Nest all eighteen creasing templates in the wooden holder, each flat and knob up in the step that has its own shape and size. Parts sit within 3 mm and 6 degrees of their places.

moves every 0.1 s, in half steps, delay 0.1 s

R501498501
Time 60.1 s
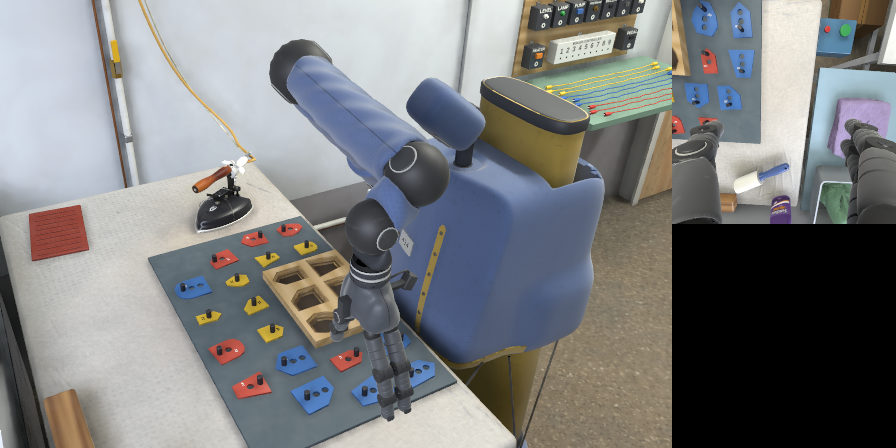C533 R514692438500600500548500412152t500408677i515590678m485590678e486609545

R501494501
R501488501e499494499
R501480501e499484499
R501470501e496474498
R501464501e497466497
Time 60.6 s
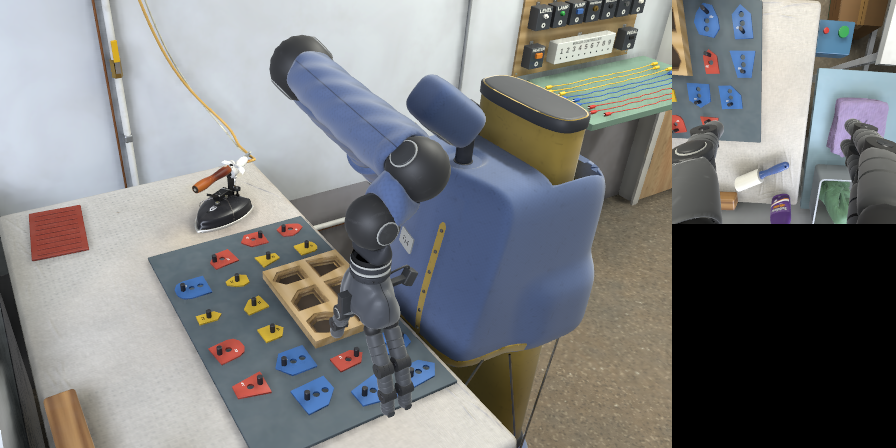C533 R514688438500600500548500412152t500408677i515590678m485590678e487606545

R501456501e499460499
R501448501e503458500
R501444501e504456499
R501450501e501458499
R501456501e499460499
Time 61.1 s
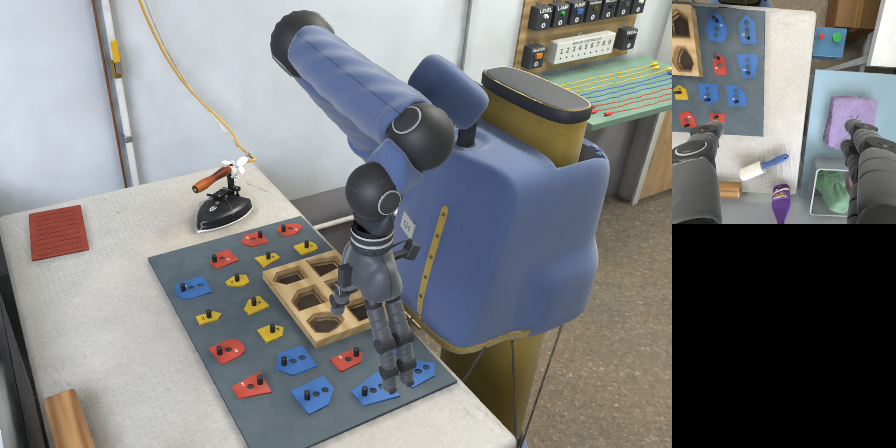C533 R514675438500600500548500412152t500408677i515590678m485590678e487594545

R501458501e499462499
R501458501e497462497
R504458502e497460497
R504454502e499458499
R501452501e499458499
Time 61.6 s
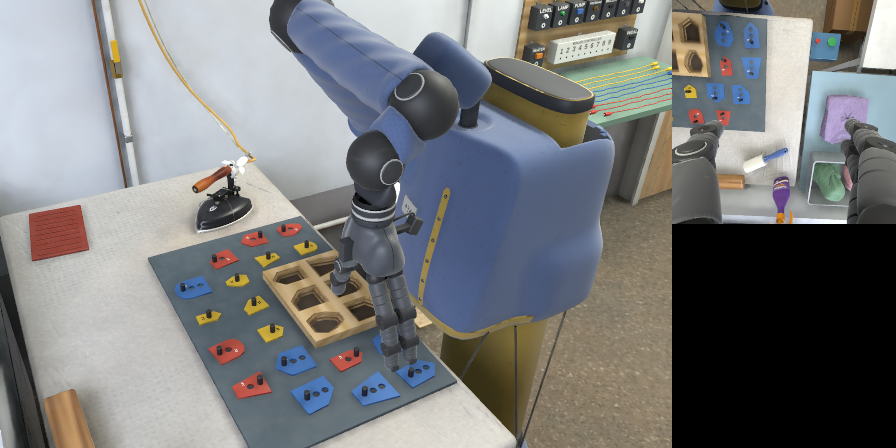C533 R514662438500600500548500412152t500408677i515590678m485590678e487582545

R501452501e499458499
R501456501e497460497
R501456501e499460499
R501458501e499460499
R503456503e499460499
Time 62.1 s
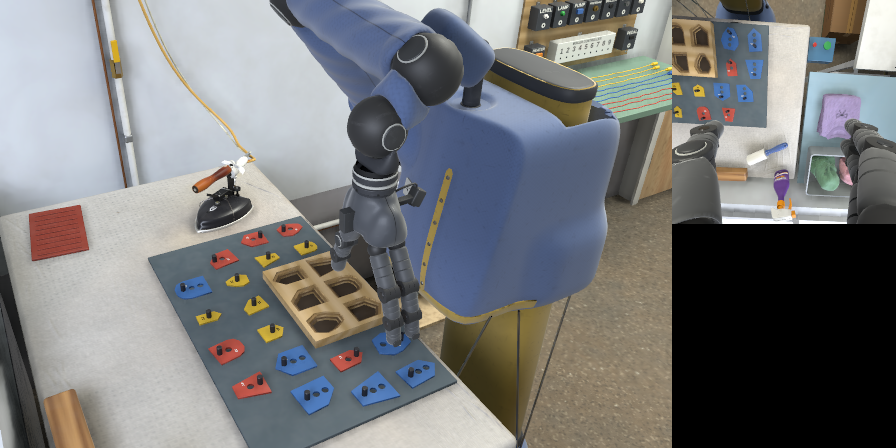C533 R514651438500600500548500412152t500408677i515590678m485590678e487571545

R503454503e499460499
R501456501e497462497
R501458501e497462497
R501458501e497462497
R501456501e499460499
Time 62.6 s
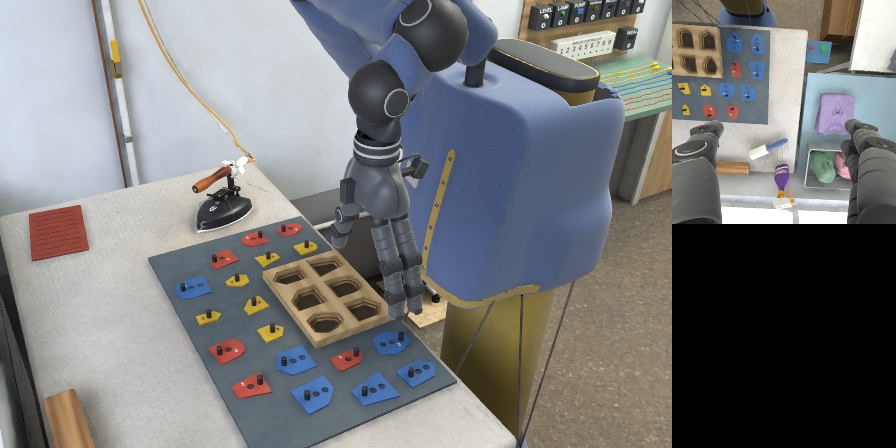C533 R514640438500600500548500412152t500408677i515590678m485590678e487560545

R501454501e499460499
R503454503e500460497
R503456503e500460497
R503458500e499460499
R503460500e494462497
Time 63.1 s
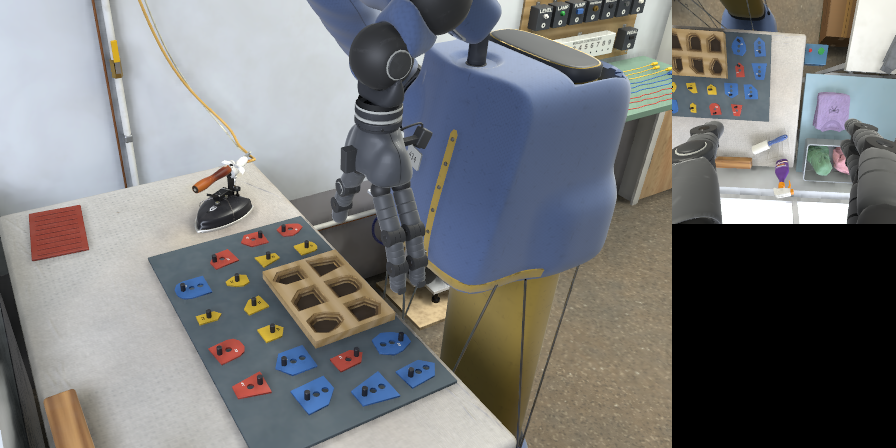C533 R514630438500600500548500412152t500408677i515590678m485590678e487548545

R501466501e492464497
R501474501e492472497
R503482503
hold
hold
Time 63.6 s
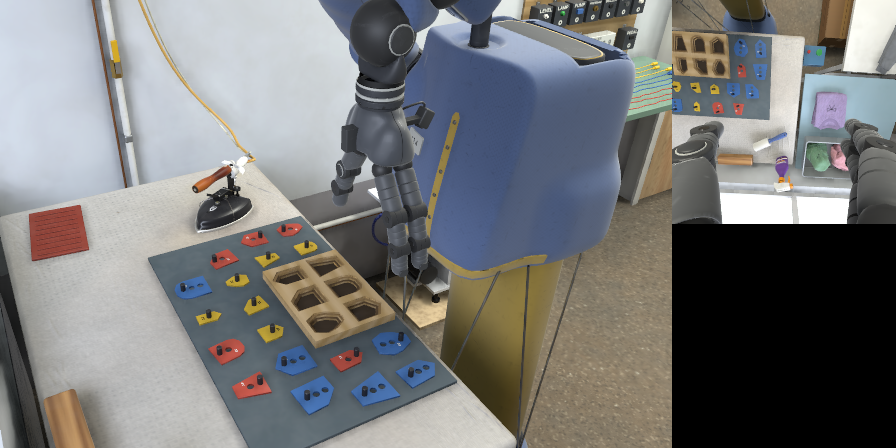C533 R514624438500600500548500412152t500408677i515590678m485590678e486542545

R501496501
hold
hold
hold
R503492503e499496499
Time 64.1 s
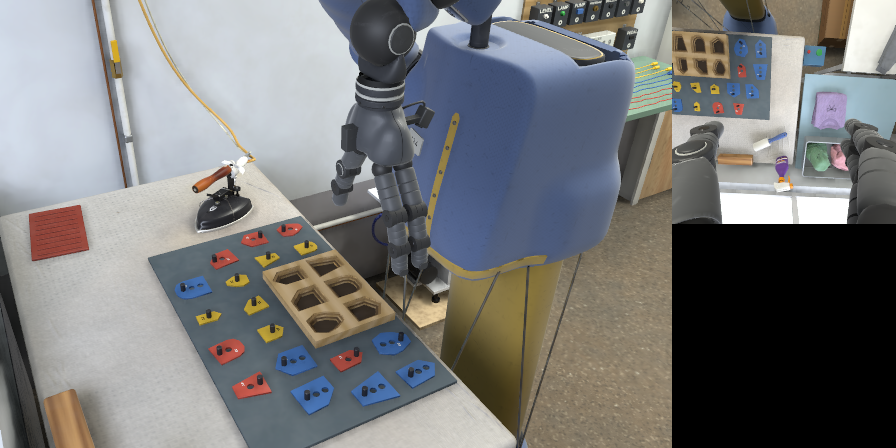C533 R514624438500600500548500412152t500408677i515590678m485590678e486542545

R503484503e499488499
R501474501e497478497
R501466501e497470497
R501458501e499462499
R503450503e501458499
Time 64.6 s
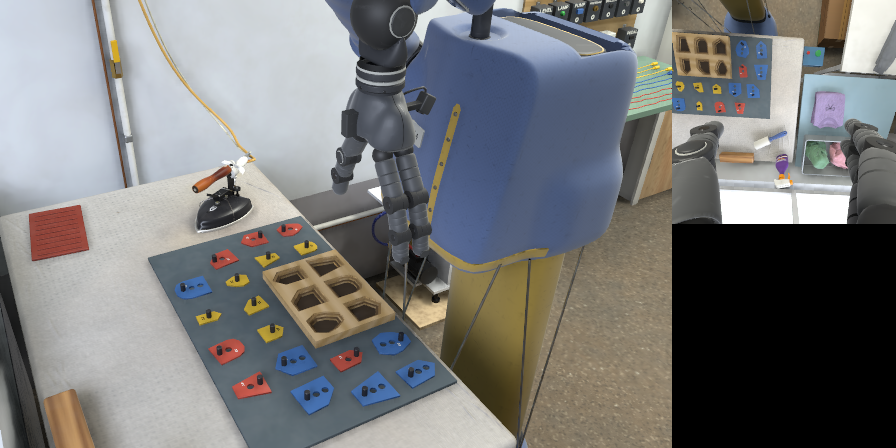C533 R514617438500600500548500412152t500408677i515590678m485590678e486535545

R503442503e504454499
R503446503e503456497
R503454500e500460497
R503458500e499462496
R501456501e499460499
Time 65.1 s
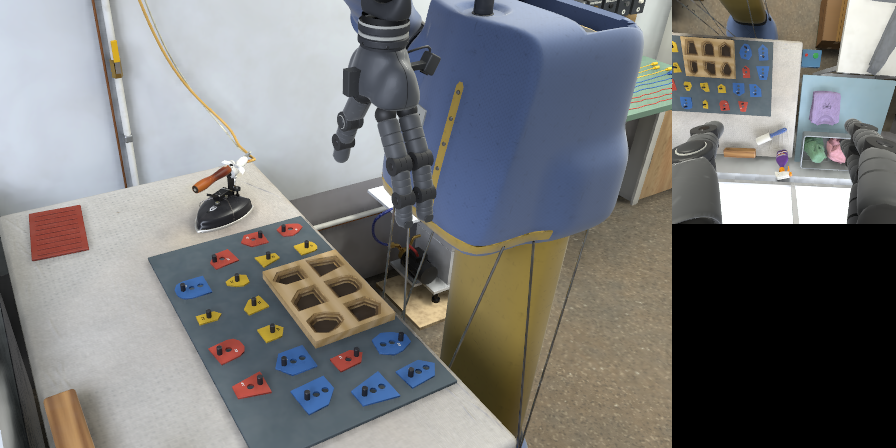C533 R514603438500600500548500412152t500408677i515590678m485590678e487523545

R501454501e499460499
R503452503e499458499
R503454503e499458499
R503456503e499458499
R501456501e500460497
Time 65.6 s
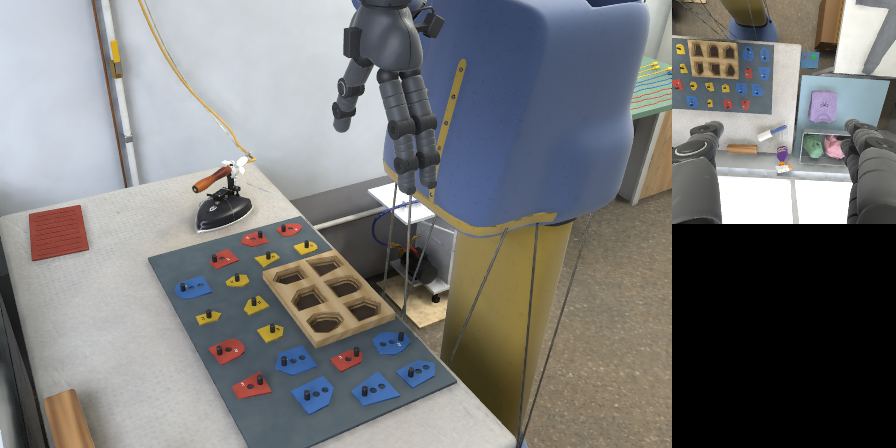C533 R514592438500600500548500412152t500408677i515590678m485590678e487511545

R501456501e497462497
R501454501e497460497
R503454503e499458499
R503454503e500458497
R503452503e500458497
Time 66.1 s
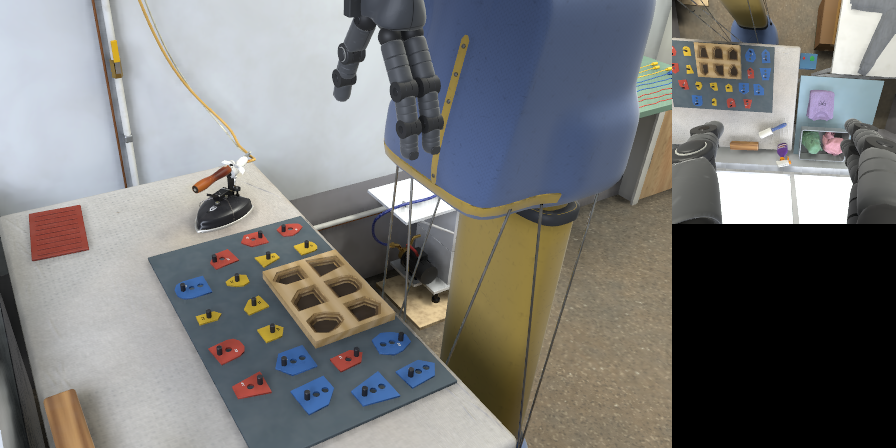C533 R514579438500600500548500412152t500408677i515590678m485590678e487499545

R504454502e500460497
R503456500e499462499
R501458501e497462497
R501458501e497462497
R503458503e497462497
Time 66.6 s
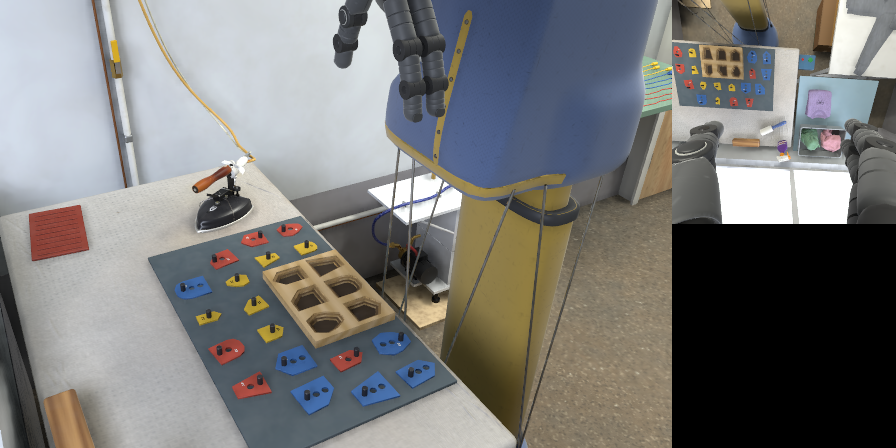C533 R514569438500600500548500412152t500408677i515590678m485590678e487488545

R503456503e499460499
R503456503e499460499
R503456503e497460497
R503464503e493464496
R501472501e492470497
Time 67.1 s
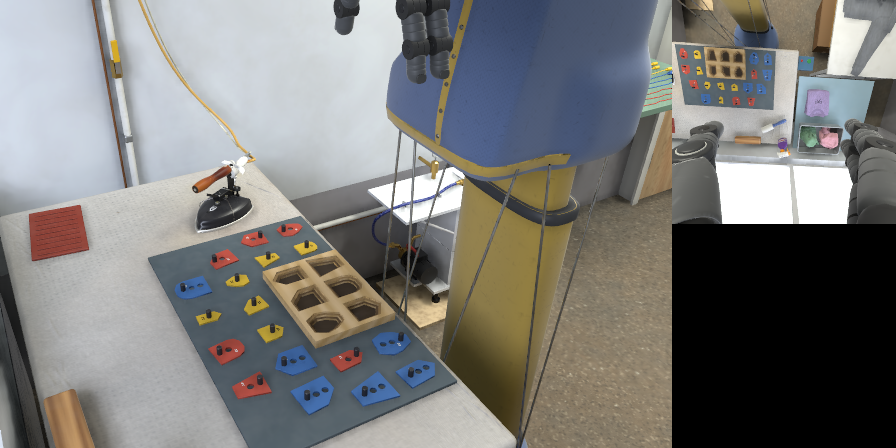C533 R514558438500600500548500412152t500408677i515590678m485590678e487477545

R501480501e494482497
hold
hold
hold
hold
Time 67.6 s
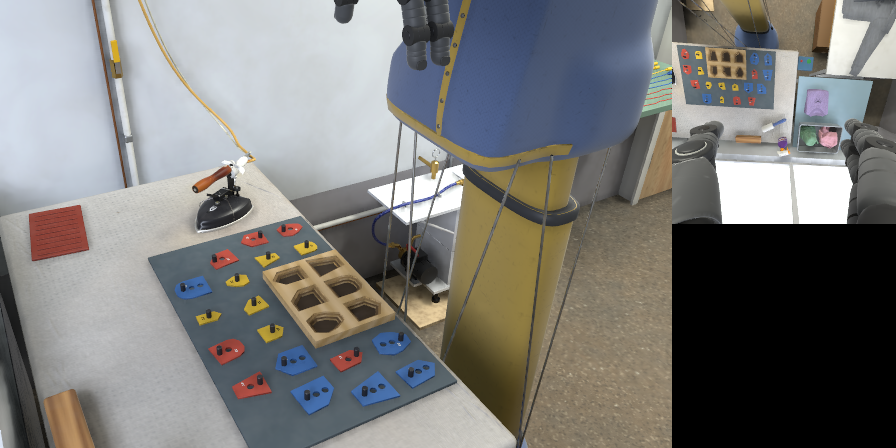C533 R514557438500600500548500412152t500408677i515590678m485590678e486475545

hold
R495514513t500502500i500498500m500498500e488496511
R485534522500498500500t500511500i500489500m500489500e477492525
R474558536499496499500t500512500i500488500m500488500e454500536
R464576546499496499500t500510499i500490499m500490499e427520537
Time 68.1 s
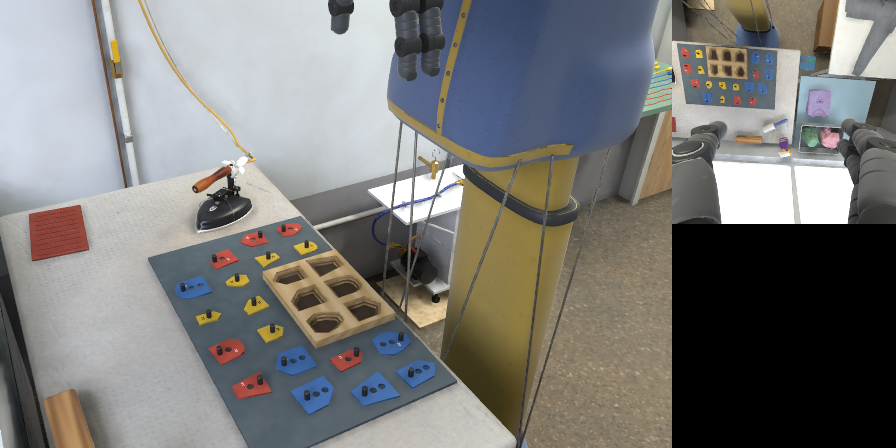C533 R510566443500600500550500413136t500420677i515579679m485579679e481473550

R456590556499496499500t500508499i500490499m500490499e406540535
R453600558499496499500t500506500i500489500m500489500e400550535
R453604558499496499500t500506500i500488500m500488500e406552535
R456602558499494499500t500507500i500488500m500488500e413552533
R458600557t500507500i500488500m500488500e420554532
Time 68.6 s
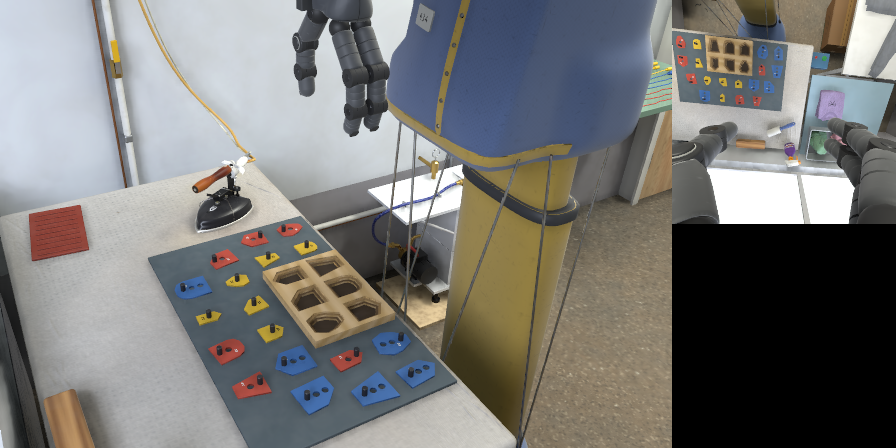C533 R498591456501600499553498415111t500429677i515563678m485563678e457485559

R458600557501496499500t500508500i500488500m500488500e427556531
R456600556501494499500t500508500i500488500m500488500e430558531
R456600556499494499500t500509500i500488500m500488500e433558531
R455600554500496500500t500509500i500488500m500488500e437558533
R455602557500496500500t500510500i500488500m500488500e440560533
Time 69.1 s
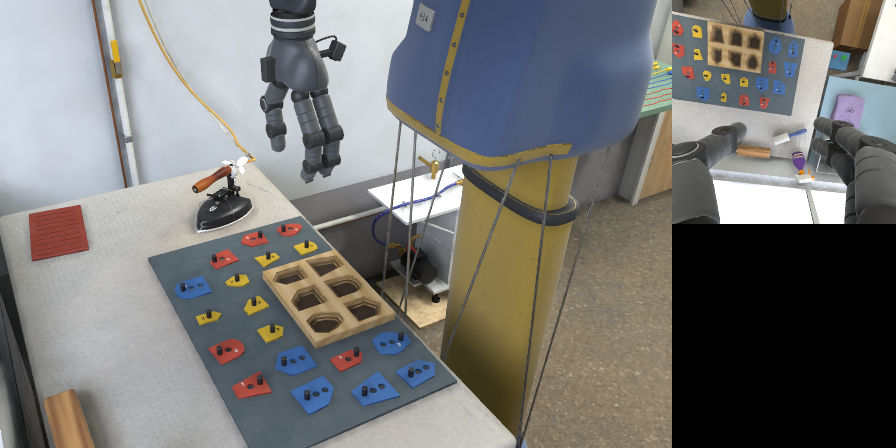C533 R483622472503600499557498418077t500444677i515543678m485543678e439500567

R456602556500494500500t500509500i500488500m500488500e444560534
R456600556t500511500i500488500m500488500e447560534
R458600554499496499500t500512500i500488500m500488500e450562534
R456602556499494499500t500512500i500488500m500488500e450564537
R455600554t500512500i500495500m500495500e454566536
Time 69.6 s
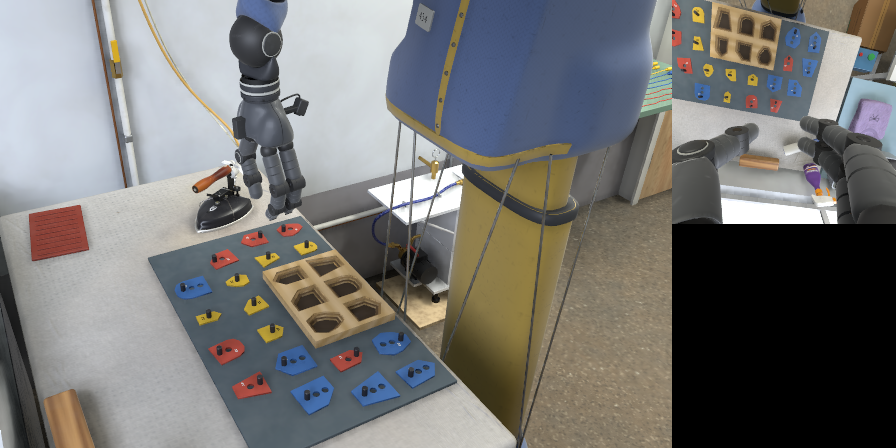C533 R472647486504600498561496421044t500459677i515526678m485526678e425516577

R456600556500496500500t500512500i500495500m500495500e457570536
R456598556500494500500t500513500i500496500m500496500e460568539
R456600556500494500500t500502500i500499500m500499500e462566539
R456602556500496500500t500506498i500493498m500493498e464568540
R455602554500496500500t500504500i500499500m500499500e465572542
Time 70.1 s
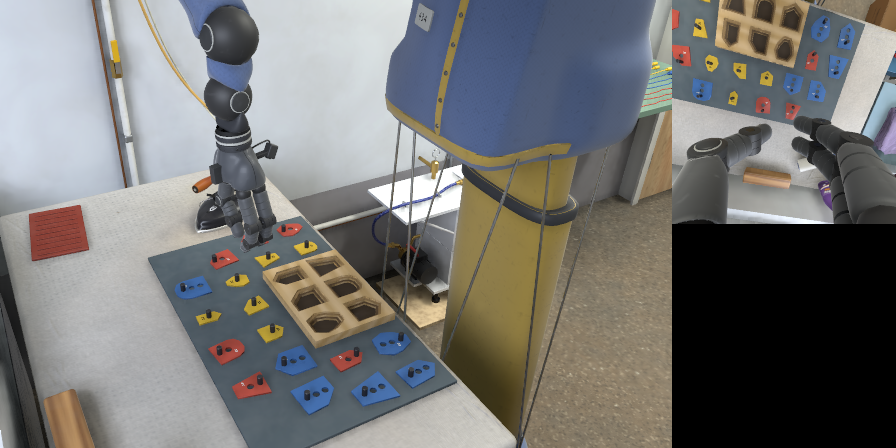C533 R457677502505600498564496423023t500474676i515519677m485519677e414534586

R455600554499496499500t500507498i500496499m500496499e471566542
R455600557500496500500t500515495i500490497m500490497e472568543
R455600557499494501500t500501500i500499500m500499500e475572543
R456600556499494501500t500497502i500505501m500505501e478572543
R455600554499496499500t500494503i500507502m500507502e481570543
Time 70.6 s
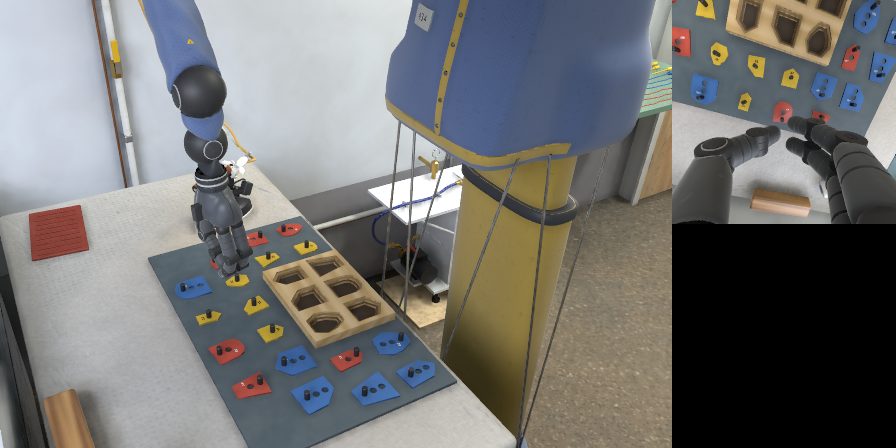C533 R446703515506600498567495426014t500480675i515516677m485516677e407552597

R453600556499496499500e483572543
R455602557500496500500e486570538
R456600556499496501500e489572538
R462584544499496501500
R472564538499496501500
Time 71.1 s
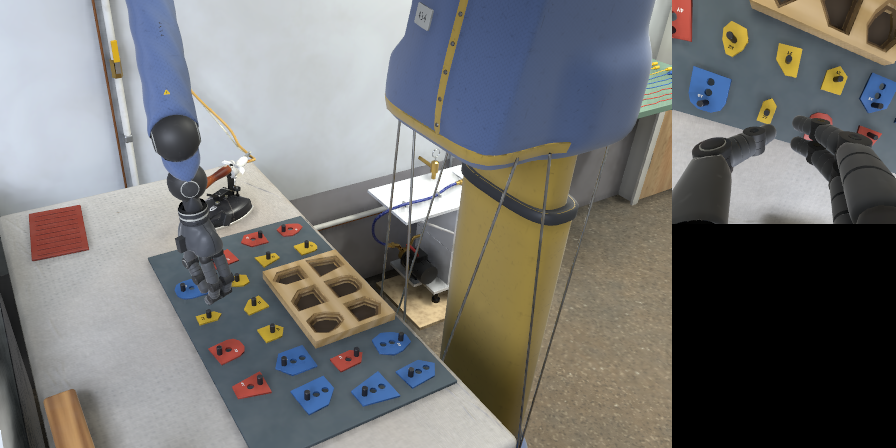C533 R432731530508600498570493429019t500478676i515520678m485520678e404569607

R484542524e494586564
R491524514e496582565
R496510510500500500500
hold
hold
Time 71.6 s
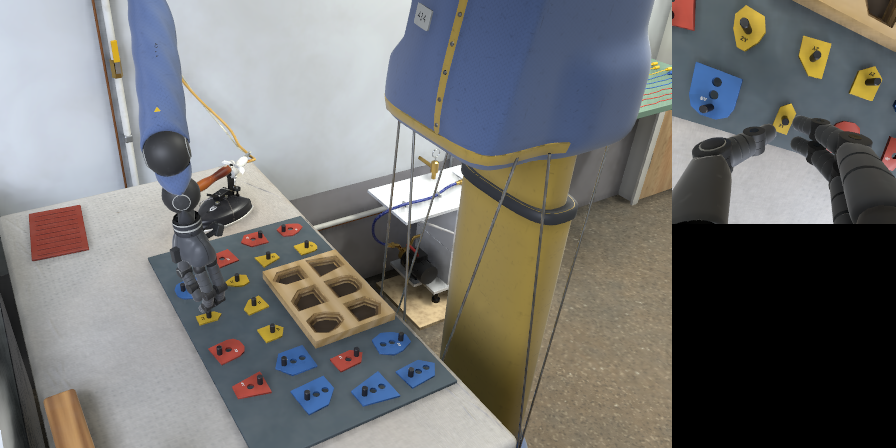C533 R430736533508600498571493430019t500478676i515520678m485520678e403581617

hold
hold
hold
R503496500
R504496499
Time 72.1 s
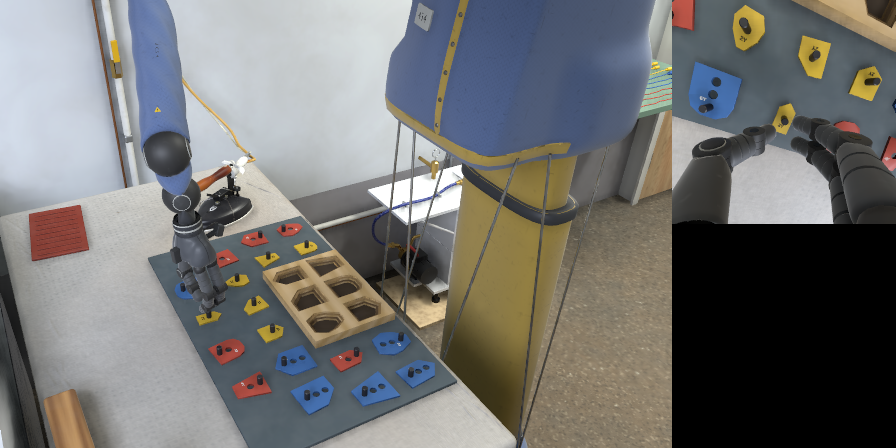C533 R430736533508600498571493430019t500478676i515520678m485520678e403581617

R504496499
R504496499
hold
hold
R503514497t500504500i500496500m500496500e501532510
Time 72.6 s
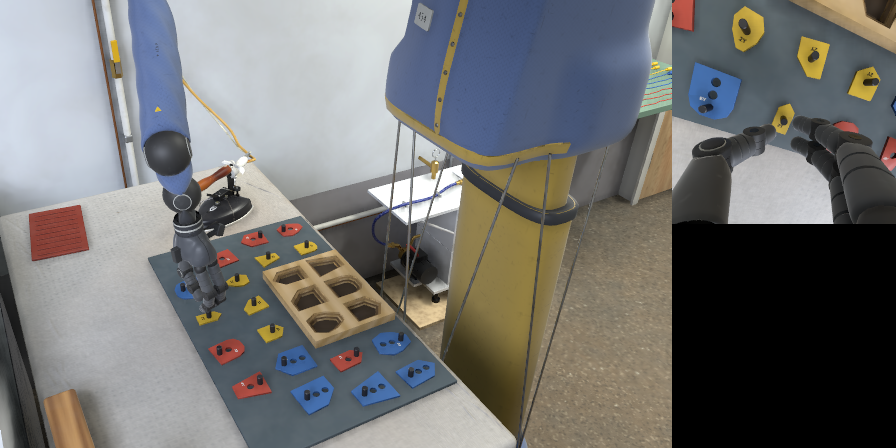C533 R430735533508600498571493430019t500478676i515520678m485520678e403581617

R503532494e504560516
R506538497t500504500i500495500m500495500
R503530497t500504500i500495500m500495500
R501518499t500504500i500495500m500495500
Rt500504500i500495500m500495500
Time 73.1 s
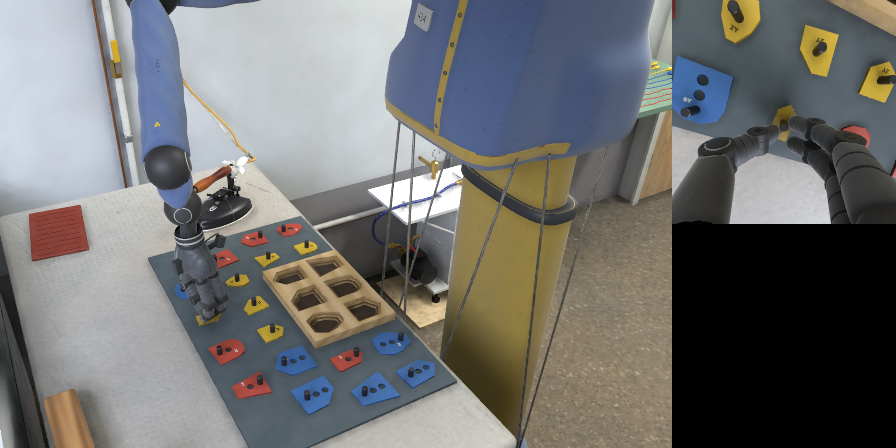C533 R430744532508600498571493430006t500484676i515514678m485513678e404591617

Rt500499500i500499500m500495500
Rt500499500i500501500m500495500
Rt500503499i500498499m500500499
Rt500506498i500495498m500499499
Rt500508497i500493497m500497498
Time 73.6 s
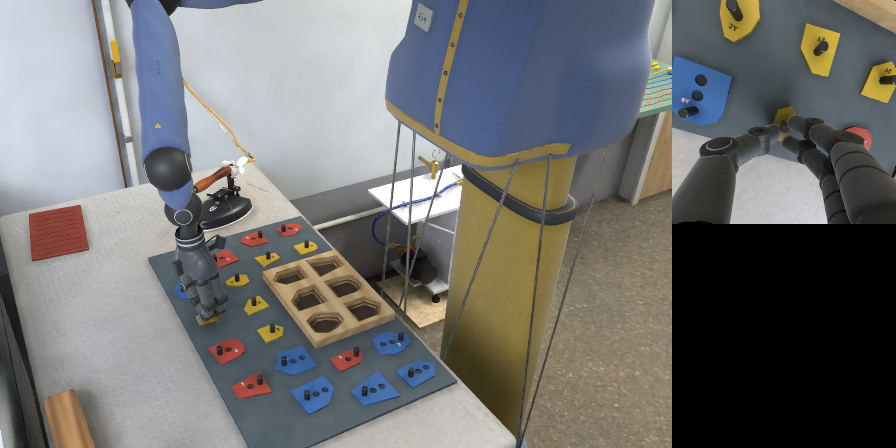C533 R430744532508600498571493430003t500486676i515513678m485509677e404591618

Rt500507497i500492497
R504492499
R503470500
R503448500500498500500
R511452506500484500500
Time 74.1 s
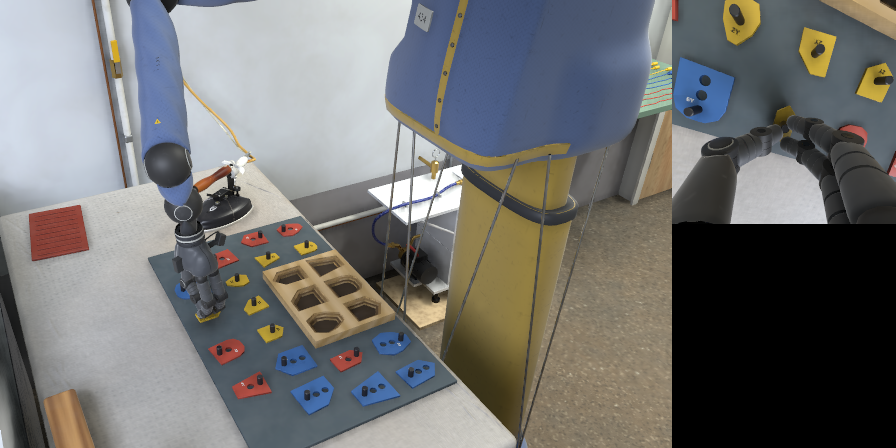C533 R430738532508600498571493430000t500487676i515513678m485506676e403588619

R522470512500464500500
R536486518501440499500e500502503
R548494524501420499500e500502497
R554498531501406499500
R559496532501398499500
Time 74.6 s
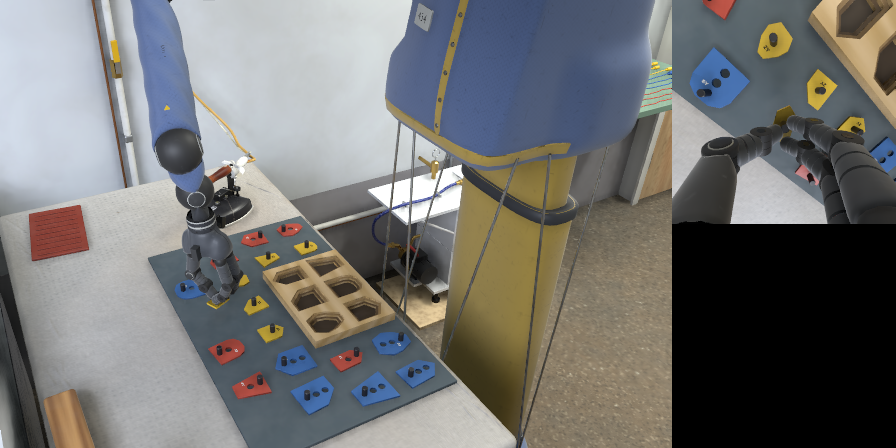C533 R440734538508600502598493482000t500487676i515513678m485506676e403584618

R560498537501396499500e502496476
R563498540501394499500e503536509
R563498542503396500500e503540509
R560498542503396500500e501528501
R561498541503394500500e503526494
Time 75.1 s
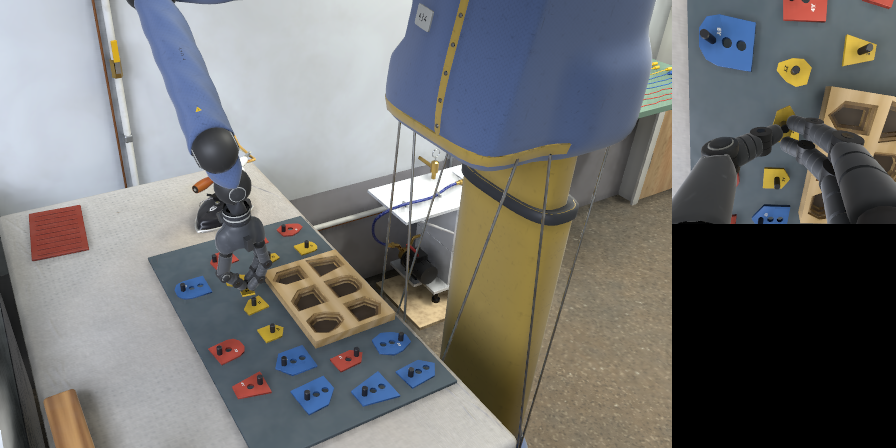C533 R456734551501600509563492577000t500487676i515513678m485506676e404589616

R561498541503396500500e503518489
R560498545503396500500e504530504
R556498547501396501500e504528510
R555500549501394501500e503520506
R551498545501398501500e503514503
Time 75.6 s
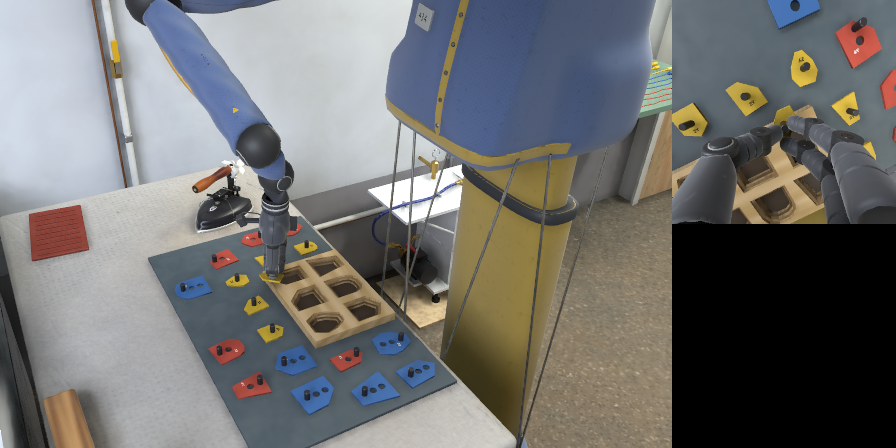C533 R471735563491599506472491596000t500487676i515513678m485506676e404595615

R544498538501414501500e504536533
R536500529501434501500e503540541
R524512522501454501500
R515522510500472500500
R508516503500488500500
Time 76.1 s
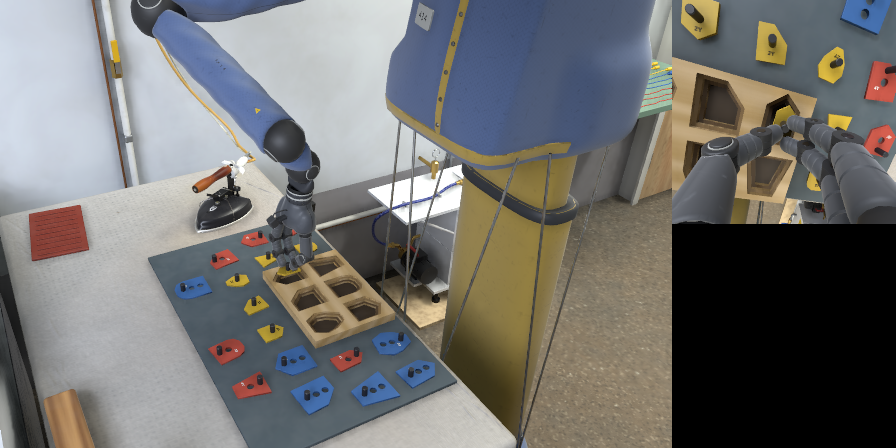C533 R477738569488599502431490572000t500487676i515513678m485506676e406603620

hold
R503498500
hold
hold
hold
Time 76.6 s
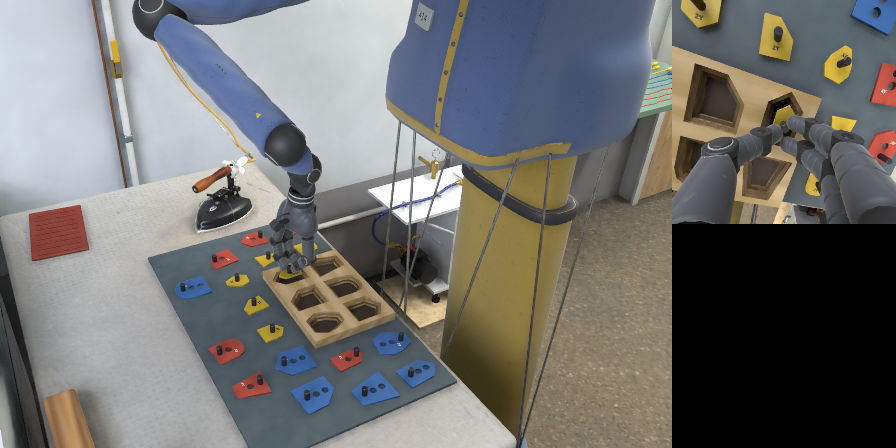C533 R477738569488599502431490572000t500487676i515513678m485506676e406604620

R502500496501500499500
R502502493504502499500
R503506492506504500500
R502506490506504500500
R503508494
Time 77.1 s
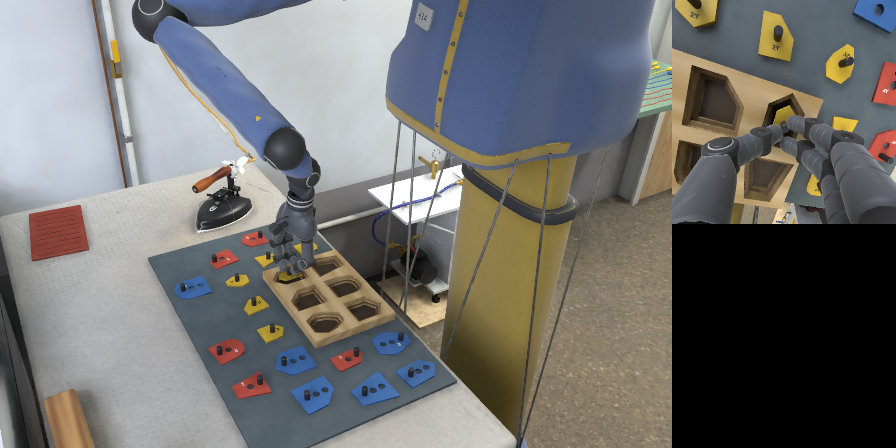C533 R477740568489599506433488573000t500487676i515513678m485506676e406605616

R501508499
R501510501
R503508500
R504504499
R504502499
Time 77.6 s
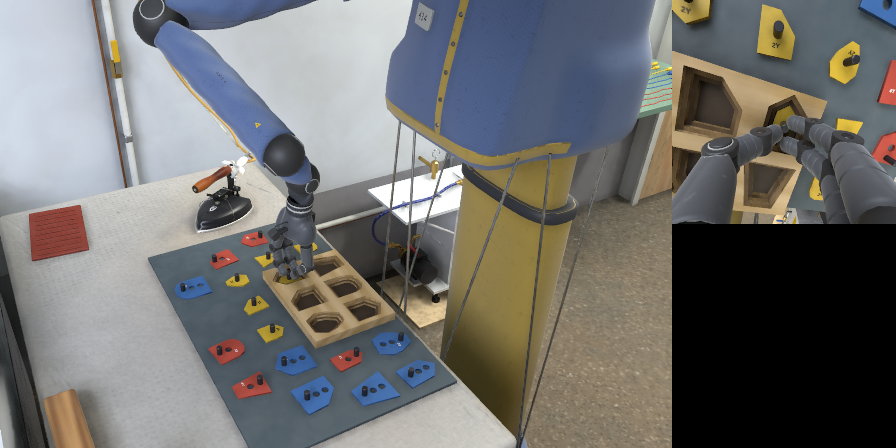C533 R477742568489599506433488573000t500487676i515513678m485506676e407606616

hold
R503498500t500505499i500491497
hold
hold
Rt500502499i500496499
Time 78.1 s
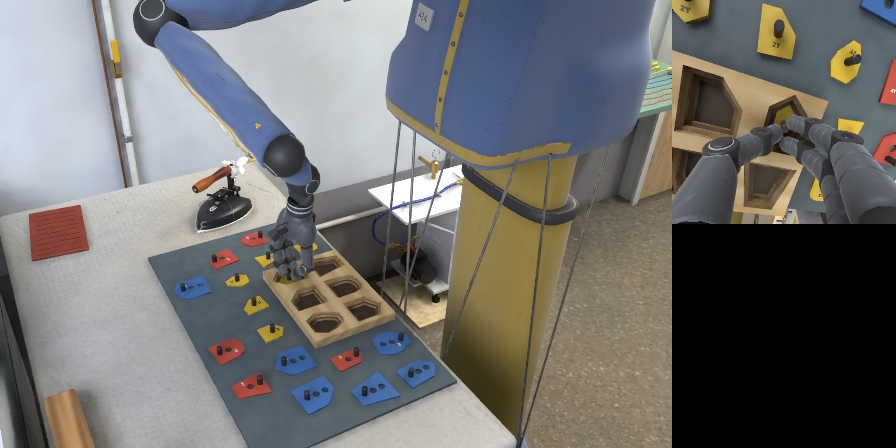C533 R477742568489599506433488573000t500487676i515513678m485506676e407607616

Rt500500499i500500499
Rt500498499i500502499m500502500
hold
Rt500499500i500501500
hold
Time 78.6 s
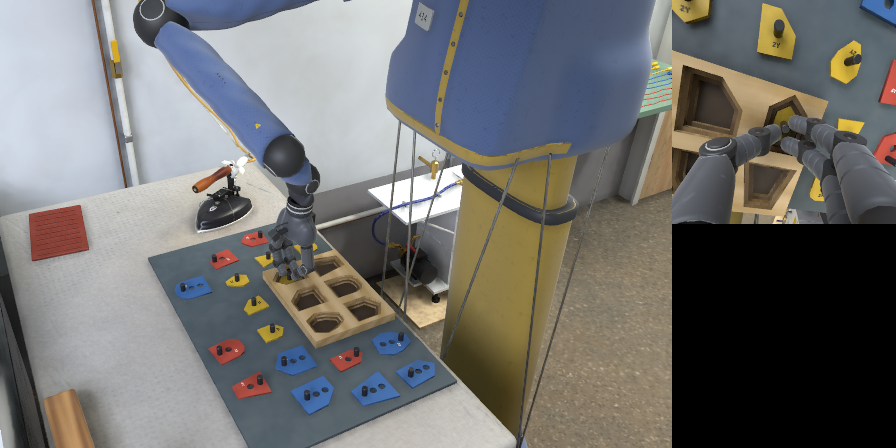C533 R477743568489599506433488573004t500485676i515515678m485507676e407607616

hold
hold
R501472499t500495500i500504500m500508501
R501450501t500494500i500505500m500511501
R491458517501496499500m500510501
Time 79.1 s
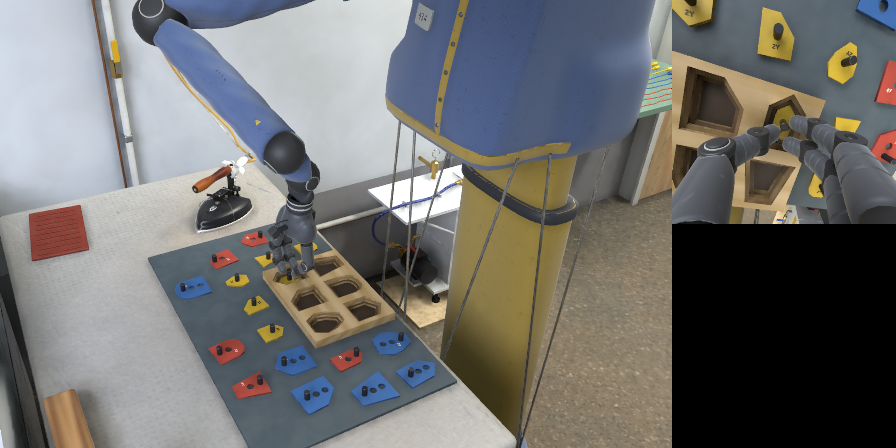C533 R477737568489599505433488573012t500481676i515518678m485514677e406603616

R478484538503490497500t500497501m500506501
R462496564506484494500m500503501e493470600
R451498582507480493500m500502501e499468626
R453498578507480493500e508490644
R460500568506482494500e517504633
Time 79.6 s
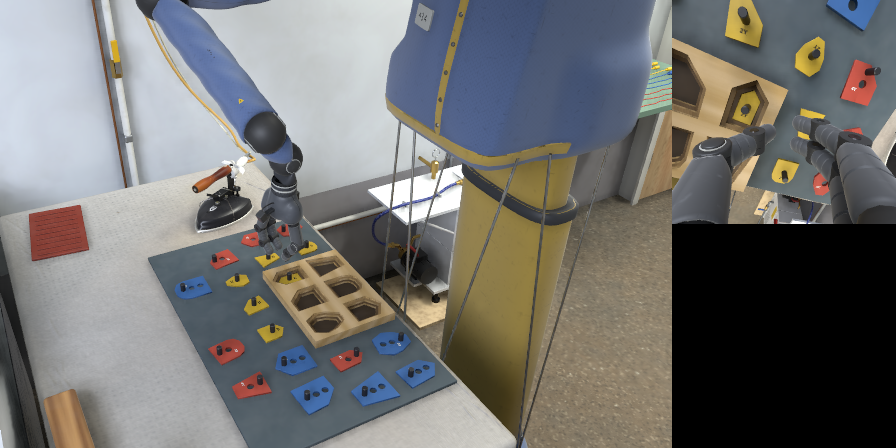C533 R466736585492599509422488562020t500478677i515520678m485520678e405597642

R475506546506488497500e512506588
R484510527503492500500e516516557
R493508510e512516536
Re507508521
hold
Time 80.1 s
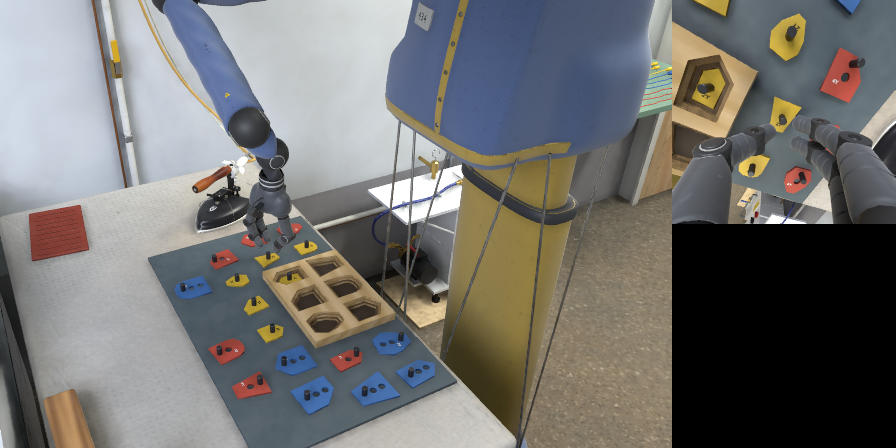C533 R461738592493599511418488556020t500478677i515520678m485520678e407600656

hold
R503510500t500505500i500496500m500496500
R504524499i500495500m500495500
R504528499t500506500i500495500m500495500
R503522500t500505500i500495500m500495500
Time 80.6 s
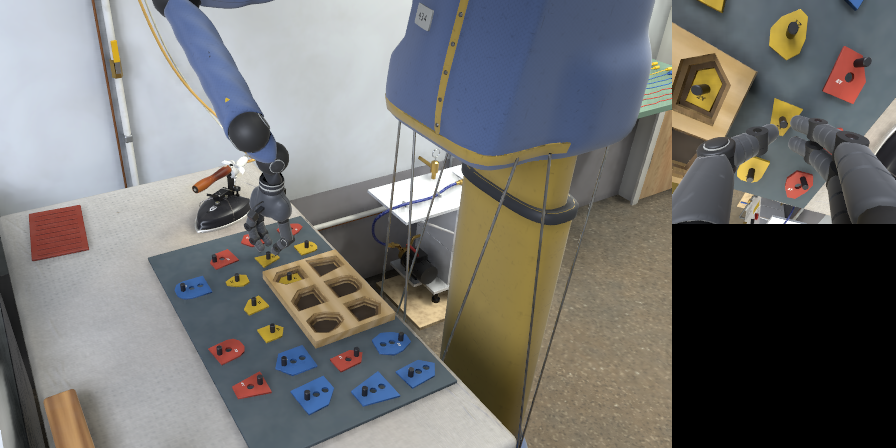C533 R462743592493599511418488557009t500484677i515515678m485515678e408603655

R503512500t500505500i500495500m500495500
R503502500500500500500t500505500i500495500m500495500
Rt500500499i500500499m500495500
Rt500502499i500498499m500499500
Rt500505498i500496498m500499499
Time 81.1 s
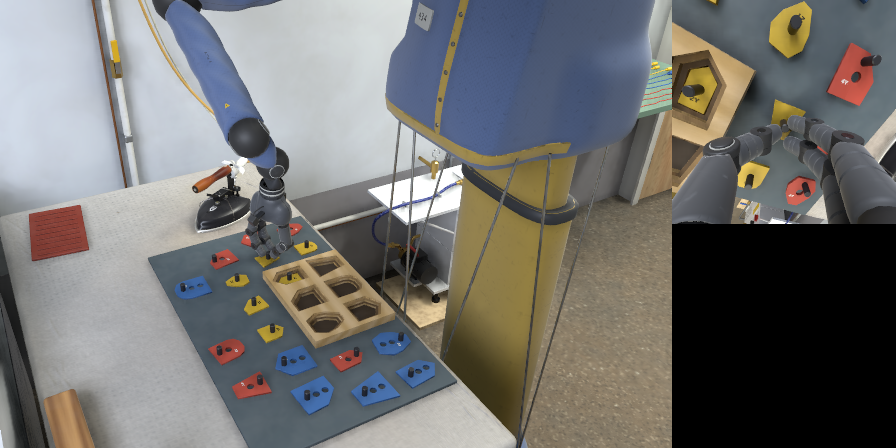C533 R462744592493599511418488556003t500486677i515514678m485509678e408604656

Rt500508497i500493498m500497498
Rt500509497i500492498m500496498
Rt500507497i500492497
R503492497i500491497
R503470497
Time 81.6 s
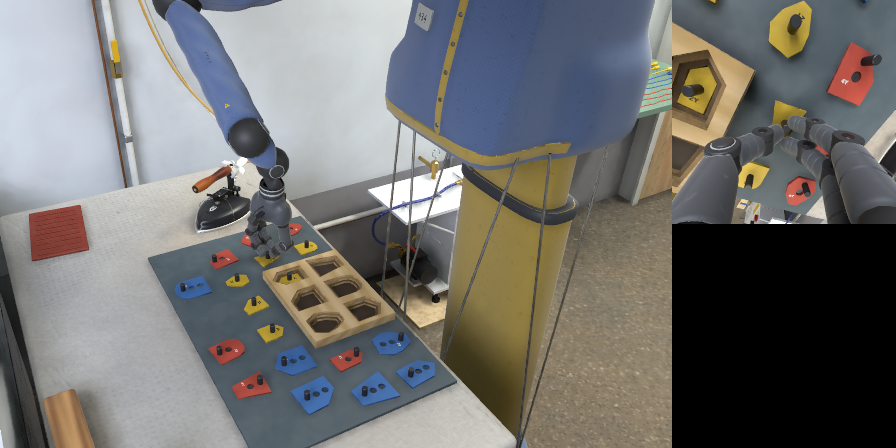C533 R462743592493599511418488557000t500489676i515514679m485506676e408604656

R506448497
R521446493501502501500
R544460488501506501500
R570476478501510501500e489510430
R590490469500512503500
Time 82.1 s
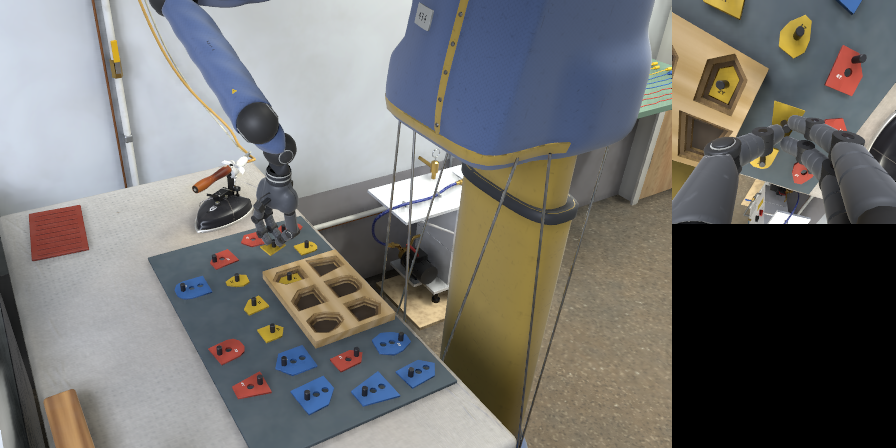C533 R470733590493599511421488560000t500489676i515514679m485506676e406601647

R601498467501514504500
R604500467501514504500
R595504470500514503500
R581512475500512503500e521548394
R558524483501508501500e518528414
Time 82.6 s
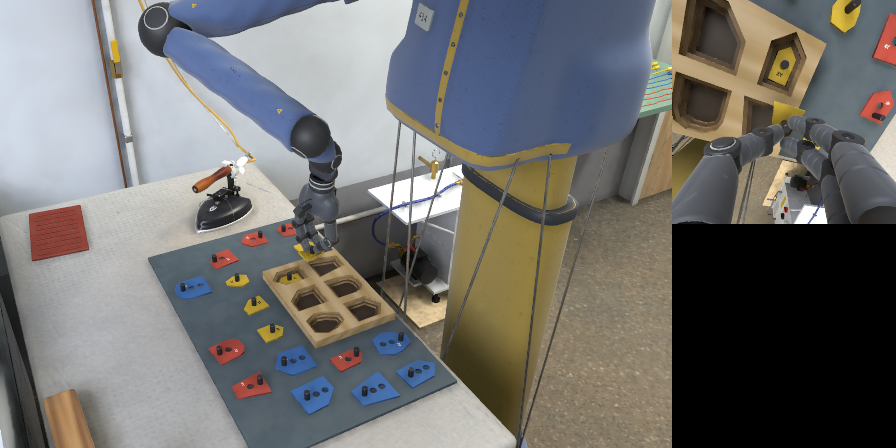C533 R496735581491599511430486570000t500489676i515514679m485506676e409615612

R537532490501504501500e510508432
R518522496e504498466
Re499496499
R503498500
hold
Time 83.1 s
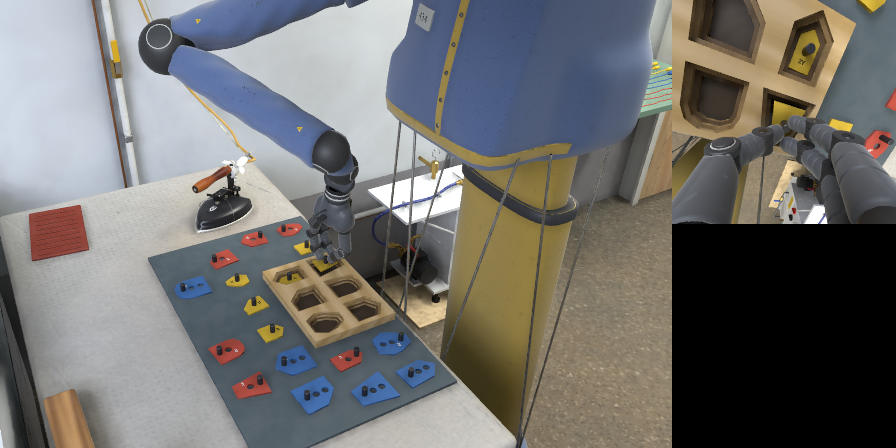C533 R499739581491599512431485570000t500489676i515514679m485506676e412616601

hold
R504500496
R504502493500498503500
R506504494
R504508499
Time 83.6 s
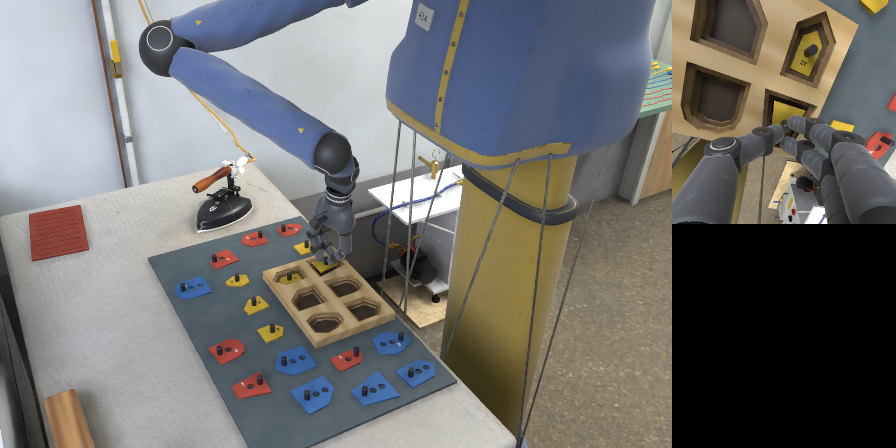C533 R500740580490599512430484570000t500489676i515514679m485506676e412617599

R503510500501500501500
R503508500
R503504497t500505498i500490496
R501502499
hold
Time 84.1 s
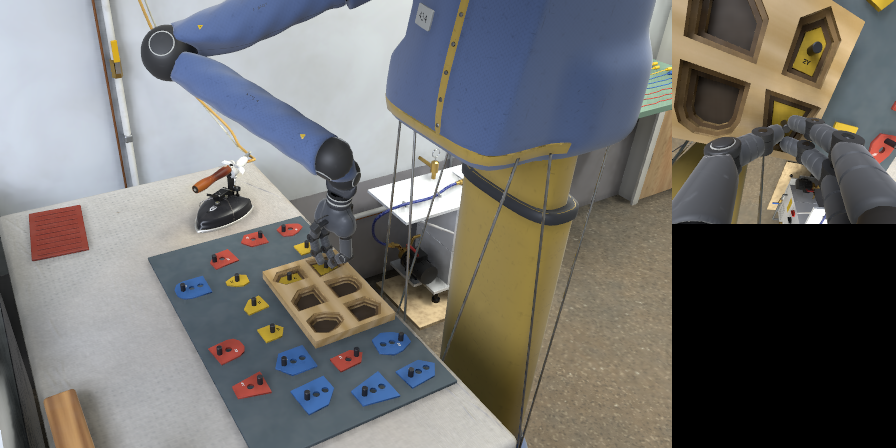C533 R500742580489599512430484570000t500489676i515514678m485506676e413619599

R503500500
hold
R504498499
Rt500504499i500493498
Rt500501500i500498500
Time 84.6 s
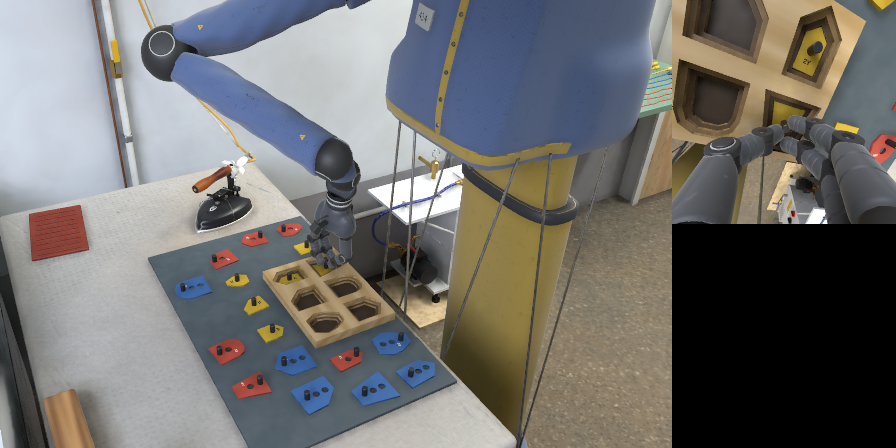C533 R500743580489599512430484570000t500488676i515514679m485506676e413619599

Rt500499500i500501500m500501500
Rt500498499i500502499m500503500
Rt500497499i500502499
Rt500498500
hold
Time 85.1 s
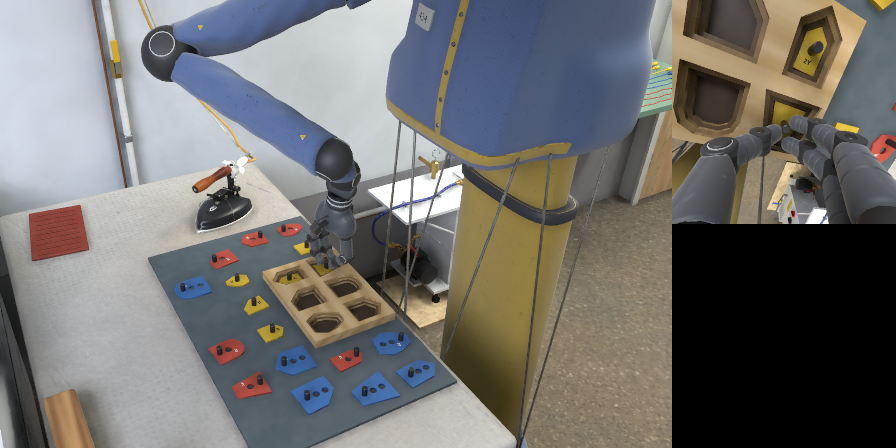C533 R500743580489599512430484570005t500485676i515517678m485508676e413619599

Ri500499500m500504501
Rt500499500i500498500m500505501
Rm500505501
Rm500503501
R503492500t500494500i500504500m500507501
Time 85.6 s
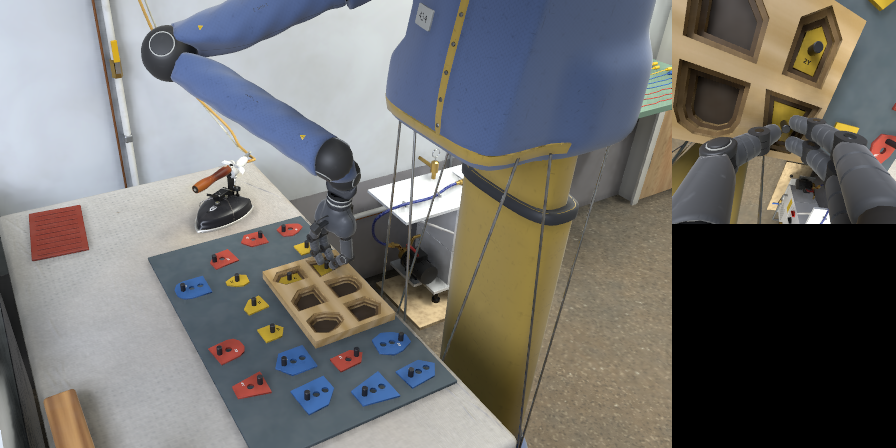C533 R500743580489599512430484570008t500484676i515516678m485514677e413619599

R501470499i500505500m500507501
R500452503e485448484
R491462520497502500500e480446517
R484486538496504498500t500499500
R475498555494504497500
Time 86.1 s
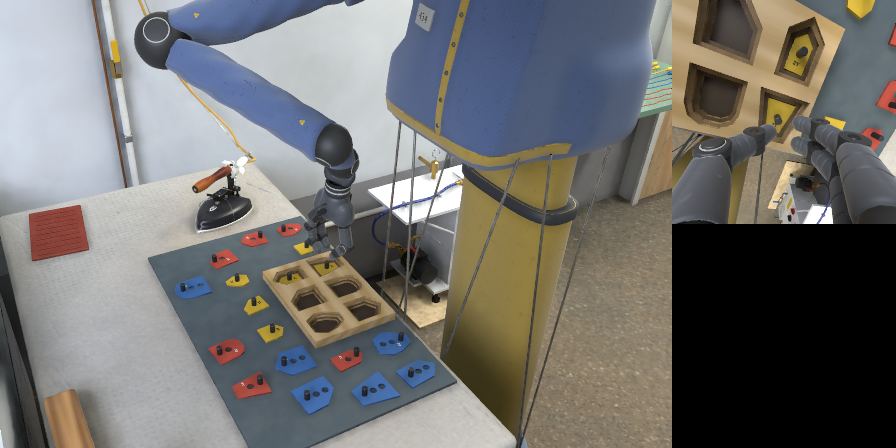C533 R497736584490599511431485571019t500478676i515520678m485520678e410611602

R470498562493504498500
R470498562493504498500
R475498557493504498500
R475498555493504498500e503468668
R479502548493504498500e513470656
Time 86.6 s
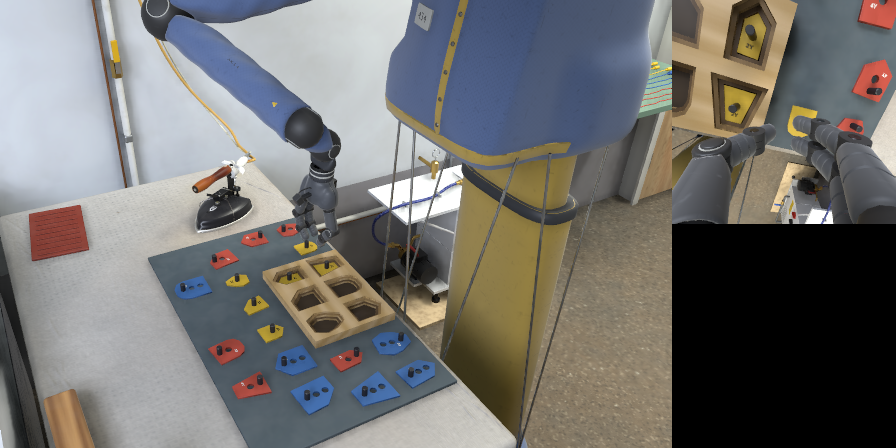C533 R489736600492600505433491574020t500478676i515521678m485520678e407606642

R484508532494504500500e524494643
R491512522e528514617
Re520512570
hold
hold
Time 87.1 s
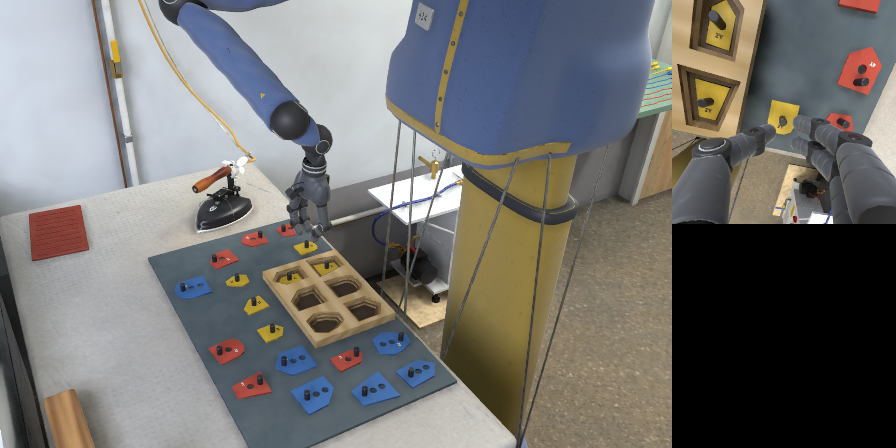C533 R486738605492600502435493575020t500478676i515521678m485520678e410607661

hold
hold
R503510500t500503501i500496500m500496500e515516539
R504524499t500504501i500494500m500494500e526538553
R506528500t500505500e526540556
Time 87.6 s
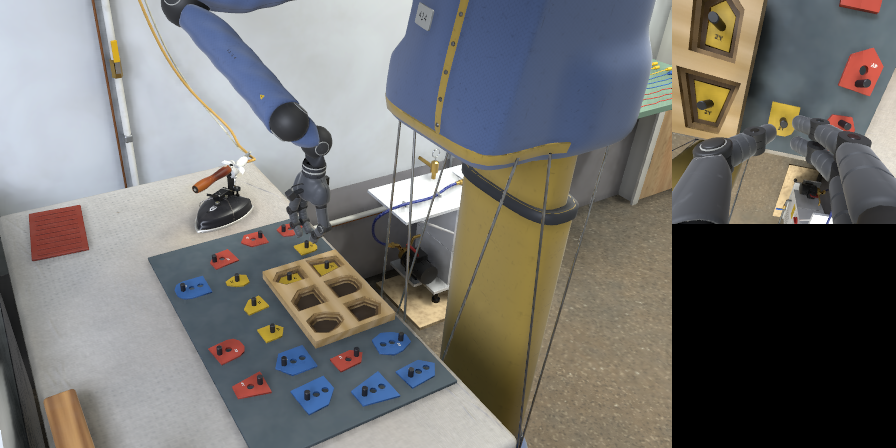C533 R486741605492600503435493576015t500480677i515518678m485518678e413611666

R504522499t500506500i500494500m500494500e520528544
R503512500t500506500i500494500m500494500
R503502497t500506500i500494500m500494500
Rt500500499i500499499m500494499
Rt500504498i500496498m500498499
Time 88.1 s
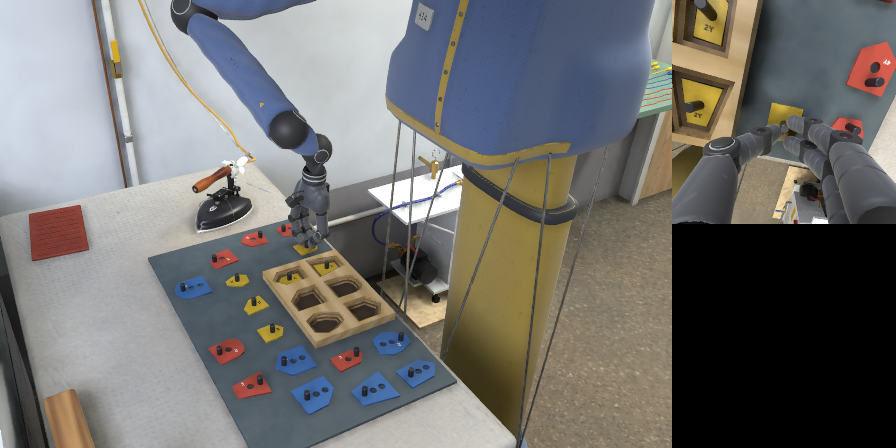C533 R486744605492600503435493575003t500485677i515513679m485508678e415615669

Rt500507497i500493497m500498498
Ri500494498
Rt500503499i500495498m500501500
hold
hold
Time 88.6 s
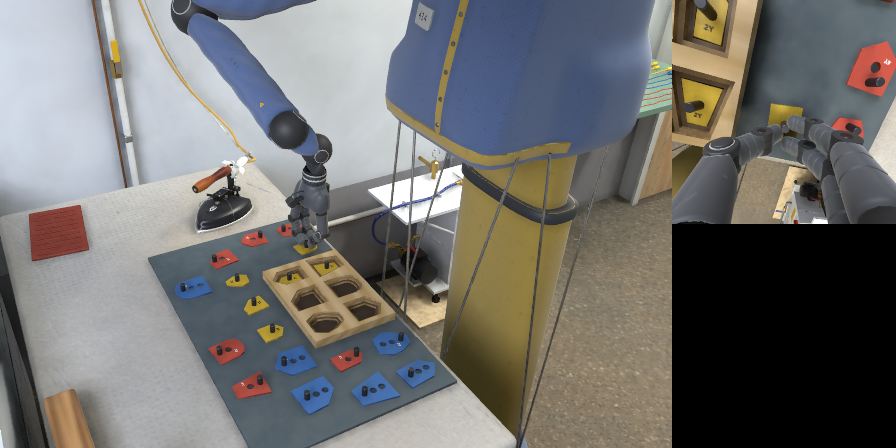C533 R486744605492600502435493576001t500487677i515513679m485508677e415616669

hold
hold
R504496496
hold
hold
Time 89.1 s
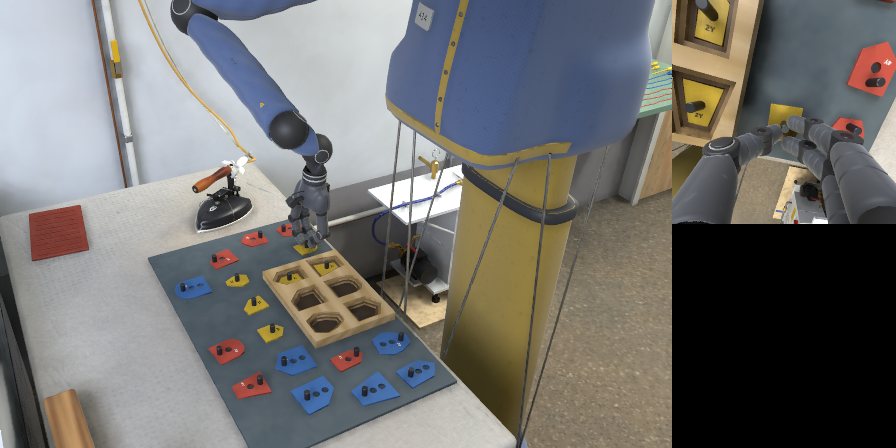C533 R486744605492600502435493576001t500487677i515513679m485508677e415616668

R503498500
hold
R503484500e508498526
R504458499e510498537
R509444489
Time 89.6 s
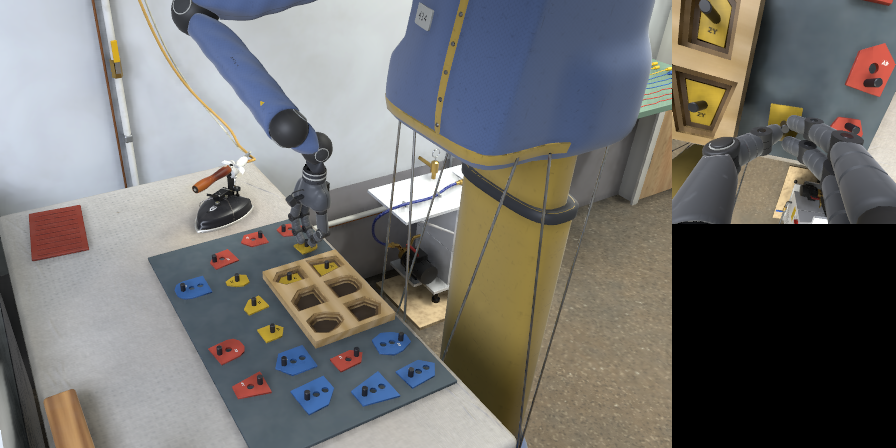C533 R486739605493600502435494576001t500487677i515513679m485508677e416616671

R515450472500502500500e480484447
R524466452501504501500t500504499i500494498m500499500e466490392
R533484438503504503500t500505498m500499499e468508359
R538496430503504503500t500506497i500492497m500498499e481524352
R543500429503506503500i500493497e492528353
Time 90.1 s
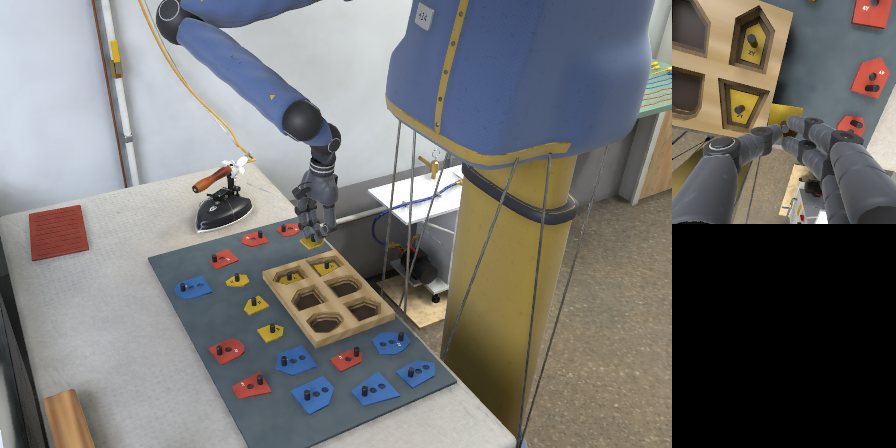C533 R493733592492600503437493577000t500487676i515513679m485507676e410617641

R544498427500506503500t500502499i500495498m500501501e502522354
R543498426500506503500
R546498420501506504500i500494498
R549498415501506504500
R546504418501506501500e530496363
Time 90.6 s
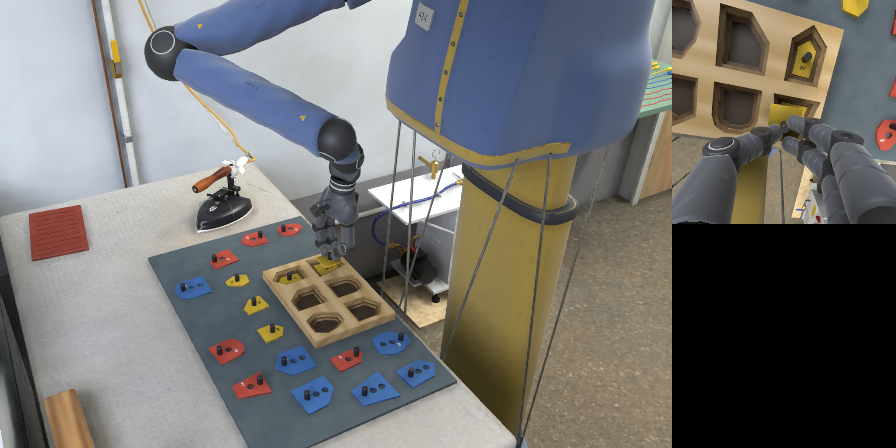C533 R504733572489599504442491581001t500487677i515513679m485508677e415623599

R541512427501504501500i500495498e526468365
R529522447500504503500t500504499i500494498e521460386
R519530468m500499499e516470427
R510522485t500505498i500493497e505484470
R504508496t500506497m500498499e497494500
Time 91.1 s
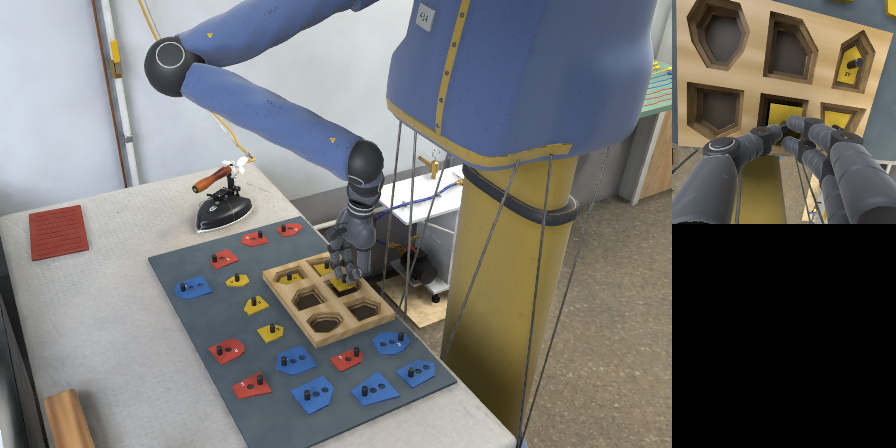C533 R511739560488599504444490582000t500487677i515513678m485507676e422617571

Ri500492497e494498511
R503498500
hold
R504500499499502499500
R503502500499502496500
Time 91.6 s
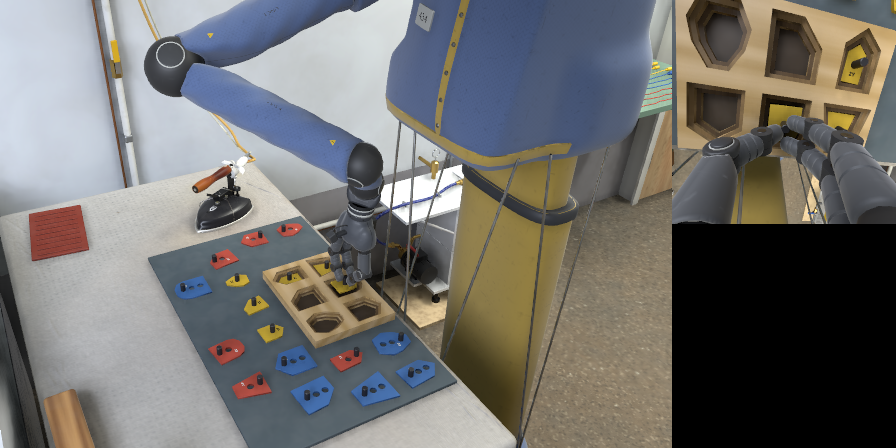C533 R511740560489599504445491583000t500487676i515513678m485506676e421617572

R501504499499502496500
R501506499
R503508500
R503510500
R503508497
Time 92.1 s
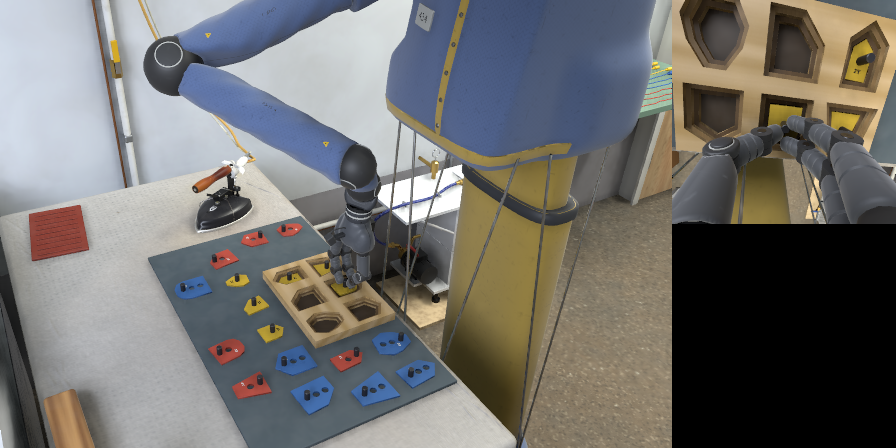C533 R511742560491600504445492583000t500487676i515513678m485506676e420619577

R501504499
hold
R503498500
hold
hold
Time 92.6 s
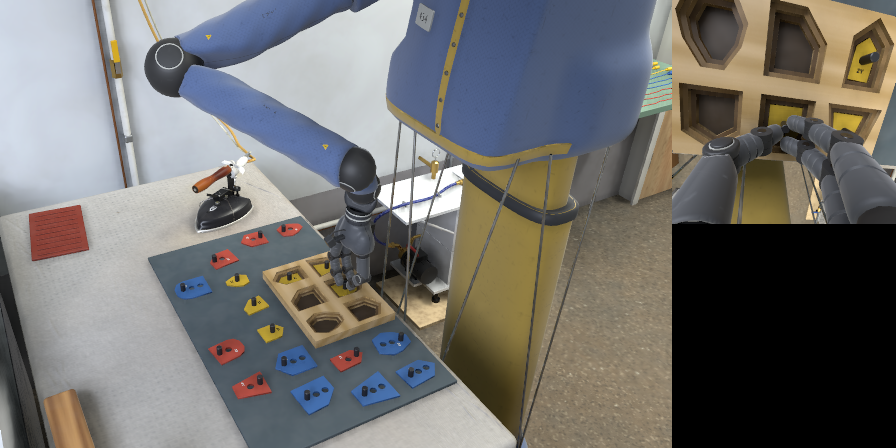C533 R511743560491600503445492583000t500487676i515513678m485506676e420619577

Rt500503499i500496498
Rt500499500i500499500
Rt500498500i500501500m500502500
Rt500498500i500502500m500503500
Ri500502500
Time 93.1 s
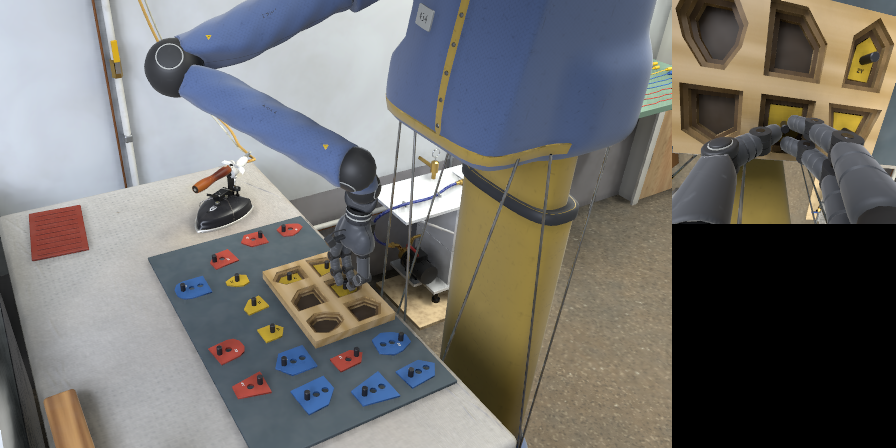C533 R511743560491600503445492583004t500485676i515515679m485508676e420619577

Rt500499500
hold
Rm500503501
Ri500500499m500504501
Ri500499499m500505501
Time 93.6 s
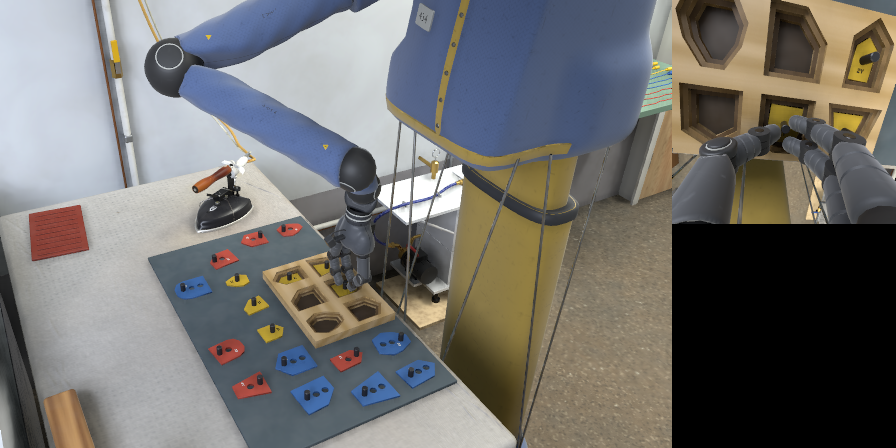C533 R511743560491600503445492583006t500484676i515515678m485511677e420619577

hold
Rm500502501
R503494500t500495500i500504500m500505501
R503472500t500494500i500505500m500507500
R499452499t500495500i500505500
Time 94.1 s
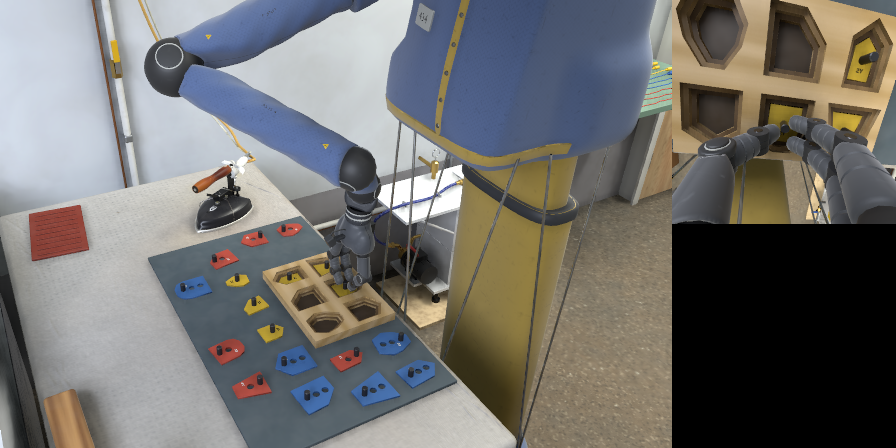C533 R511741560491600503445492583015t500481676i515518678m485517678e420618576

R482462493m500503500
R461484488500502500500e471460542
R433496481
R407498475501502499500
R392498471500502497500
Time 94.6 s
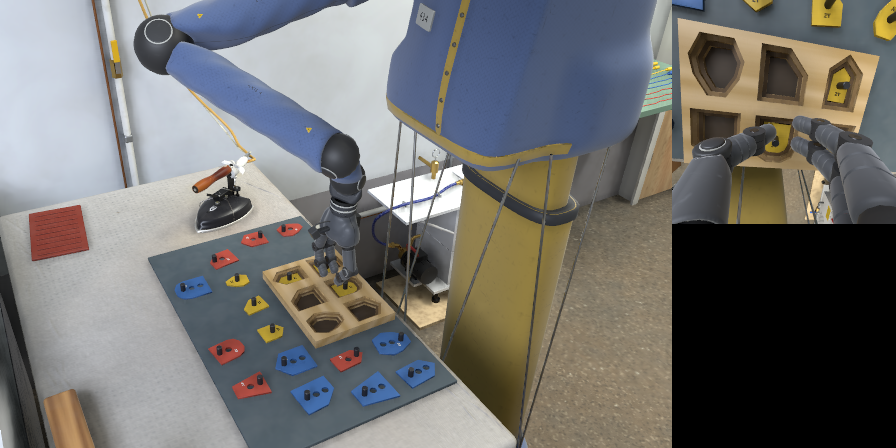C533 R494736555491600504446492584020t500478676i515521678m485520678e412607587

R382498469499504499500
R379498469499504499500e471450594
R383498468
R400498471499502499500
R423498480
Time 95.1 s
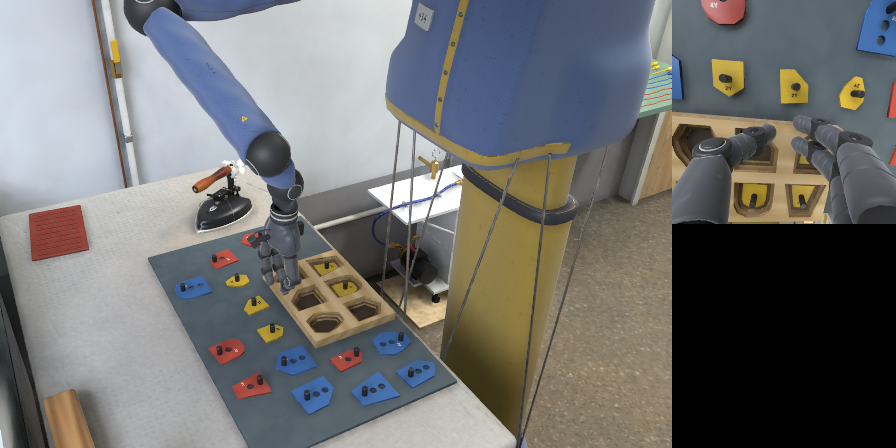C533 R466736548493600504448493585020t500478676i515521678m485520678e405595608

R448504486
R469512491
hold
R499502499
hold
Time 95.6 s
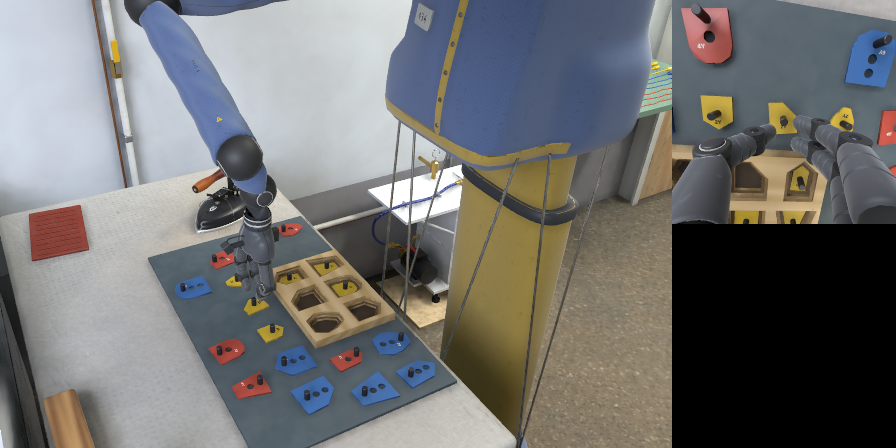C533 R458738545493600503449494586020t500478676i515521678m485520678e405595612

hold
R503510500t500504500i500496500m500496500
R501522499i500495500
R501526499500502500500t500504500m500495500
R501522499t500504500i500495500m500495500
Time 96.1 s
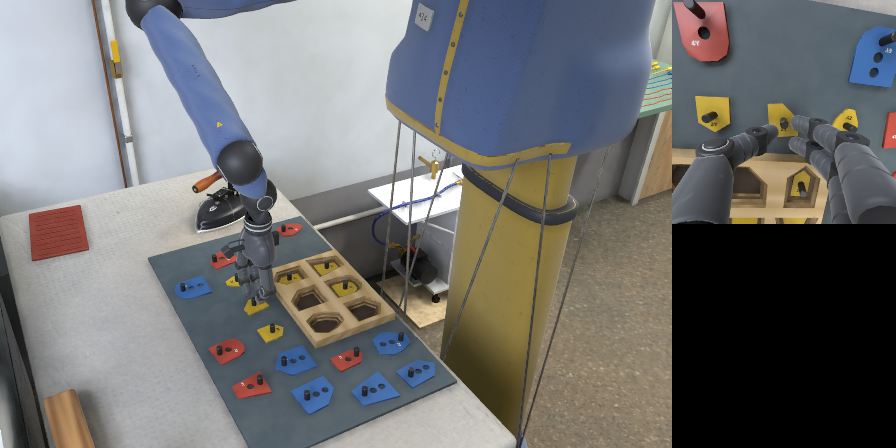C533 R458742545493600504449494586012t500482676i515516678m485517678e405598612

R503512500t500504500i500495500m500495500
Rt500504500i500495500m500495500
Rt500504500i500500499m500495500
Rt500499500i500501500m500495500
R501498499t500501499i500497499m500500499
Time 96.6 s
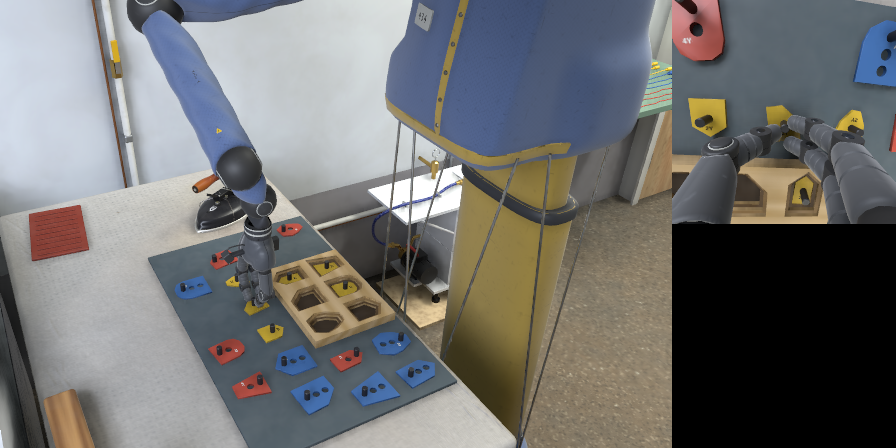C533 R458744545493600503449494586004t500485677i515515678m485509678e405599612

Rt500504499i500494499m500499499e500492494
Rt500507497i500492497m500497498
Rt500508497
Ri500492497m500497499
hold
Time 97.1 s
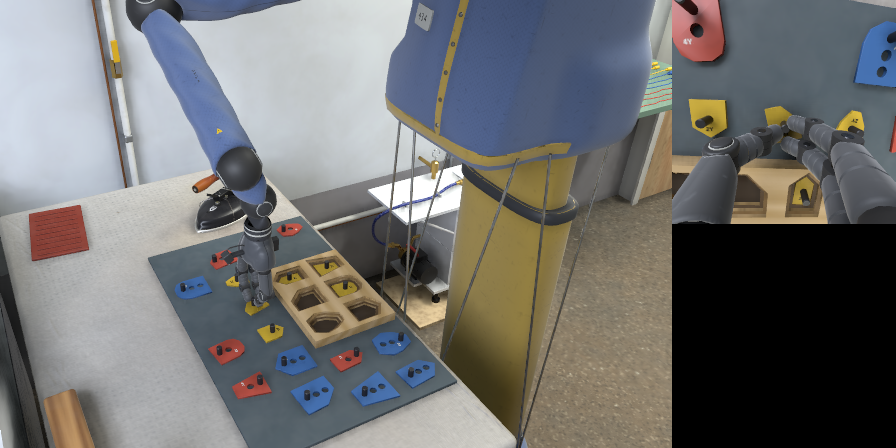C533 R458744545493600503449494586000t500488676i515513678m485506676e405598611

hold
R501498501
hold
hold
hold
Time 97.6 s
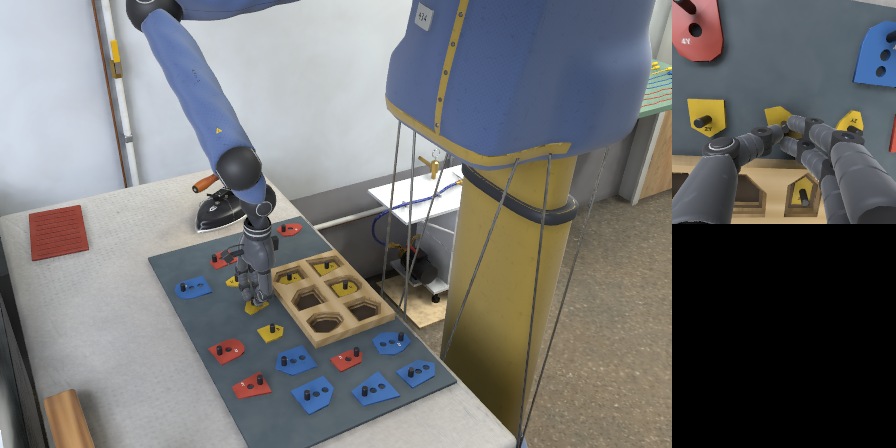C533 R457744546493600503449494586000t500488676i515513678m485505676e405598612

R503470500
R506446500
R518444499501502501500
R538458499501506501500
R558476500503510503500
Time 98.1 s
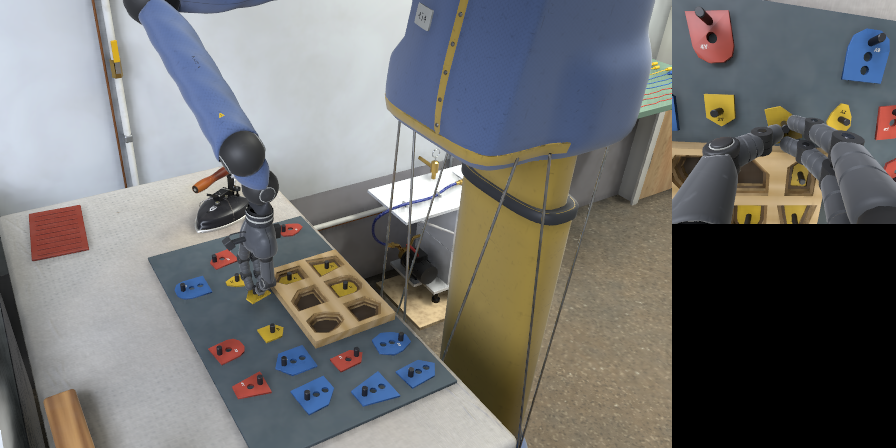C533 R463733546493600504452493587000t500488676i515513678m485505676e405593610

R575490500503514503500
R590498502501516504500
R592502503501516504500
R583510503503514503500
R566518503503512503500e521534441
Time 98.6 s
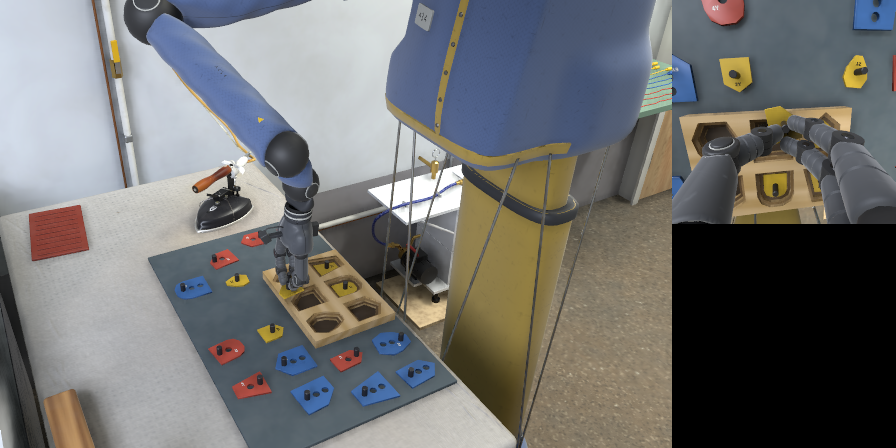C533 R482734547491599506464491593000t500488676i515513678m485505676e409601593

R545526501501508501500
R527528499500504500500
R514518500500502500500
hold
hold
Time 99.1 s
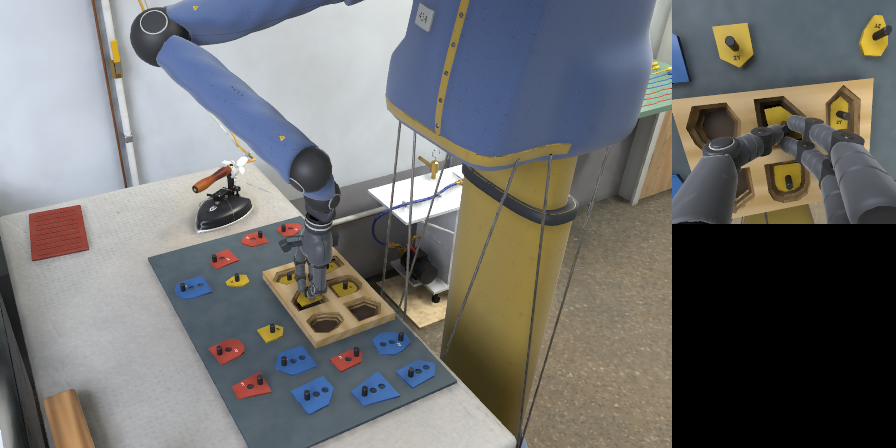C533 R489740547490599507468490594000t500488676i515513678m485505676e412607587

hold
hold
hold
R501498499
hold
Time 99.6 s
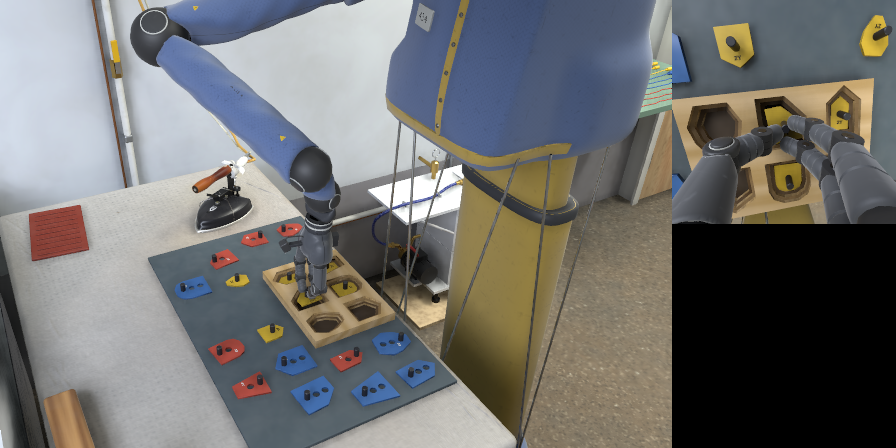C533 R489739547490599507468490594000t500488676i515513678m485505676e412607587

hold
hold
R503500497500506500500
R503500497500514500500
R503504497500514500500
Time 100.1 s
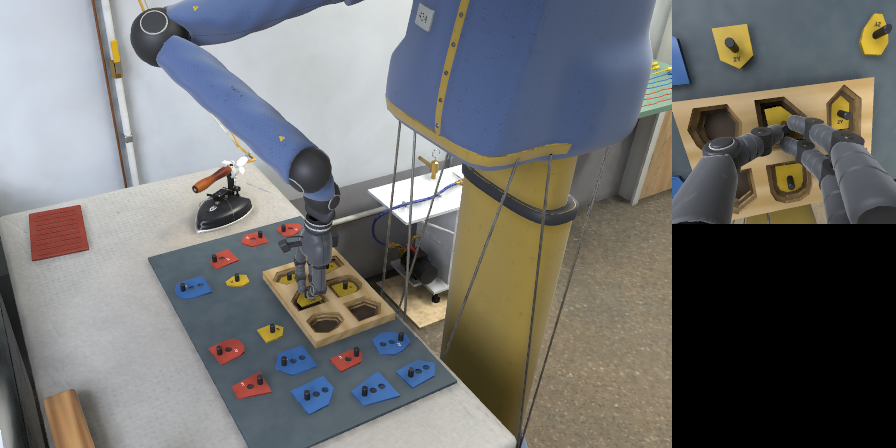C533 R489740547491599507472491596000t500488676i515513678m485505676e412607588

R503506497500508500500
R504508499
R504510499
R503508500
R501504499
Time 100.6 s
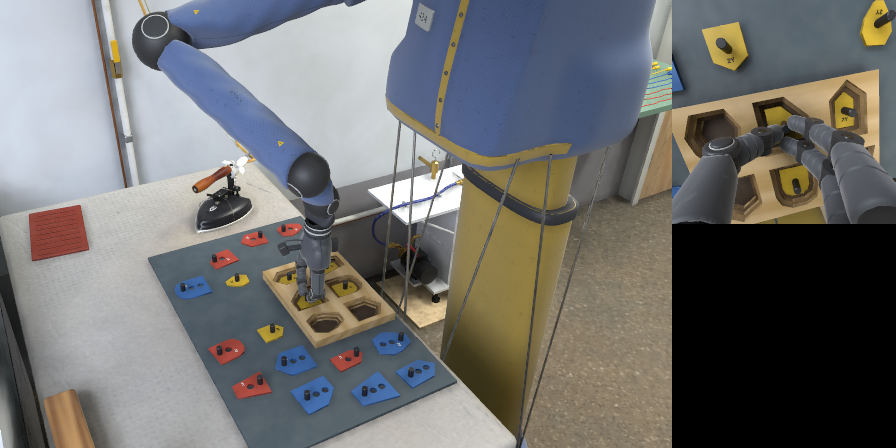C533 R489743547491599507475491596000t500488676i515513678m485505676e413610588

R501500499
hold
hold
Rt500503499i500494498
Rt500501500i500499500
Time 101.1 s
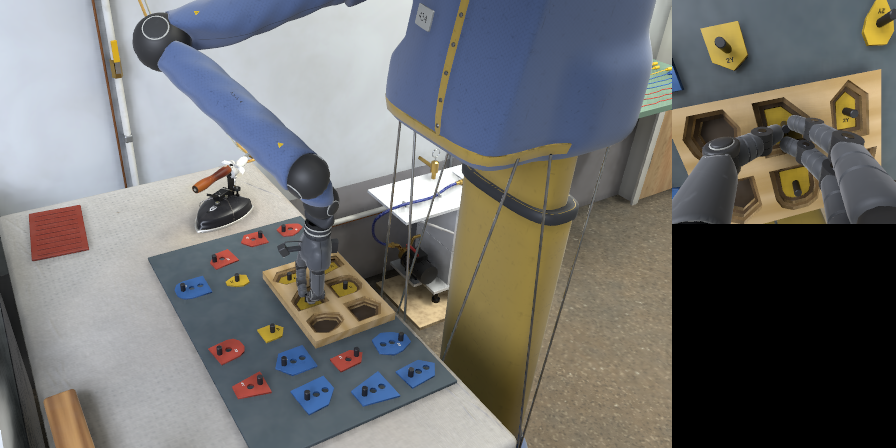C533 R489743547491599507475491596000t500488676i515513678m485505676e413610588

Rt500499500i500501500m500501500
Rt500498500i500502500m500503500
hold
hold
hold
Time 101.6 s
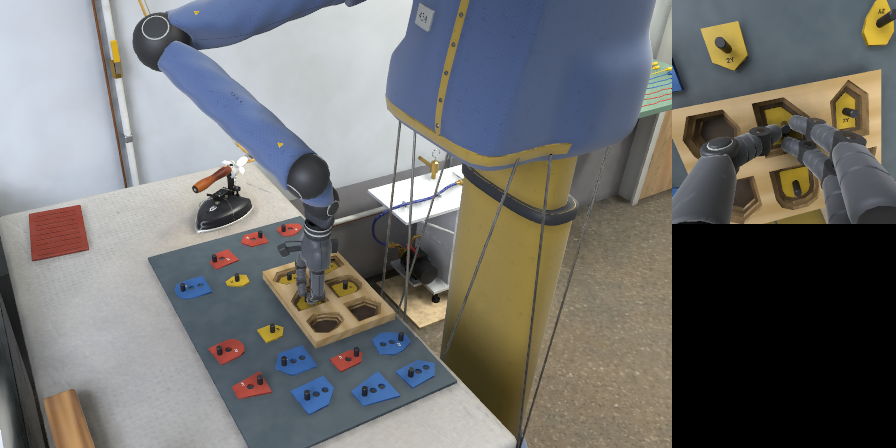C533 R489743547491599507475491596004t500486676i515516679m485508676e413610588

hold
R503472500t500494500i500506500m500509501
R500450500t500493500m500510501
R487460507i500504499m500509501
R469484516503502497500m500505501
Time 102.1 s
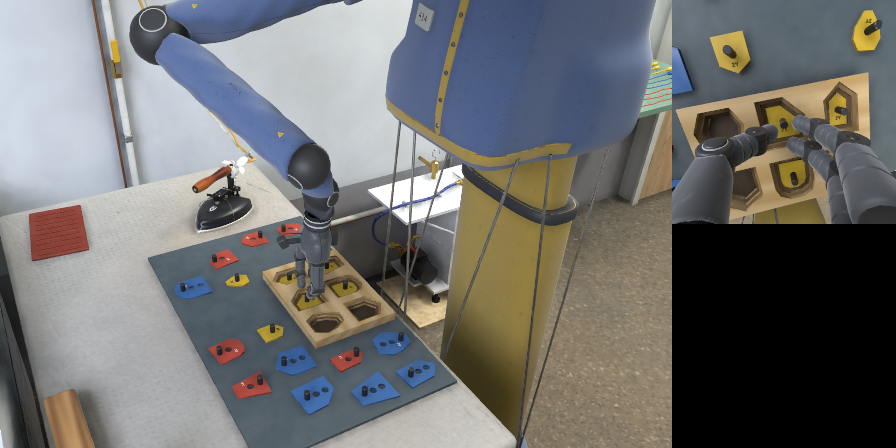C533 R487736547491599507475491596017t500479676i515521678m485517677e411605589

R444496528503502494500m500503501
R424498536503502494500m500502501e471466603
R411498543503504494500e473462614
R404496547504504493500e479464620
R403496549503504492500e486464619
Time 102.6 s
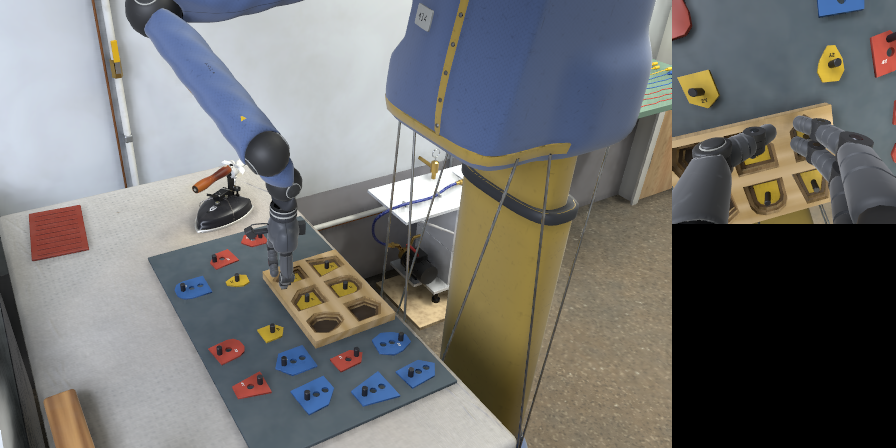C533 R467736557497599511477489597019t500479676i515521678m485520678e405596615

R406496546502504493500
R417496538503502494500
R437500530502502496500
R457506519501502499500
R476512512501502499500
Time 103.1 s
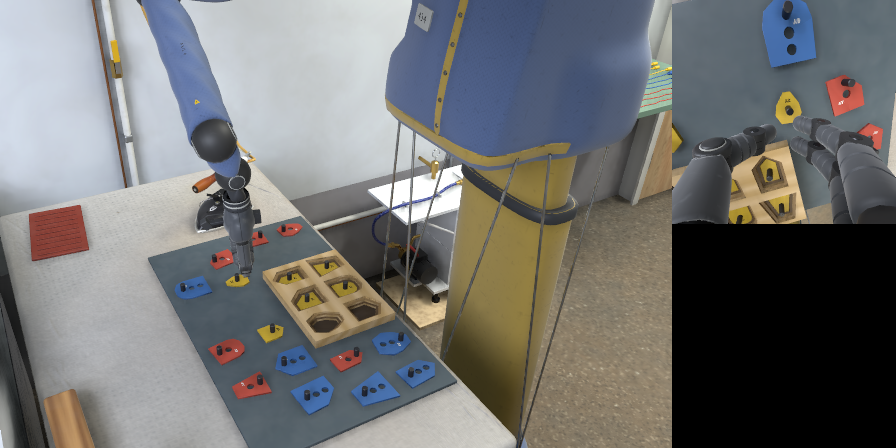C533 R447736567502599512479489597019t500479676i515521678m485520678e403591635

R491508505
hold
hold
hold
R501510499t500504500i500496500m500495500
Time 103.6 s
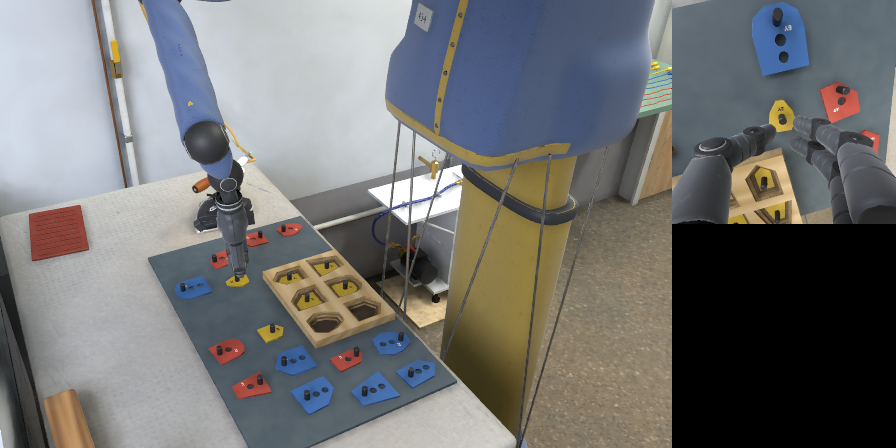C533 R445738568503599513479488597019t500479676i515521678m485520678e403591636

R501522499
R503526500t500504500m500495500
R503522500t500504500i500496500m500495500
R503514500t500504500i500496500m500495500
Rt500504500i500496500m500495500
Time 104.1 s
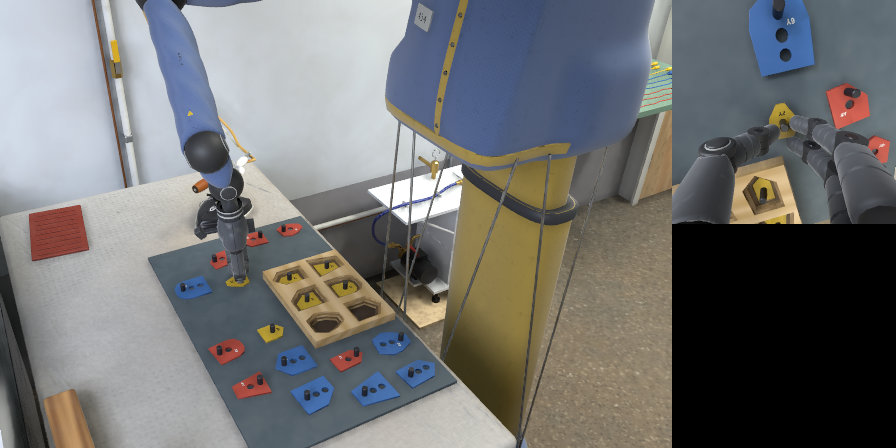C533 R445744568503599513480488597005t500485676i515515678m485512678e404595635

Rt500504500i500496500m500495500
Rt500501500i500499500m500499500
Rt500503499i500498499m500499499
Rt500505497i500495498m500497498
Rt500506497m500496498
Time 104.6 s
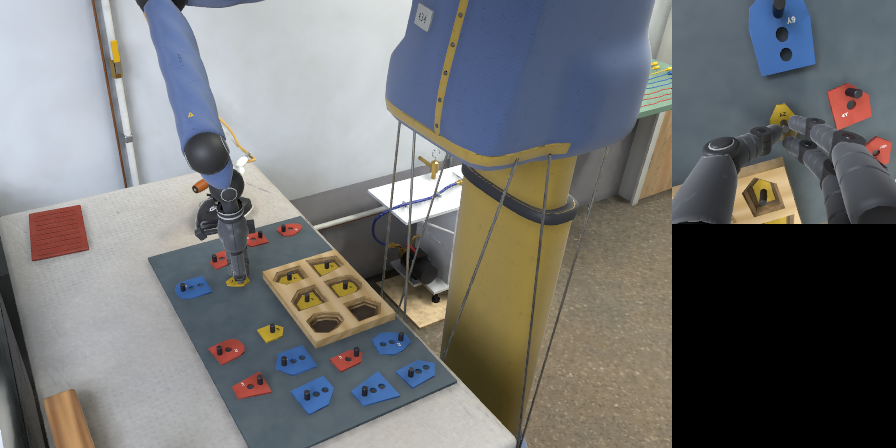C533 R445744568503599513479488597001t500487676i515514678m485508677e404595635

Rt500507497i500493497m500496498
R504492499t500506498m500497499
R504470499t500505498
R503448497500502500500e496462507
R512444489501516501500e496470504
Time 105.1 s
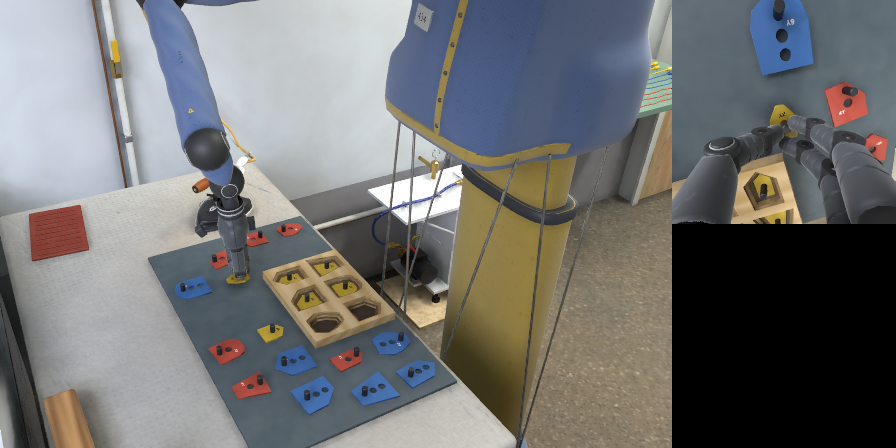C533 R445738567503599512480488597000t500488676i515514678m485504676e404591636

R525458479501536501500e499490499
R538478467501560501500e500510489
R548490457501578501500e502524484
R556498452503590500500e505540487
R556500452501594499500e507542493
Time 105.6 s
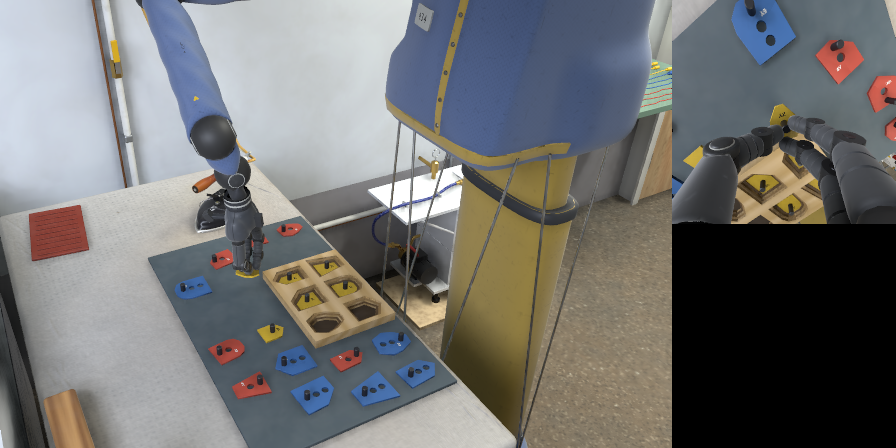C533 R457733557510599510544487589000t500488676i515514678m485504676e404595632

R553500455500594500500e507538499
R553498455501594501500e507540499
R555496453501594501500e509544497
R555498456500592500500e510542499
R553498457500590500500e510542499
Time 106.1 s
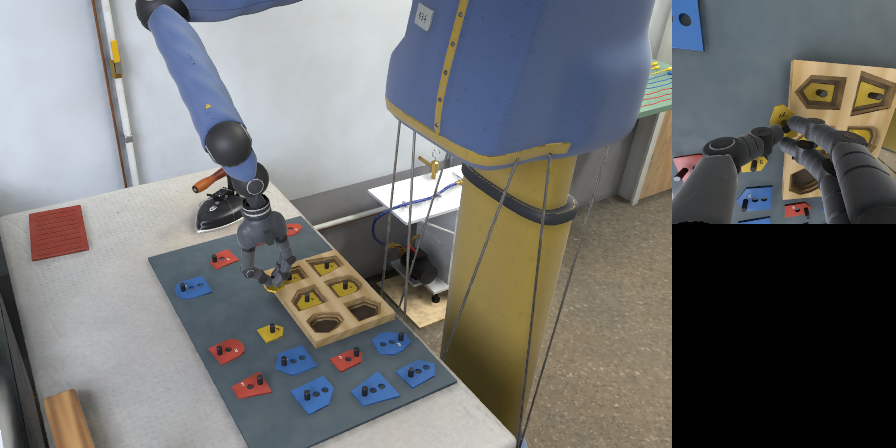C533 R469733546513599501594487532000t500488676i515514678m485504676e406605629

R552498459500590500500e510540496
R552500462501590499500e510540493
R549498461500588500500e510540490
R550498463500584500500e510540485
R550498466499582499500e513538479
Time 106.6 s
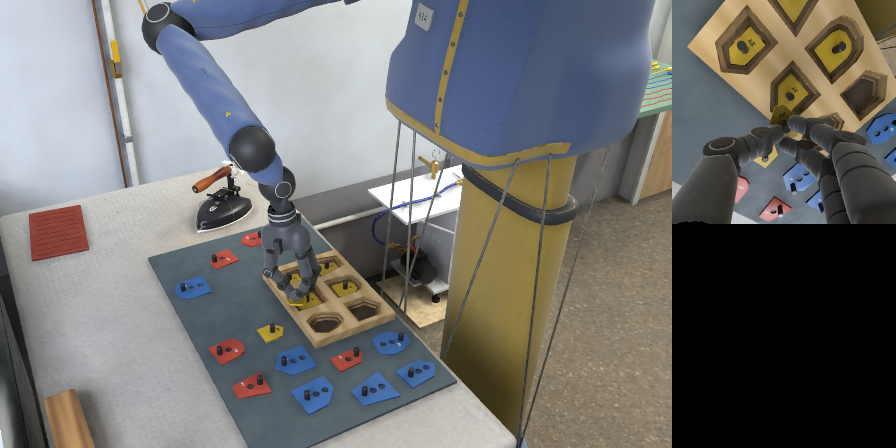C533 R484733535510599490584486448000t500488676i515514678m485504676e409616624

R550498469499580499500
R550498469500580500500
R546506470500574500500
R540516473500566500500
R532526481500548500500e518536472
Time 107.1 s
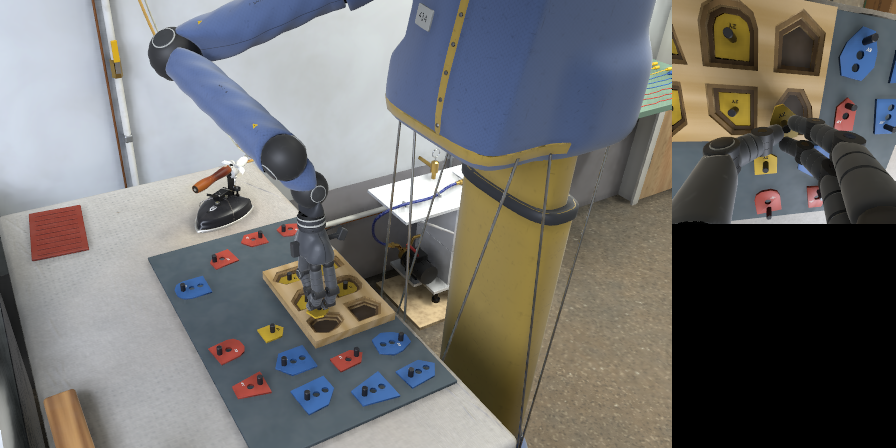C533 R495735527503599485534485407000t500488676i515514678m485504676e414627612

R520530489500530500500e514528486
R511520495500514500500e508518500
R504506499e501506507
R503498500
hold
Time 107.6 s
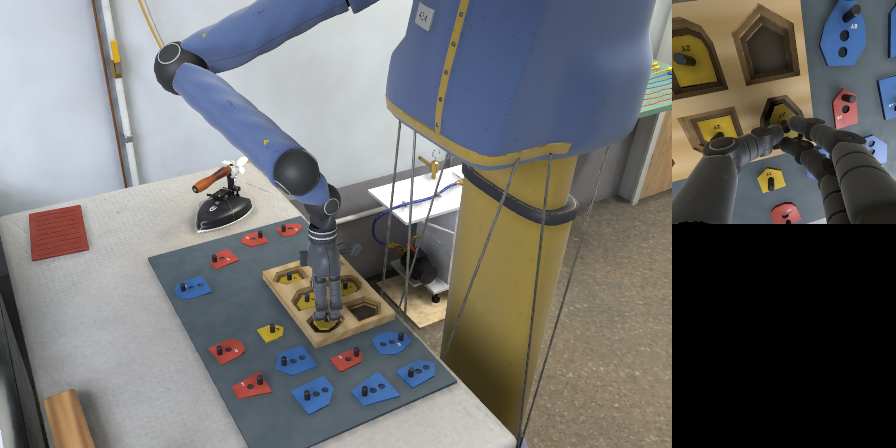C533 R496739527502599485525485404000t500488676i515514678m485504676e416631609

R503498500500502500500
R501500501497508500500
R500502503497512500500
R500504503500510500500
R503508500500504500500
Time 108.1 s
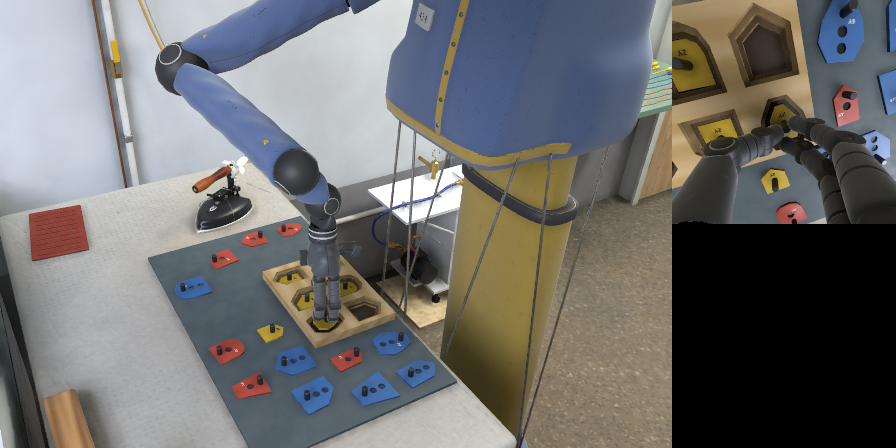C533 R496740527501599484518484403000t500488676i515514678m485504676e416632611

R504510499
R501508499
R501506499
hold
hold
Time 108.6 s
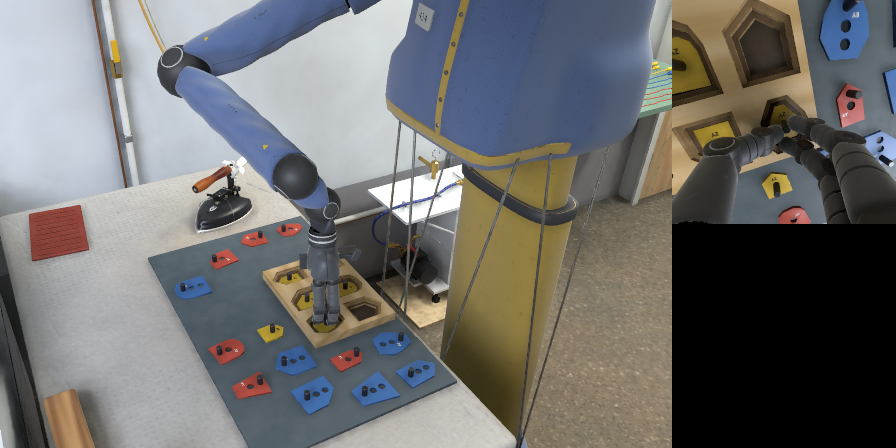C533 R496742527501599484518484403000t500489675i515514678m485504676e417634612

Rt500504499i500492497
hold
hold
hold
R503500500
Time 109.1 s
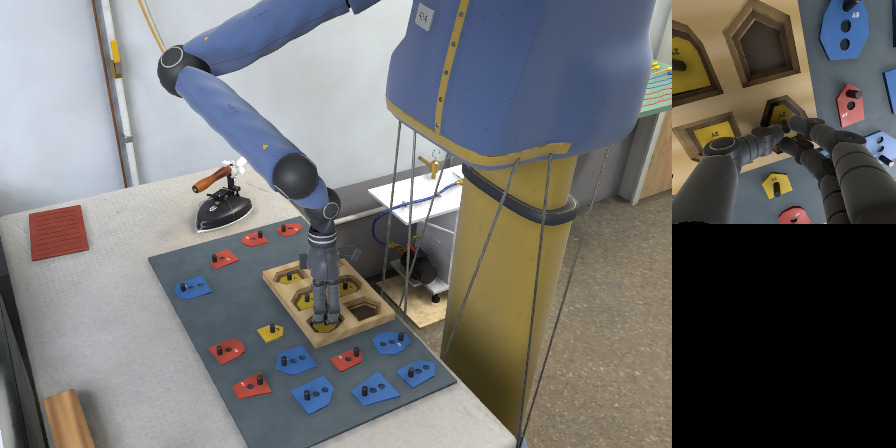C533 R496742527501599484518484403000t500489676i515514677m485504676e417634612

hold
hold
R503502500
hold
hold
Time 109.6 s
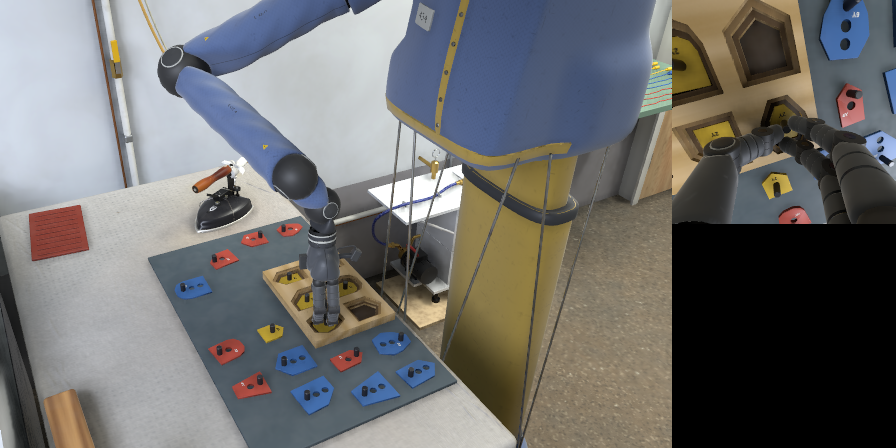C533 R496743527501599484518484403000t500489676i515514678m485504676e417634613

R501498499
hold
Rt500503499i500495498
Rt500501500i500499500
Rt500499500i500501500m500501500
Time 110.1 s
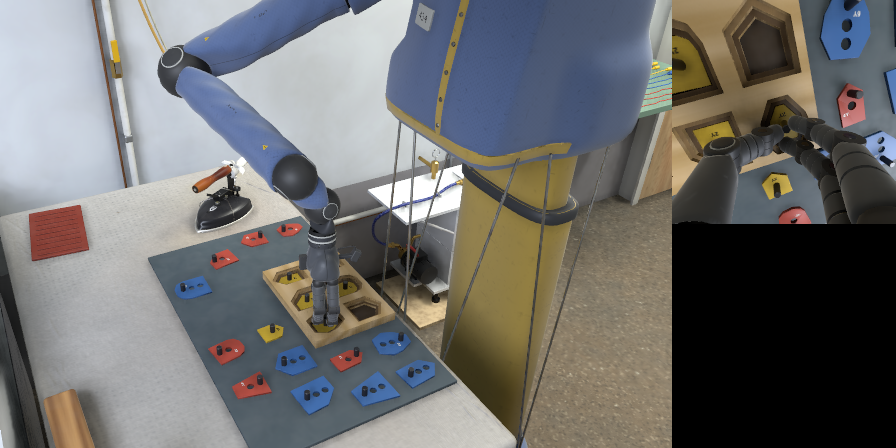C533 R496743527501599484518484403000t500488676i515515678m485504676e417634613

Rt500497500i500502500m500503500
Rt500498500
hold
hold
hold
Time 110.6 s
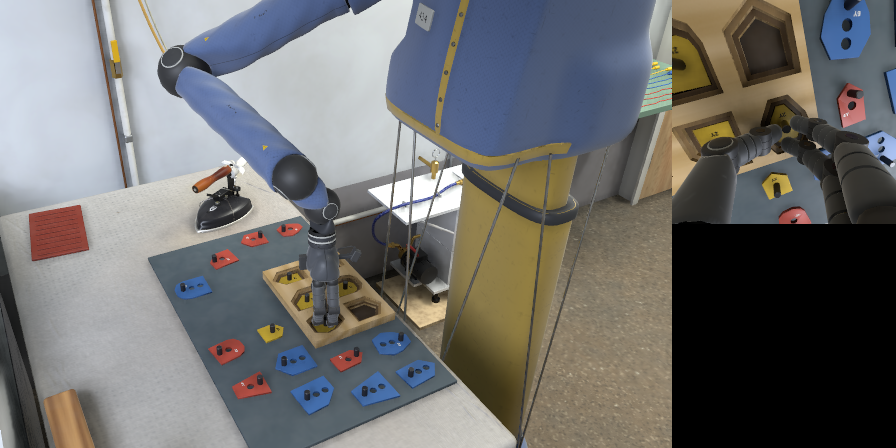C533 R496743527501599484518484403003t500486676i515517678m485507676e417634613

R503472500t500494500i500505500m500509501
R499450499t500493500i500504500m500511501
R480458494503498500500t500494500m500510502e483464500
R456484492506496497500m500506501e484466512
R425496486509494497500t500498500e481462524
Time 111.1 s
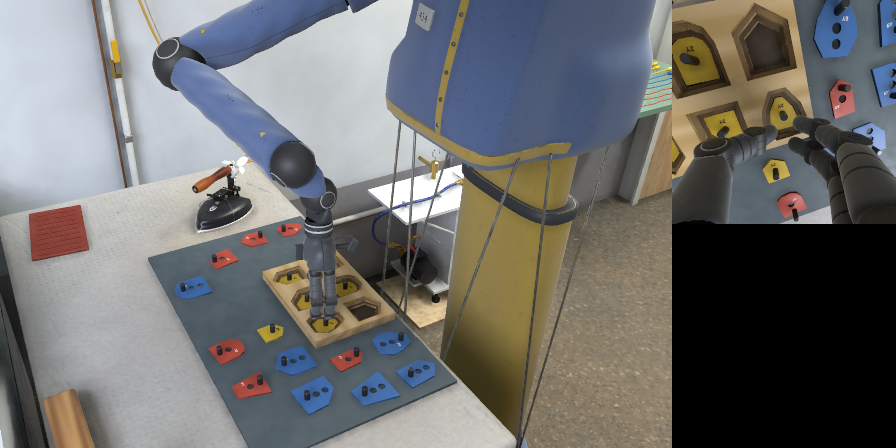C533 R491736526502599486520486403018t500479676i515521678m485518677e414628612

R403498482510492496500e482460525
R401498481510490496500m500501500e484464521
R417500485509492497500e487470512
R445506489506494500500
R466510494503496500500
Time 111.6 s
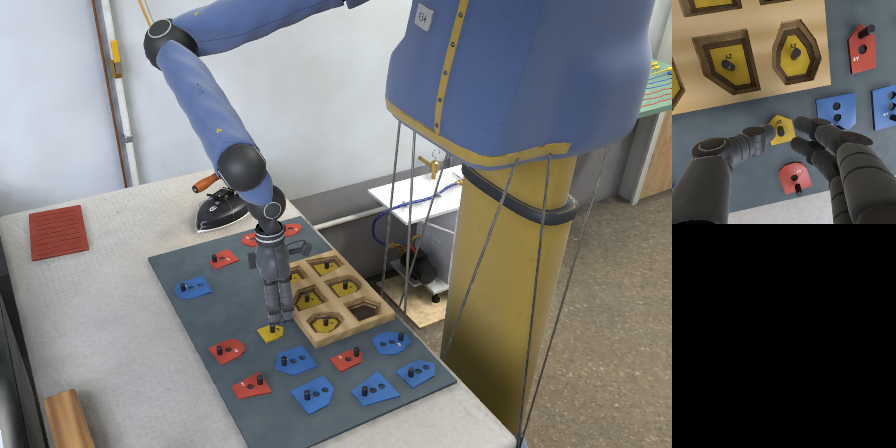C533 R469736522505600494526492404020t500478676i515521678m485520677e411619615

R486510497
hold
hold
hold
R503510500t500504500i500495500m500496500
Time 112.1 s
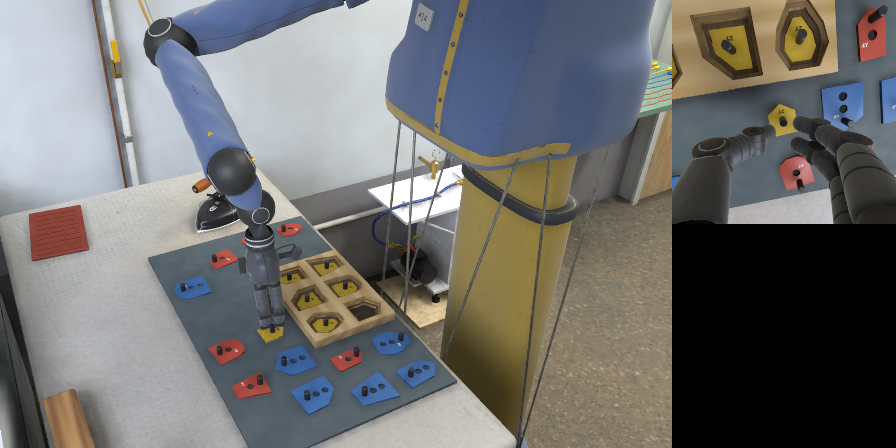C533 R466738522506600494527493404020t500478676i515521678m485520677e411620616

R501522499
R503528497t500504500i500495500
R503522497t500504500i500495500m500496500
R503512500t500504500i500495500
Rt500504500i500495500m500496500
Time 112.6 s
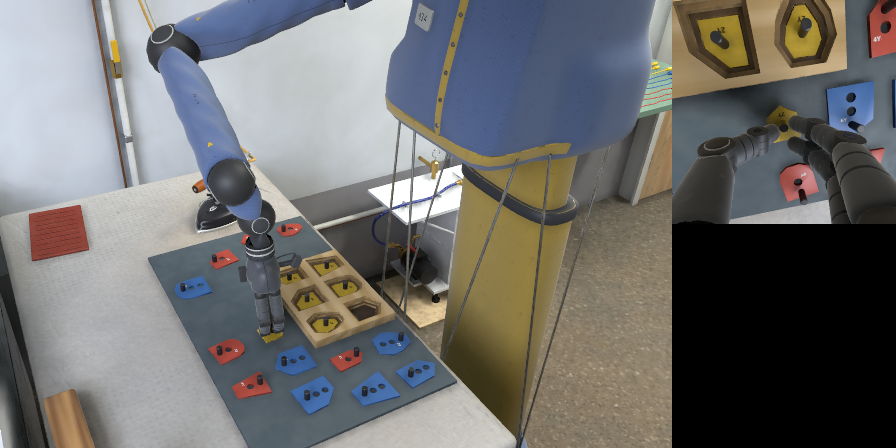C533 R466744522506600494527493404006t500485676i515513678m485514678e412623616

Rt500504501i500499500m500496501
Rt500499500m500496500
R503500500i500500499m500495500
Rt500503499i500497499m500499500
Rt500507498i500495498m500498499
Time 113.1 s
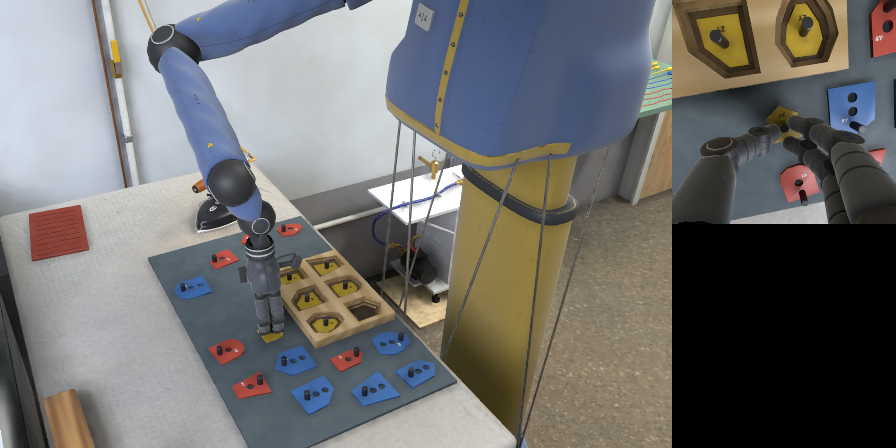C533 R466744522506600494527493404003t500486677i515513678m485509678e412624616

hold
R503492500t500504499m500500499
R503470500
R506448500
R523446503500502500500
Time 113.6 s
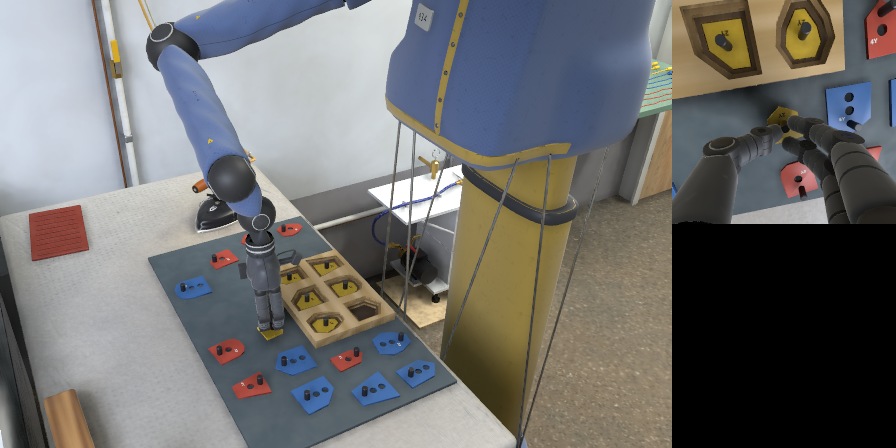C533 R467737522506600494527492404002t500487677i515513678m485509677e411621616

R544460511501504499500e496484493
R572478520501504499500t500505498i500494498m500499500e502502490
R596490528499506499500e509520489
R614498532499506499500e505506468
R619498535500506497500e504498452
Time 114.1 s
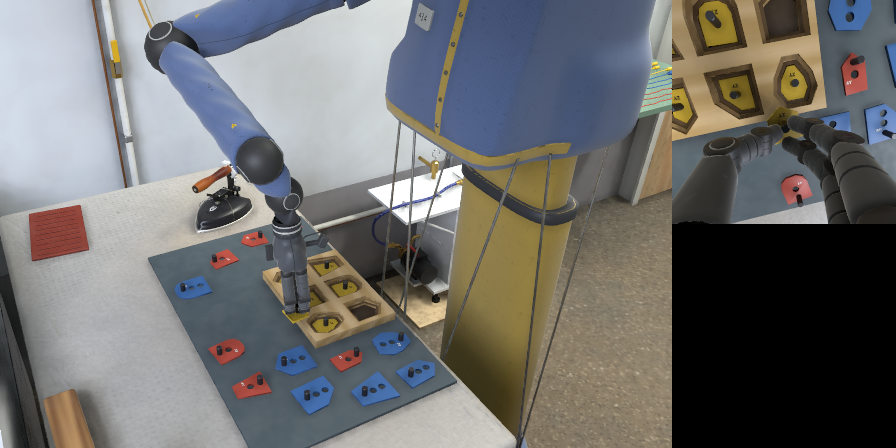C533 R489733529506600493522491403001t500487676i515513678m485508677e412621611

R621498537500508497500i500493498m500499500e512516455
R621502537500508497500t500505498e518538464
R604506531500506497500e522544468
R580514526500504497500i500492497m500499499e522542479
R556526518t500506498
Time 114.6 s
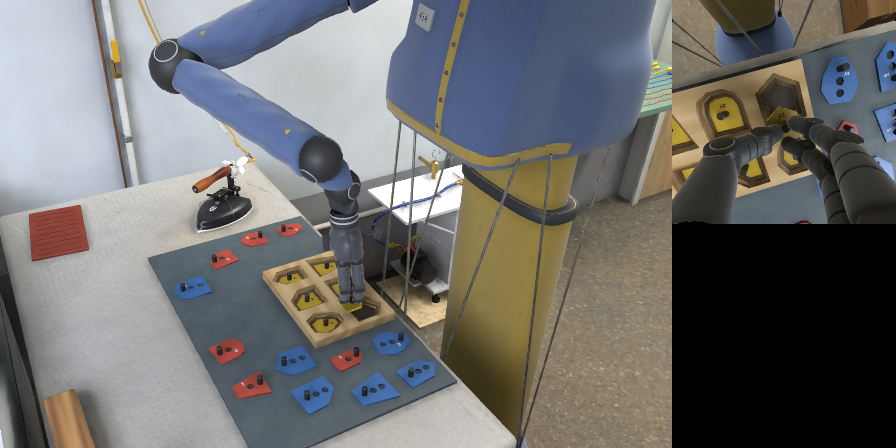C533 R516736538508599491516490402000t500487676i515513678m485507676e417629600

R534532509501502499500
R517522503
R506506500
hold
hold
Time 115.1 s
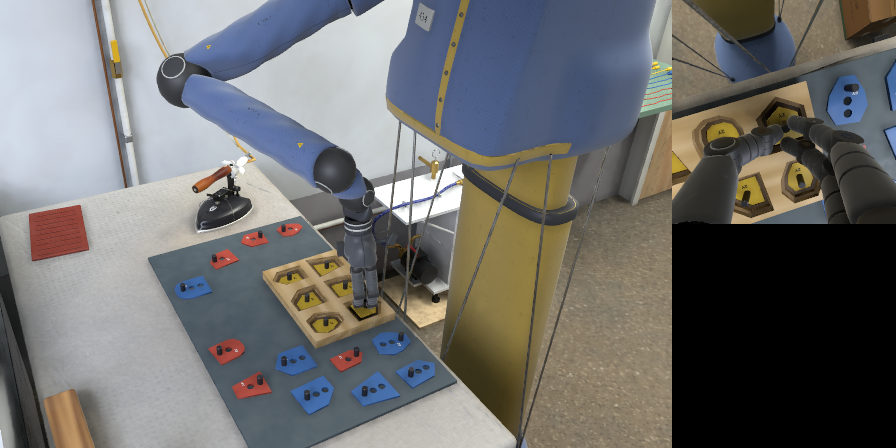C533 R518740539508599492515491402000t500488677i515513678m485506676e420634599

R503498500
R503500500500502503500
R503502500
R501506499500502503500
R501508499
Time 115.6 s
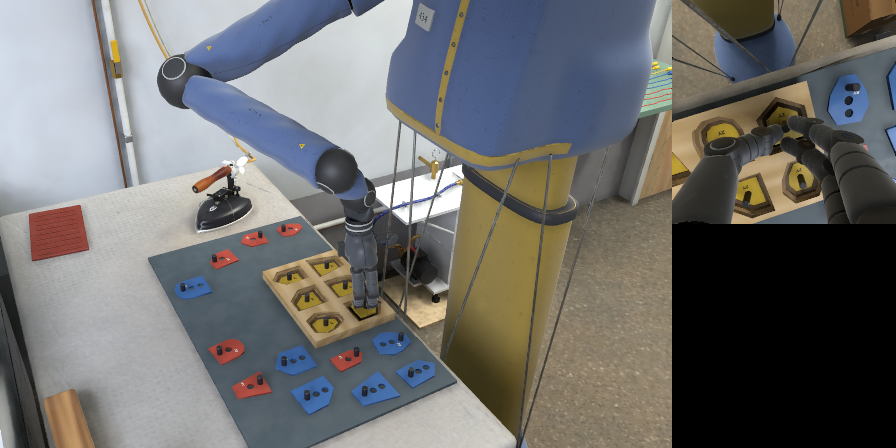C533 R518741539507599492514491401000t500488677i515513678m485506676e420635598

R503510500
R503508500
R503504500
hold
R501500499
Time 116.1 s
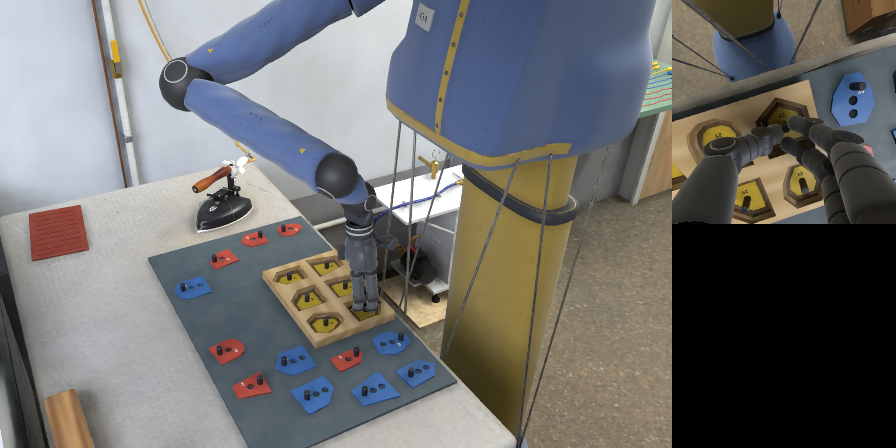C533 R518743539507599492514491401000t500488677i515513678m485506676e421636599

hold
hold
Rt500505498i500493497
Rt500502499i500497499
Rt500499500i500501500
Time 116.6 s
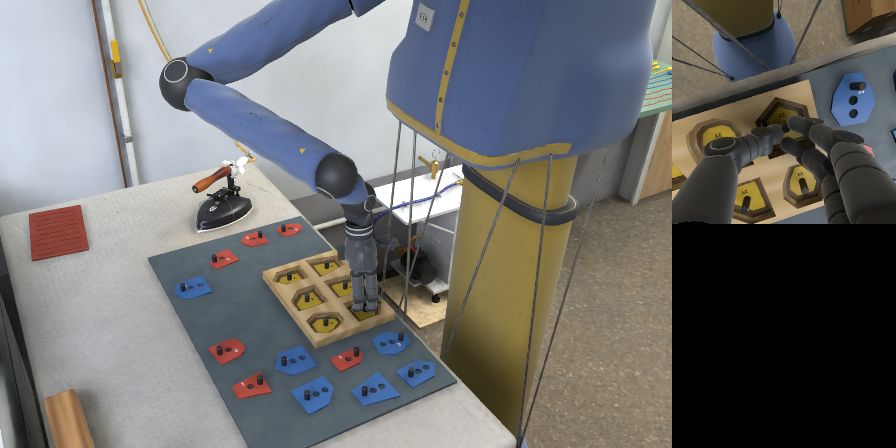C533 R518743539507599492514491401000t500487677i515514678m485506676e421636599

Rt500498500i500502500m500502500
Rt500497500i500503500m500503500
Rm500503500
Ri500501500
Ri500499500
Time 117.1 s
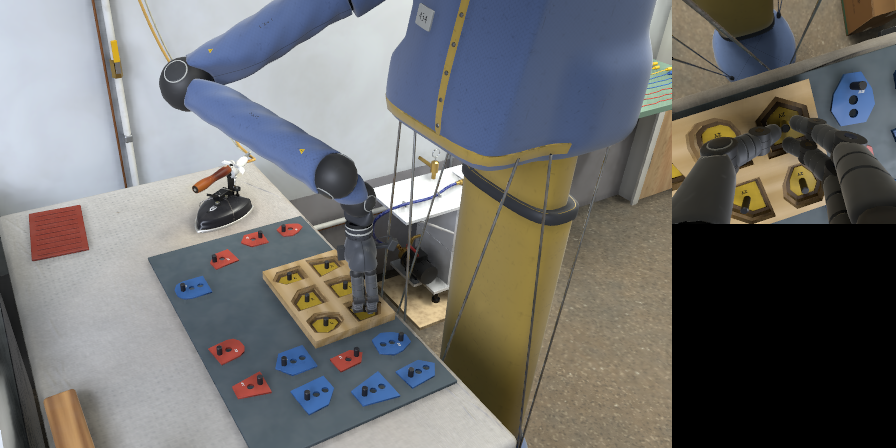C533 R518743539507599492514491401006t500485676i515517679m485509676e421636599

hold
hold
R503472500t500493500i500505500m500508501e488468484
R500450497500498500500t500491500m500509502e477428458
R490458484499484501500t500495500m500508502e477426461
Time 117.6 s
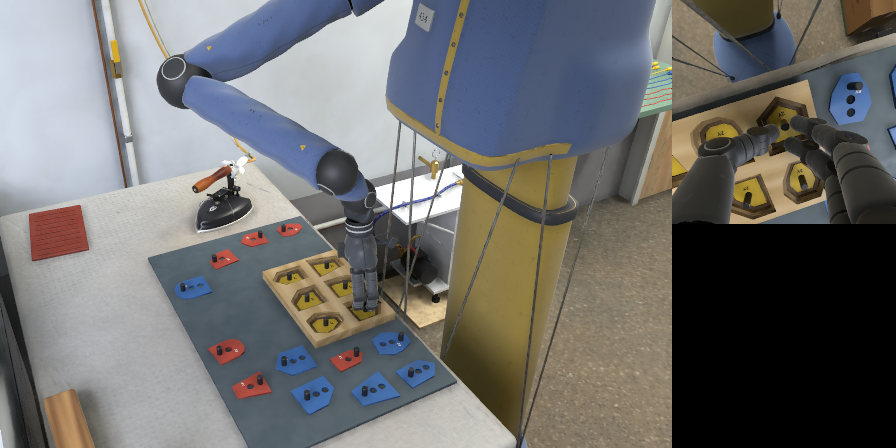C533 R518737538507599491516490402018t500478677i515520679m485516677e418630594

R479482470500466503500m500505501
R463496455500444503500
R450498442497428503500
R446498438494424503500m500501500e487472512
R448496439494426503500e488476511
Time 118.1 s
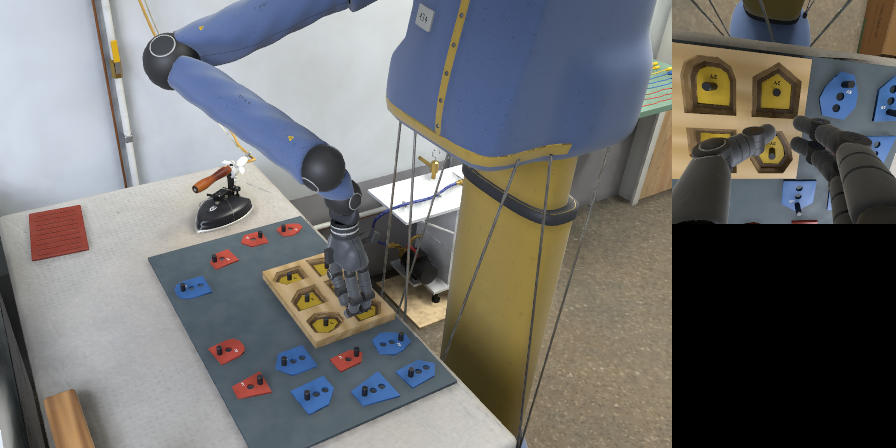C533 R506736525508599493567489426020t500478677i515521679m485520678e415619590

R450498442494426503500e490472501
R449500441493424501500e490464493
R446498438494422500500
R448496439494420500500
R446496438493418498500
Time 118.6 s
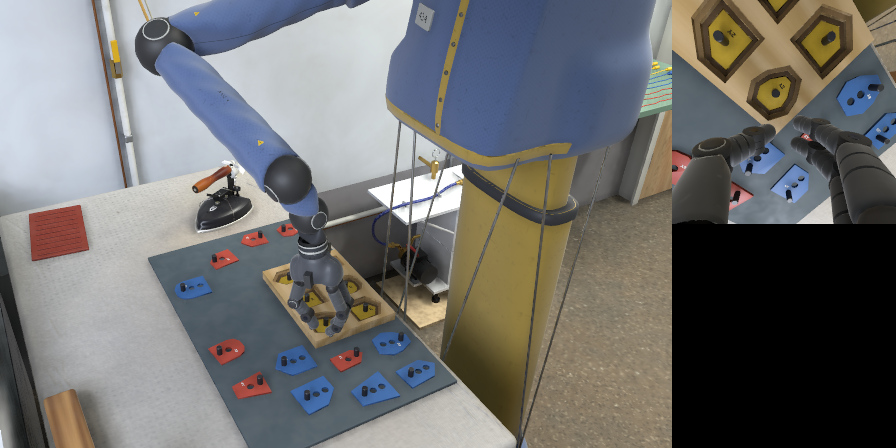C533 R493736510512599495598488482020t500478677i515521679m485520678e414610586

R445498439493418498500e498454469
R442498439492416497500e502452459
R442498436493414496500e508452448
R442496436496416496500
R442496436496416496500
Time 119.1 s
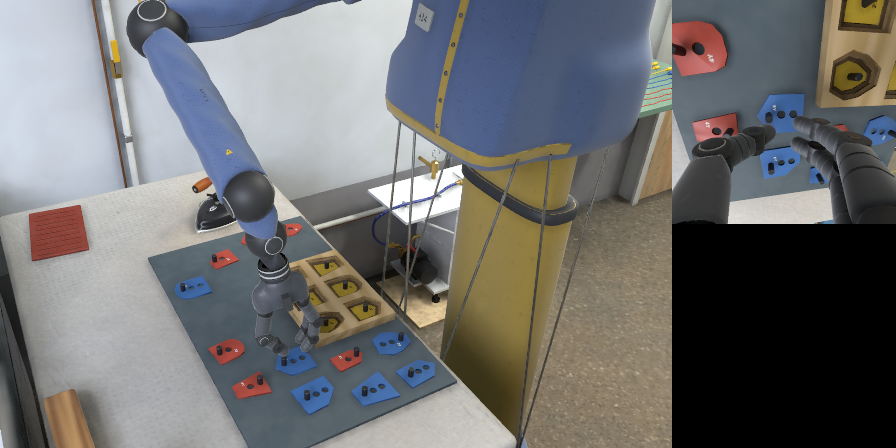C533 R476736492518598503577485562020t500478677i515521679m485520678e415597573

R449496444496422496500
R456498454497432497500
R467502465497450497500
R479510478499468499500
R492510491500484500500
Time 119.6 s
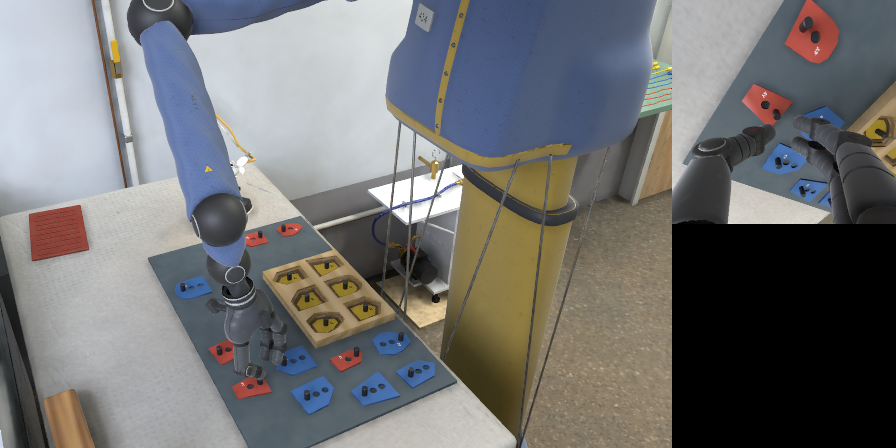C533 R467737483518598510539484591020t500478677i515521679m485520678e421590559

hold
hold
hold
R503498497
R503502497t500505500i500494499m500496500
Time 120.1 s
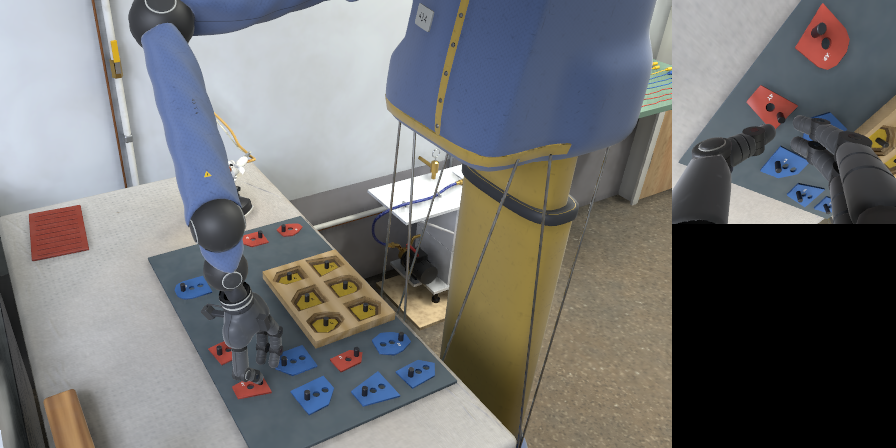C533 R467737482518598510538484591020t500478677i515521679m485520678e422590558

R501514499e506508492
R501524499t500505500i500494500m500496500
R501526499t500505500i500495500m500495500
R501522501t500505500i500495500
R501510501t500505500i500495500m500495500
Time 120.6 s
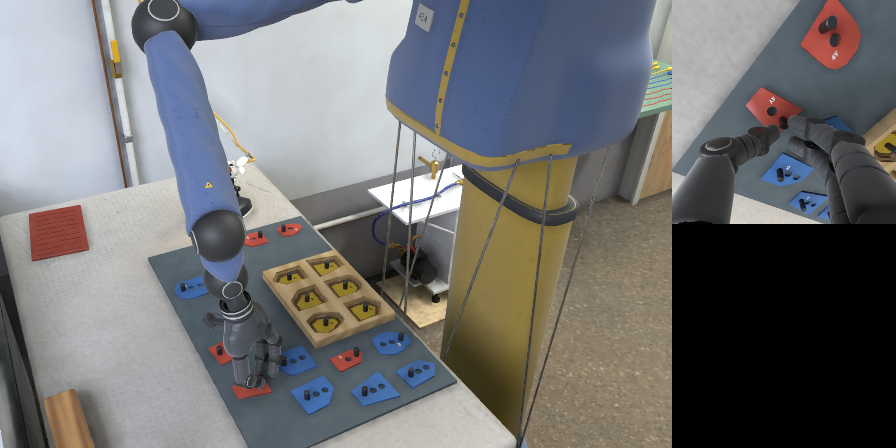C533 R466743482518598510538484591005t500486677i515513679m485513678e423594557

Rt500499500i500500499m500495500
Rt500499500i500500499m500495500
Rt500501499i500498499m500499500
Rt500505498i500495499m500499499
Rt500508497i500493498m500498498
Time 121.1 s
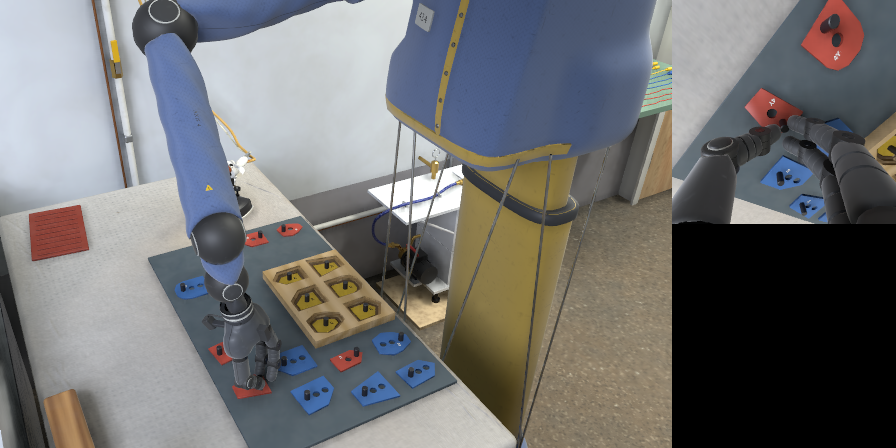C533 R466743483518598510538484591003t500486677i515513678m485509678e423594557

Rt500509497i500492498m500496498
hold
R503490500i500492497
R503466500
R504442504500506500500t500504498i500493497m500501500
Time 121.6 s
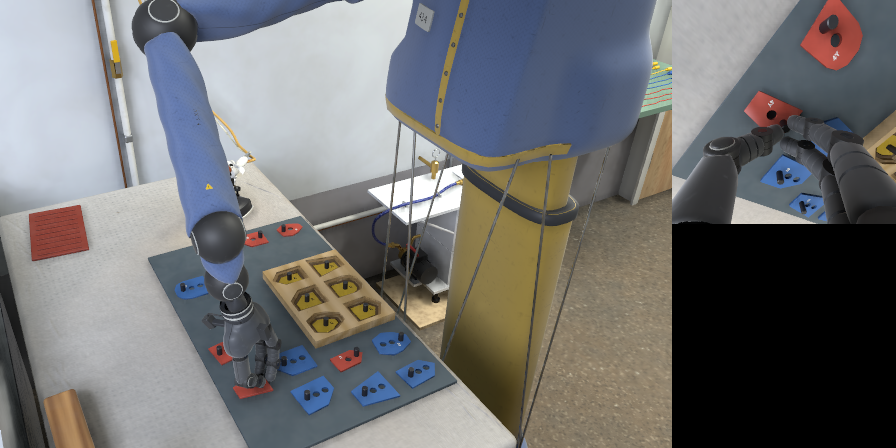C533 R466739483518598510539484591000t500488676i515513679m485506676e423592557

R508432520500520500500t500502499i500494498m500503501
R515442541500540500500
R520466564501566499500t500504499m500501501e455514601
R525488584501584499500t500505498i500493497e453536628
R529500597501594499500t500506497m500499499e459552642
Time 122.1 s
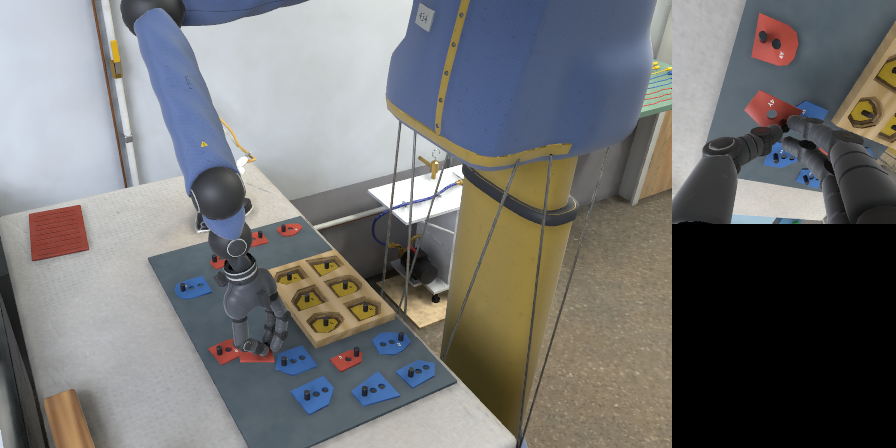C533 R470729495520598501575484565001t500487677i515513679m485508677e412591579

R532500603501600499500t500507497i500492497m500498499e467554648
R530500604501602499500e477550647
R532498603501600499500i500491497e487546637
R533500604503600497500e494544630
R532498603503598497500e502540620
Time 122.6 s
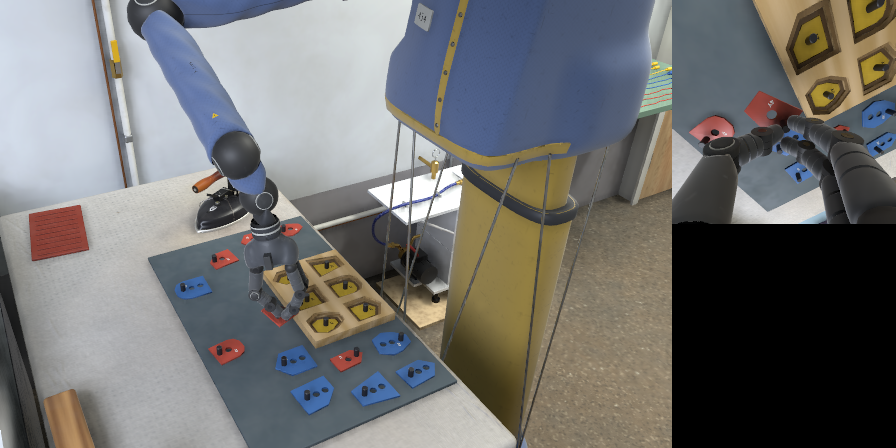C533 R477729523514598485596483479000t500488676i515513679m485506676e406603616

R530498601501596499500e506536610
R530498598501594499500e511534598
R532500594501590499500e512534582
R529500588500584500500e513526565
R531500584500580500500e510522548
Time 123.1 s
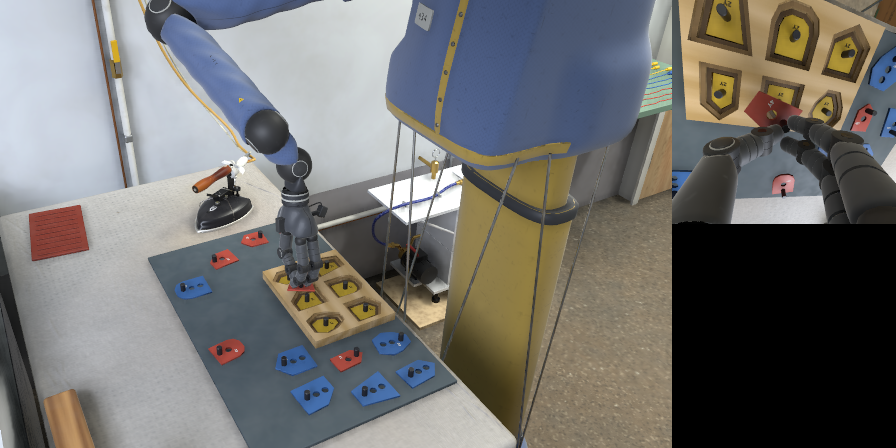C533 R483730549499598478548481414000t500488676i515513679m485506676e408612639

R528498578501574499500
R527498571501568499500e515532530
R524498568501566501500
R525500567501564501500
R525502561500560500500
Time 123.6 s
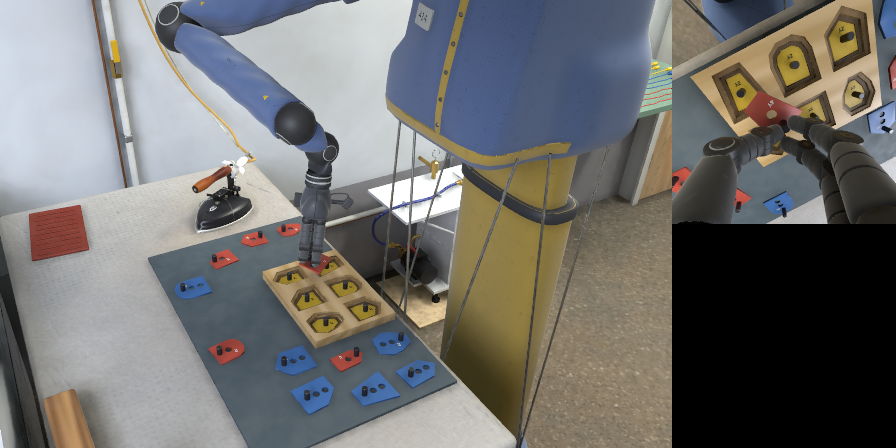C533 R489729569488598482487480403000t500488676i515513679m485506676e411620644

R521508554503552500500
R518524539503538500500
R511530523501524501500e510522502
R505520511501512501500t500505498
Rt500504499i500492497m500501501
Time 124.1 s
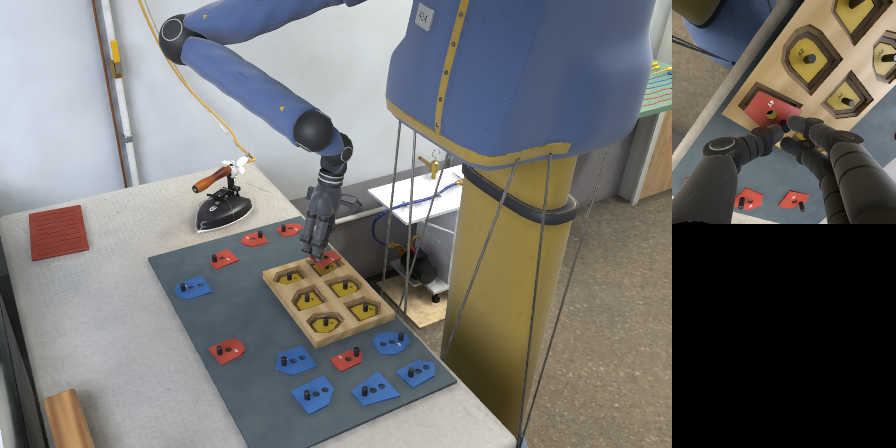C533 R492735578483598486458480411000t500488676i515513679m485506676e413625641

Rt500501500i500494498m500503501
hold
Rt500503499
hold
R506496497
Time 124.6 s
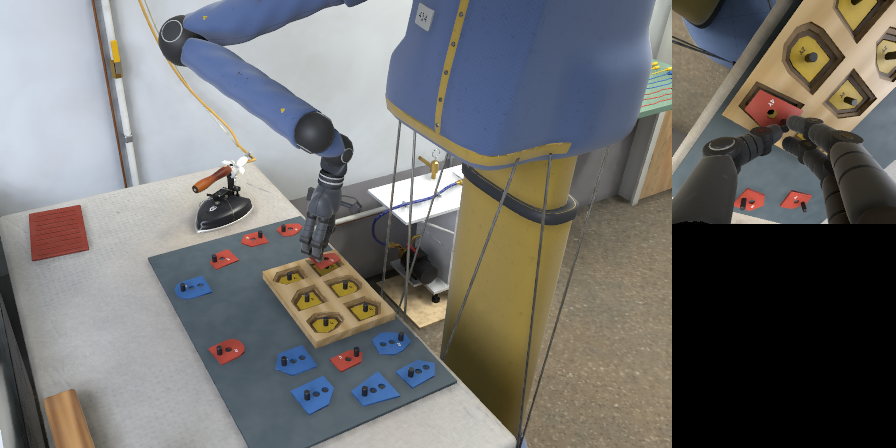C533 R492735578483598487458481411002t500486677i515513679m485509677e413625640

hold
hold
hold
R504498499503500500500
R506500497507498499500
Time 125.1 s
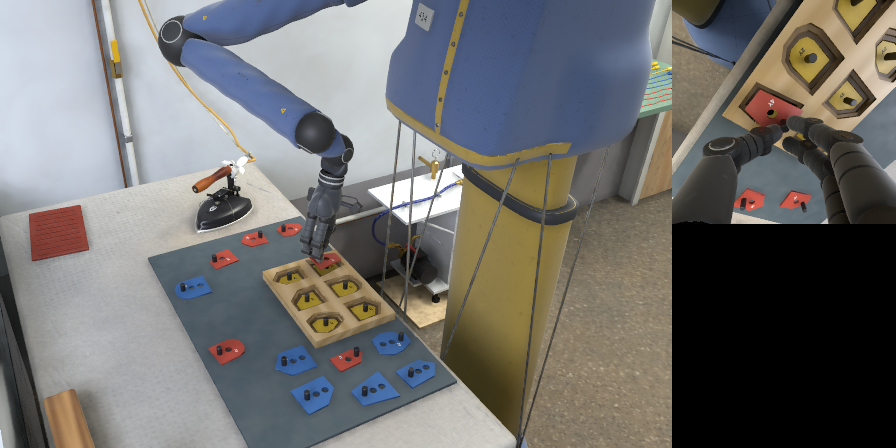C533 R492735578483598488459482411002t500486677i515513679m485509677e413625638

R506502497509496497500
R504504499
R501506499
R503508500
R503510500
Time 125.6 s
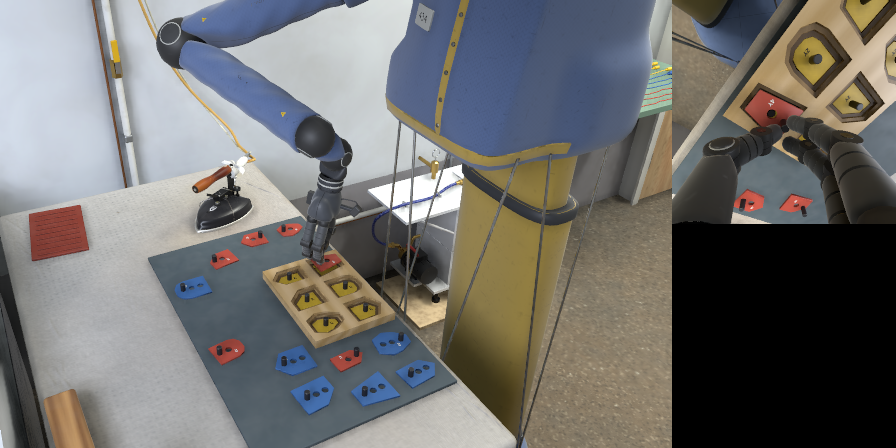C533 R492737578485598491460485410002t500486677i515513679m485509677e413626636

R503510500
R503508500
R504508499
R504508499
R504508499
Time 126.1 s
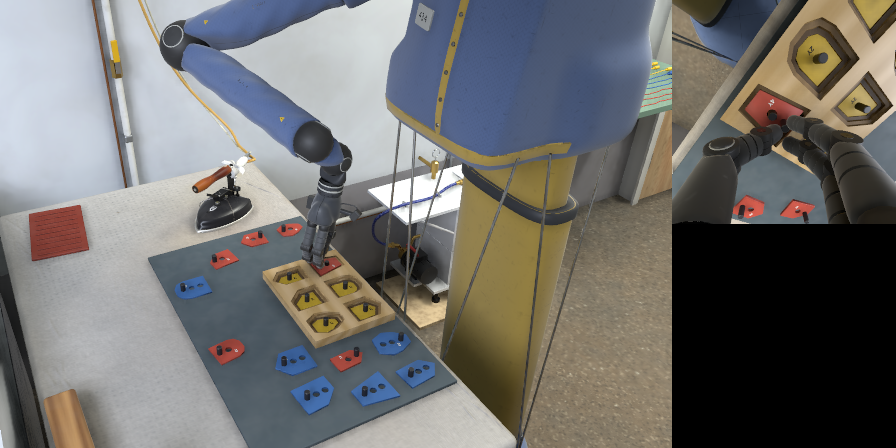C533 R492740578485598491460485410002t500486677i515513679m485509677e414628638

hold
R504500499
hold
hold
Rt500503499i500496498
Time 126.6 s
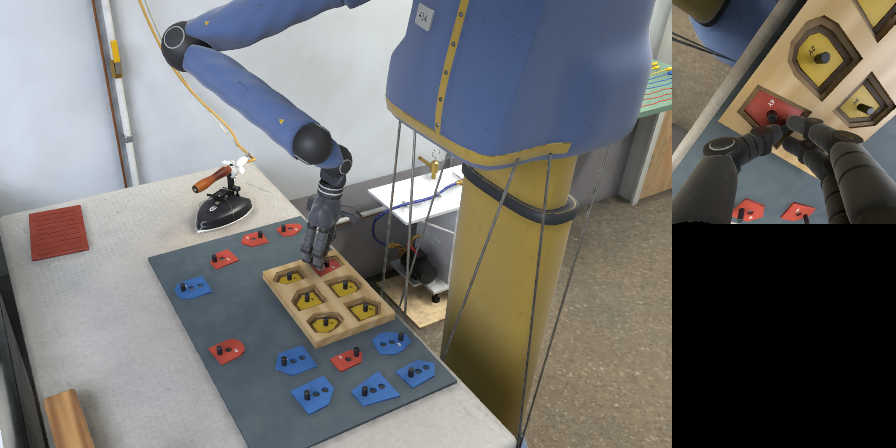C533 R492741578485598491460485410002t500487677i515513679m485509677e414628639

Rt500501500i500499500
Rt500499500i500501500m500501500
Rt500498500i500502500m500503500
Rt500497500i500502500m500503500
Ri500502500
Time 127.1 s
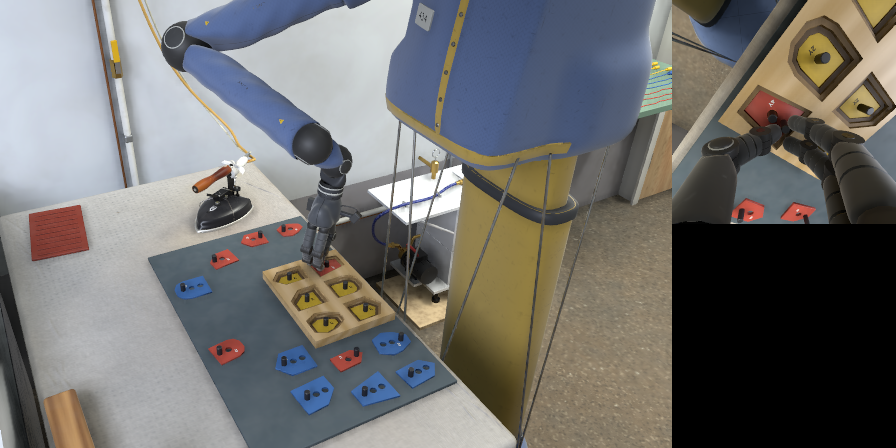C533 R492741578485598491460485410007t500484677i515515679m485511677e414629639

Ri500501500
Rm500502501
hold
Rm500501500
hold
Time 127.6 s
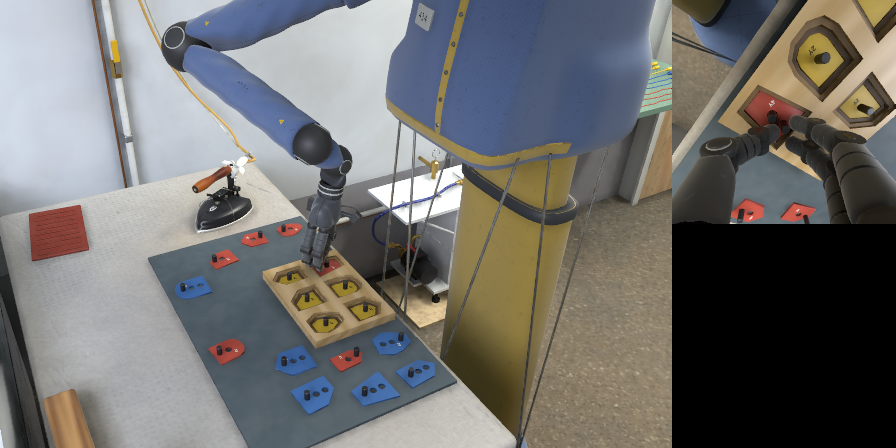C533 R492741578485598491460485410008t500483677i515516679m485513677e414629639

R501492499t500497500i500503500m500504500
R501470499t500494500i500505500m500507501
R501452501501498501500e478454468
R494462514501490501500m500504500e480450514
R485484531501480501500m500502500e496466595
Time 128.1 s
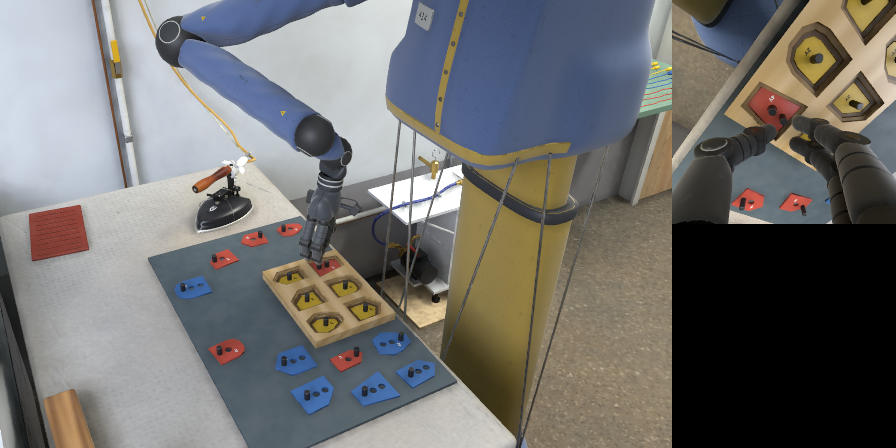C533 R491734580485598490465485408020t500478677i515521679m485520678e411622636

R479498545500474500500i500500499e515476657
R478498549500472500500
R476496548500472500500
R476496545499470501500
R474496545497470500500
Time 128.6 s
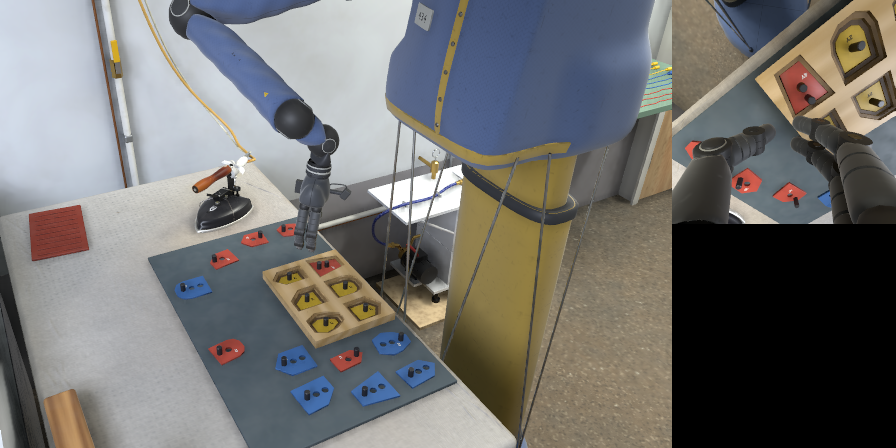C533 R484734592487598487487486402020t500477677i515520678m485520678e417616674

R472496549497468500500
R473496550497468500500e570448654
R471496553499466501500
R466496560499462501500
R463498566497458500500
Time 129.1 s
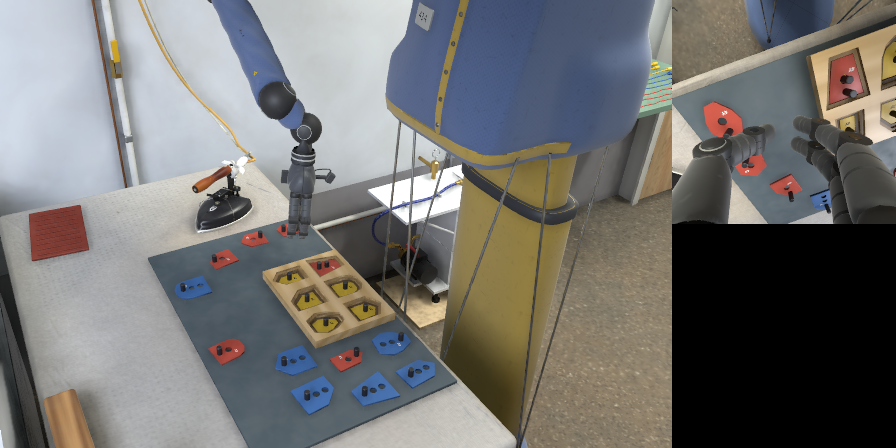C533 R475734608492598483522485404020t500477677i515520678m485520678e433604710

R463498568497458500500
R467498564499460501500
R472502555499466501500
R479514536499476501500
R490518518500486500500
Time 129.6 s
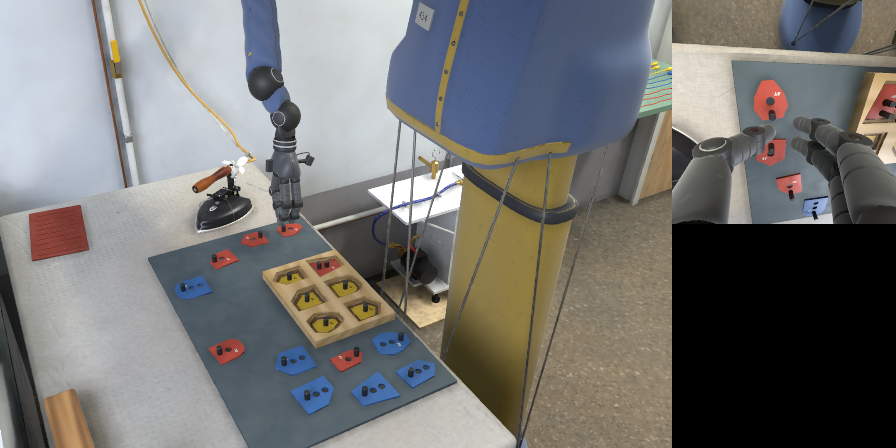C533 R467736621496598480548484414020t500477677i515520678m485520678e449593731

R497510506
hold
R504498499
hold
hold
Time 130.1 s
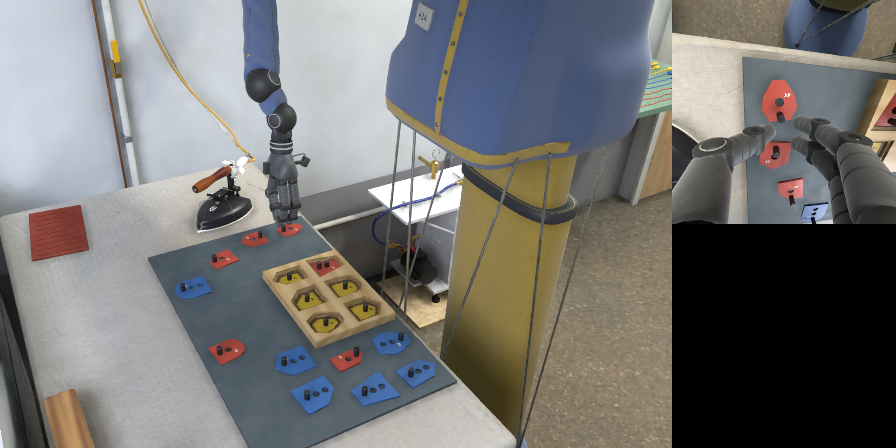C533 R466737622497598480551484415020t500477677i515520678m485520678e450593731

R504510502t500504499i500497500m500497500
R503524503t500506499i500496500m500495500e496504496
R503528503t500506500i500496500m500495500e494506494
R501522501t500505500i500496500m500495500e497506497
R503512500t500504500i500496500m500495500
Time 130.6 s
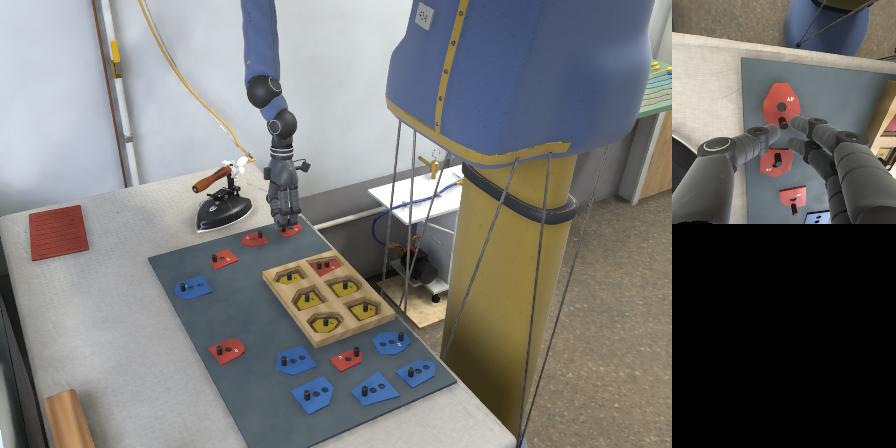C533 R467743623497598480551484415009t500484677i515516678m485515678e448595729

Rt500505500i500496500m500495500
Rt500505500i500495500m500495500
Rt500499500i500501500m500495500
Rt500502499i500497499m500499499
Rt500505497i500495497m500498498
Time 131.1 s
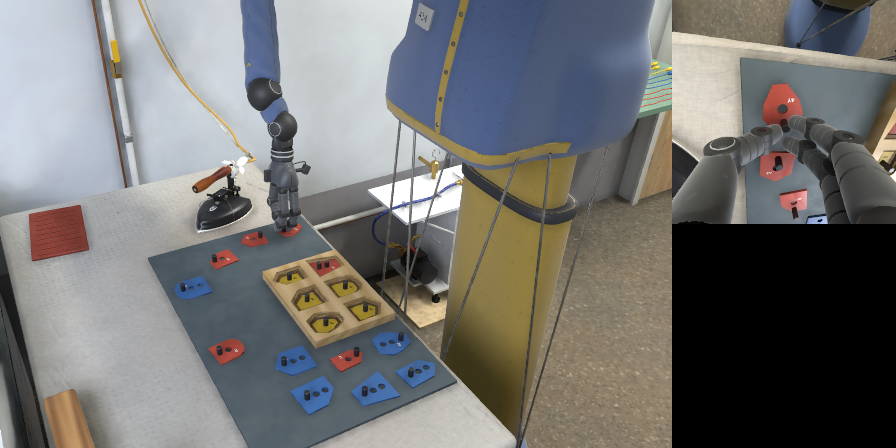C533 R467743623497598480550484415003t500486677i515515678m485508678e448595729

Rt500508497i500493498m500497498
Ri500494498
hold
Ri500492497
R504484499
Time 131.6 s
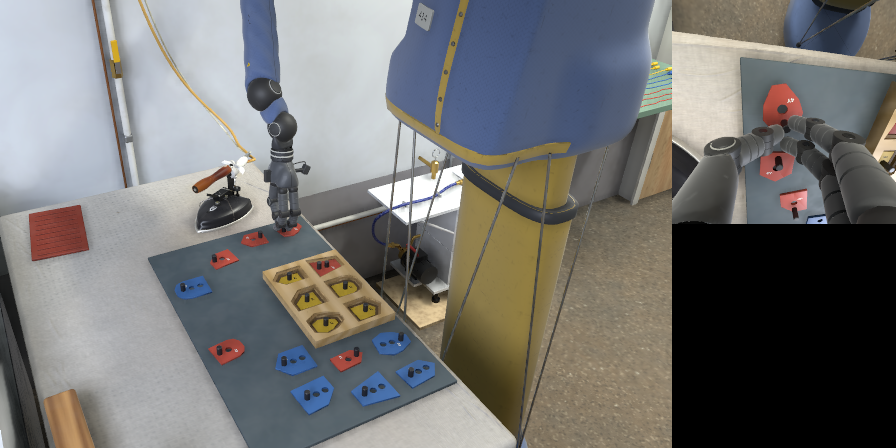C533 R467743623497598480550484415000t500489676i515514678m485506676e448595729

R504458499
R505434487
R508424470500502500500
R514438442
R520468417500504500500e434520433
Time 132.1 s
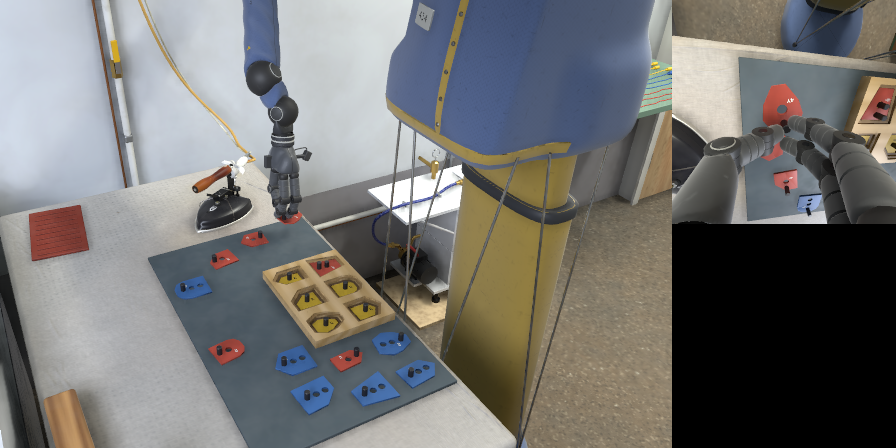C533 R469728615497598479549484415000t500489676i515514678m485505676e447592729

R523490400500506497500e412534399
R525498396500506497500e418546391
R528498396501504499500e436568395
R531498396500504500500e443570391
R531498396500506500500
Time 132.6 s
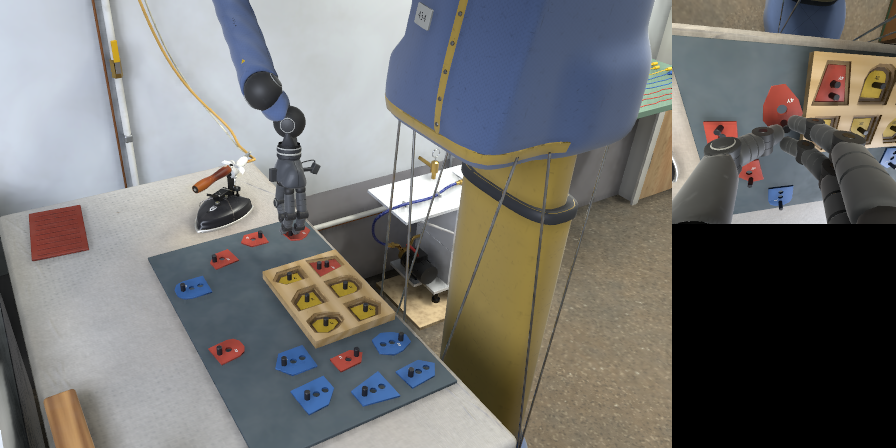C533 R475728590497598479545483412000t500489676i515514678m485505676e426607699

R528498393500506500500
R528498393500506500500
R528498393499506499500e457526359
R529496395500504497500
R528496393501504499500
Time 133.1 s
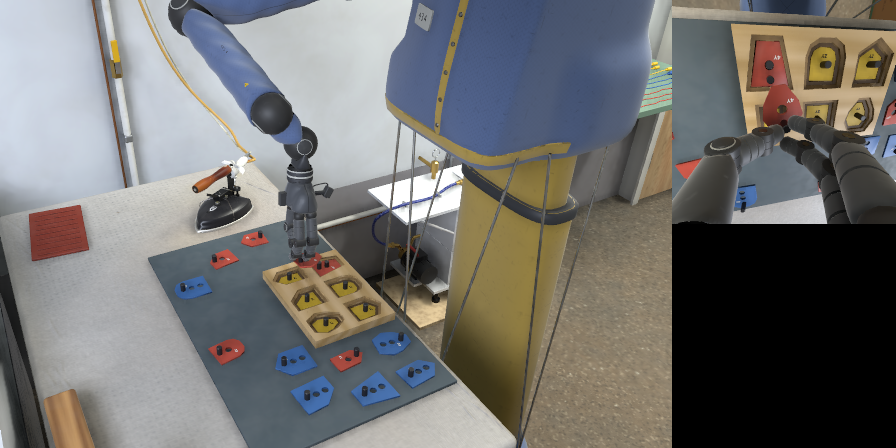C533 R483728559498598479540482410000t500489676i515514678m485505676e412617658

R529498389500506500500
R531498385500506500500e489516358
R531498385499506499500e499510366
R528504396499506499500e505512390
R523512417
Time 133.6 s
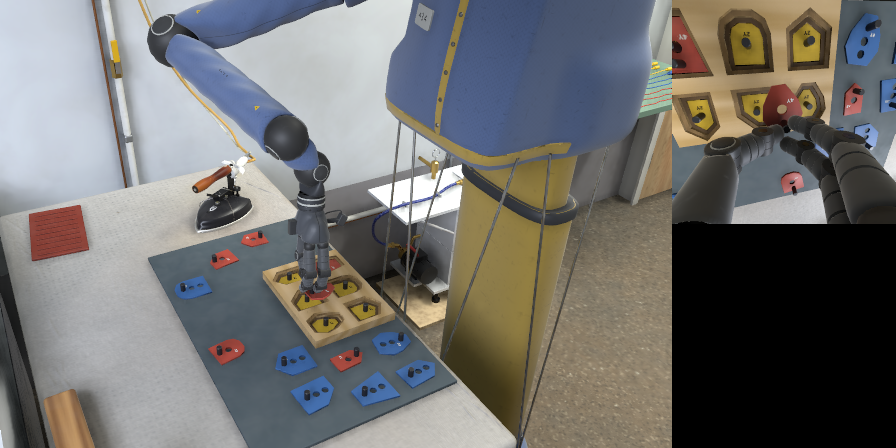C533 R490729533498598479535481408000t500489676i515514678m485505676e411621619

R515522444499502501500
R511530465499502501500
R506524483
hold
R501500499
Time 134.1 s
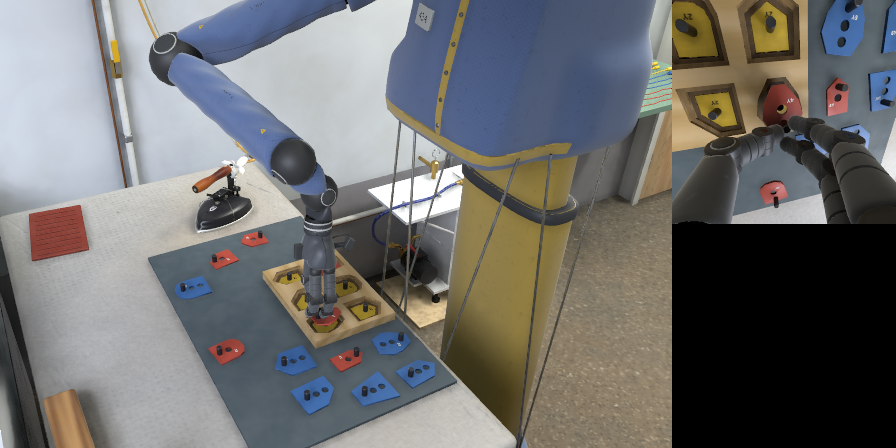C533 R492734524497598479534481408000t500489676i515514678m485505676e414626611

hold
hold
hold
hold
hold
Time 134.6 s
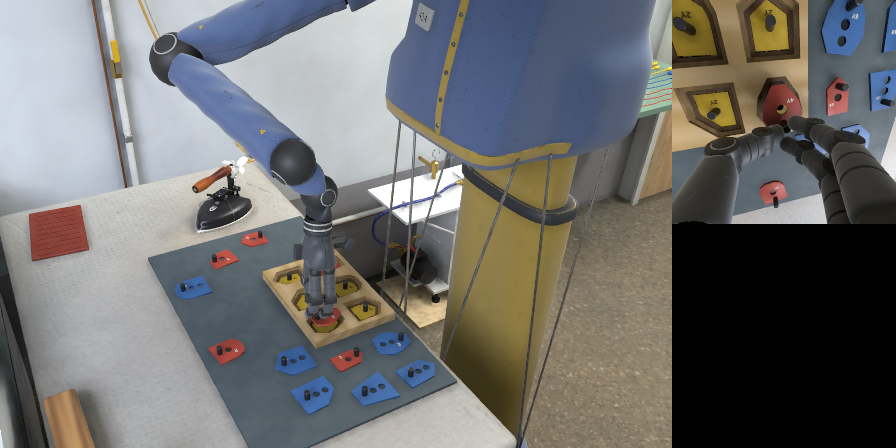C533 R492734524497598479534481408000t500489676i515514678m485505676e414627611

R503498500
hold
hold
R503498500501502499500
R501500501502506496500
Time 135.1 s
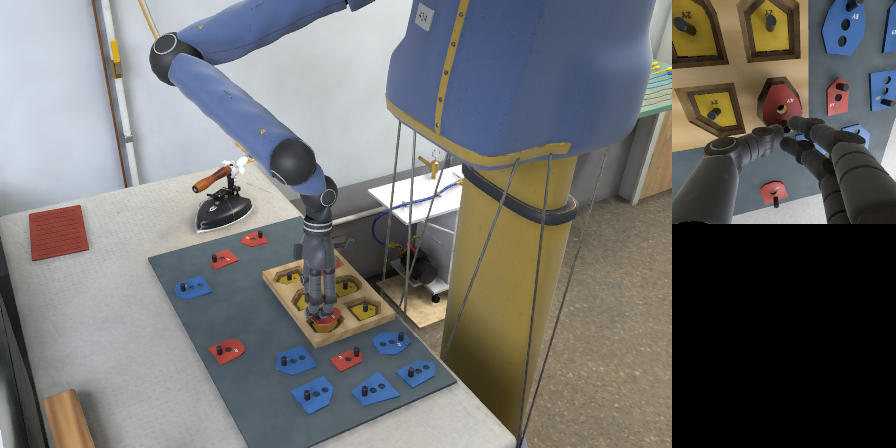C533 R492735524497598479533481408000t500489676i515514678m485505676e414627611

R500502503502508496500
R501506504501506499500i500491497m500499500
R503508500
R504508499
R504510499
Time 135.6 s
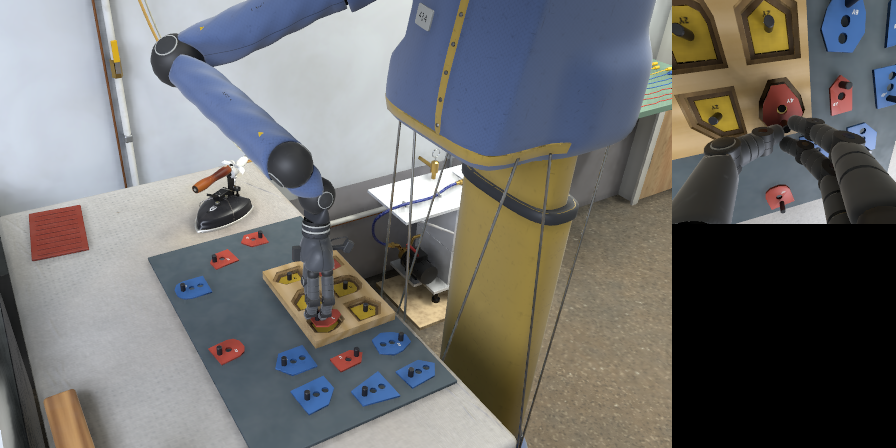C533 R491737525498598480529481406000t500489676i515514678m485505676e414628613

R503510500
R503510500
R503508500
R503508500
R503510500
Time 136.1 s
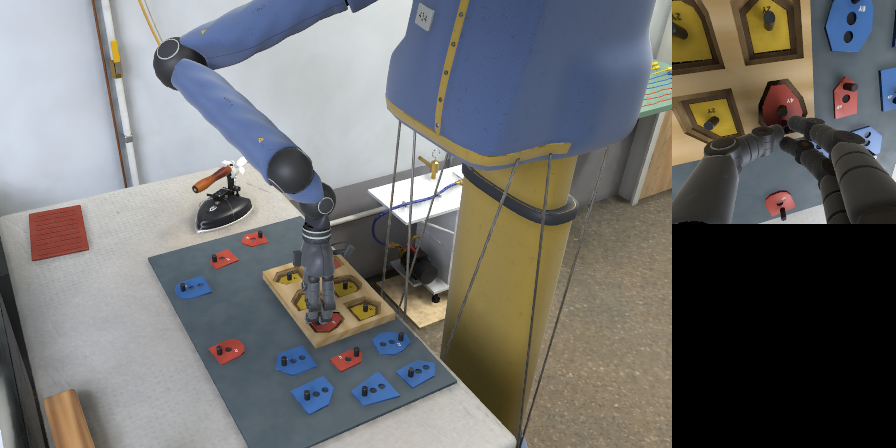C533 R492740525498598480529481406000t500489676i515514678m485505676e415630614

Re498500507
R503502500
hold
hold
Rt500505499
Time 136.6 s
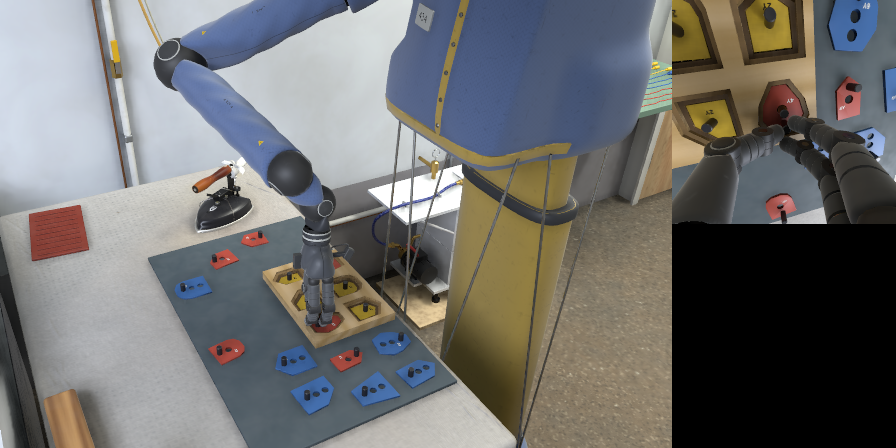C533 R492741525498598480529481406000t500489676i515514678m485505676e415630614

Rt500502500i500496499
Rt500499500i500501500
Rt500498499i500502500m500502500
Rt500497499i500503499m500504500
Ri500502500
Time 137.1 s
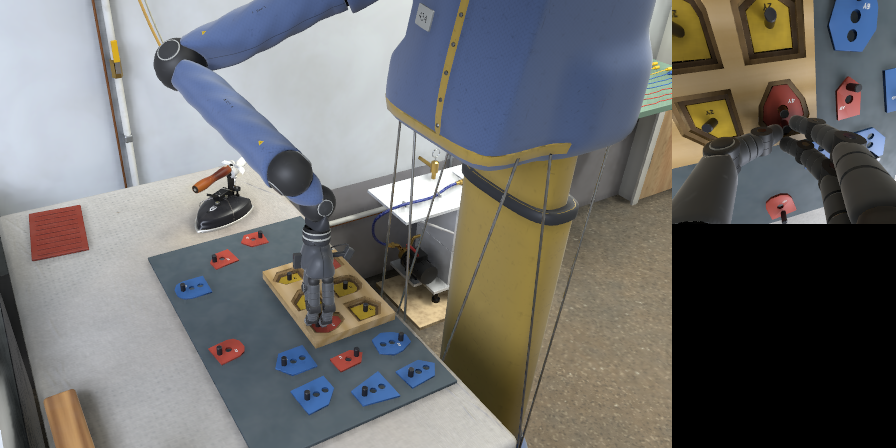C533 R492741525498598480529481406002t500487676i515516678m485506676e415630614

Rm500502500
Rt500499501i500499500m500504501
Rt500499501i500497500m500505502
Rm500505502
Rt500499500
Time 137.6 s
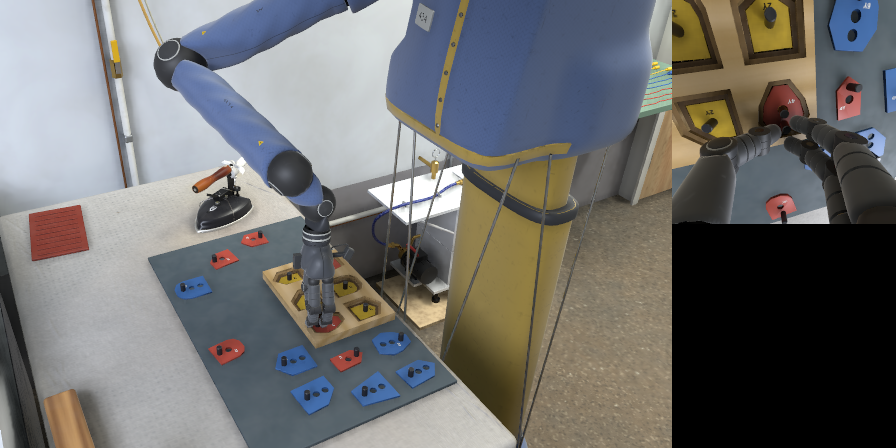C533 R492741525498598480529481406007t500485677i515516678m485512678e415630614

R501496499t500498500i500500499m500503500
R501478499t500494500i500506499m500507500
R501454499
R487456493500498500500t500496500i500504500
R469480485501496501500
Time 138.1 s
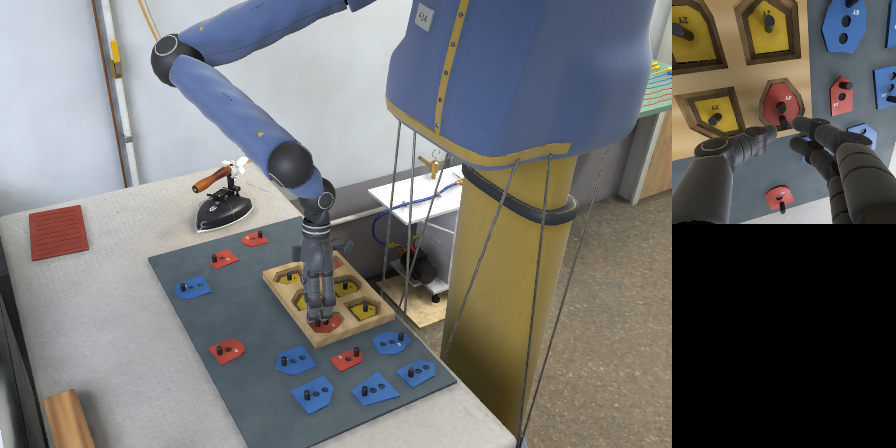C533 R490734524498598480530481406019t500479677i515521678m485519678e413626613

R443496475500492503500m500501500e487474521
R417500466500488503500e485468528
R398498459500486503500e484462529
R388498455500484503500
R384496454500482506500
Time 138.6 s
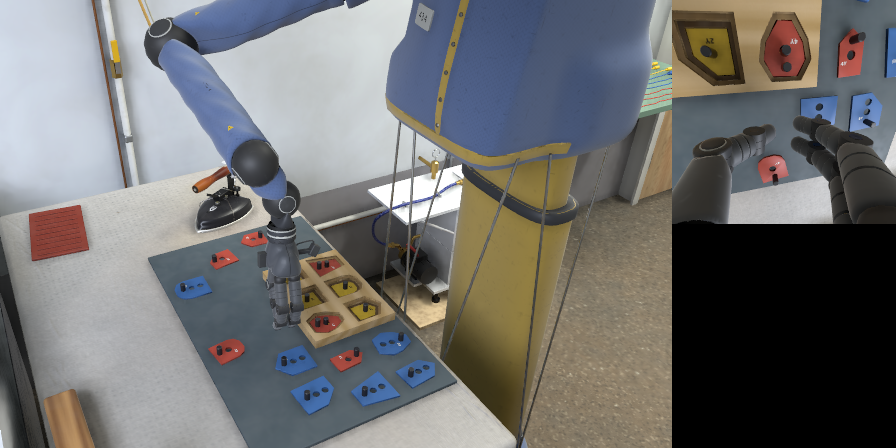C533 R464734514498598480542483411020t500478677i515521678m485520678e410618617

R384498454500482506500e490472510
R398496459498486504500e493474501
R416496464498490504500e494480500
R443506475498492504500e499494499
R466518485500494503500e501506499
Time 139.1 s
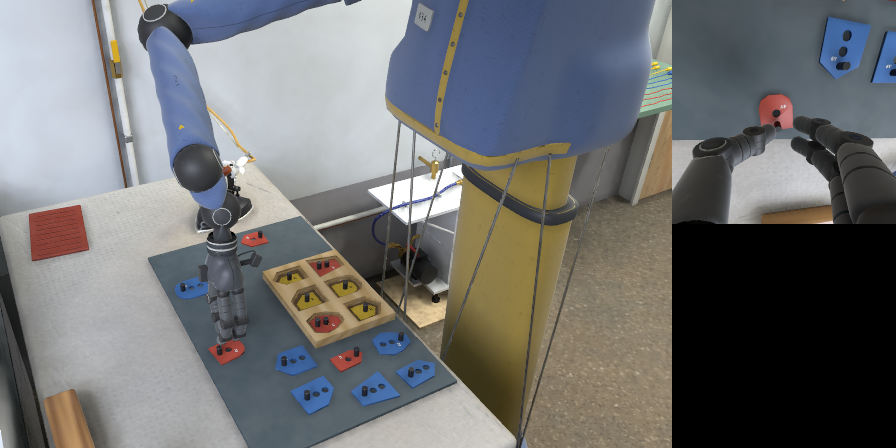C533 R442735504498598480552484416020t500478677i515521678m485520678e408612617

R486518494e503510500
Re501506504
R501498499499500501500
hold
R503498500t500502500m500498500
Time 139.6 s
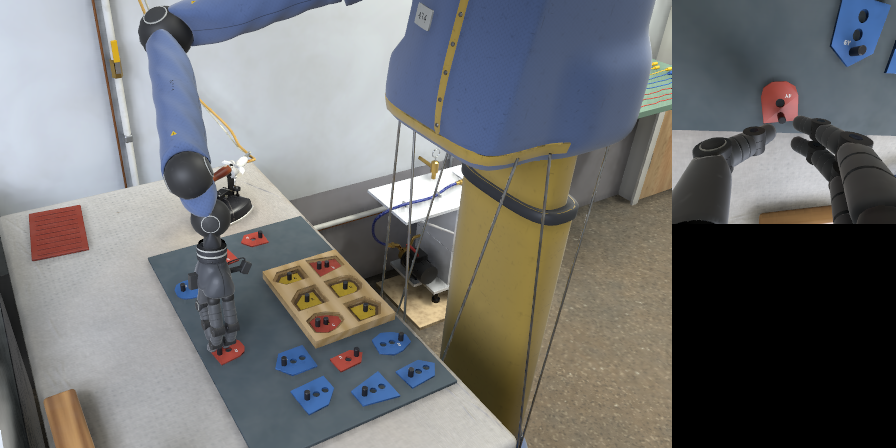C533 R440737504498598479553484417020t500478677i515521678m485520678e409614617

R503508500t500505500i500496500m500495500
R501520499t500505500
R501524499t500505500i500496500m500495500
R503524500t500505500i500496500m500495500
R504516502t500505500i500496500m500495500
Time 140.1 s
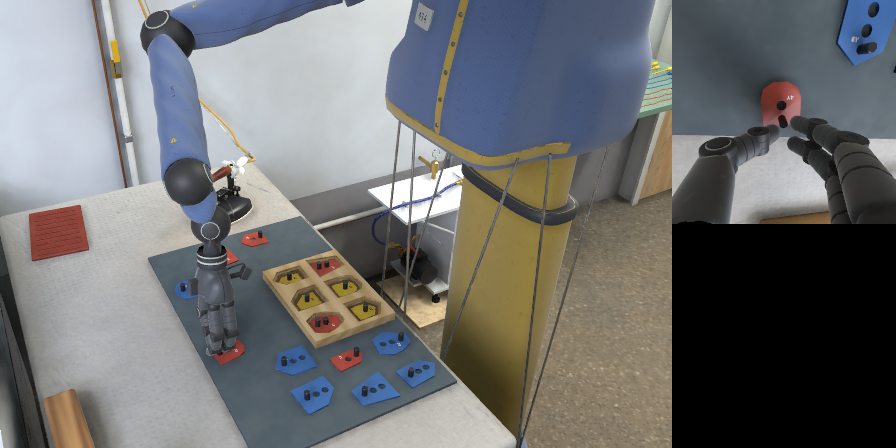C533 R440742504498598480553484417008t500485677i515516678m485514678e410617617

Rt500502500i500496500m500495500
Rt500499500i500501500m500495500
R501498499t500502499i500499499m500499499
Rt500506498i500497499m500498499
Rt500508497i500494498m500497498
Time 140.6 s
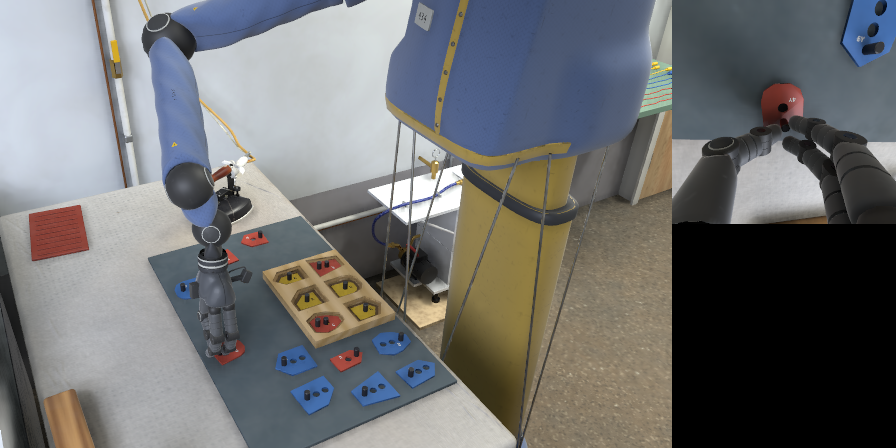C533 R440743504498598479553484417001t500488676i515515678m485509677e410617617

Rt500507497i500493498
Rm500497499
R503496500
R503478500
R503452500i500492498e490470501
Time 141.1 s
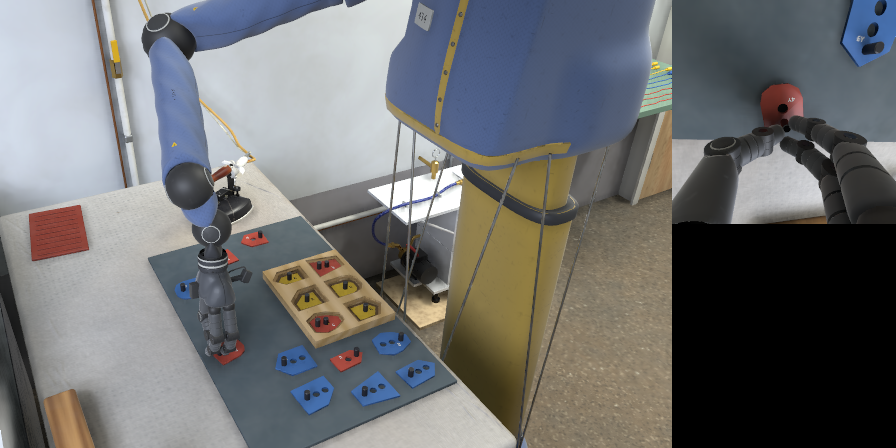C533 R440740504497598479553484417000t500489676i515515678m485505676e410617617

R513432507i500492497
R531426520501502499500
R554444539501506499500
R574474557500508497500e499498534
R589496570500508497500e502512540
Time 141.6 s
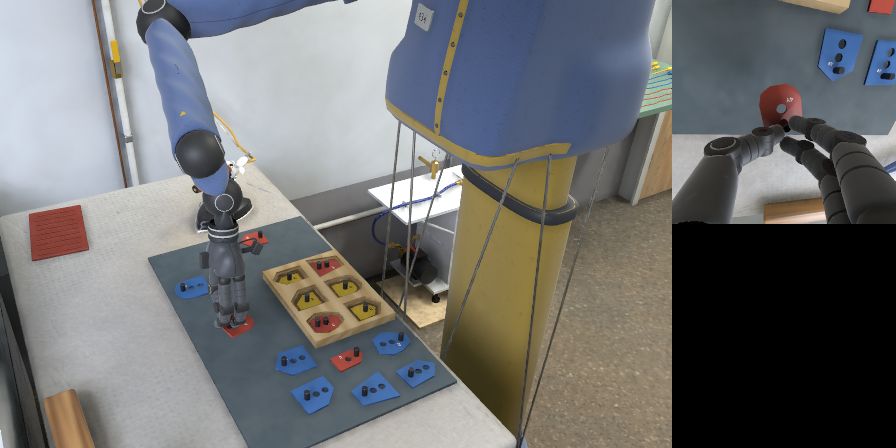C533 R450728512497598479550483415000t500489676i515515678m485505676e407610623

R597498576500508497500e506520538
R601498580500510497500e509524538
R601498580501510499500e508524531
R602500577501508499500e508526526
R602500577500508497500e509526524
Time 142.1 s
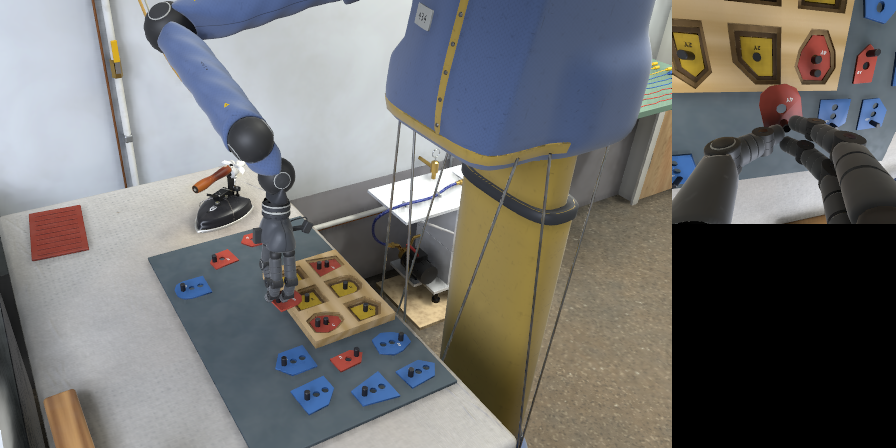C533 R475728534497598479542482411000t500489676i515515678m485505676e409616631

R599498577500510497500
R601498580500510497500
R589504570501508499500
R571512557501506499500e514534506
R552524537501504499500e514532514
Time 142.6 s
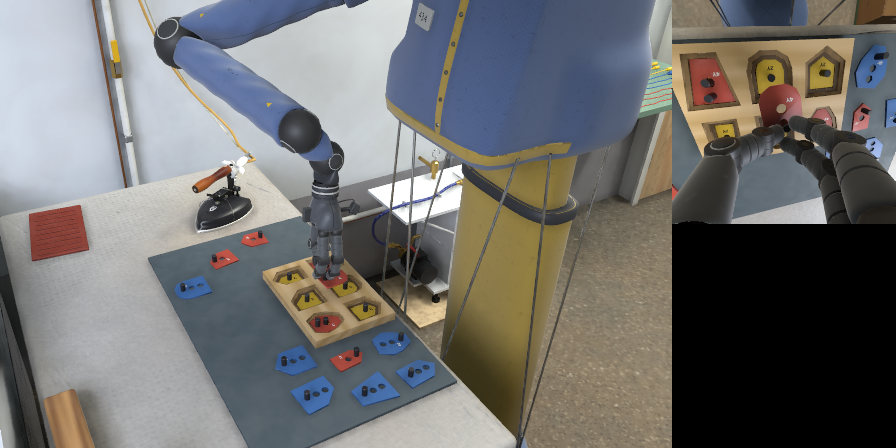C533 R500730554497598478534481408000t500489676i515515678m485505676e412626633

R535532525501502499500e516534526
R517524512e511522526
R507510504
R503500500
hold
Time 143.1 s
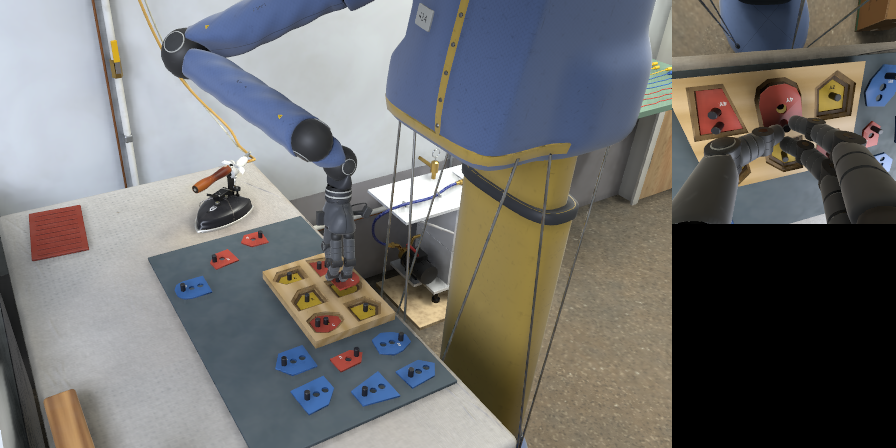C533 R503735557497598479534481408000t500489676i515515678m485505676e415631635

hold
R503498500500504497500
R501500501499510493500
R500504503499510493500t500505499i500491497
R501508501
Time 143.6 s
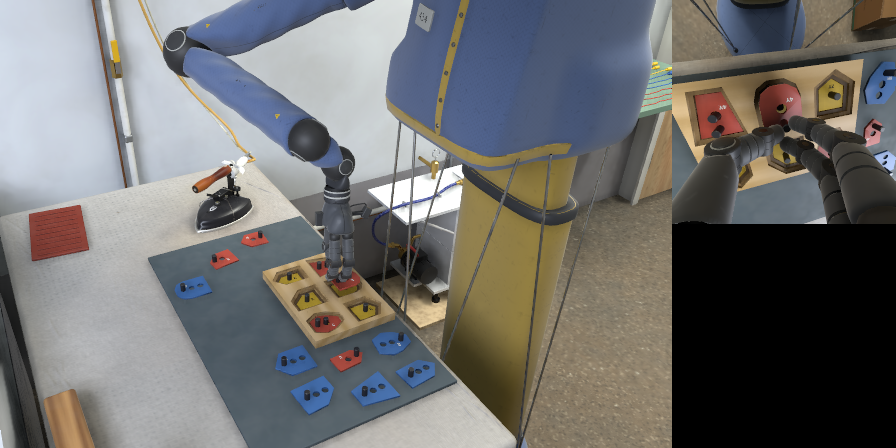C533 R502735557500598479528479406000t500489676i515515678m485505676e415631640

R504510499
R503510497
R501508499
R501508499
R503510500
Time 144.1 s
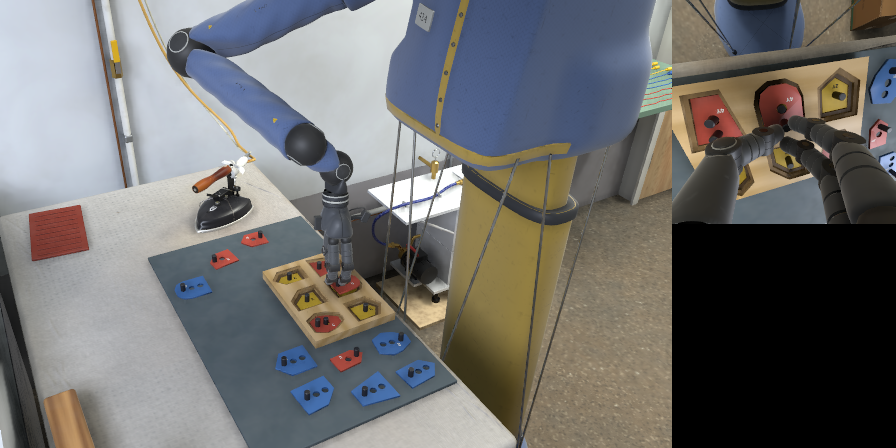C533 R502738557500598478528479406000t500489677i515515678m485505676e416633642

R503510500
R503508500
R503508500
hold
hold
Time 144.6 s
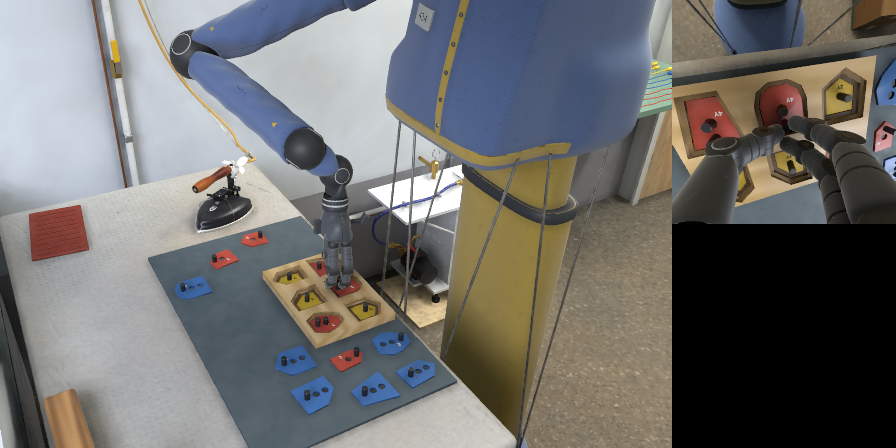C533 R502741557500598478528479406000t500489677i515515678m485505676e417635644

hold
Rt500504498i500493497
Rt500501499i500498499
Rt500499500i500501500m500501500
Rt500498500i500502500m500503500
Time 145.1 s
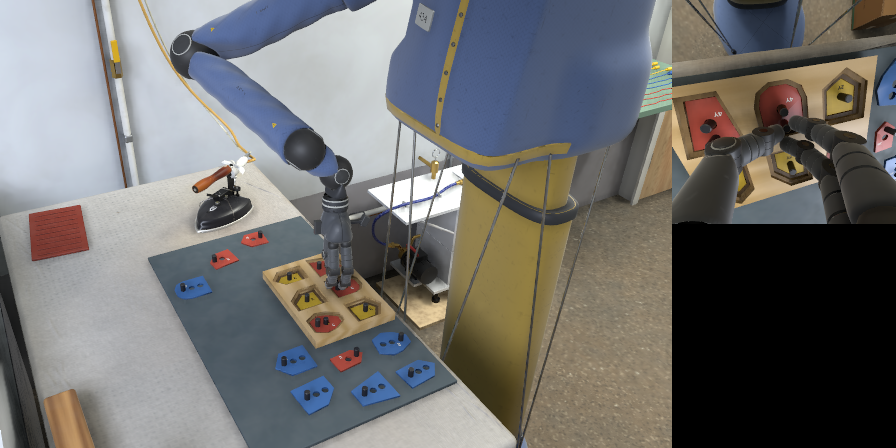C533 R502741557500598478528479406000t500489676i515516678m485505676e417635644

Rt500496500i500503500m500504500
Rt500497500
hold
Rt500498501i500498500m500503501
Ri500496500
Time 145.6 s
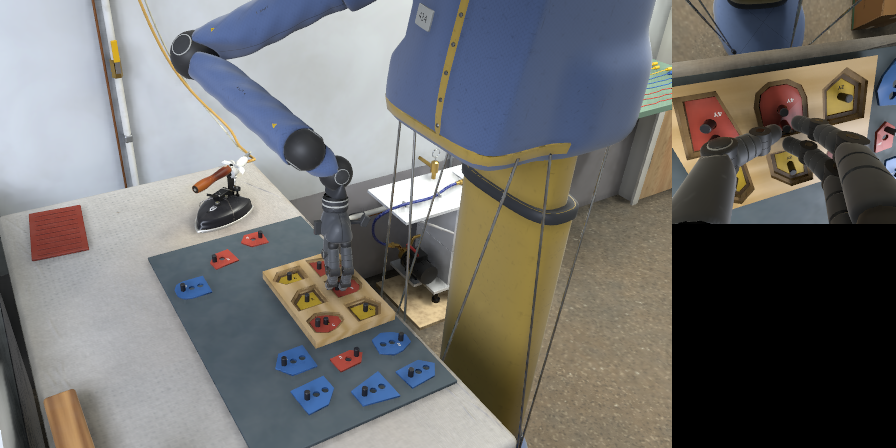C533 R502741557500598478528479406006t500485676i515518678m485509676e417635644

Rt500498500m500502500
Rt500498500
Rt500498500
hold
R501494499t500494500i500504499m500505500
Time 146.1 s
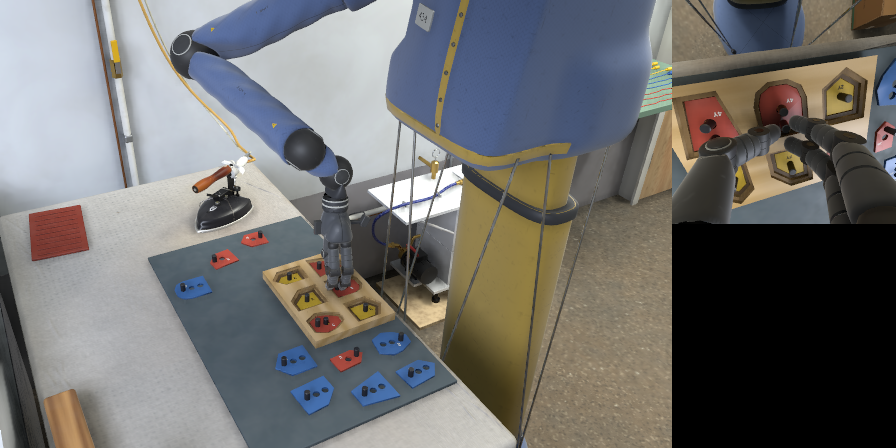C533 R502741557500598478528479406007t500484676i515516679m485511676e417635644

R501472499t500491500i500506499m500508501
R501452499501498501500t500494500
R496462507501484501500t500499500i500502500m500505501e486464511
R485484517501468501500e492466552
R477496528500452500500e499466586
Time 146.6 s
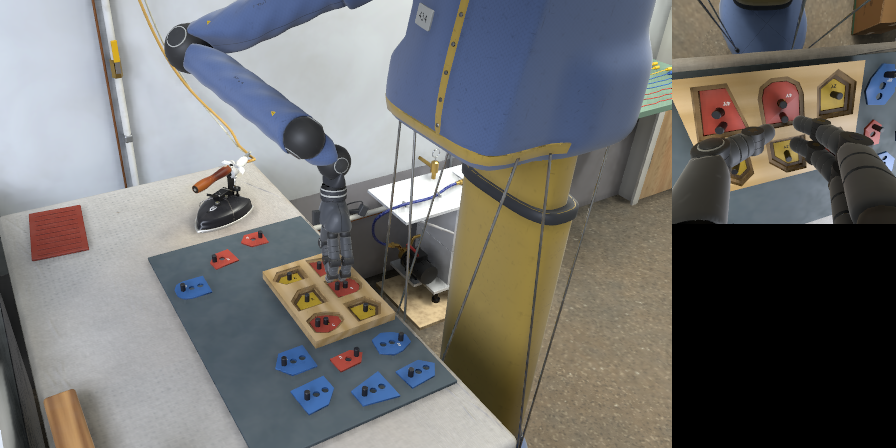C533 R500734559502598479539480410020t500477676i515521678m485519677e415629645

R470498535500440500500e501460593
R467498537499432501500e502454589
R465498539499428501500
R462498542500424500500
R459498544499420501500
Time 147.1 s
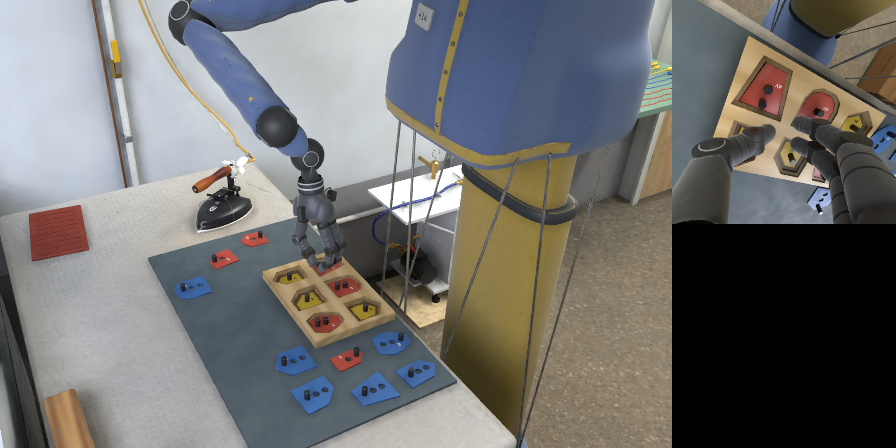C533 R490734570514598484588480456020t500478676i515521678m485520677e415618665

R459498547499414501500e500452547
R458498551499410501500e496450534
R456496553499408501500e495452524
R458498554499408501500
R456498556499406501500
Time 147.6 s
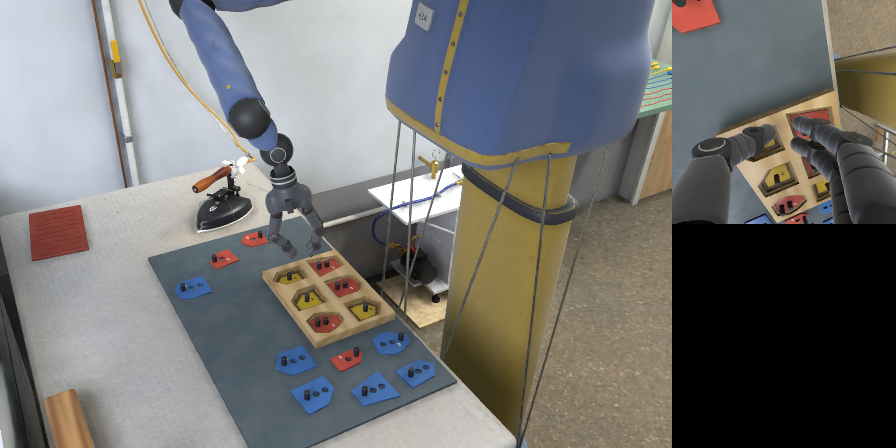C533 R478734585521598497591482536020t500478676i515521678m485520677e414606674

R458498560499404501500e496464510
R456496561499404501500e494462506
R455496560500404500500e494468506
R455498560500404500500e497472508
R455498563500404500500e498472510
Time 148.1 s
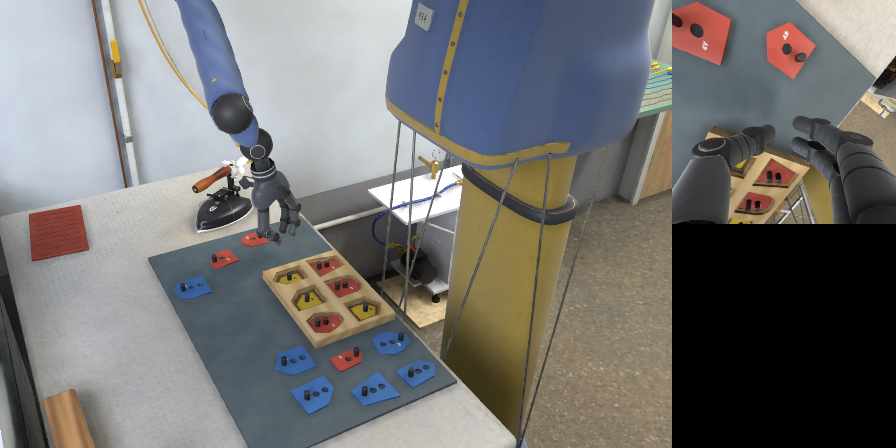C533 R465734602516598512530483594020t500478676i515521678m485520677e413598676

R456496561499408499500e504474518
R461498554499416499500e505478520
R466498546500430500500
R475506532501448501500
R487518521501466501500
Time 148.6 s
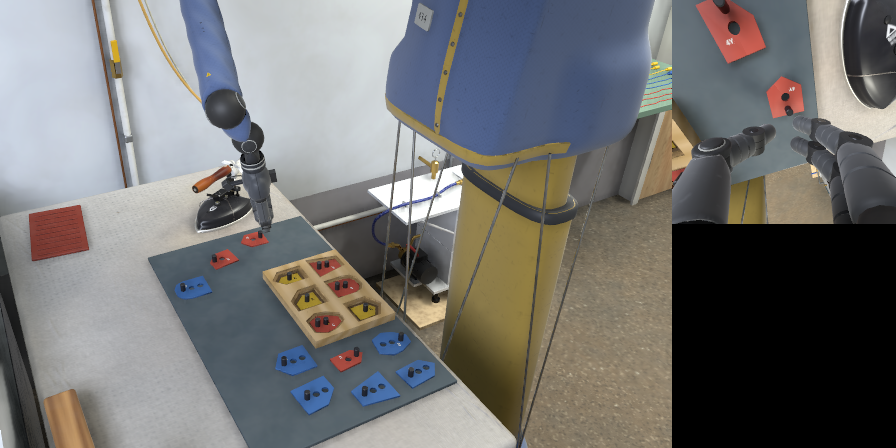C533 R455735614507598519470484594020t500478676i515521678m485520677e414592681

R494518511500482500500
hold
hold
R503500497
R503510497t500504500i500496500m500496500e508520506
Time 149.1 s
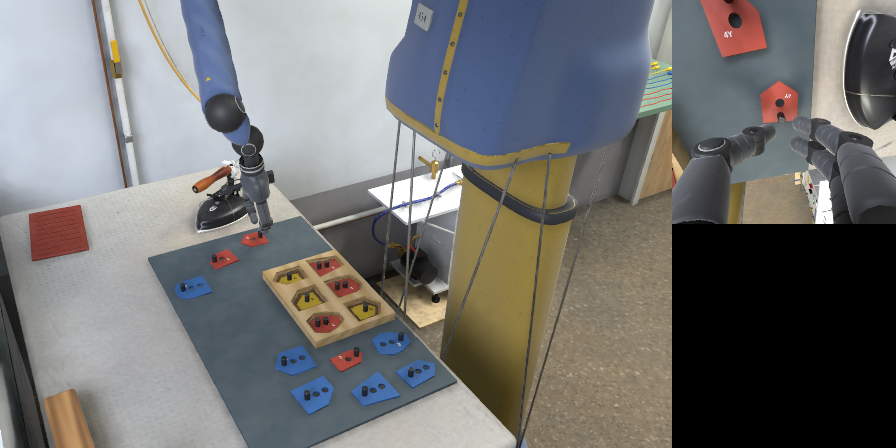C533 R454738615506598519463484592020t500478676i515521678m485520677e414594681

R501522499e514534514
R503526500t500504500i500496500e514534512
R503522500t500504500i500496500m500496500e508520509
R503512500t500504500i500496500e506510506
Rt500504500i500496500m500496500e504502507
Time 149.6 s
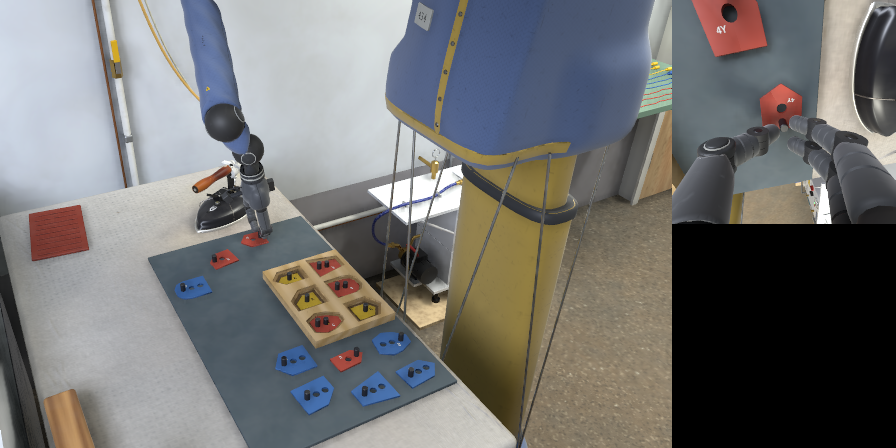C533 R454744615506598519463484592007t500485676i515514678m485514678e416600682

Rt500504500i500496500m500496500
Rt500499500i500501500m500496500
Rm500496501
Rm500496501
Rt500502500i500498500m500500499
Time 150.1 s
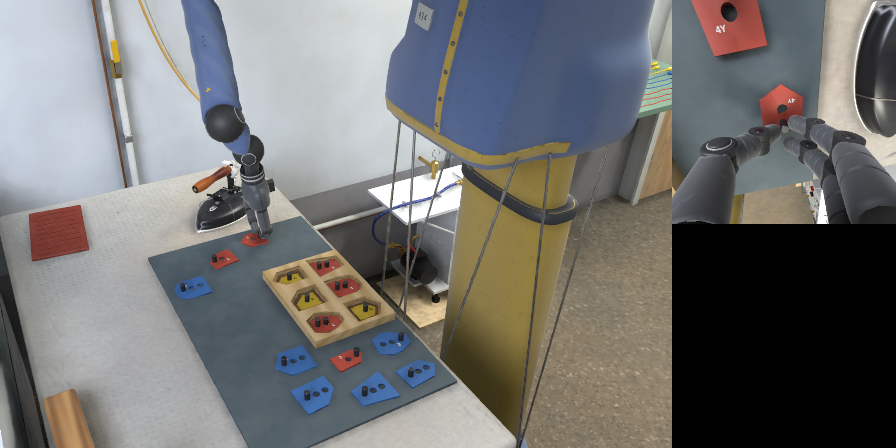C533 R454744615506598519463484592005t500484676i515515678m485508679e416600682

Rt500506498i500495499m500499498
Rt500503500i500497500m500498500
Rt500501500i500499500m500499501
Rt500503499i500496499m500498500
Rt500506497i500494497m500496498
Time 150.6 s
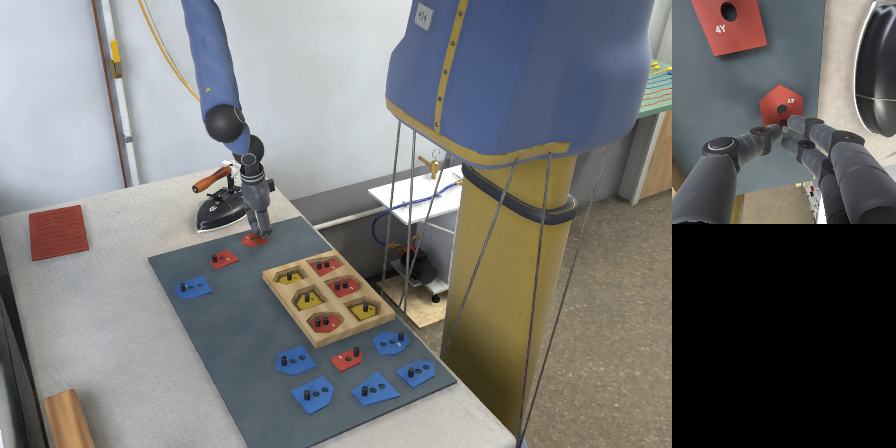C533 R454744615506598519463484592001t500486676i515513678m485507678e416600682

hold
Rt500507497i500493497m500496498
Rt500506498
R503494500
R504470499
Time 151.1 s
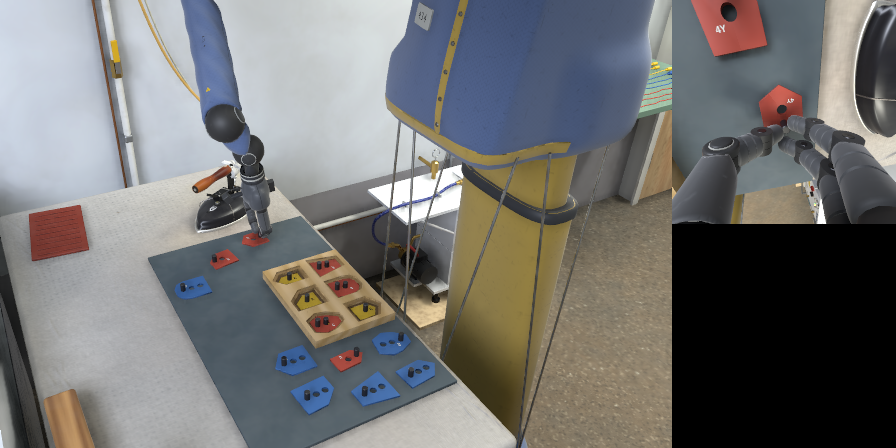C533 R454743615506598519463484592000t500488676i515513678m485503676e416600682

R504444496501502501500
R513428482501518501500
R526428464500536500500
R542452443501560499500
R551480426503576500500e483510459
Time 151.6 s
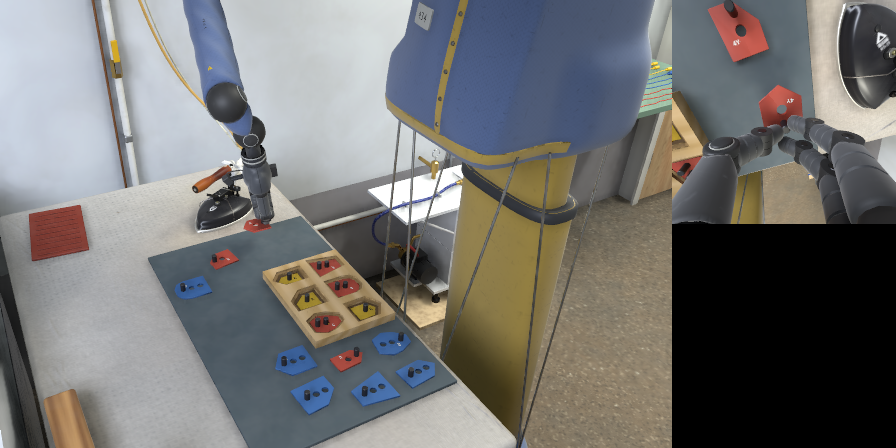C533 R459728608510598517488484598000t500488676i515513678m485503676e414594681

R558496419503584500500e486524453
R557498418501588501500e492528466
R558498419501590501500e496532476
R558498422500588500500e500534480
R560498424500588500500e502536479
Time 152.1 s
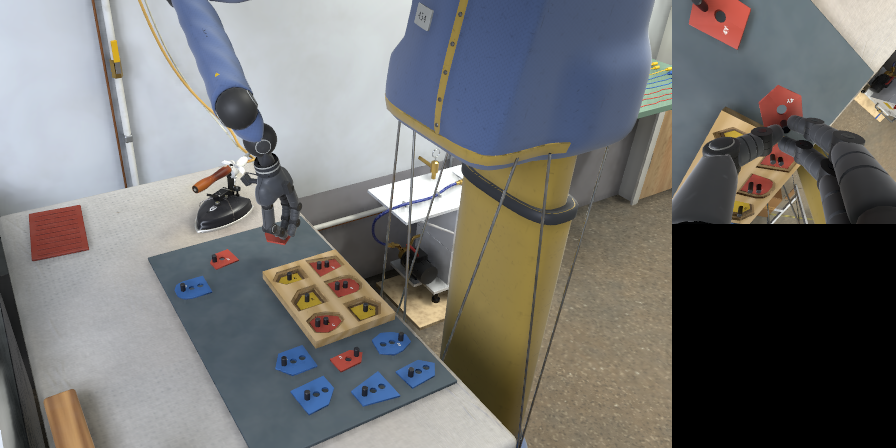C533 R475728587519598506562483577000t500488676i515513678m485503676e411602668

R558498422500590500500e502536476
R557500421500590500500e502540473
R555500425500586500500e503544472
R557498429500584500500e504544466
R554496432500582500500e502542459
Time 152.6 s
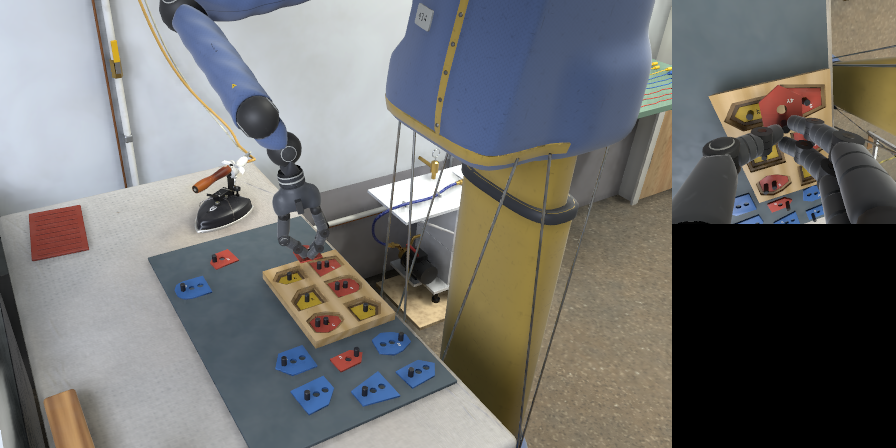C533 R489728567518598491598482508000t500488676i515513678m485503676e411613656

R552498436500578500500e503542448
R549498439500572500500e503544445
R548498440499570499500e506540434
R547498444499568501500e505538424
R544498450500562500500e508532415
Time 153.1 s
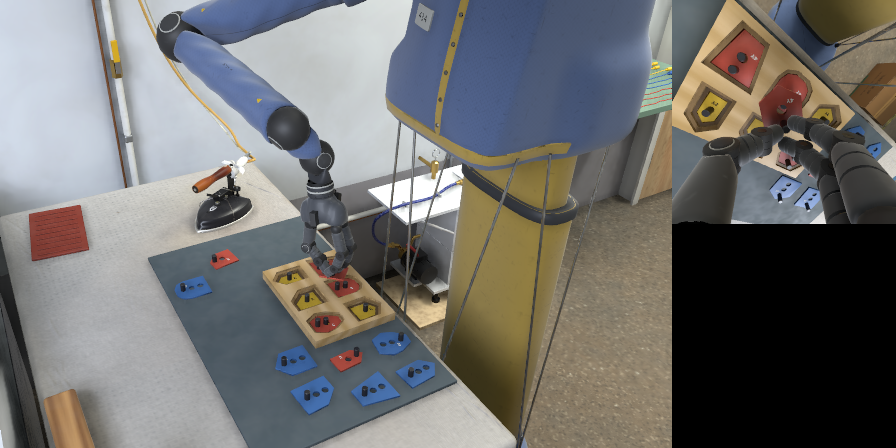C533 R503728549508598481578482441000t500488676i515513678m485503676e412625635

R544498450500560500500e511530404
R542502451500560500500e514528396
R542508451500560500500
R538516458500552500500e522520396
R528528471501536501500e515504417
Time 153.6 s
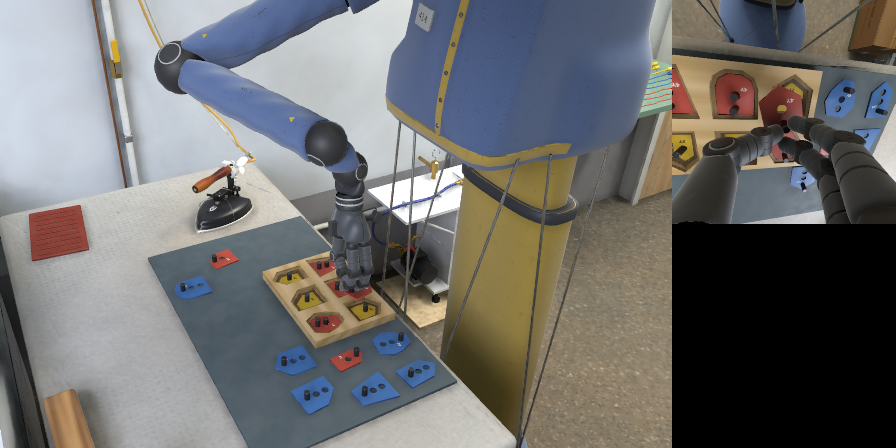C533 R513731537499598479540481410000t500488676i515513678m485503676e417632606

R517530483500522503500e507496446
R507518493499510501500e500494483
R503502500e497496506
hold
hold
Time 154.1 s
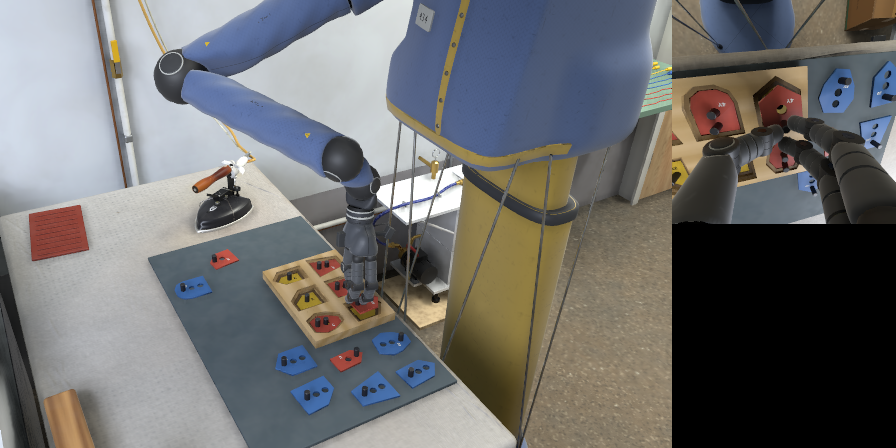C533 R514735536497598478533481408000t500488676i515513678m485503676e418632598

R503500500501502499500
R504500502501506499500
R504502504503508500500
R503506503
R503508500
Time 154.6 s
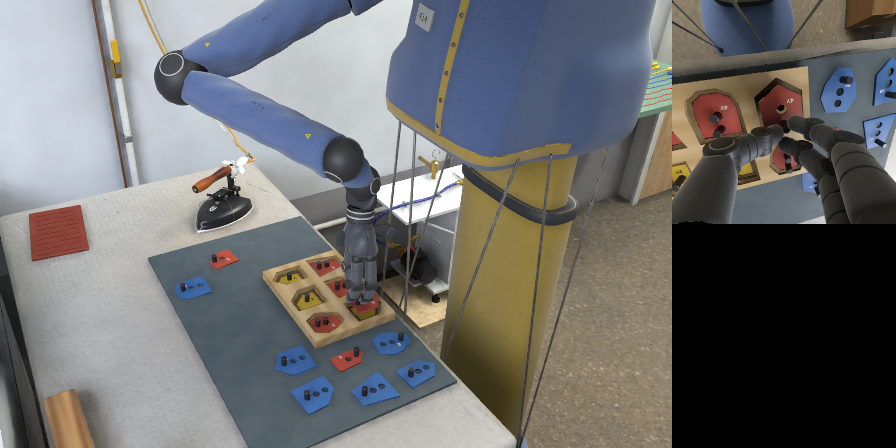C533 R514736537497598480529482406000t500488676i515513678m485503676e419632597

R503510500
R503510500
R503510500
R503508500
R503510500
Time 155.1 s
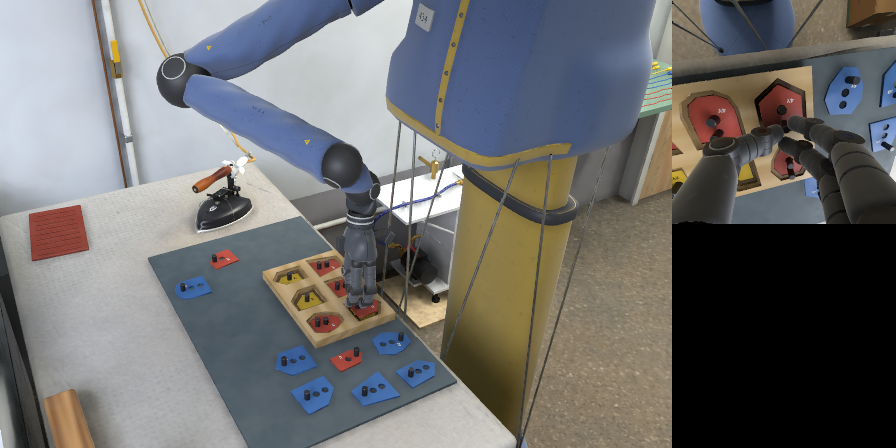C533 R514739537497598480529482406000t500488676i515513678m485503676e420635599

R503510500
R503508500
R501504499i500491497
hold
R503500500
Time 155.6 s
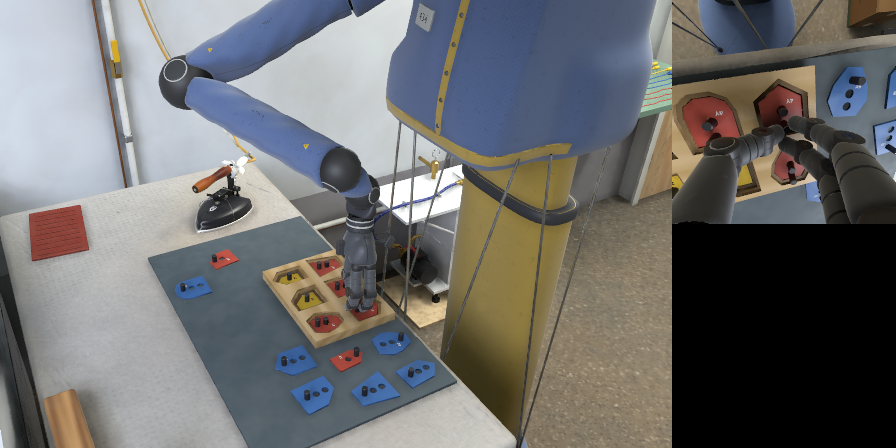C533 R514741537497598480529482406000t500489675i515514678m485503676e420636600

hold
hold
R504500499t500503499
R504498496
R503500497
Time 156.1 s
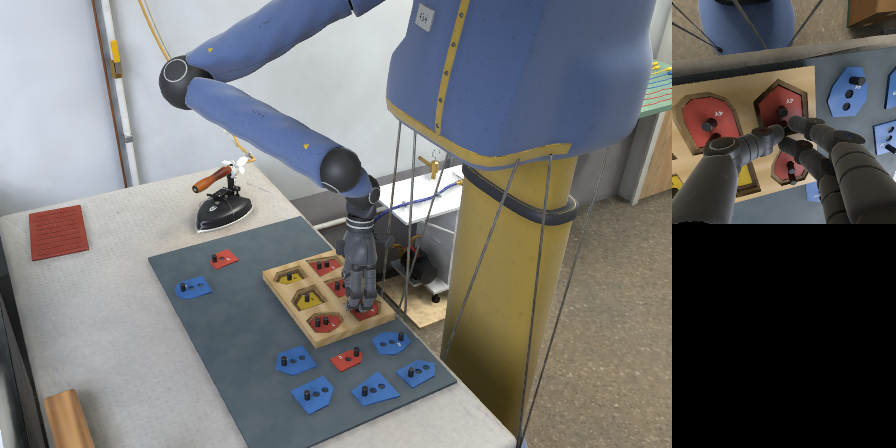C533 R514741536497598480529482406000t500488676i515513678m485503676e420636600

R504502499
hold
R503500500
hold
hold
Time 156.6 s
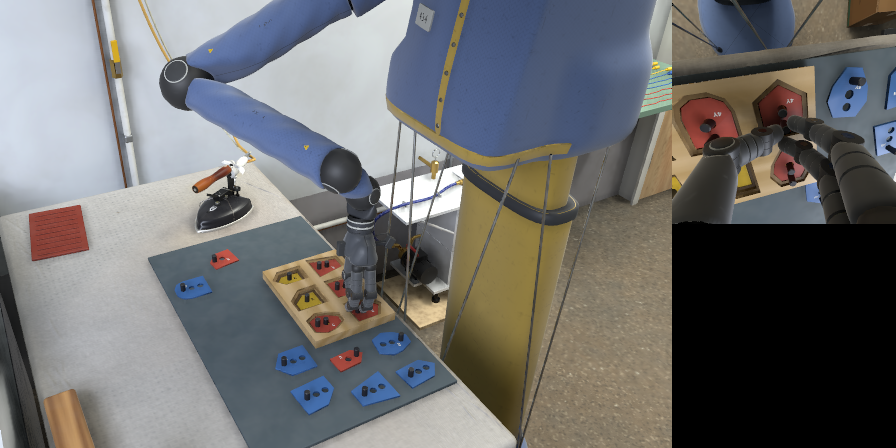C533 R514741536497598480529482406000t500488676i515513678m485503676e420637600

R503498500
hold
hold
hold
hold
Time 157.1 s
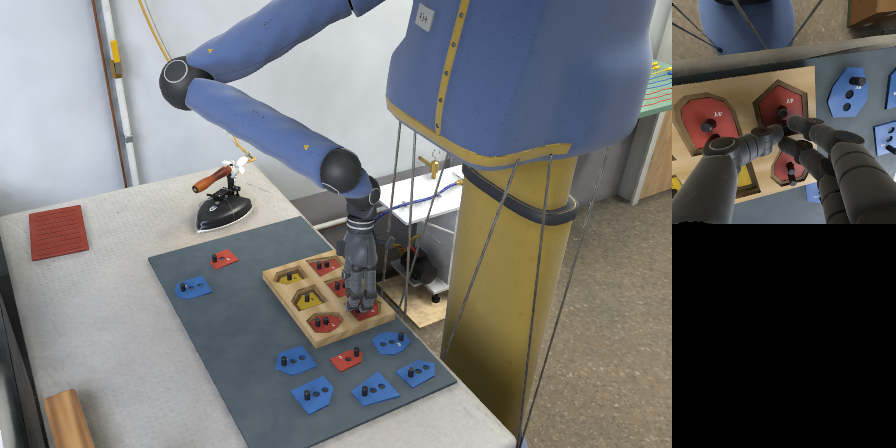C533 R514741537497598480529482406000t500488676i515513678m485503676e420637600

hold
hold
hold
Ri500493498m500499500
Rt500501499i500498499
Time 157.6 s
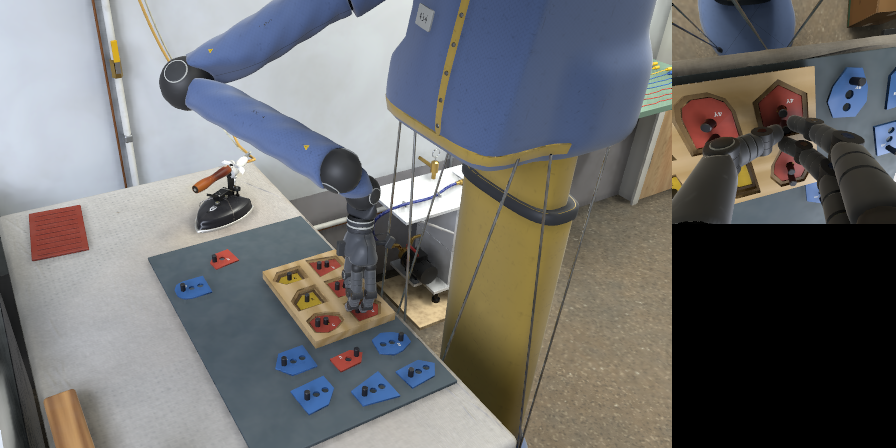C533 R514741537497598480529482406000t500488676i515513678m485503676e420637600

Rt500499500i500501500m500501500
Rt500498500i500502500m500503500
Rt500497500i500502500m500504500
Rt500498500
Ri500501500
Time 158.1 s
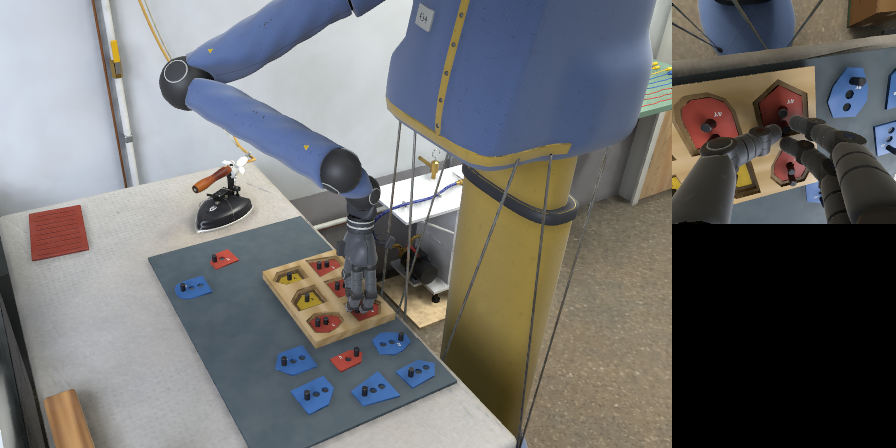C533 R514741537497598480529482406004t500485676i515516678m485506676e420637600

Ri500499500m500505501
Rm500506502
Rm500506502
Rm500504501
R503494500t500495501i500504500m500506501
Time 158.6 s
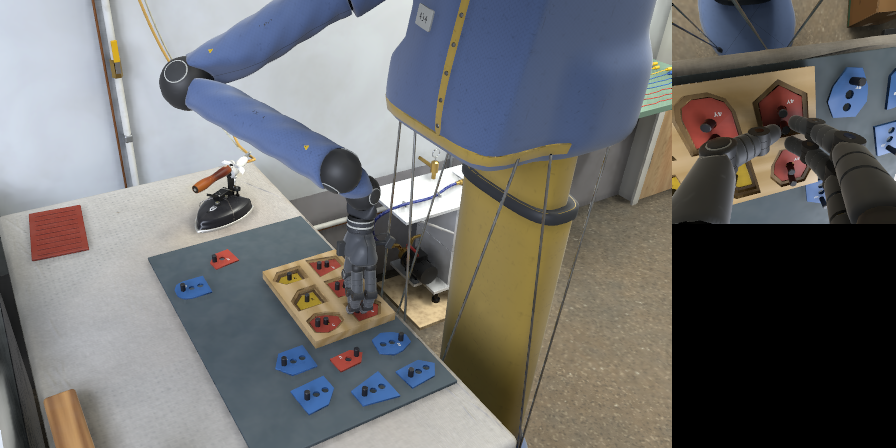C533 R514741537497598480529482406007t500484676i515515678m485513678e420637600

R501472499t500493500i500506499m500507500
R502454496500498500500i500505500m500506500e482454476
R502464487500482500500e482450481
R502484482500464500500e486468505
R502496476500448500500e487482524
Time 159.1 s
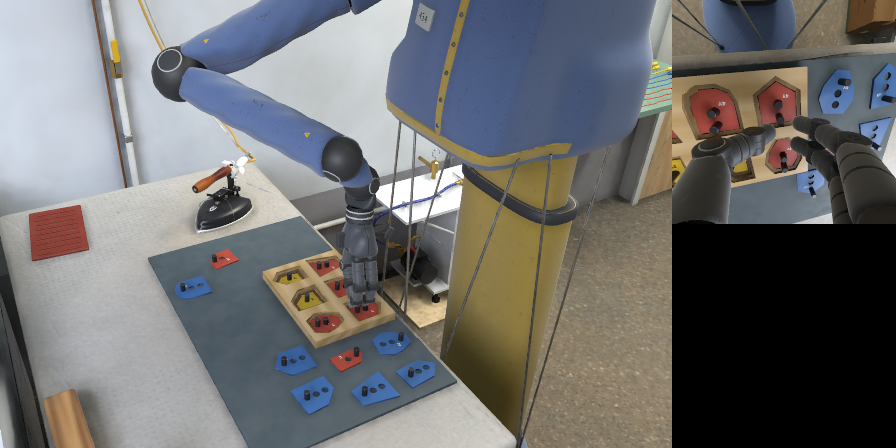C533 R514734534500598480546482413020t500478676i515520678m485520678e418629596

R501498469500434500500
R499498465500424500500
R501498460500420500500
R502496459499418501500e490468484
R502498456499412501500e491462470
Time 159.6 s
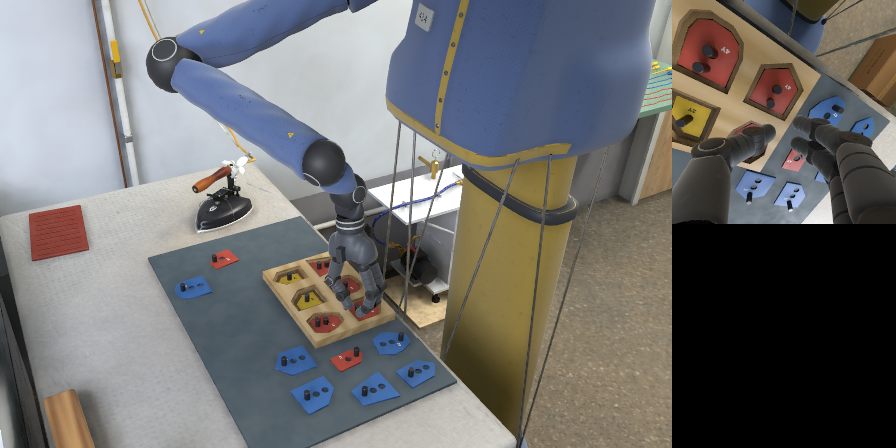C533 R514734525511598483589483457020t500478676i515520678m485520678e415623595

R502498456499406501500e497462459
R504498458499404499500e503462448
R504498458499402499500e507458435
R504498455497400500500e513454421
R504496455497398500500
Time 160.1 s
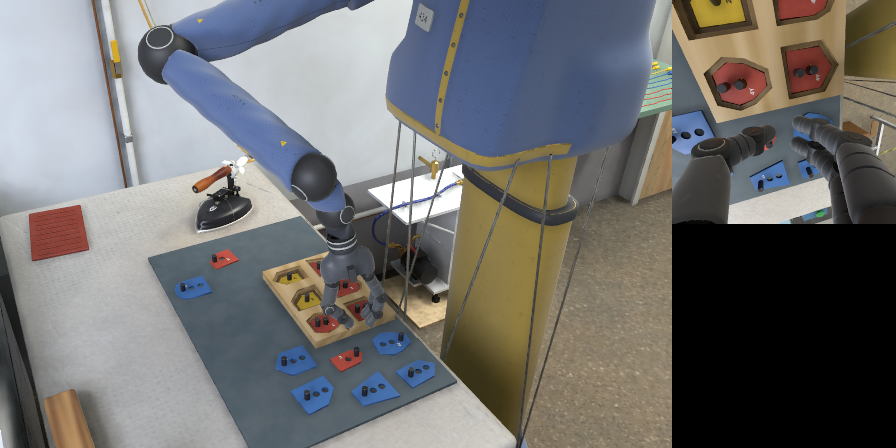C533 R515734514520598497589483542020t500478676i515520678m485520678e417612577

R505498456499396501500
R505498459500398500500
R505498465499410499500
R502498473499426499500e531458429
R500508483499448501500e527476447
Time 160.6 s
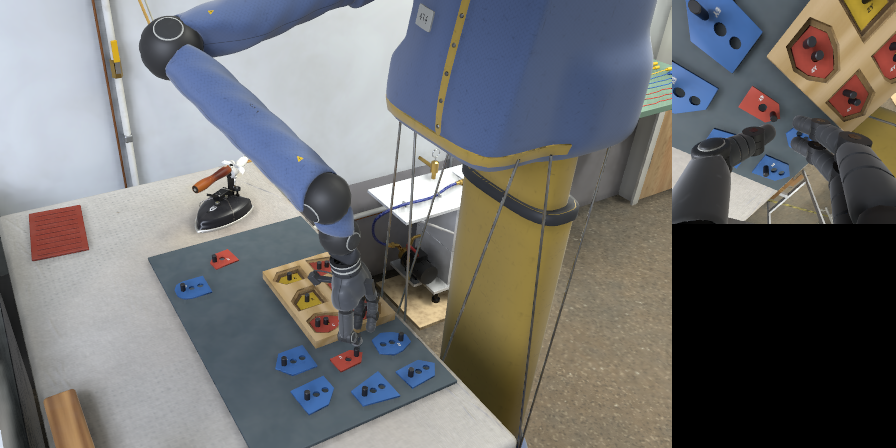C533 R516734505517598512526483595020t500478676i515520678m485520678e427601554

R502518487499468501500e521496467
R503518494500486500500
hold
hold
hold
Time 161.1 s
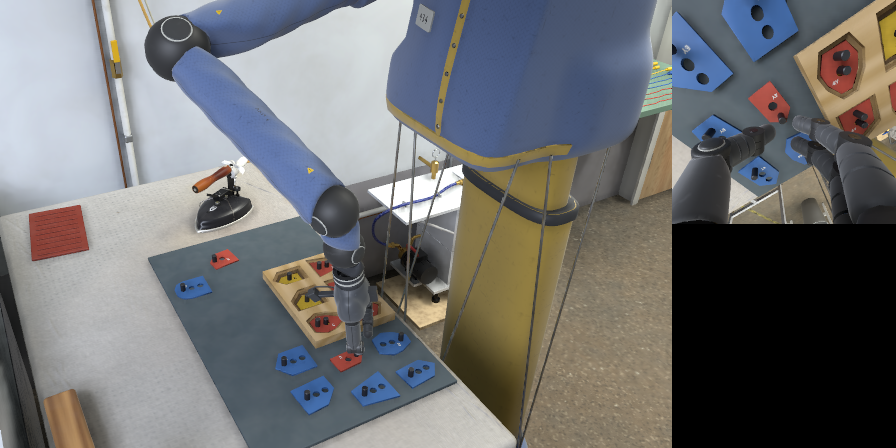C533 R516737503515598514512484598020t500478676i515520678m485520678e430600549

R503510500t500504501i500495500m500495500
R503524500
R501528499t500504500i500495500m500495500
R501522499t500506500i500495500m500495500
R503514500t500506500i500495500m500495500
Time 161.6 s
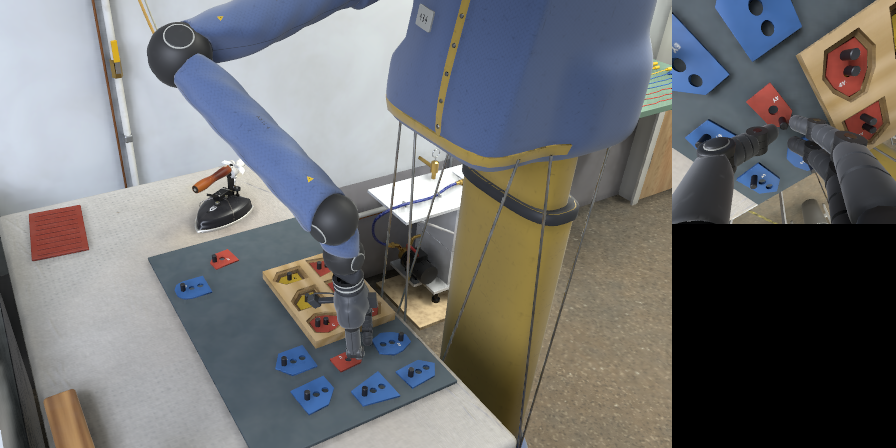C533 R515743503515598515512484598009t500483677i515515678m485514678e431604549

Rt500505500i500494500m500495500
Rt500500499i500499500m500495500
Rt500502499i500498499m500499500
Rt500506498i500496498m500499499
Rt500509497i500494497m500497498
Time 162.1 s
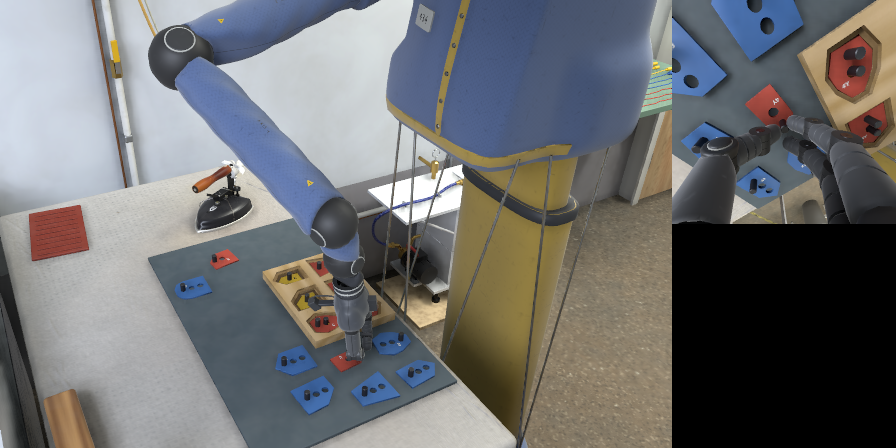C533 R516743503515598514512484598003t500486677i515513679m485509678e431605549

Rt500509497i500492497m500496498
Rt500507497
R501494499i500491497
R501470499t500504498i500493497m500501500
R500444500500502500500t500502500i500494498m500503501
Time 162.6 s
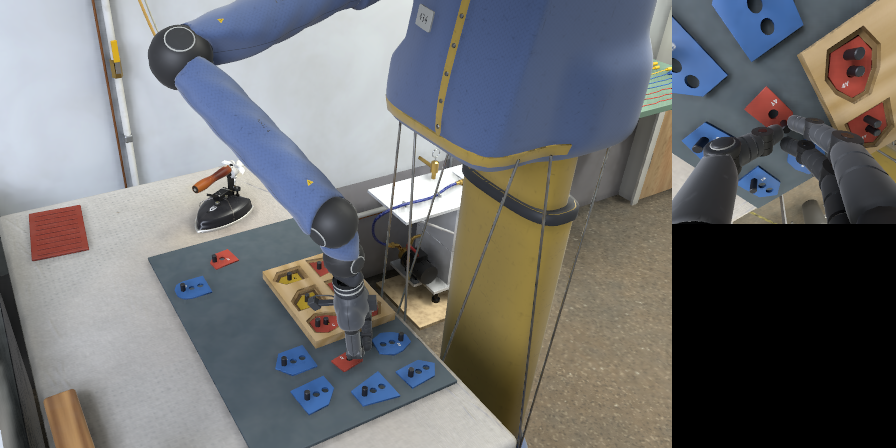C533 R516741503515598514512484598000t500488676i515513679m485506676e430603549

R494430508500516500500
R487428521501534501500
R477454536501556501500t500504498e452490580
R466482546501574499500i500494498m500499500e444510609
R458498557501586499500t500505498i500493498
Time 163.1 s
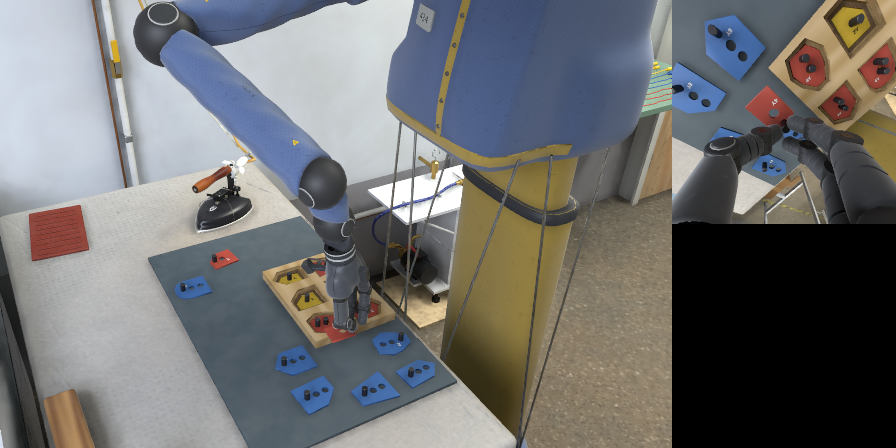C533 R510728510519598508548484586001t500487677i515513679m485508677e419598565

R453500561503594500500t500506497i500492497m500498499
R455500563503598500500m500498499
R455500563501598501500t500507497i500491497m500498499e464526648
R456498564500596500500e474518644
R456498564500596500500
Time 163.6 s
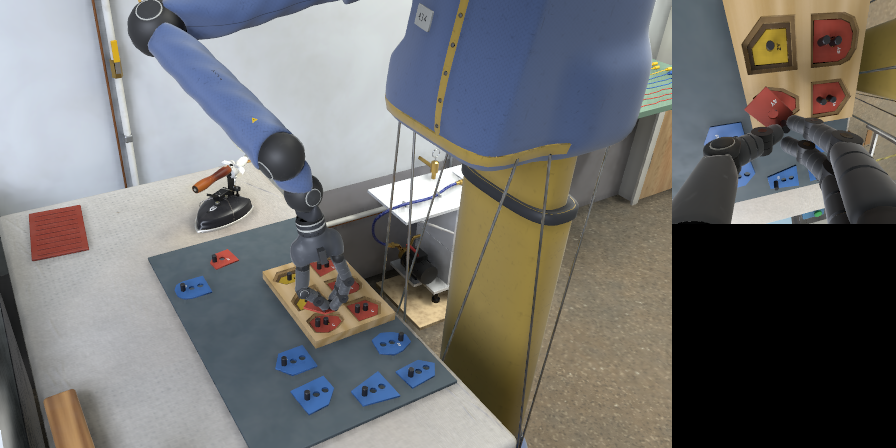C533 R495728528518598489598483507000t500488676i515513679m485506676e408605603

R455500565501598499500
R457498566501598499500e497516630
R456498567501598499500e502506617
R459500567500596500500
R459500567500596500500
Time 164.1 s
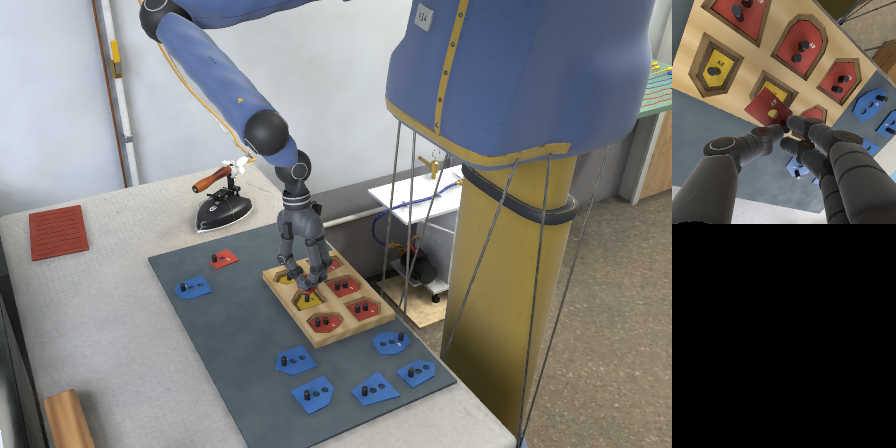C533 R482728546504598479566481427000t500488676i515513679m485506676e407609636

R460498568500596500500e511500587
R462498567501596499500
R463498563501594499500
R469508554501582501500
R476516545501564501500e508508528
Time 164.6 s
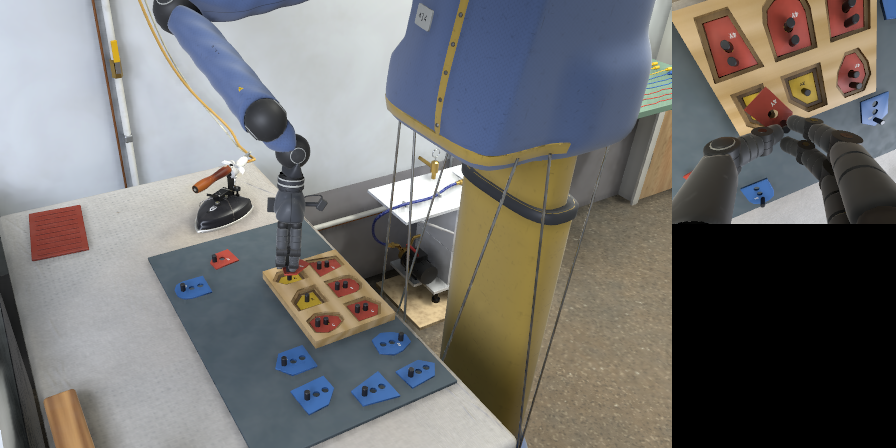C533 R472729561490598481498481402000t500488676i515513679m485506676e409610653

R485526531501546501500e507512519
R491530517501528501500
R498520507501512501500t500505498i500491496
R501506501500504500500t500502499i500493497m500502501
Ri500494497m500503501
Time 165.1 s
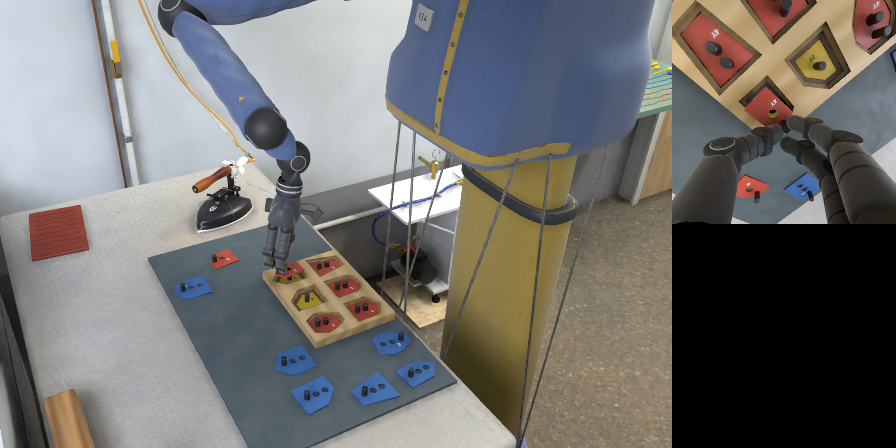C533 R469735566486598484474481405000t500487676i515513678m485507676e411613655

hold
Rt500503499i500495498
R506498500501508501500
R506500500503514500500
R504504499503512500500
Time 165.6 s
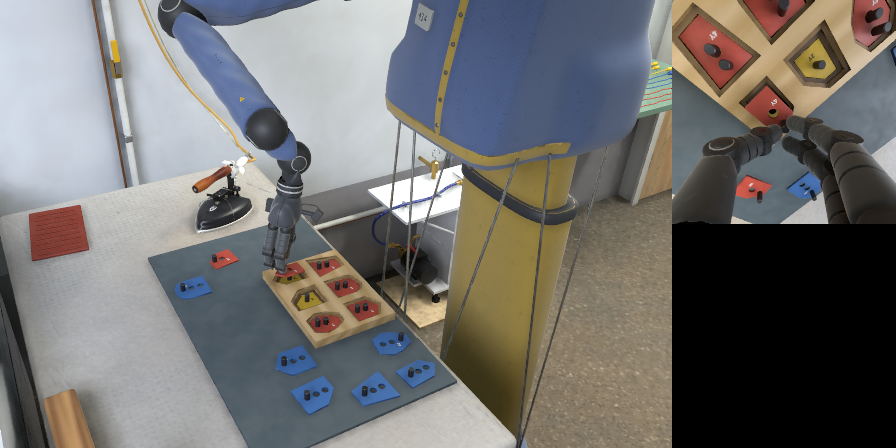C533 R470735566485598486470482407001t500487677i515513678m485508677e410614653

R503506500
R503508500
R503510500
R503510500
R503508500
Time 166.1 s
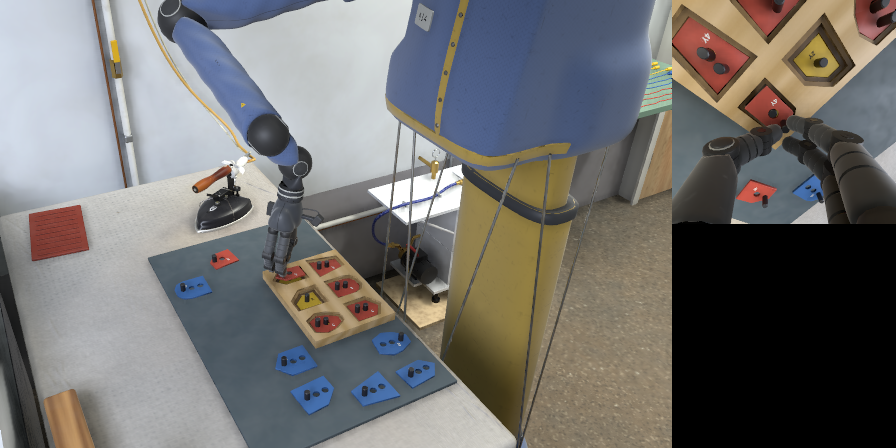C533 R470738566485598487467482407001t500487677i515513678m485509677e411616652

R504508499
R504508499
R503508500
R503508500
hold
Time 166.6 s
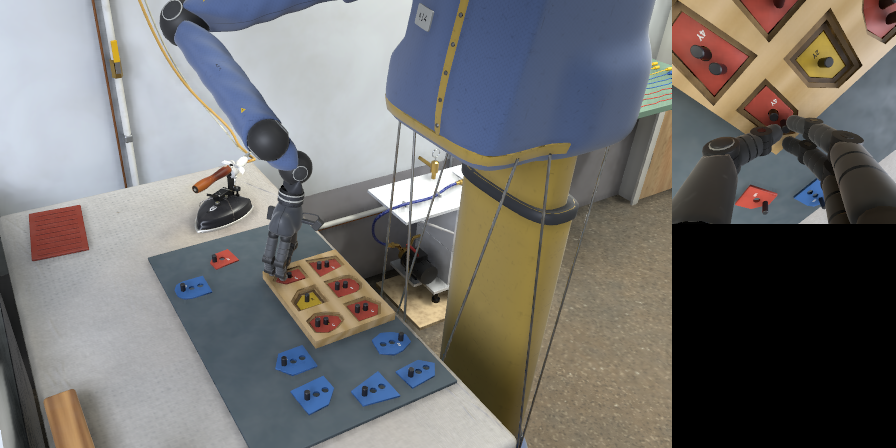C533 R470741566485598487468482407001t500487677i515513678m485509677e412618653

hold
hold
Rt500501500i500498499
Rt500499500i500501500
Rt500498500i500502500m500502500
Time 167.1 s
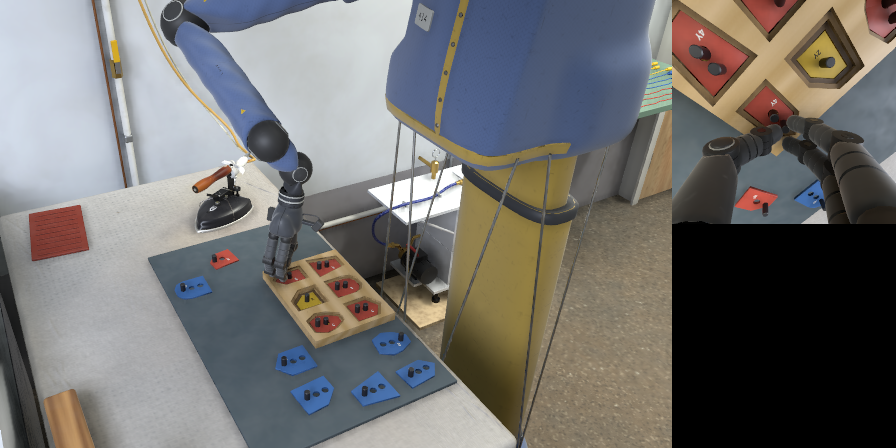C533 R470741566485598487467482407002t500486677i515514678m485509677e412618653

Rt500498500i500502500m500503500
Rt500498500
Rt500499500
Rm500502501
Ri500499500m500503501
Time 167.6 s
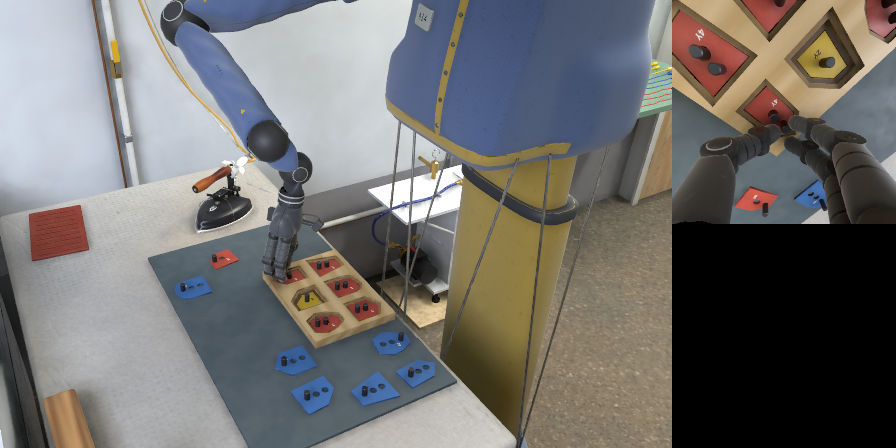C533 R470741566485598487467482407007t500484677i515515679m485512677e412618653

hold
hold
R501472499t500495500i500505500m500506501e493478504
R500450500t500494500i500506500m500507501e486462505
R486458505500498500500m500506500
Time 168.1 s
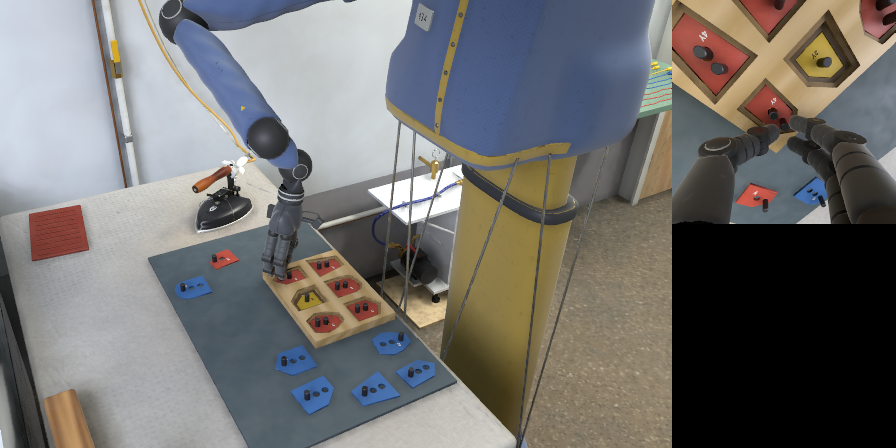C533 R469735567485598486468482407017t500479677i515519678m485519679e411614653

R469484516
R444496528501496501500
R424498539501494501500
R408498546501494501500e524458609
R403496549501492501500e526452605
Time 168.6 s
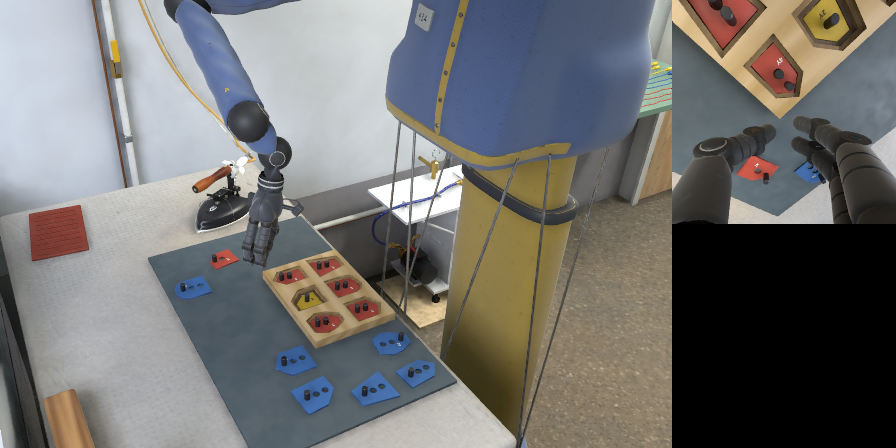C533 R453734575485598487471483406020t500478677i515521679m485521678e413606672

R400496549501492501500e529456597
R403496549501492501500e532464588
R420498541501494501500e527474569
R436500534500496503500e523482547
R457510522500498503500
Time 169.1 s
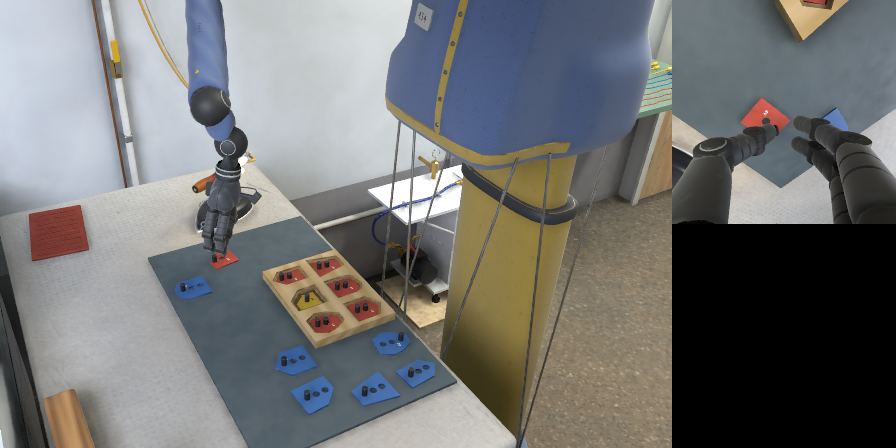C533 R427735587484598487478484404020t500478677i515521679m485521678e419597691

R476518512
R491514505
hold
R503498500
hold
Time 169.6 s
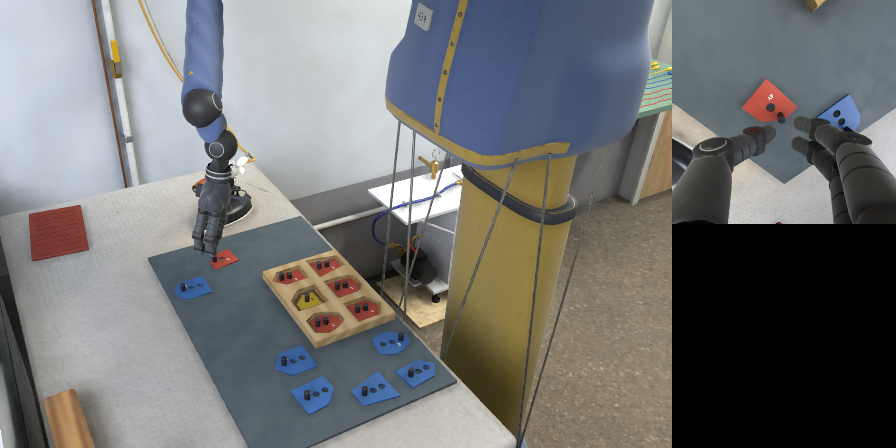C533 R425737588484598487478484404020t500478677i515521679m485521678e420598693

R503500500t500505500i500495500m500496500
R503510500t500506500i500494500m500495500
R503520500t500506500i500494500m500495500
R504524499t500506500i500494500m500495500
R504522499t500506500i500494500m500495500
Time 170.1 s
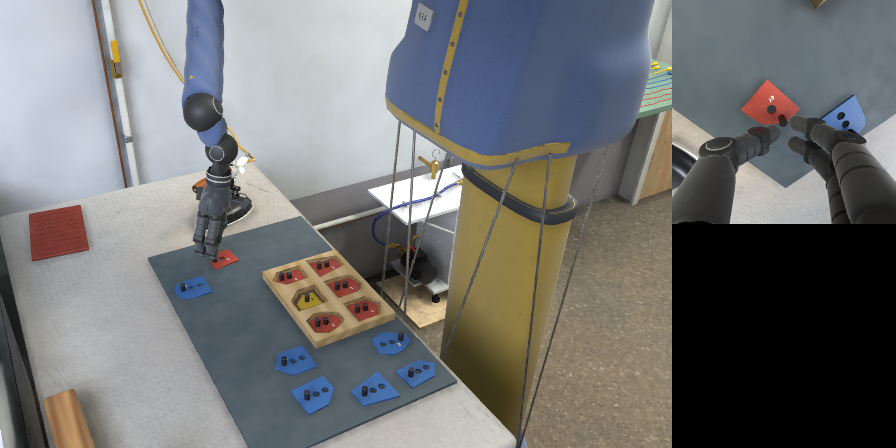C533 R425741588484598487478484404007t500485677i515514679m485515678e421601692

Rt500506500i500494500m500495500
R501502499t500500499i500498499m500495500
Rm500495500
Rt500504498i500495498m500499499
Rt500508498i500493498m500498499
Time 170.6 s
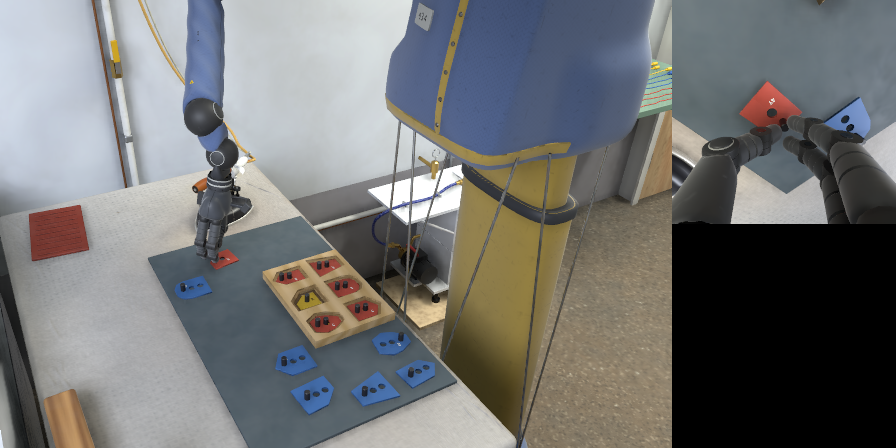C533 R425743588484598487478484404002t500486676i515513679m485509678e421601692

Rt500511497i500491497m500497498
Ri500490497
hold
R503494497i500489496
R503472497
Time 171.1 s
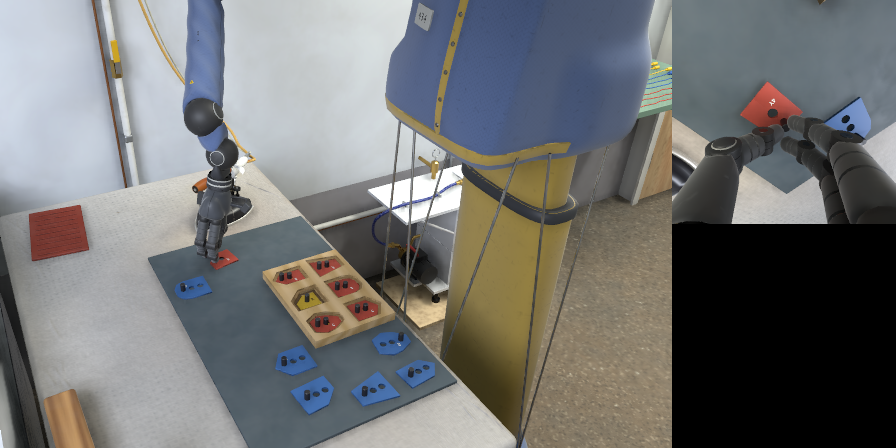C533 R425742588484598487478484404000t500489677i515514680m485506676e421601692

R504446496e500472508
R519428485e493466498
R539426471500504500500
R562452452500508500500
R581480437500510500500e465516420
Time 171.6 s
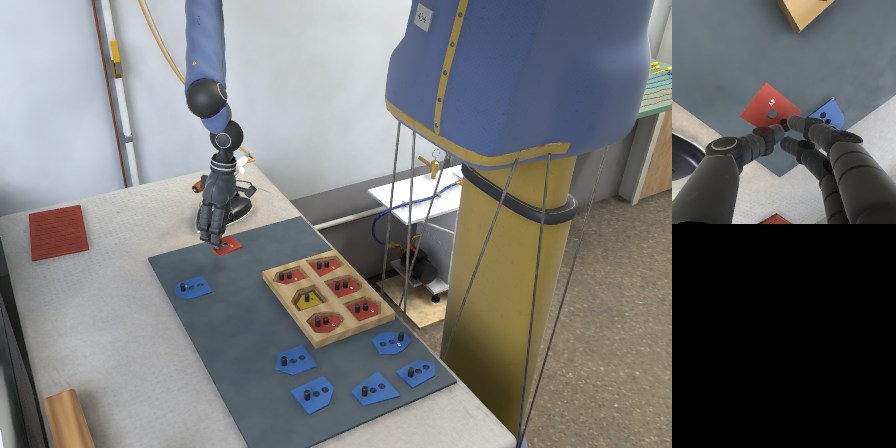C533 R435728581483598487475483405000t500489677i515514680m485506676e418596688

R594496424501510499500
R599498419499510499500
R604500420499510499500e468540371
R602498425499510499500e473536359
R598496426499510499500e481532352
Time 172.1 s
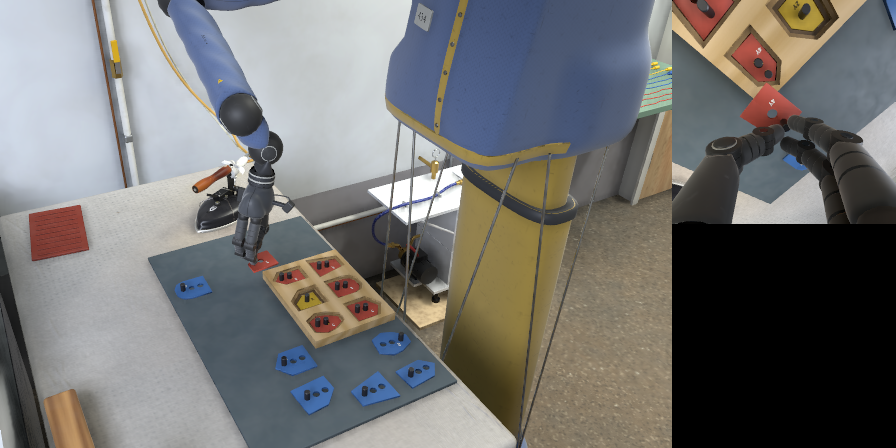C533 R461728561483598487465482408000t500489677i515514680m485506676e408606653

R594498430499510499500
R585502435500510500500
R572510445500508500500
R555522459500506500500
R536532474e509532461
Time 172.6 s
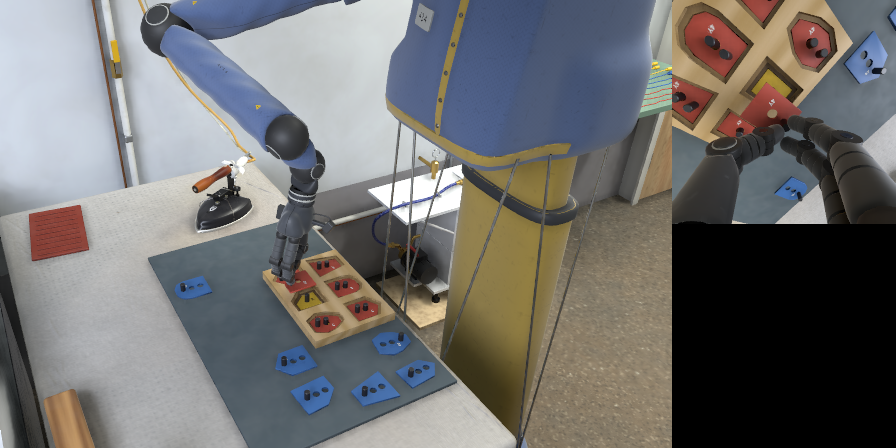C533 R479732547483598487459481411000t500489677i515514680m485506676e409616619

R520526486
hold
R504500499
R504498499499500499500
hold
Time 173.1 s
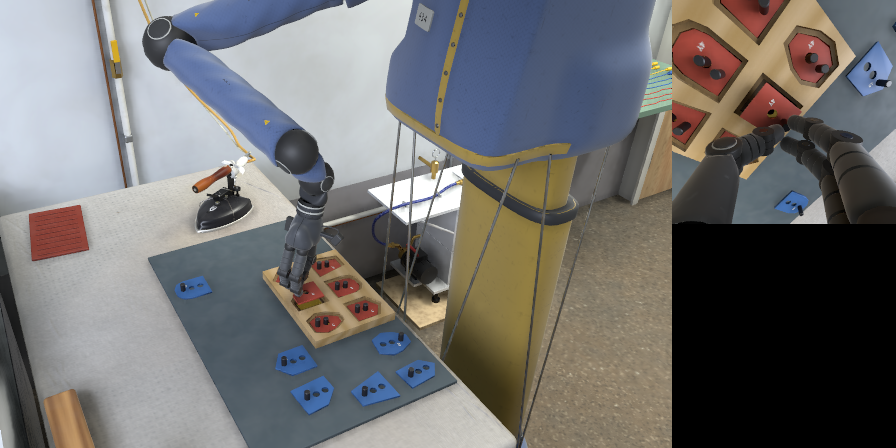C533 R481735545483598487459481411000t500489677i515514680m485506676e410619616

hold
hold
R503496500497498500500
R504498504494496497500
R503502506494496497500
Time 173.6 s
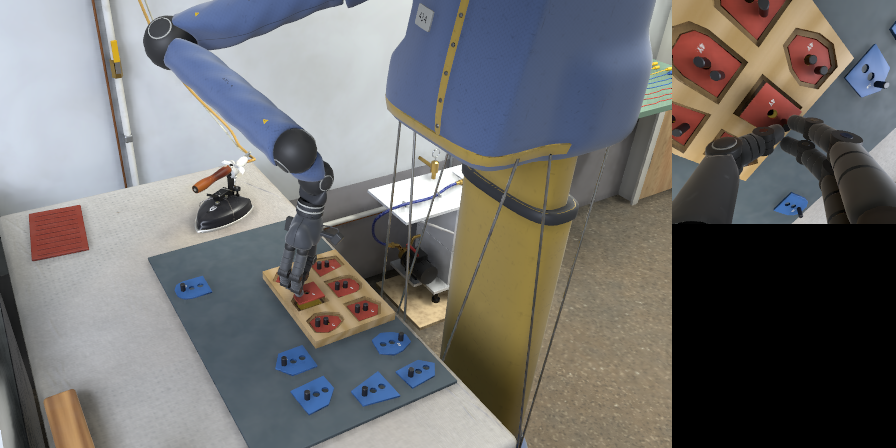C533 R481735546485598485460480411000t500489677i515514680m485506676e410619620

R503506503
R503508500
R503510497
R503510497
R504508499
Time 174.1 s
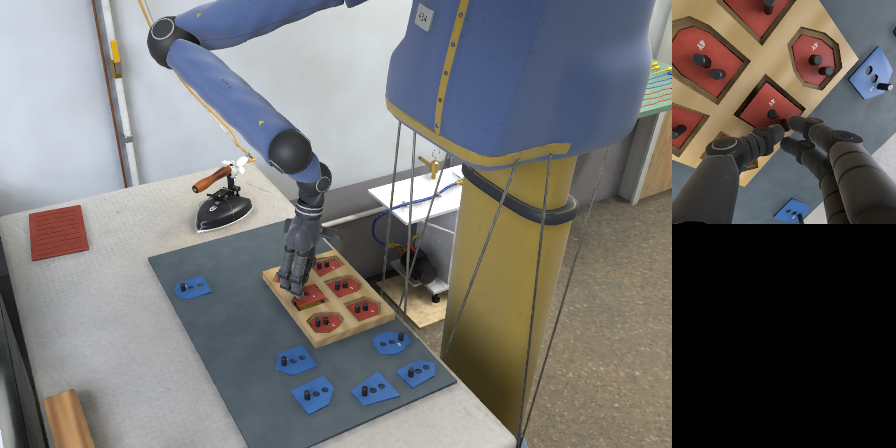C533 R481738546485598484460479411000t500489677i515514680m485506676e411622624

R503508500
R503508500
R503508500
R504508499
hold
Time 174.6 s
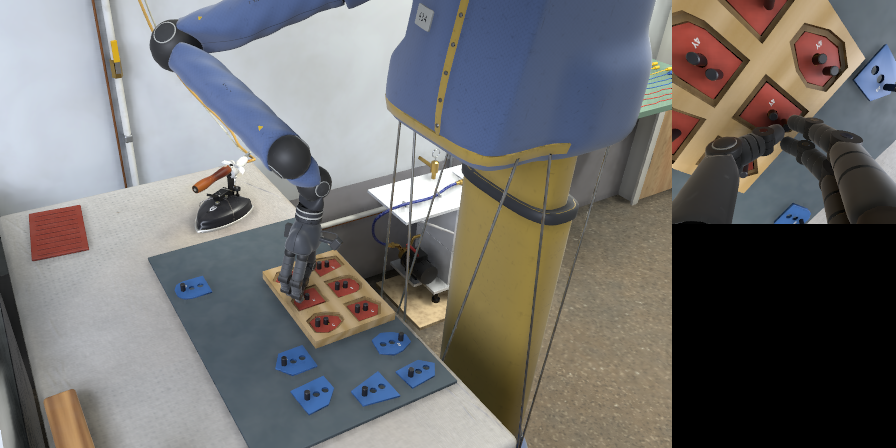C533 R481740546485598483460479411000t500489677i515514680m485506676e412624625

hold
Rt500506498i500490496
Rt500502499i500496499
Rt500499500i500501500m500501500
Rt500498500i500502500m500502500
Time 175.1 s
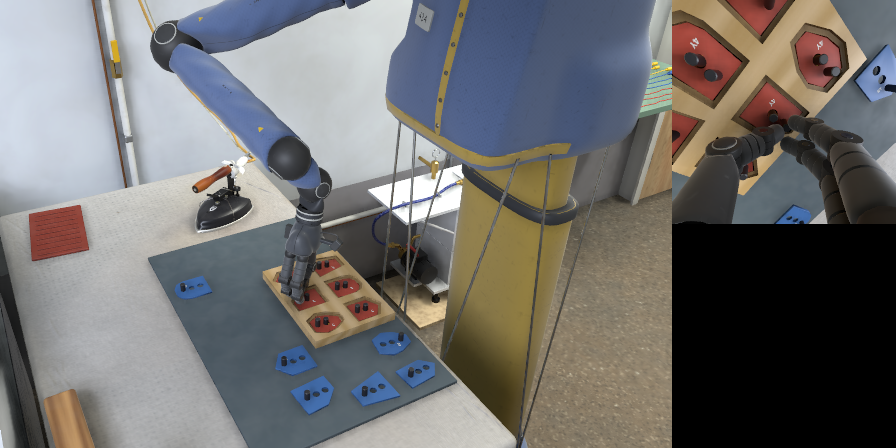C533 R481740546485598483460479411000t500488677i515515680m485506676e412624625

Rt500497500i500503500m500504500
Rt500497499i500503499m500504500
hold
Rt500498500i500500499m500503501
Ri500498499m500503501
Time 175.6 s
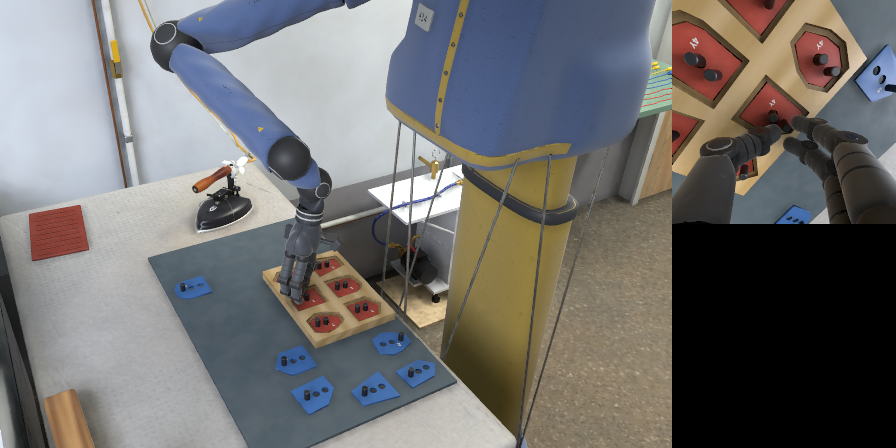C533 R481740546485598483460479411008t500484676i515518679m485511676e412624625

Ri500497499m500503501
Rm500503501
Rm500502501
hold
R503496500t500497500i500502500m500504501
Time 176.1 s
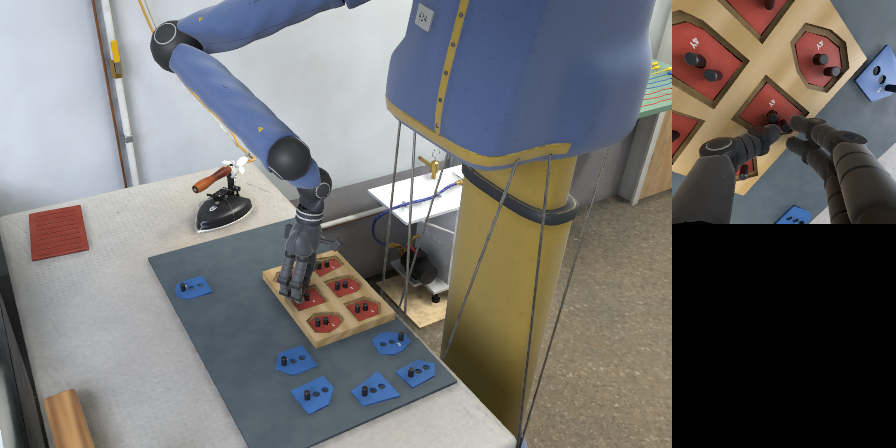C533 R481740546485598483460479411009t500484677i515516678m485514678e412624625

R503476500t500494500i500505500m500506500
R501454499m500506500e489466491
R500460483
R498484463503498497500
R491498439506494494500
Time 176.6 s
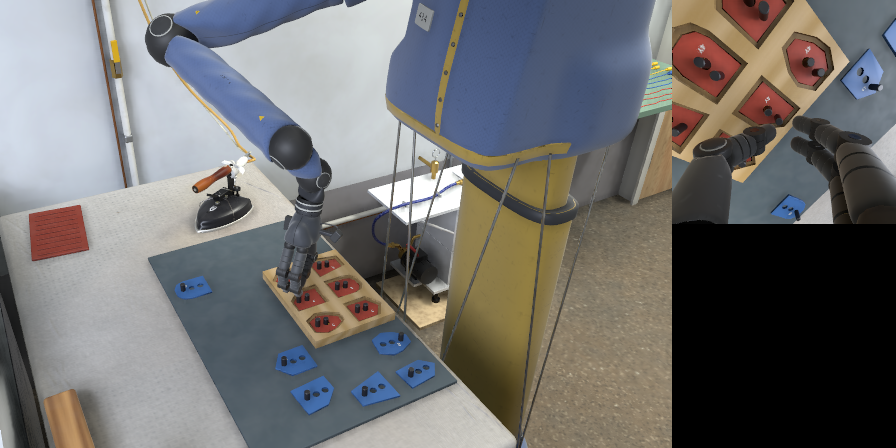C533 R481734543486598484461479410020t500478677i515520678m485520678e410619620

R488500418504492493500
R487498399504492490500e503486439
R485498392507492490500
R484496385506490492500
R486500389504490490500
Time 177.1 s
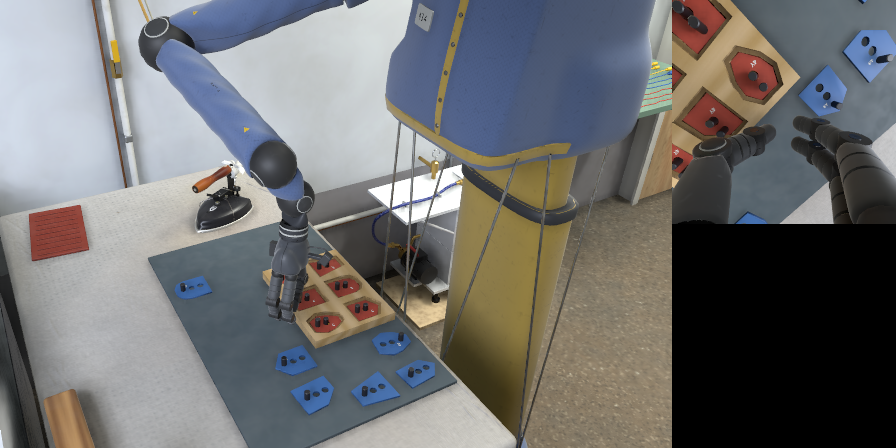C533 R477734514496599489468489406020t500478677i515521678m485521678e412616601

R488498404504492490500e511494439
R489498422504494493500
R494506448
R498518466500498497500
R500516486
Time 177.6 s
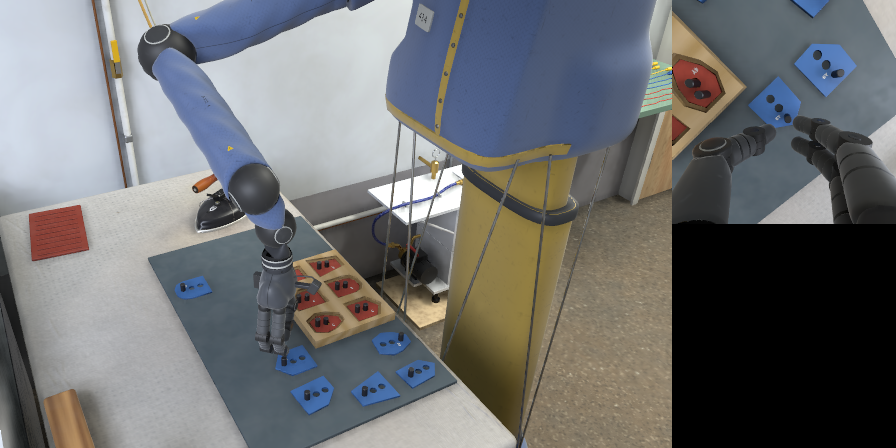C533 R475736498502600493471494405020t500478677i515521678m485521678e415617589

R500506494
hold
hold
R504512499t500503500i500497500m500498500
R504524499t500505500i500495500m500495500
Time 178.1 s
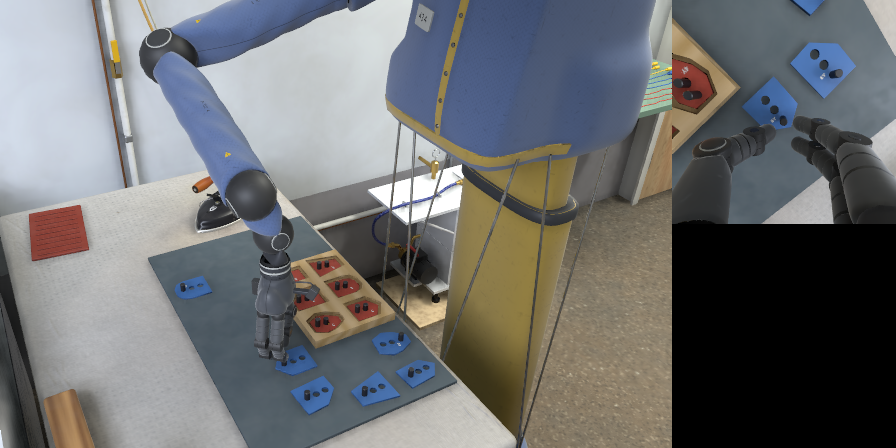C533 R475739497502600492471493405017t500480677i515519678m485520678e415618588

R504528499t500505500i500495500
R503522500t500505500i500495500m500495500
R503512500t500505500i500495500m500495500
R503504500t500505500i500495500m500495500
Rt500501500i500499500m500495500
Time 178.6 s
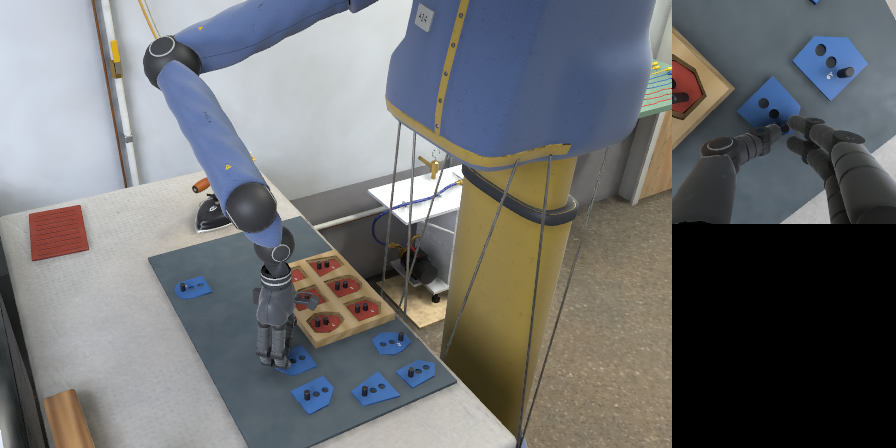C533 R475744497502600492471493405004t500486677i515514679m485512678e417622589

Rt500499500m500495500
Rt500501499i500498499m500498500
Rt500505498i500495498m500499499
Rt500508497i500493498m500498498
Rt500509497i500492497m500496498
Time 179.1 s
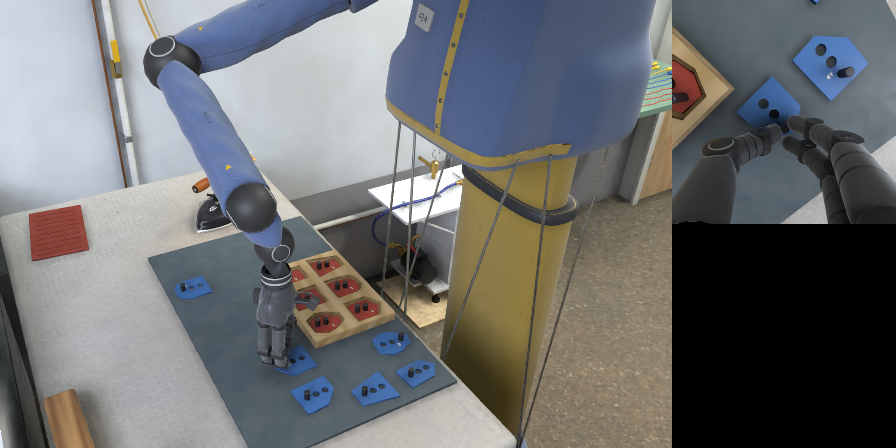C533 R475744497502600492471493405001t500487676i515513678m485508677e417622589

R503494500m500497499
R503470500e493476496
R503444500501496501500i500491497
R510428504501482501500
R522428515500466500500
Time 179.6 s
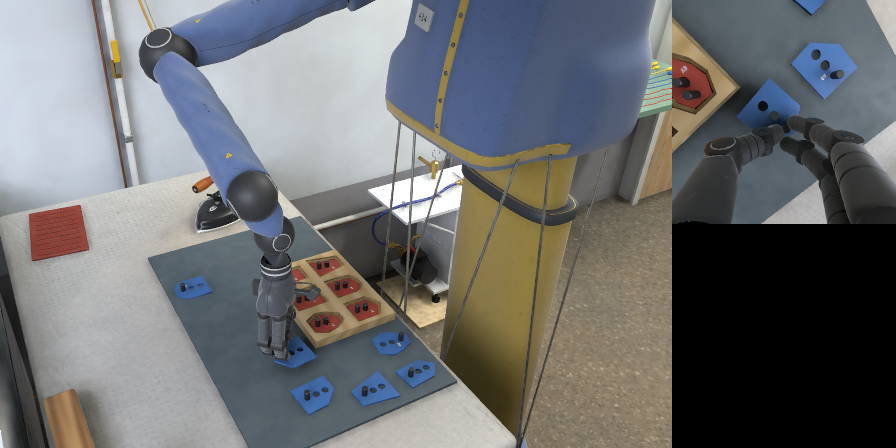C533 R475734498502600493476493403000t500489676i515514679m485505676e415615588

R533452523499442499500
R545482532501422499500e492474500
R552498537501408499500e496478490
R557498539500400497500e499478487
R563498542500398497500e502482482
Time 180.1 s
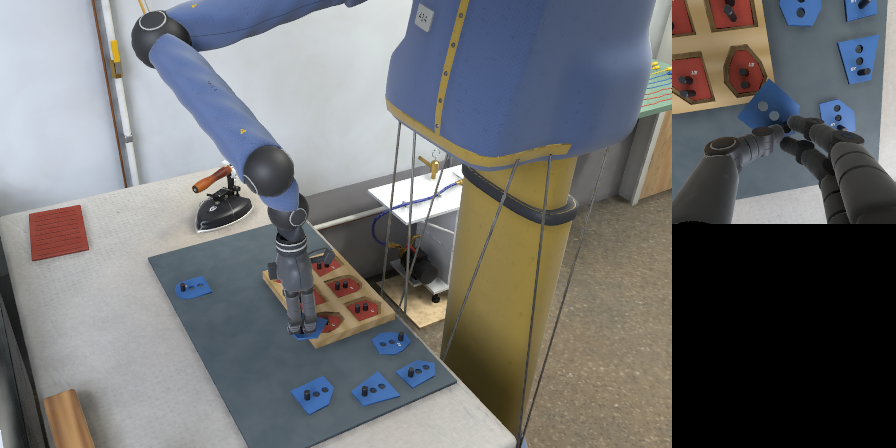C533 R488728508508600496554492417000t500489676i515514679m485505676e413607586

R561498544501396499500e503480472
R565500545501396499500e508482462
R564496544503398497500e511482456
R565496545503398497500e517484448
R567498547503396497500e521486441
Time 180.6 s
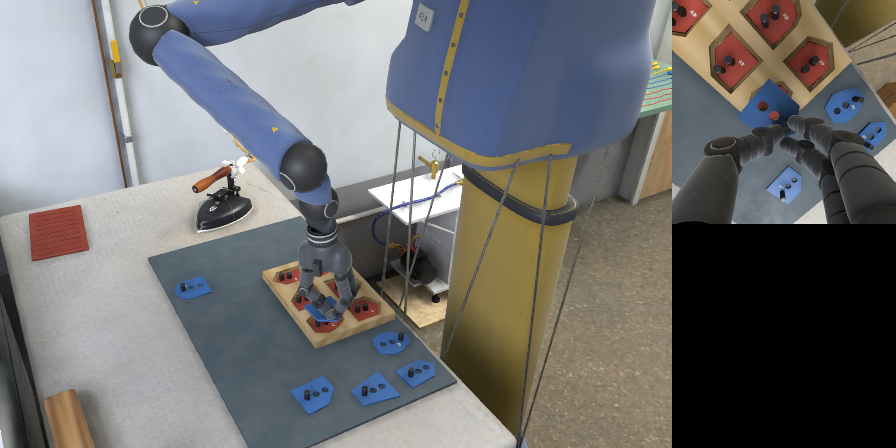C533 R505728521509600505600492496000t500489676i515514679m485505676e416602575

R567498550501398499500e525488437
R567498550501398499500e533492430
R565498551503398500500e537490423
R564498552503400500500
R554502545503414500500
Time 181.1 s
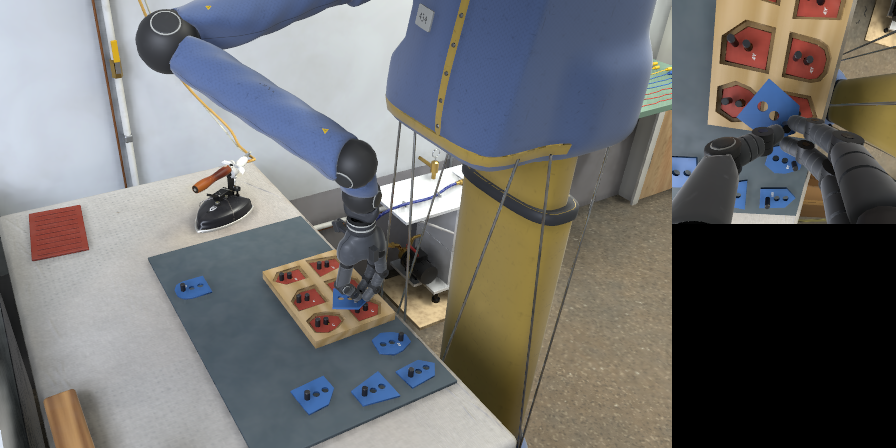C533 R520728534501599511568491572000t500489676i515514679m485505676e426600555

R543510536503432500500
R529522525503454500500t500505498i500490496
R519528515501474501500
R510518507501488501500
hold
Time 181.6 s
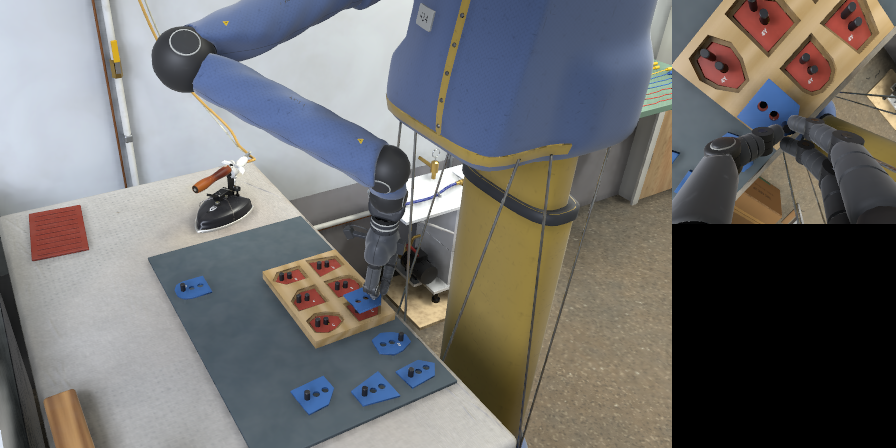C533 R527734540496599512535490593000t500489676i515514679m485505676e433605546

hold
R501498499500502500500
R502500496497506503500
R502502496497508506500
R503506497498506504500
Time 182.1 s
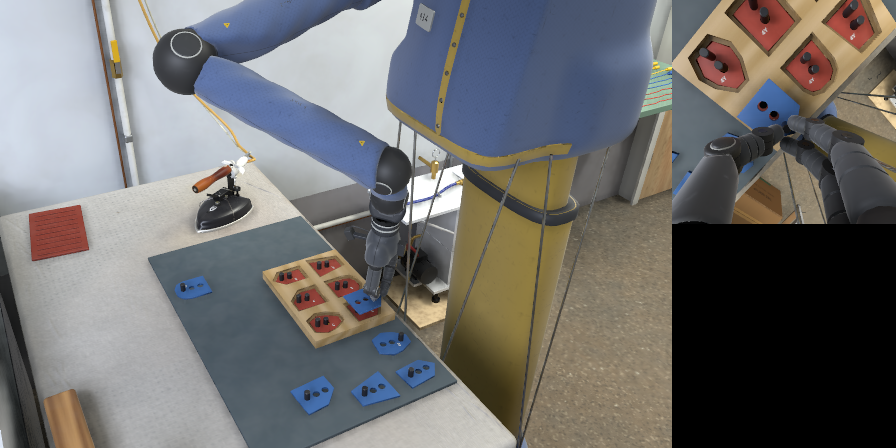C533 R526734540495599511539492592000t500489676i515514679m485505676e434606545

R503508497
R501510499
R503510500
R503510500
R504510499
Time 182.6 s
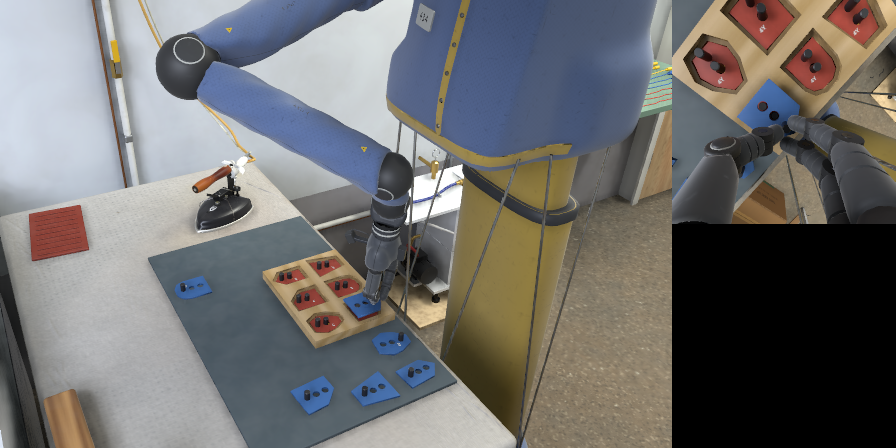C533 R526737540495599511540492592000t500489676i515514679m485505676e434608545

R503510497
R503510500
R503510500
R503508500
hold
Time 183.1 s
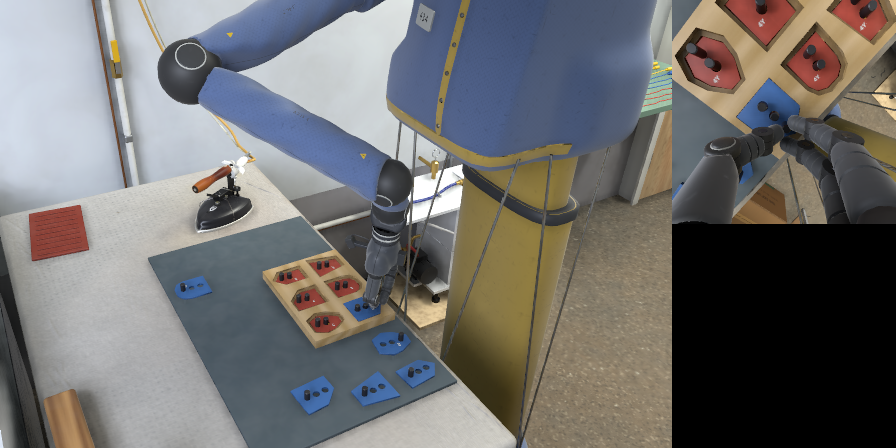C533 R526740540495599510540492592000t500489676i515514679m485505676e435611546

hold
hold
hold
Rt500504498i500491497
Rt500502499i500496499
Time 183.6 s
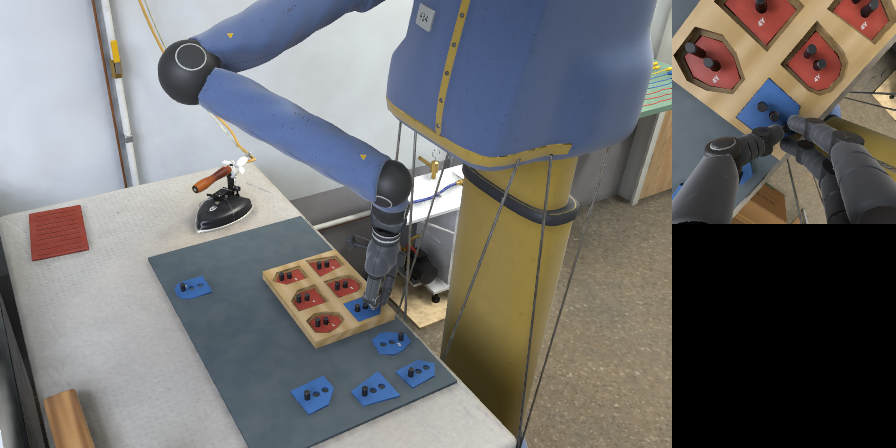C533 R526740540495599510540493592000t500488676i515514679m485505676e435611546

Rt500499500i500501500
Rt500498500i500502500m500502500
Rt500497500i500503500m500504500
hold
hold
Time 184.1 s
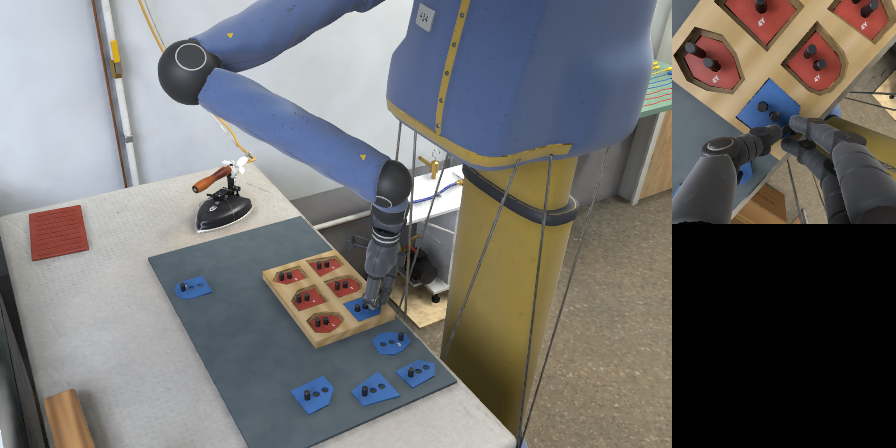C533 R526740540495599510540493592005t500485676i515517679m485508676e435611546

Rt500499500i500499499m500504501
Ri500498499m500504501
Rm500504501
Rm500503501
Rt500497500i500502500m500505501
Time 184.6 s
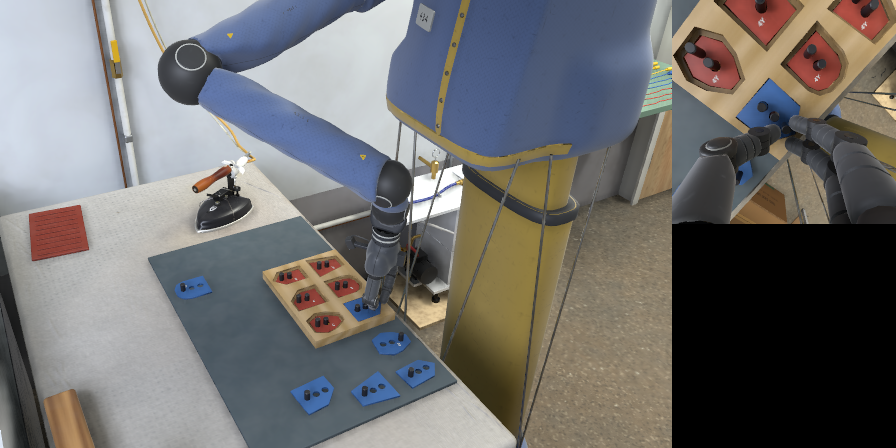C533 R526740540495599510540493592008t500484676i515516678m485514677e435611546

R503478500t500494500i500505500m500507501e497478494
R503454497499502501500
R507458485500514500500
R511480468500532500500
R514496445500556500500t500499500m500501500
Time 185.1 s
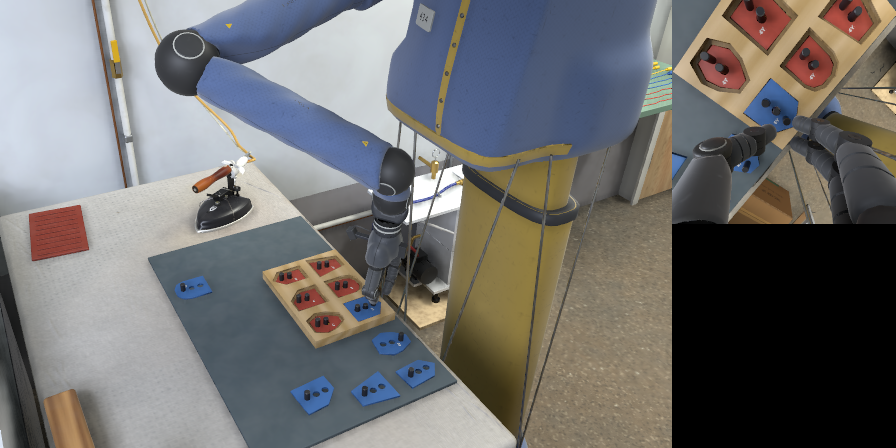C533 R528733535496599511554493584019t500479676i515521678m485520678e434605544

R520500425499576499500
R523500414499592499500
R525498407497600500500e503528509
R525498404496604501500e507530504
R525498407496604501500e508530503
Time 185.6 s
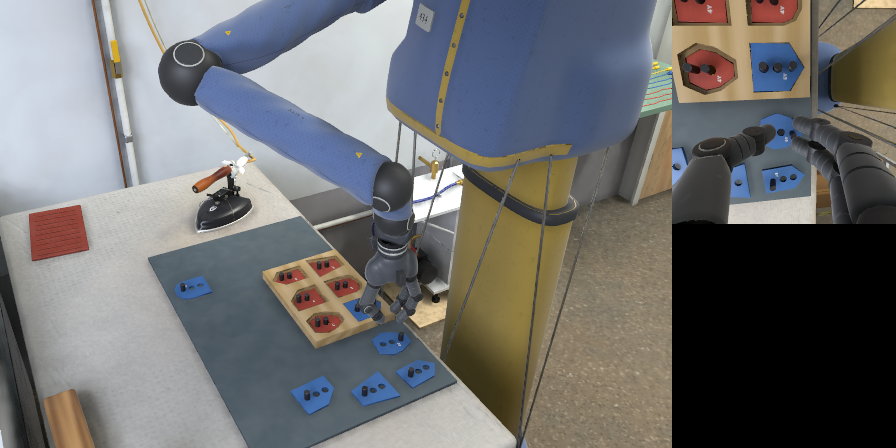C533 R533733514505600509598493521020t500478676i515521678m485520678e436612545

R526500409496604501500
R527500410496602501500
R526500423496590501500e520502475
R518500438496574501500e519482468
R514512456496550501500e516500482
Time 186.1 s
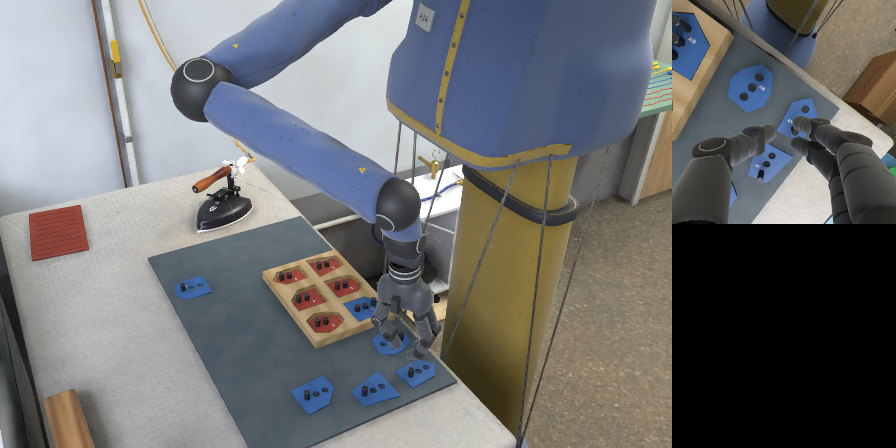C533 R540734491508600500576494436020t500478676i515521678m485521678e442616540

R510528476497532500500
R506524489499516501500
hold
hold
hold
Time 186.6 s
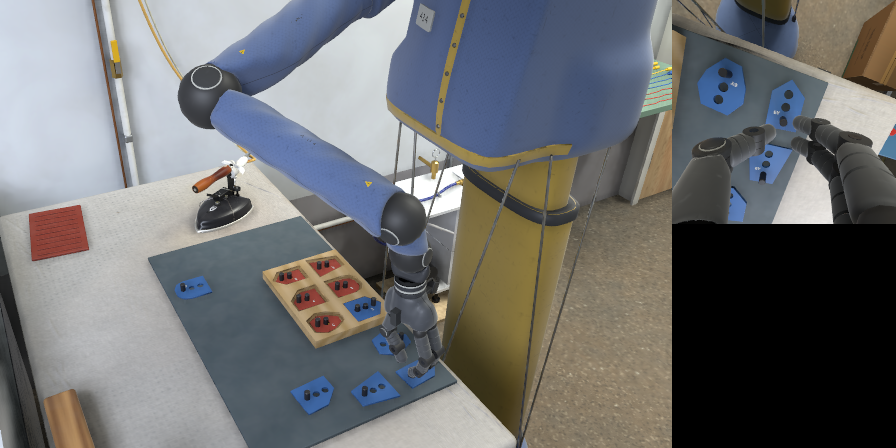C533 R540738488507600498569494428020t500478676i515521678m485521678e444620539

hold
R503512500t500504500i500495500m500495500
R503524500
R503526500t500504500i500495500m500495500
R501522499t500504500i500495500m500495500
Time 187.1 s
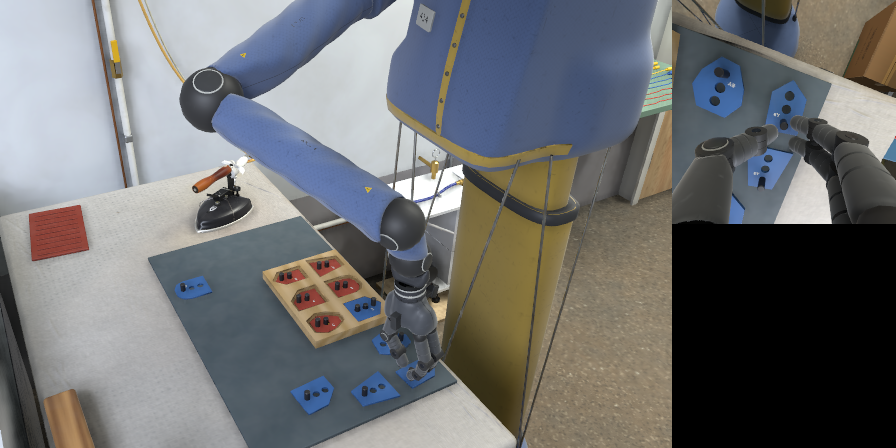C533 R540742489507600498569494428011t500482676i515516678m485515678e445622539

R501512499t500504500i500495500m500495500
Rt500504500i500495500m500495500
Rt500504500i500499500m500495500
Rt500501499i500498499m500499499
R503500500t500503499i500496498m500498499
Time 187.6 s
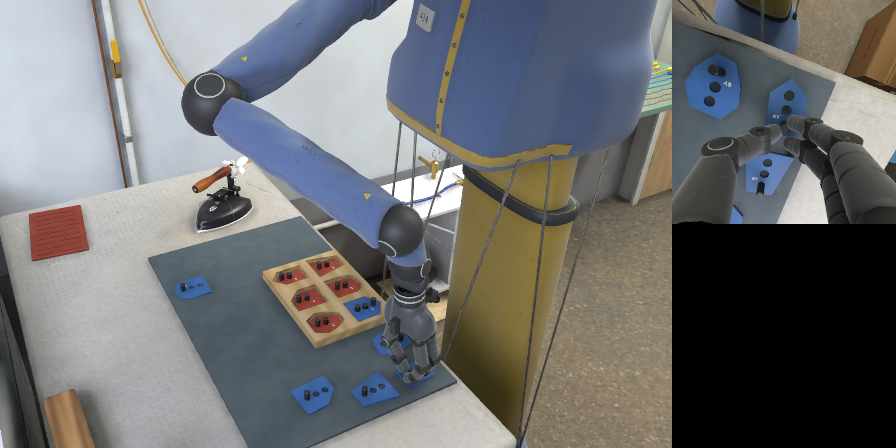C533 R540744488507600498569494428003t500485677i515513679m485509678e445623540

Rt500505497i500493497m500497498
Rt500507497i500493497m500496498
hold
R501494501i500492498
R501470501
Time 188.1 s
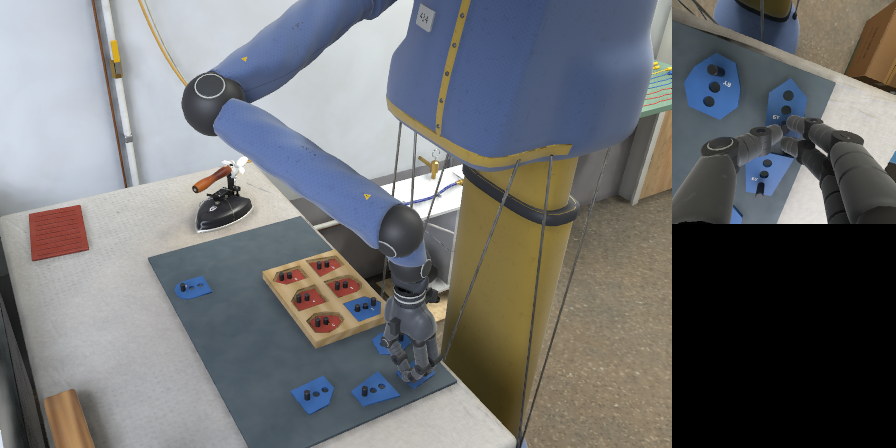C533 R540743489507600498569494428000t500487676i515513678m485506676e445623540

R500446503500498500500i500492497
R491430511500484500500
R478428529500466500500e463434510
R463448552501444499500e453434526
R450474570501424499500e448446541
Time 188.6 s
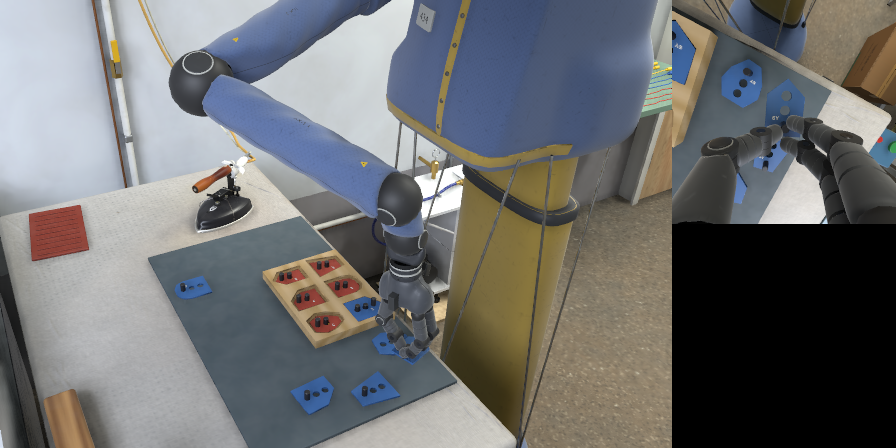C533 R536728495508600499585493447000t500487676i515512678m485506676e438610542

R446490579501412499500e451456547
R440496585501408499500e452452548
R440498588503404497500e455452548
R440498591504402499500e459450544
R440498593503402500500e464450543
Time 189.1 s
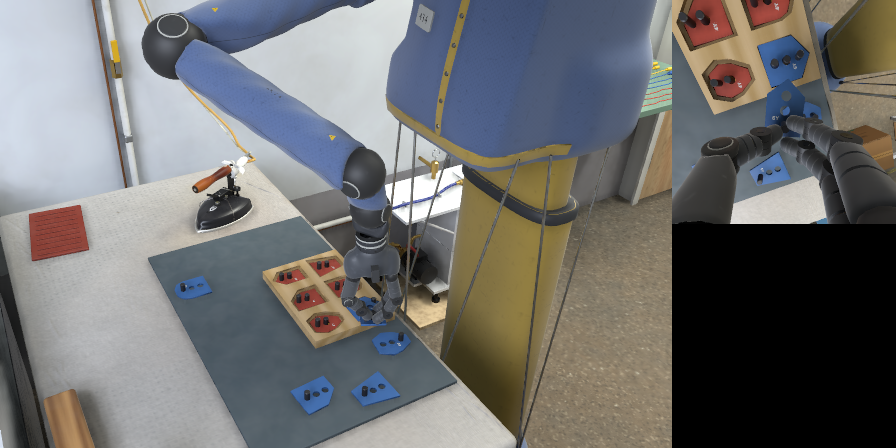C533 R518727520506600507592492538000t500487676i515512678m485506676e426597554

R438498595503400500500
R440500593503402500500
R440498593503404500500
R441498592504406502500e472464546
R441498592504408502500e471462550
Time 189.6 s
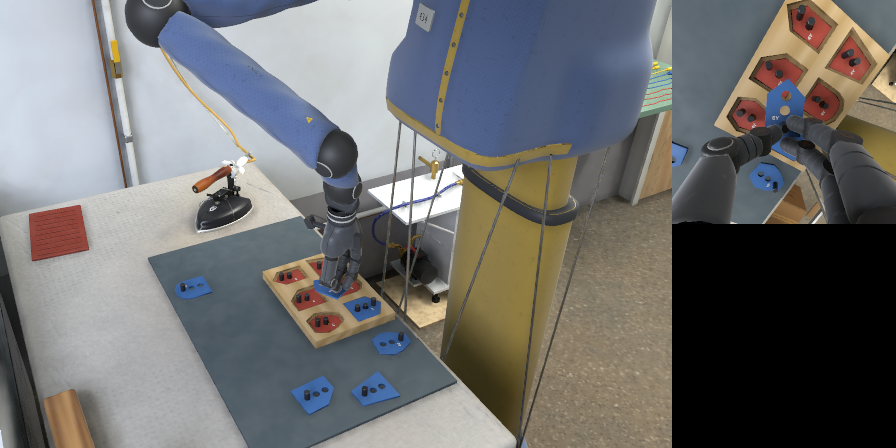C533 R500727545497599510529491595000t500487676i515512678m485506676e417587566

R444498586501412501500e470468562
R446496582501416501500e467474573
R447498581501420501500e470478581
R453506572501430501500
R459514558501440501500
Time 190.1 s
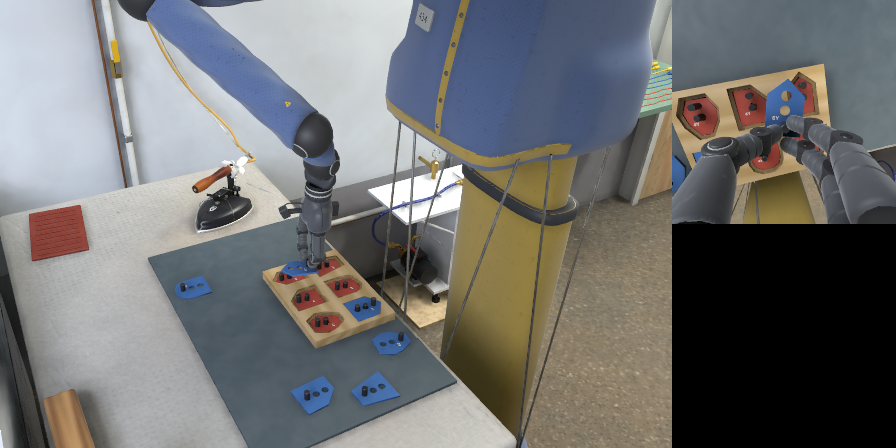C533 R486728564490599506464491593000t500487676i515512678m485506676e409581585

R474528542501458501500e480536589
R485532522501476501500e484556585
R496522510501488501500e489540555
hold
hold
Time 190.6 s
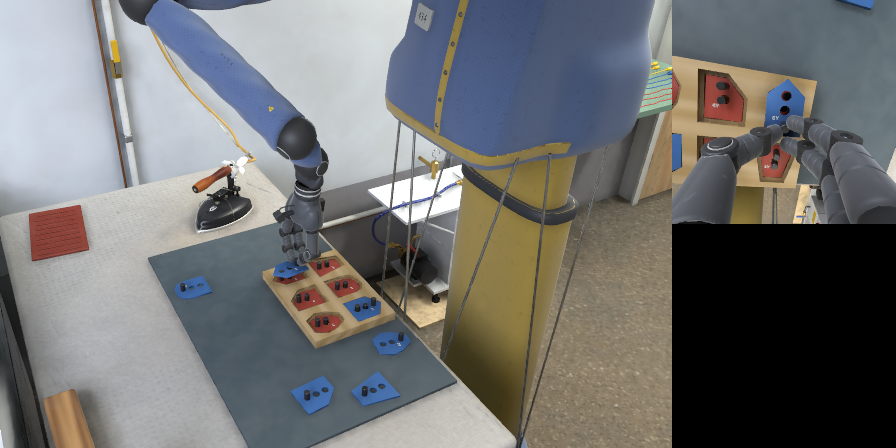C533 R482734571489599504444490582000t500487676i515512678m485506676e406589599

hold
R503498500499502501500
R503500500498508504500e497516517
R504502502496510507500e500530520
R506506500497508506500e498534524
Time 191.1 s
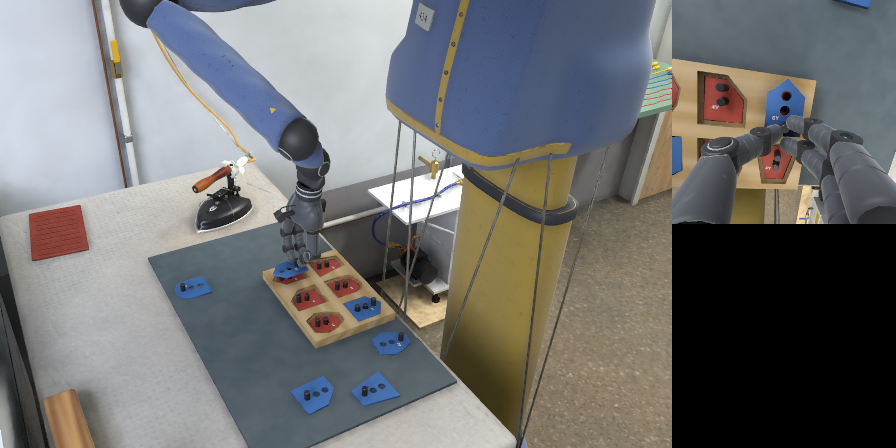C533 R482734571486599503448490585000t500487676i515512678m485506676e406592600

R504508499e498530530
R503510497e496528534
R503510497e501530533
R504510499e499530534
R504508499e499526534
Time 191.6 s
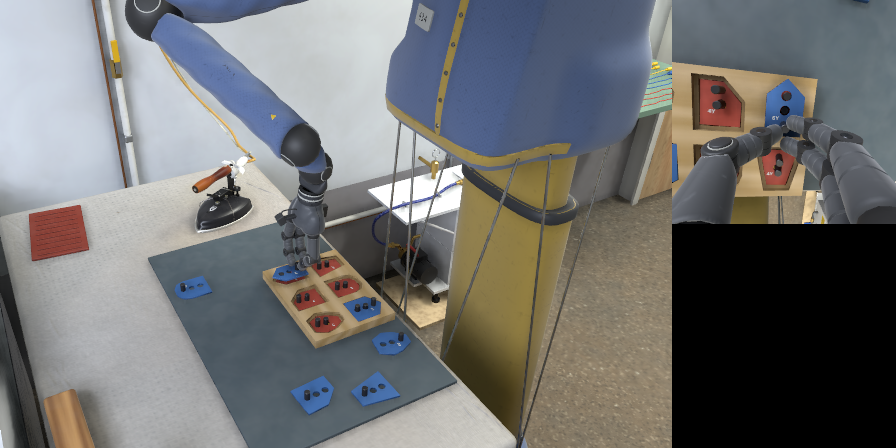C533 R482738570486599503449490586000t500487676i515512678m485506676e407600606

R504508499e501526533
R503510500e499522531
R503510500e499520531
R504506499e498514524
hold
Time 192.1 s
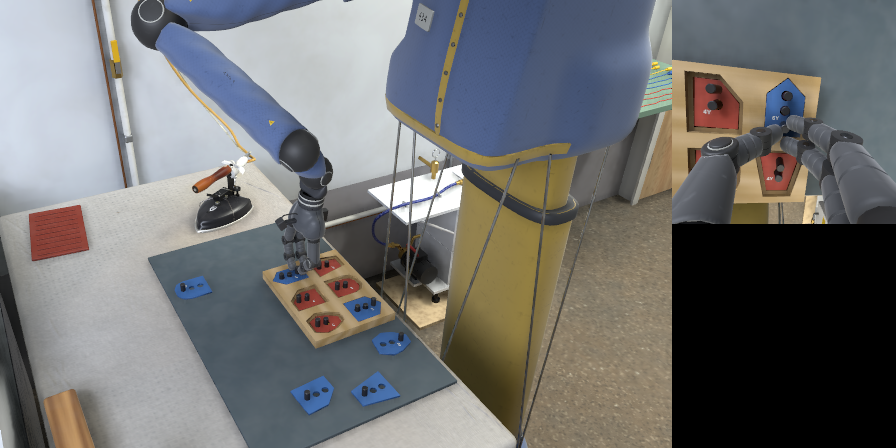C533 R482740570486599503449490586000t500487676i515512678m485506676e407606611

Rt500505498i500491496m500499500
hold
Rt500504499i500492497
Rt500502500i500496499
Rt500499500i500501500m500501500
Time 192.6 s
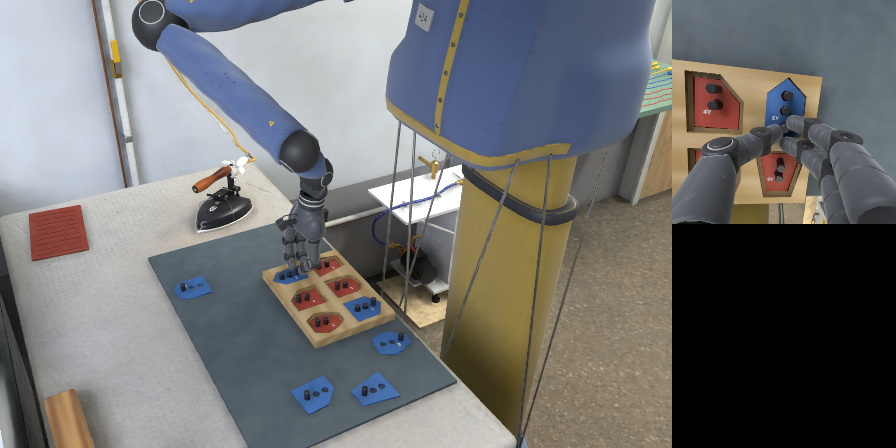C533 R482740570486599503449490586000t500486676i515513679m485505676e407607611

Rt500498500i500502500m500503500
hold
hold
hold
hold
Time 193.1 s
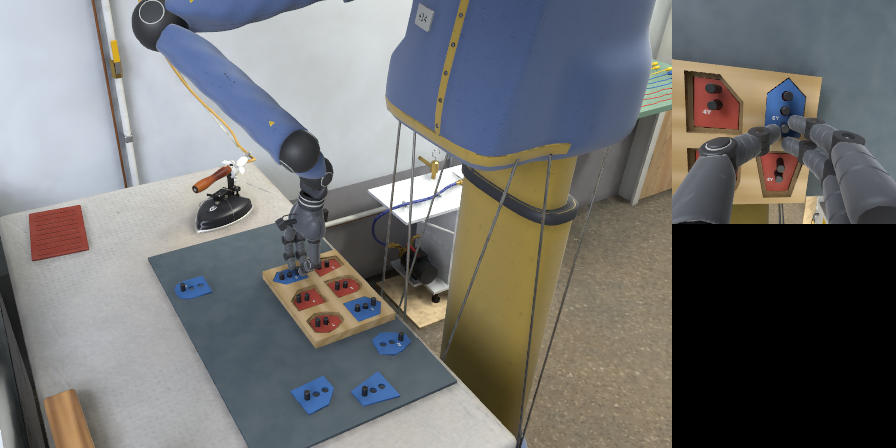C533 R482740570486599503449490586004t500485676i515514679m485508676e407607611

R501472499t500495500i500506500m500508501
R501450499500502500500t500493500m500510501
R492460494500516500500m500510502
R480484491501534499500t500498500
R461496488501556499500m500504501
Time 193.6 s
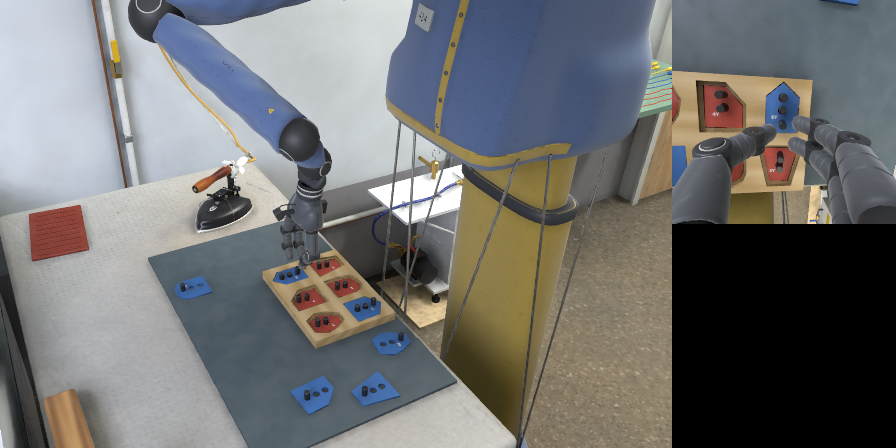C533 R480733570487599504460490591019t500478676i515520679m485518678e406601611

R447498485500574500500e490476545
R438498482499588499500e492474555
R434498480499594499500
R431498480499598499500
R428496483499598499500
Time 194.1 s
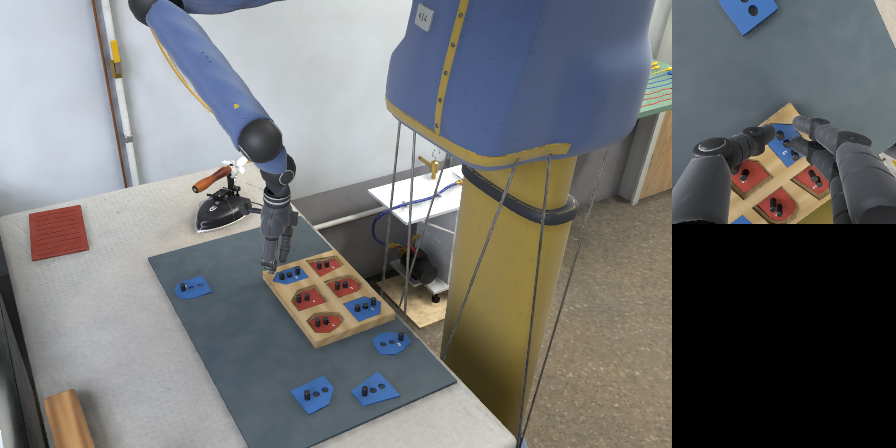C533 R461733565497599512546491588020t500478676i515520679m485520678e404596625

R425498483497596500500e501494568
R425498483499598501500e501496562
R427498484499598501500e504502562
R427498487499598501500e506506567
R425498488497596503500e508510564
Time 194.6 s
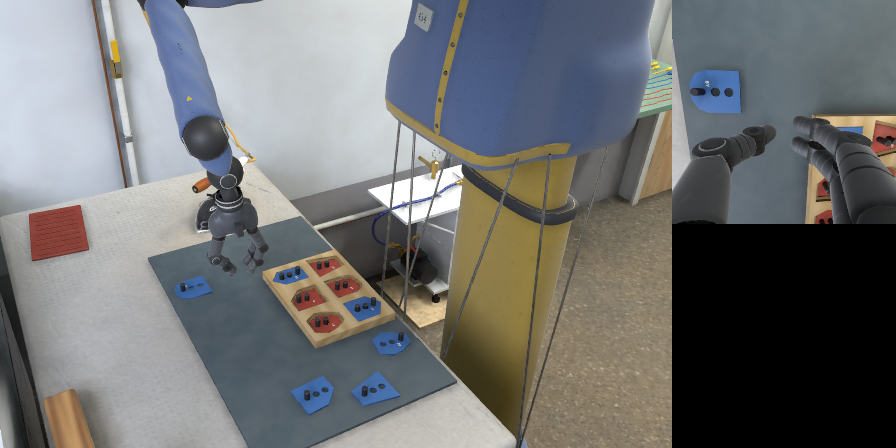C533 R443733561506599509596491526020t500478676i515520679m485520678e404596641

R427498490497596503500e510512560
R425496491497598503500e510508557
R427498493497598503500e512514553
R428498491498598504500e512518547
R432498493498594504500e510516537
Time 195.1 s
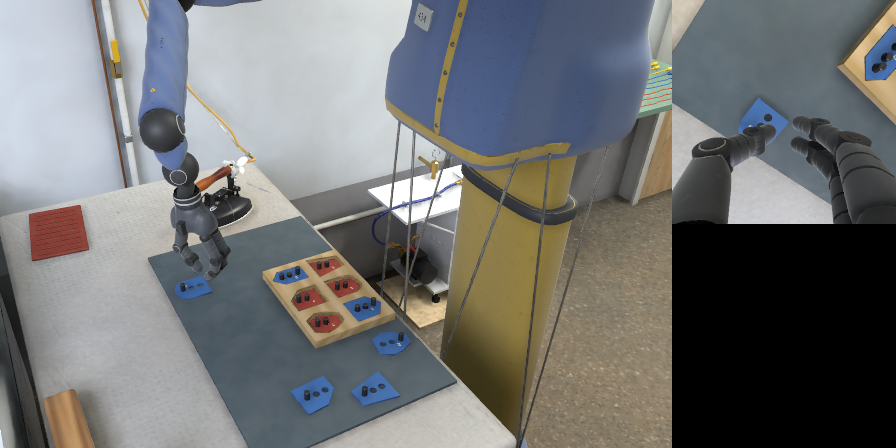C533 R420733558509600499575493434020t500478676i515520679m485520678e407599654

R442498494498582504500e509512530
R456504498500564503500
R472514497500542503500
R484524498499526501500
R494516500499512501500
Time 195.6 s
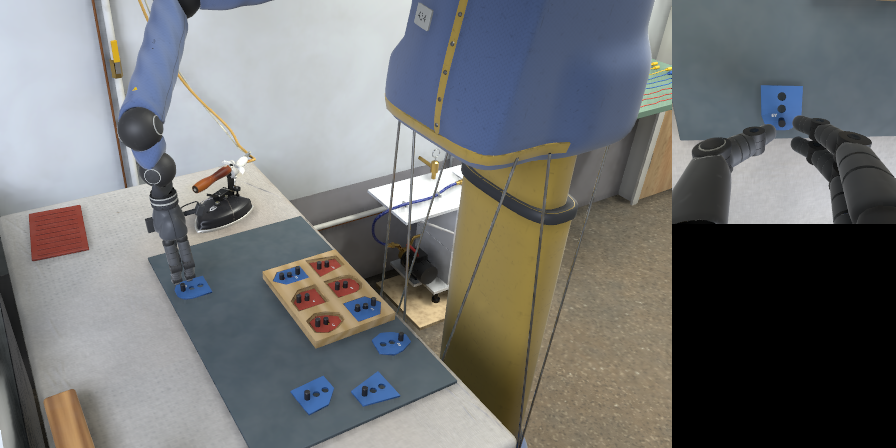C533 R411737557507600495538493408020t500478676i515520679m485520678e409603658

R500504500
hold
hold
R503510500t500503500i500495499m500496500
R501522499t500504500i500494499m500495500
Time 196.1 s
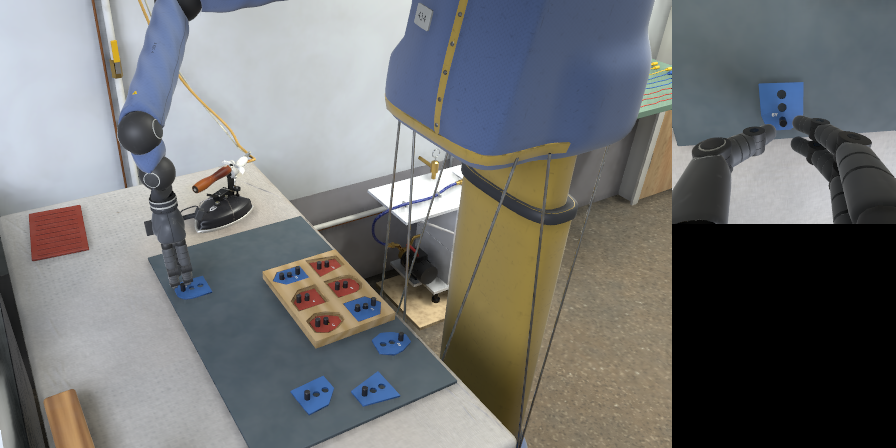C533 R411739557506600495538493408016t500480676i515518678m485519678e409604658

R503526500t500504500
R503522500t500504500i500495500m500495500
R503512500t500504500i500496500m500495500
Rt500504500i500496500m500495500
R503496497t500501500i500500501m500495500
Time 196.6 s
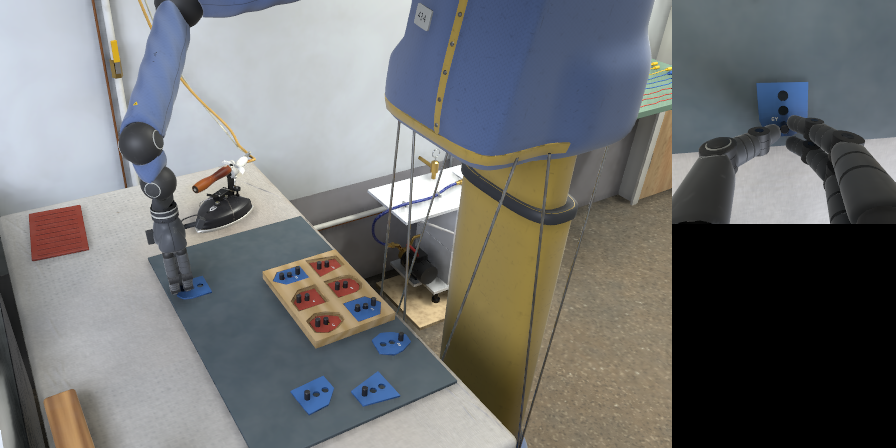C533 R410744557506600495538493408005t500485677i515513678m485511678e409607657

Rt500499500i500501500m500495500
Rt500502500i500498499m500499500
Rt500505499i500495498m500499499
Rt500508497i500493498m500497498
Ri500493497
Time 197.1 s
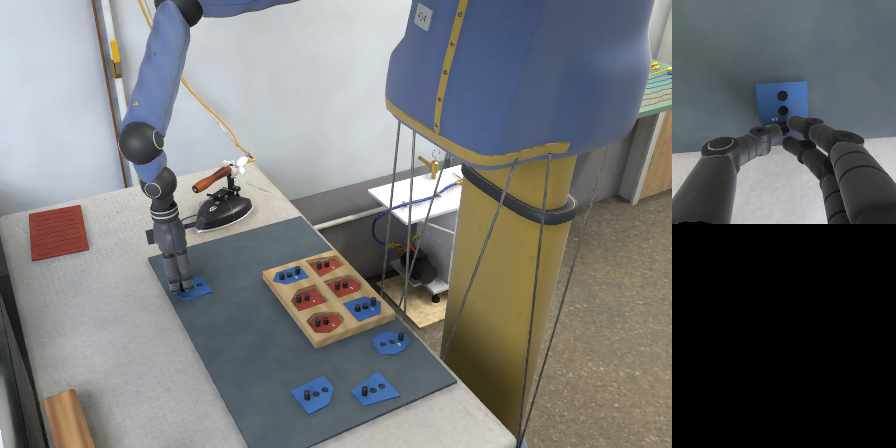C533 R411744557506600495538493408001t500487676i515513678m485508677e409607657

R503492500t500507497i500492497m500497498
R503470500m500498499
R506444500500498500500t500506498e494468508
R523428498500484500500
R544426497501466499500
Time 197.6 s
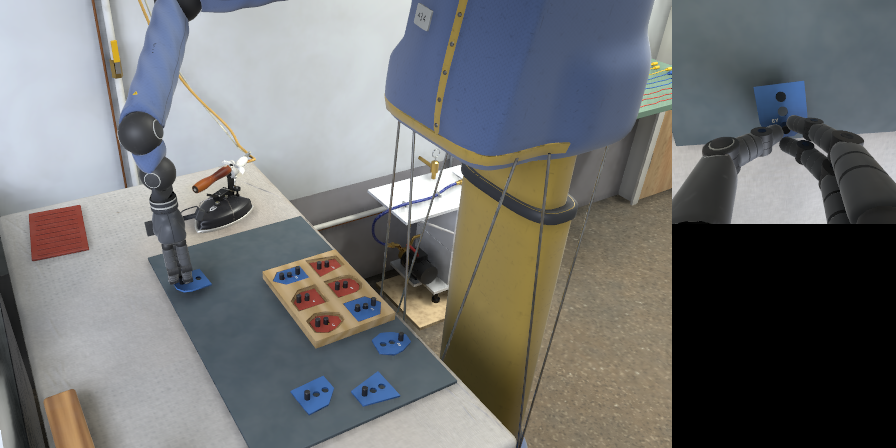C533 R412734557506600495543493410000t500488676i515513678m485505676e408601659

R571448496501442499500
R595474495501420499500e489480471
R613492497501406499500e490492457
R620496496501400499500e489494445
R627500497503398497500
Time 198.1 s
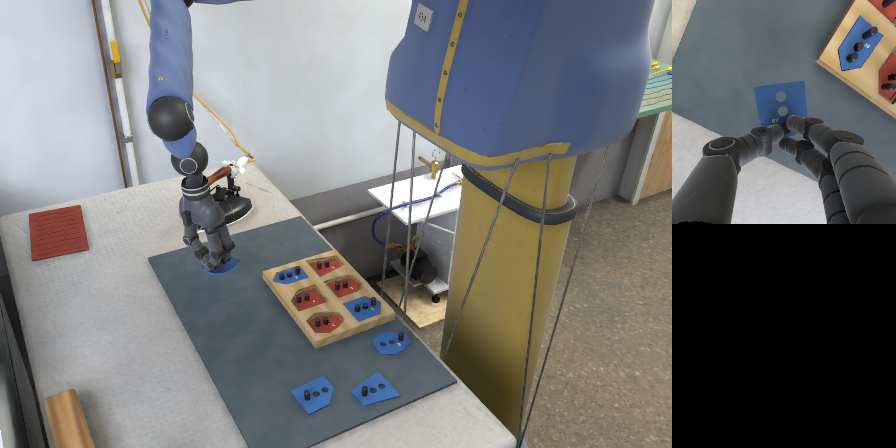C533 R441727557508600502595493470000t500488676i515513678m485505675e406596650

R629498499503396497500
R627496500503396497500
R627498503503398497500e495512408
R626498504503398497500e500514395
R626498504503398497500e504516386
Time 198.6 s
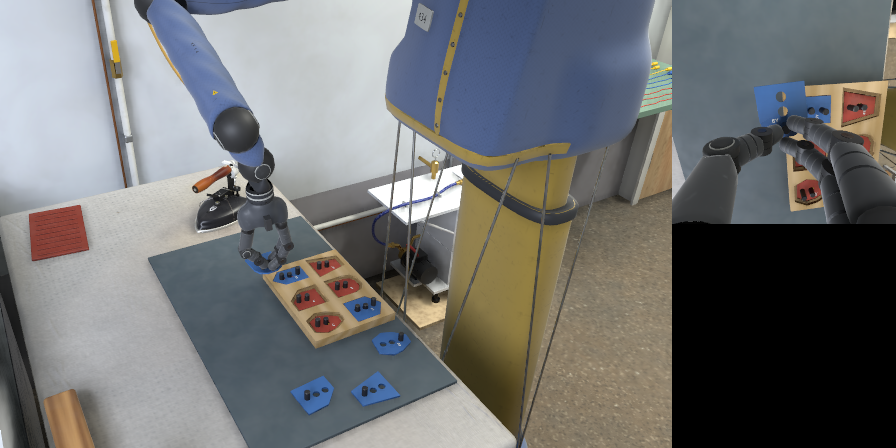C533 R474727558503600510579492561000t500488676i515513678m485505675e405599625

R627498506501396499500e516524372
R624498506503400500500e521532366
R616496508503404500500e533536366
R612498510503408500500e541536364
R596502508503420500500
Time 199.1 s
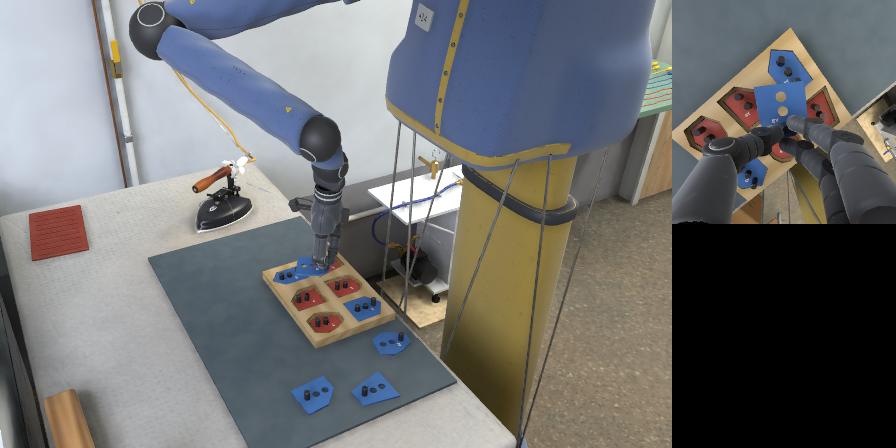C533 R504727561493599509501491600000t500488676i515513678m485505675e413608587

R585510508503432500500
R561522506501450501500e539530422
R540534504500468500500e530508438
R520528500500484500500e515498466
Re502494493
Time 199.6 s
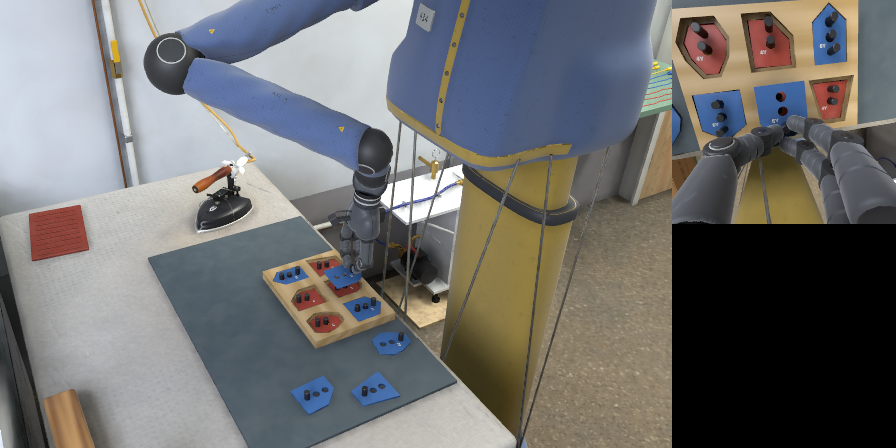C533 R516734562490599507467490594000t500488676i515513678m485505675e424614565

hold
hold
hold
R501500499499502501500e496492501
R501500499494504503500e500486492
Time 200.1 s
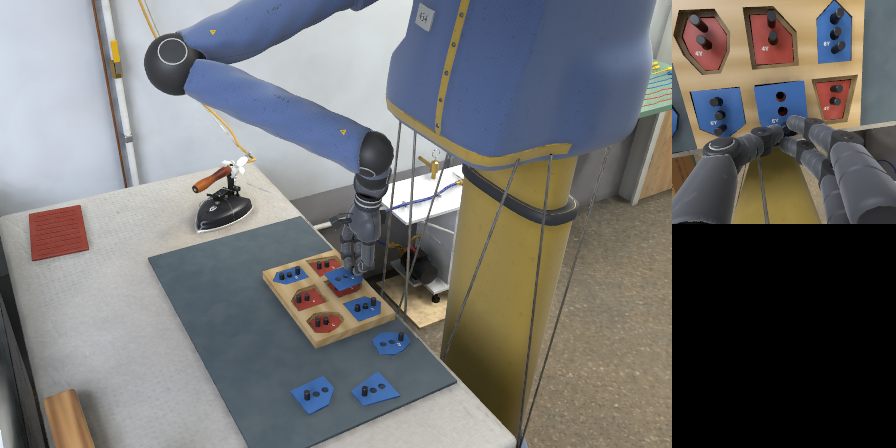C533 R515734562490599506468491594000t500488676i515513678m485505675e424613564

R501504499494504503500e502484487
R501506499e503484489
R501508499e500488494
R504508499
R504510499
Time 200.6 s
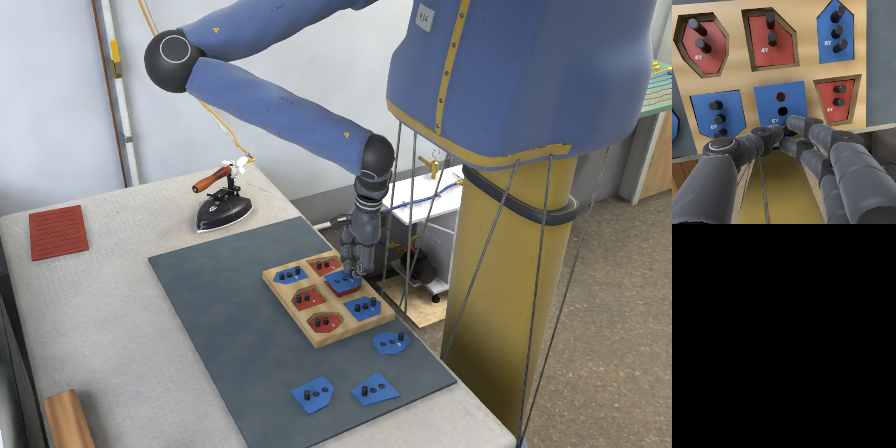C533 R516736561489599504470493595000t500488676i515513678m485505675e425611560

R503510500
R501510499
R501508499
R503508500
R503508500
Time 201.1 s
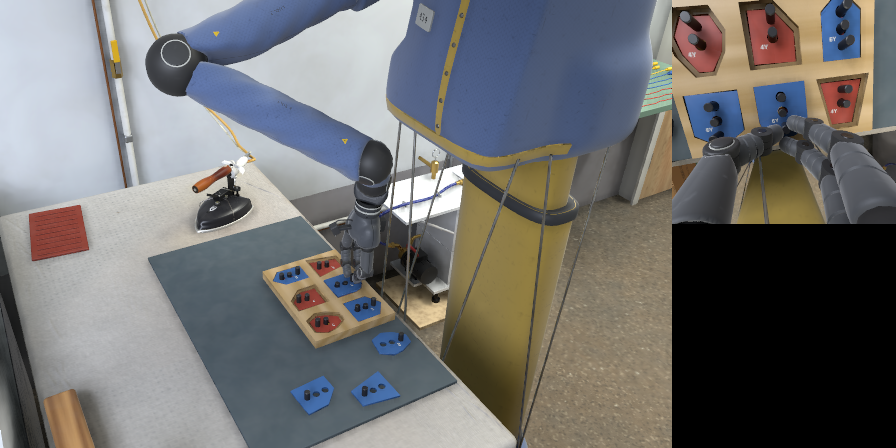C533 R515740562489599504470493595000t500488676i515513678m485505675e425613562

hold
hold
Rt500505498i500491497
Rt500502499i500496499
Rt500499500i500501500
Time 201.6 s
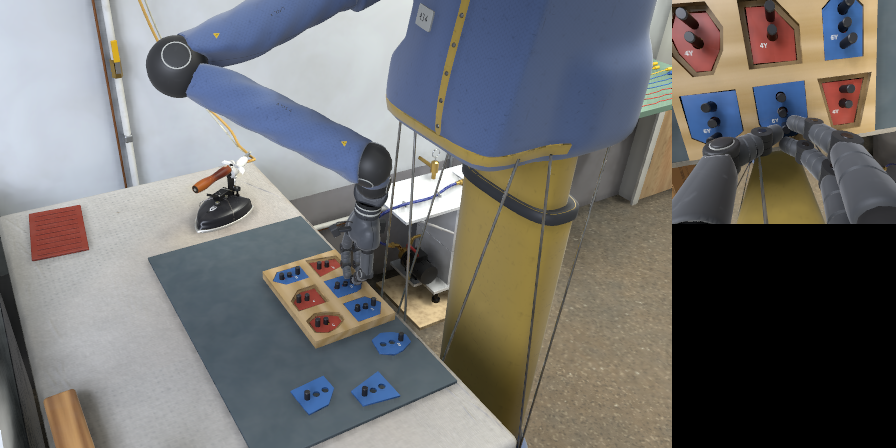C533 R515740562489599504470493595000t500487676i515513679m485505675e425614562

Rt500498500i500502500m500502500
Rt500498500i500502500m500503500
R503500500
hold
Rm500502501
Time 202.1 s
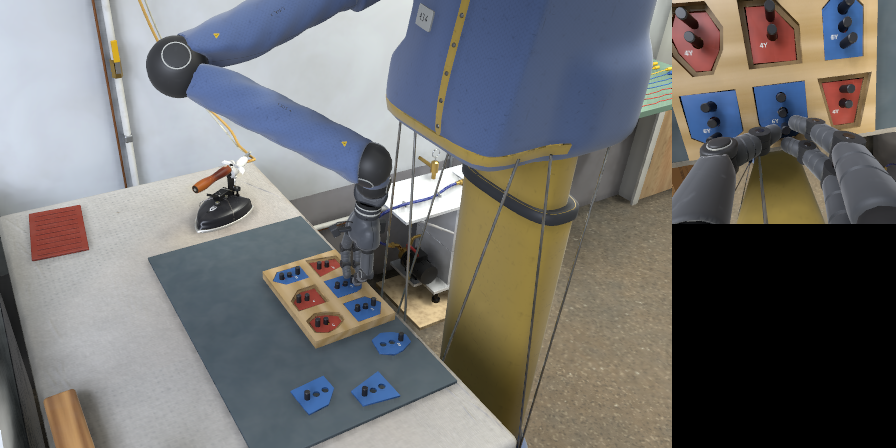C533 R515740562489599504470493595004t500485676i515515679m485507675e425614562

Rm500503501
Rm500505501
Rt500499500m500505501
Rm500504501
R504482499t500493500i500505499m500508501
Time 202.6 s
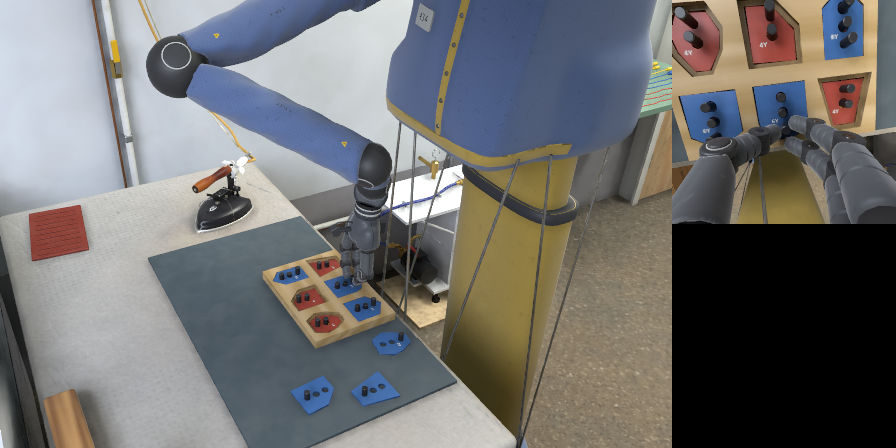C533 R515740562489599504470493595008t500484676i515515679m485513677e425614562

R503456497
R499456484500512500500m500506501
R494476467500528500500
R486494439500550500500
R477498412500572500500
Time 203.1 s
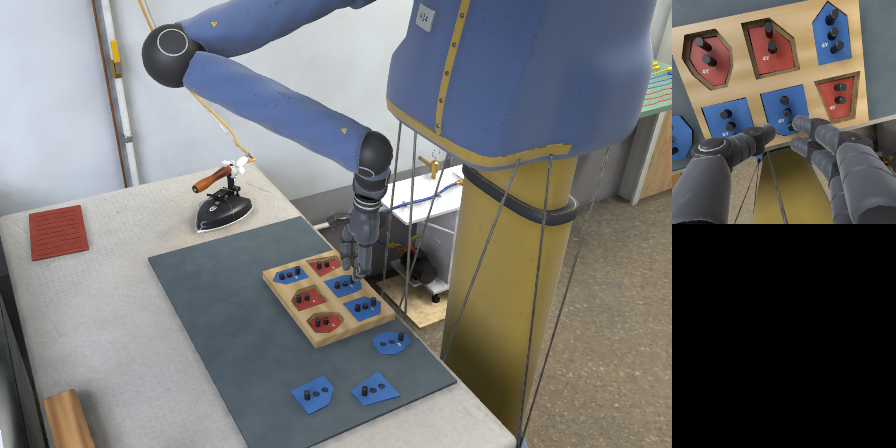C533 R513733552491599507496493600020t500478676i515520678m485520678e424607561

R471500392500588500500e483480519
R469500383499598499500e484488524
R465498379499602499500e485496525
R462498379497602497500e489506527
R463498380496602498500e492514524
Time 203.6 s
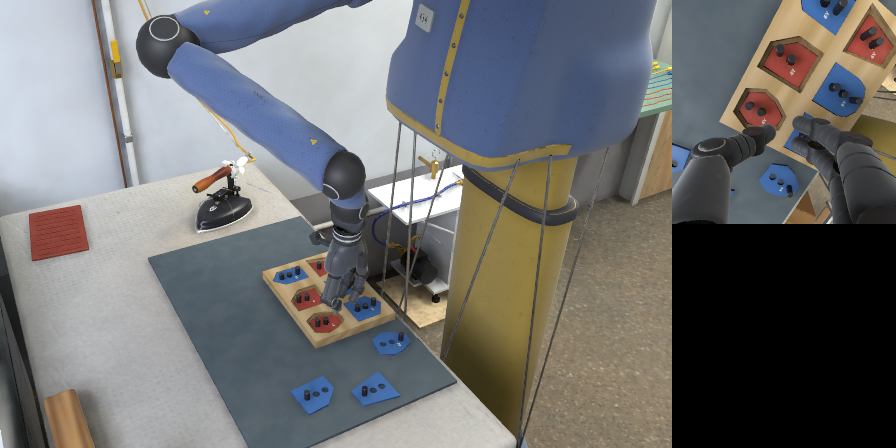C533 R504733521501599511577492564020t500478676i515520678m485520678e421604564

R463498383496602501500e497520517
R462500385496604501500e503524509
R460500386496604501500
R462500387496602501500
R463498389497600503500
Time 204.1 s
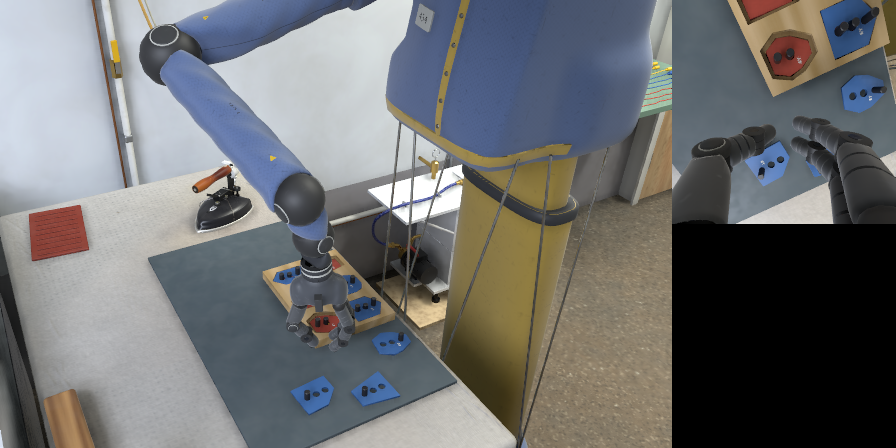C533 R495733493508600505598493483020t500478676i515520678m485520678e423611565

R468500400497592503500
R475500422496576504500
R484510443496556504500e514522489
R491524464497534503500
R496524482499516501500
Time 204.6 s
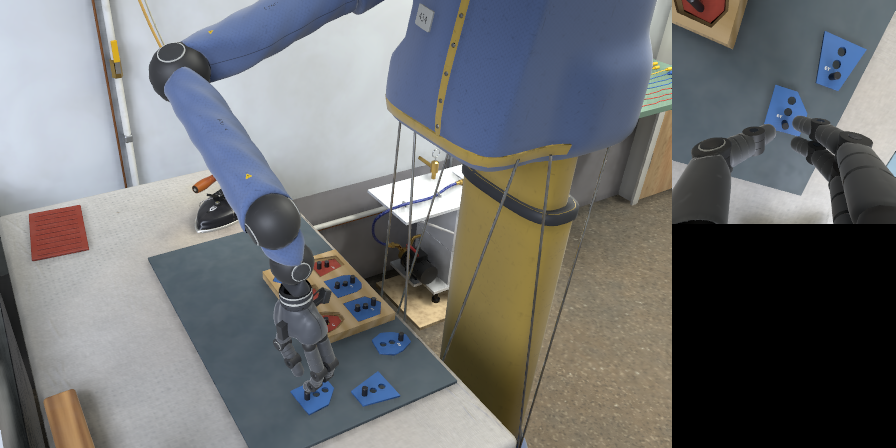C533 R488736473508600498570493428020t500478676i515520678m485520678e427618562

R500514494499506501500
R503502500
hold
Rm500499500
R503506500t500504500i500496500m500495500
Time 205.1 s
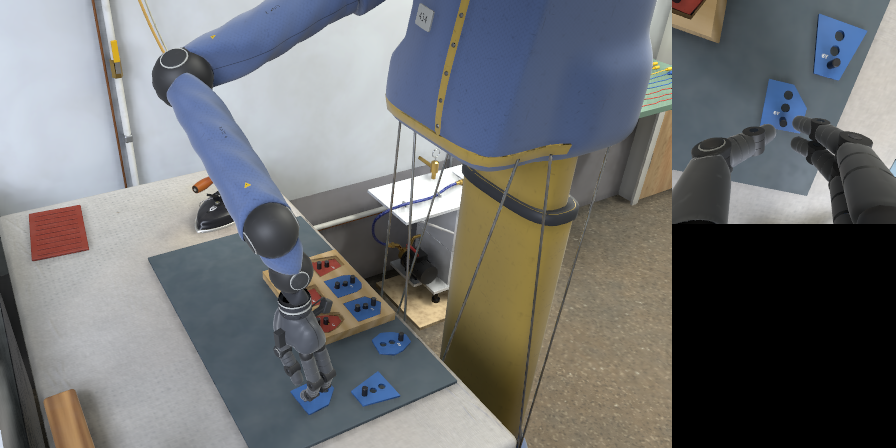C533 R488738473508600498568493427020t500478676i515520678m485520678e428619562

R501518499
R503526500t500504500i500496500m500495500
R503524500t500504500i500496500m500495500
R503518500t500504501i500496501m500495500
Rt500504500i500496500m500494499
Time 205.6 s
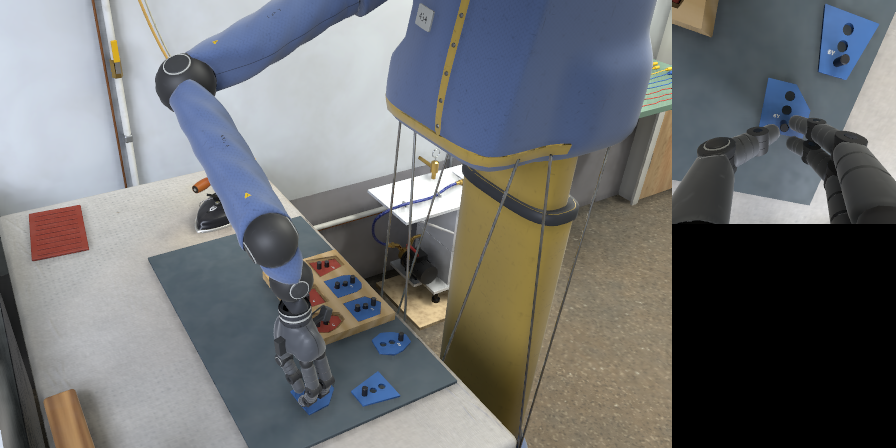C533 R488744473508600498568493427006t500485677i515514678m485512678e429623562

Rt500505500i500495500m500494500
Rt500501499i500498499m500499499
Rt500504498i500496498m500499499
Rt500506497i500494497m500498498
Rt500507497i500494497m500497498
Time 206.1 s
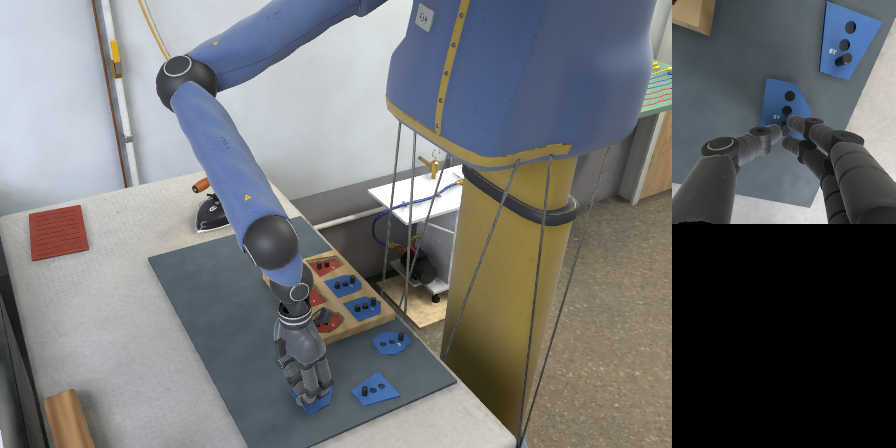C533 R488743473508600498568493427001t500487676i515513678m485508676e429623562

Ri500493498m500497499
hold
R503482500
R501454499i500493497
R503434506500490500500e482452498
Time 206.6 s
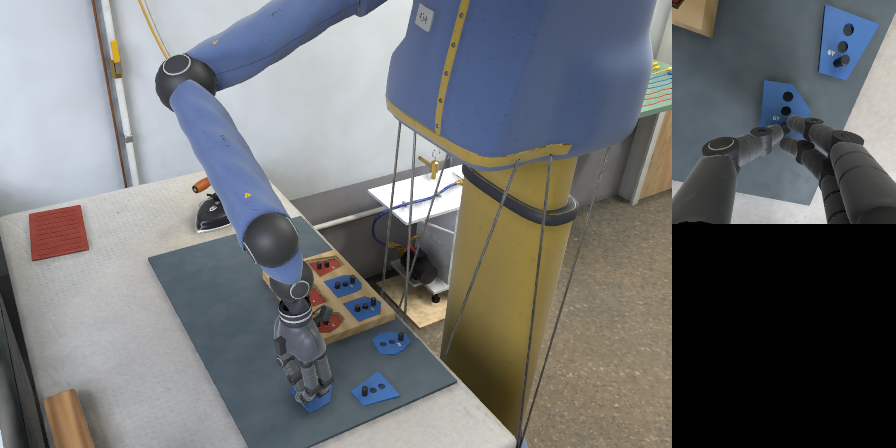C533 R488738473508600497568493427000t500487676i515513678m485505676e428621562

R505424520500474500500e473416492
R506438538500452500500e473406492
R507464557501430499500e476428507
R510484571503414497500e481452512
R511494578503404497500e484460512
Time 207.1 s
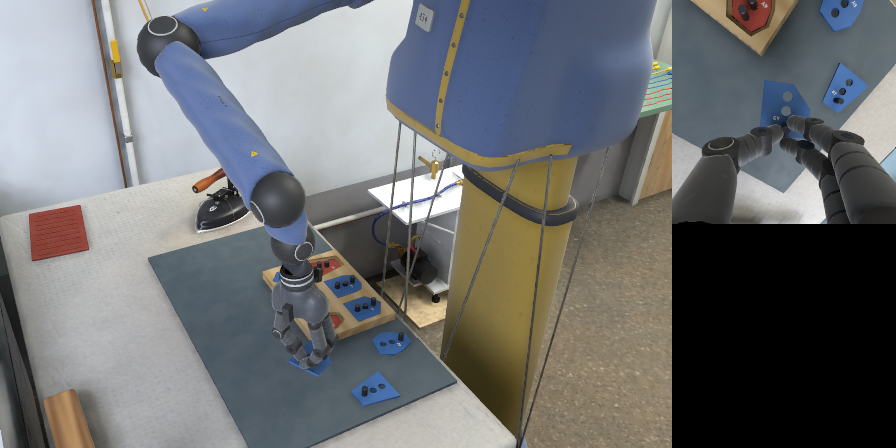C533 R489727487508600502597493476000t500488676i515513678m485505676e421602563

R512498582501402499500e487462510
R512498585501400499500e488460508
R514498587504400499500e490478513
R514498587504400499500e490486515
R514500589503400500500e491480511
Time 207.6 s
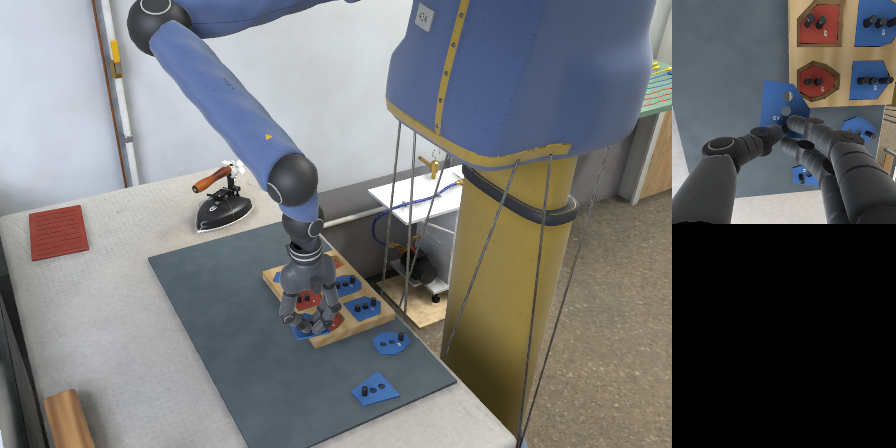C533 R492727510503600509577492563000t500488676i515513678m485505676e418594566

R512498591503398500500e496470501
R511498592504398502500e494466500
R511498592503400500500
R509496591503402500500
R508498595504400502500
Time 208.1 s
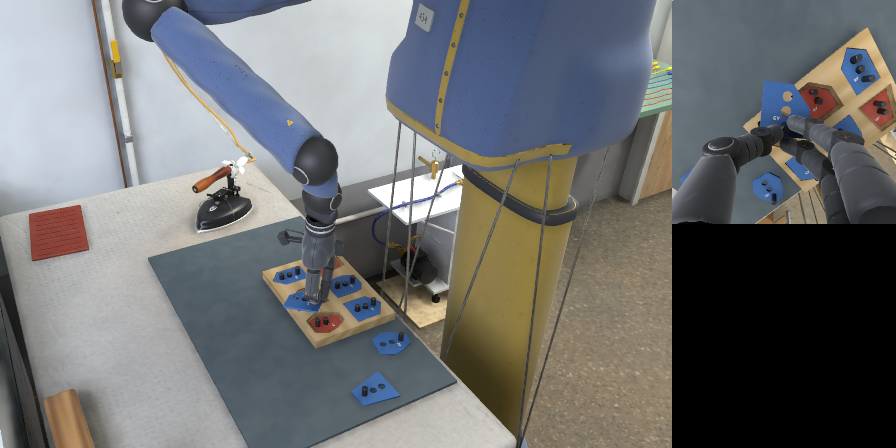C533 R493727535493599508495491600000t500488676i515513678m485505676e416586568

R507504588503410503500
R506514569501426501500e485522536
R503524547503448500500e485546548
R504532530503466500500e486566555
R502526517501482501500e489556546
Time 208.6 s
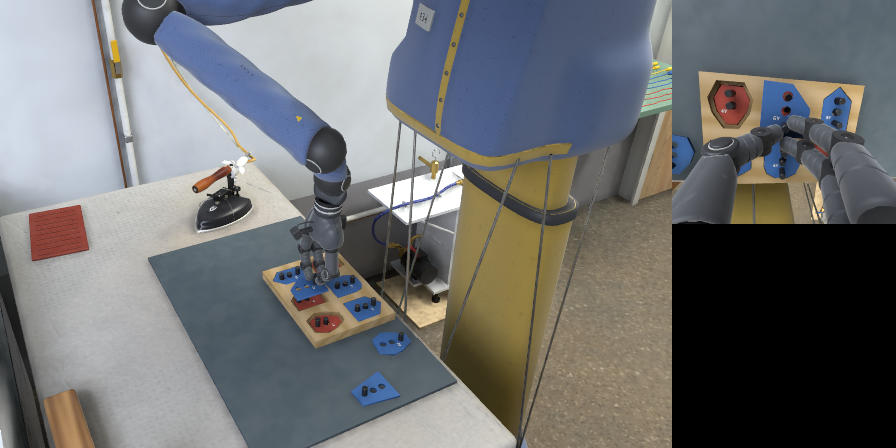C533 R493733550489599505445490583000t500488676i515513678m485505676e414595576

Rt500505498i500492497
hold
hold
hold
R503500500497502503500
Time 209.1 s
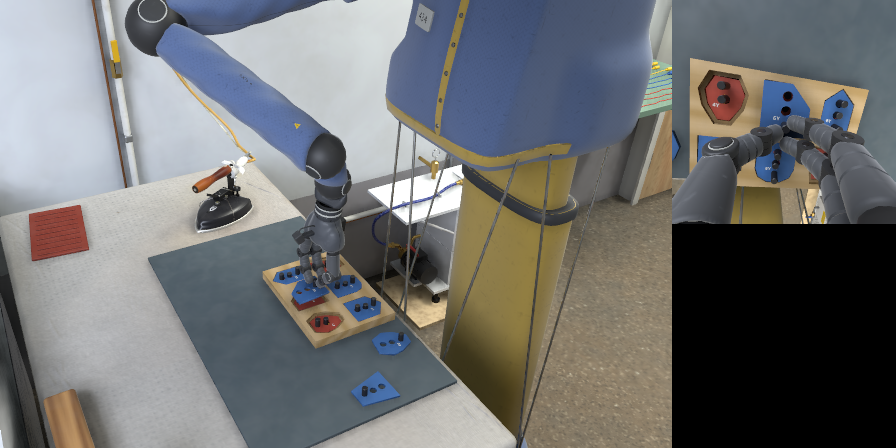C533 R493734550488599504445490583000t500487676i515513678m485505676e414598578

R504502499494506506500
R503504497
R503506497
R503508497
R504510499
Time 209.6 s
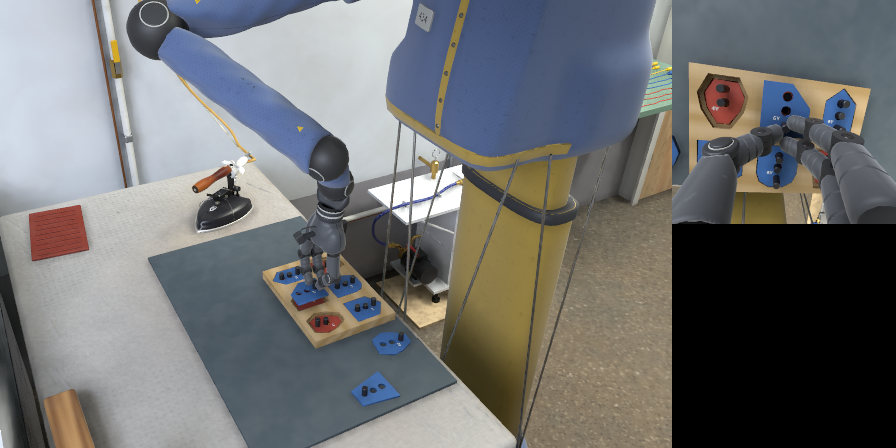C533 R493736550486599502447491584000t500488676i515513678m485505676e414600577

R504510499
R503510500
R503508500
R503508500
R503510500
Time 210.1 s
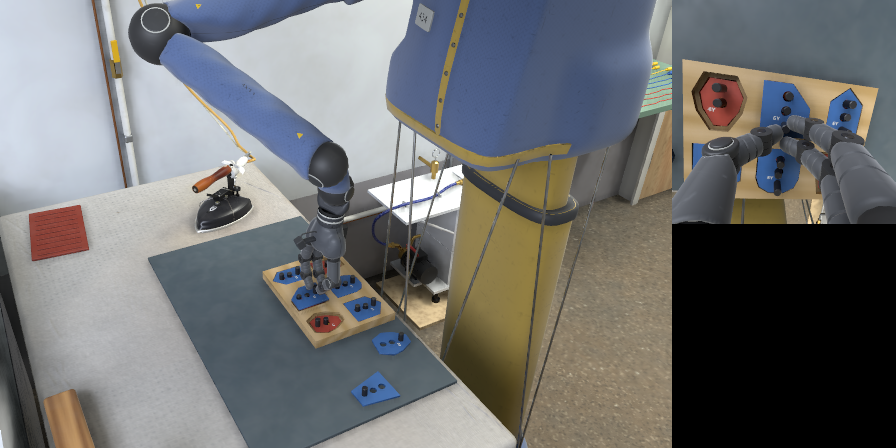C533 R493739550486599502447491584000t500488676i515513678m485505676e415603578

R503510500
hold
Rt500503499
Rt500502500m500501501
hold
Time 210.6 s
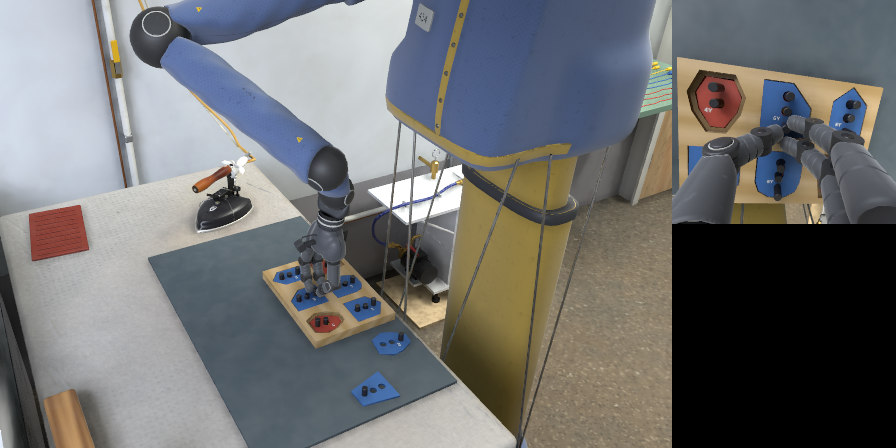C533 R493740550486599502447491584000t500487676i515513678m485506676e415604578

Ri500494498
Rt500501499i500498499m500499499
Rt500500499i500501500m500500499
Rt500498500i500502500m500502500
Rm500502500
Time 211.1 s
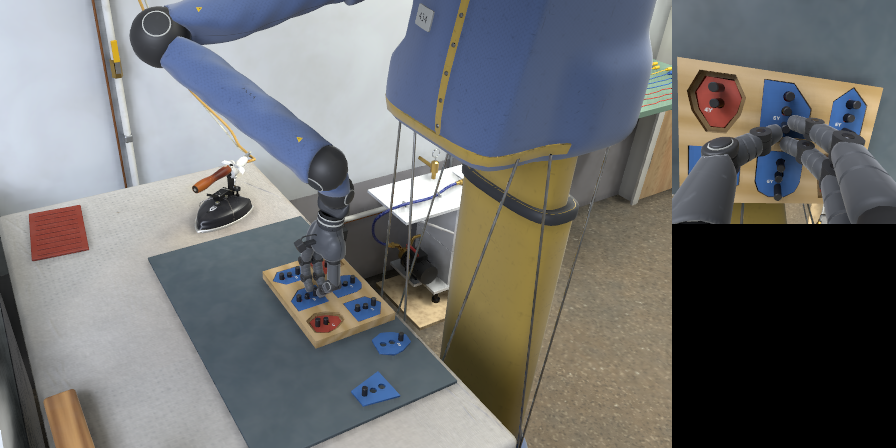C533 R493740550486599502447491584003t500486676i515515678m485507676e415604578

Rt500499500i500501500
hold
hold
R501472499t500493500i500506500m500510501
R504450496499502501500m500511502
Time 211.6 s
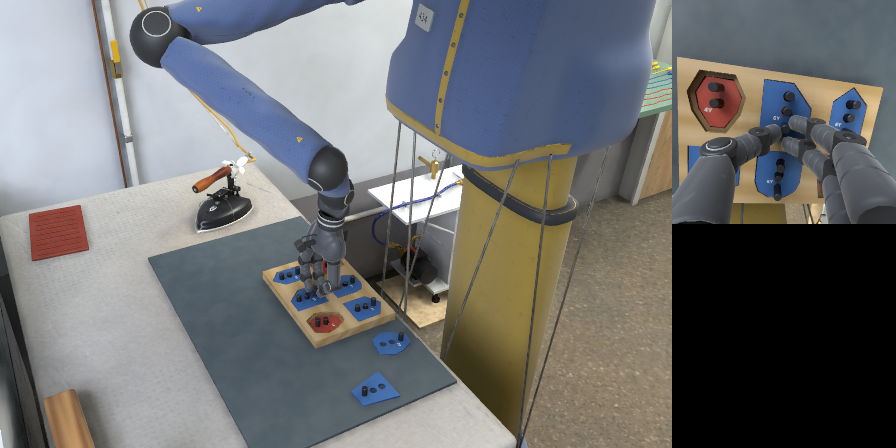C533 R493738550486599502447491584007t500483676i515517678m485509676e415603578

R520460483500514500500i500504500m500510502
R543484470501528499500m500506501
R566496451501546499500e537520426
R586498434500560497500e549530415
R601498423500570497500e553536413
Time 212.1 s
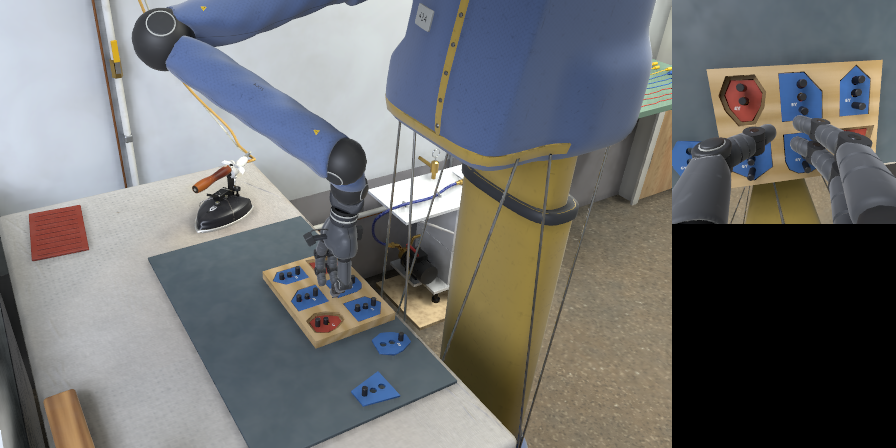C533 R506733540489599506476492597020t500478676i515521678m485520678e422604562

R606498420499576496500e558542422
R608498419499578496500
R605498422497576497500e557540438
R591498433497566497500e552506433
R570502449496552498500e541490444
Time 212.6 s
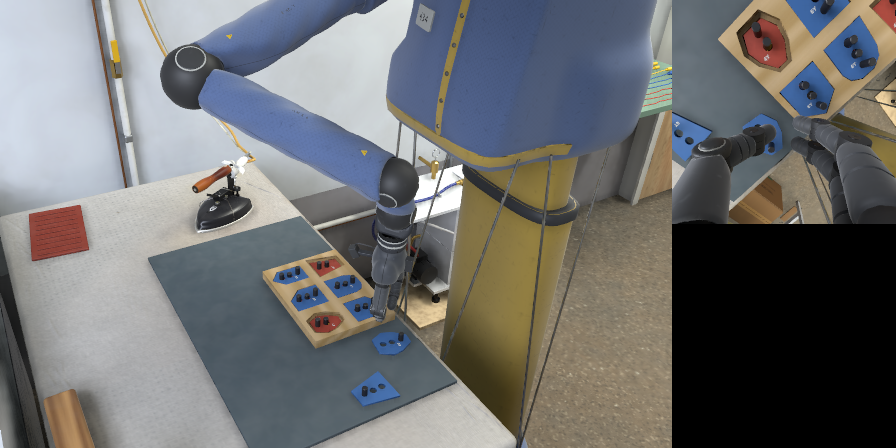C533 R533733520498600509541492591020t500478676i515521678m485520678e439612542

R548518463496536498500e526508472
R529530478497520497500
R512524492499510499500
hold
R501498501
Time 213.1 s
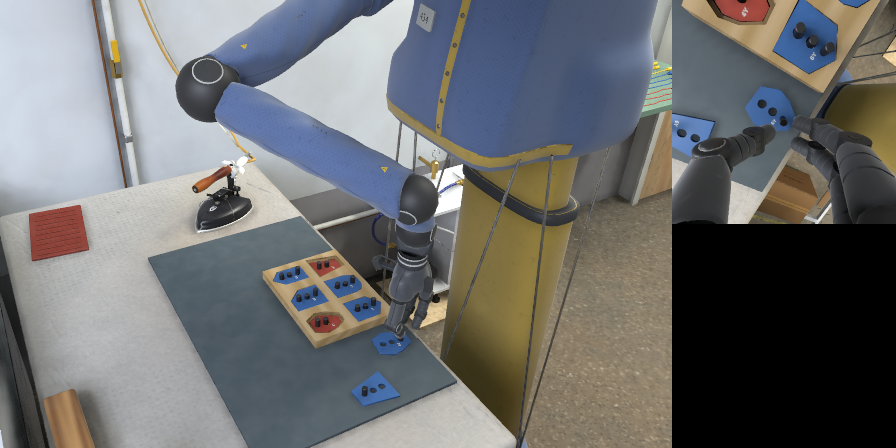C533 R540738515501600508558493581020t500478676i515521678m485520678e444615537

hold
R503500500t500503500i500495499m500496500
R503512500t500504500i500494499m500495500
R503522500i500495500
R501526499t500504500i500496500m500495500
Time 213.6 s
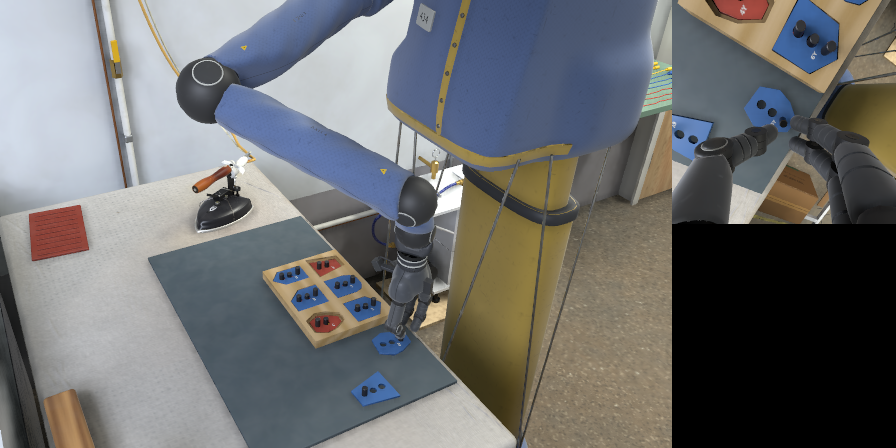C533 R541741515501600508558493581011t500482676i515515678m485516678e444617538

R501522499i500496500m500495500
R501514501t500504501i500495500m500495500
Rt500504501i500501500m500495500
Rt500499500i500501500m500495500
Rt500502499i500497499m500499499
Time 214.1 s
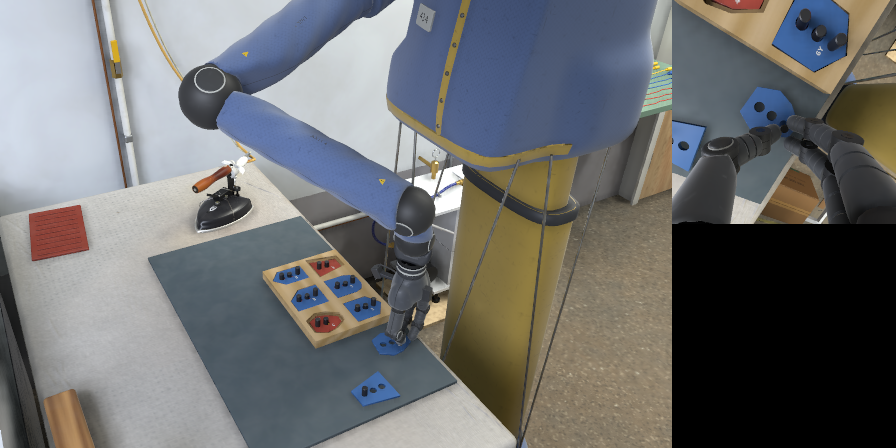C533 R540744515501600508558493581004t500485677i515514678m485508678e445619539

Rt500504498i500493498m500499499
Rt500507497m500498498
R501498499t500504499i500496499m500500499
Rt500503499
R503494500m500501501
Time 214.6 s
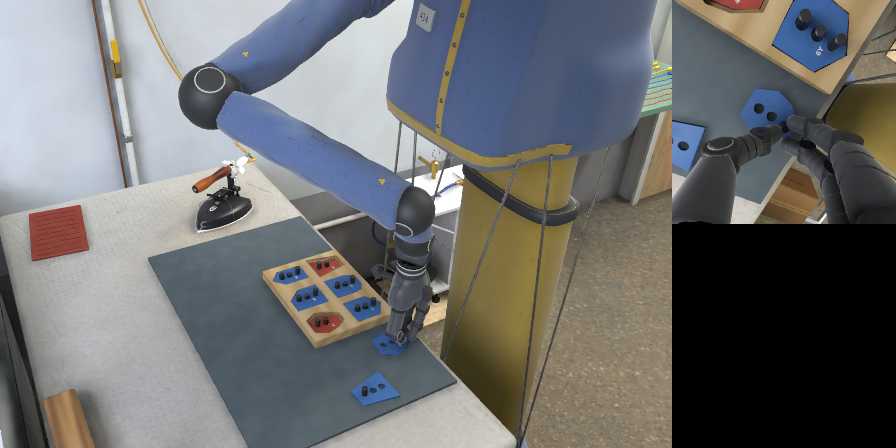C533 R540744515501600508558493581002t500486676i515513678m485508676e445620539

R503472500
R500446500t500502499
R483430505
R464428512503498500500t500503499
R437448524503496500500t500504498i500495498m500499499
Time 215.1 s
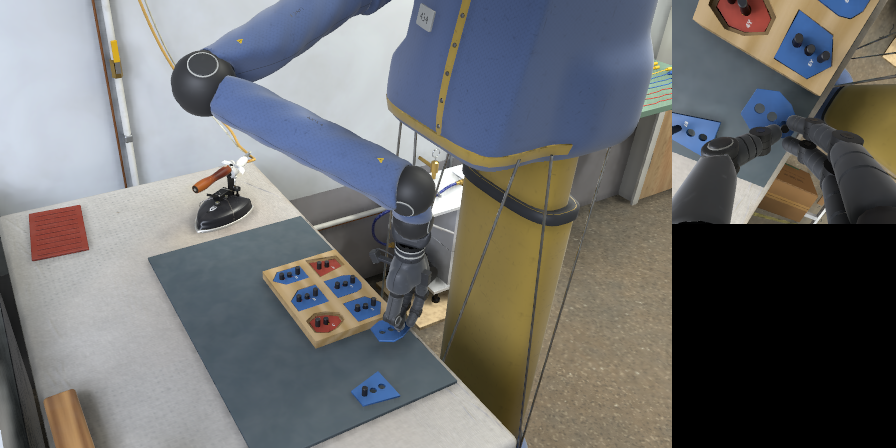C533 R536731516501600508557493582002t500486676i515513678m485508677e440610540

R417472529503494500500t500505498i500494498m500498499e441434551
R402490536504494502500e438438562
R399498536504494502500t500506498i500493497m500498499e440454574
R410508533504494502500t500503499i500495498m500501500e447476575
R430518525504496502500t500502500e460488560
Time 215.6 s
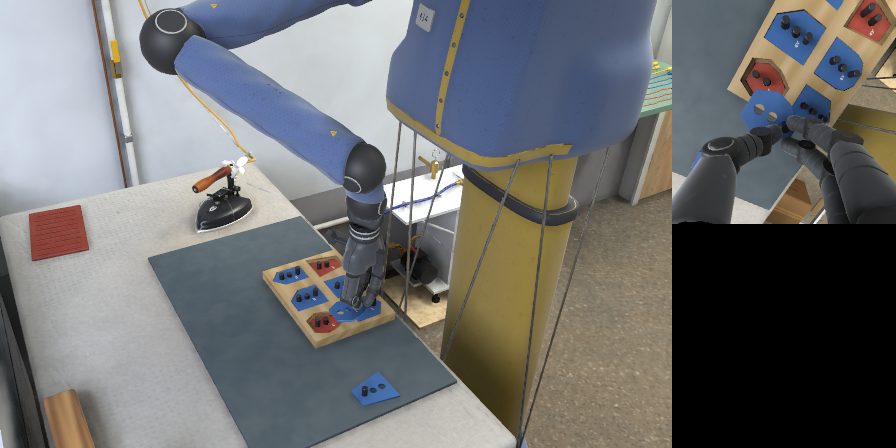C533 R510728526499599511552491585001t500486676i515513678m485507676e424597556

R454528516t500502499m500502501
R474532511501498501500i500496499
R490520504
hold
hold
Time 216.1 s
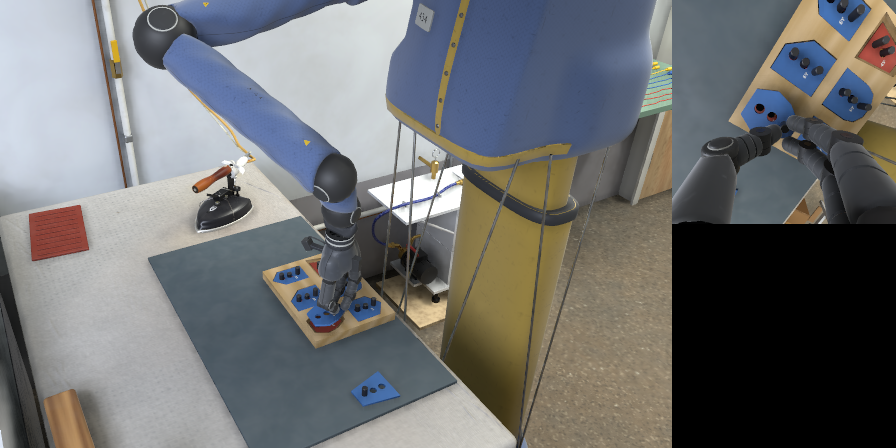C533 R504734527499599512552490585002t500486676i515513679m485508677e421599562

hold
R504500502500498503500
R504502502498496510500
R504504502497496511500
R506506500i500495498
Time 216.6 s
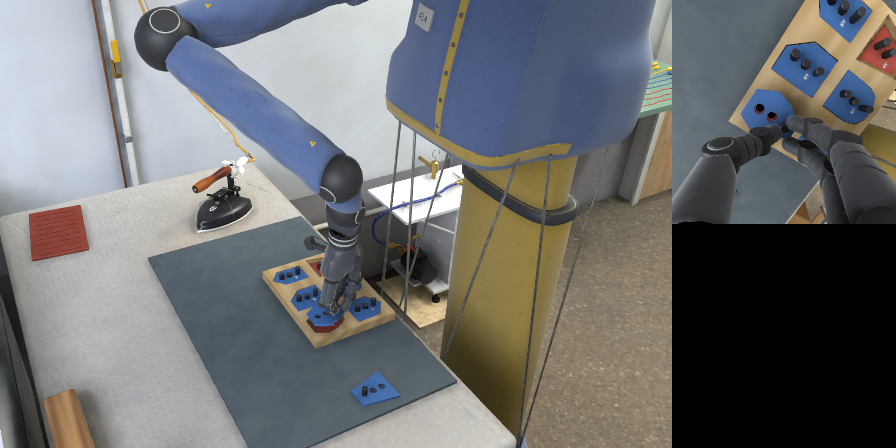C533 R504735528494599510550494586002t500486676i515513679m485508677e423599558

R503508500
R501510499
R501510499
R503510497
R504508499
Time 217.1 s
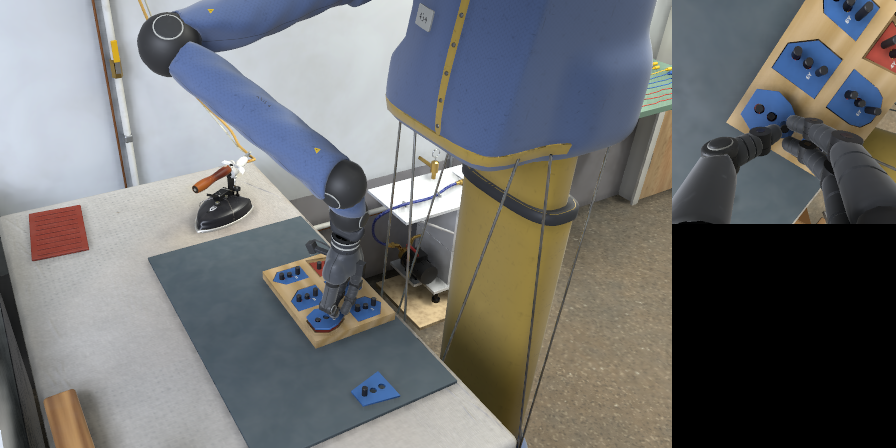C533 R504738528493599510550494586002t500486676i515512678m485508677e424602558

R504508499
R503510500
R501508499
R501504499
hold
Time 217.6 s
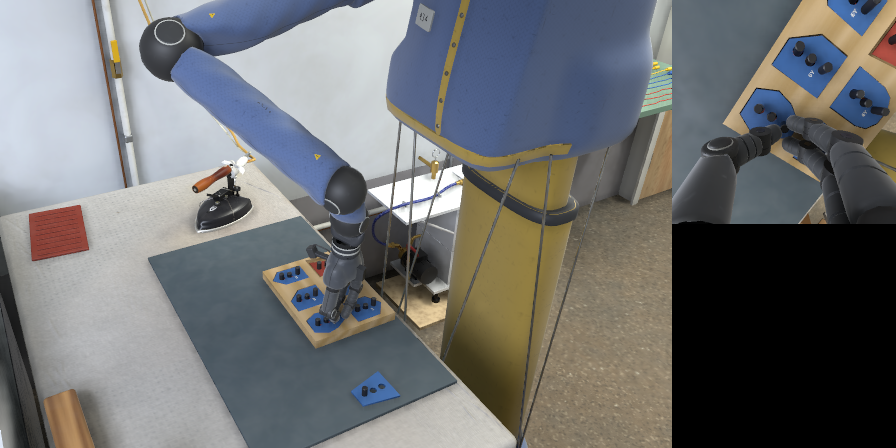C533 R504740528493599510550494586002t500486676i515512678m485508677e425604558

hold
R503498500
Rt500501500i500498499
Rt500499500i500501500
Rt500498500i500502500m500502500
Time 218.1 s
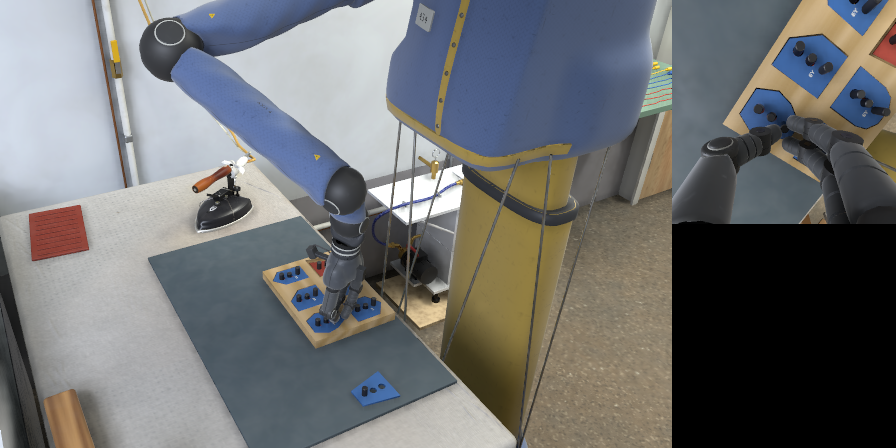C533 R505740528493599510550494586003t500485677i515513678m485508677e425604558

hold
Rm500502500
hold
Rt500501500
hold
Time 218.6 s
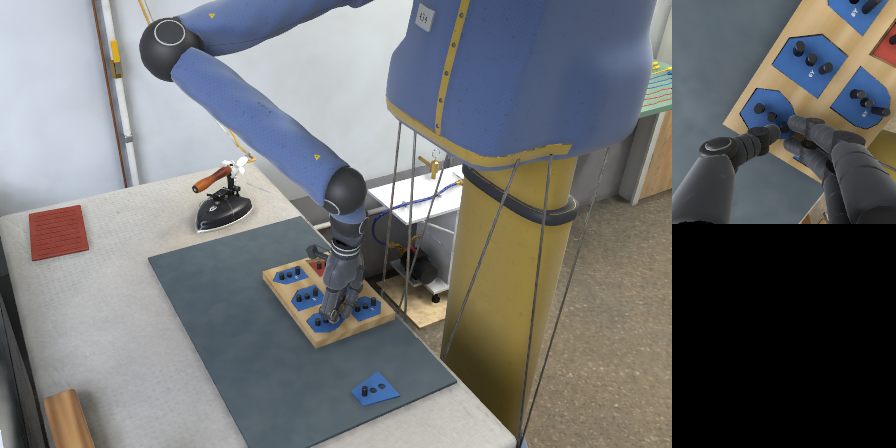C533 R504740528493599510550494586006t500484676i515514678m485510677e425604558

hold
hold
R503472500t500496500i500505500m500505500
R503450497500502500500t500494500i500506500m500509501
R505460482500516500500
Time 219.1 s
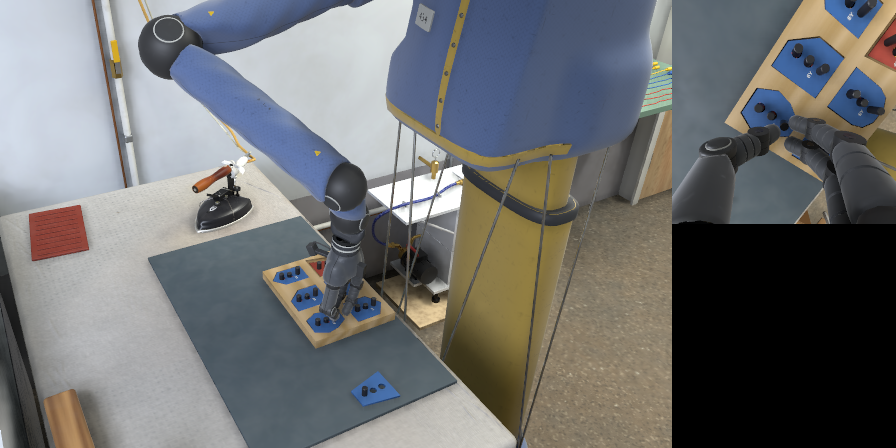C533 R504735528493599510550495586013t500481677i515518678m485515677e424600558

R509486463500536500500t500497500m500506501
R514500439499558499500e507514493
R517500420499578499500
R519498410499590499500
R522498404496598498500
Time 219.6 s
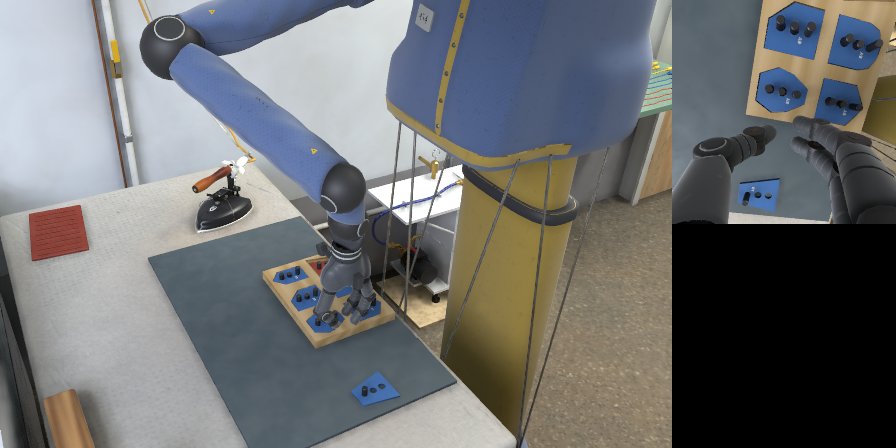C533 R508733511501599511589494544019t500478677i515520678m485520678e426604556

R522498404494600500500
R521498406494602500500e516540496
R521498406494602500500e520538489
R523500409496600501500e523536484
R520500423494584503500e520502469
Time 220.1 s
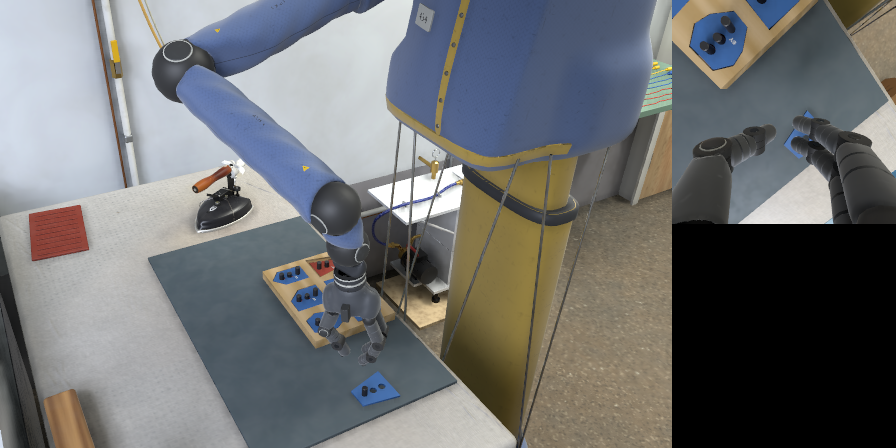C533 R514733486508600503589494455020t500478677i515520678m485520678e432615552

R518500438494566503500e518492469
R511514459496544501500e514510486
R508528476497528500500
R504522490499514501500
hold
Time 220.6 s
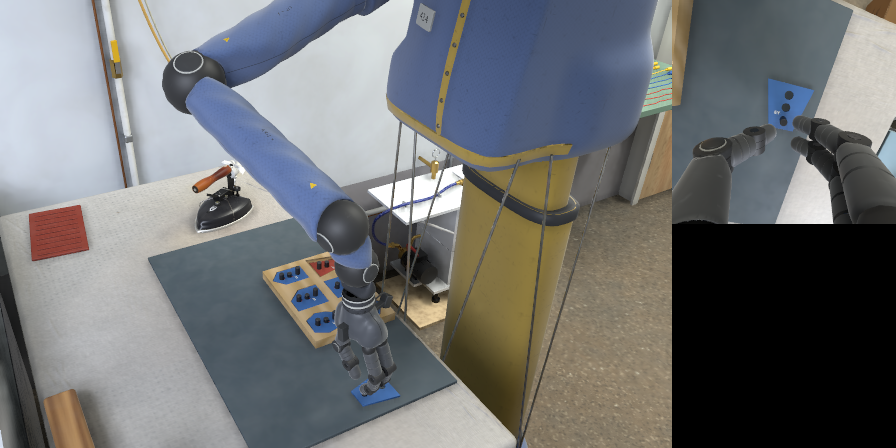C533 R516738475507600498565493425020t500478677i515520678m485520678e436617548

hold
R501498501
hold
hold
R501512499t500505500i500494500m500495500
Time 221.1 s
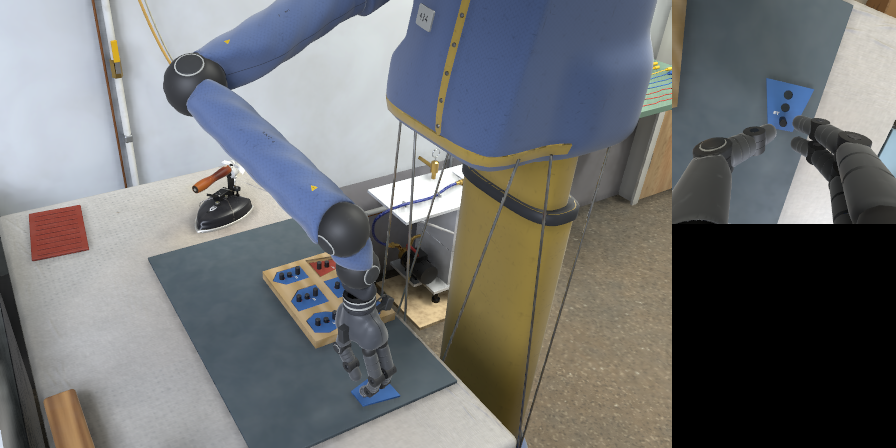C533 R516738475507600497566493425019t500479677i515520678m485520678e436617548

R500524500
R501528501t500505500i500494500m500495500
R503524500t500505500i500494500m500494500
Rt500505500i500494500m500495500
R503502500t500501500i500494500m500494500
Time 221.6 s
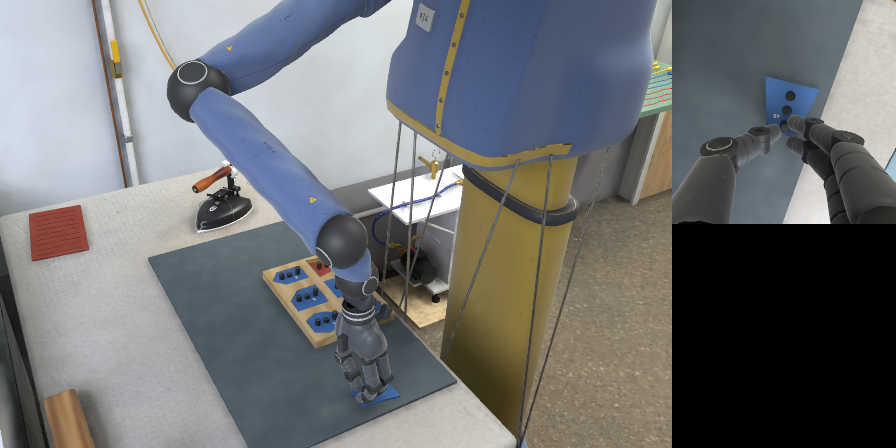C533 R516743476507600497566493425004t500485677i515513679m485512678e437621548

Rt500499500i500499499m500494500
Rt500503499i500496498m500499499
Rt500507497i500494497m500498498
Rt500510497i500492497m500497498
hold
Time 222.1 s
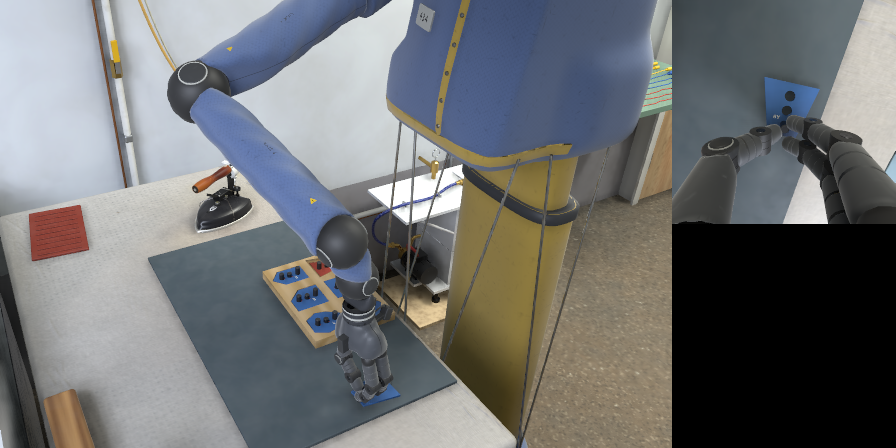C533 R516744476507600497566493425000t500487676i515512679m485507677e437621548

Rt500507497i500491497m500498499
R501494499i500490496
R501472499
R501446501500498500500
R500428520500482500500e476448504
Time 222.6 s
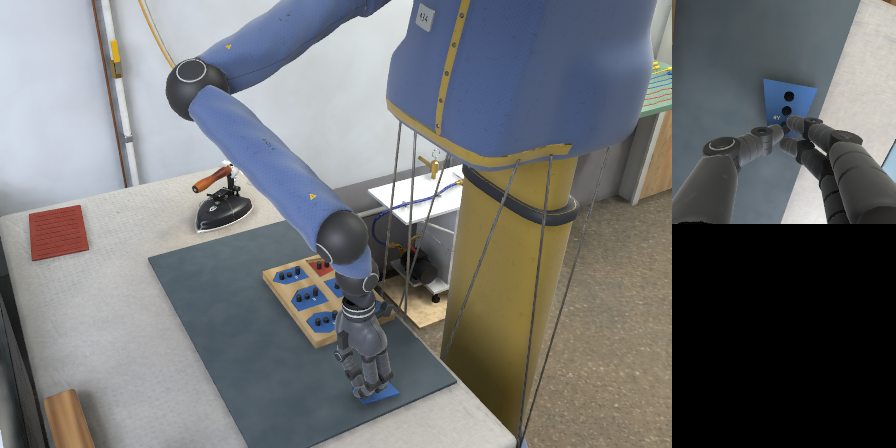C533 R516736476507600497567493426000t500488676i515513679m485505676e436618548

R498428541501464499500e469438511
R496448568501442499500
R495474590501424499500
R492492607501408499500
R493498614503402497500e468458533
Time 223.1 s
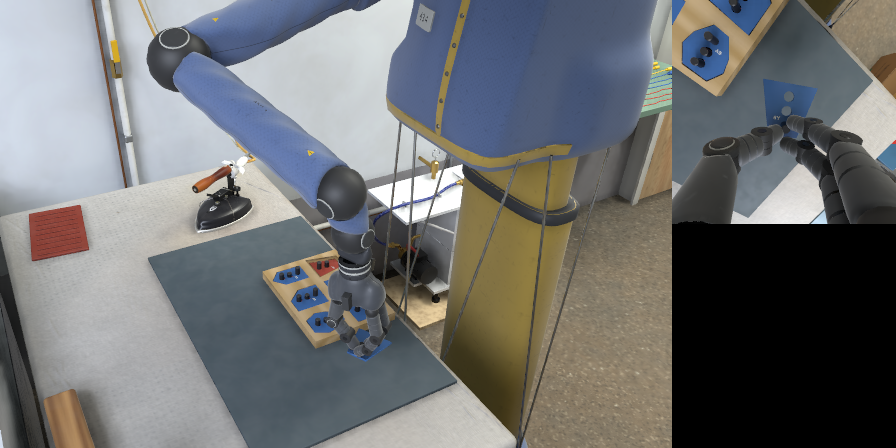C533 R514727498508600502598493482000t500488676i515513679m485505676e427605555

R493498620504398499500e471458530
R494498619503400500500e475462526
R494498624503398500500
R496500626504398499500
R493498626504398499500
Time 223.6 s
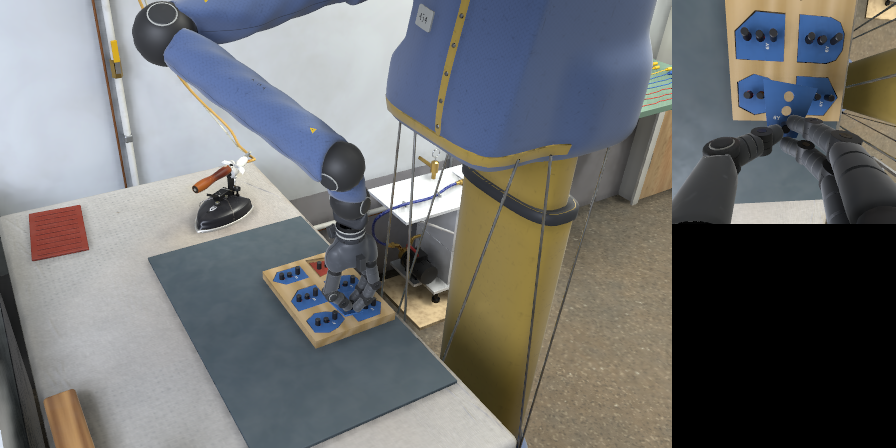C533 R511727531502600509572492569000t500488676i515513679m485505676e421596562

R492498624504400502500e487480518
R493498626504400502500e488486517
R491498627504398502500e487496524
R489498627504400502500e485504531
R487500626503402503500e482512539
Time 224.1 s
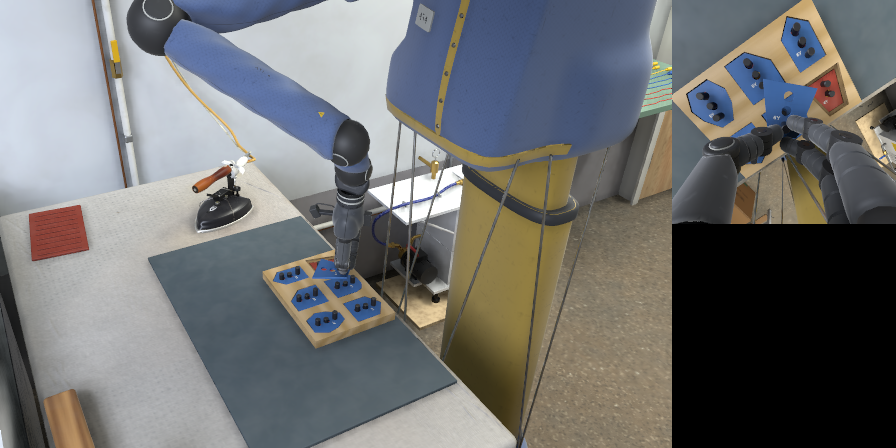C533 R507727565492599508488491599000t500488676i515513679m485505676e417594568

R490504609501416501500e479540570
R492512585503434500500e477562597
R496528559503454500500e484560585
R498534535501472501500e494546558
R501524513
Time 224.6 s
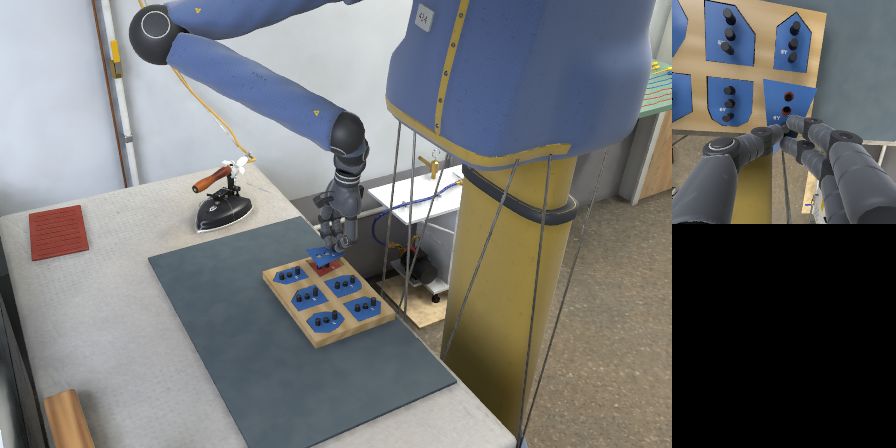C533 R504734583489599504445491583000t500488676i515513679m485505676e413607585

R504508502501496501500
hold
hold
hold
R504500499498498504500
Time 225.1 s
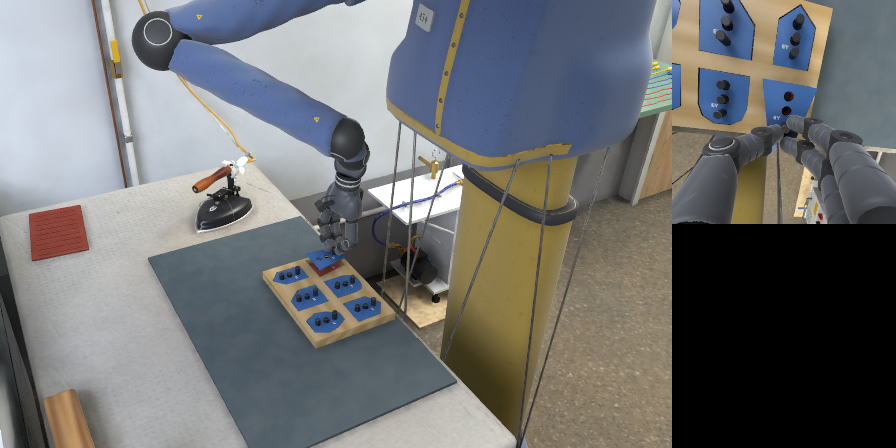C533 R504734583489599504444490582000t500488676i515513679m485505676e413608586

R504502496496498507500
R506504494497498506500
R504506499
R504510502
R501510501
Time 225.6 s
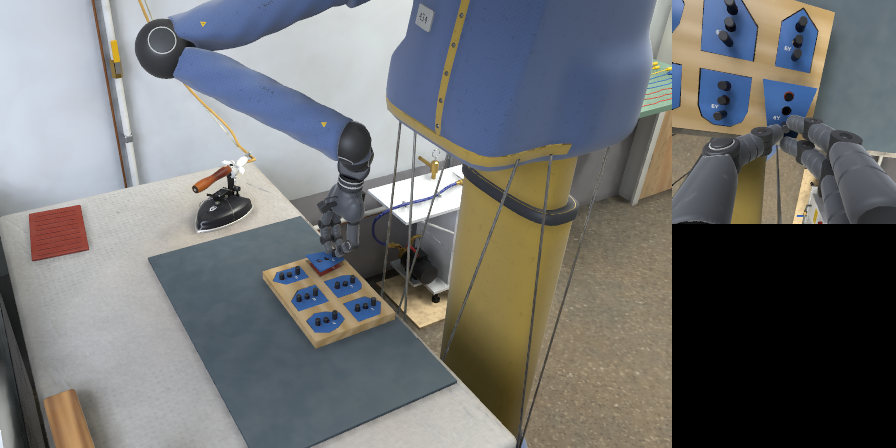C533 R505736583485599502443490582000t500488676i515513679m485505676e416611581

R503510500t500505498i500489495
R503508497
R503508497
R501508499
R503510500
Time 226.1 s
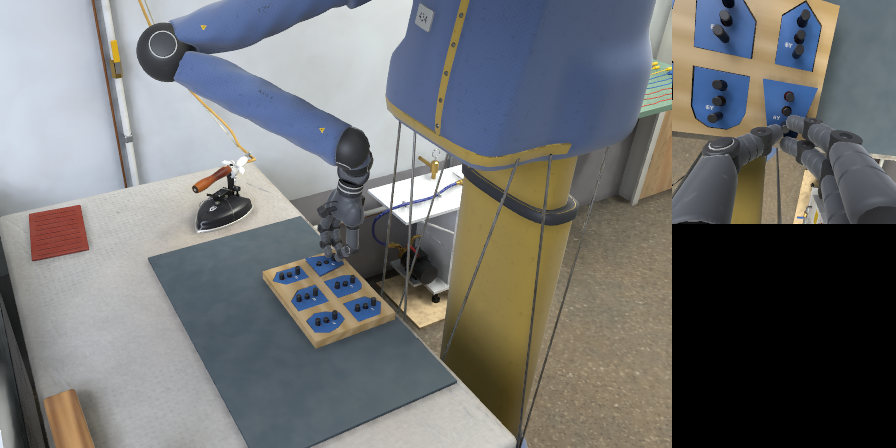C533 R504739582485599502443490582000t500487676i515512679m485505676e416614583

R504506502
hold
hold
hold
hold
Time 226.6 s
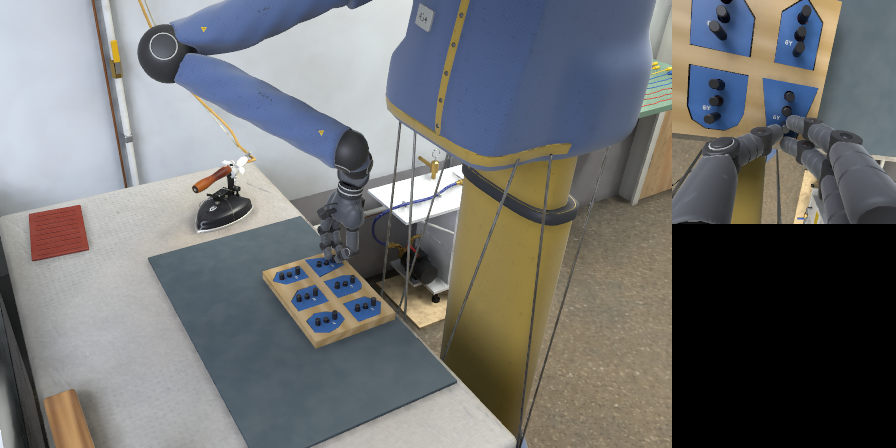C533 R504740583485599502443490582000t500487676i515512679m485505676e416615584

R506498500500502500500
hold
R504500502
R503500500
hold
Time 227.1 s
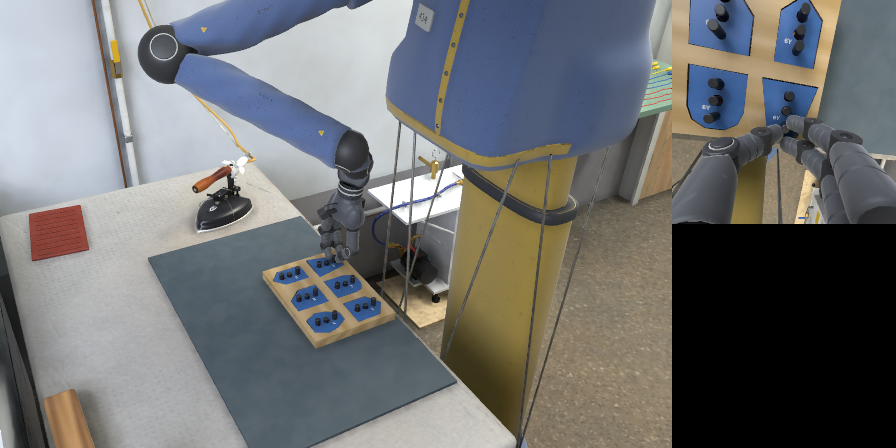C533 R505740583486599502444490582000t500487676i515512679m485505676e416615584

hold
Rt500504499i500493498
Rt500501500i500498500
Rt500499500i500501500m500501500
Rt500497500i500502499m500503500
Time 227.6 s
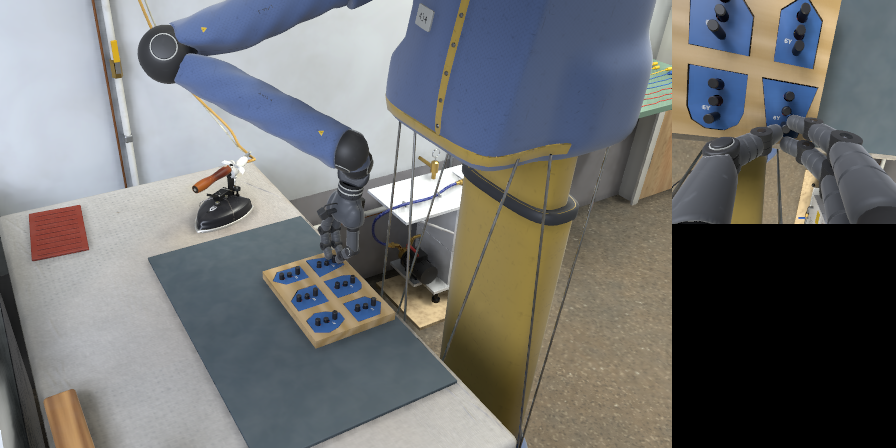C533 R505740583486599502444490582000t500487676i515514679m485506676e416615584

hold
hold
hold
Rt500499500
hold
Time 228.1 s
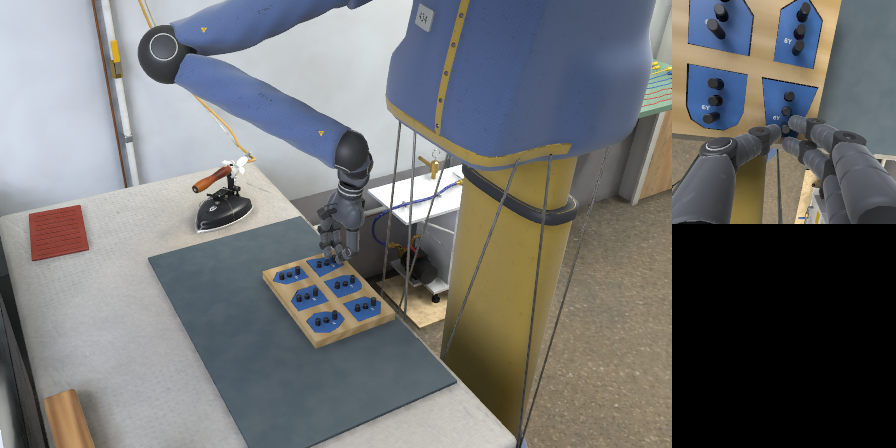C533 R505740583486599502444490582004t500485676i515515678m485508676e416615584

Rt500499500
Rt500499500
R503490500t500492500i500506500m500508501
R503466500t500482500i500514500m500518502
R503450497t500481500i500519500m500523502
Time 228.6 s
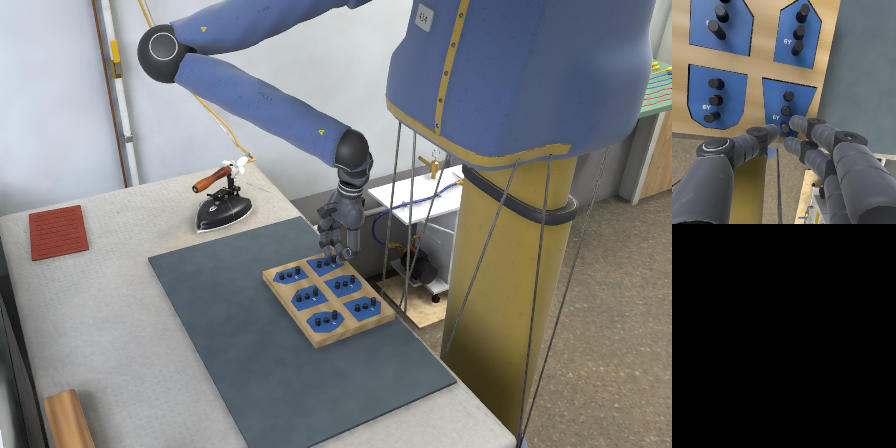C533 R505738583486599502444490582020t500476676i515521678m485516677e415613583

R503454497t500488500i500514500m500518501
R504466499e498468483
R503472500
R501472499m500502500
R503472500
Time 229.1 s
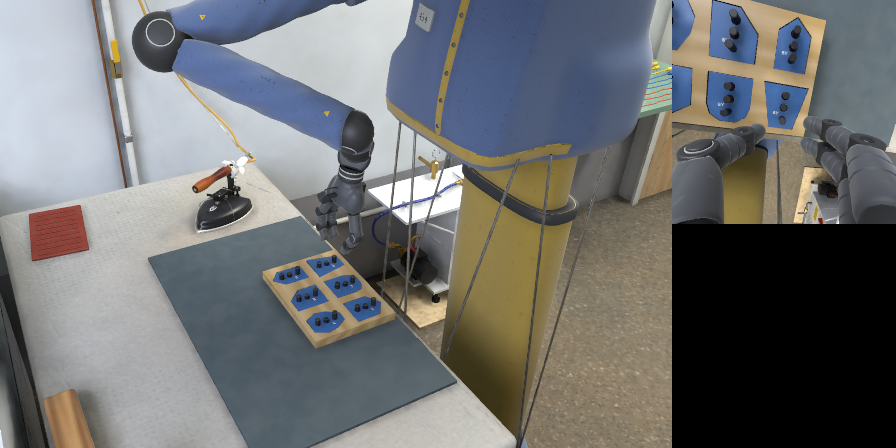C533 R504728583486599502444490582047t500464676i515535678m485534678e416605577

R506476497e504454463
R504484496e522414410
R502490496e526416414
Re509454469
hold
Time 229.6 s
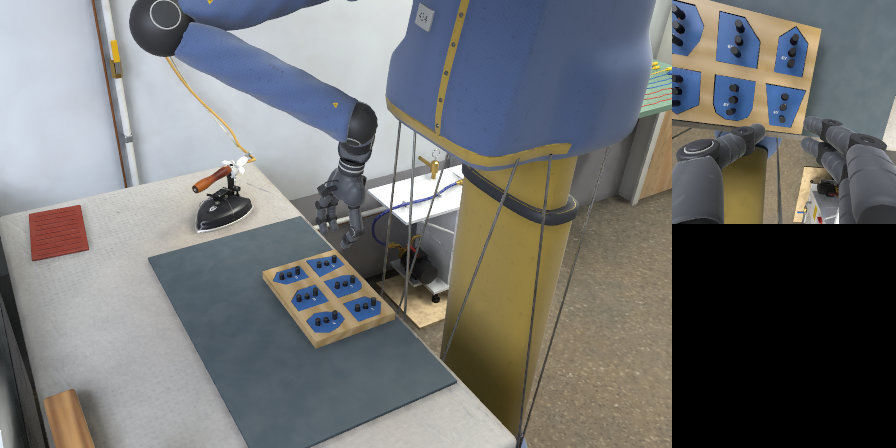C533 R505725582485599502444490582048t500464676i515535678m485534678e422591559

hold
hold
hold
hold
R504498496
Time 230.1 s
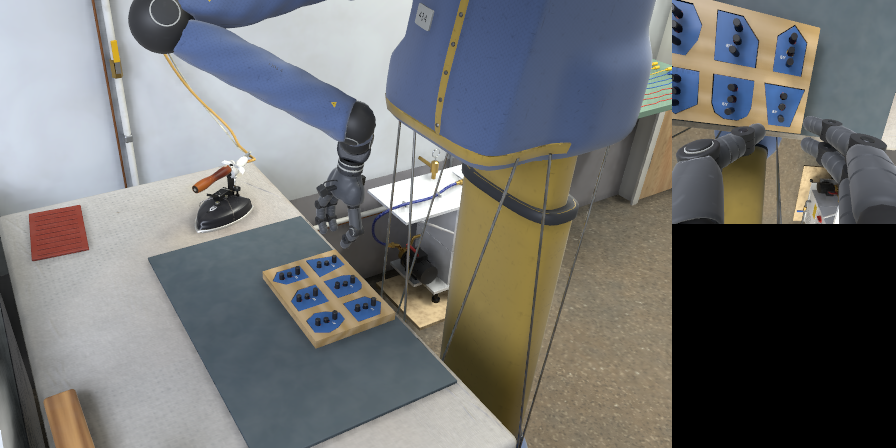C533 R505725583486599502444490582048t500464676i515535678m485534678e421591559

hold
hold
hold
hold
R504498499
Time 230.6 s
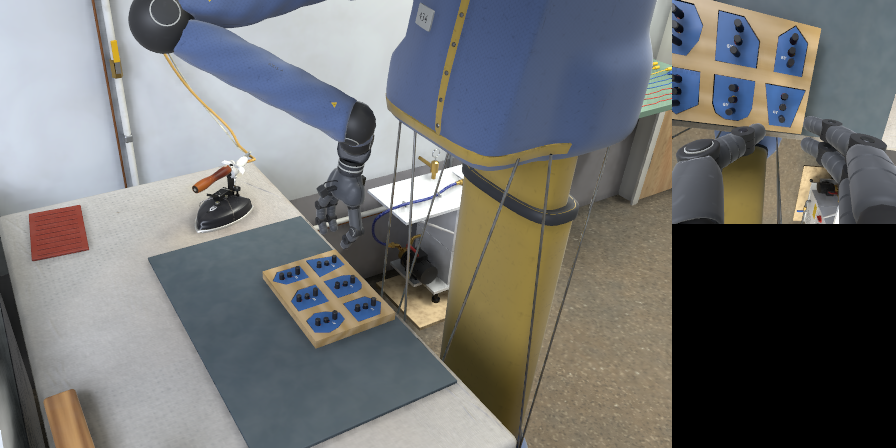C533 R504725583486599502444490582048t500464676i515535678m485534678e421591560

hold
hold
hold
hold
hold
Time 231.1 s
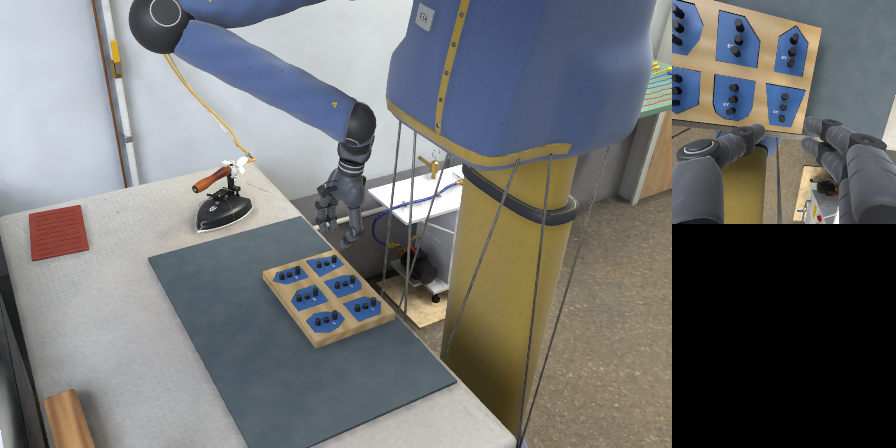C533 R505725582486599502444490582048t500464676i515535678m485534678e421591559

hold
hold
hold
hold
hold
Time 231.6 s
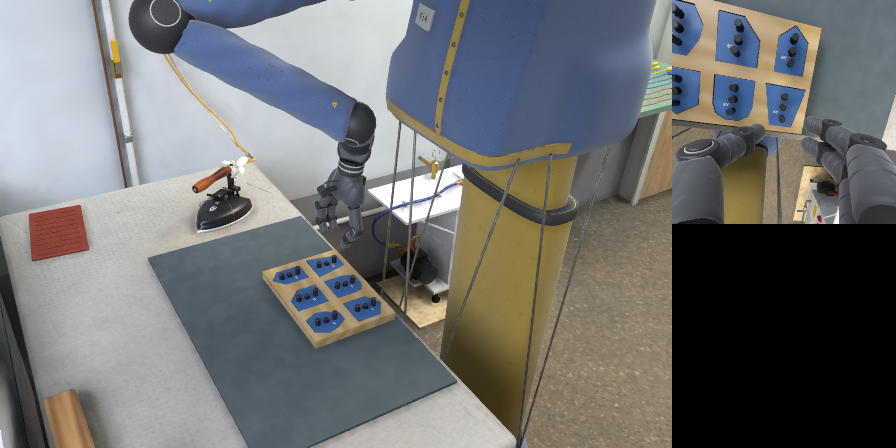C533 R505725582486599502444490582048t500464676i515535678m485534678e421591559

done
